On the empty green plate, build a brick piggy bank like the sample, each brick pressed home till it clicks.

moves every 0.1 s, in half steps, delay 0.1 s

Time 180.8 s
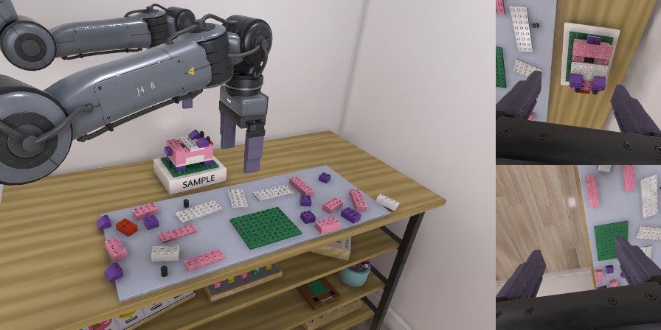C529 R503578398500600500455500589094e445537331 L460585495500600500454500589094e391538437

hold
B501499502
B503495507
B506490513
B509486520
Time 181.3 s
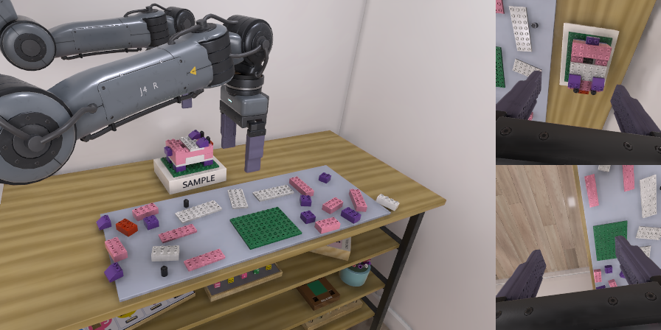C529 R504578399500600500453500588094e446537331 L459585495500600500453500588094e391538436

B513482526
B516477533
B518473539
B521469545
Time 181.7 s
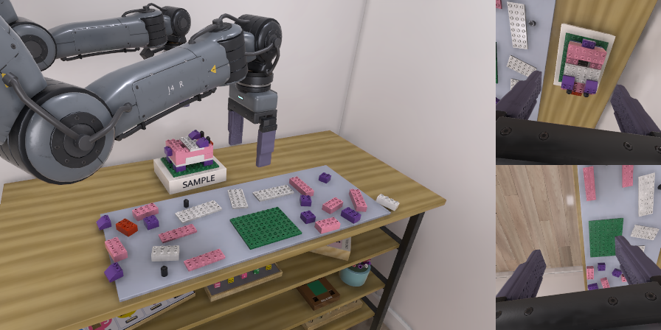C529 R509578404500600500446500584094e455537332 L455585497500600500445500584094e392538432

B524465550
B527462555
B530459560
B532455564
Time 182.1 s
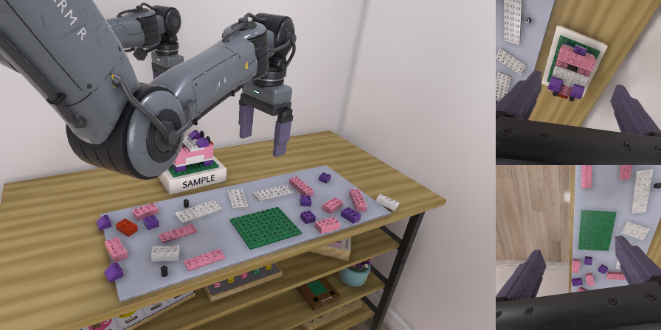C529 R516578416500600500433500574094e474537335 L448585498500600500433500574094e396538425

B534453568
B536451572
B538449575
B539447578
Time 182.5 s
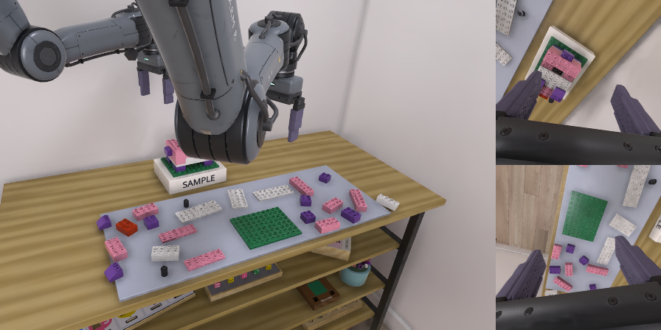C529 R523578433500600500419500558094e498537345 L439585499500600500418500558094e403538417

B540446580
B541445581
B542444583
B542444583
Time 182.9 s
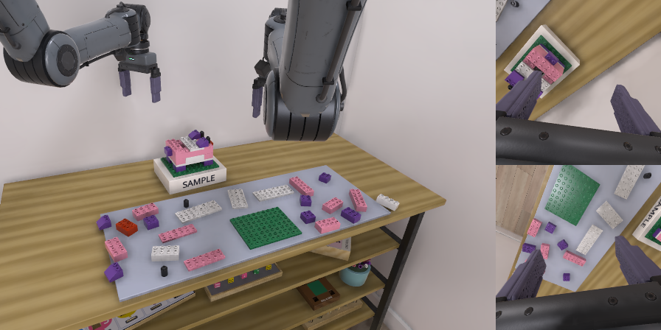C529 R525578454500600500407500536094e523537362 L428585497500600500407500536094e414538409

B542444583
B542444583
B541445582
B540446580
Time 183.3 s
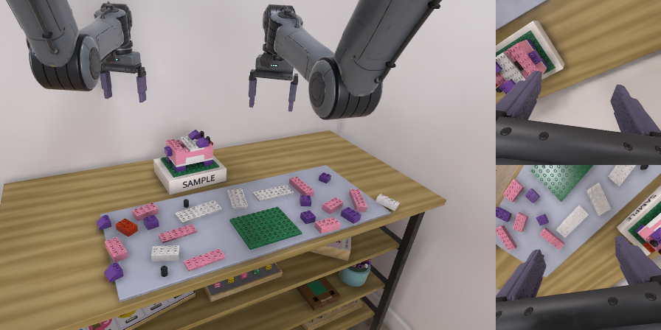C529 R523578476500600500401500511094e544537387 L418585493500600500401500511094e426538404

B539447577
B538449575
B536451572
B534454569
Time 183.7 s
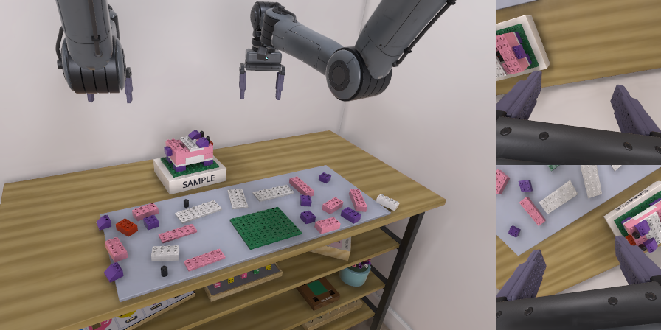C529 R515578495500600500401500487094e557537414 L409585487500600500401500487094e439538402

B532456565
B530459560
B527462555
B524465550
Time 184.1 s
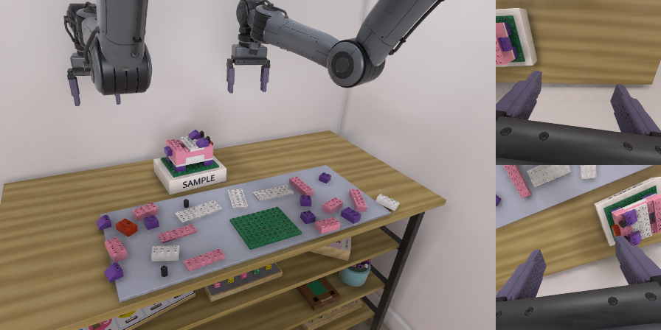C529 R506578509500600500405500468094e563537438 L403585480500600500405500468094e449538403

B521469545
B519473539
B516477533
B512481527
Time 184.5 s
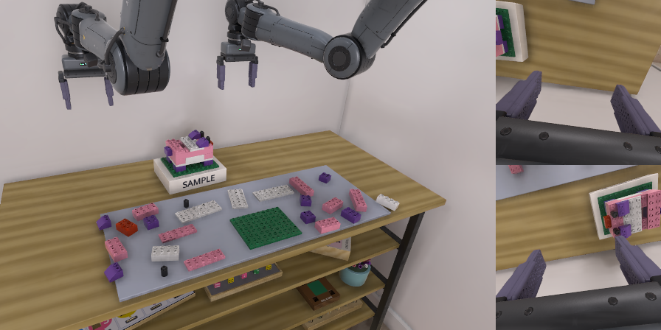C529 R498578517500600500410500456094e564537456 L400585475500600500410500456094e457538405

B509486520
B506490513
B504495507
hold
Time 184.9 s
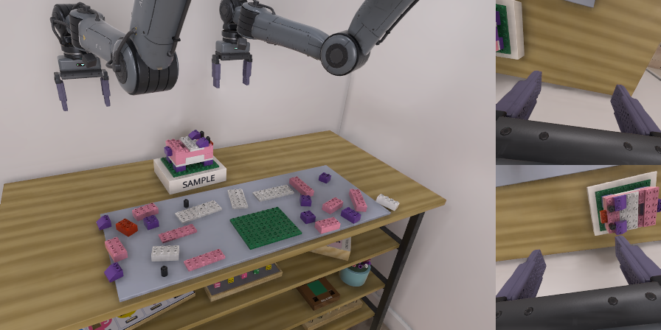C529 R495578521500600500413500451094e564537464 L399585473500600500413500451094e460538406

hold
hold
hold
hold
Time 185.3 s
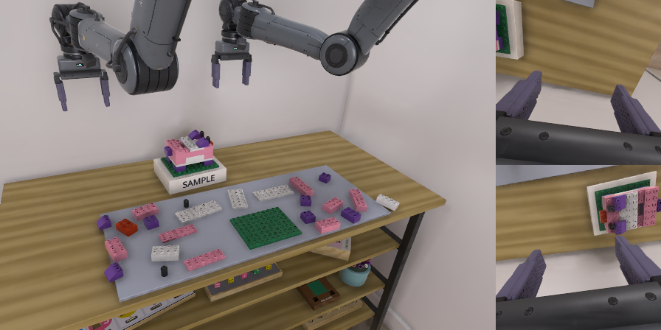C529 R494578521500600500413500451094e564537465 L399585473500600500413500451094e460538406

hold
R504506500500502500500
R516522499503506499500
R534542495504510497500
R552560490506516496500
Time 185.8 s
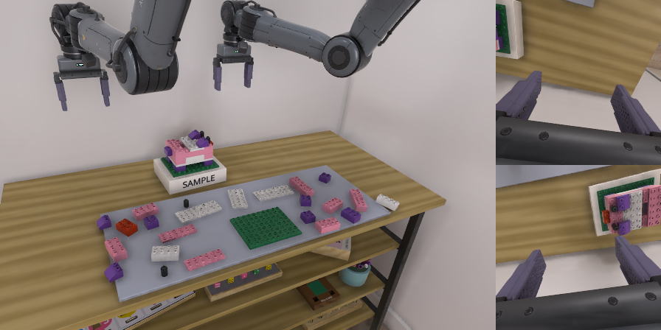C529 R497581520501600501411501454094e565538464 L399585473500600500413500451094e460538406

R566576484509520496500
R580588475509522496500
R590596462508522497500
R596598447507522499500e599526440
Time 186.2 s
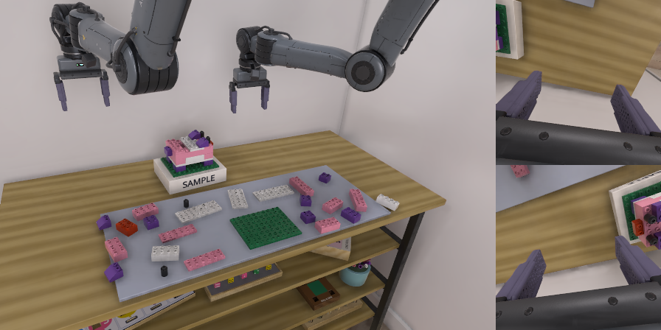C529 R512599516504600507405506468094e579544458 L399585473500600500413500451094e460538406

R601594432506524501500e609518438
R606588417503524504500e614508438
R601578405499520506500e606496439
R589562403496518507500e597488445
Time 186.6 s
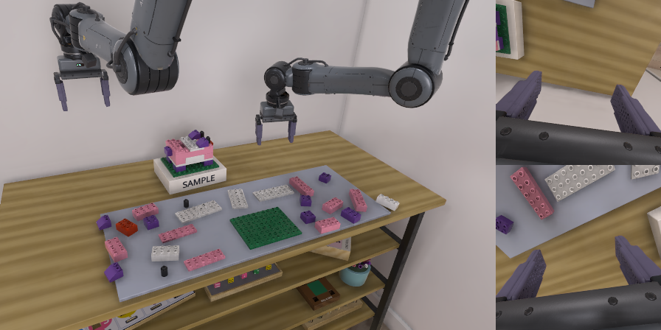C529 R535619500505599509401506485094e601548445 L399585473500600500413500451094e460538406

R582550402493516505500e587484452
R572538406491514504500e574480459
R559526418491510504500e560480465
R544518435491508504500e544482475
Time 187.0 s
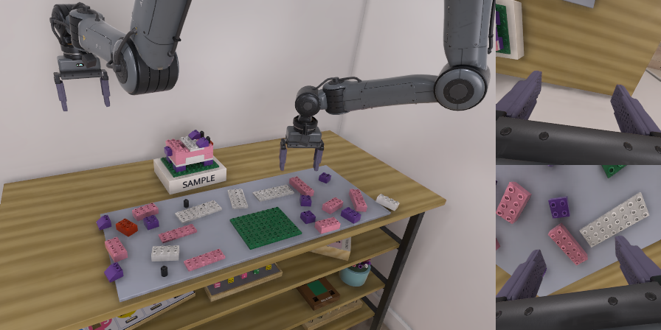C529 R552629479501600504400502496094e621544435 L399585473500600500413500451094e460538406

R529510456493506501500e526488484
R513504479496502500500e511496492
R504502493e503500495
hold
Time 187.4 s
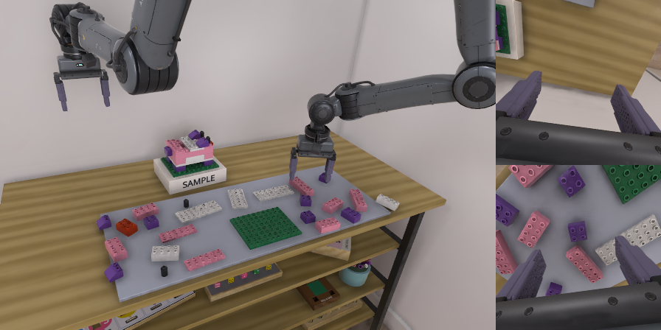C529 R557631470500600500400500499094e629541431 L399585473500600500413500451094e460538406

hold
hold
L501502498
L504512493499500502500
L511528483498498504500
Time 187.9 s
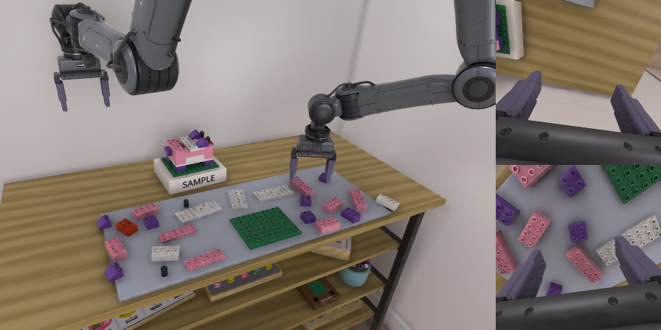C529 R557631471500600500400500499094e628541431 L399586473500600500413500451094e460538406

L521548472496496507500
L533568461496496509500
L545582451496496509500
L560588443496496507500e540528424
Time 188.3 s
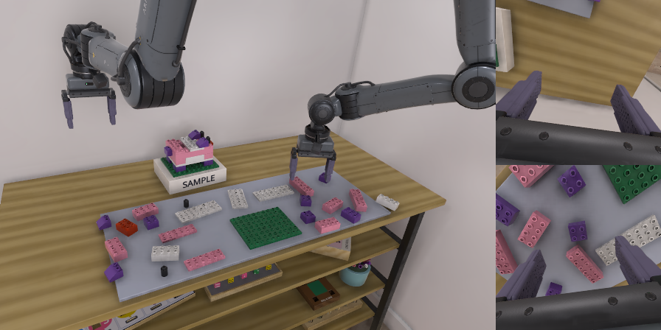C529 R557631471500600500400500499094e628542431 L405598466494600497415494449094e464542399

L574590436500496504500e545524415
L589590430502496501500e549518411
L597584430504496497500e548512412
L600572434505496494500e546506418
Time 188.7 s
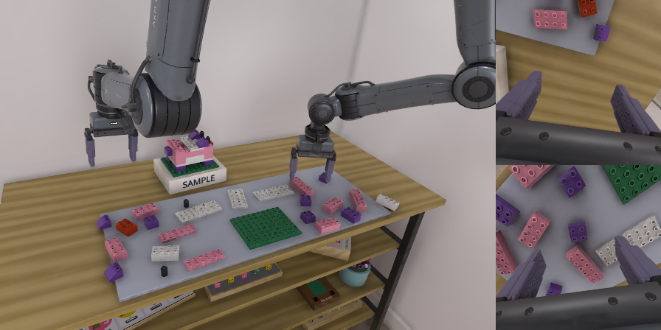C529 R557631470500600500400500499094e628541431 L422617451492600496416491446094e473547381

L597558436504496491500e540502428
L588546445504496491500e534498441
L570532459503496490500e527496455
L545518473502498492500e519496476
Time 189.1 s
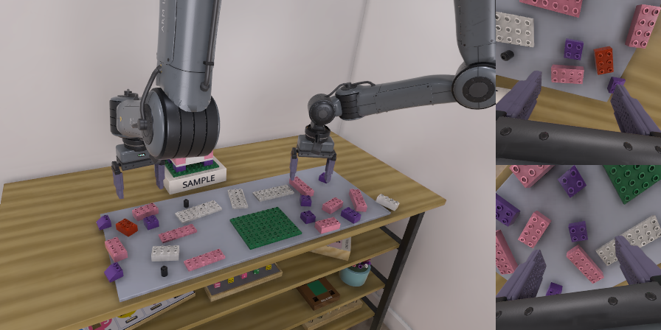C529 R557631470500600500400500499094e628542431 L443629438497600499418498443094e482547364

L519506489
L506502496
hold
hold
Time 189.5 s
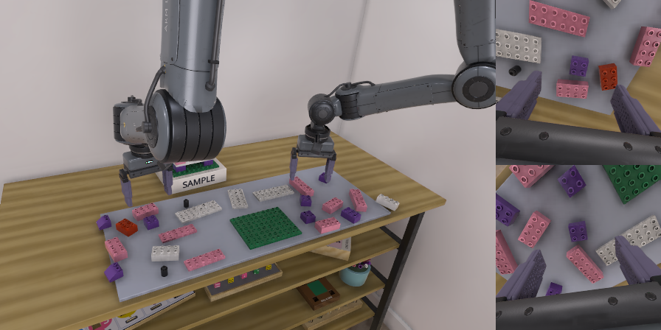C529 R557631471500600500400500499094e628541431 L447631436500600500418500443094e484547361

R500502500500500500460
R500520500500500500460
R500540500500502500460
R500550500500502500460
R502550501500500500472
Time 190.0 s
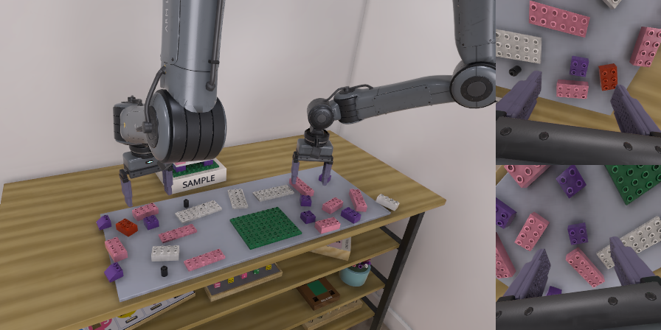C529 R557635471500600500400500500074e628542433 L447631436500600500418500443094e484547361

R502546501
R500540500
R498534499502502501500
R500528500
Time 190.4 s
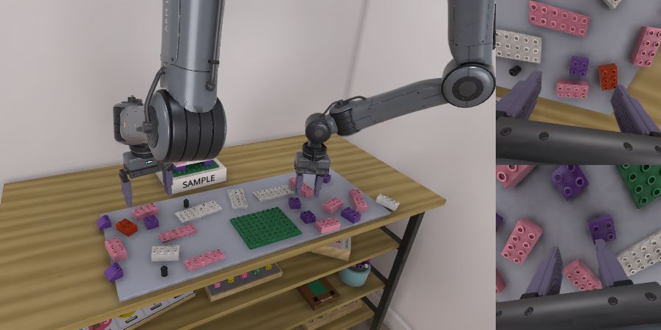C529 R557646471500600500400500500046e625543437 L447631436500600500418500443094e484547361

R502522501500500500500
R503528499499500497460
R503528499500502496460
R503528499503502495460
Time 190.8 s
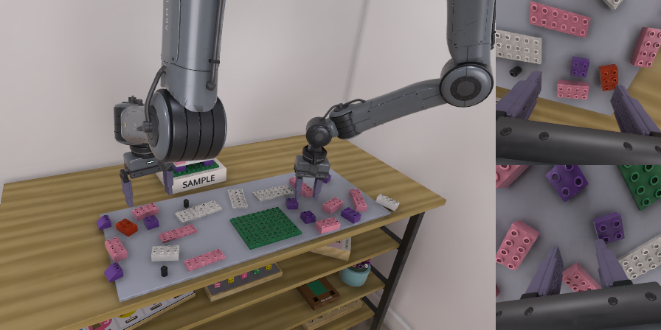C529 R557648471497600499400497499045e624543437 L447631436500600500418500443094e484547361

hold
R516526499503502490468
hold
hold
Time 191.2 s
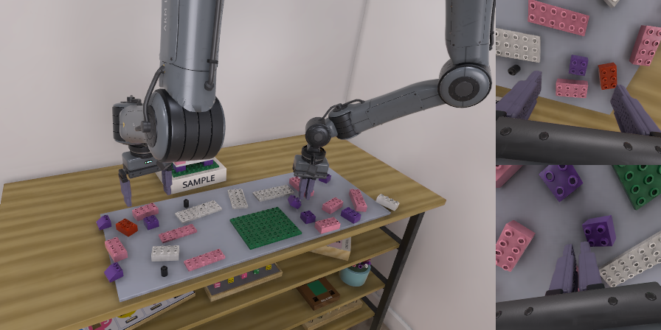C529 R557649471497600499400497500002e624543437 L447631436500600500418500443094e484547361

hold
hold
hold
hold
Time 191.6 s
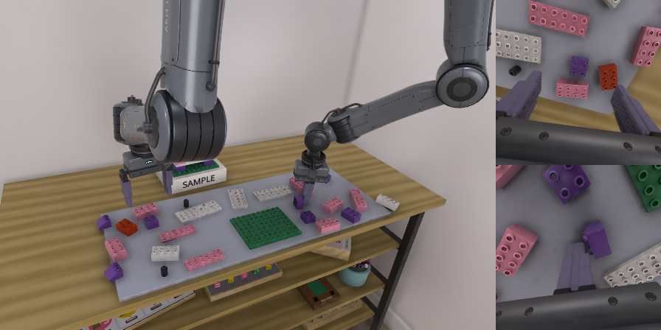C529 R557651471499600500400499500000e623544438 L447631436500600500418500443094e484547361

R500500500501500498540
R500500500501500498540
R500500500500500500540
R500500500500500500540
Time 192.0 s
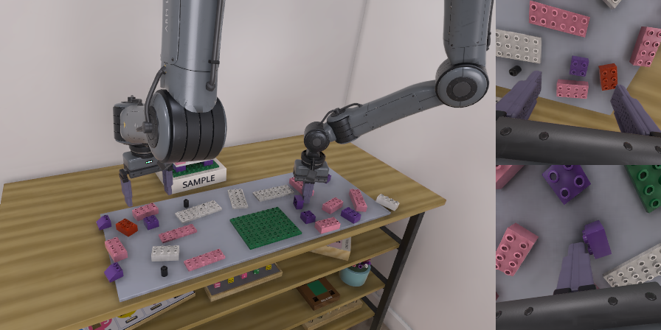C529 R557651471500600501400500500000e623544439 L447631436500600500418500443094e484547361

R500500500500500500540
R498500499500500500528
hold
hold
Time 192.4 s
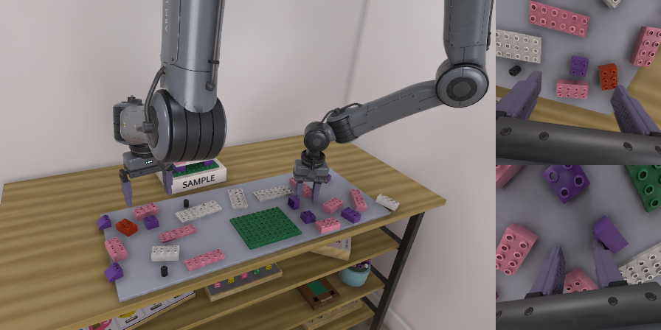C529 R557651471500600501400500500046e623544439 L447631436500600500418500443094e484547361

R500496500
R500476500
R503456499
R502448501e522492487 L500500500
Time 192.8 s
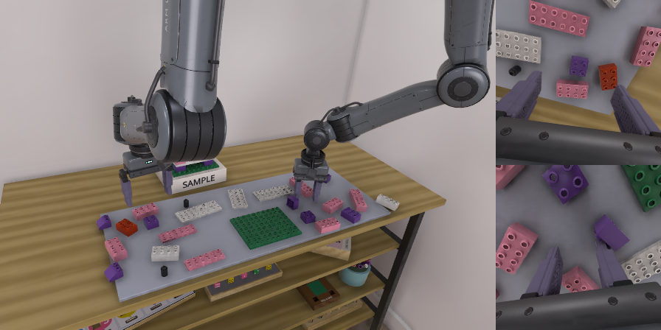C529 R557649471500600501400500500046e624543438 L447631436500600500418500443094e484547361

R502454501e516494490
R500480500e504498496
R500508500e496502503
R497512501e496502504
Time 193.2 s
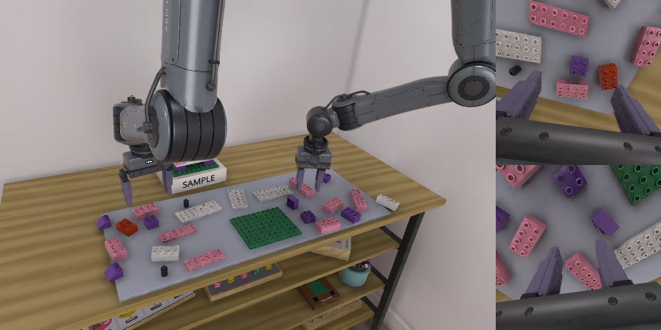C529 R557640471500600501400500500046e628542436 L447631436500600500418500443094e484547361

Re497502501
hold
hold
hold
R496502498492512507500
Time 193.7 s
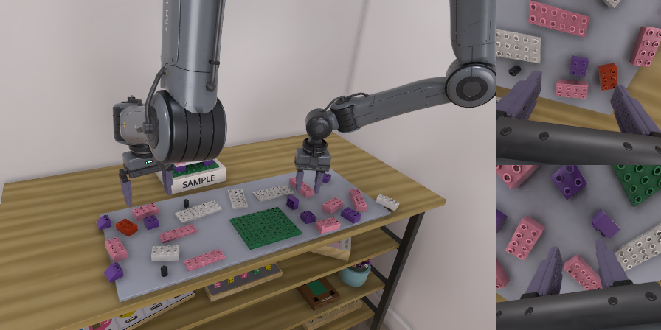C529 R557641471500600501400500500046e627542436 L447631436500600500418500443094e484547361

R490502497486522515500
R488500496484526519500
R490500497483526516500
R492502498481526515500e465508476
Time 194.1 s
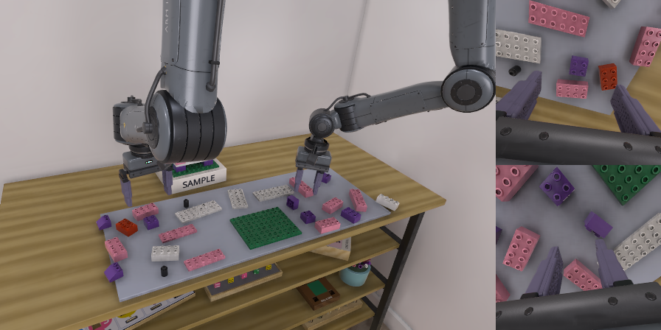C529 R555642470490599493401491514046e622544429 L447631436500600500418500443094e485547361

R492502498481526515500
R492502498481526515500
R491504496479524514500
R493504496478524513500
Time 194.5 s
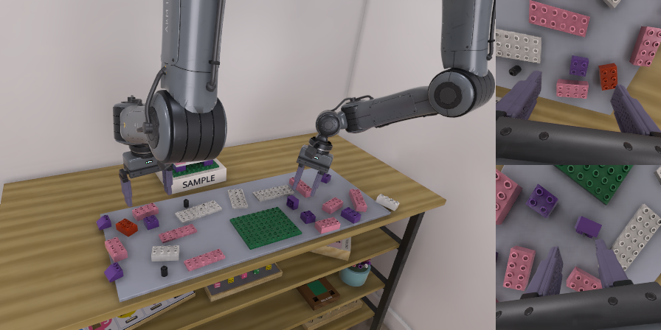C529 R554642470476595482408484535046e614545424 L447631436500600500418500443094e485547361

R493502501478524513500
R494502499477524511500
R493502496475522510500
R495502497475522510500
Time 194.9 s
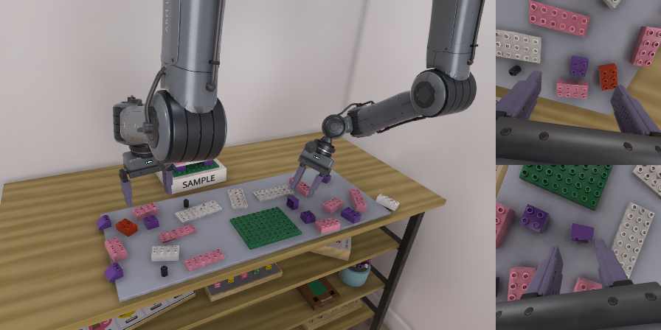C529 R552643469463588472418483555046e606547426 L447631436500600500418500443094e484547361

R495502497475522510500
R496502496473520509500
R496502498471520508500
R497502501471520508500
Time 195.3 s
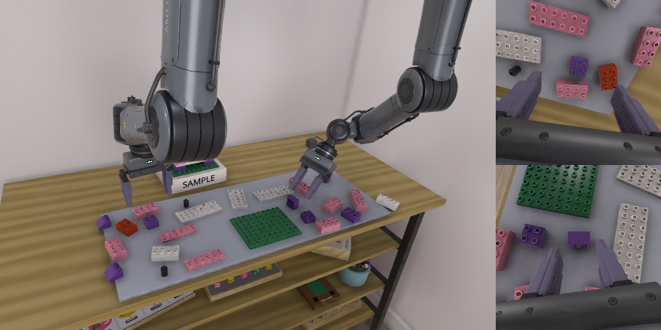C529 R551643468451579462429490570046e602548434 L447631436500600500418500443094e484547361

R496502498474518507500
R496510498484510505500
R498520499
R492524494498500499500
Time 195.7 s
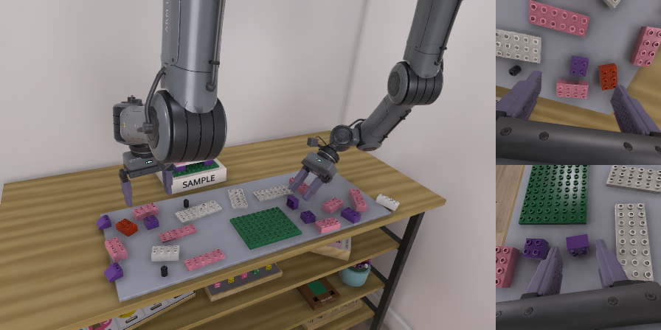C529 R550644468442568456439500579046e600548445 L447631436500600500418500443094e485547361

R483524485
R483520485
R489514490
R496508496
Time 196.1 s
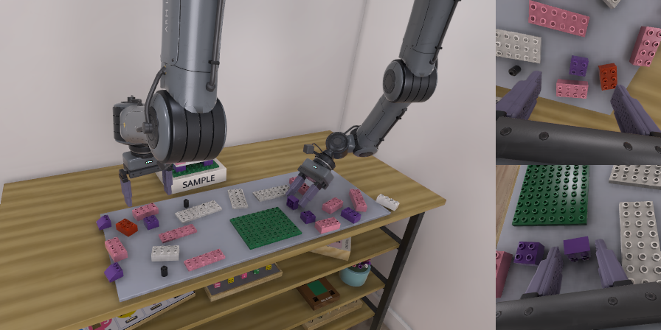C529 R547649466442568455439501579046e599548447 L447631436500600500418500443094e484547361

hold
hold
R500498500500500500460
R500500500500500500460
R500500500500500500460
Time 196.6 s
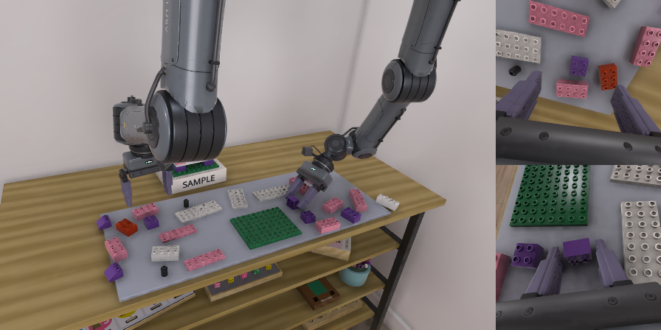C529 R546650465442568455439500579046e598548447 L447631436500600500418500443094e484547361

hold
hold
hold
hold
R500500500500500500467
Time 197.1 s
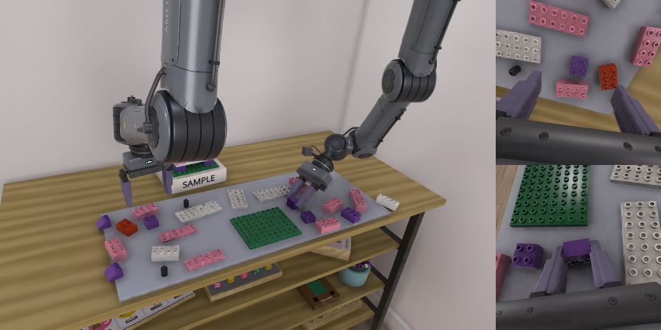C529 R546650465442568455439500579031e598548447 L447631436500600500418500443094e485547361

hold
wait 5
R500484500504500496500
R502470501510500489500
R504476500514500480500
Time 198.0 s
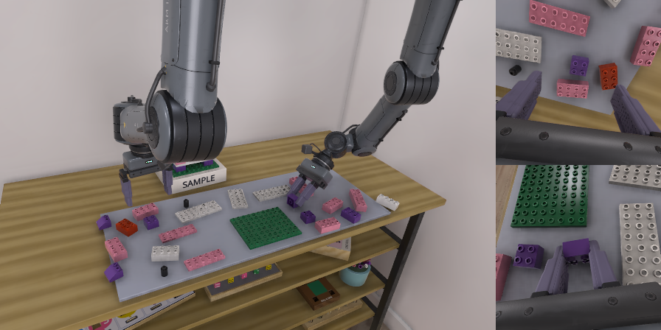C529 R547648465444571457439500579030e598548444 L447631436500600500418500443094e485547361

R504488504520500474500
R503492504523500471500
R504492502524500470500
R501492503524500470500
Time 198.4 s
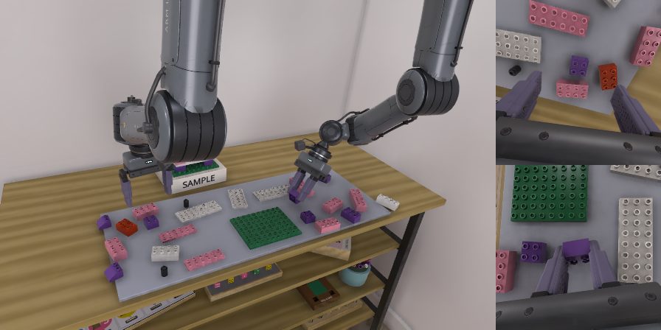C529 R548645466460586469439500579030e600548427 L447631436500600500418500443094e485547361

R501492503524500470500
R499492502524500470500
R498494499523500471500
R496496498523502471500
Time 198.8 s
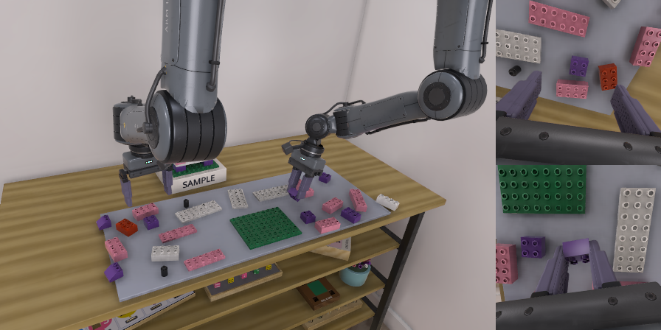C529 R547643466481597485439500579030e607545417 L447631436500600500418500443094e485547361

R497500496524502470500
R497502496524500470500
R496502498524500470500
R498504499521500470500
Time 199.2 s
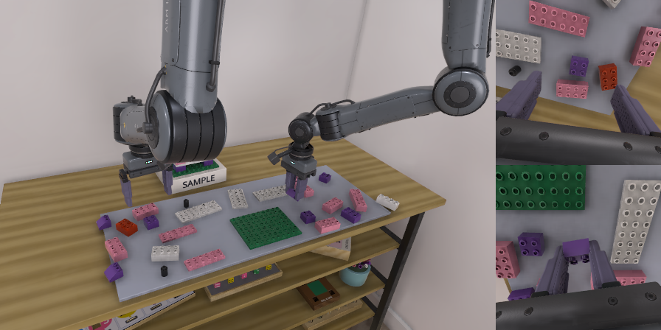C529 R547643465504600503439500579030e617545427 L447631436500600500418500443094e484547361

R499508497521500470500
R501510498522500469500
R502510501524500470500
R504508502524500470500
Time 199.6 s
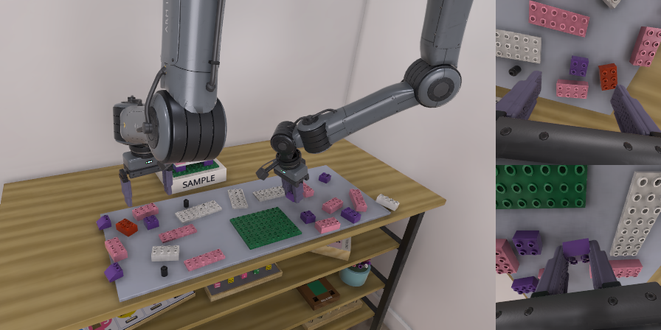C529 R547644465527594520439500580030e610547445 L447631436500600500418500443094e484547361

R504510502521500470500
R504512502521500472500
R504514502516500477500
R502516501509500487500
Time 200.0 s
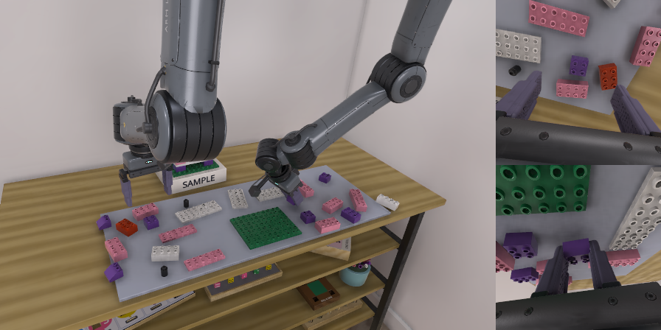C529 R548647466546582535439500580030e594547452 L447631436500600500418500443094e484547361

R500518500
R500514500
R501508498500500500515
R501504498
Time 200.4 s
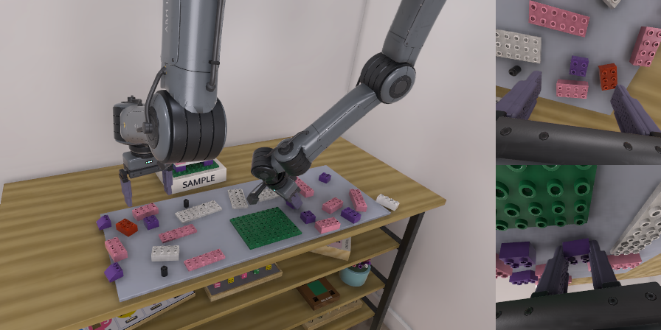C529 R548650467549579537440500580030e587547449 L447631436500600500418500443094e484547361

hold
hold
R500500500
hold
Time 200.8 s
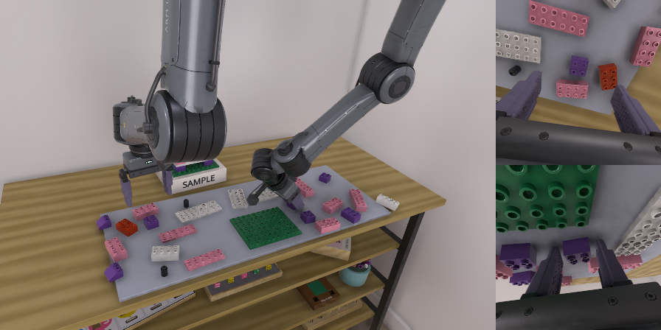C529 R548650466549579537440500580045e586547449 L447631436500600500418500443094e484547361

R500496500
R500478500499500502500
R500464500498500504500
R500472500490500511500
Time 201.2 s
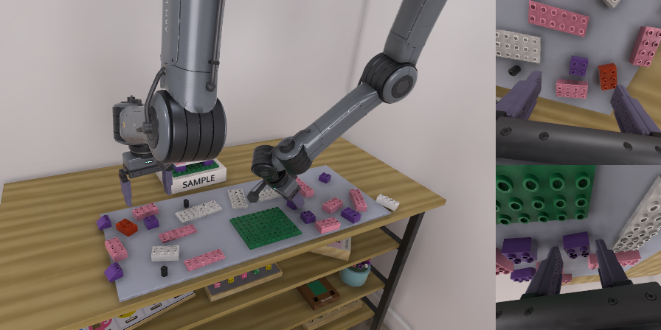C529 R548647466548580537440500580045e588547450 L447631436500600500418500443094e485547361

R496486496482500522500
R496492496479500528500e577498494
R497492496479500528500
R496492500479500528500
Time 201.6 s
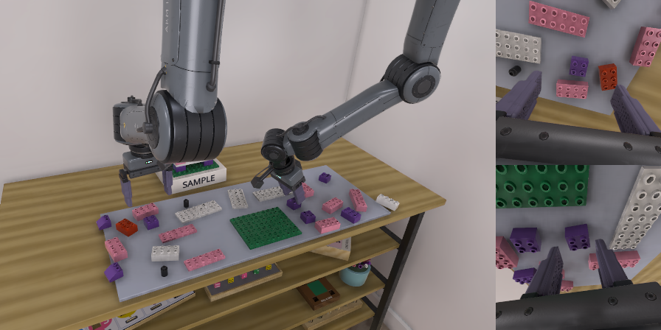C529 R547644465534590526439500580045e602547452 L447631436500600500418500443094e485547361

R496492498479500528500
R500494500479500528500
R502496501480500526500
R503496504480500526500
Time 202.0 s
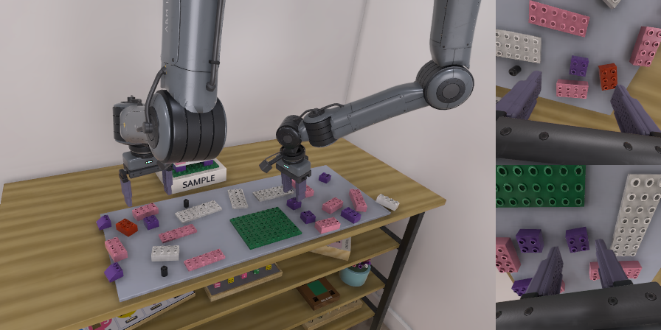C529 R547642465514598510439500580045e615546440 L447631436500600500418500443094e484547361

R503498504483500525500
R505500503490500515500
hold
hold
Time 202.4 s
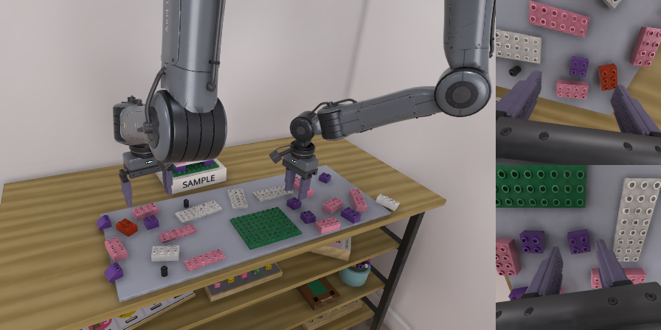C529 R547642466500600500439500579045e617545425 L447631436500600500418500443094e484547361

hold
hold
R502516501
R504532502
R501536503500502500500
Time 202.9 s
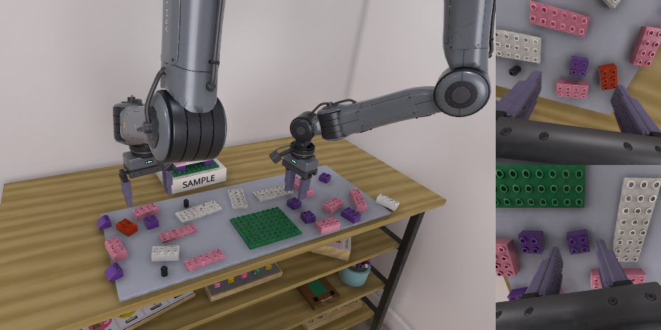C529 R548643466500600500439500579045e616545425 L447631436500600500418500443094e484547361

R499532502
R498524499
R500516500
R500508500
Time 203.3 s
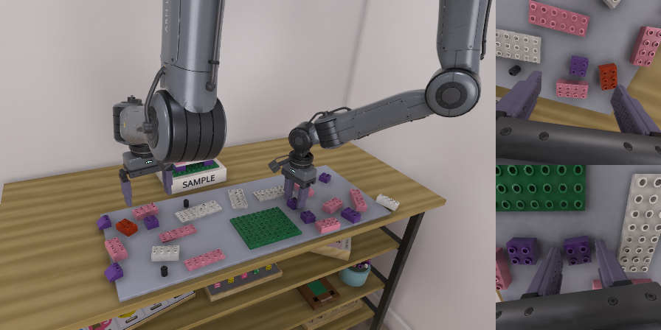C529 R548650466500600500440500580045e613546427 L447631436500600500418500443094e484547361

hold
hold
R500500500500500500460
R500500500500500500460
R500500500500500500460
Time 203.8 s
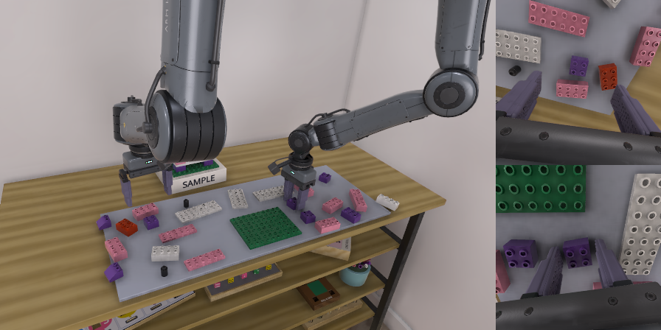C529 R548651466500600500440500580045e612546427 L447631436500600500418500443094e484547361

R500500500500500500462
hold
hold
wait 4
R499480497500492500500
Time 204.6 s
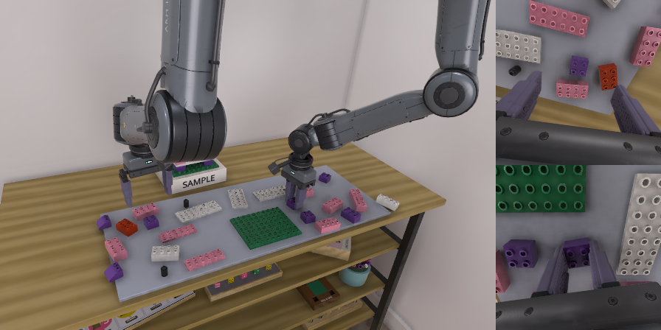C529 R548651466500600500440500580030e612546427 L447631436500600500418500443094e484547361

R496460496500484500500e525494504
R487460491500474500500e521496513
R474470485500466500500e509500518
R464482478498462499500e498502521
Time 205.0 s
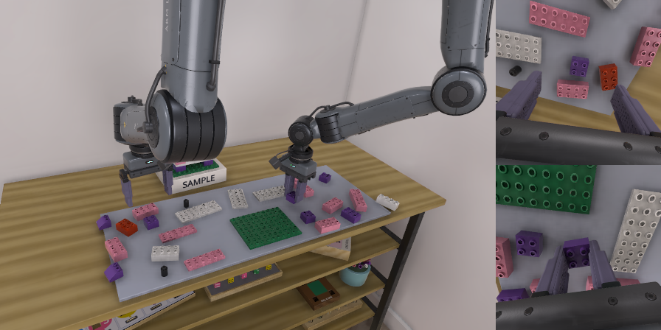C529 R545644465500600500428500570030e616545428 L447631436500600500418500443094e484547361

R462488474498462499500
R462494474500462500500
R462498472500462500500
R462500474499462502500
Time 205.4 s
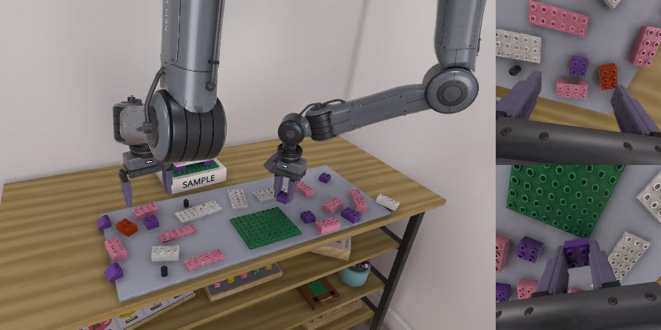C529 R537642459500600500411500546030e614546433 L447631436500600500418500443094e484547361

R460500473499464502500
R462500474500464500500
R462500474500462500500
R460500473500462500500
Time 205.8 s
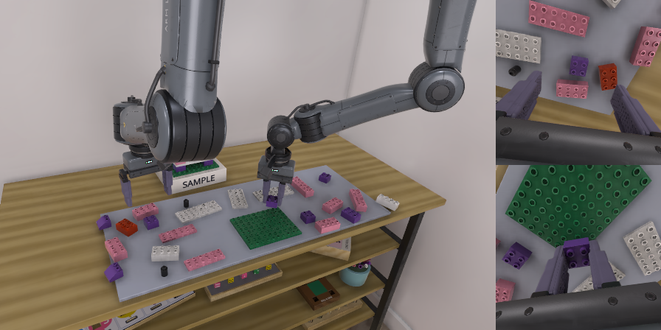C529 R529642453500600500402500519030e609547438 L447631436500600500418500443094e484547361

R460500473500462500500
R462500474500462500500
R462500474498464499500
R460498473498464499500
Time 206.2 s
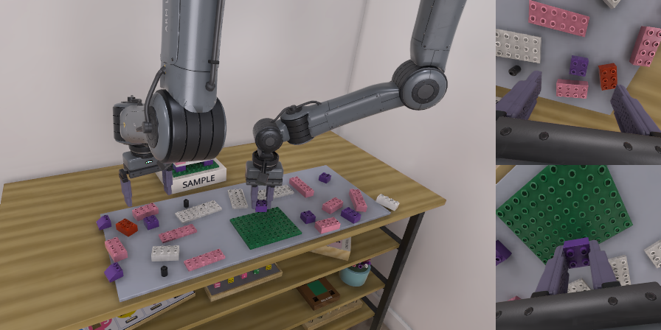C529 R520642447500600500401500489030e602548442 L447631436500600500418500443094e484547361

R462500474500462500500
R465510476500462500500e458498521
R470520480499466502500
R483524489499478502500
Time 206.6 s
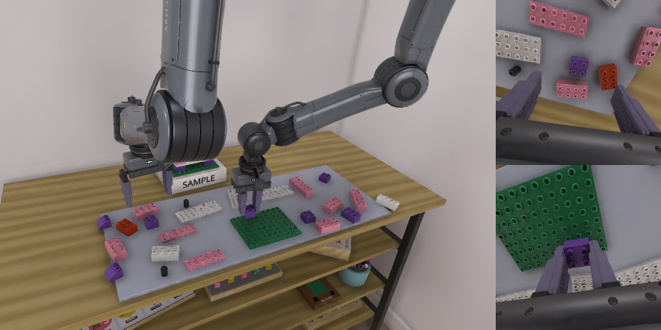C529 R511643442500600500408500462030e593548446 L447631436500600500418500443094e484547361

R496522496
R501514498500498500500
hold
hold
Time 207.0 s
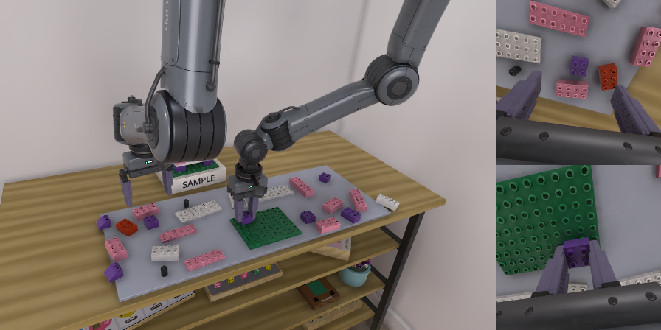C529 R510647441500600500411500455030e588548447 L447631436500600500418500443094e484547361

hold
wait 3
R502504501 L500522500500500500460
R502506501 L500542500500498500460
R500504500 L498550499500498500460
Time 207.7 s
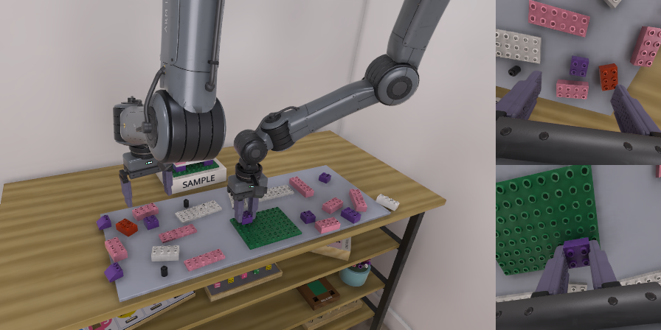C529 R510648441500600500411500455030e588548447 L447633436500600500418500443094e484547361

R500504500 L498550499
R500504500 L498544499500500500463
R500506500 L500538500
R498508499 L500534500
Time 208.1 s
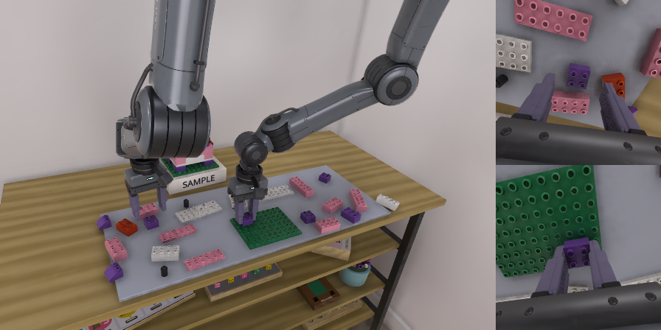C529 R511648441500600500411500455030e588548447 L446644436500600499419500442054e479547364

R500510500 L500528500
R500514500 L501522498
R500514500 L498516499
R500512500
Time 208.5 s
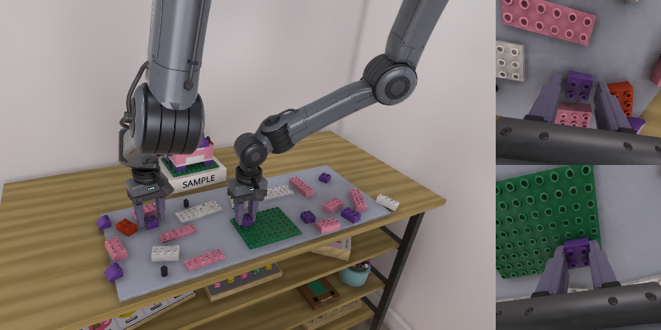C529 R510650441500600500411500455030e587547447 L447650435500600499419500442046e477547366

L500500500
L501500498
L501500498500500500460
L498498499500500500460
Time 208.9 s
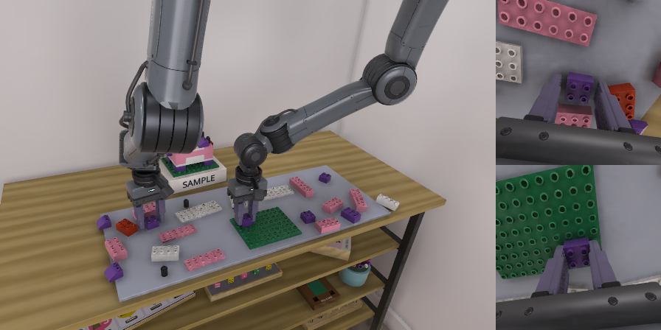C529 R510650441500600500411500455030e587547447 L447651436500600500419500442046e476547367

L498498499500500500460
hold
L500500500500500500460
hold
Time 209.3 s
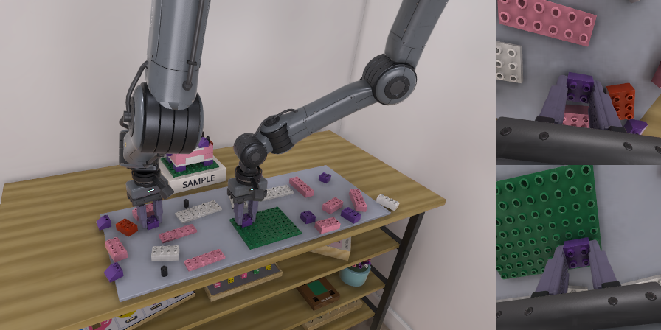C529 R510650441500600500411500455030e587547447 L447651436500600500419500442031e476547367

R501510498
R503504499
R503502499
hold
R500500500
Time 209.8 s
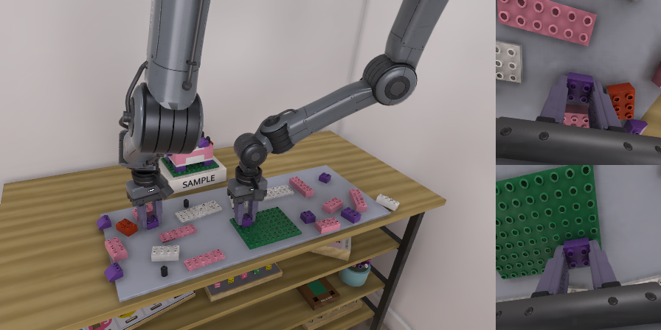C529 R510650441500600500411500455030e587548447 L446651436500600500419500442030e476547367

hold
hold
R500500500500500500510
R500500500500500500508
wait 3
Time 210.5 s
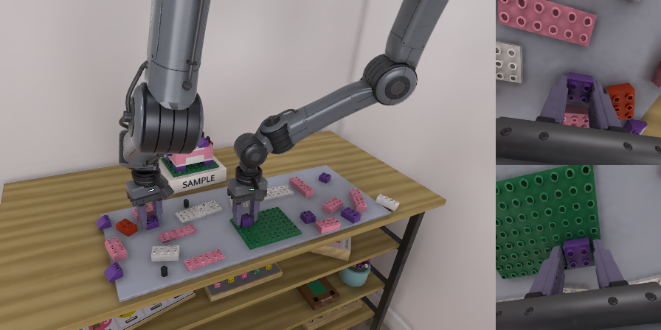C529 R510650441500600500411500455040e587547447 L447651435500600500419500442030e476547367

hold
R502486501 L503486499
R503458504500498500500 L510460498500502500500
R519442516500492500508 L536452496500504500500
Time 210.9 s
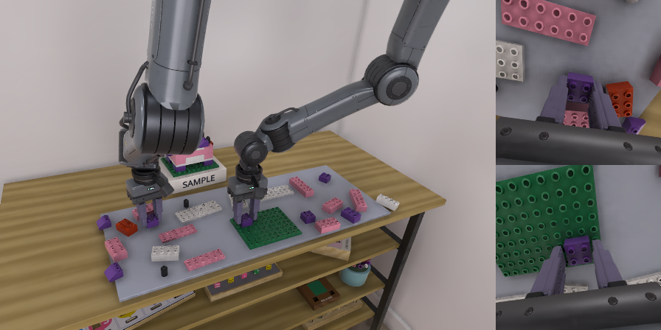C529 R510647441500600500411500455038e588548447 L447648435500600500418500442030e477547366

R547444541498488499500 L569464492500504500500
R569462563499486497500 L596480487500504500500
R576482572501486498500e568492521 L605492487500506500500
R575494573500484500500e564488525 L603498487500506500500
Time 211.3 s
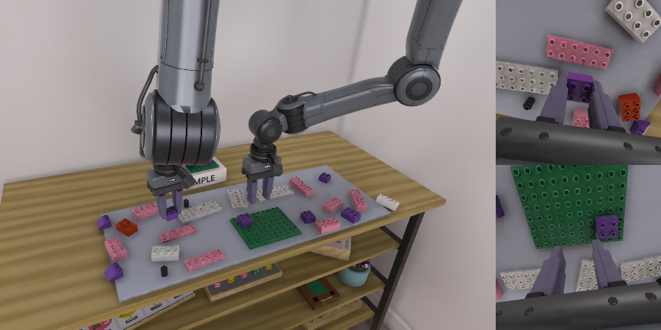C529 R521637451500600500415500447042e601548448 L463641433500600500416500445030e483546357

R578498577500484500500e560486523 L605500487500506500500
R579500575500486500500e555484523 L605502487500506500500
R577502574500486500500 L603502487501506498500
R578502577500486500500 L602500488501506498500
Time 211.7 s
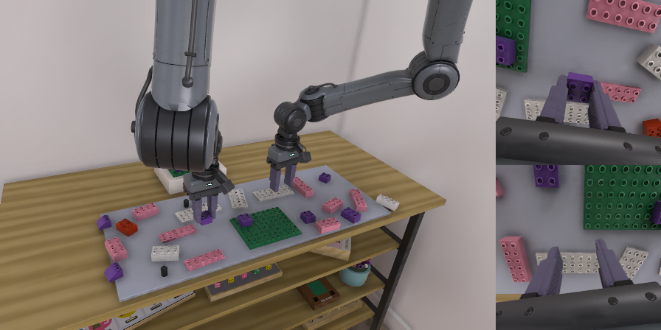C529 R538636467500600500422500438046e614545453 L486641431500600500414500449030e484544351

R579500575500484500500 L600500487498506499500
R577500574500484500500 L593500488498506499500
R575500573500486500500 L585500491500506500500
R575500573500486500500 L570506490
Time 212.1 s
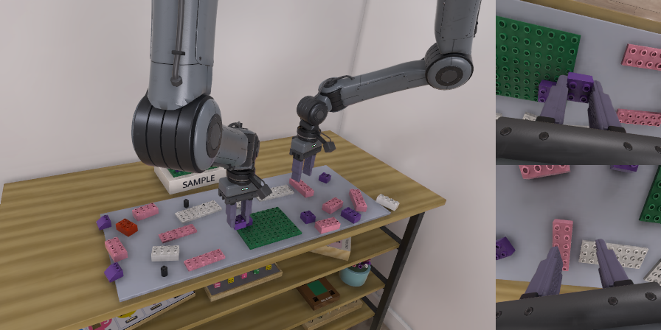C529 R555636484500600500430500429046e625540460 L507641428500600500412500453030e484544351

R577500574501486498500 L553518493500504500500
R572502570500486500500e530470539 L532524498
R564500563500488500500 L512524499
R554506554500490500500 L503516499
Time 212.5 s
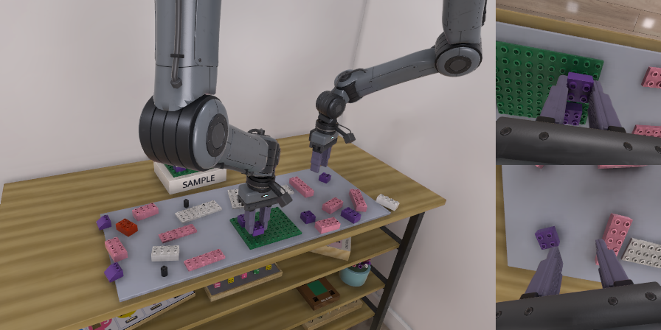C529 R572636500500600500438500422046e633533467 L517645427500600500411500455030e486546355

R539518538500492500500 L500508500
R524524523500494500500 L498502499
R511524510
R502518501
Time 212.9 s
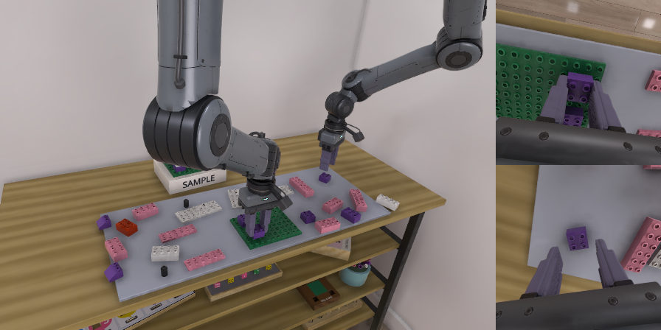C529 R580640507500600500442500418046e635530471 L517647427500600500411500455030e486546355

hold
hold
hold
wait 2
R500518500500502500500 L500504500
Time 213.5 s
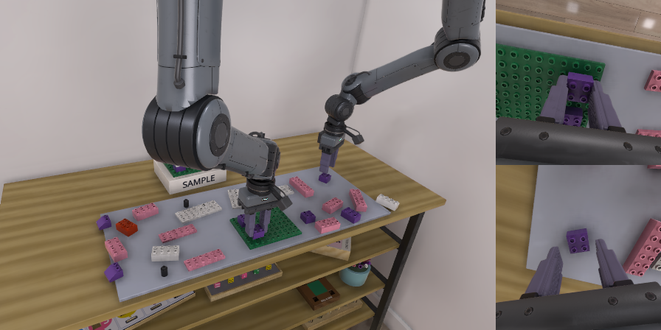C529 R580642507500600500442500418046e634531471 L517647426500600500411500455030e486546355

R500534500 L499508502
R498536499500502500500 L499506502
R499530502 L500504500
R500524500 L500504500
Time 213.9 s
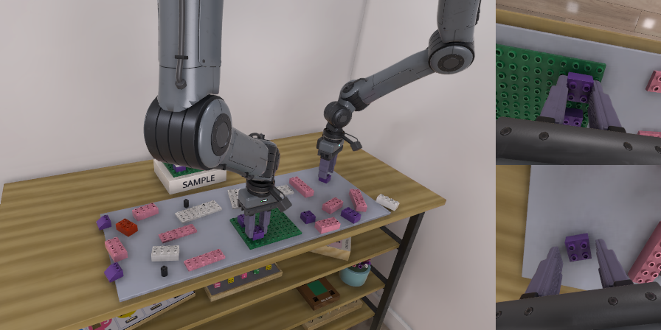C529 R580648507500600500441500419046e631533471 L517648427500600500411500455030e487546356

R501518498500500500460 L500506500
R500508500500500500460 L500508500
R500502500500500500460 L500510500
L500514500
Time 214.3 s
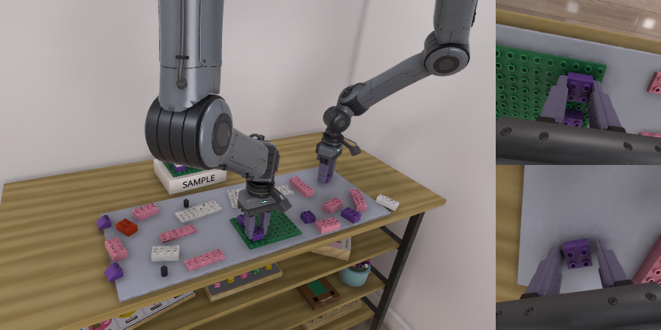C529 R579651507500600499441500419046e628534471 L517649427500600500411500455030e487546356

R500500500 L500514500
R500500500500500500465
hold
L500506500
L500502500
L500500500
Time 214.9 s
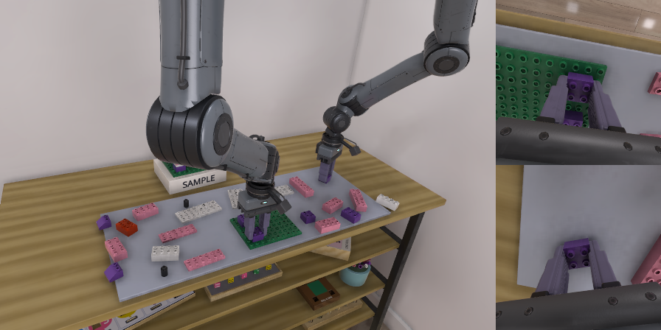C529 R579651507500600499441500419030e628534471 L517650427500600500411500455030e487546357

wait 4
L500500500500500500510
L500500500500500500508
hold
hold
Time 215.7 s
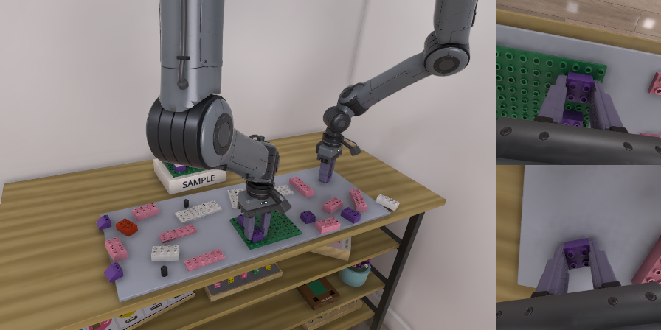C529 R580651507500600499441500419030e628534471 L517650427500600500411500455040e487546357

R497484496500496500500 L500488500500502500500
R493460492500490500500 L500466500500506500500e479496487
R485452472500482500500 L494454504500516500509
R469464442500472500500 L485458508500526500500
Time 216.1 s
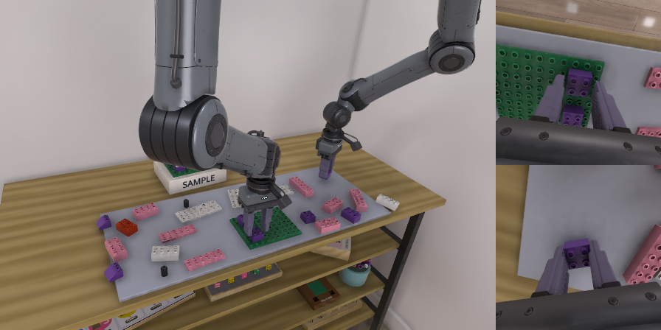C529 R578646506500600500445500416030e631533471 L517645427500600500409500459038e485546355

R456482422500466500500 L476466513500534500500
R451494415500464500500 L466474519500536500500
R449498414500462500500 L460482522500536500500
R451500415500462500500 L460488522500536500500
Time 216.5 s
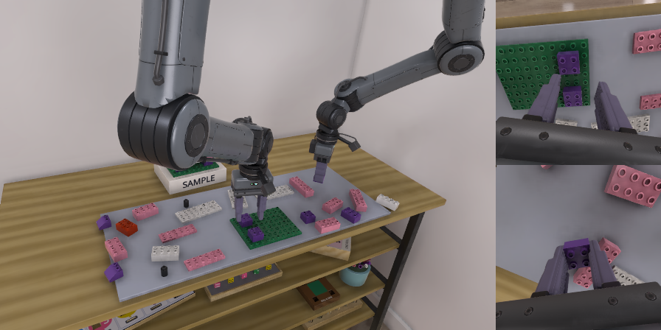C529 R569642489500600500469500405030e633533468 L511638430500600500402500483047e479545354

R451502415500464500500 L460494522500536500500
R451500415500464500500 L459496524500536500500
R451500415500464500500 L457498523500536500500
R451500415500464500500e465516498 L459500524500534500500
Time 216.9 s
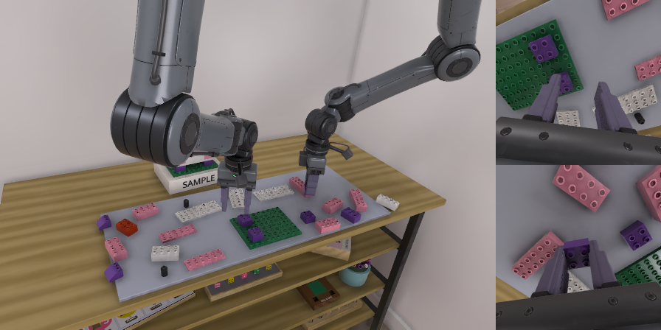C529 R558642470500600500497500400030e630536466 L502636435500600500401500511047e476545356

R451500415500464500500 L459500524500534500500
R450500417500464500500 L459500524500536500500
R453500419498466499500 L457500523500536500500
R457500425500468500500 L457500523500536500500
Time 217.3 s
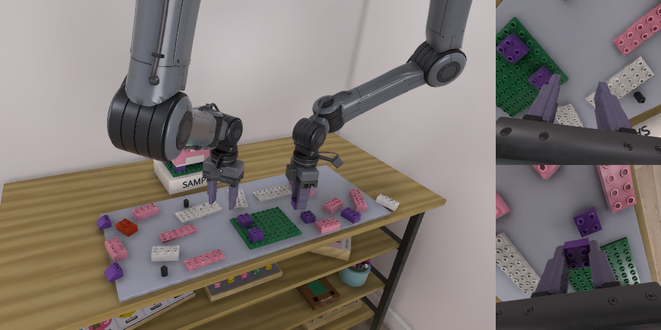C529 R547642451500600500524500403030e621539465 L493636441500600500407500537047e473546361

R464506437500472500500 L459500524500536500500
R473516451500476500500 L459500524500534500500
R483522471500484500500 L457500523500534500500
R492524489 L459500524500536500500
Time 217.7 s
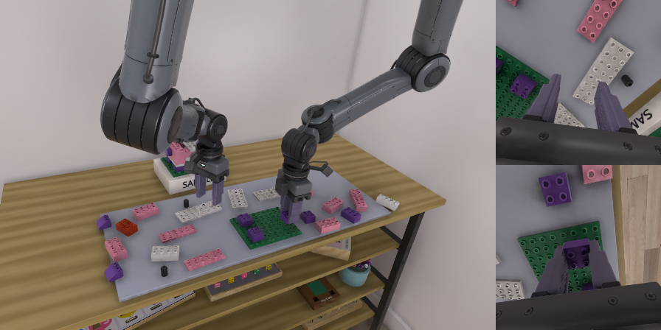C529 R540644438500600500544500410030e612543463 L483636446500600500421500561047e469546366

R498518499 L463508524498536499500
R502508501 L467518521500534500500
L478522513500526500500
L489524504500512500500
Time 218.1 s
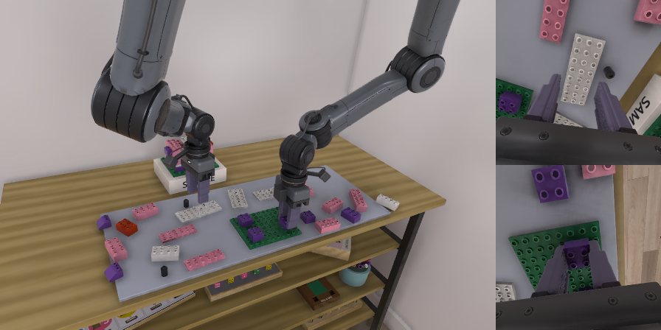C529 R539647438501600500545500411030e609543462 L476639451500600500440500580047e463545374

L499518502
L500508500500500500500
hold
hold
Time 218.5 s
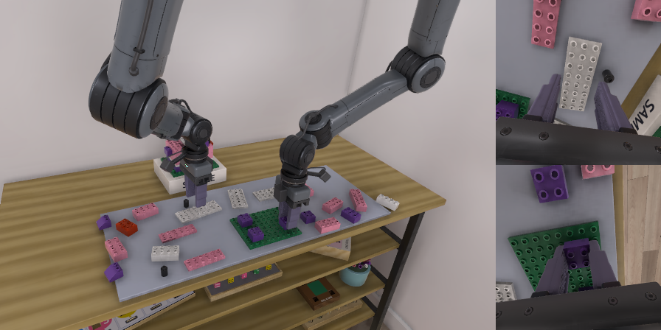C529 R539647437500600500545500410030e609543462 L475642451500600500442500582047e461544376

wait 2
R500504500
R500508500
R500508500
hold
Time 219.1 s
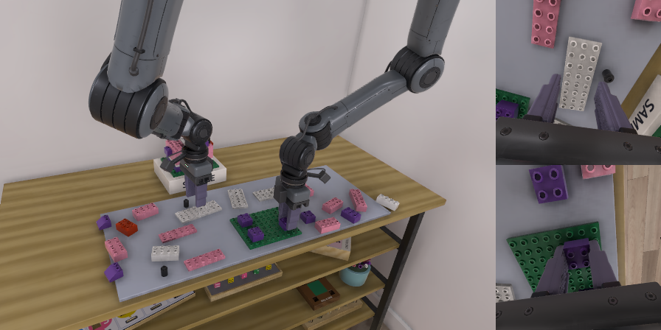C529 R539648437501600500544500410030e608543462 L475642451500600500442500582047e461544376

R500502500
R498506499
R500508500
R500510500
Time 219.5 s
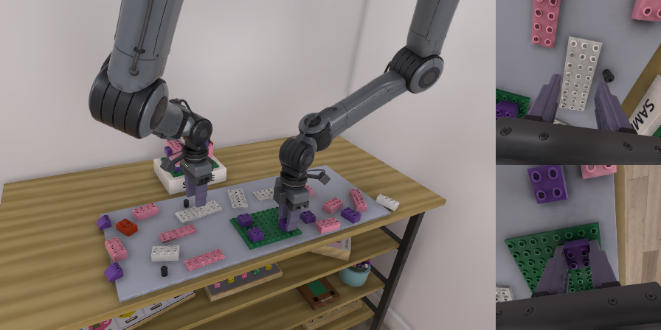C529 R539649437501600500545500411030e608544462 L475642451500600500442500582047e461544376

R500514500
R500514500
R500512500
hold
R500508500
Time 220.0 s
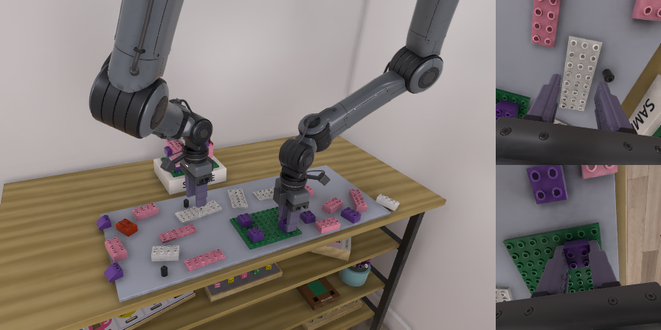C529 R539650437501600500545500411030e607544462 L475642451500600500442500582047e461544376

R500502500
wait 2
R500502500500500500510
R500502500500500500508
hold
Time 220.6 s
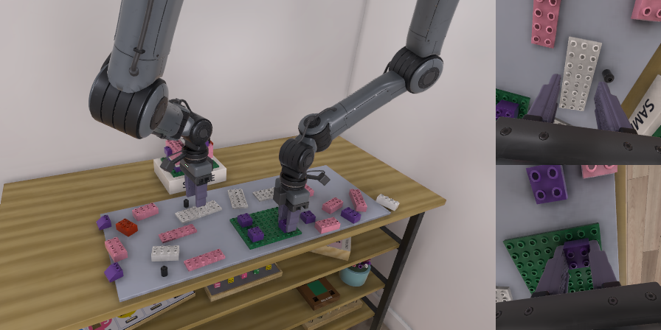C529 R539650437500600500545500411030e608544462 L475642451500600500442500582047e461544376

hold
hold
hold
R500496500
R502472501
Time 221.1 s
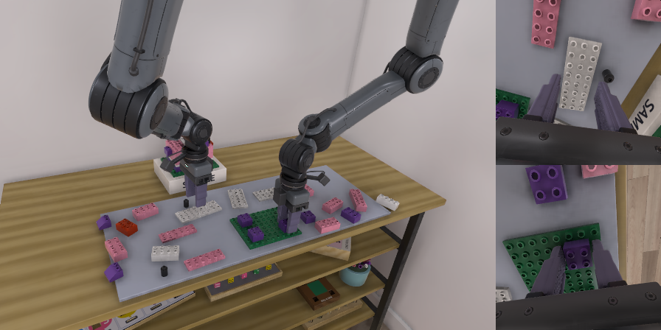C529 R539650437500600500545500411038e607544462 L475642451500600500442500582047e461544376

R509450504500502500504
R530446521
R550454538500502500500
R560470546500504500500e560472528
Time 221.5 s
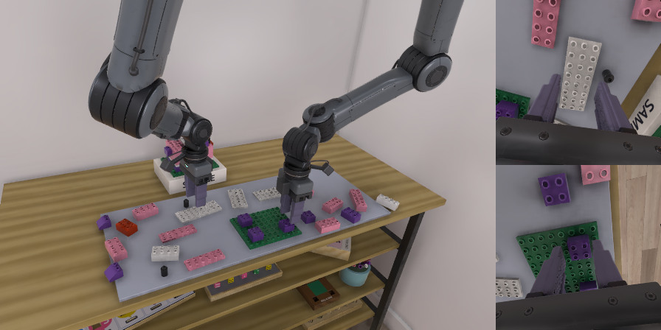C529 R542641439500600500544500410038e614542463 L475642451500600500442500582047e461544376

R556488544
R545506536500502500500
R532516525500502500500
R518520513
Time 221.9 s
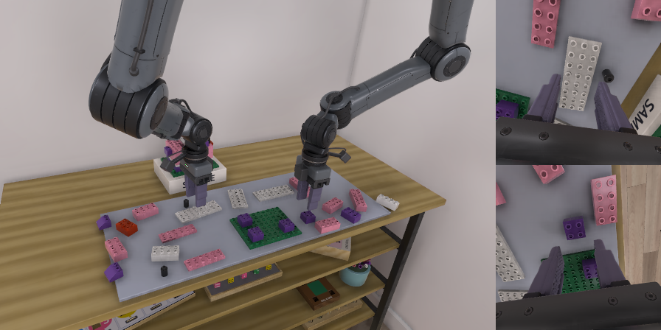C529 R554638448500600500542500409042e626536469 L475642451500600500442500582047e461544376

R507520504
R500514500
hold
hold
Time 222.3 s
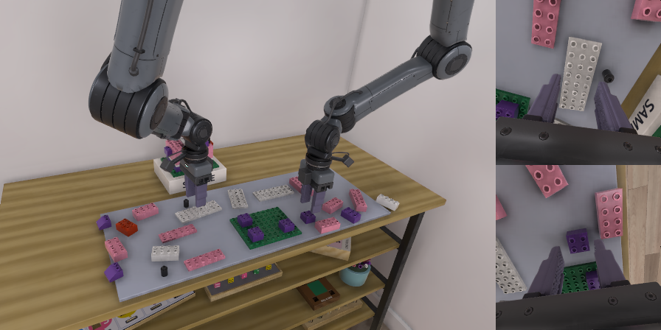C529 R556642450500600500542500409042e626536469 L475642451500600500442500582047e461544376

hold
hold
R500516500
R500534500
R499536497
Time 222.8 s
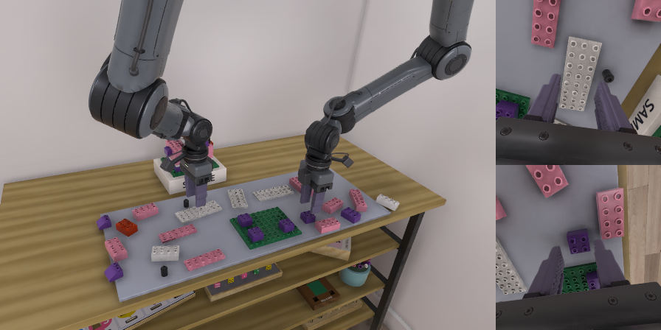C529 R556643450500600500541500409042e625536469 L475642451500600500442500582047e461544376

R498530499
R500524500
R502516501
R500508500
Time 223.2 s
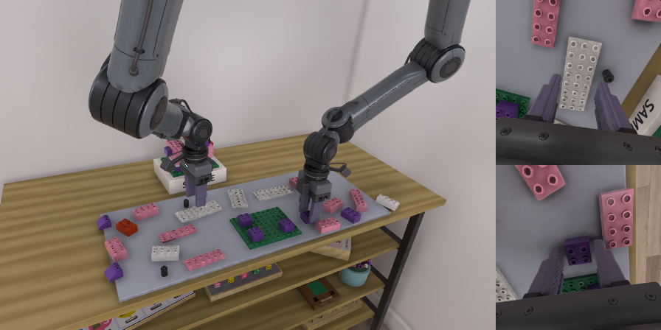C529 R556650450500600500542500409042e622538468 L475642451500600500442500582047e461544376

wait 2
R500500500500500500460
R500500500500500500460
R500500500500500500460
hold
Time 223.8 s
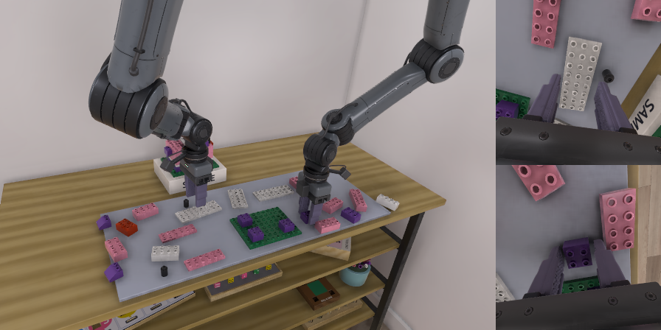C529 R556651450500600500542500409042e621538468 L475642451500600500442500582047e461544376

R500500500500500500461
hold
hold
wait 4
R495474502
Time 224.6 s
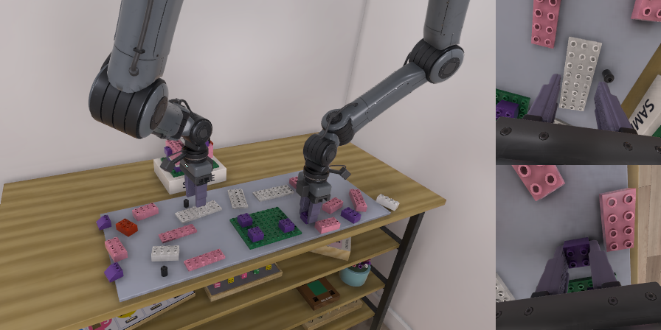C529 R556651450500600500542500409030e621538468 L475642451500600500442500582047e461544376

R483452503500498500500
R452458503
R422474504500498500500
R413486504500496500500
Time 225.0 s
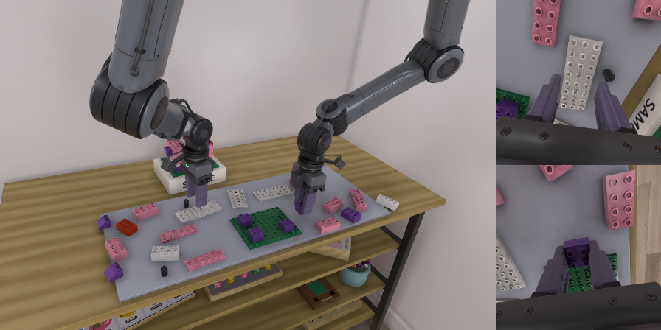C529 R549643450500600500543500410030e621538468 L475642451500600500442500582047e461544376

R426496505
R443510503
R457518501500498500500
R478520500
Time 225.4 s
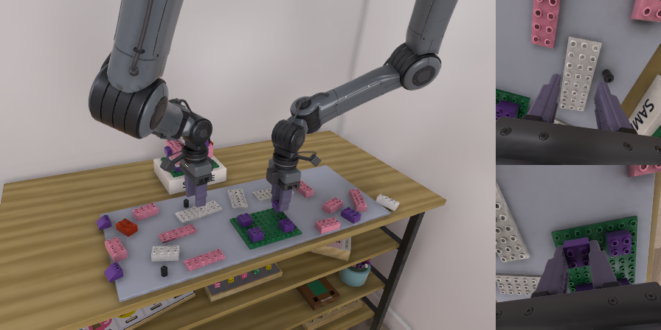C529 R533644451500600500544500410030e608543466 L475642451500600500442500582047e461544376

R495520502
R502514501
hold
hold
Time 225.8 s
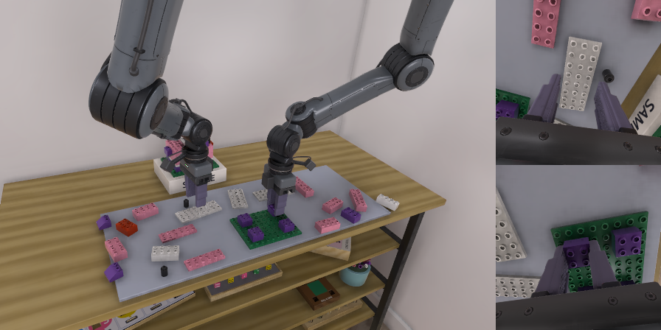C529 R532647451500600500545500411030e603543465 L475642451500600500442500582047e461544376

hold
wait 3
R500504500
R500506500
R499506502
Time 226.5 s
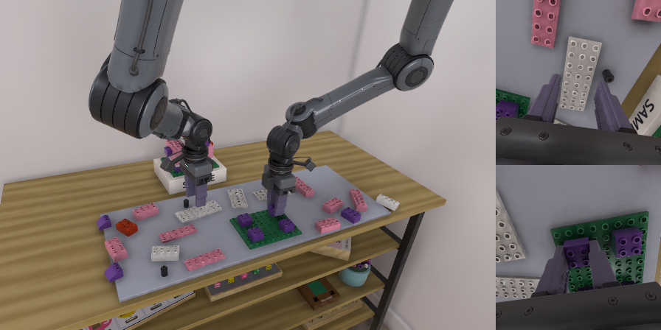C529 R532648451500600500545500411030e603543465 L475642451500600500442500582047e461544376

R499504502
R500504500
R500506500
R500508500
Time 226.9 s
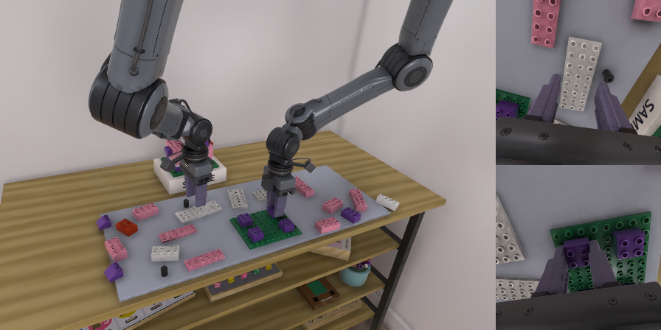C529 R532649452500600500545500411030e603543465 L475642451500600500442500582047e461544376

R500510500
R500514500
R500514500
R500512500
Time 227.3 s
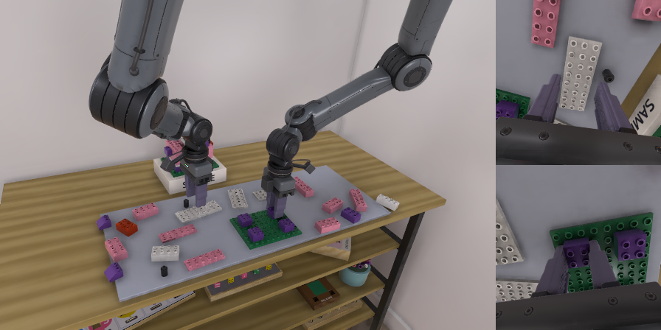C529 R532650452500600500545500411030e602543465 L475642451500600500442500582047e461544376

hold
R500506500
R500502500
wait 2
R500500500
hold
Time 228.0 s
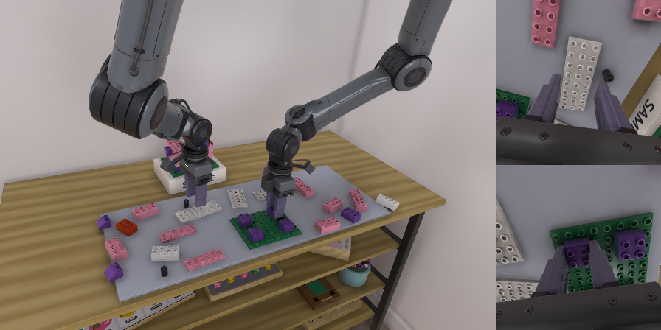C529 R532650452500600500545500411030e602543465 L475642451500600500442500582047e461544376

hold
hold
R500500500500500500510
R500500500500500500508
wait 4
R500498500
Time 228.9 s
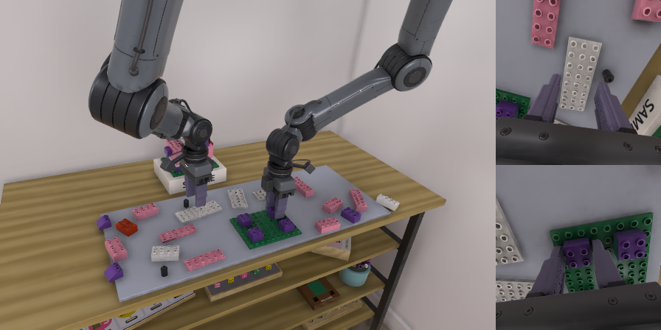C529 R532650452500600500545500411038e602543465 L475642451500600500442500582047e461544376

R499478502
R502454505500500500524
R505444530
R508448560
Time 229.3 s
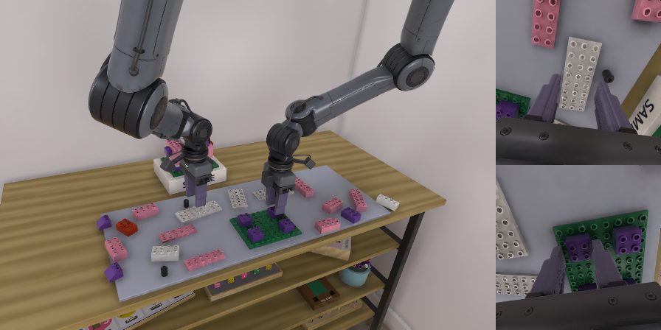C529 R532644452500600500545500411038e605543465 L475642451500600500442500582047e461544376

R508464582
R509482589
R509494585
R509500576500502500500
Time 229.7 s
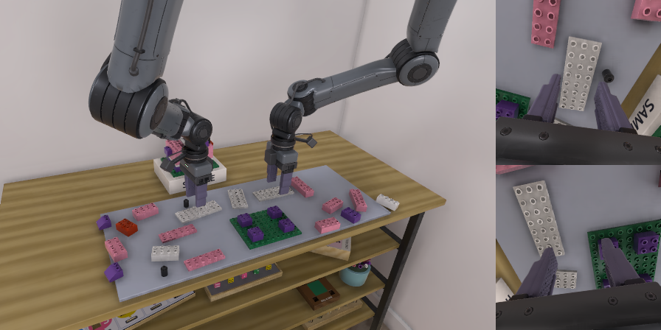C529 R534636468500600500545500411062e609541470 L475642451500600500442500582047e461544376

R508510560
R505522543
R502526523
R499522506
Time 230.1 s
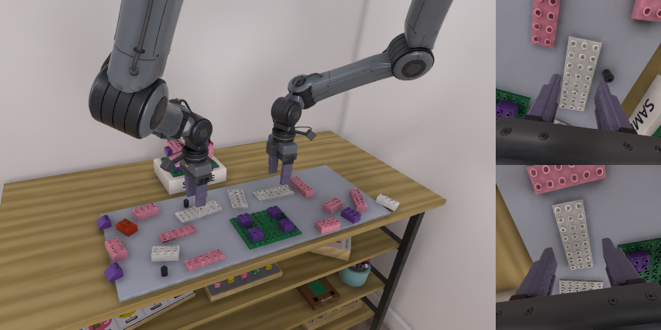C529 R535638482500600500544500410062e607539474 L475642451500600500442500582047e461544376

R500514500
hold
hold
hold
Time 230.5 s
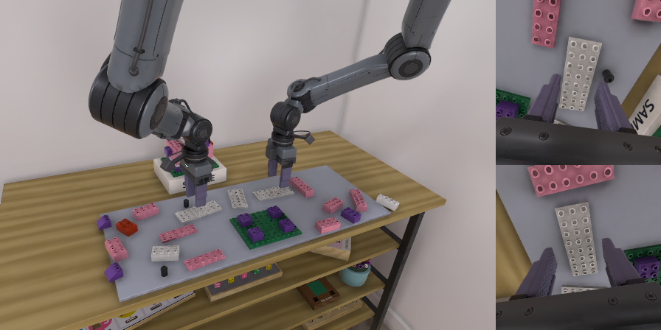C529 R535642483500600500544500410062e606539475 L475642451500600500442500582047e461544376

hold
R493512496
R486526493
R487530494
R495532497
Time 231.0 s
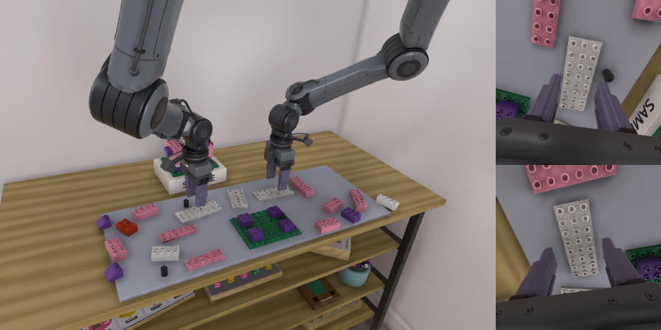C529 R534644482500600500544500410062e603539474 L475642451500600500442500582047e461544376

R500530500
R500524500
R500518500
R498514499
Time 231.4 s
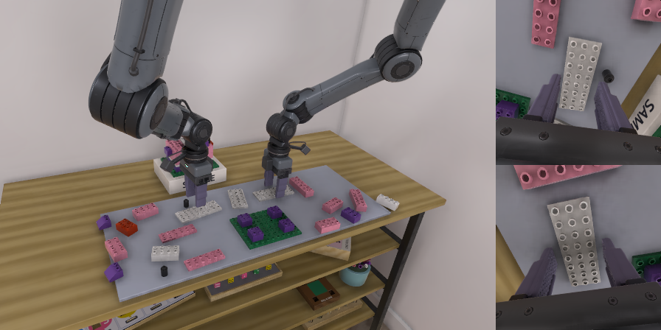C529 R533651482500600500544500410062e600540473 L475642451500600500442500582047e461544376

hold
hold
R502500501500500500460
R502500501500500500460
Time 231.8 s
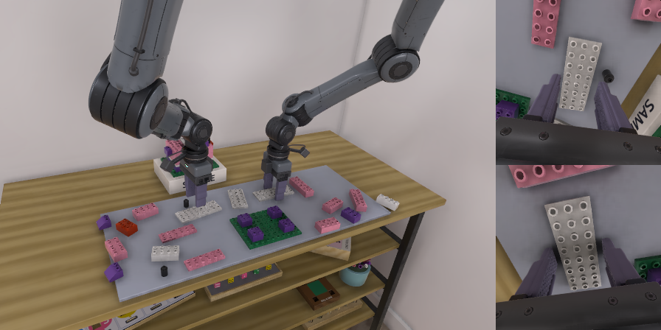C529 R533653482500600500544500410062e598540473 L475642451500600500442500582047e461544376

R500500500500500500460
R500500500
R500500500500500500460
R500500500500500500490
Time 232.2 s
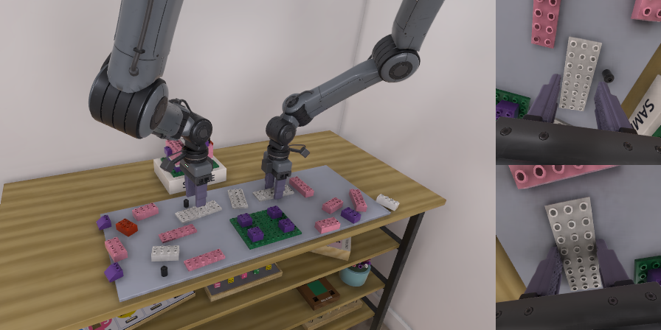C529 R533653482500600500544500410047e598540473 L475642451500600500442500582047e461544376

R500500500500500500490
R500500500500500500490
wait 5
R499476497
R497452492
R491442469
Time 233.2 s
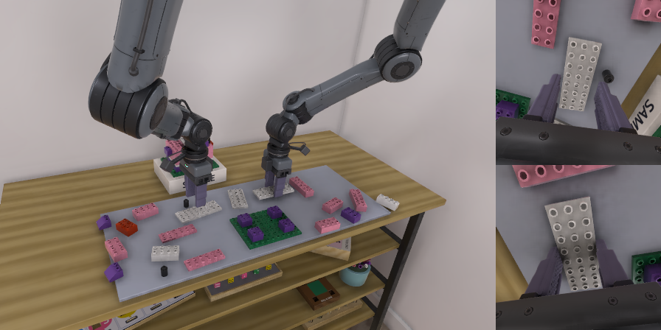C529 R533649481500600500544500410046e600540473 L475642451500600500442500582047e461544376

R483446440
R478462420
R474480413
R472492412500498500500
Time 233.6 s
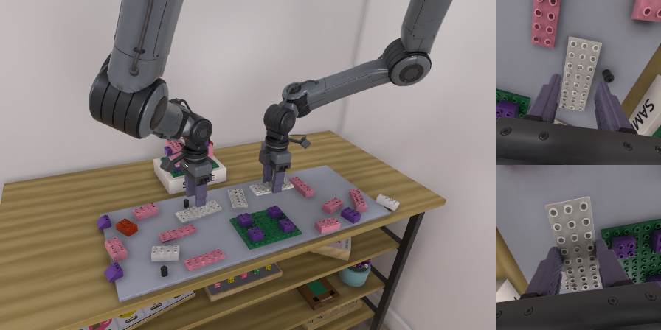C529 R529639468500600500544500410046e604541470 L475642451500600500442500582047e461544376

R473496415
R478500424
R481504435
R486514453
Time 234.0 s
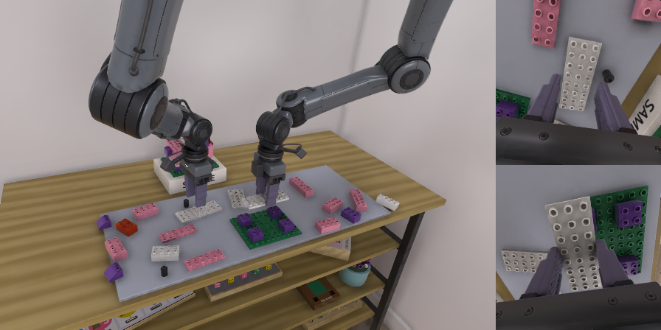C529 R524638450500600500545500411046e601544463 L475642451500600500442500582047e461544376

R491522469
R496524487
R497520496
R500510500
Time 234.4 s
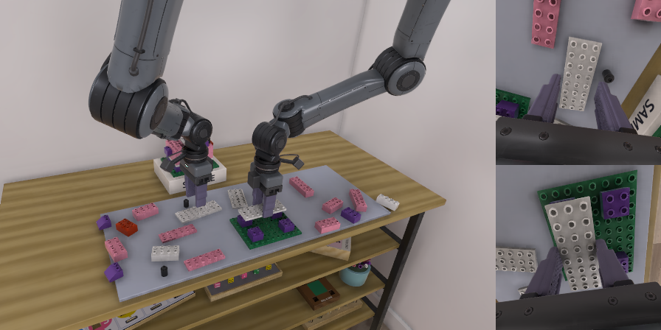C529 R522643444500600500545500411046e597545461 L475642451500600500442500582047e461544376

hold
hold
hold
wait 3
R498504499 L506514505
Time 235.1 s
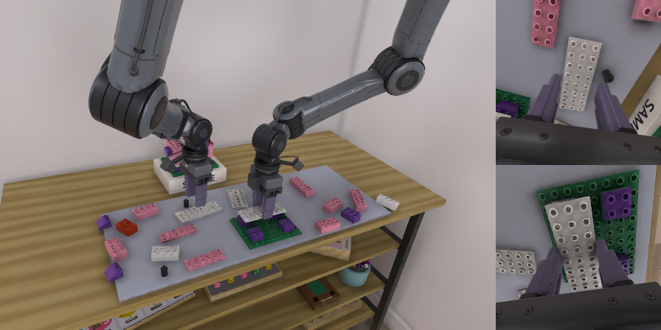C529 R522644444500600500545500411046e597545461 L475642451500600500442500582047e461544376

R498508499 L512530508
R499506502 L510534507
R500504500 L505532503
R500504500 L501526503
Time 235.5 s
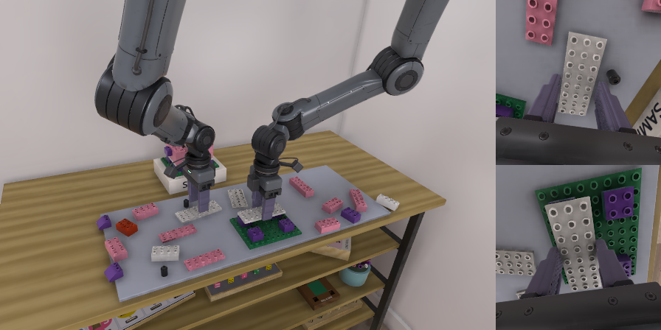C529 R522645444500600500545500411046e596545461 L477648452500600500442500582047e462544380

R500506500 L500518500500500500460
R500508500 L500508500500500500460
R502512501 L500502500500500500460
R502518501 L498500499
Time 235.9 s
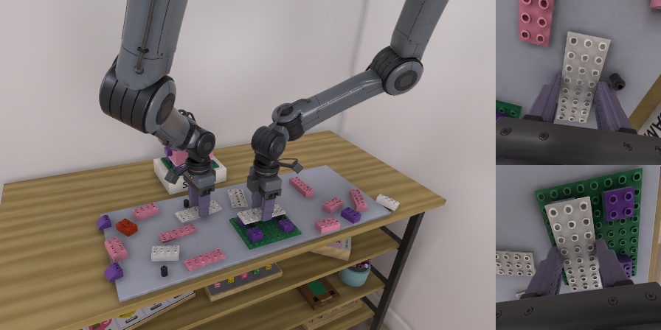C529 R522646444500600500545500411046e595545461 L477651452500600500442500582047e463544382

R502524501 L498500499500500500460
L498500499500500500490
L498500499500500500490
R502510501 L500500500500500500490
R502504501
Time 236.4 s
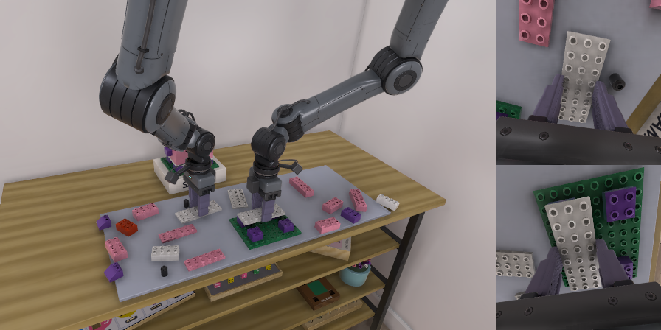C529 R521646444500600500545500411046e595545461 L477651452500600500442500582040e463544382

R502502501
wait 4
R500502500500500500510 L500500500
R500502500500500500508
hold
hold
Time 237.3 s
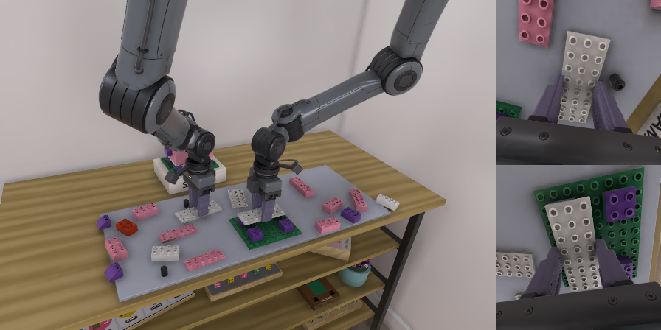C529 R522646444500600500545500411046e595545461 L477651452500600500442500582040e463544382

hold
hold
R502488501498504499500e504500504
R504468500498512499500
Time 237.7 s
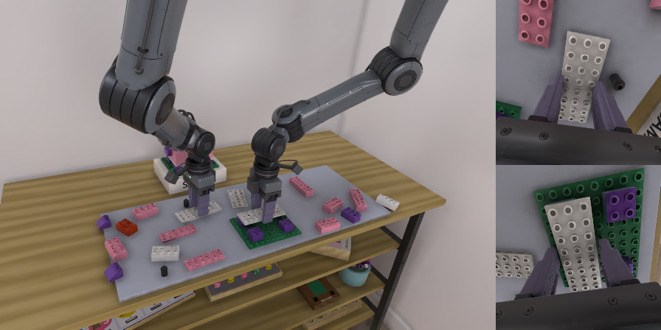C529 R522647444500600500545500411054e595545461 L477651452500600500442500582040e463544382

R513458506500522500492
R529462510500530500500
R541472516500536500500
R548484520500538500500
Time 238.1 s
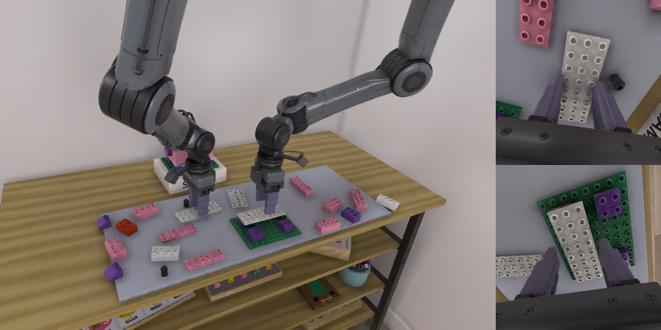C529 R525639446500600500530500405054e602545459 L477651452500600500442500582040e463545382

R550492521500536500500 L501486498
R550496521500536500500 L504460497500502500500
R551498519501538498500 L520444492500504500500
R551500519501538498500 L549442482500506500500
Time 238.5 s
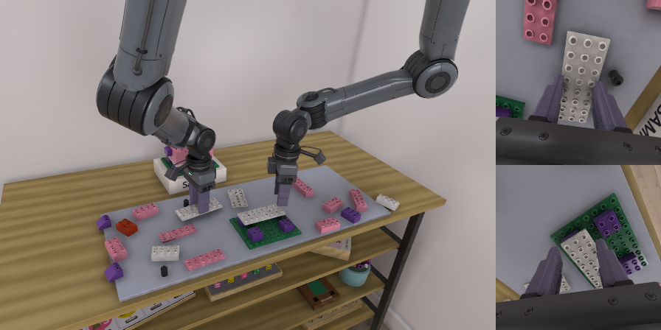C529 R536636450500600499502499400046e615544456 L477647452500600500443500582040e462545380

R553502520500536500500 L574454472500506500500
R552502521500536500500 L588472468500506500500
R552500521500536500500 L593486466500508500500
R550500521500536500500 L596494465500508500500
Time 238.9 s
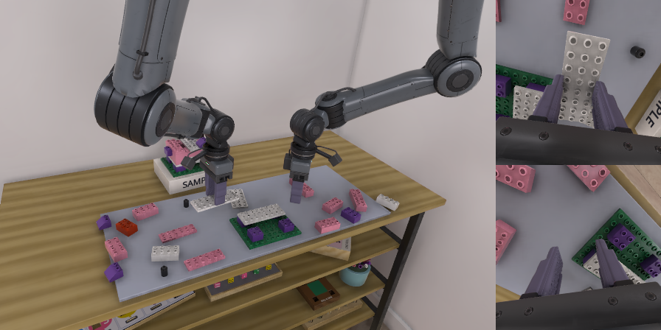C529 R546636454500600500477500403046e626542452 L489637448500600500446500584040e465546372

R550500521500538500500 L593500466500506500500
R552500521500538500500 L590502467500506500500
R552500521502536501500 L585500469498508499500
R552500521502536501500e535480488 L576500473499506497500
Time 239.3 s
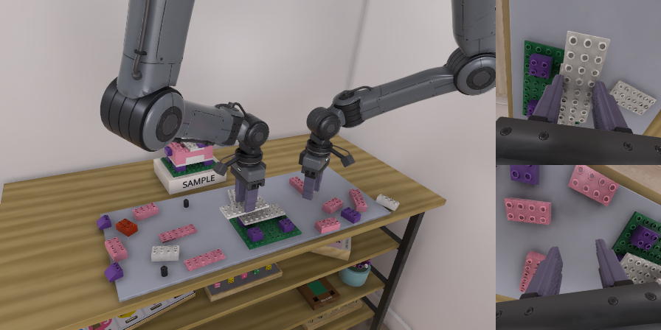C529 R559636459500600499447499415046e635538447 L512636439499600500451499587040e468546370

R550500521500536500500e530482486 L560508479501504498500
R550500521500536500500 L542518483500504500500
R551500519500538500500 L527522491500504500500
R551500519500536500500 L513522497
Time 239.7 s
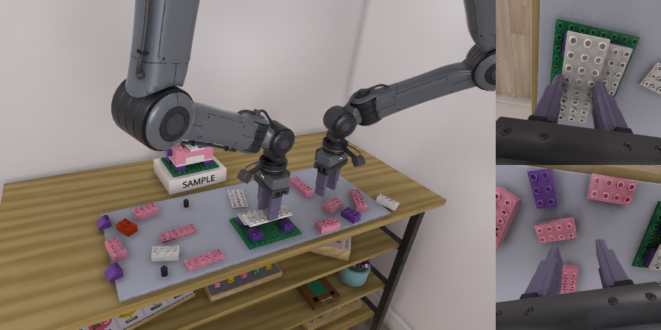C529 R570636464500600500426500433046e642534443 L525638434500600500455500589040e471547373

R550502521500536500500 L501518498
R550502521501538498500
R553500520501538498500
R550500521500536500500
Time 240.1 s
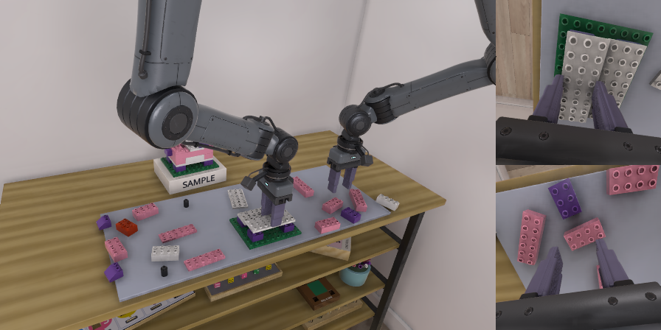C529 R581636468500600500410500457046e647531438 L527642434500600500455500589040e472547375

R552500521500536500500
R552500521500536500500
R547506519500536500500
R541516516500536500500
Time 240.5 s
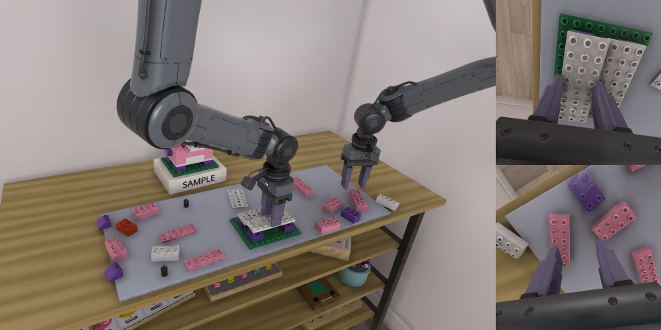C529 R593636473500600500401500484046e650528432 L527642434500600500455500589040e472547375

R529524510500526500500
R513524504500512500500
R501518503
Re500502509
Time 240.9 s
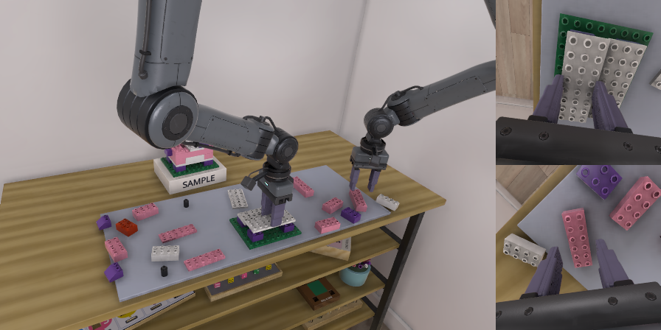C529 R599641475500600500400500503046e649529430 L527642434500600500455500589040e472547375

hold
hold
hold
hold
hold
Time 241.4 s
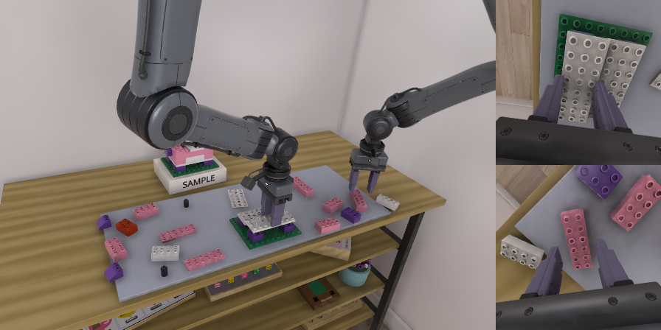C529 R599642475500600500400500503046e649529431 L527642434500600500455500589040e472547375

R500518500 L499506502
R502534501 L499510502
R499536502 L499508502
R499530502 L502504501
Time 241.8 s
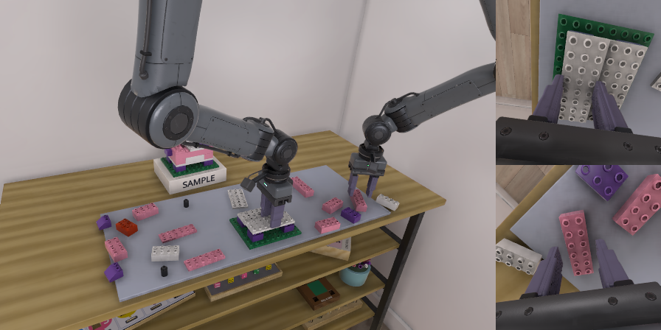C529 R599646475500600500400500503046e648530432 L527643434500600500455500589040e472547375

R500524500 L502504501
R502516501501500498460 L500506500
R500508500500500500460 L500506500
R500502500500500500460 L500508500
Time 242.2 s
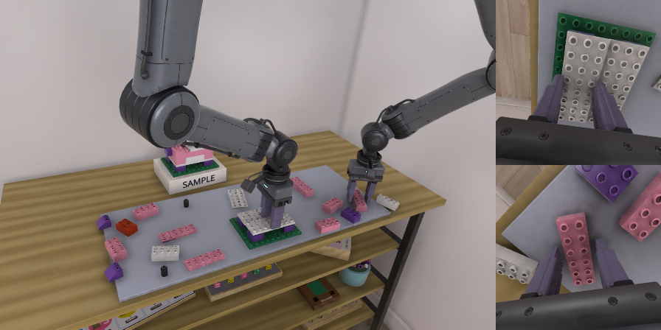C529 R599651475500600500400500503046e645532433 L527644434500600500455500589040e473547376

R500500500 L500506500
R500500500500500500464 L500504500
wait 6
L500502500
L500500500500500500510
L500500500500500500506
hold
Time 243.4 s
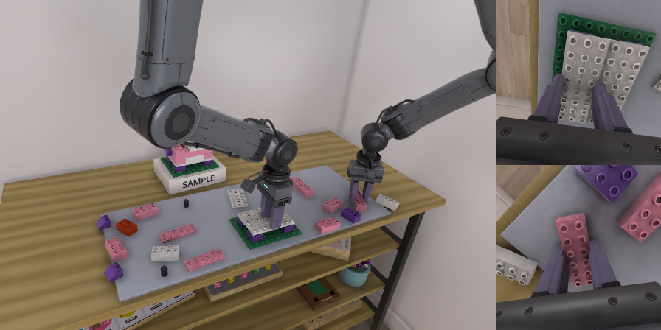C529 R599651475500600500400500503030e645533433 L527644434500600500455500589040e473547376

hold
hold
hold
L500498500
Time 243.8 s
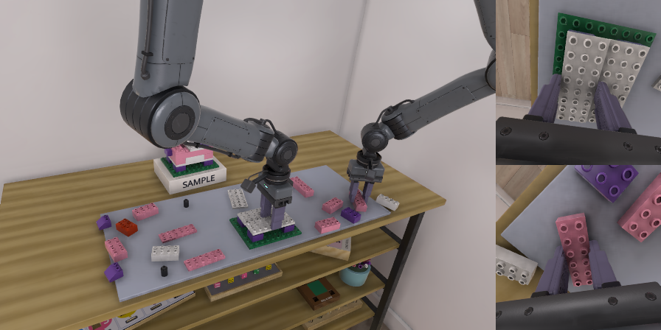C529 R599651475500600500400500503030e645533433 L527644434500600500455500589046e473547376

L500494500
L498490499
hold
hold
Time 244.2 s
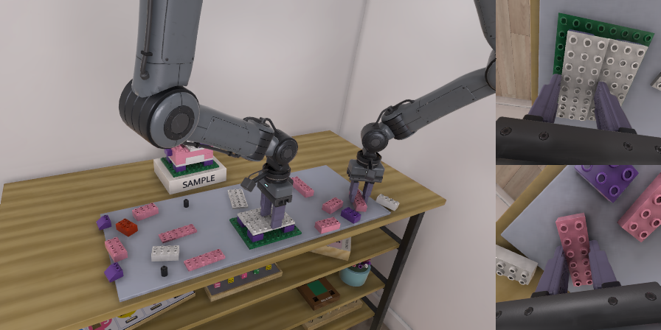C529 R599651475500600500400500503030e645533433 L527643434500600500455500589046e472547375

hold
L502500501500500500480
hold
L500500500
hold
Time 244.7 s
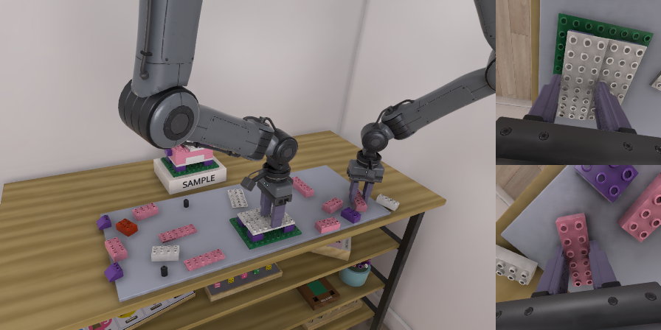C529 R599651475500600500400500503030e645533433 L527642434500600500455500589046e472547375

hold
hold
L500502500
L500508500
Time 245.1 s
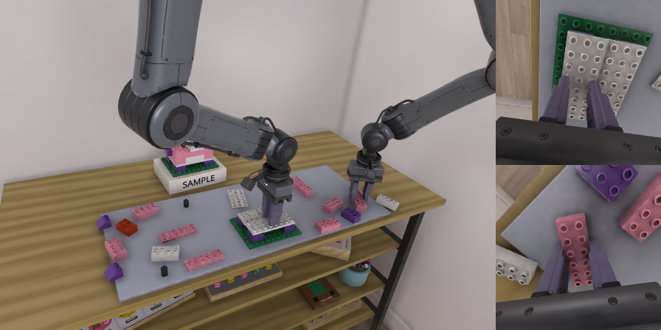C529 R599651475500600500400500503030e645533433 L527643434500600500455500589026e472547375

L500512500
L500512500
L500516500
L500520500
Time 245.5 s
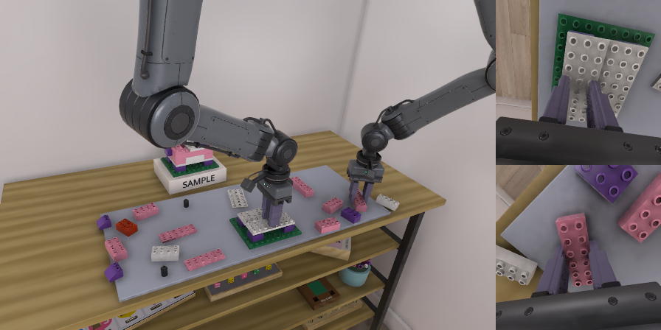C529 R599651475500600500400500503030e645533433 L527643434500600500455500589026e473547376

L500522500
hold
L500512500
L500504500
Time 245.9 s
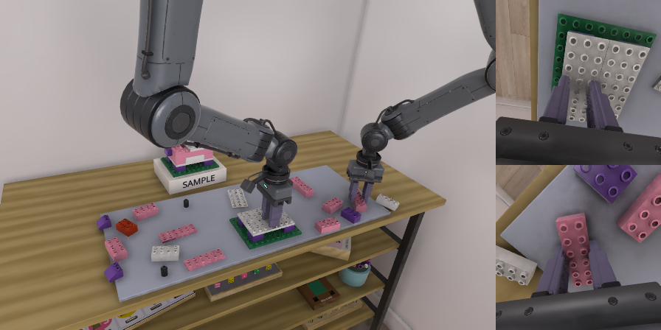C529 R599651475500600500400500503030e645533433 L527644434500600499455501589026e473547376

L500498500
hold
hold
hold
R496470498500496500500 L489476495500502500500
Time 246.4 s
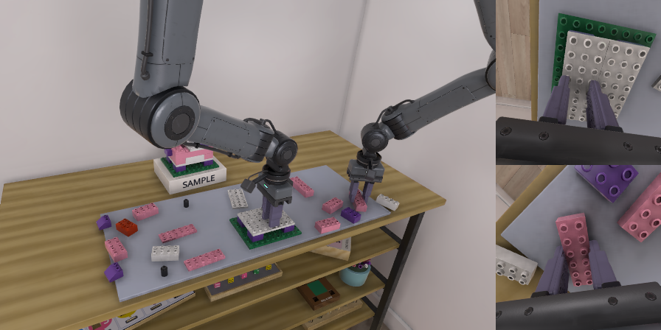C529 R599651475500600500400500503030e645533433 L527644434500600500455500589026e473547376

R487442494500492500500 L476456490500506500520
R463436479500488500500 L446464478500510500500
R436442468500484500500 L421480465500512500500
R413460459500480500500e488508501 L404490459500512500500
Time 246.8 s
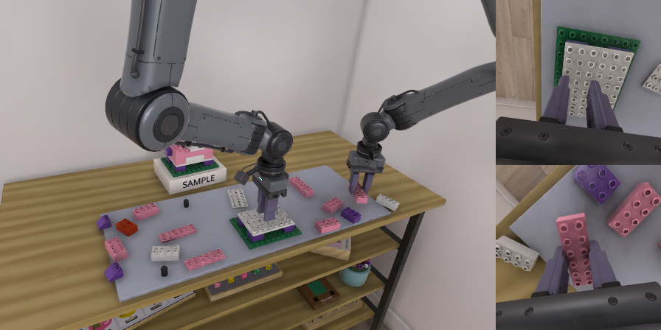C529 R596641474500600500400500497030e648530431 L521637432500600500459500591026e468546370

R406480455500480500500e476518508 L406498460500514500500
R406492455500482500500e467526513 L407502462500514500500
R403498452500482500500e461530516 L408502461500512500500
R403500454500480500500e454530520 L408500461500514500500
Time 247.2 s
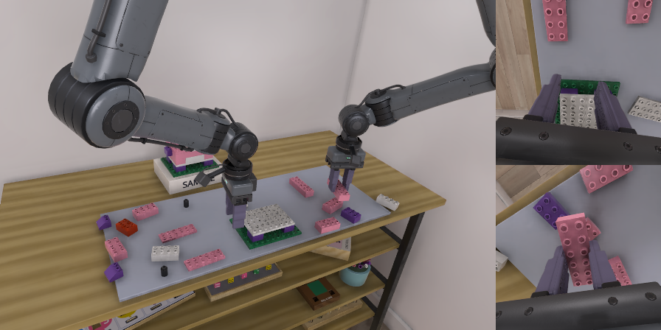C529 R576635464500600500401500483030e644533432 L500636423500600500469500595046e454540360

R404500454500480500500e448530523 L408500461500514500500
R404500454499480502500e444530523 L409500463500512500500
R409500454499482502500e440530521 L411502462500512500500
R416500458500484500500e439526519 L420502467500512500500
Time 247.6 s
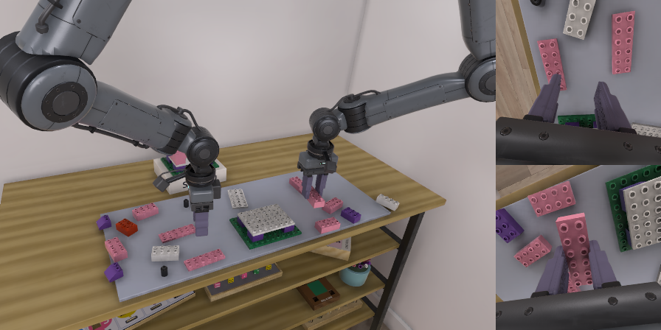C529 R554635454500600500405500468030e633540437 L480636414500600500478500598046e441531353

R425502462500484500500e441522515 L431502472500510500500
R442510473500486500500e447518512 L448512479500508500500
R458520481500490500500e457514510 L463522484500506500500
R480524490e471508508 L483524494500504500500
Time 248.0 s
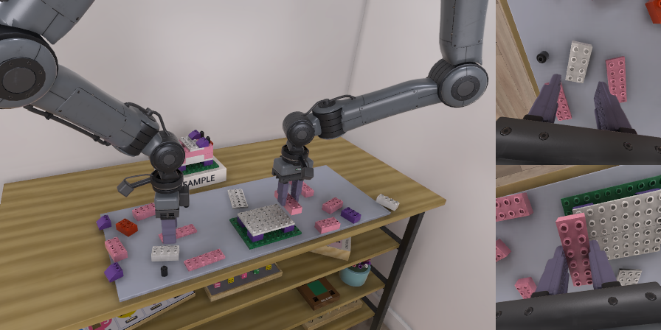C529 R538636446500600500410500457030e620545440 L464637408500600500486500599046e434524350

R496522496 L495522497
R502514501 L503514499
hold
hold
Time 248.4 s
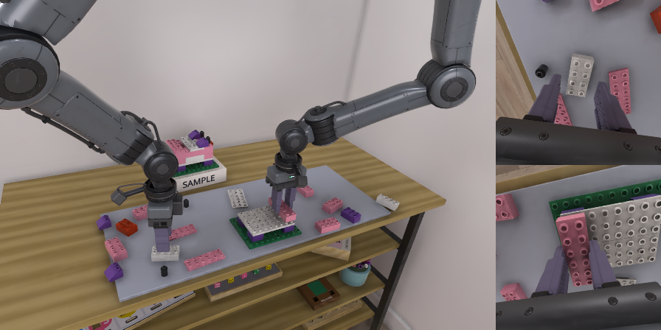C529 R535641444500600500411500455030e616546442 L462642407500600500488500599046e434524351

hold
hold
R500502500 L502516501
R500506500498500499500 L501532503
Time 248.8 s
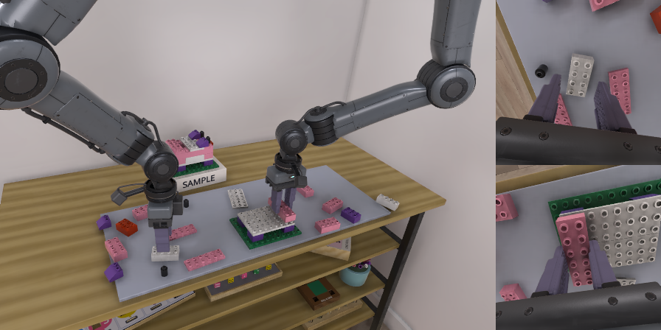C529 R535641444500600500410500455030e616546442 L462642407500600500488500599046e434524351

R502506501 L501536503
R500504500 L498530499
R500504500 L501524498
R500506500 L500518500500498500460
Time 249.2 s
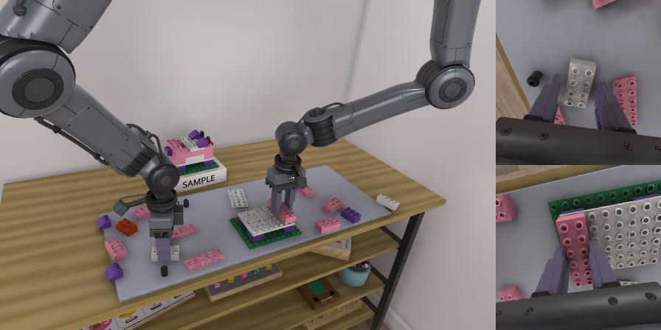C529 R535642444500600500410500455030e616546441 L462649407500600500488500599046e437528353

R500508500 L499508502500498500460
R500512500 L497502501500500500460
R500520500 L497500501500500500460
R500530500
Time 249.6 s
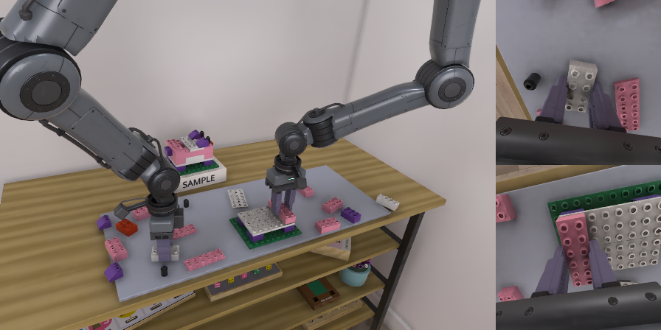C529 R535642444501600500411500455030e615546441 L462651407500600500487500599031e438529354

R500530500
R500522500
R500512500
R500502500
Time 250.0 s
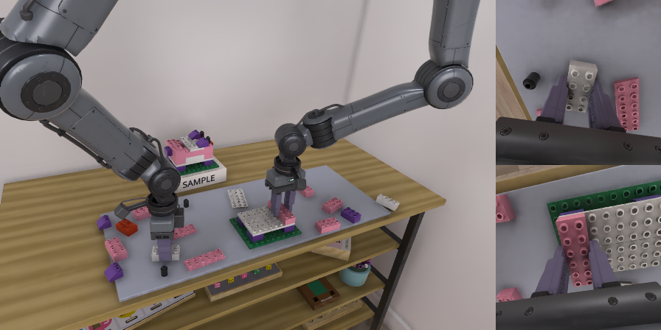C529 R535643444501600499410500455030e615546441 L463651407500600500487500599030e438529354

R500500500
hold
hold
hold
R500500500502500501510
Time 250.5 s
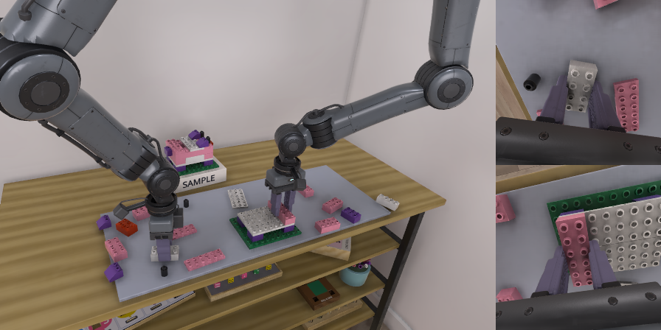C529 R535643444501600499411500455030e615546441 L462651407500600500487500599030e438529354

R500500500502500501508
R500500500500500500500
hold
R500500500
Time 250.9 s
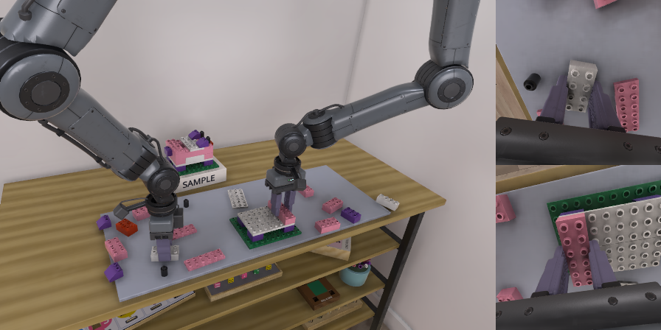C529 R535643444501600500410500455036e615546441 L462651407500600500487500599030e438529354

hold
R502486501 L502484501
R504460502500498500500 L504456502500498500500
R527454509500496500508 L519436512500494500500
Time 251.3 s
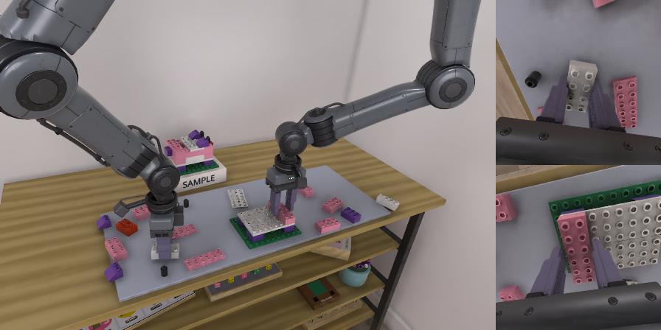C529 R536641444501600500411500455038e616546441 L462648407500600500487500599030e438528354

R564470523500492500500 L543428526500490500500
R595488534500488500500e580470506 L567438545500486500500
R602498538500486500500 L581458554500486500500
R602500538500486500500 L589474560498488499500
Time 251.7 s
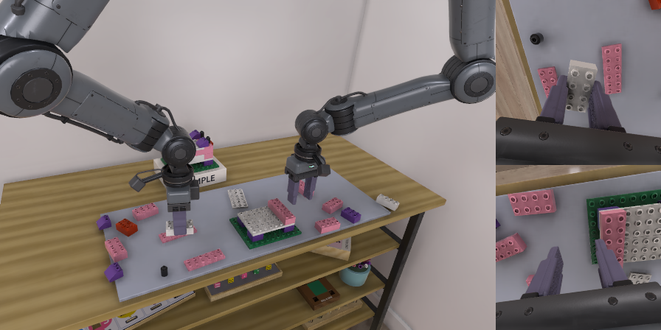C529 R550635450500600500414500449046e629542441 L473634414500600501479499598030e437527352

R599500534500486500500 L589486563500488500500
R600500537500486500500 L589494563500486500500
R598500536500486500500e561454526 L589498560500486500500
R599500534500488500500e558450531 L589500560500488500500
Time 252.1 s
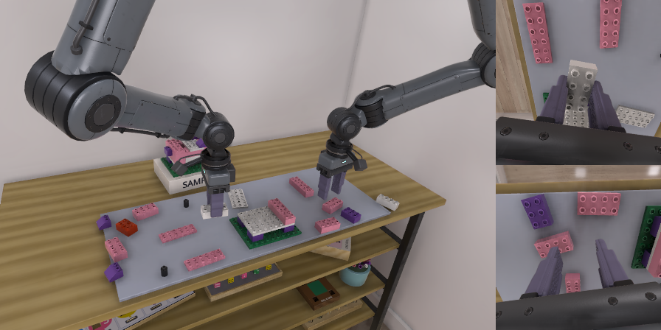C529 R573635458500600500420500440046e644533443 L493631428500600500469500595030e450538360

R598500536500488500500 L589500560500488500500
R598502536500486500500 L583500557500488500500
R600502537500486500500 L577500552500488500500
R598500536500488500500 L562506542500490500500
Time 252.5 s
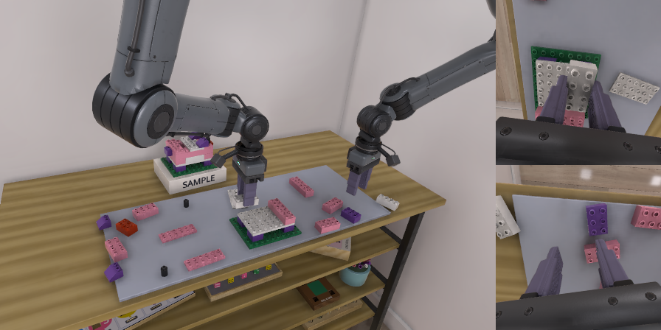C529 R595635465500600500427500432046e657521450 L511631440500600500460500592030e465545371

R597500533500488500500 L547516532500492500500
R589502531500488500500 L528522521
R581502530500490500500 L512524508501498498500
R564510523500490500500 L502518501
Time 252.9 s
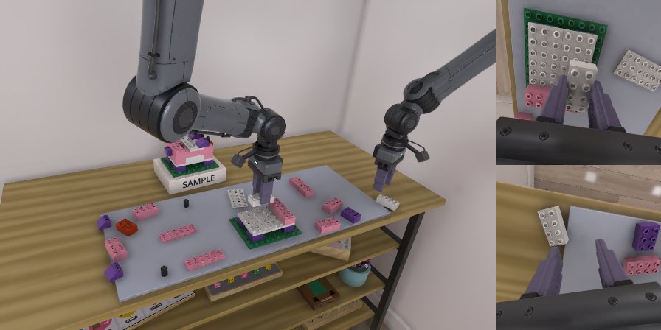C529 R615635473500600500433500425046e665509456 L521635447500600500456500590030e472547381

R546524516500492500500
R527530509500496500500
R510526503
R502518501501498498500
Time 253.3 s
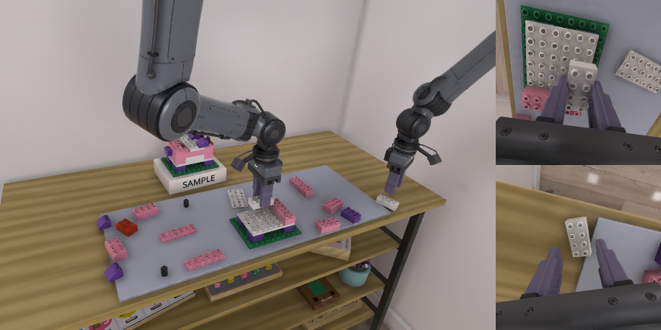C529 R624640476500600500437500422046e665507458 L521637447501600500455500590030e472547382

L500502500
R498502499500500500500
hold
R500500500
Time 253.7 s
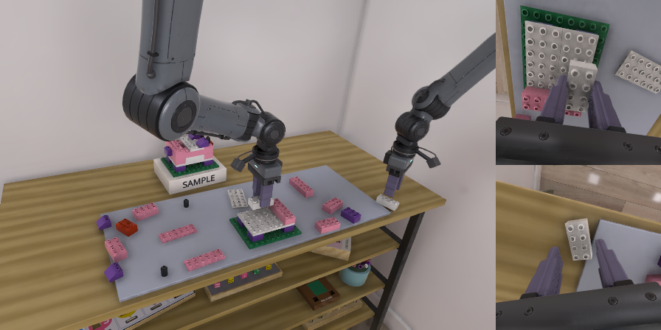C529 R624642476500600500438500422046e664509457 L521637447501600500455500590030e472547382

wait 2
R502512501496500509496 L500504500
R504522502490500520500 L500508500
R501524503489500521500 L500512500
R497526501490500520500 L500514500
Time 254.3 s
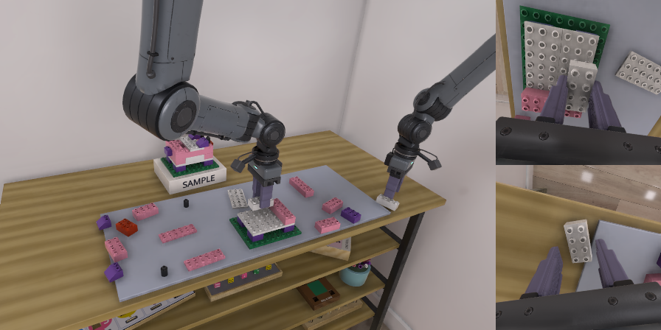C529 R625644476493600496438493422046e664510457 L521638446501600500455500590030e472547382

R495528497494500513500 L500516500
R496528496 L502514501
R496522496 L502508501
R498514499500500500460 L500506500
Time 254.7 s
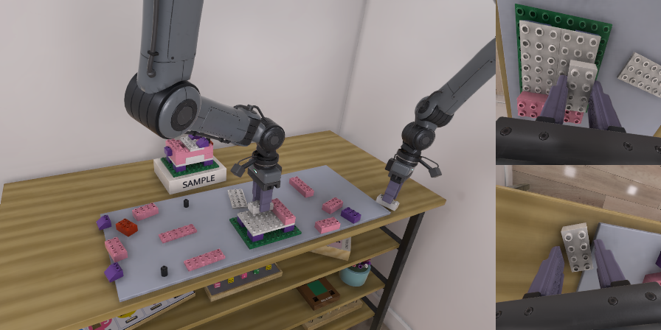C529 R624650476483598492439483423042e660515456 L521641447501600500455500590030e472547384

R499508502500500500460 L500506500
R500504500500500500469 L500506500
L500508500
L500510500
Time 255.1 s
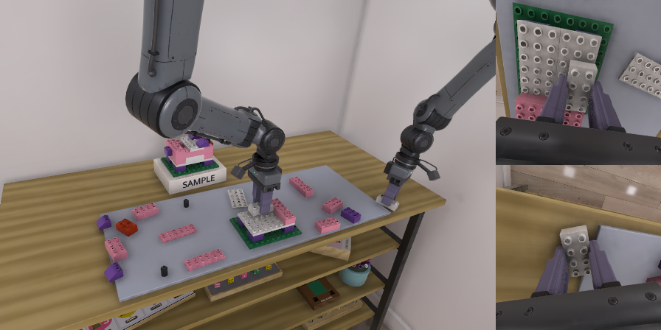C529 R623652476483598491439483423030e659516456 L521642447501600500455500590030e472547385

L500516500
L498522499
L498520499502500501500
L498516499
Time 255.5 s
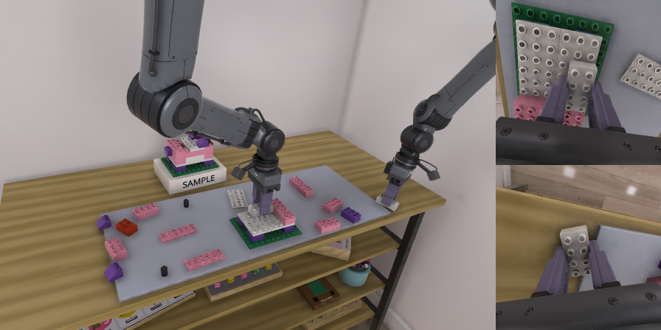C529 R623652476483598491439483423030e659516456 L521643447500600500455500590030e473547385

L498510499
L498502499
L498500499
hold
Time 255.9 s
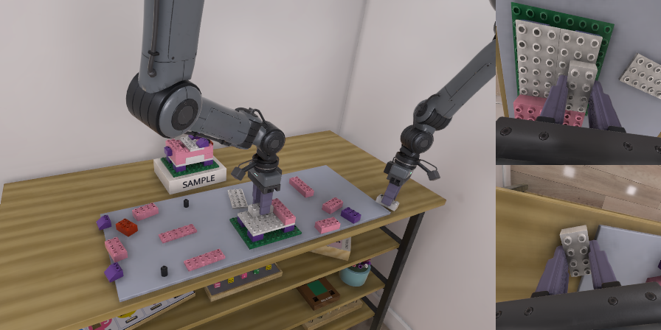C529 R624652476483598491439483423030e659516456 L521643447500600500455500589030e472547385

hold
L500500500500500500510
L500500500500500500508
hold
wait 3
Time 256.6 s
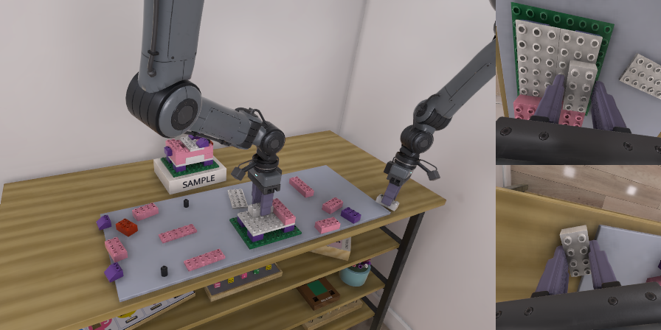C529 R624652476483598491439483423030e659516456 L521643447500600500455500589038e472547385

hold
R498484499503498499500 L496484498500502500500
R496456498503492499500 L490460497500506500508
R479434492504484497500 L469458487500516500500
R455424482505476498500 L439478474500528500500
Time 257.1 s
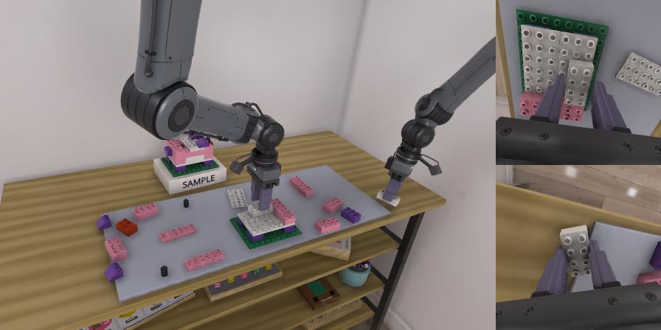C529 R623645475484598492442484420030e662513457 L519638446500600500459500591038e471547383

R429436467505470498500 L416494462499536502500
R415454460505468498500 L411500462500536500500
R406472455505470498500 L415500464500536500500
R402484455505470498500 L416500462500536500500
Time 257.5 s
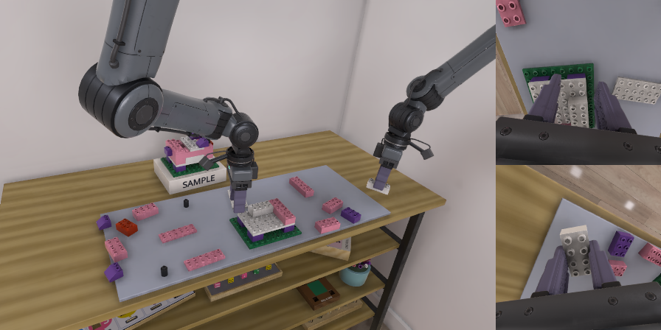C529 R607633468488599493461489408030e665506459 L502636438500600501484499599046e458543376

R402492455505470498500 L416500462498536499500
R402496455505470498500 L413500463500536500500
R403500454506470496500 L415500464500538500500
R401500453506470496500e445562488 L416502462500538500500
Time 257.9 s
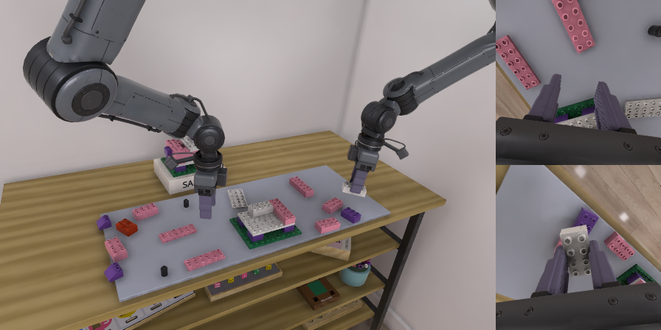C529 R585631458491599495483494402030e659517456 L483636430500600501512499599046e443536371

R402500455504470497500 L416502462500536500500
R403500458504470497500 L416500462500536500500
R404502454504470496500 L415500464500536500500
R403500454504470496500 L415500464500536500500
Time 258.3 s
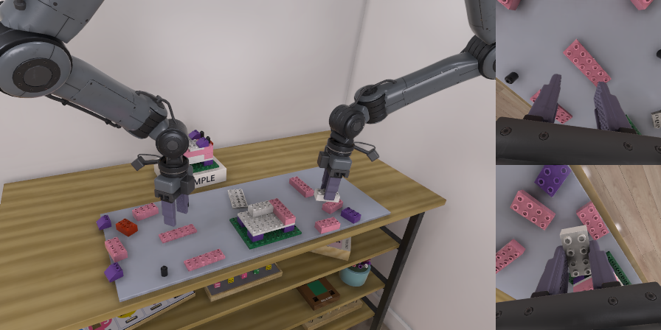C529 R564631448494600497506497400030e646530453 L464636422500600500540500592046e431526366

R403500456504470497500 L416500462500536500500
R403500456502470496500 L415500464500534500500
R411500460502472496500 L419502464500534500500
R419500462502474496500 L422500468500534500500
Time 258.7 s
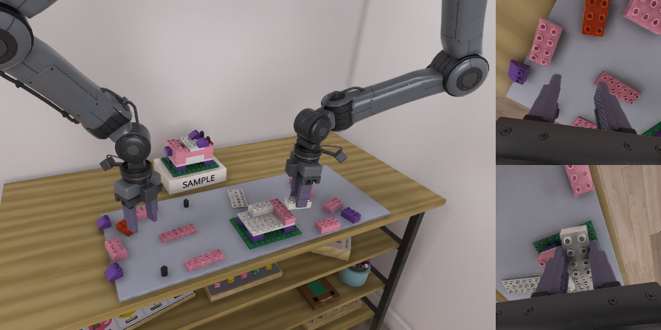C529 R542631438498600498529499404030e627541451 L445636414500600500563500578046e423516362

R435506470502478496500 L437508473500530500500
R449516477501482498500 L453518479500524500500
R471524486501488498500 L472524488500516500500
R491524496 L491526496
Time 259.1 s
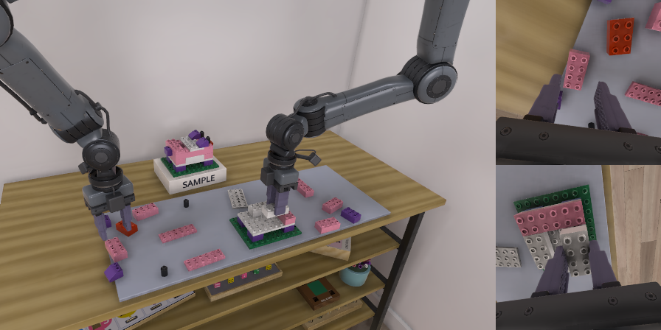C529 R529633432500600500544500410030e611546450 L432638408500600500578500563046e420511360

R500518500 L502518501
R502508501 L503508499
hold
hold
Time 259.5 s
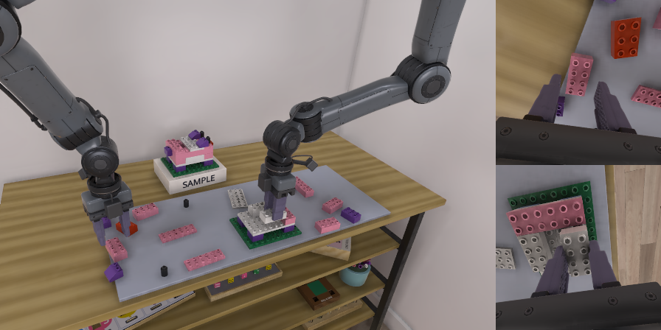C529 R528636432500600500545500411030e607547451 L432642408500600500579500562046e421513361

hold
hold
hold
R500504500 L500516500
R498508499 L500532500
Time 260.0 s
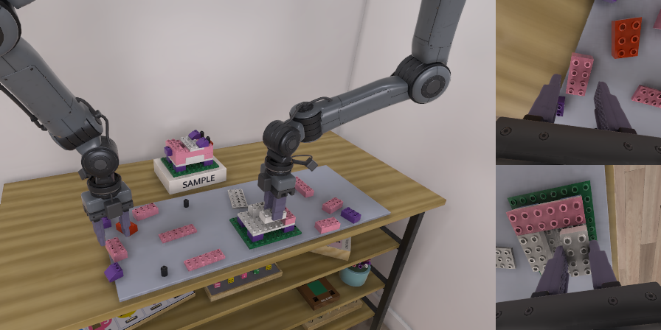C529 R528636432500600500545500410030e608547451 L432642408500600500579500562046e421513361

R498512499 L502536501
R498516499 L499532502
R500516500 L498524499
R502514501 L500518500500498500460
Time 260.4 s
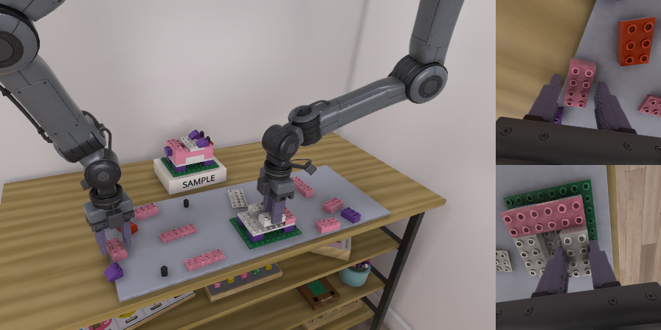C529 R528640432501600500545500410030e606547452 L432649408500600500579500562046e424518364

R501508498 L500508500499498502460
R500506500 L500502500500500500460
R500506500 L500500500500500500461
R500506500
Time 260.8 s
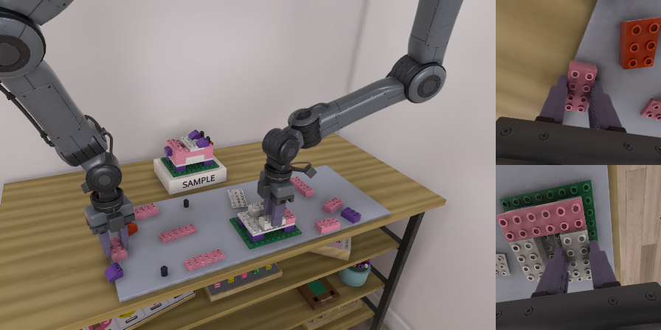C529 R528642432500600500545500411030e605547452 L432651408500600500578500562031e425519365

R500506500
R500512500
R500518500
R500522500
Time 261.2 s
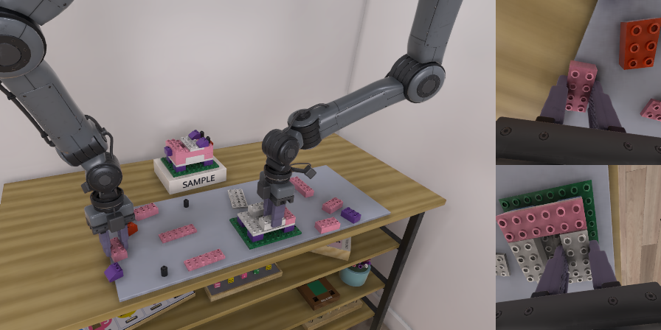C529 R528642432501600500545500411030e605547452 L432651408500600500578500563030e425519365

R500520500
hold
R500510500
R500502500
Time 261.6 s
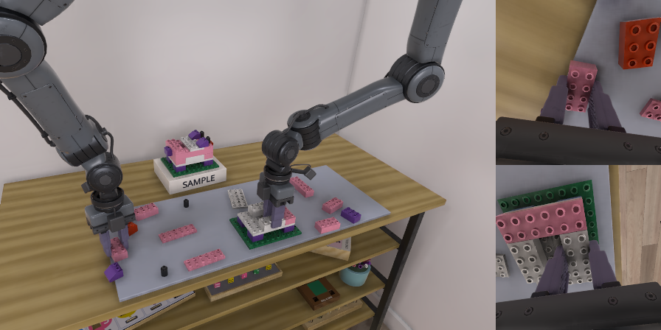C529 R528643432501600500545500411030e604547452 L432651408500600500578500562030e425519365

hold
R500500500
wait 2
R500500500502500501510
R500500500502500501508
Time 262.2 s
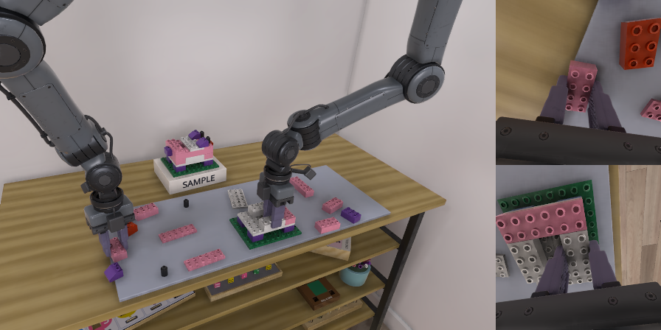C529 R528643432501600500545500411030e605547452 L432651408500600500578500563030e425519365

hold
hold
R500498500
R501478503500504500500
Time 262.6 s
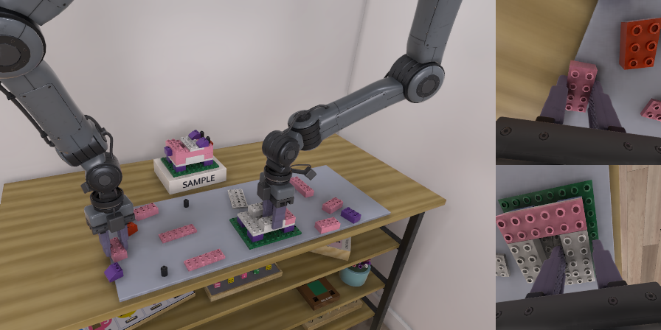C529 R528643432500600501545500411038e605547453 L432651408500600500578500563030e425519365

R504460506500510500508 L500496500
R512466521500522500500 L504472502500494500500
R521480539500532500500 L509444504500488500500
R522492549500536500500 L530428513500476500500
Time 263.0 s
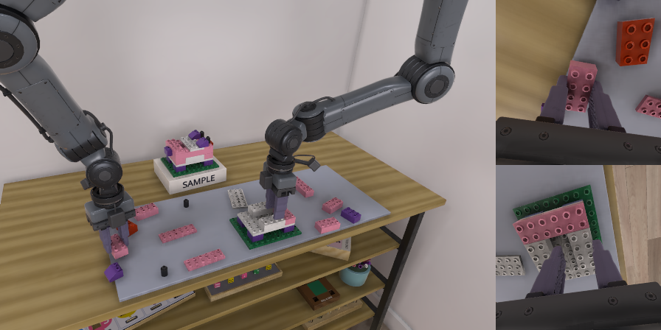C529 R530636435500600500533500406038e609546451 L433647409500600500576500565030e424518364

R524498550500536500500 L554428522500468500500e485474486
R524500550500536500500 L578444532500464500500
R524502550500536500500 L589462540500462500500
R526502551500534500500 L597478542500464500500
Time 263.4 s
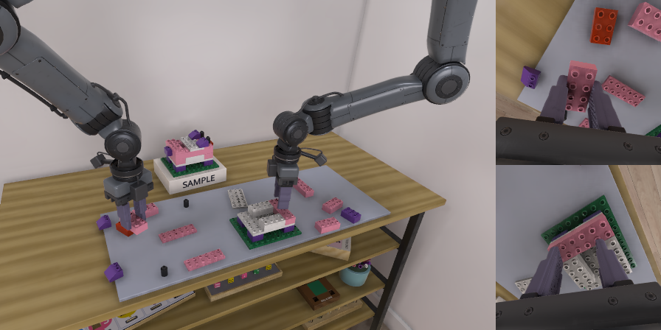C529 R535635446500600500506500400046e616545448 L446633414500600500558500581030e421513360

R524500550500534500500 L599488543500464500500
R522500549500536500500 L598494545500464500500
R522500549500536500500 L597498544500462500500
R524500550502536501500 L597502542500462500500
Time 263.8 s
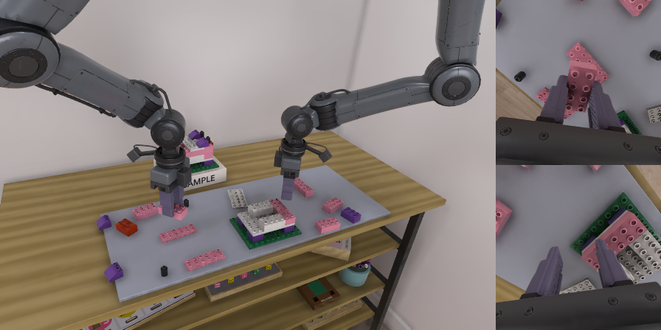C529 R540635458500600500479500402046e620545443 L467630424500600500533500594030e428523365

R525500548502536501500 L599500543500464500500
R524500550500536500500 L599500543500464500500
R524500550500536500500e497502487 L597500544500464500500
R522500549500536500500 L597500542500464500500
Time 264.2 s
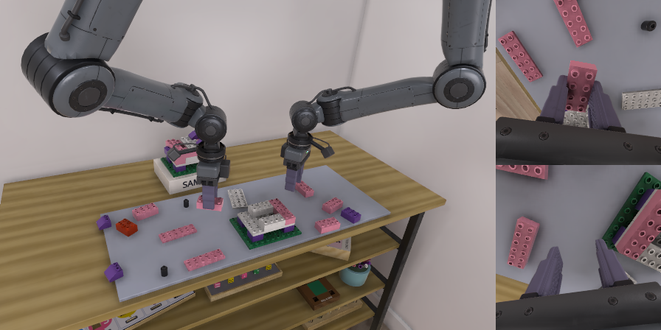C529 R546635469500600500453500412046e621544438 L489630433500600500505500600030e442535373

R524500550501534498500 L599500543501464498500
R523500547500534500500 L597500542500464500500
R524500550500536500500 L593500542500464500500
R526500551500536500500 L588500539500468500500
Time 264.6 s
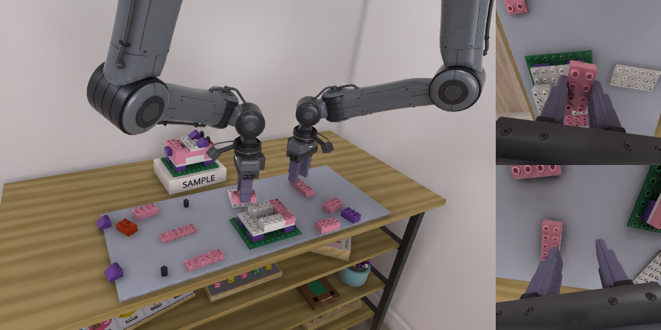C529 R551635480500600500431500428046e620545435 L511630443500600500478500597030e460544380

R522504549500536500500 L573502532500472500500
R518514540500534500500 L556510526502476501500
R513524531501530498500 L542520519502482501500
R507526517503518499500 L521524511501490498500
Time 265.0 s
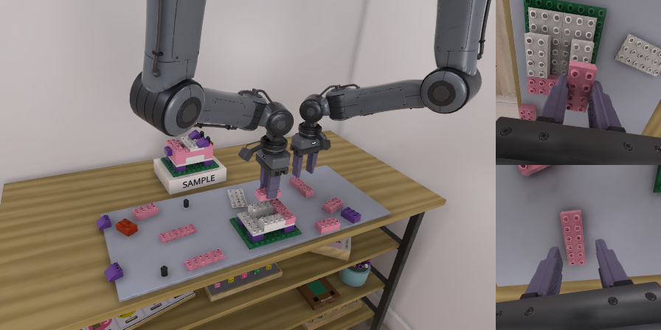C529 R556638489500600499414500449046e615546434 L526632449499600500458500591030e473547386

R503522508502506501500 L507522504
R502514501 L499514497
hold
hold
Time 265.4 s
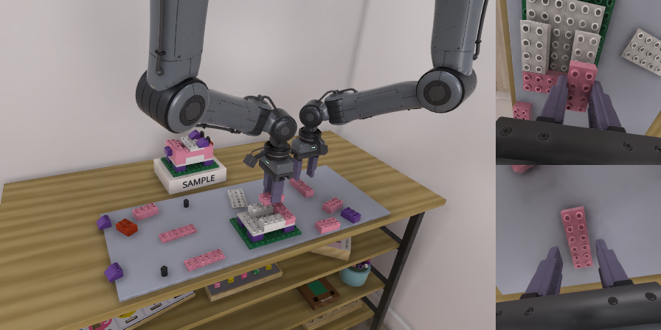C529 R557642491500600500411500454046e614547436 L528636450500600500456500590030e475547389

hold
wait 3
R499516497 L500504500
R499532497 L500506500500498500500
R500536500 L500506500
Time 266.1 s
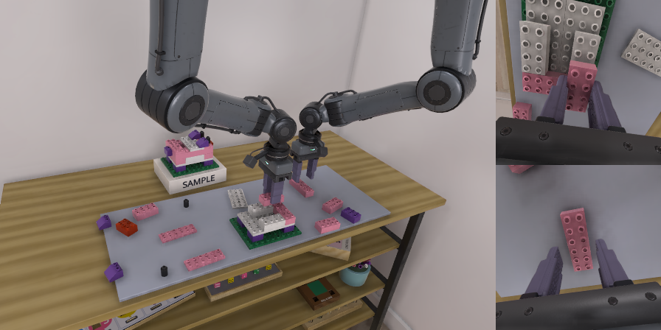C529 R557644490500600500411500454046e614547436 L528636450500600500455500590030e475547390

R499530502
R500524500 L500504500
R500518500500500500460 L500506500
R498508499500500500460 L500508500
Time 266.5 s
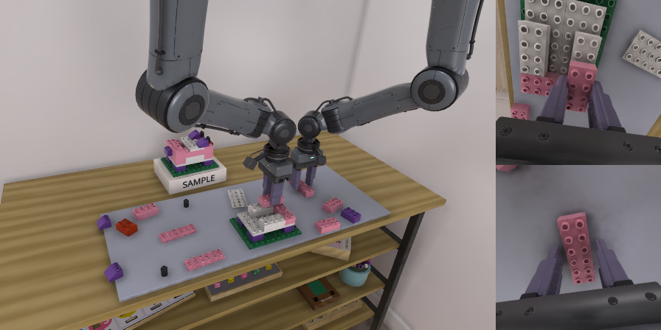C529 R557651491500600500411500454046e612547439 L528637450500600500455500589030e475546390

R500502500500500500460 L500510500
L500516500
R502500501500500500467 L500522500
L498522499
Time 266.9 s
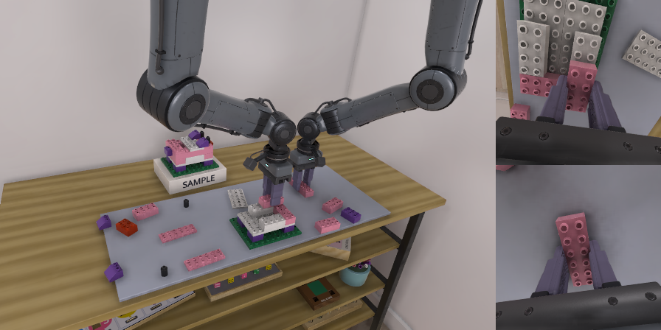C529 R556651491500600500411500454030e612547440 L528638450500600500455500589030e475546390

L498516499
L498508499
L498502499
L498500499
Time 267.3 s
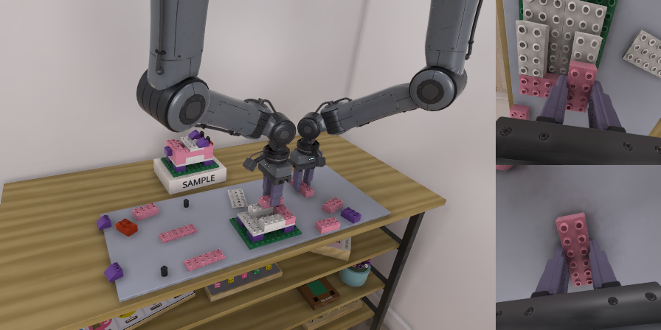C529 R557651491500600500411500454030e612547440 L528638450500600500455500589030e475546390

hold
L500500500
hold
L500500500500500500510
L500500500500500500508
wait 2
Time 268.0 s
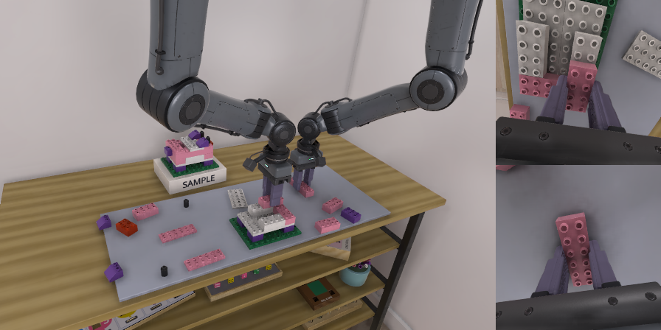C529 R557651491500600500411500454030e612547440 L528638450500600500455500589035e475546390

L500496500
L496474500
R498494499 L485456499500498500508
R497470496 L450466497500496500500
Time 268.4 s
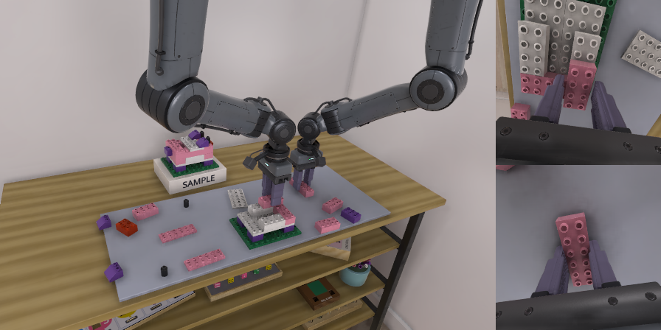C529 R557651491500600500411500454030e612547440 L527636450500600500455500589038e475547389

R494442490 L417484496499494502500
R479428471 L399496496499492502500
R461426449 L399500496500492500500
R446442428 L400500495500494500500
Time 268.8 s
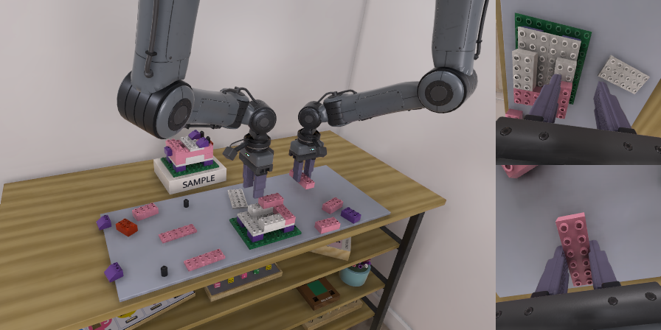C529 R554640488500600500411500454030e615546434 L512631450500600500451500587046e469546381

R440462419500502500500 L399500496500494500500e455486482
R437478415 L399500496500492500500
R434488413 L399500496500492500500
R432494412 L402500496500494500500
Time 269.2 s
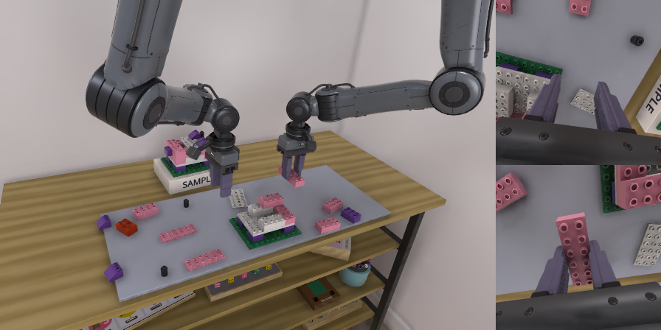C529 R542631471500600500411500454030e617546430 L489631449500600500446500584046e459543377

R433498411 L401500497500494500500
R435500411 L399500496500492500500
R436502414 L400500495500492500500
R439502420 L402502496500492500500
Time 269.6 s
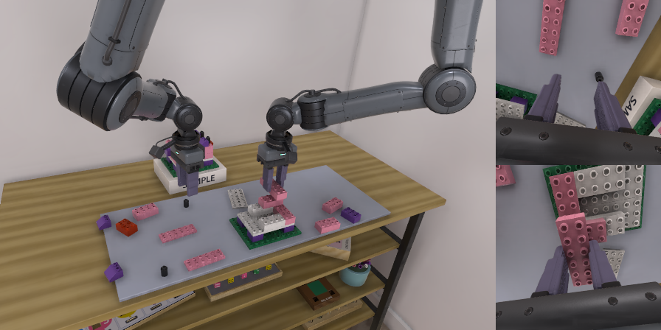C529 R527630451500600500411500454030e612547434 L467631448500600500442500581046e451540374

R448504429498502499500 L407506498500494500500
R462516447 L419514497499494502500
R473528464500500500500 L432524497499494502500
R487530482 L456534498500496500500
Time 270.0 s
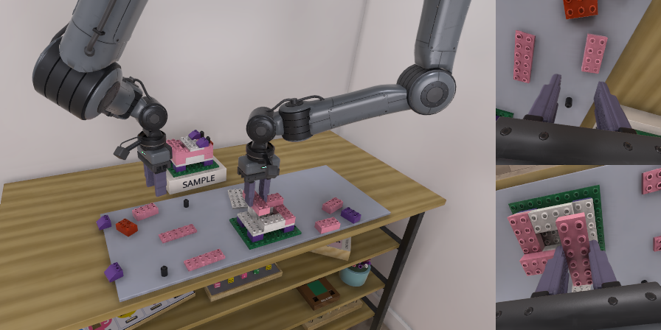C529 R516632436500600500411500455030e601548434 L447632447500600500437500578046e444536375

R496524494e489502504 L476540499
R503514499 L491534500502498501500
L499524502
hold
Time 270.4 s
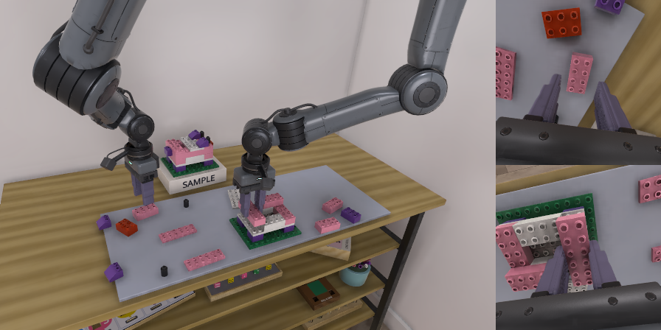C529 R514637434500600500411500455030e598549435 L440640447500600500436500577046e443536378

L500502500
hold
hold
R500500500
hold
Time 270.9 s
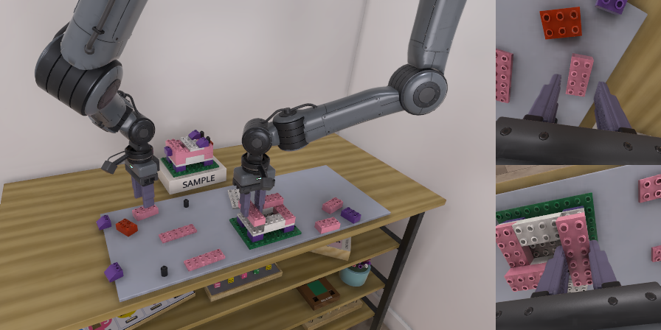C529 R514637434500600500411500455030e598549435 L440641447500600500436500576046e444536378

hold
R498504499 L500518500
R496510498 L500534500
R498514499 L502536501
R498514499 L501530503
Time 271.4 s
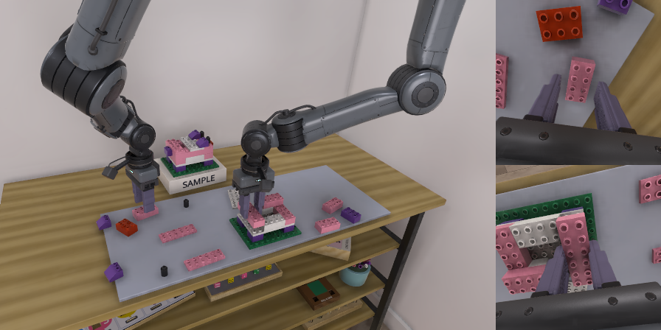C529 R514638433500600500411500455030e597549435 L440646447500600500436500576046e444537380

R502516501 L499524502
R502514501 L500516500500500500460
R502510501 L500508500500500500460
L498502499500500500460
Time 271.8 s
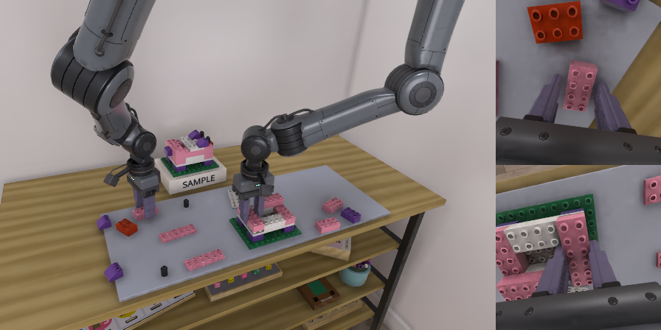C529 R514642433500600500411500455030e596549434 L440651447500600500436500576046e446537383

R500504500 L500500500500500500460
R500506500 L500500500500500500469
R500508500
R500512500
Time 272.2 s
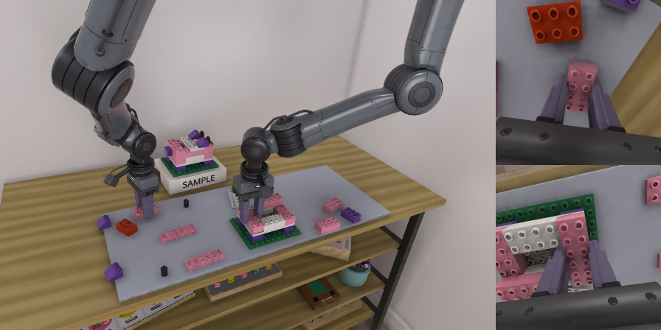C529 R514642433500600500411500455030e595549434 L440651447500600500436500577030e446537383

R500520500
R500530500
hold
hold
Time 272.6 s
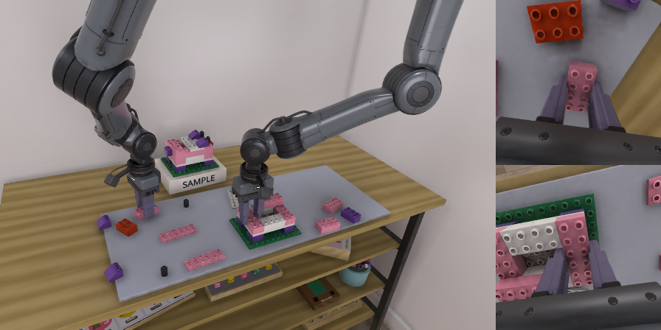C529 R514643433501600500411501455030e594548434 L440651447500600500436500576030e446537383

R500514500
R500504500
R500500500
hold
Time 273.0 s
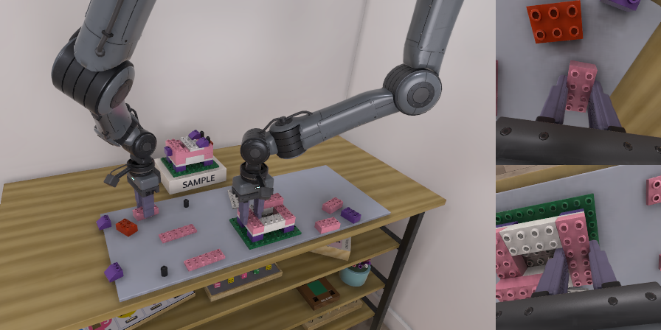C529 R514643433500600500411500455030e595549434 L440651447500600500436500576030e446538383

hold
hold
R500500500500500500510
R500500500500500500508
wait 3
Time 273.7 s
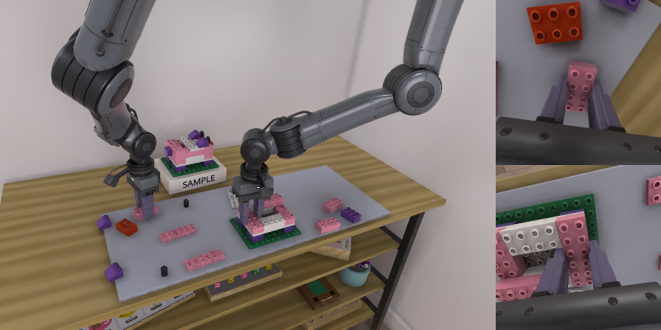C529 R514643433500600500411500455030e595549434 L440651447500600500436500576030e446537383

hold
R500496500
R500472500
R503446499500498500508
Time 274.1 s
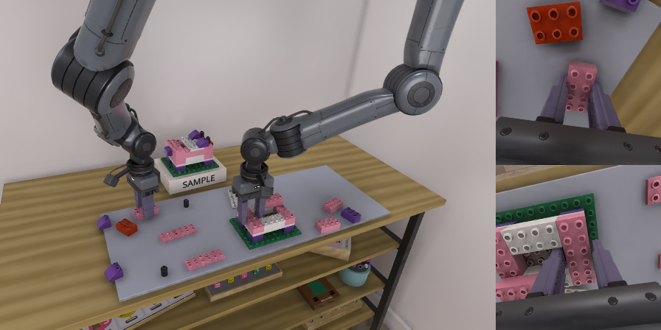C529 R514642434500600500411500455038e595549434 L440651447500600500436500576030e446537383

R514444503500486500500
R527458504500474500500 L500496500
R539478506500468500500 L503470499500502500500
R547494505500464500500 L511442496
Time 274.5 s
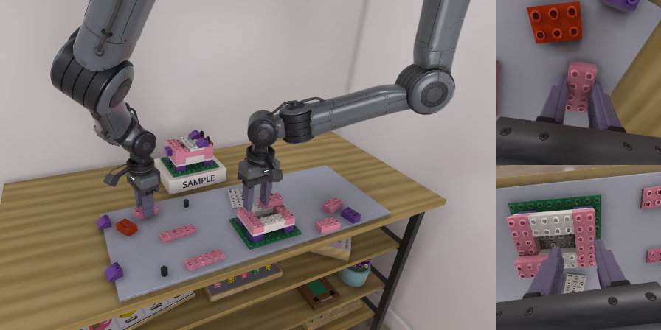C529 R518631434500600500418500443046e602548436 L440650447500600500436500577030e446537383

R550500507500462500500 L536428491500504500500
R549500509500464500500 L563428487498508499500
R552500508500464500500 L586444480498508499500
R550502507500464500500 L597464479500508500500
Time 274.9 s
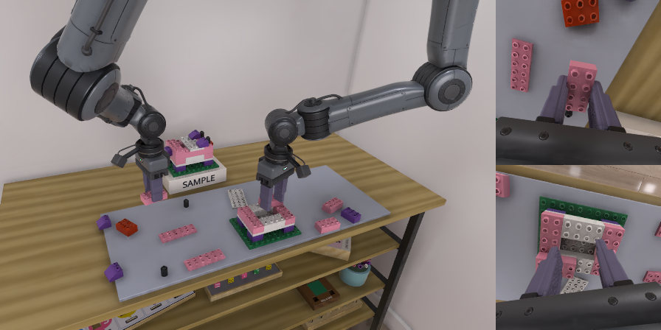C529 R528631436500600500436500423046e613547439 L449634445500600500439500579030e444536374

R552502508500464500500 L606480475500508500500
R549500509500464500500 L608488476499508497500
R549500509500464500500 L608496476499508497500
R550500507499464497500e535484529 L606500477500508500500
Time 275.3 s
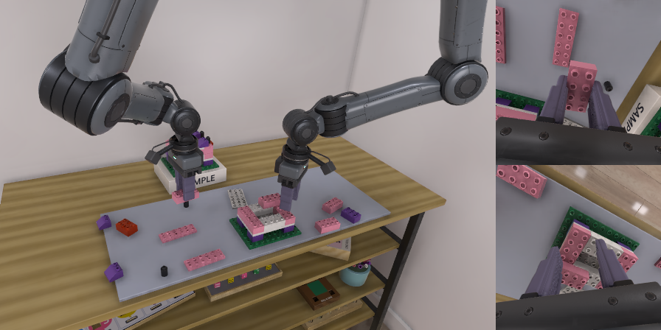C529 R539631437499600500461500408046e623544443 L473630440500600500444500583030e450539367

R551500505499464497500e533482532 L608500476500508500500
R549502509500464500500e536480531 L608500476500508500500
R550502507500464500500 L606500477500508500500
R550502507500464500500 L601500477501508498500
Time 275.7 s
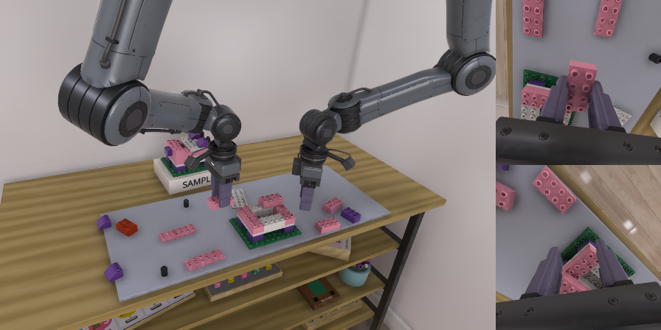C529 R551631439500600500488500401046e631540450 L496630434500600500449500586030e457542365

R547504508500462500500 L593500479501508498500
R547508508500464500500 L583502481500506500500
R547512508500464500500 L565512486500504500500
R544520506500464500500 L547520490500504500500
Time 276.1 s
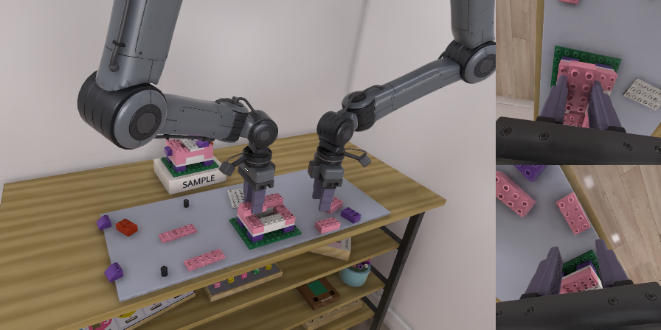C529 R562632441500600500516500401046e637535458 L516631429500600500454500589030e462544367

R533530505500464500500 L523524494
R523538503500468500500 L508522497
R511534501500480500500 L500514500
R502524501
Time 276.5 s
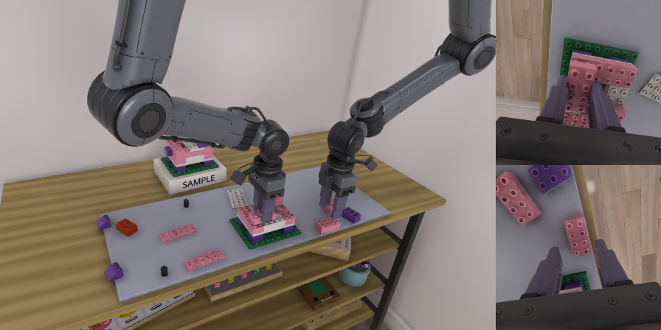C529 R568639442500600500540500408046e638532465 L521635428500600500455500589030e463545372

R500514500
hold
hold
hold
hold
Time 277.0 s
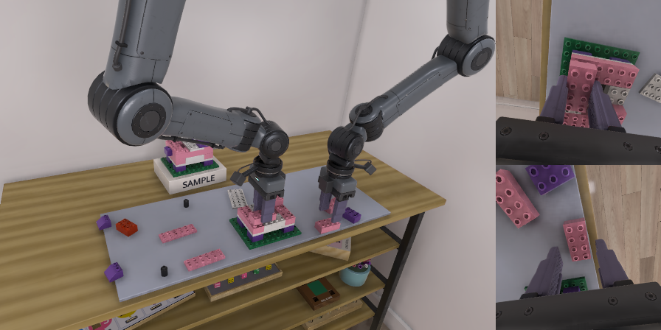C529 R568642442500600500541500409046e636532465 L521636428500600500455500589030e463545372

R500516500 L500504500
R500532500 L498508499
R498536499 L498506499
R499530502
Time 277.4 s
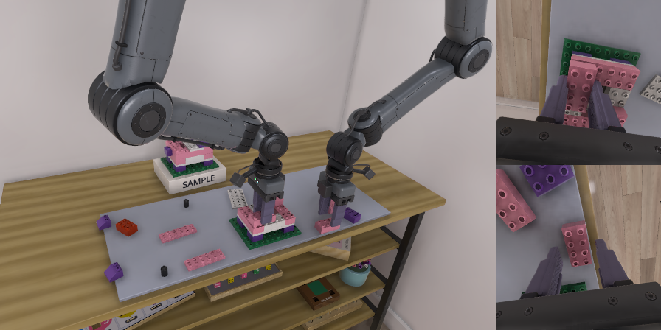C529 R568646442500600500541500409046e635534465 L520637428500600500455500589030e463545372

R500524500 L501504503
R500518500500500500460 L501506503
R500508500500500500460 L500508500
R500502500500500500460 L498510499
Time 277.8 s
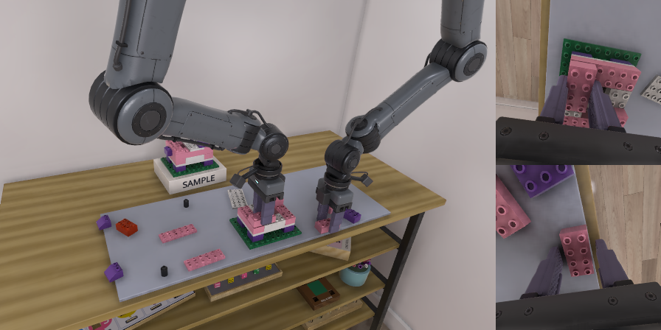C529 R568651442500600500541500409046e632536464 L521637429500600500455500589030e463545373

L498518499
R503500499500500500468 L498522499
L498520499
R502500501 L498516499
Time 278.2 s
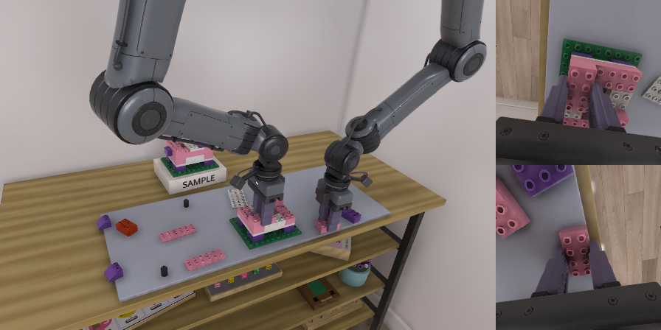C529 R568651442500600500541500409030e632536464 L521638429500600500455500589030e463545373

L498510499
L498502499
L498500499
hold
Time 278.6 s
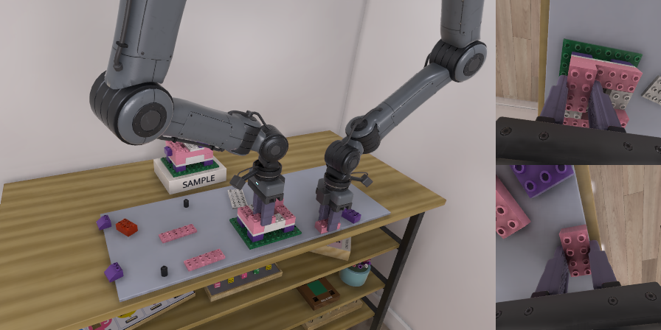C529 R568651442500600500541500409030e632536464 L521638429500600500455500589030e463545373

hold
L500500500500500500510
L500500500500500500508
hold
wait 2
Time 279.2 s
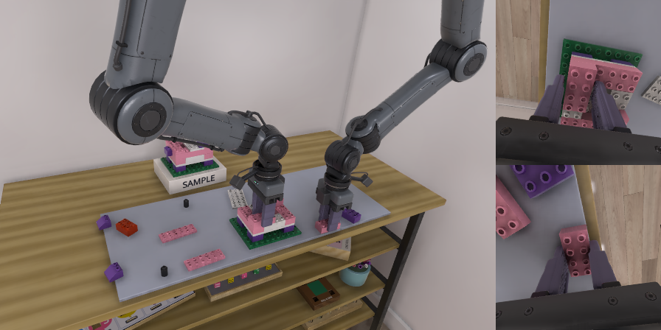C529 R568651442500600500541500409030e632536464 L521638428500600500455500589040e463545373

hold
R500486500 L496486498
R498462499500498500500 L492462498500498500500
R490438497 L469460500500494500520
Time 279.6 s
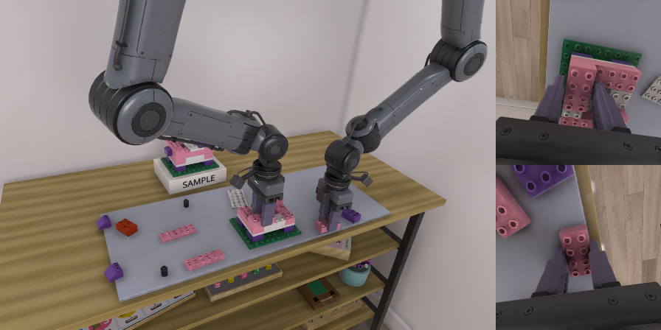C529 R568650442500600500541500409030e632535464 L520637428500600500455500589038e463545372

R476422495 L435476501500488500500
R454424493500498500500 L405490502499484502500
R435436487 L397498500500484500500
R420454485498498499500 L399500501500486500500
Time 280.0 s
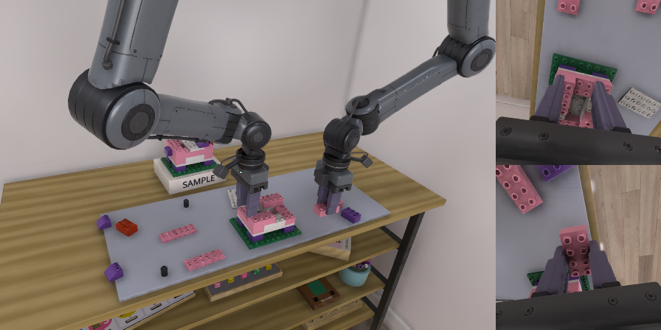C529 R563634441500600500543500410030e636533464 L507631429500600500448500585038e459543364

R412470483 L399500501500486500500
R418484486500498500500 L399500501500484500500
R427492486 L399502501500484500500e467482490
R441504488 L401500502500484500500
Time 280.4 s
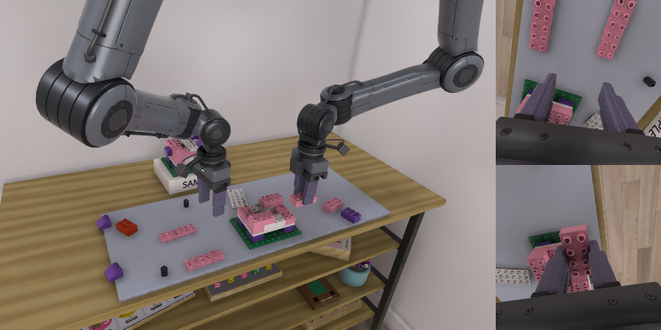C529 R545627437500600500544500410030e625541455 L485631429500600500438500579058e453539358

R457518492501498498500 L399500501499484502500
R475524496 L400500499500486500500
R490524497 L399500501500486500500
R500518500 L401502502500484500500
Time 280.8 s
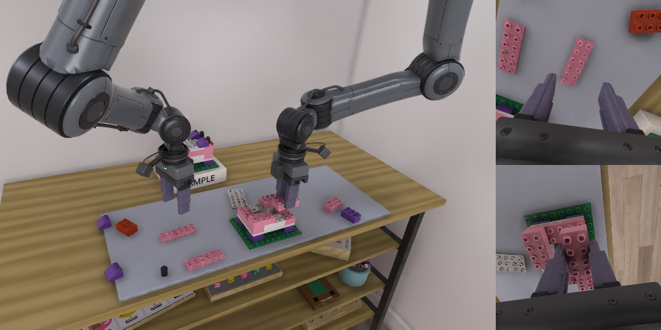C529 R535630435501600500545500411030e615545453 L462631429500600500429500571058e446535357

L405504502500484500500
R502502501499500502500 L412508501500486500500
R500500500 L421518501500488500500
L442528500500490500500
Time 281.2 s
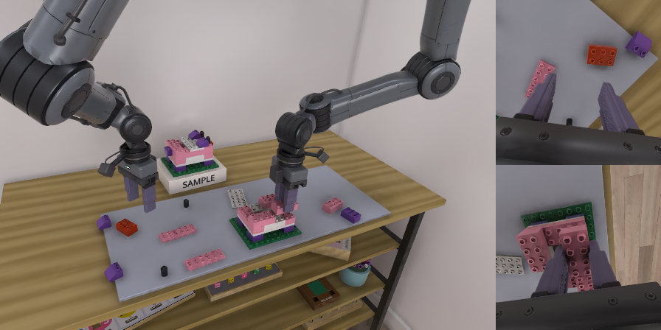C529 R535632435500600500545500411030e614545455 L441632429500600500422500562058e440532359

L464536500499492502500
L484538501499494502500
L495530502
L500518500
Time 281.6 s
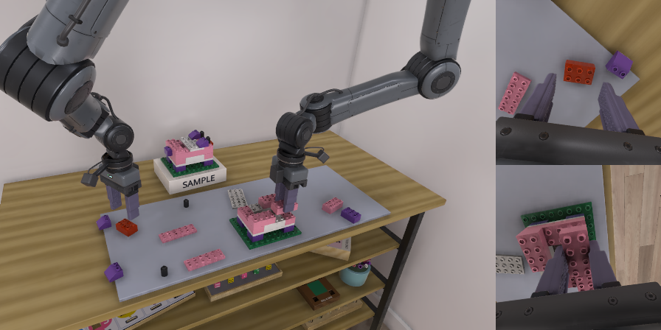C529 R535632435500600500545500411030e615544455 L432639429500600500418500557058e440532363

hold
hold
hold
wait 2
R500504500 L501518498500498500500
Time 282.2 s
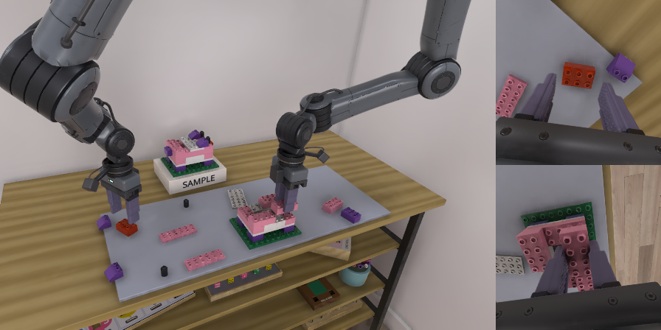C529 R535632435500600500545500411030e615544455 L432641429500600500418500557058e441533364

R500508500 L501534498
R500512500 L502536501500498500500
R497514501 L499530502
R498516499e486500511 L500522500
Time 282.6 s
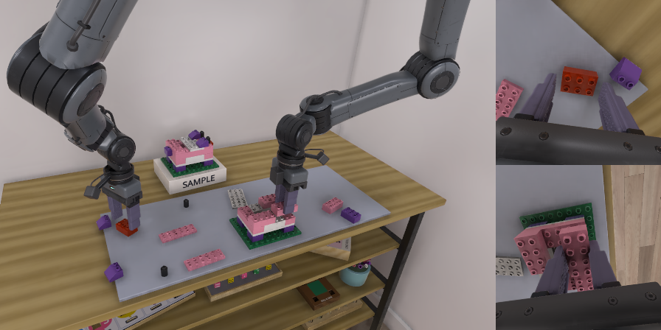C529 R535634435500600500545500411030e614545456 L432647429500600500417500556058e442535366

R499514497 L500516500500500500460
R498508499 L500510500502500501460
R500506500 L500502500502500501460
R500506500 L501500498500500500460
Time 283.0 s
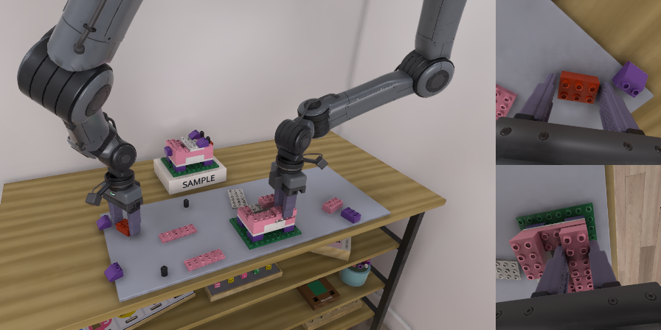C529 R535637435500600500545500411030e612544457 L432651429500600500417500556057e443535368

R500506500 L499500502500500500490
R500508500 L499500502500500500490
R500510500 L500500500500500500490
R500518500
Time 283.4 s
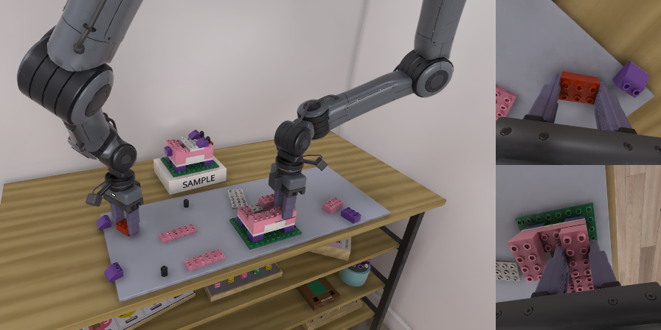C529 R535637435500600500545500411030e611544457 L432651429500600500417500556046e443535368

R500522500
R500520500
R500516500500500500500
R500510500
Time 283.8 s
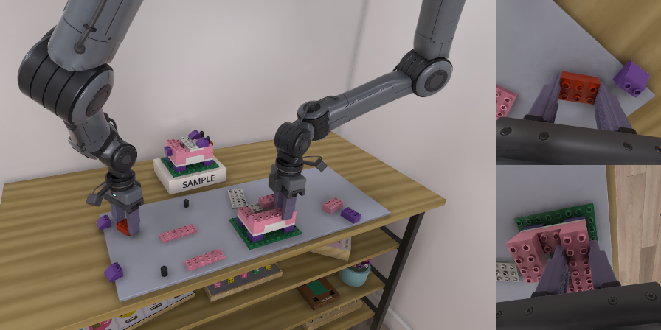C529 R535638435500600500545500411030e611544458 L432651429500600500417500556046e443535368

R500502500
R500500500
hold
hold
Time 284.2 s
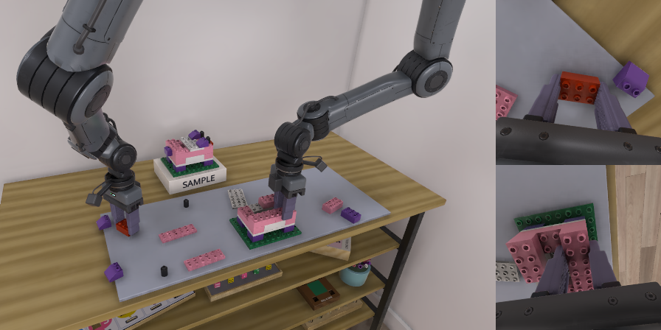C529 R535638435500600500545500411030e611545458 L432651429500600500417500556046e443536368

R500500500500500500510
R500500500500500500508
hold
hold
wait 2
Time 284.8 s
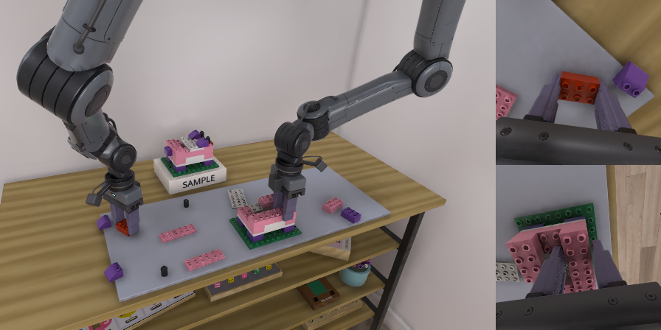C529 R535638435500600500545500411038e611545458 L432651429500600500417500556046e443535368

R502488501 L500484500500496500500
R505464503500498500500 L503454499500492500500
R523458516500494500508 L520430501500486500500
R553474538500490500500 L544420506498478499500
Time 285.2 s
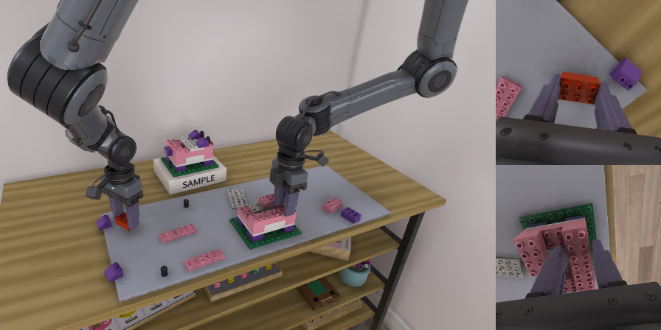C529 R536633436500600500546500411038e613544457 L433644429499600500415499552046e442534365

R578490555501488498500 L570428513499474497500
R581498561501488498500 L589444515501472498500
R578500559500486500500 L600462514500472500500
R581502558500486500500 L608474516498472499500
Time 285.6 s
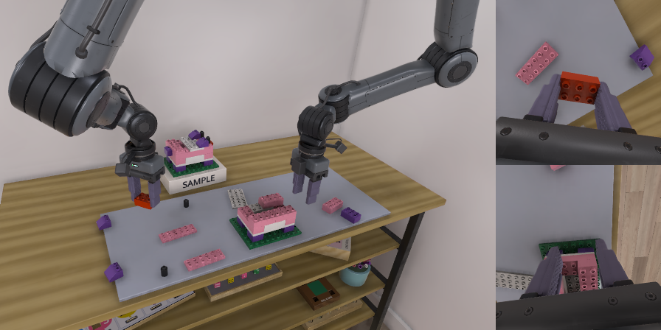C529 R552631447500600500554500416046e626539462 L449630432500600501406500534046e446536358

R579502557500488500500 L610484517498472499500
R576504554500488500500 L610492517500472500500
R569510550500488500500 L610498517500472500500
R561518544500488500500 L607500518500472500500
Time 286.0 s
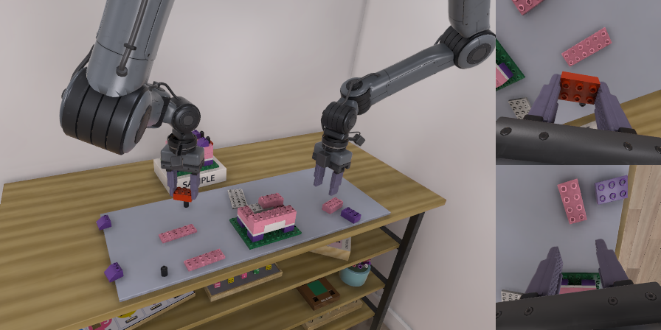C529 R569632460500600500562500422046e639529470 L473627435500600500401500513046e460542358

R544528533500490500500 L607500518500472500500
R526538520500492500500 L608500516500472500500
R513538509 L606500515500472500500
R504528502 L606500517500472500500
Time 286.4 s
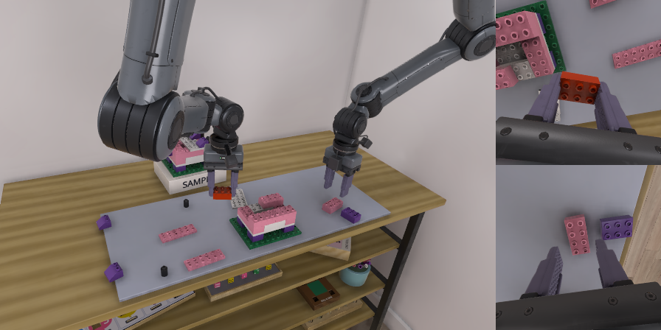C529 R577639466500600500567500426046e643524473 L497627439500600500400500491046e470545360

R500516500 L607500518501472498500
L607500518503472499500
R500502500 L602500515502474501500
L591498514500478500500
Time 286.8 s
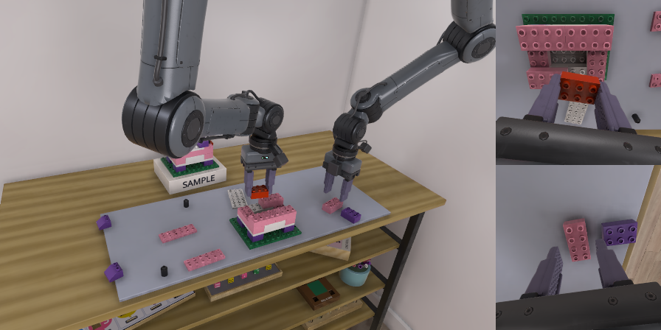C529 R578642466500600500568500426046e641525473 L520627443500600500405500470046e476547367

L574504513498480499500
L556516508500482500500
L536524504501488498500
L514524503
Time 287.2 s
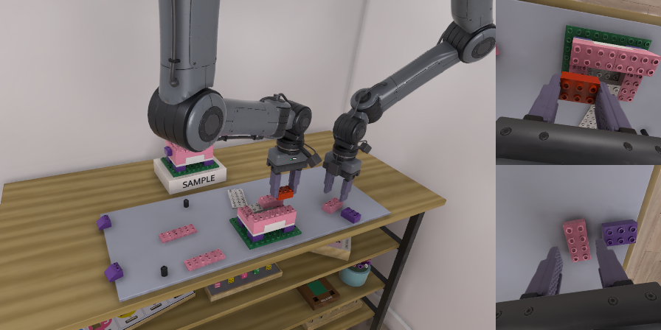C529 R578642466500600500567500426046e641525473 L536629445499600500410499456046e483549376

L502518501
hold
L500502500
L500500500
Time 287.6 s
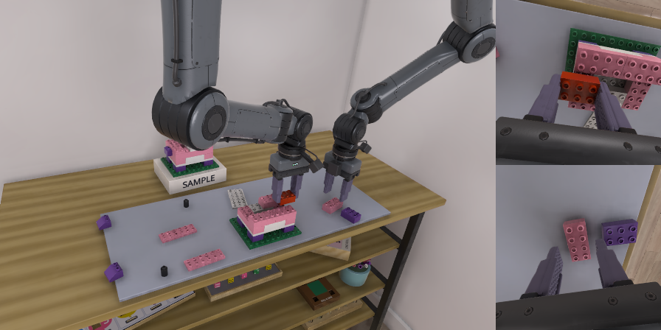C529 R577642466500600500567500426046e641525473 L536632445500600500410500455046e484549377

hold
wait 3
R500516500 L500504500
R500532500 L502508501
R498536499 L502508501
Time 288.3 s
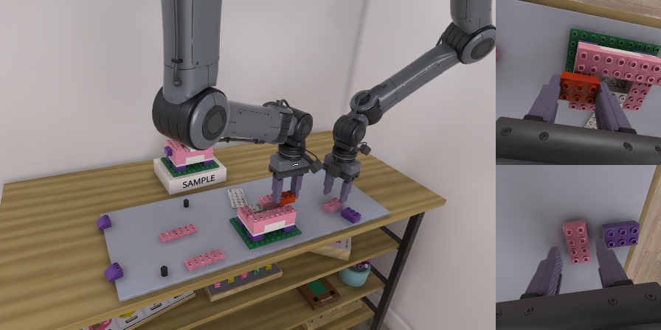C529 R578644466500600500567500426046e641526473 L537633445500600500410500455046e484549378

R499532502 L500508500
R500524500 L500508500
R500516500 L500510500
R500508500
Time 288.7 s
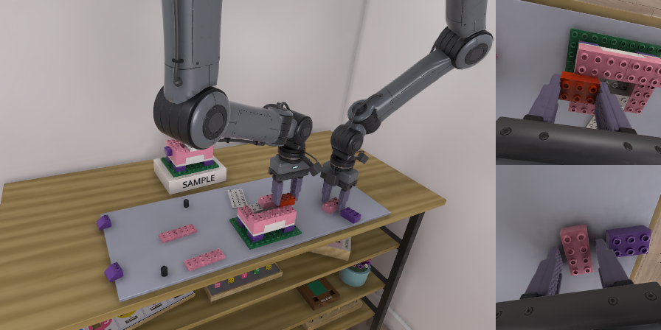C529 R577650466500600500567500426046e637529471 L537635446500600500410500455046e484549378

hold
hold
R500500500499500502460
R500500500500500500460
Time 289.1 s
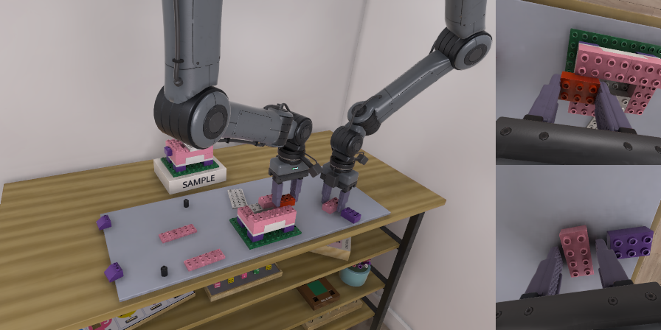C529 R577651466500600500567500426046e637530471 L537635446500600500410500455046e485549379

R500500500500500500460
hold
hold
R502500501500500500464
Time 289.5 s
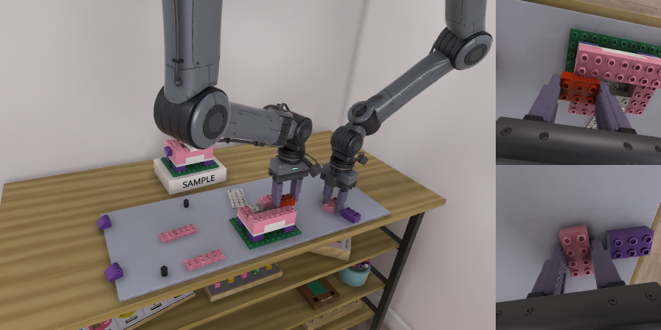C529 R577651466500600500567500426031e637530471 L537635446500600500410500455046e485549379

hold
hold
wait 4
L500506500
L500512500
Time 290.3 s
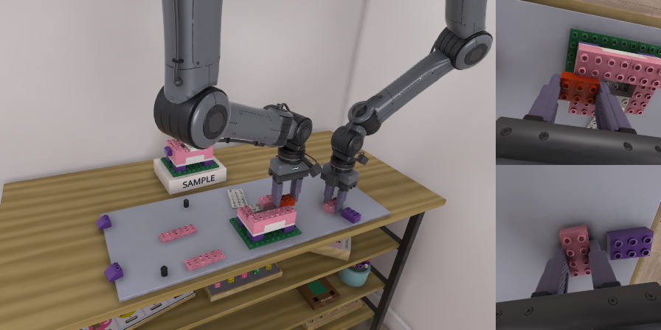C529 R577651466500600500567500426030e637529471 L537635445500600500410500455046e485549379

L500510500
L500506500
L500504500
L500506500
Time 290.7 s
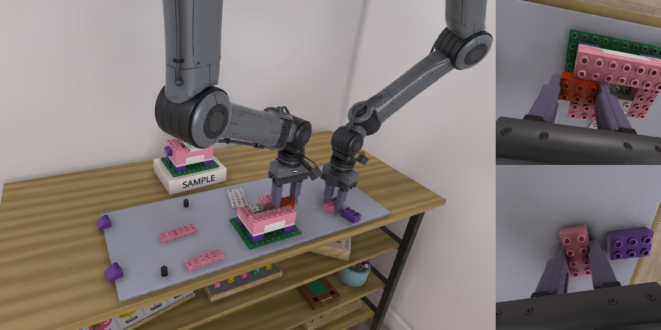C529 R577651466500600500567500426030e637529471 L537637445500600500410500455046e485549379

L500508500e496498512
L500510500e496498512
L500514500500500500500e501500507
L500514500
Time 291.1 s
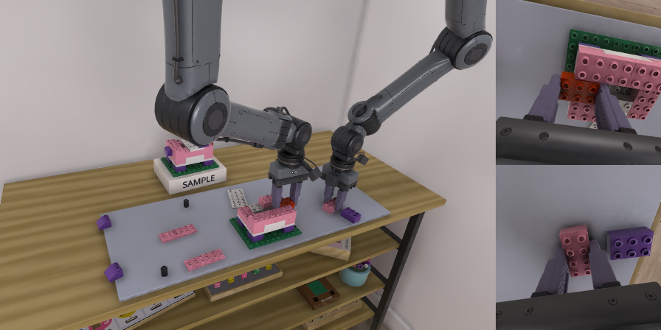C529 R577651466500600500567500426030e637529471 L537638445500600500411500455046e484548381

L500512500
hold
L500506500500500500500
L500502500
L500500500
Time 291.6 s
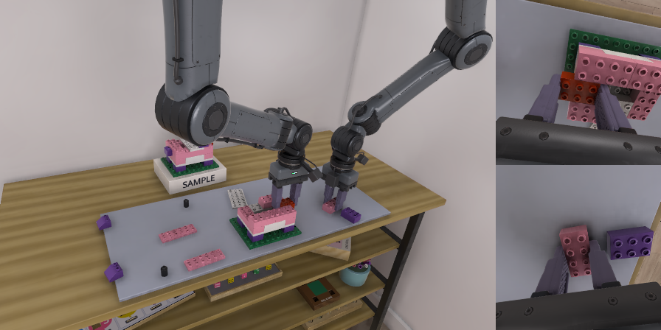C529 R577651466500600500567500426030e637529471 L537638446500600500411500455046e484548381

hold
hold
L500500500500500500510
L500500500500500500508
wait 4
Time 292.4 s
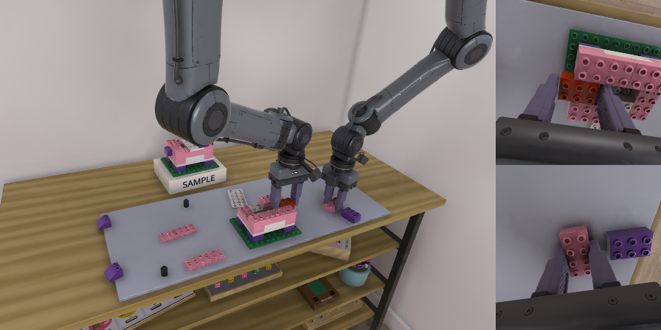C529 R577651466500600500567500426030e637529471 L537638446500600500411500455054e484548381

L500488500500502500500
L498464499500504500500
L489456490500512500485
L473468478500524500500
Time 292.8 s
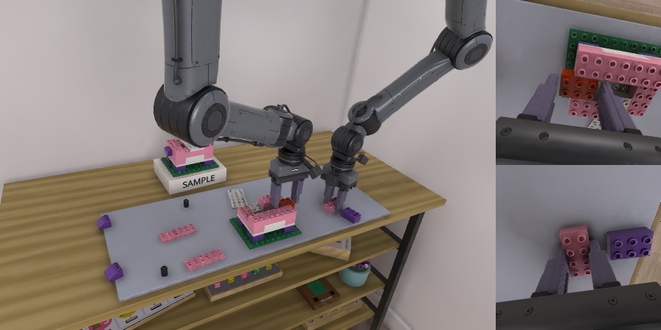C529 R577651466500600500567500426030e637529471 L537635445500600500410500456054e484548379

L460484469500532500500
L455496464500536500500
L455500464500536500500
L453500463500536500500
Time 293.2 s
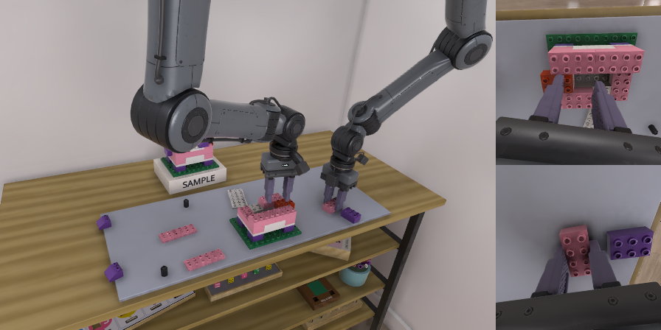C529 R577651466500600500567500426030e637529471 L529630439500600500403500478039e476548372

R498484499 L456500462500536500500
R496456498500502500500 L456502462498534499500
R485432495500506500500 L455502464498534499500
R462420486498508499500 L455500464500536500500
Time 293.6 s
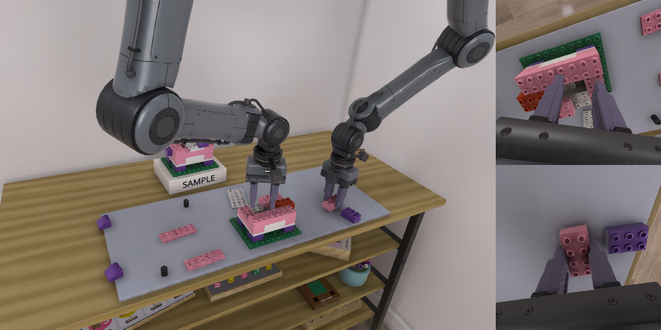C529 R577646466500600500567500426030e639528472 L519630431500600500400500505039e467545366

R436426477498510499500e486510502 L453500463499536502500e446482491
R417444470500512500500 L455500464500534500500e445480493
R405460466500510500500 L454500466500534500500
R402474460500510500500 L454500462500534500500
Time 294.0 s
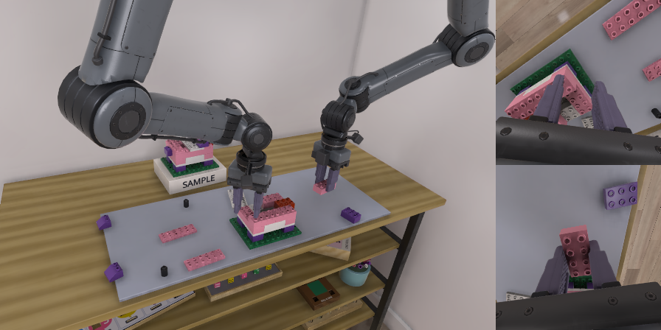C529 R565631462499600500561500421030e637529472 L509630423500600500405500532039e456541363

R401484462501510498500 L455502464500534500500
R398492462501510498500 L455502464500536500500
R398496462500512500500 L455502464500536500500
R401498462500512500500 L455506464500534500500
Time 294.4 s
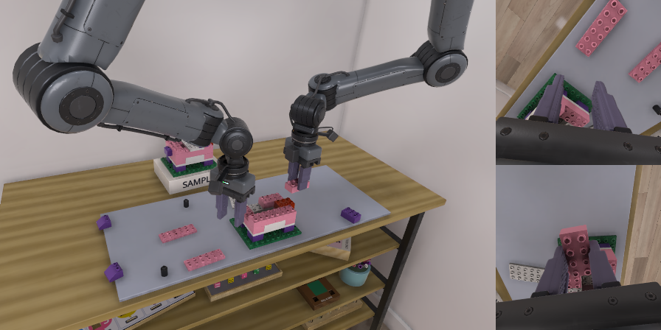C529 R542627453500600500555500416030e620541463 L499630415500600500417500556039e444535361

R406498464500510500500 L457512465500534500500
R413500468499508502500 L459520466500536500500
R430506474499508502500 L467530472500534500500
R448516483500506500500 L478538482500532500500
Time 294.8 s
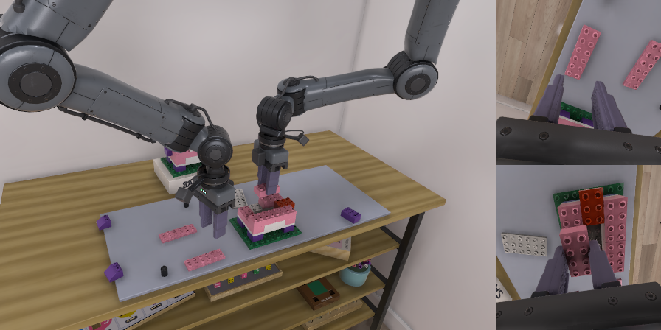C529 R521627445500600500548500412030e601546456 L489633407500600500435500576039e435528360

R468522488500504500500 L487538489500524500500
R487524496 L496530496
R498518499 L502518501500502500500
R502508501 L502508501
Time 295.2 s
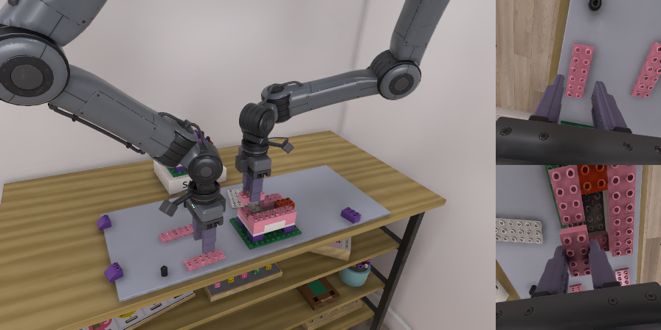C529 R513631442500600500545500411030e593546456 L486641405500600500449500586039e434527362

hold
hold
hold
hold
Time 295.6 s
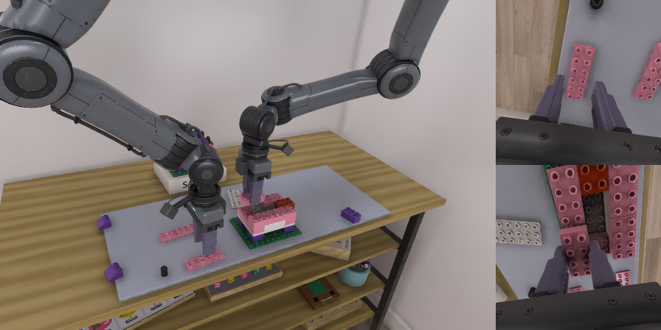C529 R514632442500600500545500411030e593546457 L486642405500600500450500586039e434528362

R498504499 L502516501
R498510499 L502532501
R499514502 L502536501
R500516500 L500532500
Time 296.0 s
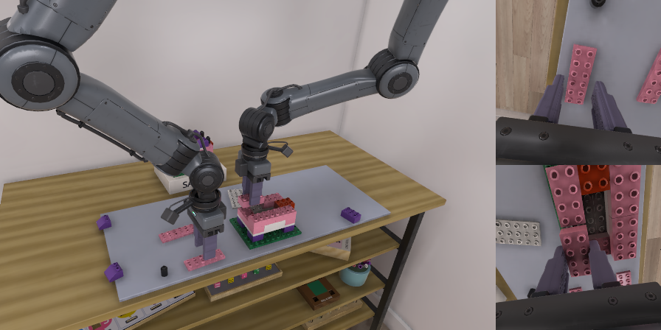C529 R513634442500600500545500411030e592546457 L486646405500600500449500586039e436529363

R500514500 L498524499
R502512501 L500516500500500500461
R500508500 L500508500
R500506500
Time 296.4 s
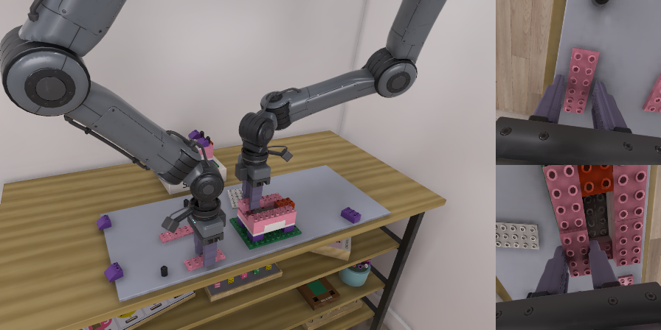C529 R514636443500600500545500411030e591546458 L486651405500600500450500586039e438532365

R500506500 L500500500
R500506500
R500508500
R500512500
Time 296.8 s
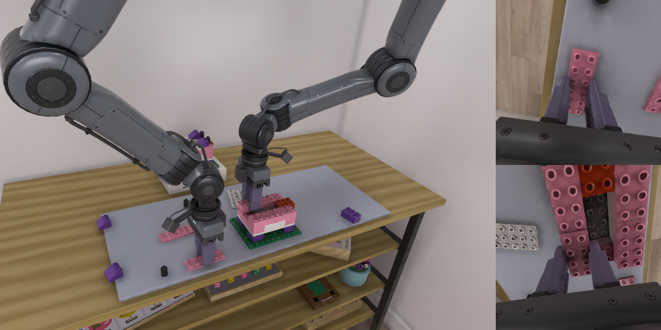C529 R513637443500600500545500411030e591546458 L486651405500600500450500586025e438532365

R500518500
R500522500
R500518500
hold
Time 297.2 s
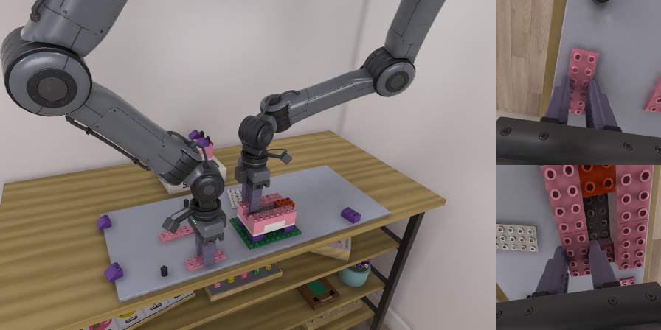C529 R513638443500600500545500411030e590546458 L487651405500600500449500586024e438532365

R500510500
R502502501
hold
R500500500
hold
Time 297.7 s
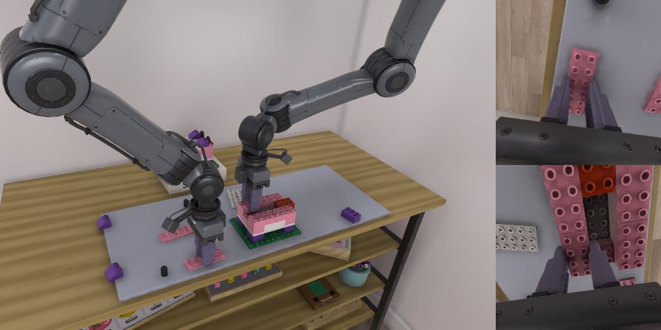C529 R513638443500600500545500411030e590546458 L486651405500600500449500586024e438532365

hold
R500500500500500500510
R500500500500500500508
hold
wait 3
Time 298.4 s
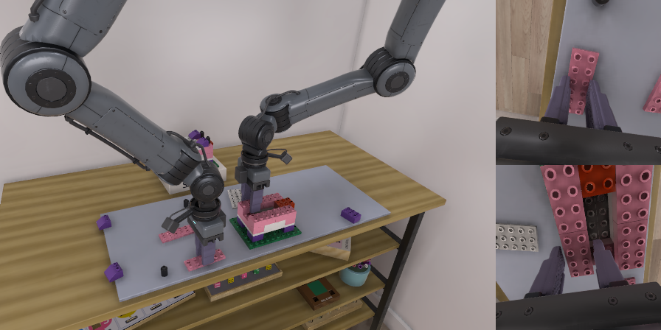C529 R513638443500600500545500411040e590546458 L486651405500600500449500586024e438532365

R503488499 L500488500500496500500
R506464501 L502464501500488500500
R531458504500498500524 L504446504500478500500
R566474511500494500500e565494513 L513442511500470500500e491488482
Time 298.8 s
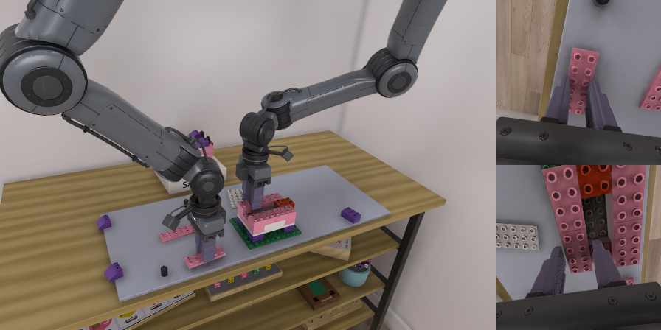C529 R514634443500600500545500411038e593546458 L486647405500600500446500584024e437530363

R595492516501492498500 L522446518498464499500
R600498519501492498500 L532450525498462499500
R600502514500492500500 L539458529500462500500
R597502515500492500500 L544466533500464500500
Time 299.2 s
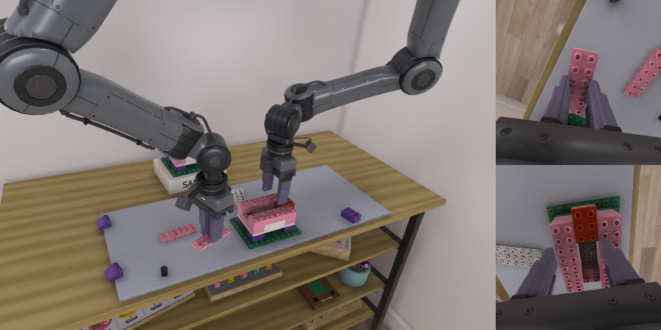C529 R532631446500600500550500413062e609544461 L491635409500600500426500567024e437530359

R598500518500492500500 L546472538500464500500
R598500518500492500500 L547478541500462500500
R599502516500492500500 L549484540500462500500
R597500515500492500500 L549488540499462502500
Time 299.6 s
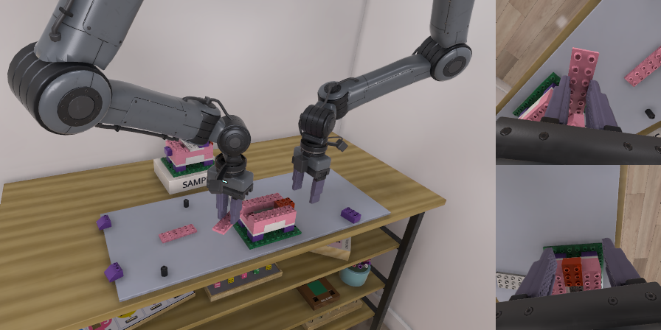C529 R554631449500600500555500416062e628535469 L501628417500600500410500543024e448536358

R597500517498492499500 L549490540499464502500
R595504516498492499500 L551492541500464500500
R587510514500492500500 L550494543502462501500
R575518511500494500500 L551496541502462501500
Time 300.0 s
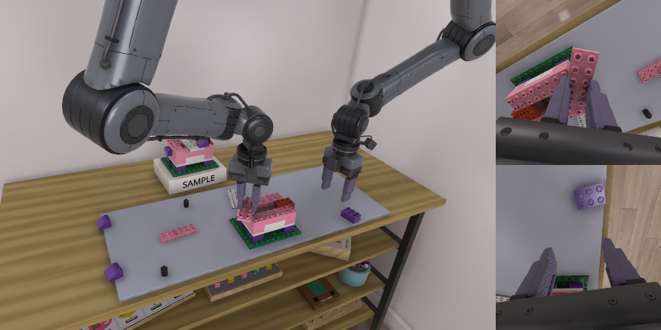C529 R575631453500600500560500420062e642523475 L512626426500600500401500516024e462543360

R555528510500494500500 L550498543500464500500
R533538505 L548498542500464500500
R516538504500498500500 L549500540500462500500
R504528500 L549500540502462501500
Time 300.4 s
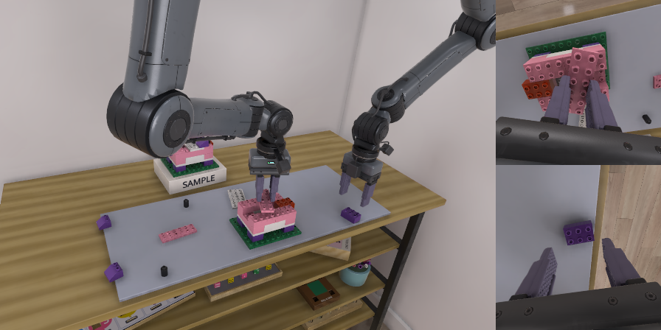C529 R588637455500600500563500423062e647518475 L523625435500600500401500487024e473547366

R500516500 L547506539503464499500
R500508500 L539514533501466498500
L527522522500476500500
L513524509500488500500
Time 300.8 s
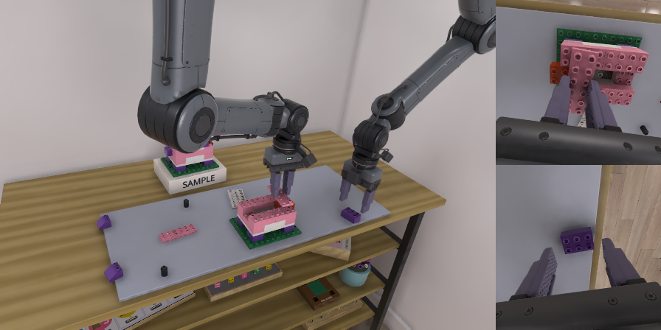C529 R589642455500600500564500423062e646520474 L533627443500600500408500460024e481548374

L501518503
L498510499
hold
hold
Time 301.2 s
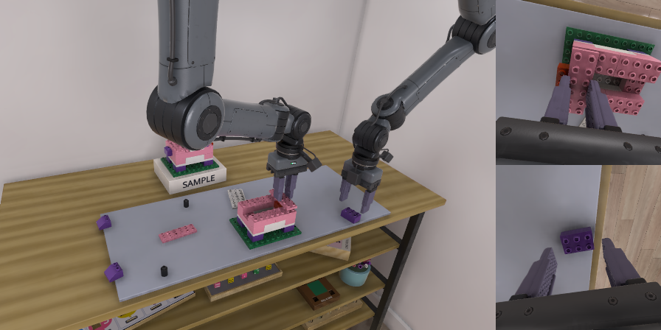C529 R589642455500600500564500423062e646520474 L535631445500600500411500455024e482548377

hold
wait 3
R500516500 L500504500
R500532500 L500506500
R498536499500498500500 L500506500
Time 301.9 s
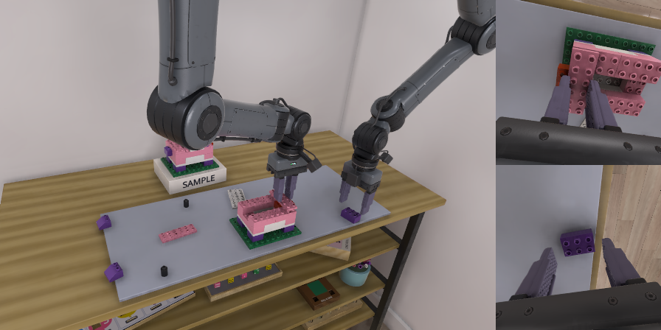C529 R589644455500600500564500423062e646521474 L535632445500600500411500455024e482548377

R500532500
R500524500 L502504501
R500516500500500500460 L500506500
R500508500500500500460 L500508500e496500509
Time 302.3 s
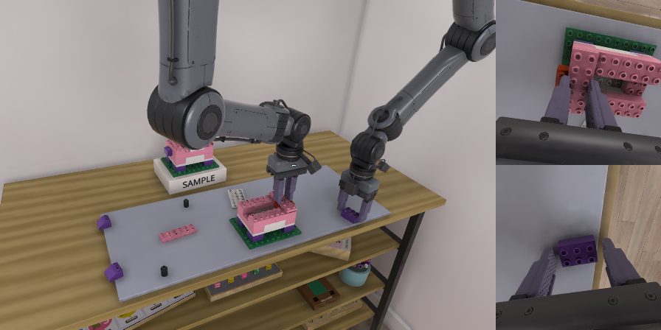C529 R588650455500600500564500423062e642525472 L535633445500600500411500455024e482548378

R500504500500500500460 L500512500
R500500500500500500460 L500520500
R502500501500500500490 L500530500
R502500501500500500490
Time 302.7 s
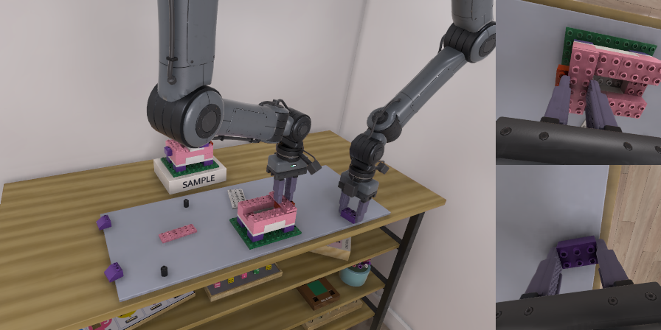C529 R588651455500600500564500424046e641525472 L535633445500600500411500455025e482548379

R502500501500500500490
L500512500
L500502500
L500500500
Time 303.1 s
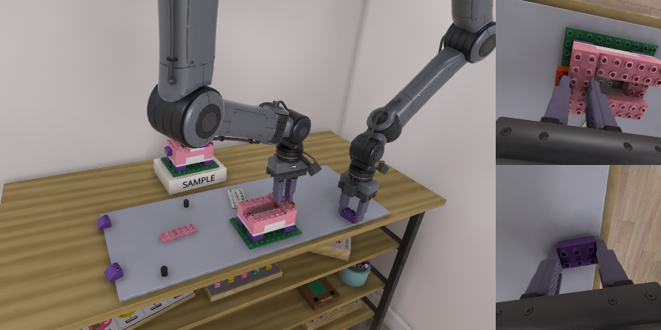C529 R588651455500600500564500424046e642526472 L535634445500600500411500455024e482548379

hold
R502500501
hold
hold
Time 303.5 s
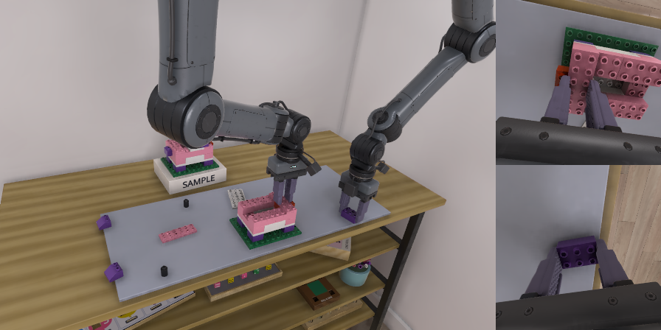C529 R589651455500600500564500424046e642525472 L535634445500600500411500455024e482548379

hold
L499498502500500500510
L500498500500500500507
L500500500
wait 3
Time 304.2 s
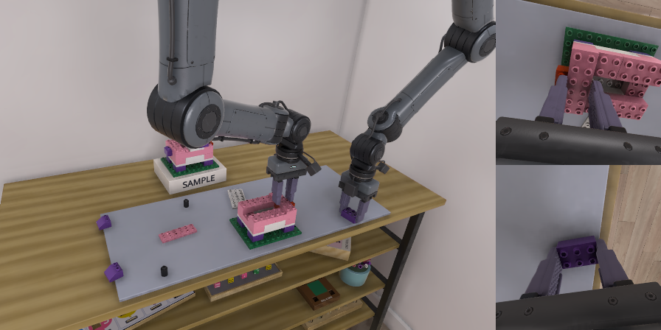C529 R589651455500600500564500424046e642525472 L535634445500600500411500455031e482548379

R500486500500504500500e504492509 L496488500500502500500
R498464499500512500500 L490468497500510500500
R492448498500520500500 L474464494500520500508
R483440494500530500500 L451480487500530500500
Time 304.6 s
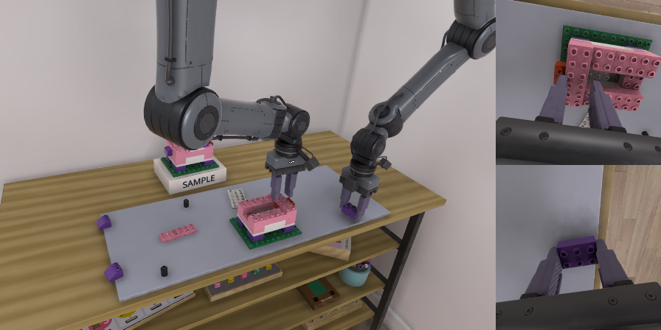C529 R588646455500600500559500420046e643523473 L533629444500600500408500460031e481548377

R470444492500536500500 L436494484500536500500
R459452488500538500500 L433500482500538500500
R451460487500538500500 L433500482500538500500
R444468483500538500500 L433500482500536500500
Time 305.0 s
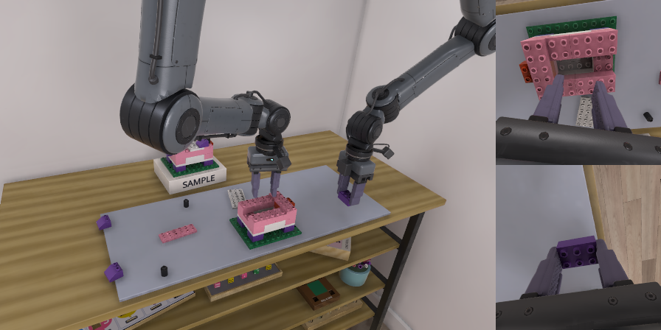C529 R581634453500600500535500406046e647521472 L520627441500600500401500486039e474547370

R442474482500538500500 L434500485500536500500e465490485
R440480481500538500500 L434500485500538500500e462490490
R437486482500538500500 L432502484499538502500e460488491
R436490481500538500500 L433502482500536500500e458486490
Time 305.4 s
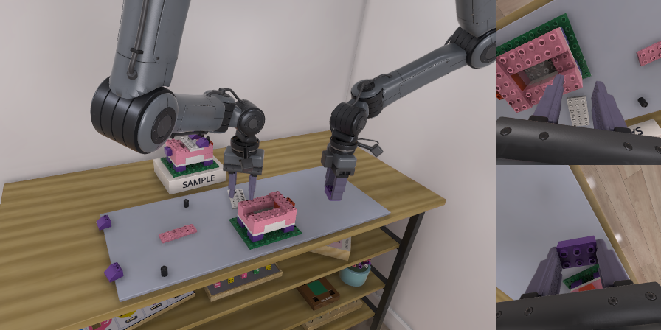C529 R568628449500600500507500400046e643527467 L505627437500600500401500515039e466545366

R436492481500536500500 L435500483500536500500e454482493
R436494481500536500500 L434500485500538500500
R436496481500538500500 L434500485500538500500
R436498481500538500500 L433502482500536500500
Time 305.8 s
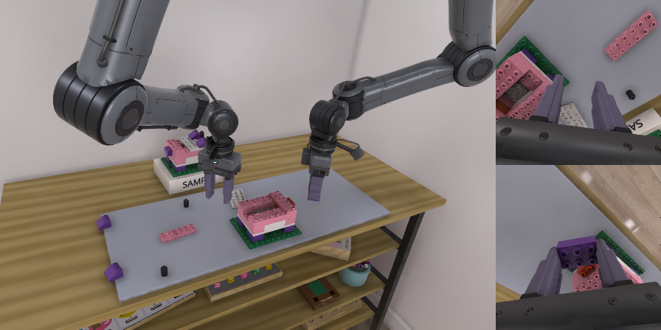C529 R554627445500600500478500402046e635536457 L490627434500600501410500543039e456541364

R436500481500538500500 L435506483500536500500
R436498481502538501500 L436510484500538500500
R436498481500536500500 L438518485500538500500
R436500481500536500500 L440528486500536500500
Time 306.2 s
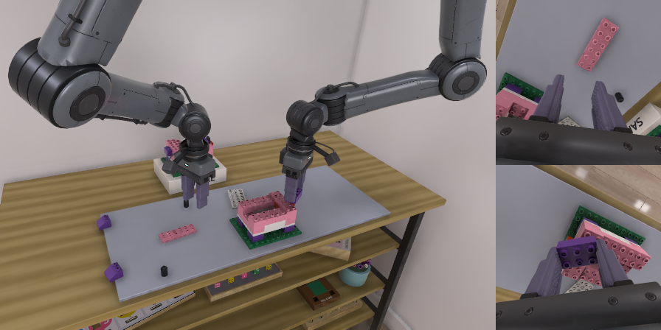C529 R539626440500600500451500413046e625543448 L476629430500600500426500567039e444535363

R436500481500538500500 L450538488500534500500
R436500484502538501500 L468544493500534500500
R437500482500538500500 L487542496500524500500
R437500482500538500500 L494534499500512500500
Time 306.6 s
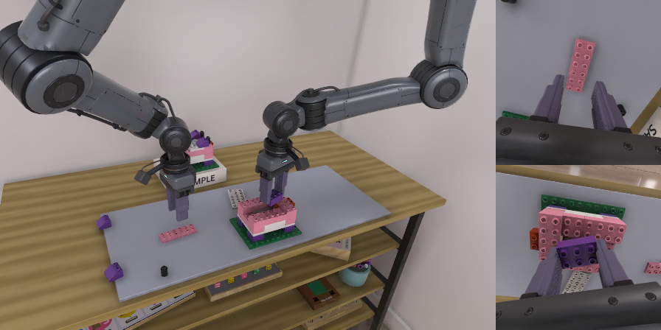C529 R525627437500600500428500431046e613547443 L466638428500600500445500584039e437531365

R440504481500536500500 L499522497
R449514486500532500500
R465522489500524500500
R484524496502512501500 L500500500
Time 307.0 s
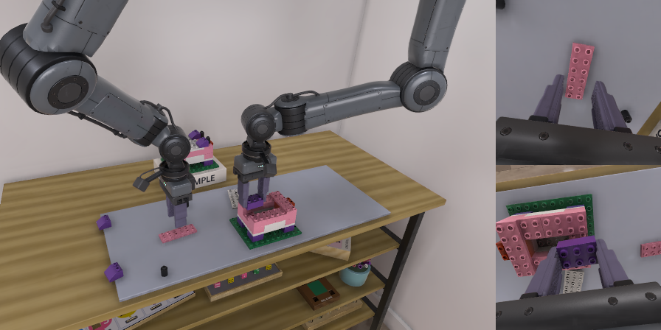C529 R513629433501600500412500452046e600548440 L466641428500600500448500585039e438532366

R497520501
R502510501499500502500
hold
hold
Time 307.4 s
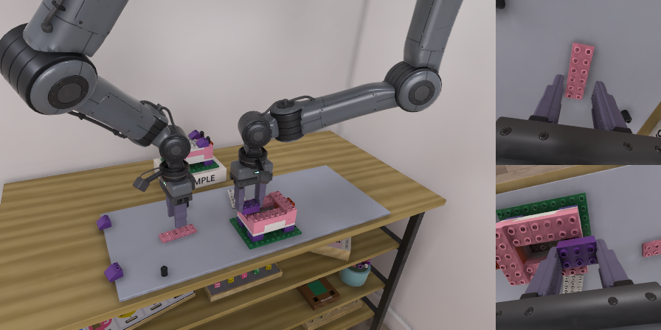C529 R512632433500600500411500455046e597549440 L466642428500600500448500585039e438532366

hold
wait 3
R500502500 L503516499
R500506500498502499500 L503534499
R500508500 L502536501500498500500
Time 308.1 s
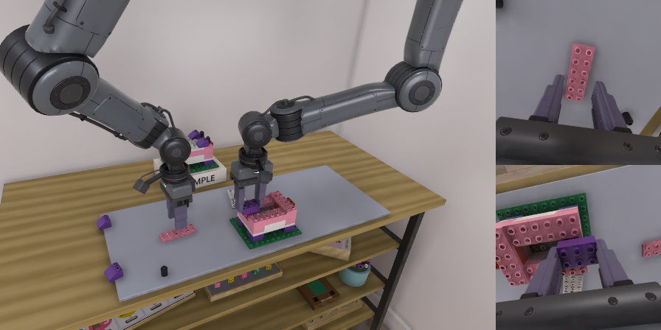C529 R512632433500600500411500455046e598549440 L466644428500600500448500585039e439532367

R498508499 L499530502
R500508500 L498524499
R502510501 L500518500
hold
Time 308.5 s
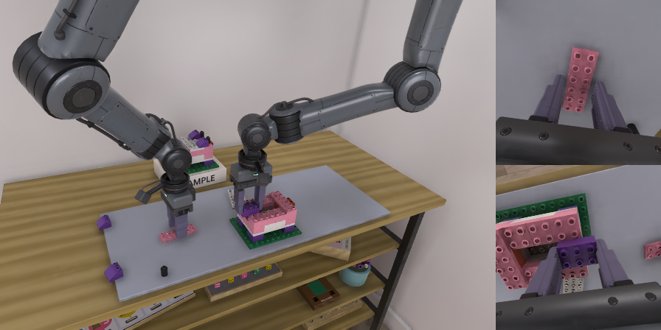C529 R512634433500600499410500455046e597549439 L466650428500600500447500585039e441534369

R500502500
L498500499500500500461
hold
hold
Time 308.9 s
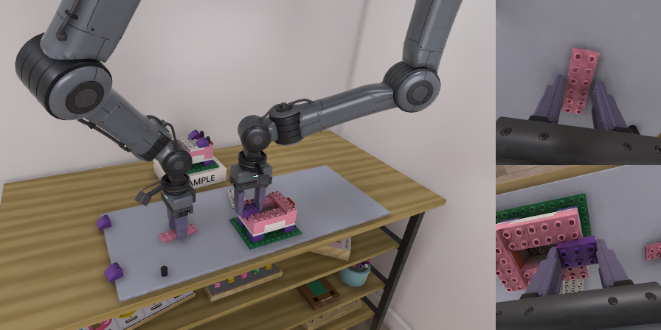C529 R512635433500600499410500455046e596549439 L466651428500600500447500585039e442535370

hold
hold
hold
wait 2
R500506500
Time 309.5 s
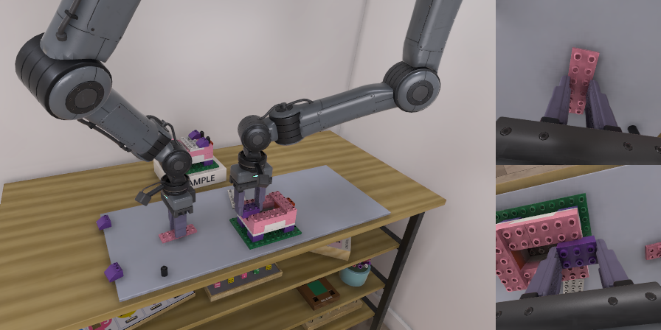C529 R512635433500600499410500455046e596549439 L466651428500600500447500585024e442535370

R500512500
R500510500e494500508
R500506500
R500504500
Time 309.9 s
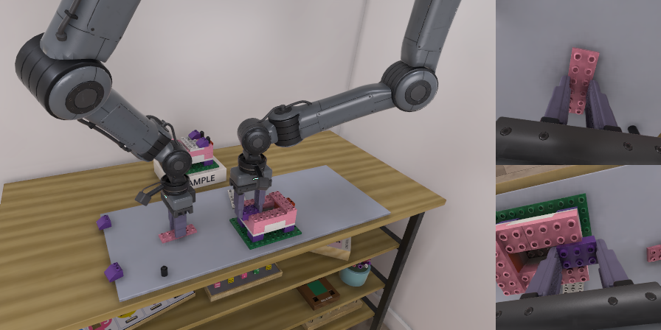C529 R512637433500600499411500455046e596549440 L466651428500600500447500585024e442535370

R500506500
R500508500
R500510500
R500512500
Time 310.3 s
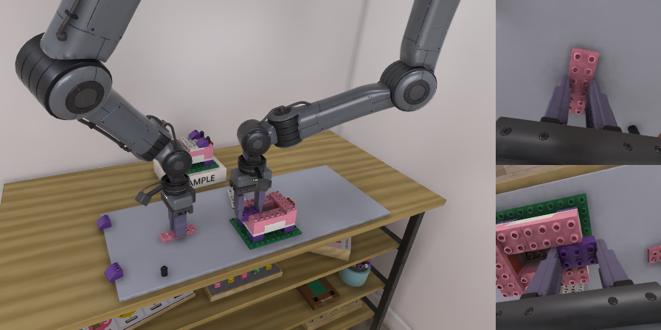C529 R512638433500600499411500455046e595548440 L466651428500600500447500585024e442535370

R500514500
hold
R500510500
R500506500
R500502500
R500500500
hold
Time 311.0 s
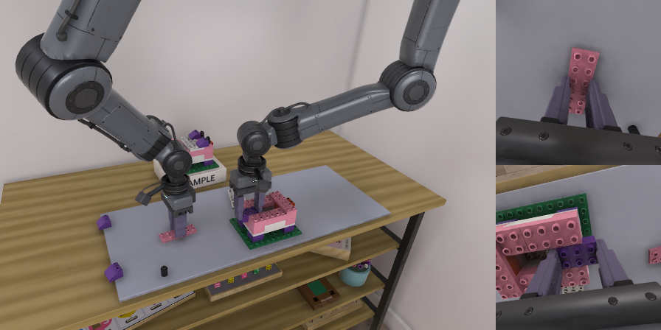C529 R512638433500600499411500455046e595549441 L466651428500600500447500585024e442535370

hold
R500500500500500500510
R500500500500500500508
hold
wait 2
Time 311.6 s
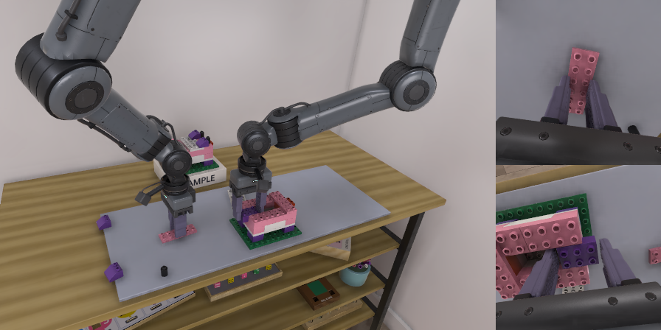C529 R512638433500600499411500455056e595549441 L466651428500600500447500585024e442535370

hold
R499484502 L500488500500496500500
R501456503 L500468500499490502500
R510448525500504500500 L504454500499480502500
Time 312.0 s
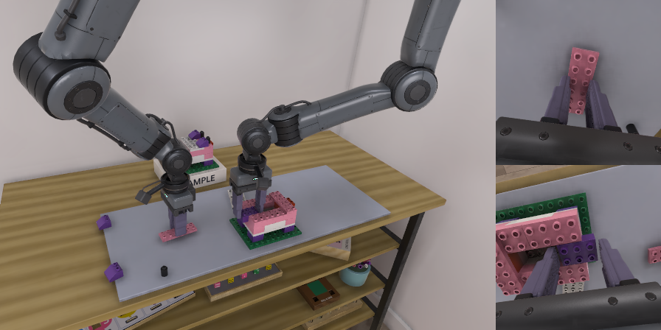C529 R512635433500600499410500455054e595549440 L466649428500600500445500584024e442534369

R527466563500508500500 L511450501500470500500
R539486591500512500500 L519452503500466500500
R542496599500512500500 L524456505500464500500
R541500601501512498500 L531460504500462500500
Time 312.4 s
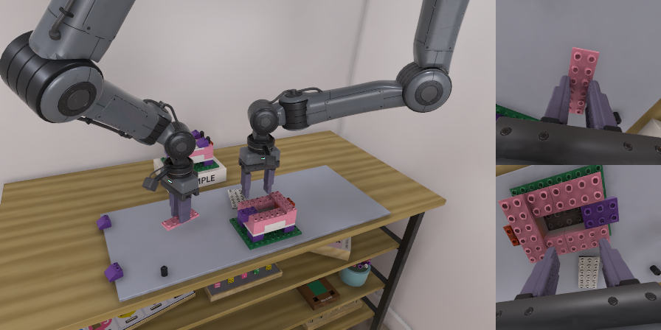C529 R518629448500600499408499461054e603548439 L469638428500600500428500569024e441533364

R541502601501512498500 L538466505500462500500
R540502598502512501500 L542472505500464500500
R540506598502512501500 L546476507500464500500
R538514593500510500500 L548480506500464500500
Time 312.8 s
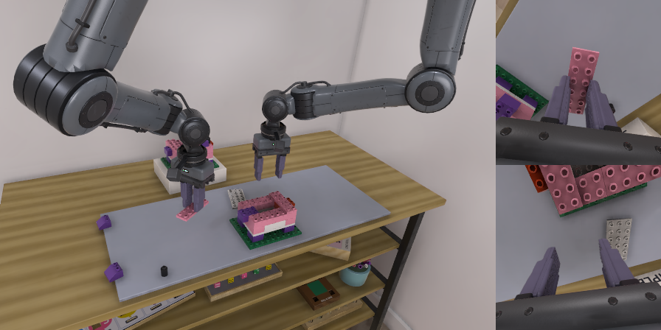C529 R527629470500600500405500470054e607548438 L477631429500600500411500546024e447536360

R531524580500510500500 L548484506500464500500
R525534562503510499500e493500532 L551486505500464500500
R519540543503508499500e496498536 L550488507500464500500
R512540526 L552490508500464500500
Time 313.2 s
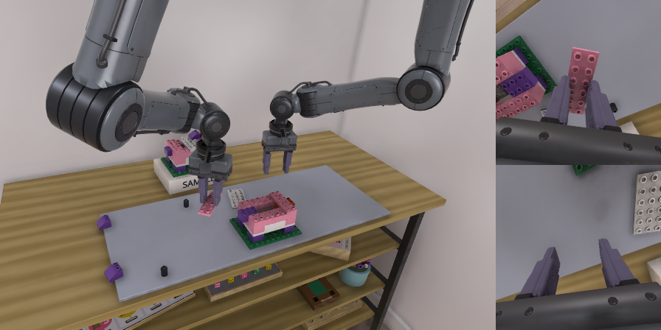C529 R534636486500600500403500477054e605548442 L488627430500600500402500519024e457540358

R505532512500504500500 L550494507500464500500
R503520504 L551496505500464500500
R499508502 L553496506502464501500
L553498506502464501500
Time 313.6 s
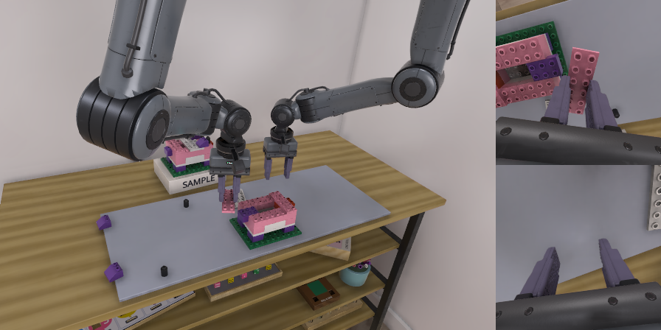C529 R535642488500600500402500480054e603548446 L500626432500600500400500491024e466543357

L550498507500464500500
L547506508501464498500
L544516506501464498500
L530522504500472500500
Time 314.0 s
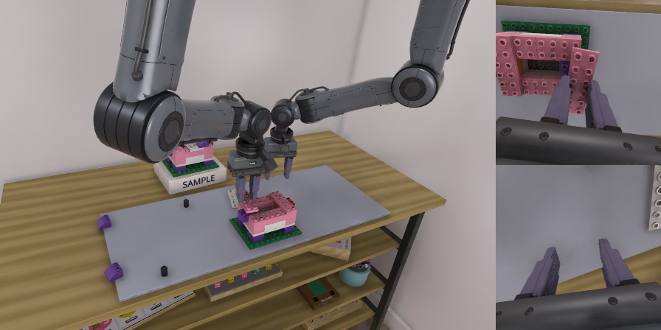C529 R535642488500600500402500480054e603548446 L511627434500600500407500464024e470545358

L513524502
L502518501e490502515
L498508499500500500500
hold
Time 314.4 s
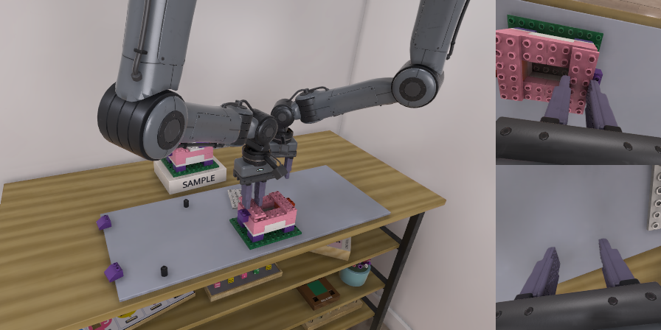C529 R535642488500600500402500480054e603548446 L513631434500600500410500455024e470545362

hold
hold
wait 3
L500504500
L501508498500498500500
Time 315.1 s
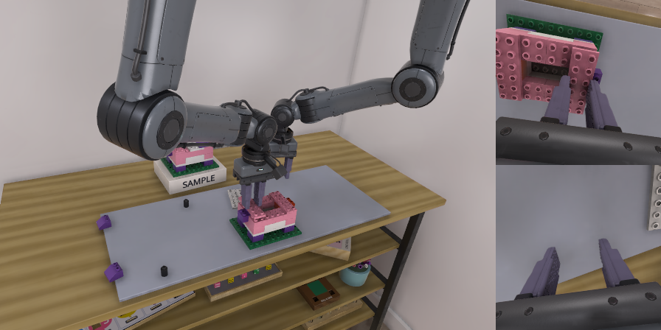C529 R535642488500600500402500480054e603548446 L513631434500600500411500455024e470546362

L501506498
L500504500
L499504502
L500506500
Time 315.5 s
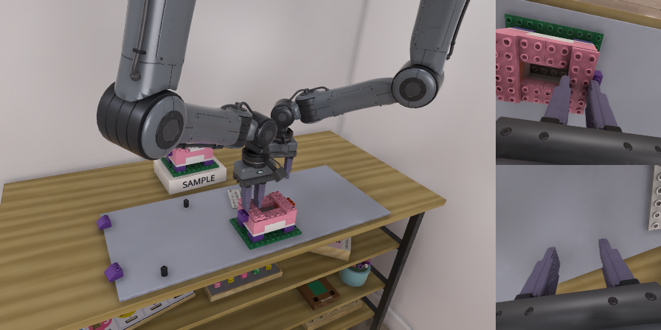C529 R535642488500600500402500480054e603548446 L513632434500600500411500455024e470546362

L500508500
L500512500
L500522500
L500530500
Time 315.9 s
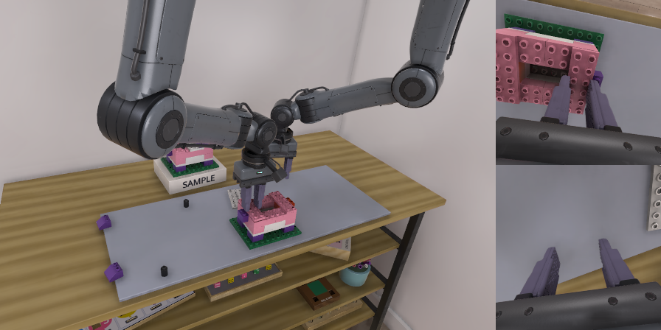C529 R535642488500600500402500480054e603548446 L513633434500600500411500455024e470546363

hold
hold
L501512498
L501502498
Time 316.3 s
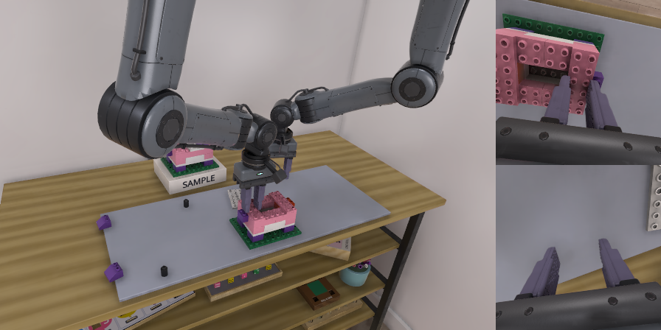C529 R535642488500600500402500480054e603548446 L513634434499600500411499455024e470546364

L501500498
hold
L500500500
hold
L500500500501500498510
L500500500501500498507
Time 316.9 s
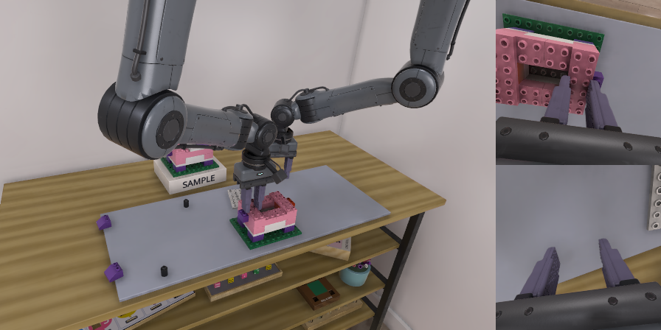C529 R535642488500600500402500480054e603548446 L514634434499600500411500455024e470546363

hold
L500500500500500500500
hold
hold
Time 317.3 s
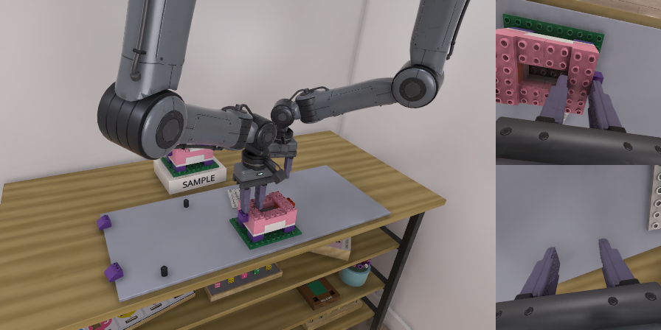C529 R535642488500600500402500480054e603548446 L513634434500600500411500455031e470546363

L500496500
L496476496
R498498499 L486458488
R487482491 L462466468
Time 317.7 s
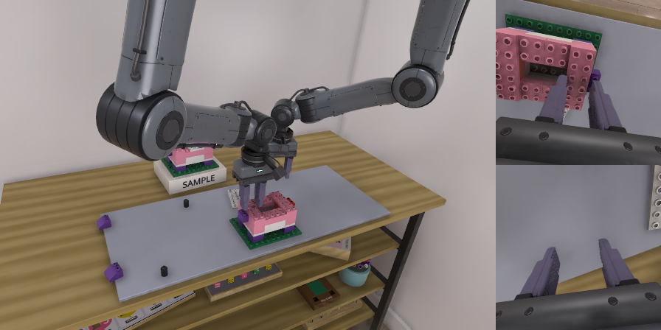C529 R535641488500600500402500480054e603548446 L513630433500600500411500455031e470545361

R469468482 L436484445
R445474468 L421496434
R426488456 L421500434e460464437
R419496455 L423500435e459460444
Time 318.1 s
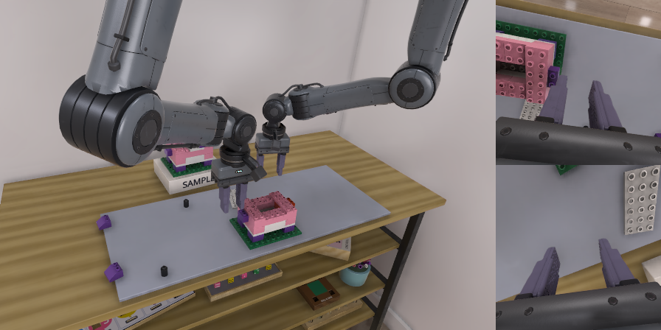C529 R526636483500600500402500480054e601548444 L499626421500600500411500455031e465541348

R423498457 L422500437e460458446
R432500462 L423502435e458454450
R441504466 L423504435e455452455
R456512476 L426512438e455452464
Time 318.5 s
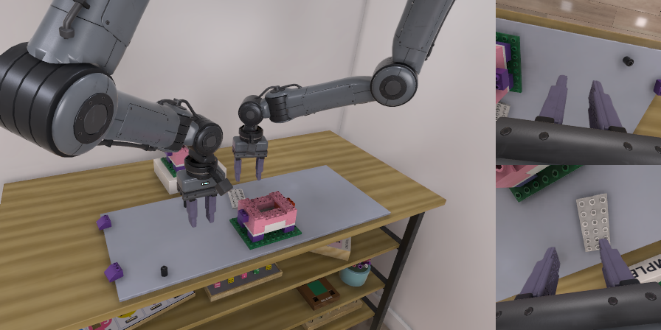C529 R510636474500600500402500480054e590548446 L482627407500600500411500455031e456531336

R470522483 L430520443e459456475
R486524493 L442530451
R497520496 L455540460
R502512501 L472546475
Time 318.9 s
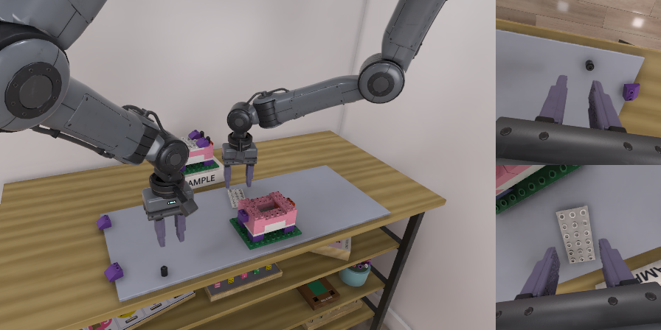C529 R504641471500600500402500480054e582547447 L467632395500600500411500455031e447522330

L487544489500502500500
L495536497
L498524499
L500512500
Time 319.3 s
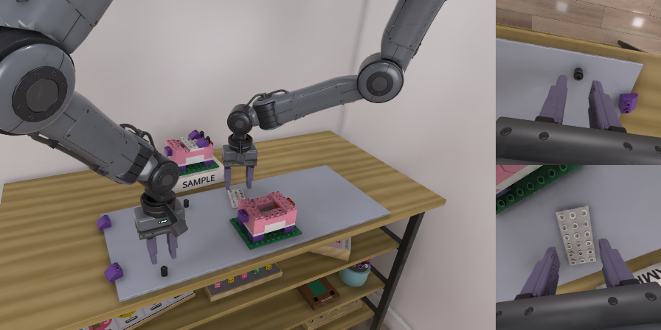C529 R504642471500600500402500480054e582547447 L464641393500600500410500456031e448523331

hold
L502500501
hold
hold
R500516500
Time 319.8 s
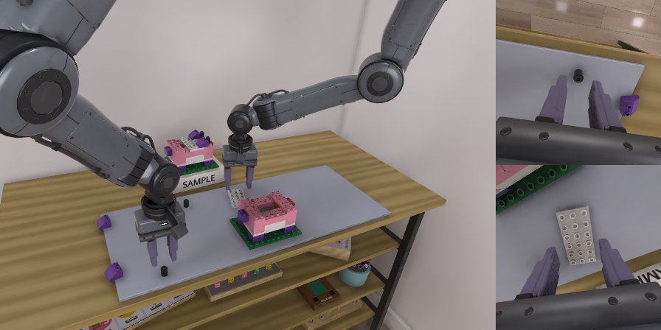C529 R504642471500600500402500480054e582547447 L465642393500600500410500455031e448524331

R500532500
R501536498
R501532498
R500524500
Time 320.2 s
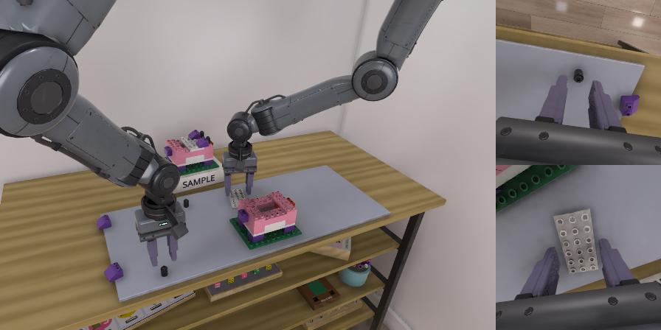C529 R504648471500600500402500480054e579546448 L465642393500600500410500455031e448524331

R500516500
R500508500
hold
hold
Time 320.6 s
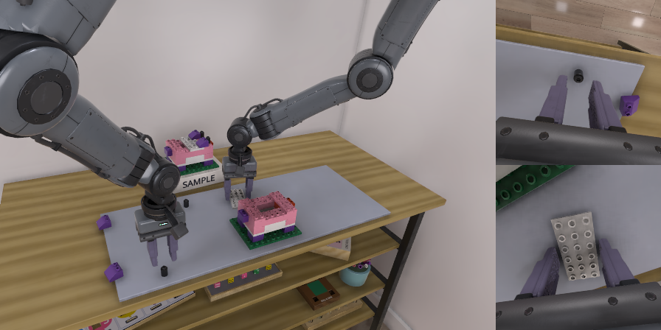C529 R504651471500600500402500479054e576545449 L465642393500600500410500455031e448524331

R500500500500500500460
R500500500500500500460
R500500500500500500460
hold
R500500500500500500460
R500500500500500500490
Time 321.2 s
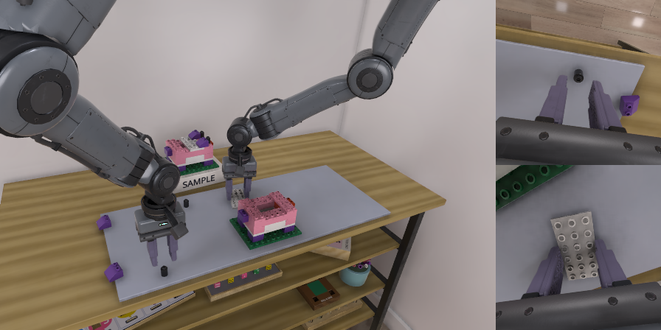C529 R504651471500600500402500479041e576545449 L465642393500600500410500455031e448524331

R500500500500500500490
R500500500500500500490
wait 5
R501472498500498500500
R503442495500494500500
R513424484500490500500
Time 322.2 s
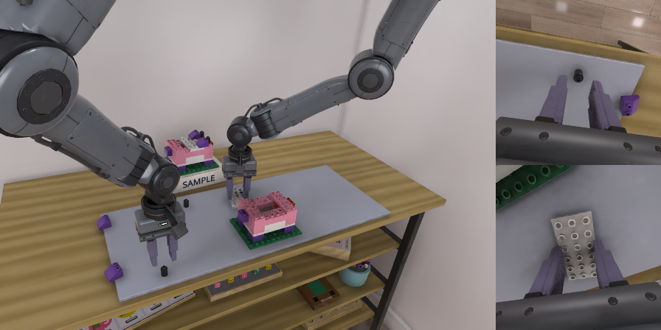C529 R504649471500600500402500479040e578546448 L464642393500600500410500455031e448524331

R522416469500486500500
R537426449500486500500
R548442435498484499500
R554460424498484499500
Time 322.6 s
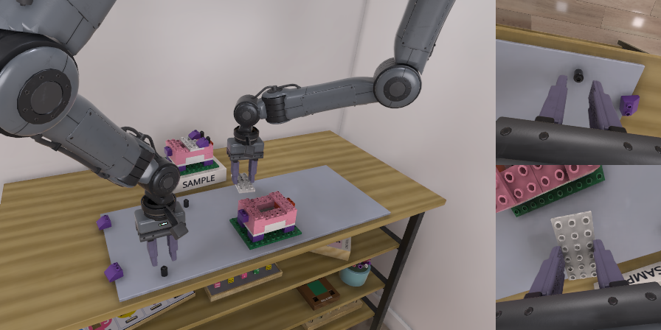C529 R509632464499600500405500470040e592548442 L465642393500600500410500455031e448524331

R555474422501486498500
R553488426501488498500
R547498434500488500500
R534510450498490499500e534494508
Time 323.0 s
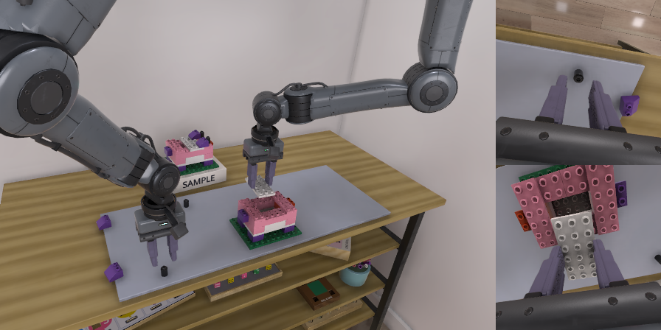C529 R521625448500600501408500460040e607548438 L465642393500600500410500455031e448524331

R524520465498492499500
R511524483
R505524494
hold
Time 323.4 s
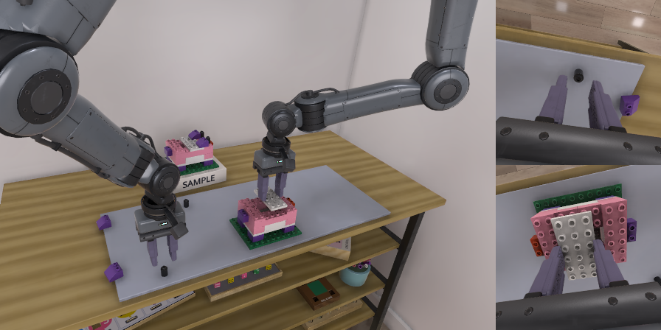C529 R526629440500600500411500455040e612547440 L465642393500600500410500455031e448524331

R499502502
hold
hold
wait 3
R500506500 L500516500
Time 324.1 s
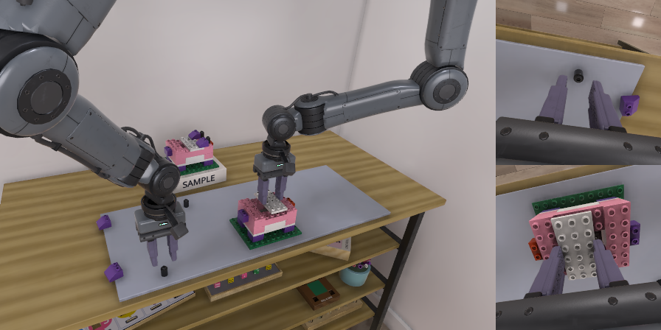C529 R526630440500600500411500455040e612547440 L465642393500600500410500455031e448524331

R500512500 L500532500500498500500
R500510500 L500536500
L498532499
R501504498 L500524500
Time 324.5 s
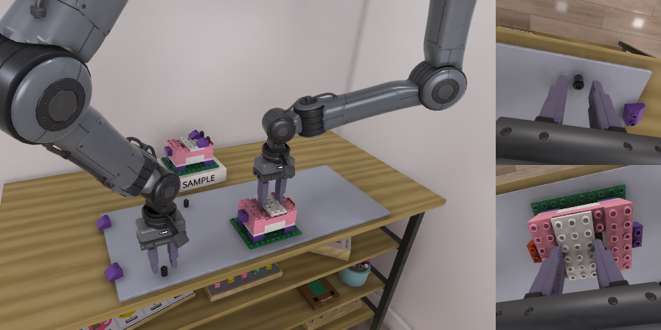C529 R526632440500600500411500455040e611547441 L464648393500600500411500455031e450526333

R500506500 L500516500500500500469
R500508500 L500508500
R500508500
hold
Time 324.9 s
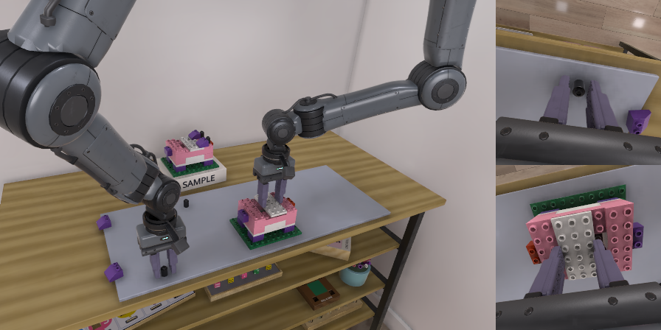C529 R526633440500600500411500455040e611547441 L465651393500600500411500455019e452528335

R500504500
hold
hold
R500502500
R500500500500500500510
R500500500500500500506
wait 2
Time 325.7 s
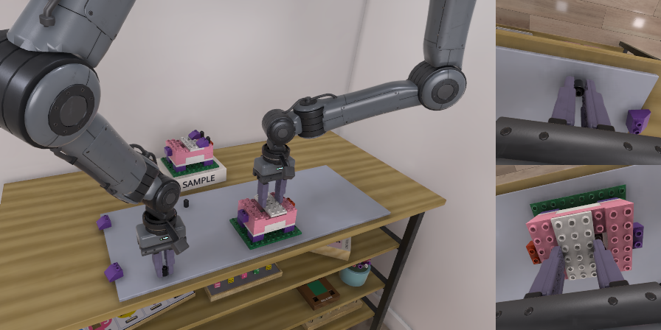C529 R526633440500600500411500455040e611547441 L465651393500600500411500455014e452528335

hold
hold
R500498500
R500494500
R500492500
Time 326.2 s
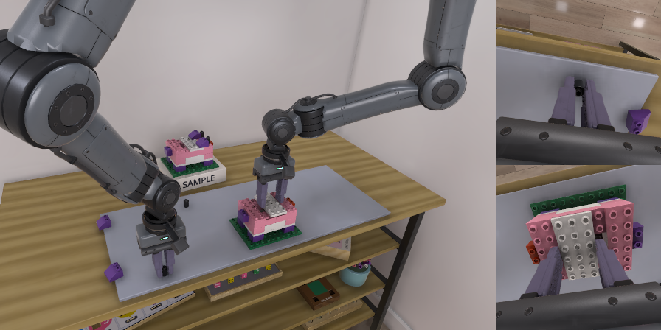C529 R526632440500600500411500455046e611547441 L465651393500600500411500455014e452528335

R500494500
hold
hold
R500500500500500500480
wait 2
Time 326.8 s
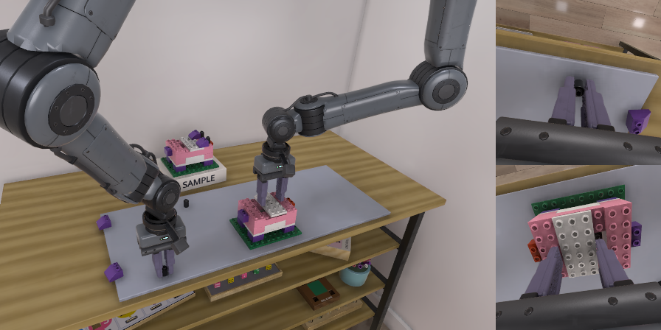C529 R526631440500600500411500455046e611547441 L465651393500600500411500455014e452528335

hold
hold
hold
hold
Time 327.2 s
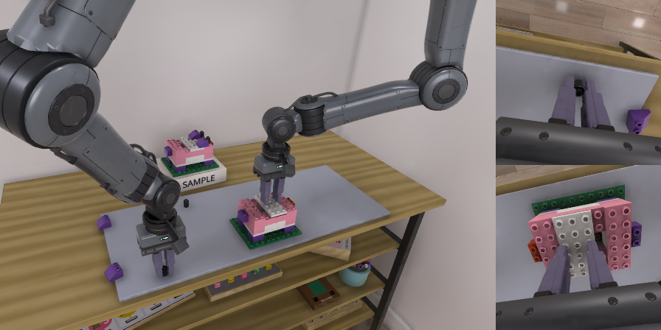C529 R526631440500600500411500455026e611547441 L465651393500600500411500455014e452528335

R500506500
R500510500
R500512500
R500514500
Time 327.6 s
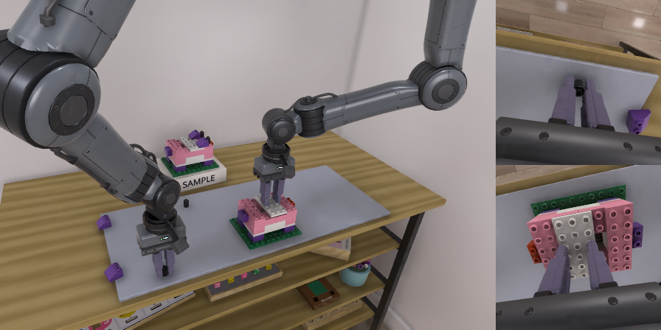C529 R526632440500600500411500455026e611547441 L465651393500600500411500455014e452528335

R500522500
R500530500
R500530500
R498500499
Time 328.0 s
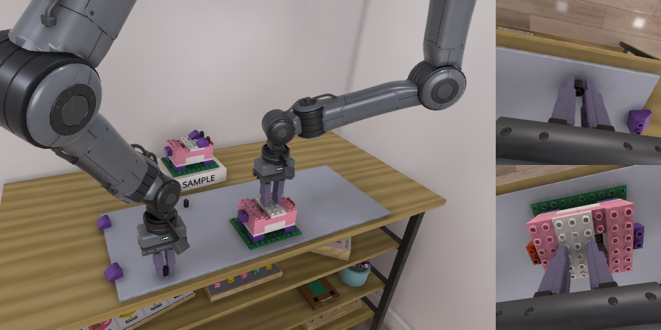C529 R526633440501600500411500455026e611547441 L465651393500600500411500455014e452528335

hold
hold
hold
hold
R504472502 L502472501
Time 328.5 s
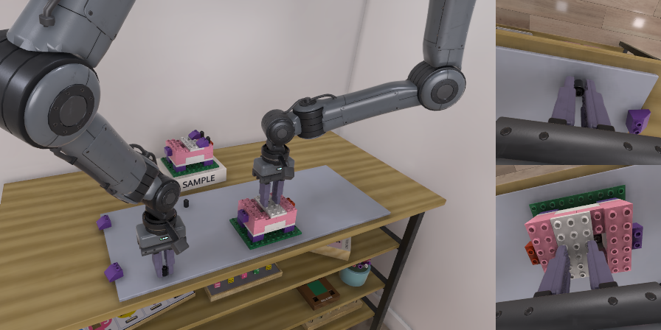C529 R526633440500600500411500455026e611547441 L464651393500600500411500455014e452528335

R511444505500500500540 L507440504
R531432518500500500540 L521422513
R555434532500500500540 L541418525
R575448542500500500540 L562430538
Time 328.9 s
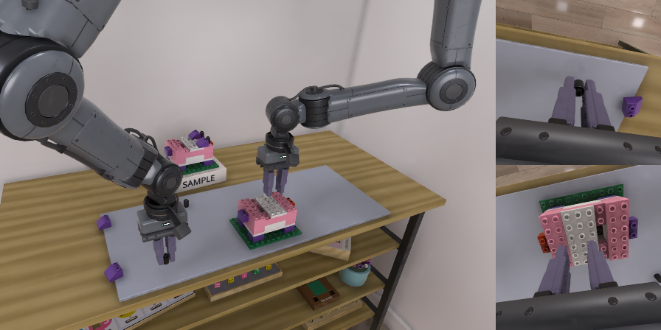C529 R529623441500600500411500455026e617546438 L466640394500600500411500455014e449524331

R584466547500500500540 L573444546
R589480551501500498540 L583460553
R590488552501500498533 L588472557
R589494551 L588482557e537542543
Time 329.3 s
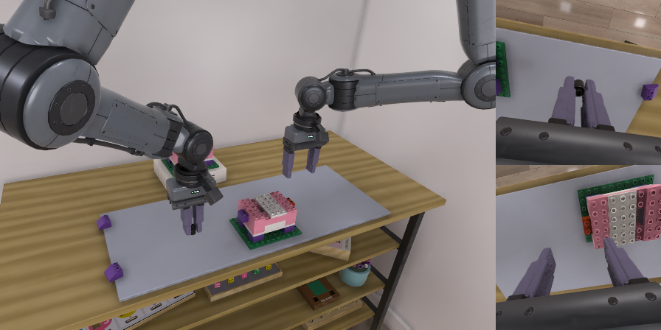C529 R547614451500600500411500455066e631540427 L482627404500600500411500455014e455528331

R587498550 L589488558
R577500547 L588494557
R569500541 L590496556
R559504534e486494466 L589498555
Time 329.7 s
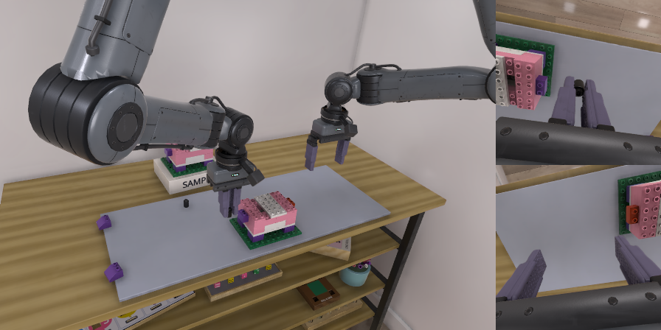C529 R566613462500600499411500455094e634535411 L502624416500600500411500455014e463537342

R547508526e489498481 L589500558
R531512518e499500497 L589500558
R516516508e507500508 L587500555
R506510505e508500511 L578500550
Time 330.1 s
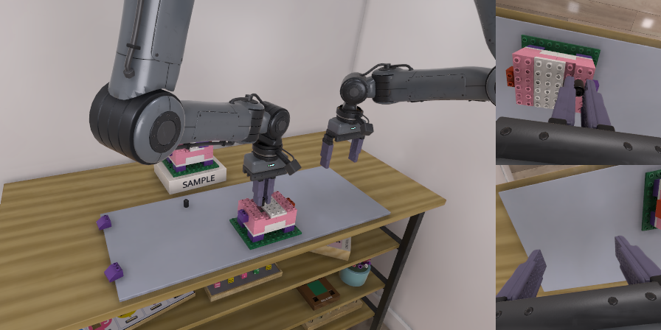C529 R576615468500600500411500455094e631534406 L522624429500600500411500455014e471545358

L568500543
L553510533
L539520524
L521524513
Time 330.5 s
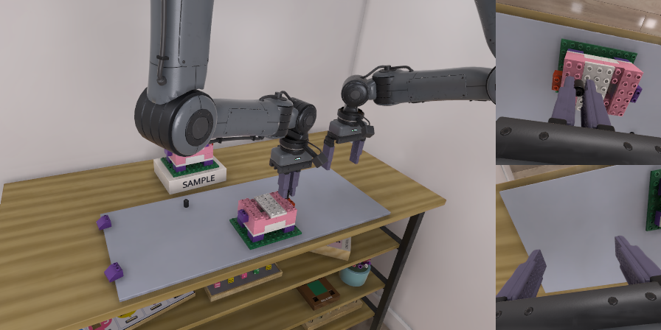C529 R577616469501600500411500455094e632534407 L537625439500600500411500455014e480548371

L504522504
L498514499
hold
hold
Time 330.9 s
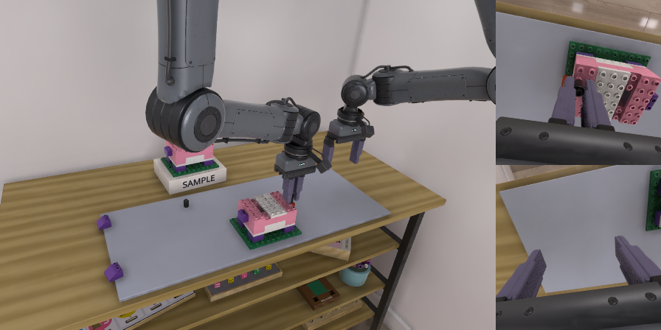C529 R577616469501600500411500455094e632534407 L539629440500600500411500455014e482548375

L500500500
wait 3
L500504500
L503506499
L503506499
L500504500
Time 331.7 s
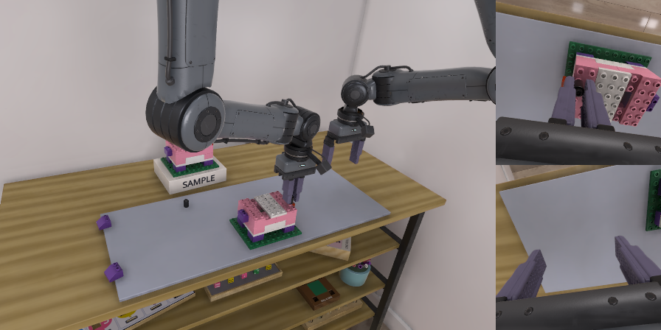C529 R577616469500600500411500455094e632534407 L540630440500600500411500455014e483548375

L497504501
L498506499
L500508500
L500508500
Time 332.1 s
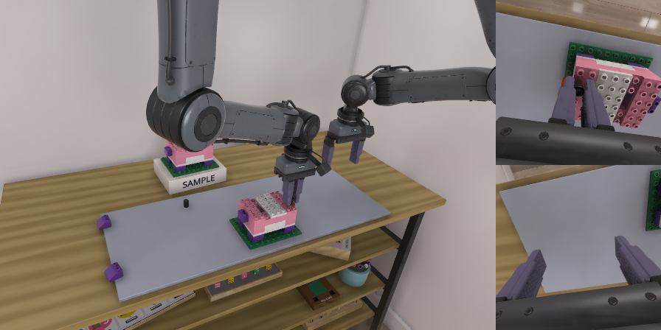C529 R577616469500600500411500455094e632534407 L539631440500600500411500455014e483548375

L500508500
L500506500
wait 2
L500502500
L500500500
hold
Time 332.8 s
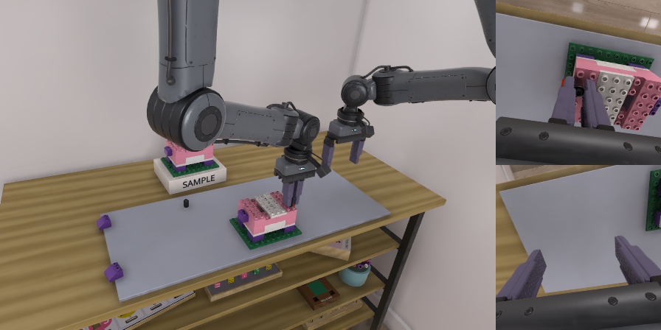C529 R577616469500600500411500455094e632534407 L539632440500600500411500455014e483548376

hold
L500500500500500500510
L500500500500500500508
hold
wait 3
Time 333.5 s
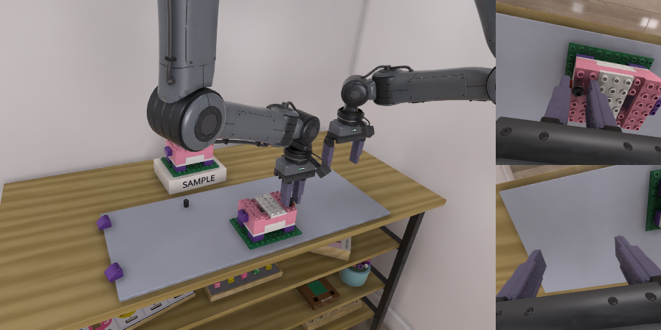C529 R577616468500600500411500455094e632534407 L539632440500600500411500455024e483548376

L499484502
L496458503
L472454506500500500508
L435470514
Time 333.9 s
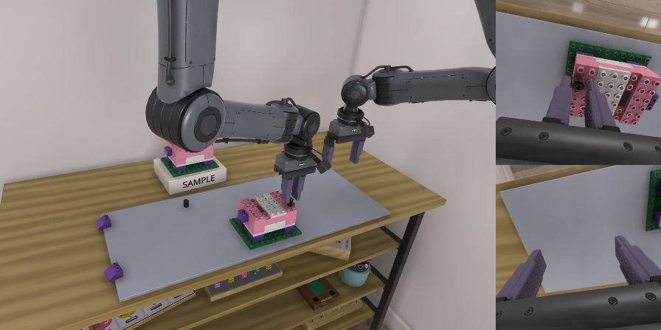C529 R577616469501600500411500455094e632534407 L539627440500600500411500455022e482548374

L408488523
L400496526
L402500527
L400502526
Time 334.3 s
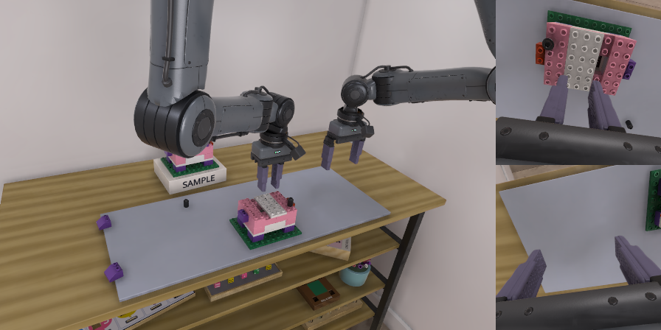C529 R577616469500600500411500455094e632534407 L521623445500600500411500455030e480548368

L400500526
L403500525e497500505
L402502527
L399504528
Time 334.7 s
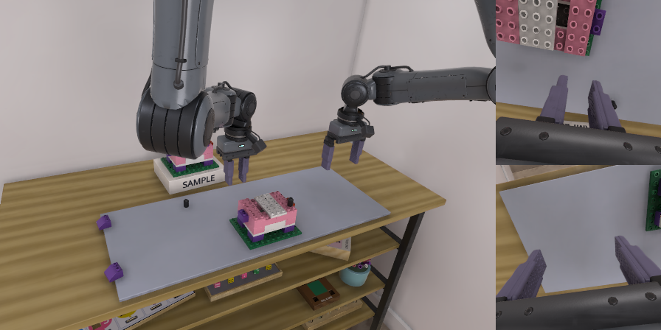C529 R577616468500600500411500455094e632534407 L499624450500600500411500455030e480547366

L403512525
L407522525
L417532523
L433542518
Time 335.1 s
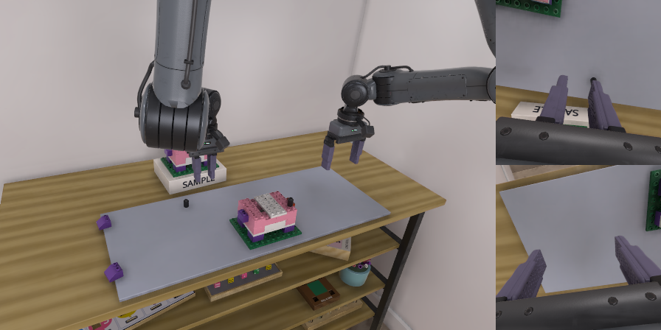C529 R577616468500600500411500455094e632534407 L478626456500600500411500455030e478548372

L454550511
L474550507
L490542502
L497530501
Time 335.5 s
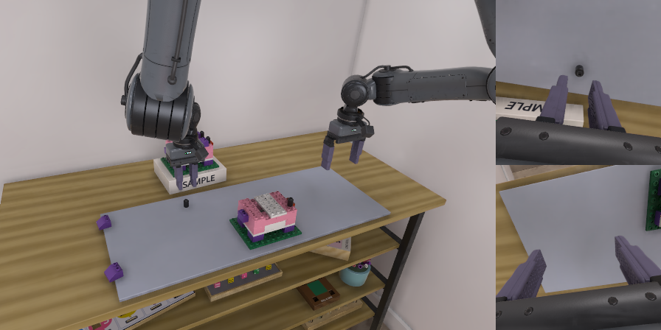C529 R577616469500600500411500455094e632534407 L467637459500600500411500455030e472547379

L500520500
hold
hold
hold
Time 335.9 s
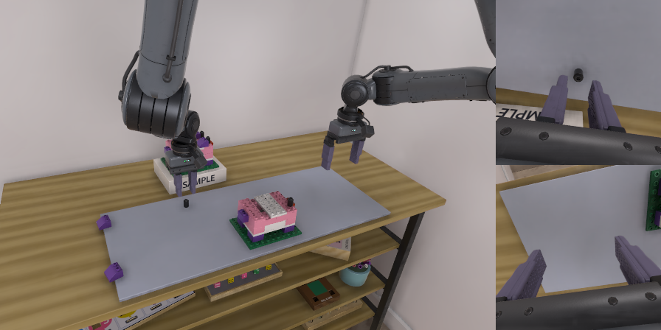C529 R577616469501600500411500455094e632534407 L466641459500600500411500455030e470546380

hold
hold
L500516500
L500534500
L500536500
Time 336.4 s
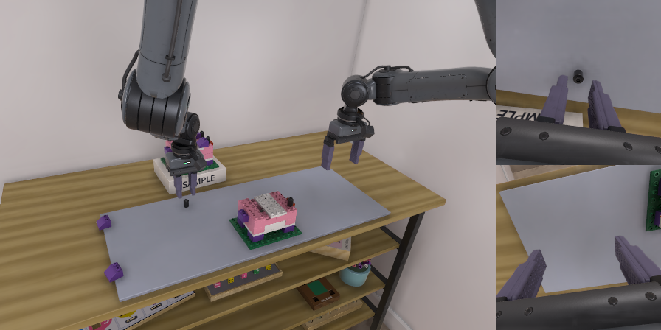C529 R577616468500600500411500455094e632534407 L466644459500600500411500455030e470546381

L500530500
L500524500
L502516501
L500508500
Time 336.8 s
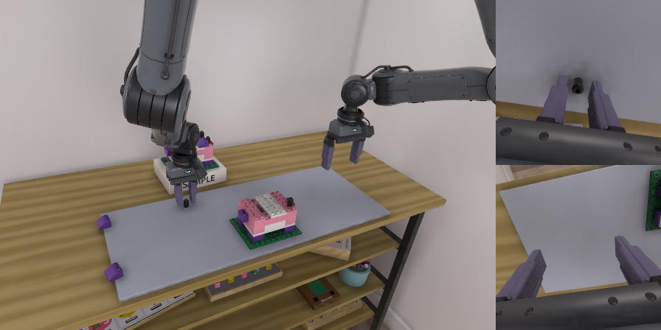C529 R577616469501600500411500455094e632534407 L466650459500600500411500455030e470546385

hold
hold
L500500500500500500470
hold
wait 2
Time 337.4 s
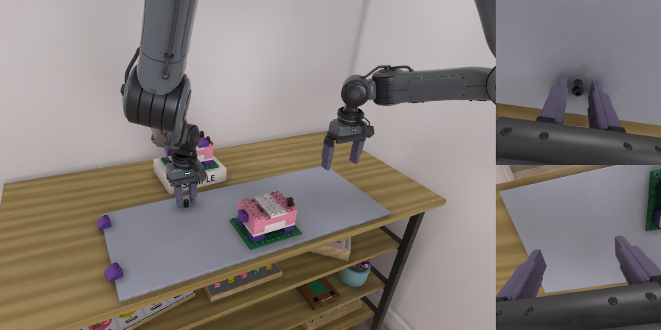C529 R577616469501600500411500455094e632534407 L466651459500600500411500455030e470546385

hold
hold
hold
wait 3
L504470500
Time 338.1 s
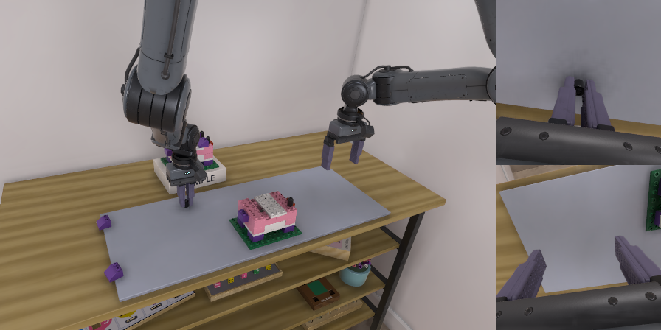C529 R577616469500600500411500455094e632534407 L466651459500600500411500455014e470546385

L509438500
L527420496
L550416494
L576428491
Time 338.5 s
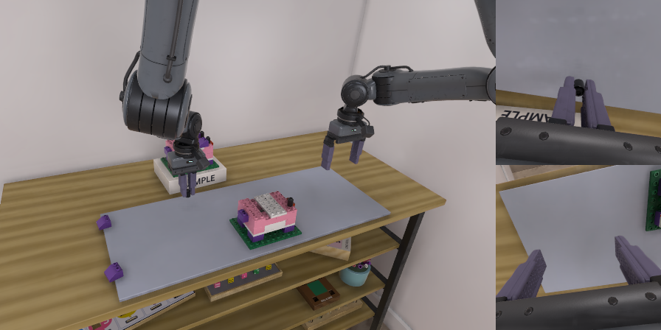C529 R577616469500600500411500455094e632534407 L469639459500600500411500455014e472547379

L591444487
L601460486
L607472487
L609482487
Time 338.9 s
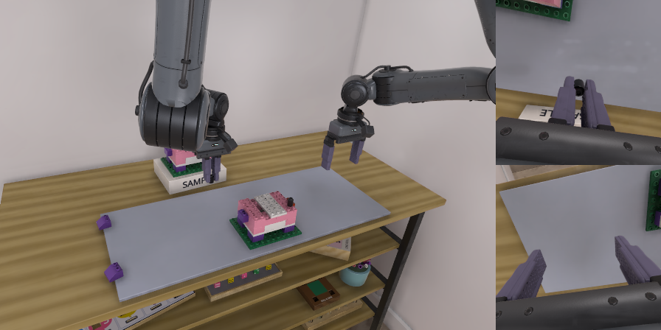C529 R577616468501600500411500455094e632534407 L488626456500600500411500455014e480548371

L609490487
L607494487
L605496487
L597500488
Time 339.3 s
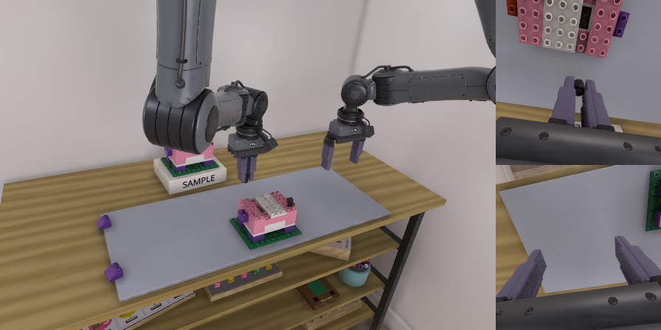C529 R577616469501600500411500455094e632534407 L512624454500600500411500455014e482548372

L585502491
L567510491
L550520494
L526524497
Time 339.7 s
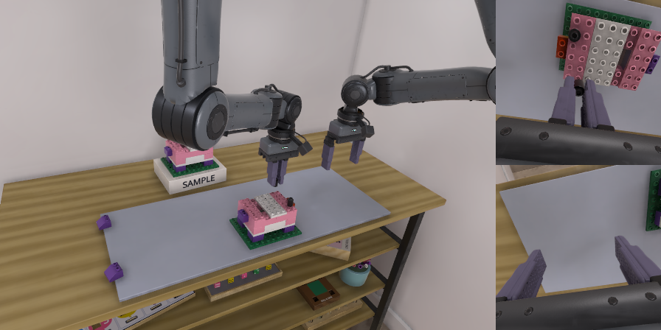C529 R577616469501600500411500455094e632534407 L531624451500600500411500455014e485548377

L507522499e496500516
L500514500e493500510
hold
hold
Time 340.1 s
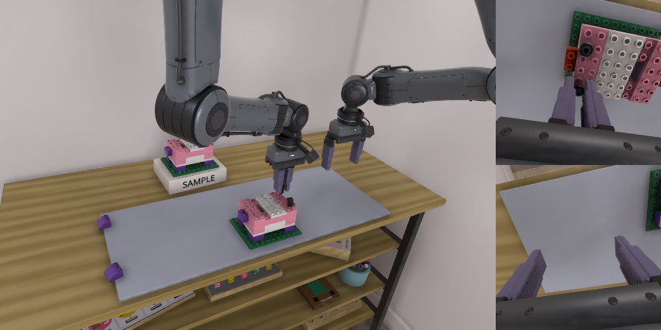C529 R577616469500600500411500455094e632534407 L534629451500600500411500455014e485548380

hold
hold
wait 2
L500504500
L500508500
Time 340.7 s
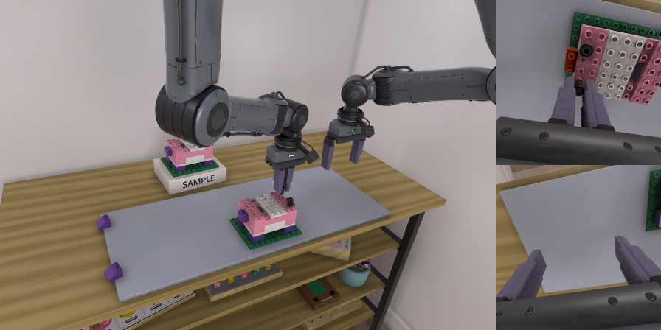C529 R577616469500600500411500455094e632534407 L534629451500600500411500455014e485548380

L500506500
hold
L498504499
L500506500
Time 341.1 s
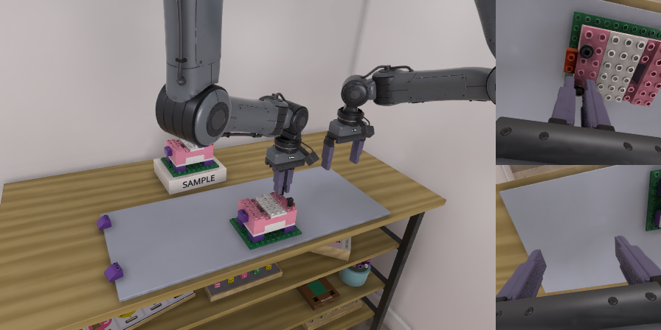C529 R577616469500600500411500455094e632534407 L534630451500600500411500455014e485548380

L500508500
L500508500
L500508500
L500506500
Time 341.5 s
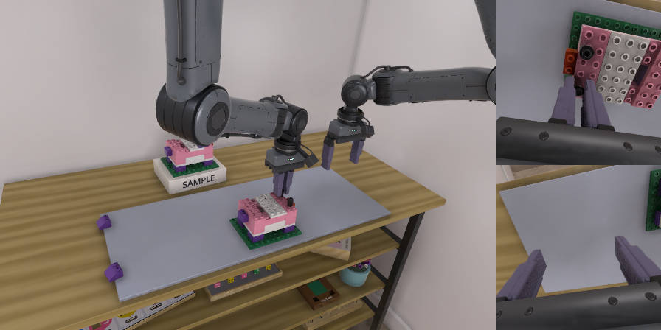C529 R577616469500600500411500455094e632534407 L534632451500600500411500455014e485548381

hold
hold
L500502500
L500500500
L500498500
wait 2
L499500502500500500510
L499500502500500500508
L500498500
hold
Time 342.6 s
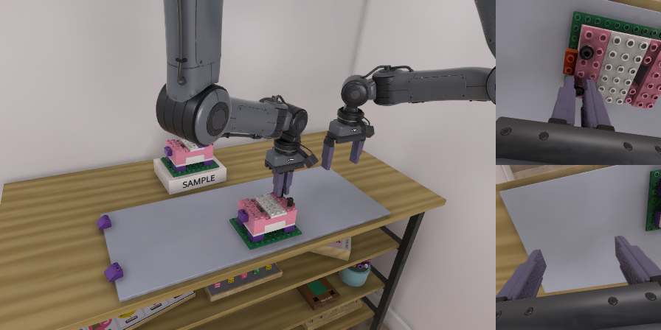C529 R577616468500600500411500455094e632534407 L534632451500600500411500455019e485548381

hold
L494482499500502500500
L486456497500508500524
L454458493500518500500
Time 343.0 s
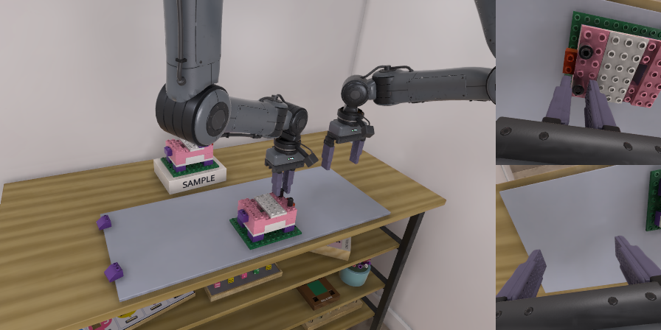C529 R577616469501600500411500455094e632534407 L534630451500600500411500455022e485548380

L417480487500528500500
L393496482499534502500
L390500483499536502500
L394502485500536500500
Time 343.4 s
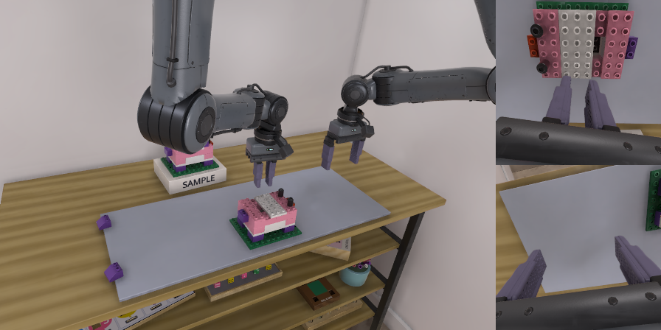C529 R577616468500600500411500455094e632534407 L518624448500600500404500473022e479548371

L392502484500536500500
L393500482500536500500
L392500484500534500500e471492486
L392500484500534500500
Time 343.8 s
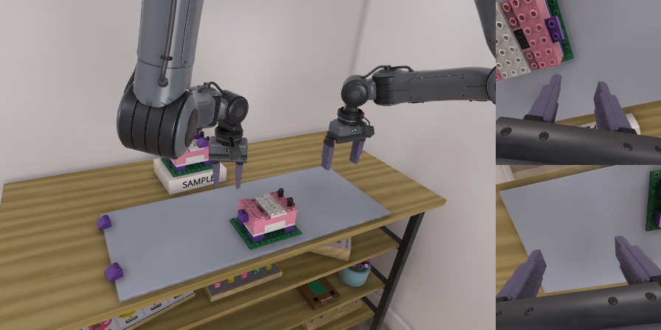C529 R577616468500600500411500455094e632534407 L494624445500600500400500501046e474546363

L389500485499536502500
L393502482499536502500
L392500484500534500500
L392500484500534500500
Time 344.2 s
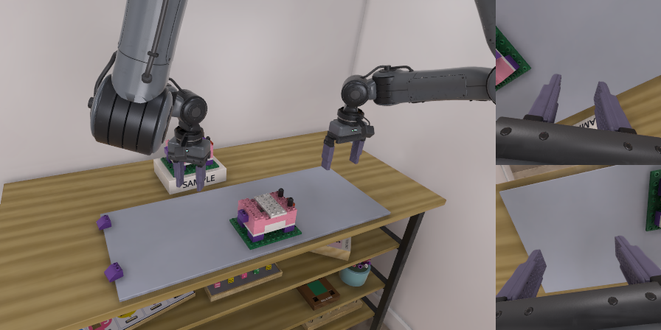C529 R577616469500600500411500455094e632534407 L470624441500600500404500528046e465544362

L394500485500536500500
L392500484500536500500
L392502484500534500500
L394510483499534502500
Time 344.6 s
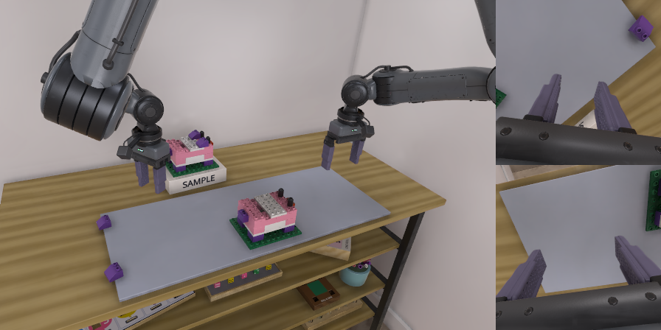C529 R577616469500600500411500455094e632534407 L445624438500600501415500553046e450538362

L396518484499536502500
L409530486500534500500
L425542489500530500500
L450550493500524500500
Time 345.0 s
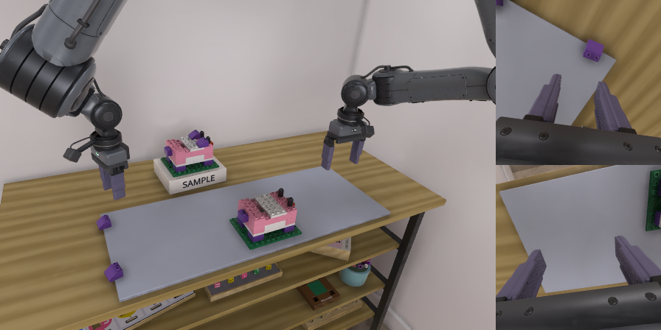C529 R577616469500600500411500455094e632534407 L423628434500600500432500574046e438531365

L473552496500520500500
L490544497502514501500
L497532501
L500518500
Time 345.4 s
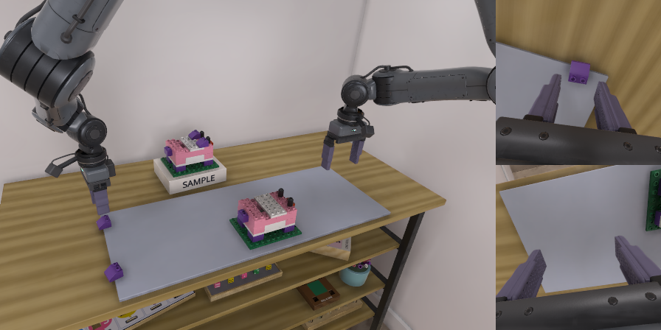C529 R577616469501600500411500455094e632534407 L416639433500600500445500583046e437531371

L502506501499500502500
hold
hold
hold
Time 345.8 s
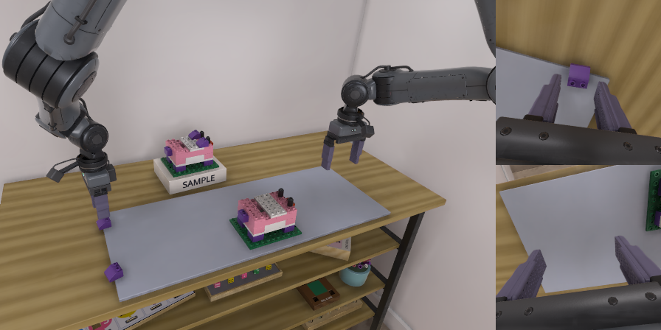C529 R577616468501600500411500455094e632534407 L416641433500600500445500583046e437531372

L500516500
L499532502
L501536503
L502532501
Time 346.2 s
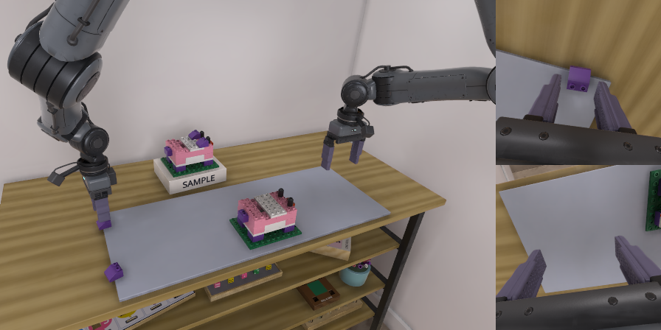C529 R577616468501600500411500455094e632534407 L416645433500600500445500583046e438532374

L500524500
L500516500
L500508500
hold
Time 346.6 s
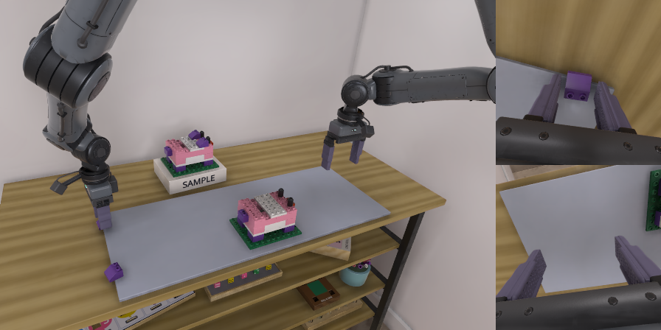C529 R577616469501600500411500455094e632534407 L416650433500600500445500583046e440533378

hold
L500500500500500500460
L500500500500500500460
L500500500500500500460
hold
L500500500500500500460
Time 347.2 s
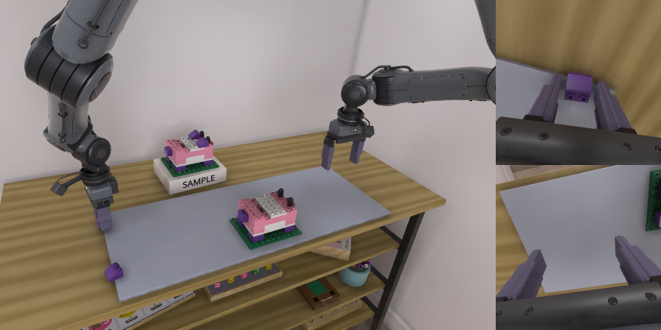C529 R577616469501600500411500455094e632534407 L416651433500600500445500583044e440533379

L500500500500500500469
hold
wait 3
L502470501
L506438501
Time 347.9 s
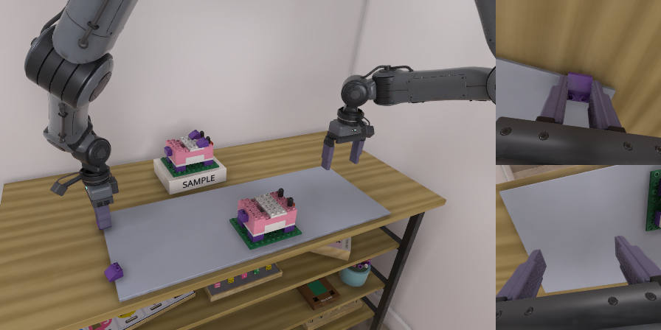C529 R577616469500600500411500455094e632534407 L416651433500600500445500583030e440533379

L521418502500502500500
L544412506499504497500
R502500501 L567422509
L583436513500502500500
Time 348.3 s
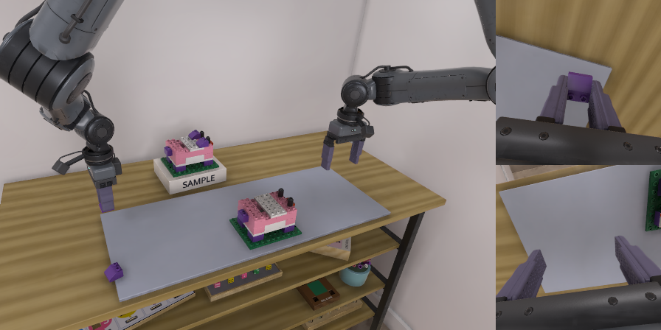C529 R577616468500600500411500455094e632534407 L421634434500600500446499584030e437531368

L597452515500502500500
L602464515499502497500e533524496
L606474517499504497500
L608482516
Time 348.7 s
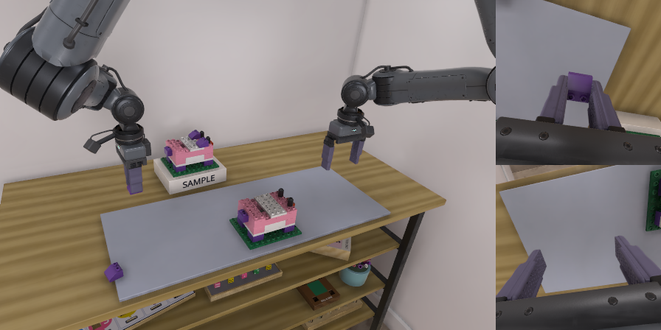C529 R577616469500600500411500455094e632534407 L441623437500600500447500585030e441533364

L608490516500502500500
L608494516500504500500
L606496515
L606498517500502500500
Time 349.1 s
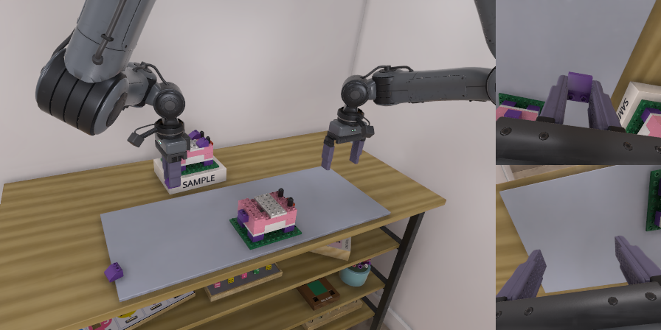C529 R577616468501600500411500455094e632534407 L464620440500600500450500586030e451539366

L608500516500502500500
L610500517500502500500
L608500516500504500500
L606500517
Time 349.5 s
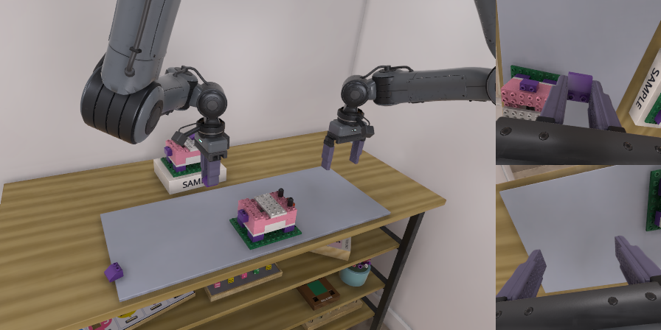C529 R577616469501600500411500455094e632534407 L488620444500600500451500587030e462544371

L604500516500502500500
L604500516501502498500
L596500514501502498500
L583502513500502500500
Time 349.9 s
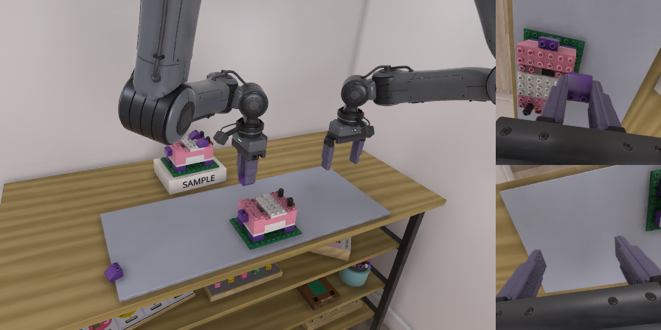C529 R577616469501600500411500455094e632534407 L512620448500600500453500588030e472547378

L566510511500502500500
L548520506500502500500
L523524503
L506522501
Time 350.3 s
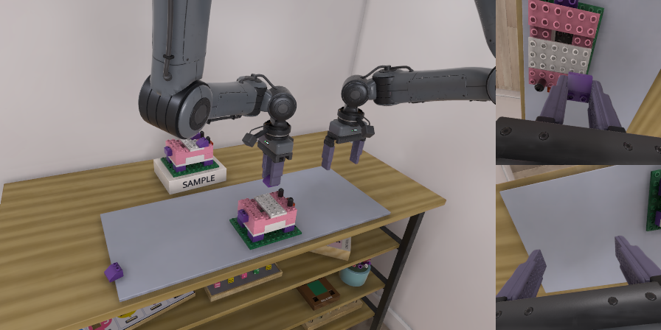C529 R577616469501600500411500455094e632534407 L527622450499600500454500589030e477547386

L498514499
hold
L500500500
hold
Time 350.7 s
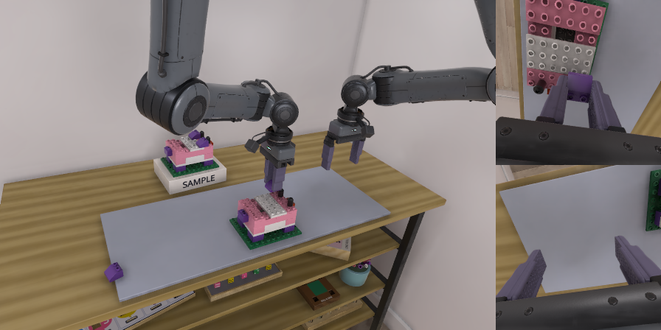C529 R577616469500600500411500455094e632534407 L528625450500600500454500589030e475547388

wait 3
L498504499
L498510499
L498514499
L500516500
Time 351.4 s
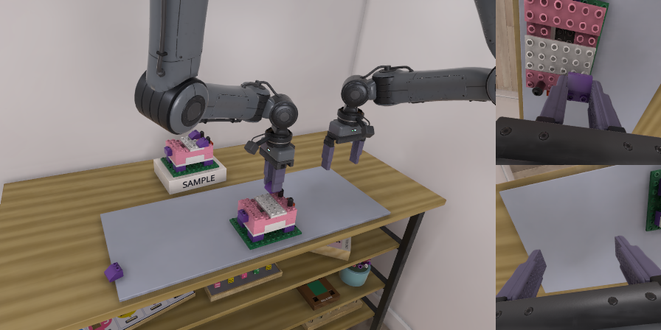C529 R577616469500600500411500455094e632534407 L528627450500600500454500589030e475547388

L502516501
L502514501
L501508503
L502504501
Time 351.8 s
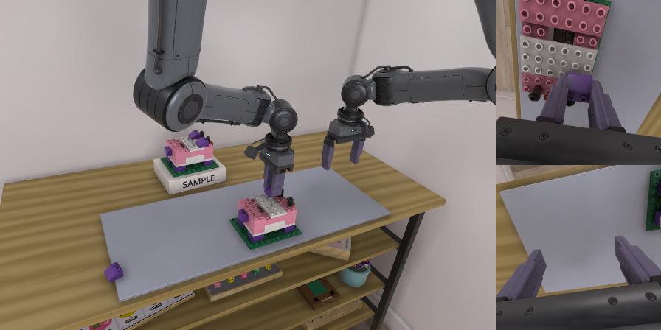C529 R577616469501600500411500455094e632534407 L528630450500600500454500589030e474546390

L501504498
L500506500
L498508499
L500510500
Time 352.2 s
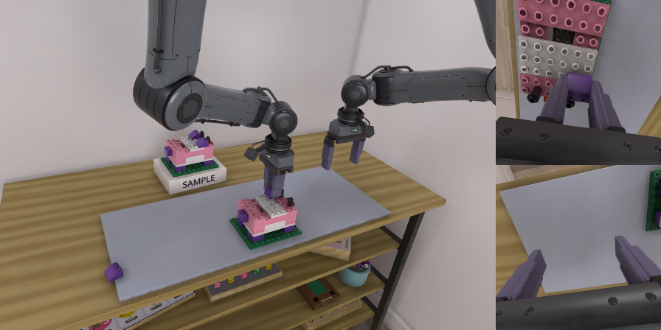C529 R577616469501600500411500455094e632534407 L528631450500600500454500589030e474546391

L500512500
L500512500
L500510500
hold
L500506500
L500500500
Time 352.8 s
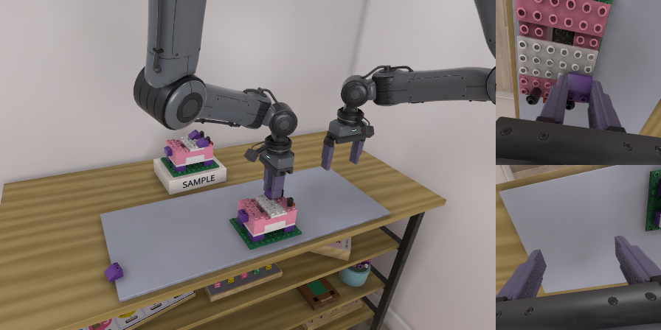C529 R577617468500600500411500455094e632534407 L528632450499600500454500589030e474546391

hold
hold
L500500500500500500510
L500500500500500500508
hold
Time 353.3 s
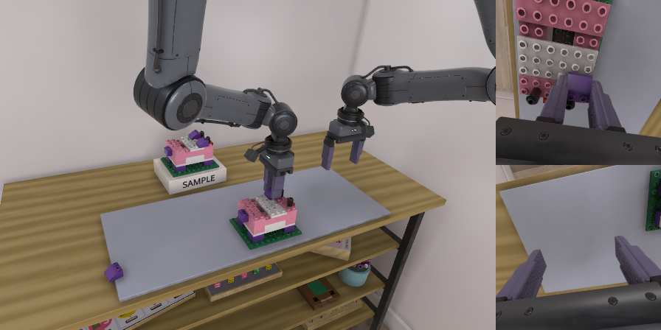C529 R577616469500600500411500455094e632534407 L528632450500600500454500589030e474546391

hold
L500494500
L498472499
L490452493500498500508
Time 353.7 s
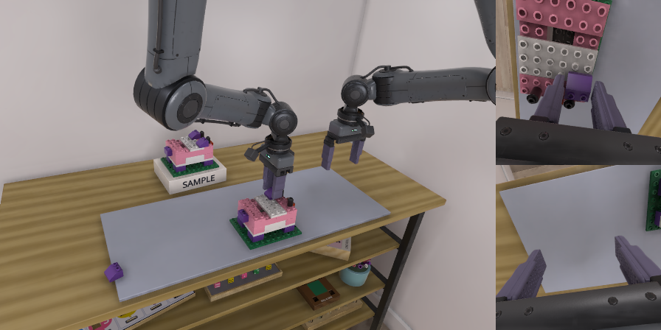C529 R577616469500600500411500455094e632534407 L528630450500600500454500589038e474546391

L462462474
L429480453500496500500
L412494443500494500500
L412500443500494500500
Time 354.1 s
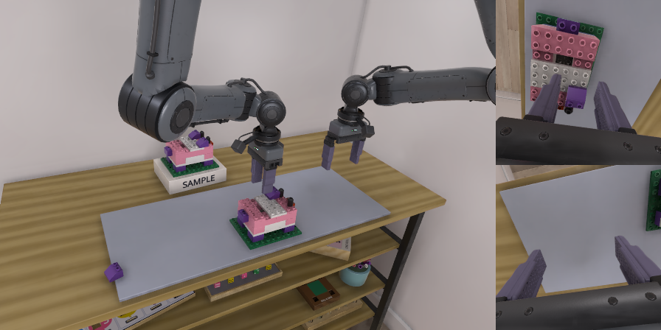C529 R577616469500600500411500455094e632534407 L517623443500600500452500588046e471547380

L414500444500494500500
L414500444500494500500e436472444
L415502442498494499500e435466447
L413502445500494500500
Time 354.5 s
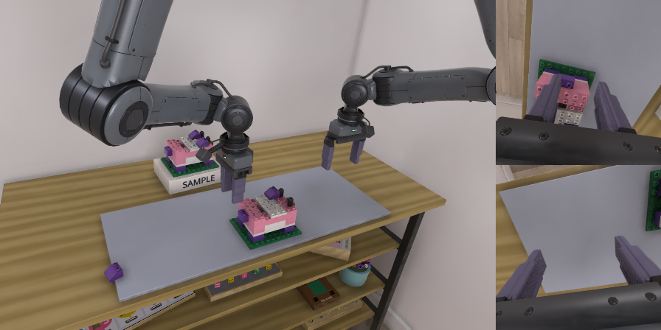C529 R577616468500600500411500455094e632534407 L498623430500600500448500585046e457542365

L414502444500494500500
L414500444500494500500
L416500445500494500500
L414500444
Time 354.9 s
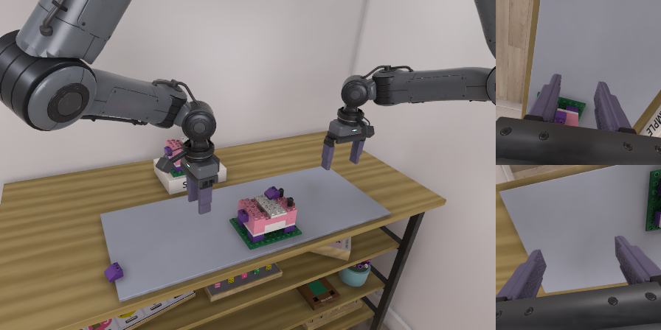C529 R577616469500600500411500455094e632534407 L479623418500600500444500583046e443532354

L414500444500496500500
L414502444500494500500
L416504445500494500500
L414508444500494500500
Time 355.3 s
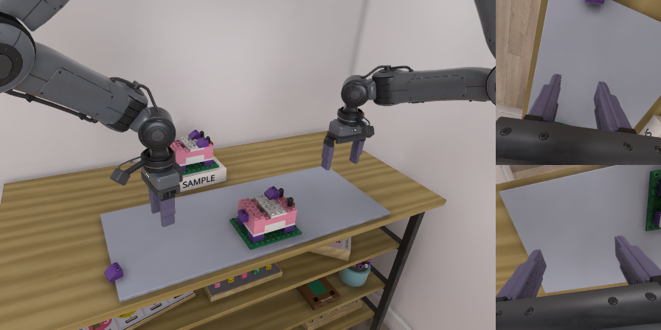C529 R577616469500600500411500455094e632534407 L460624405500600500441500581046e432518344

L418518445500494500500
L423528448500494500500
L438540458500494500500
L453548470
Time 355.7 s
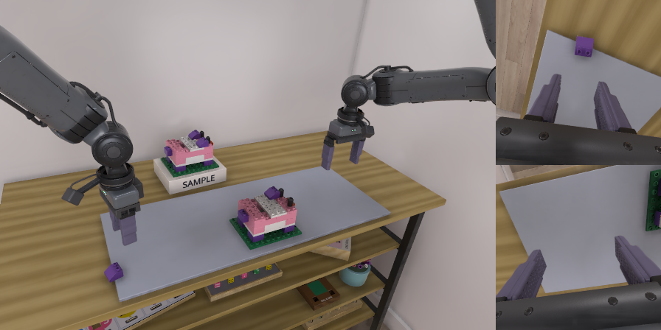C529 R577616468500600500411500455094e632534407 L442628394500600500437500578046e426508339

L473552482500498500500
L487548491499498502500
L497536496500498500500
L498524499
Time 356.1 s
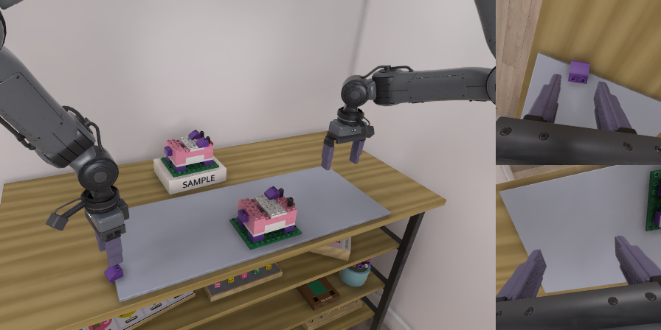C529 R577616469501600500411500455094e632534407 L437639390500600500436500577046e428512339

L497512501
hold
hold
hold
hold
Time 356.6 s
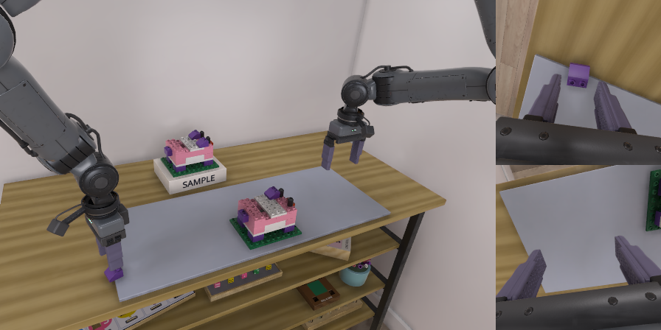C529 R577616469501600500411500455094e632534407 L437641390500600500436500576046e430514340

L500518500
L500534500500498500500
L502536501
L500530500
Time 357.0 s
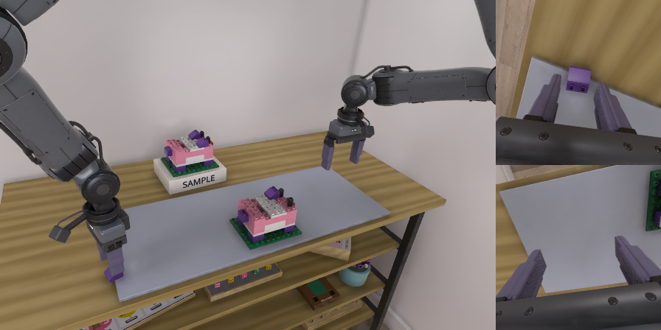C529 R577616469501600500411500455094e632534407 L437646391501600500435500576046e431516341

L498524499
L500518500
hold
hold
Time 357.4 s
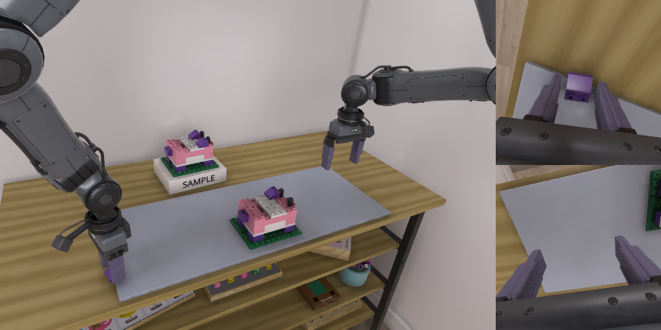C529 R577616469501600500411500455094e632534407 L437651390500600500435500576046e434520344

L500500500499500502460
L500500500499500502460
L502500501500500500460
hold
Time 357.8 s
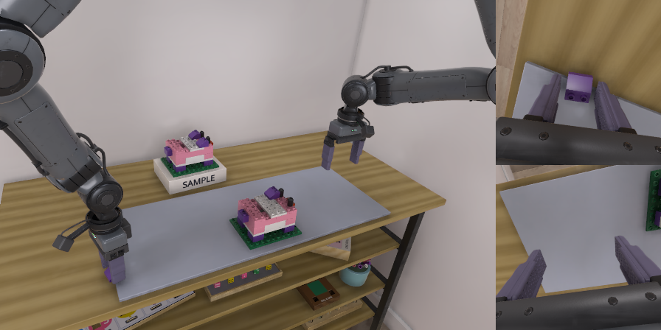C529 R577616469501600500411500455094e632534407 L437651391500600500435500576046e434521344

hold
L500500500500500500465
hold
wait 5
L500472500
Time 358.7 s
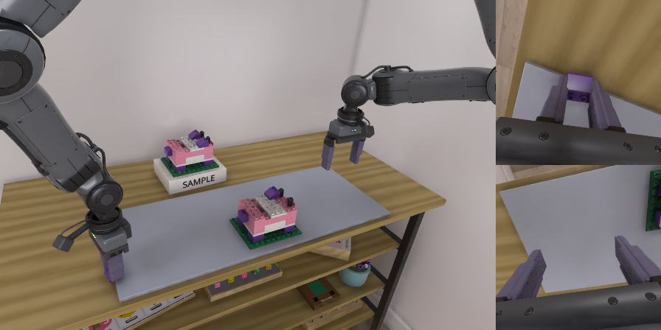C529 R577616469500600500411500455094e632534407 L437651390500600500435500576030e434521344

L505440503500502500500
L517420506500504500500
L537416516501506498500
L558422527500506500500
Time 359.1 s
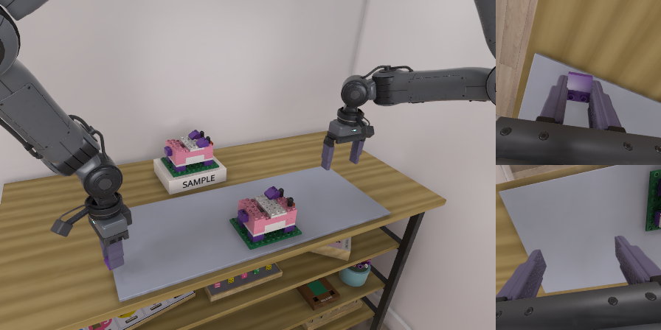C529 R577616468500600500411500455094e632534407 L438640391499600500436499577030e430513340

L572436534498506499500
L584452538498506499500
L589464542500506500500
L595474543500506500500
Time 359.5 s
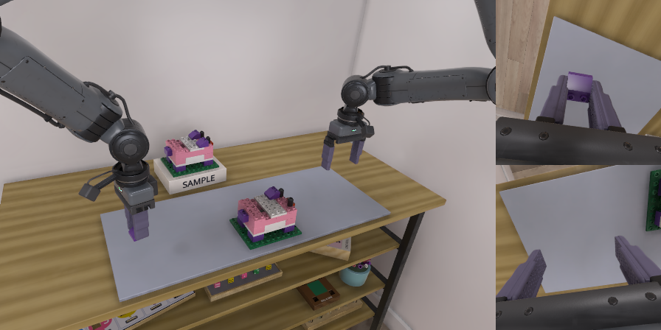C529 R577616469500600500411500455094e632534407 L453625398500600500440500580030e428511339

L595480543500506500500
L596486546500506500500
L596492546500506500500
L596496546500506500500
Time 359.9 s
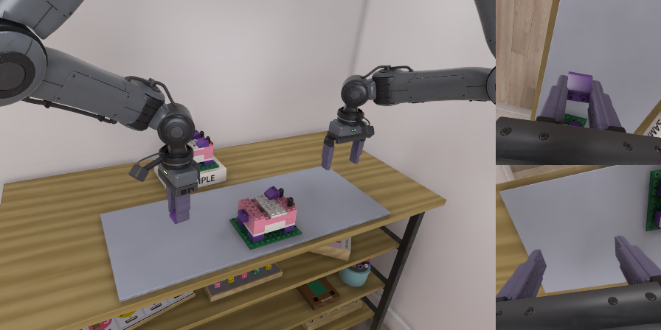C529 R577616469501600500411500455094e632534407 L474620408500600500443500582030e436523344

L595498543500504500500
L595500543500504500500
L594500545500506500500
L596500546500506500500
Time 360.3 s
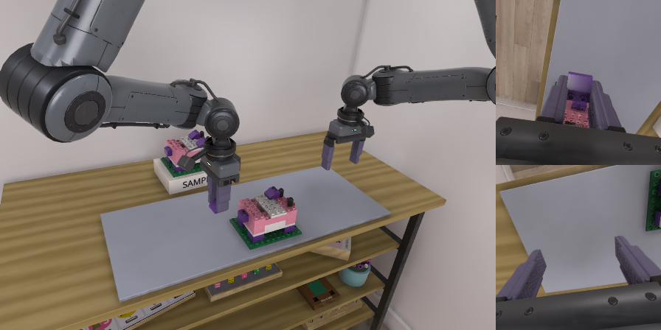C529 R577616468501600500411500455094e632534407 L495620417499600500447500584030e450536352

L597500544500506500500
L595500543500506500500
L589500542500506500500
L581500538501504498500
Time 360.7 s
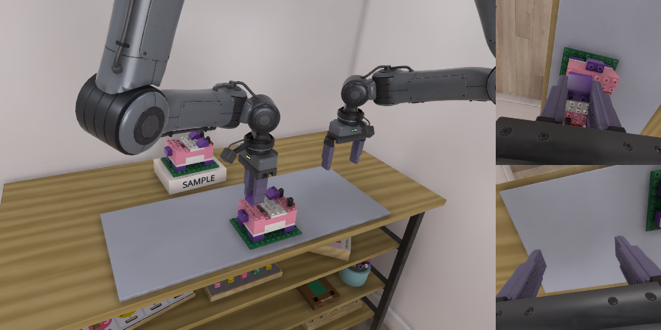C529 R577616469501600500411500455094e632534407 L517620427499600500451500587030e465544364

L572500534501504498500
L556510526500504500500
L540522518
L519524507500502500500
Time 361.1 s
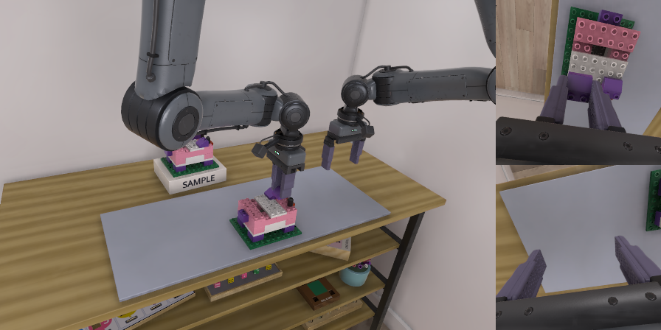C529 R577616469501600500411500455094e632534407 L533621435500600500454500589030e475547375

L504520502
L500514500
hold
hold
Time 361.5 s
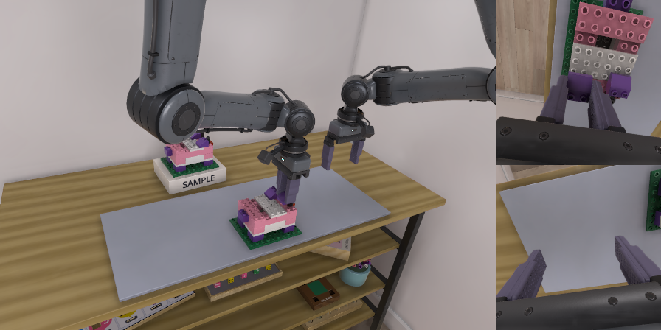C529 R577616469500600500411500455094e632534407 L535625436499600500454500589030e474547380

hold
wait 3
L498504499
L498508499
L498512499
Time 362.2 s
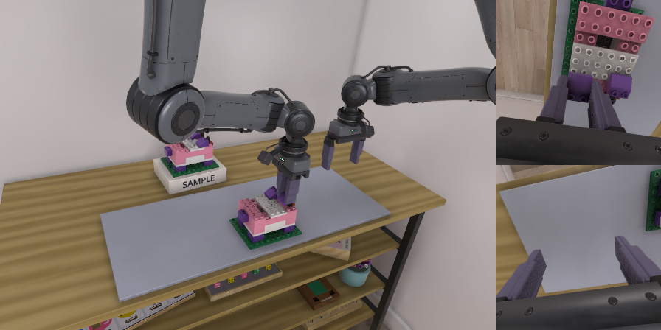C529 R577616469501600500411500455094e632534407 L535626436500600500454500589030e474547380

L500516500
L500516500
L502514501
L502510501
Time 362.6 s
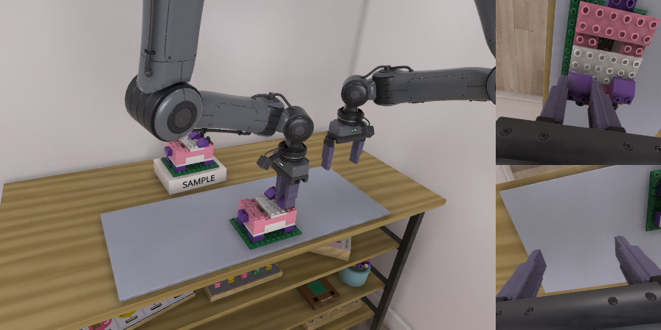C529 R577616469500600500411500455094e632534407 L535629436499600500455500589030e473547382

L502506501
L500504500
L500506500
L500508500e495498511
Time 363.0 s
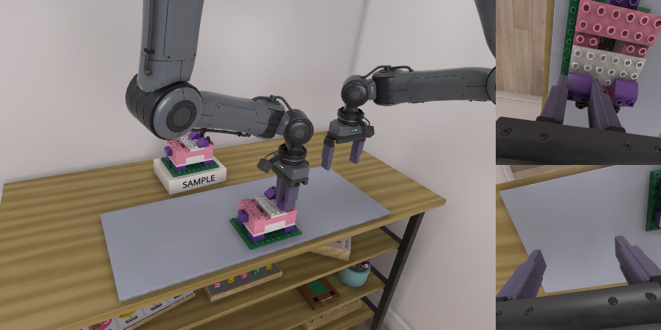C529 R577616469501600500411500455094e632534407 L535631436500600500454500589030e473547383

L500508500
L500512500
L500514500
L500510500
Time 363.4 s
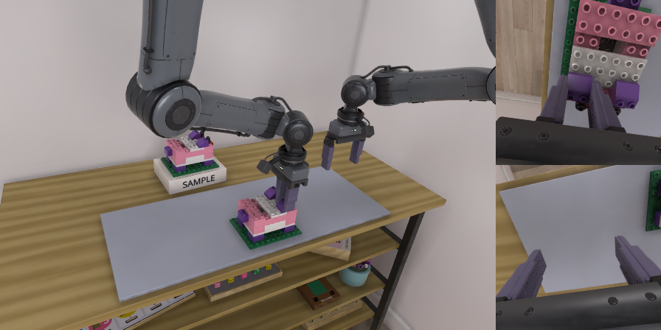C529 R577616468500600500411500455094e632534407 L535632436499600500454500589030e472546385

hold
L500506500
L500500500
hold
hold
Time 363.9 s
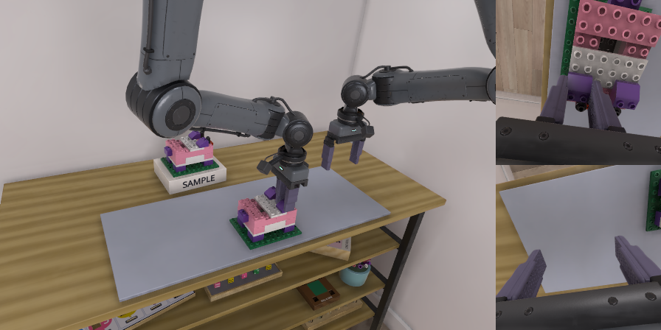C529 R577616469500600500411500455094e632534407 L535632436499600500454500589030e472547384

L500500500501500498510
L500500500501500498508
L500500500500500500500
hold
hold
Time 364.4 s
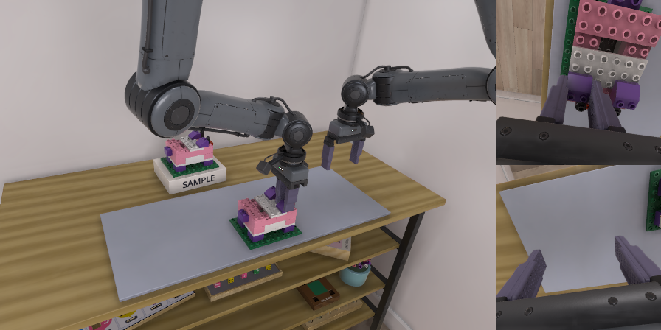C529 R577616469500600500411500455094e632534407 L535632436500600500454500589030e472546384

hold
L500494500
L498468499
L491442496500500500540
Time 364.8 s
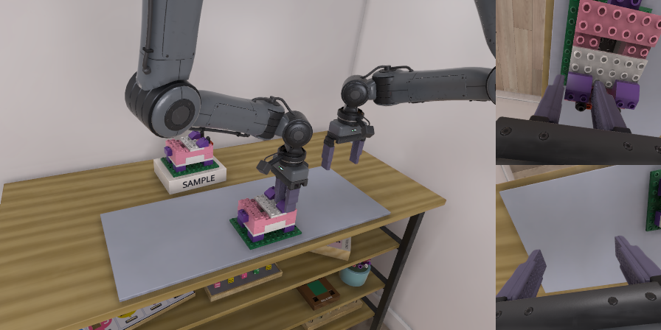C529 R577616469500600500411500455094e632534407 L535631436500600500454500589038e472547384

L467430486500500500540
L437432478500500500540
L412452470499500502540
L400474463499500502540
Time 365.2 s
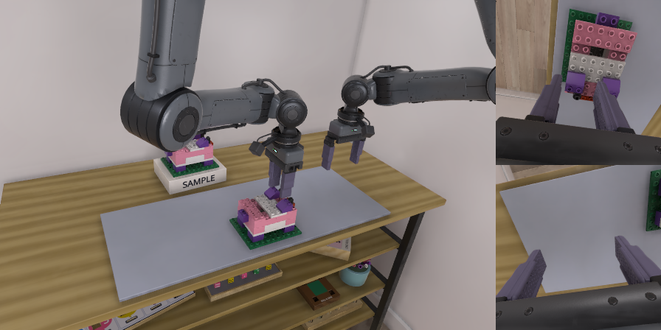C529 R577616469500600500411500455094e632534407 L528617433501600500455500589051e474547370

L396488462500500500529
L396496462
L405500466
L417500470499500502500e459478466
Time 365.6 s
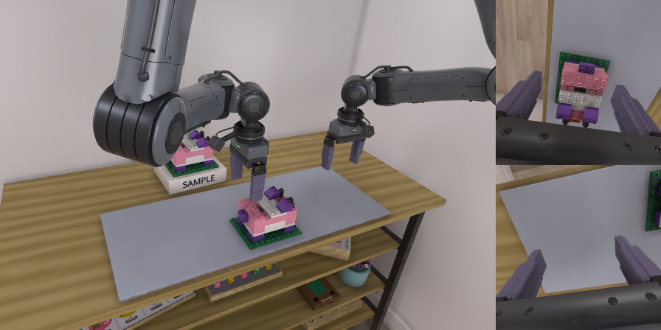C529 R577616468500600500411500455094e632534407 L506613425501600500455500589094e471543353

L430504474e453478477
L443506480
L464512487
L484518492
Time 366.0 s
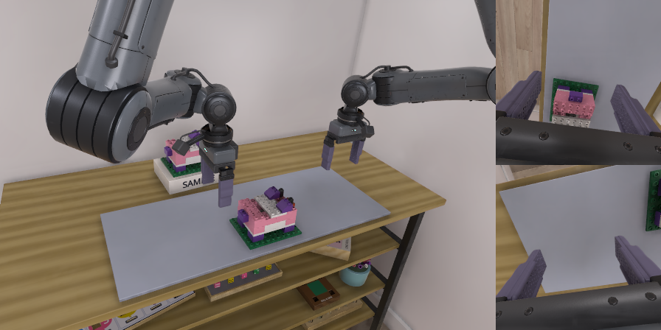C529 R577616469500600500411500455094e632534407 L490614419500600500455500589094e461538346

L493512496
hold
L502500501
hold
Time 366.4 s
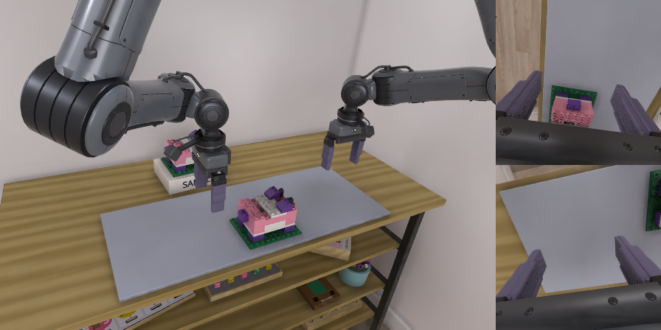C529 R577616469500600500411500455094e632534407 L487616418500600500455500589094e457536346

hold
hold
hold
hold
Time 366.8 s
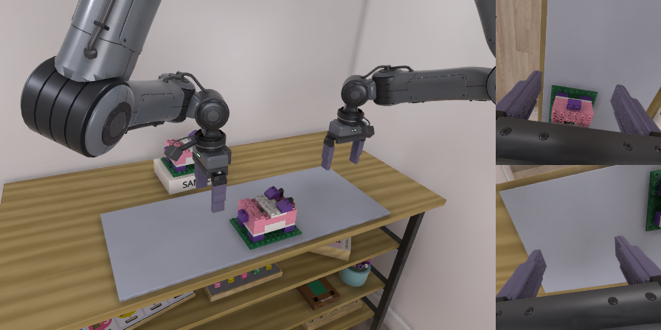C529 R577616469500600500411500455094e632534407 L487616418500600500455500589094e457536346

hold
hold
hold
hold
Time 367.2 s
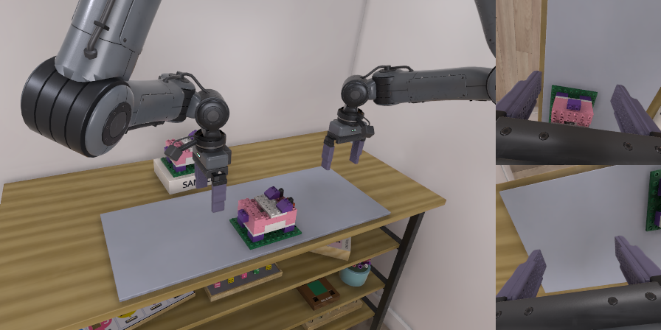C529 R577616469500600500411500455094e632534407 L487616418500600500455500589094e457536346

done
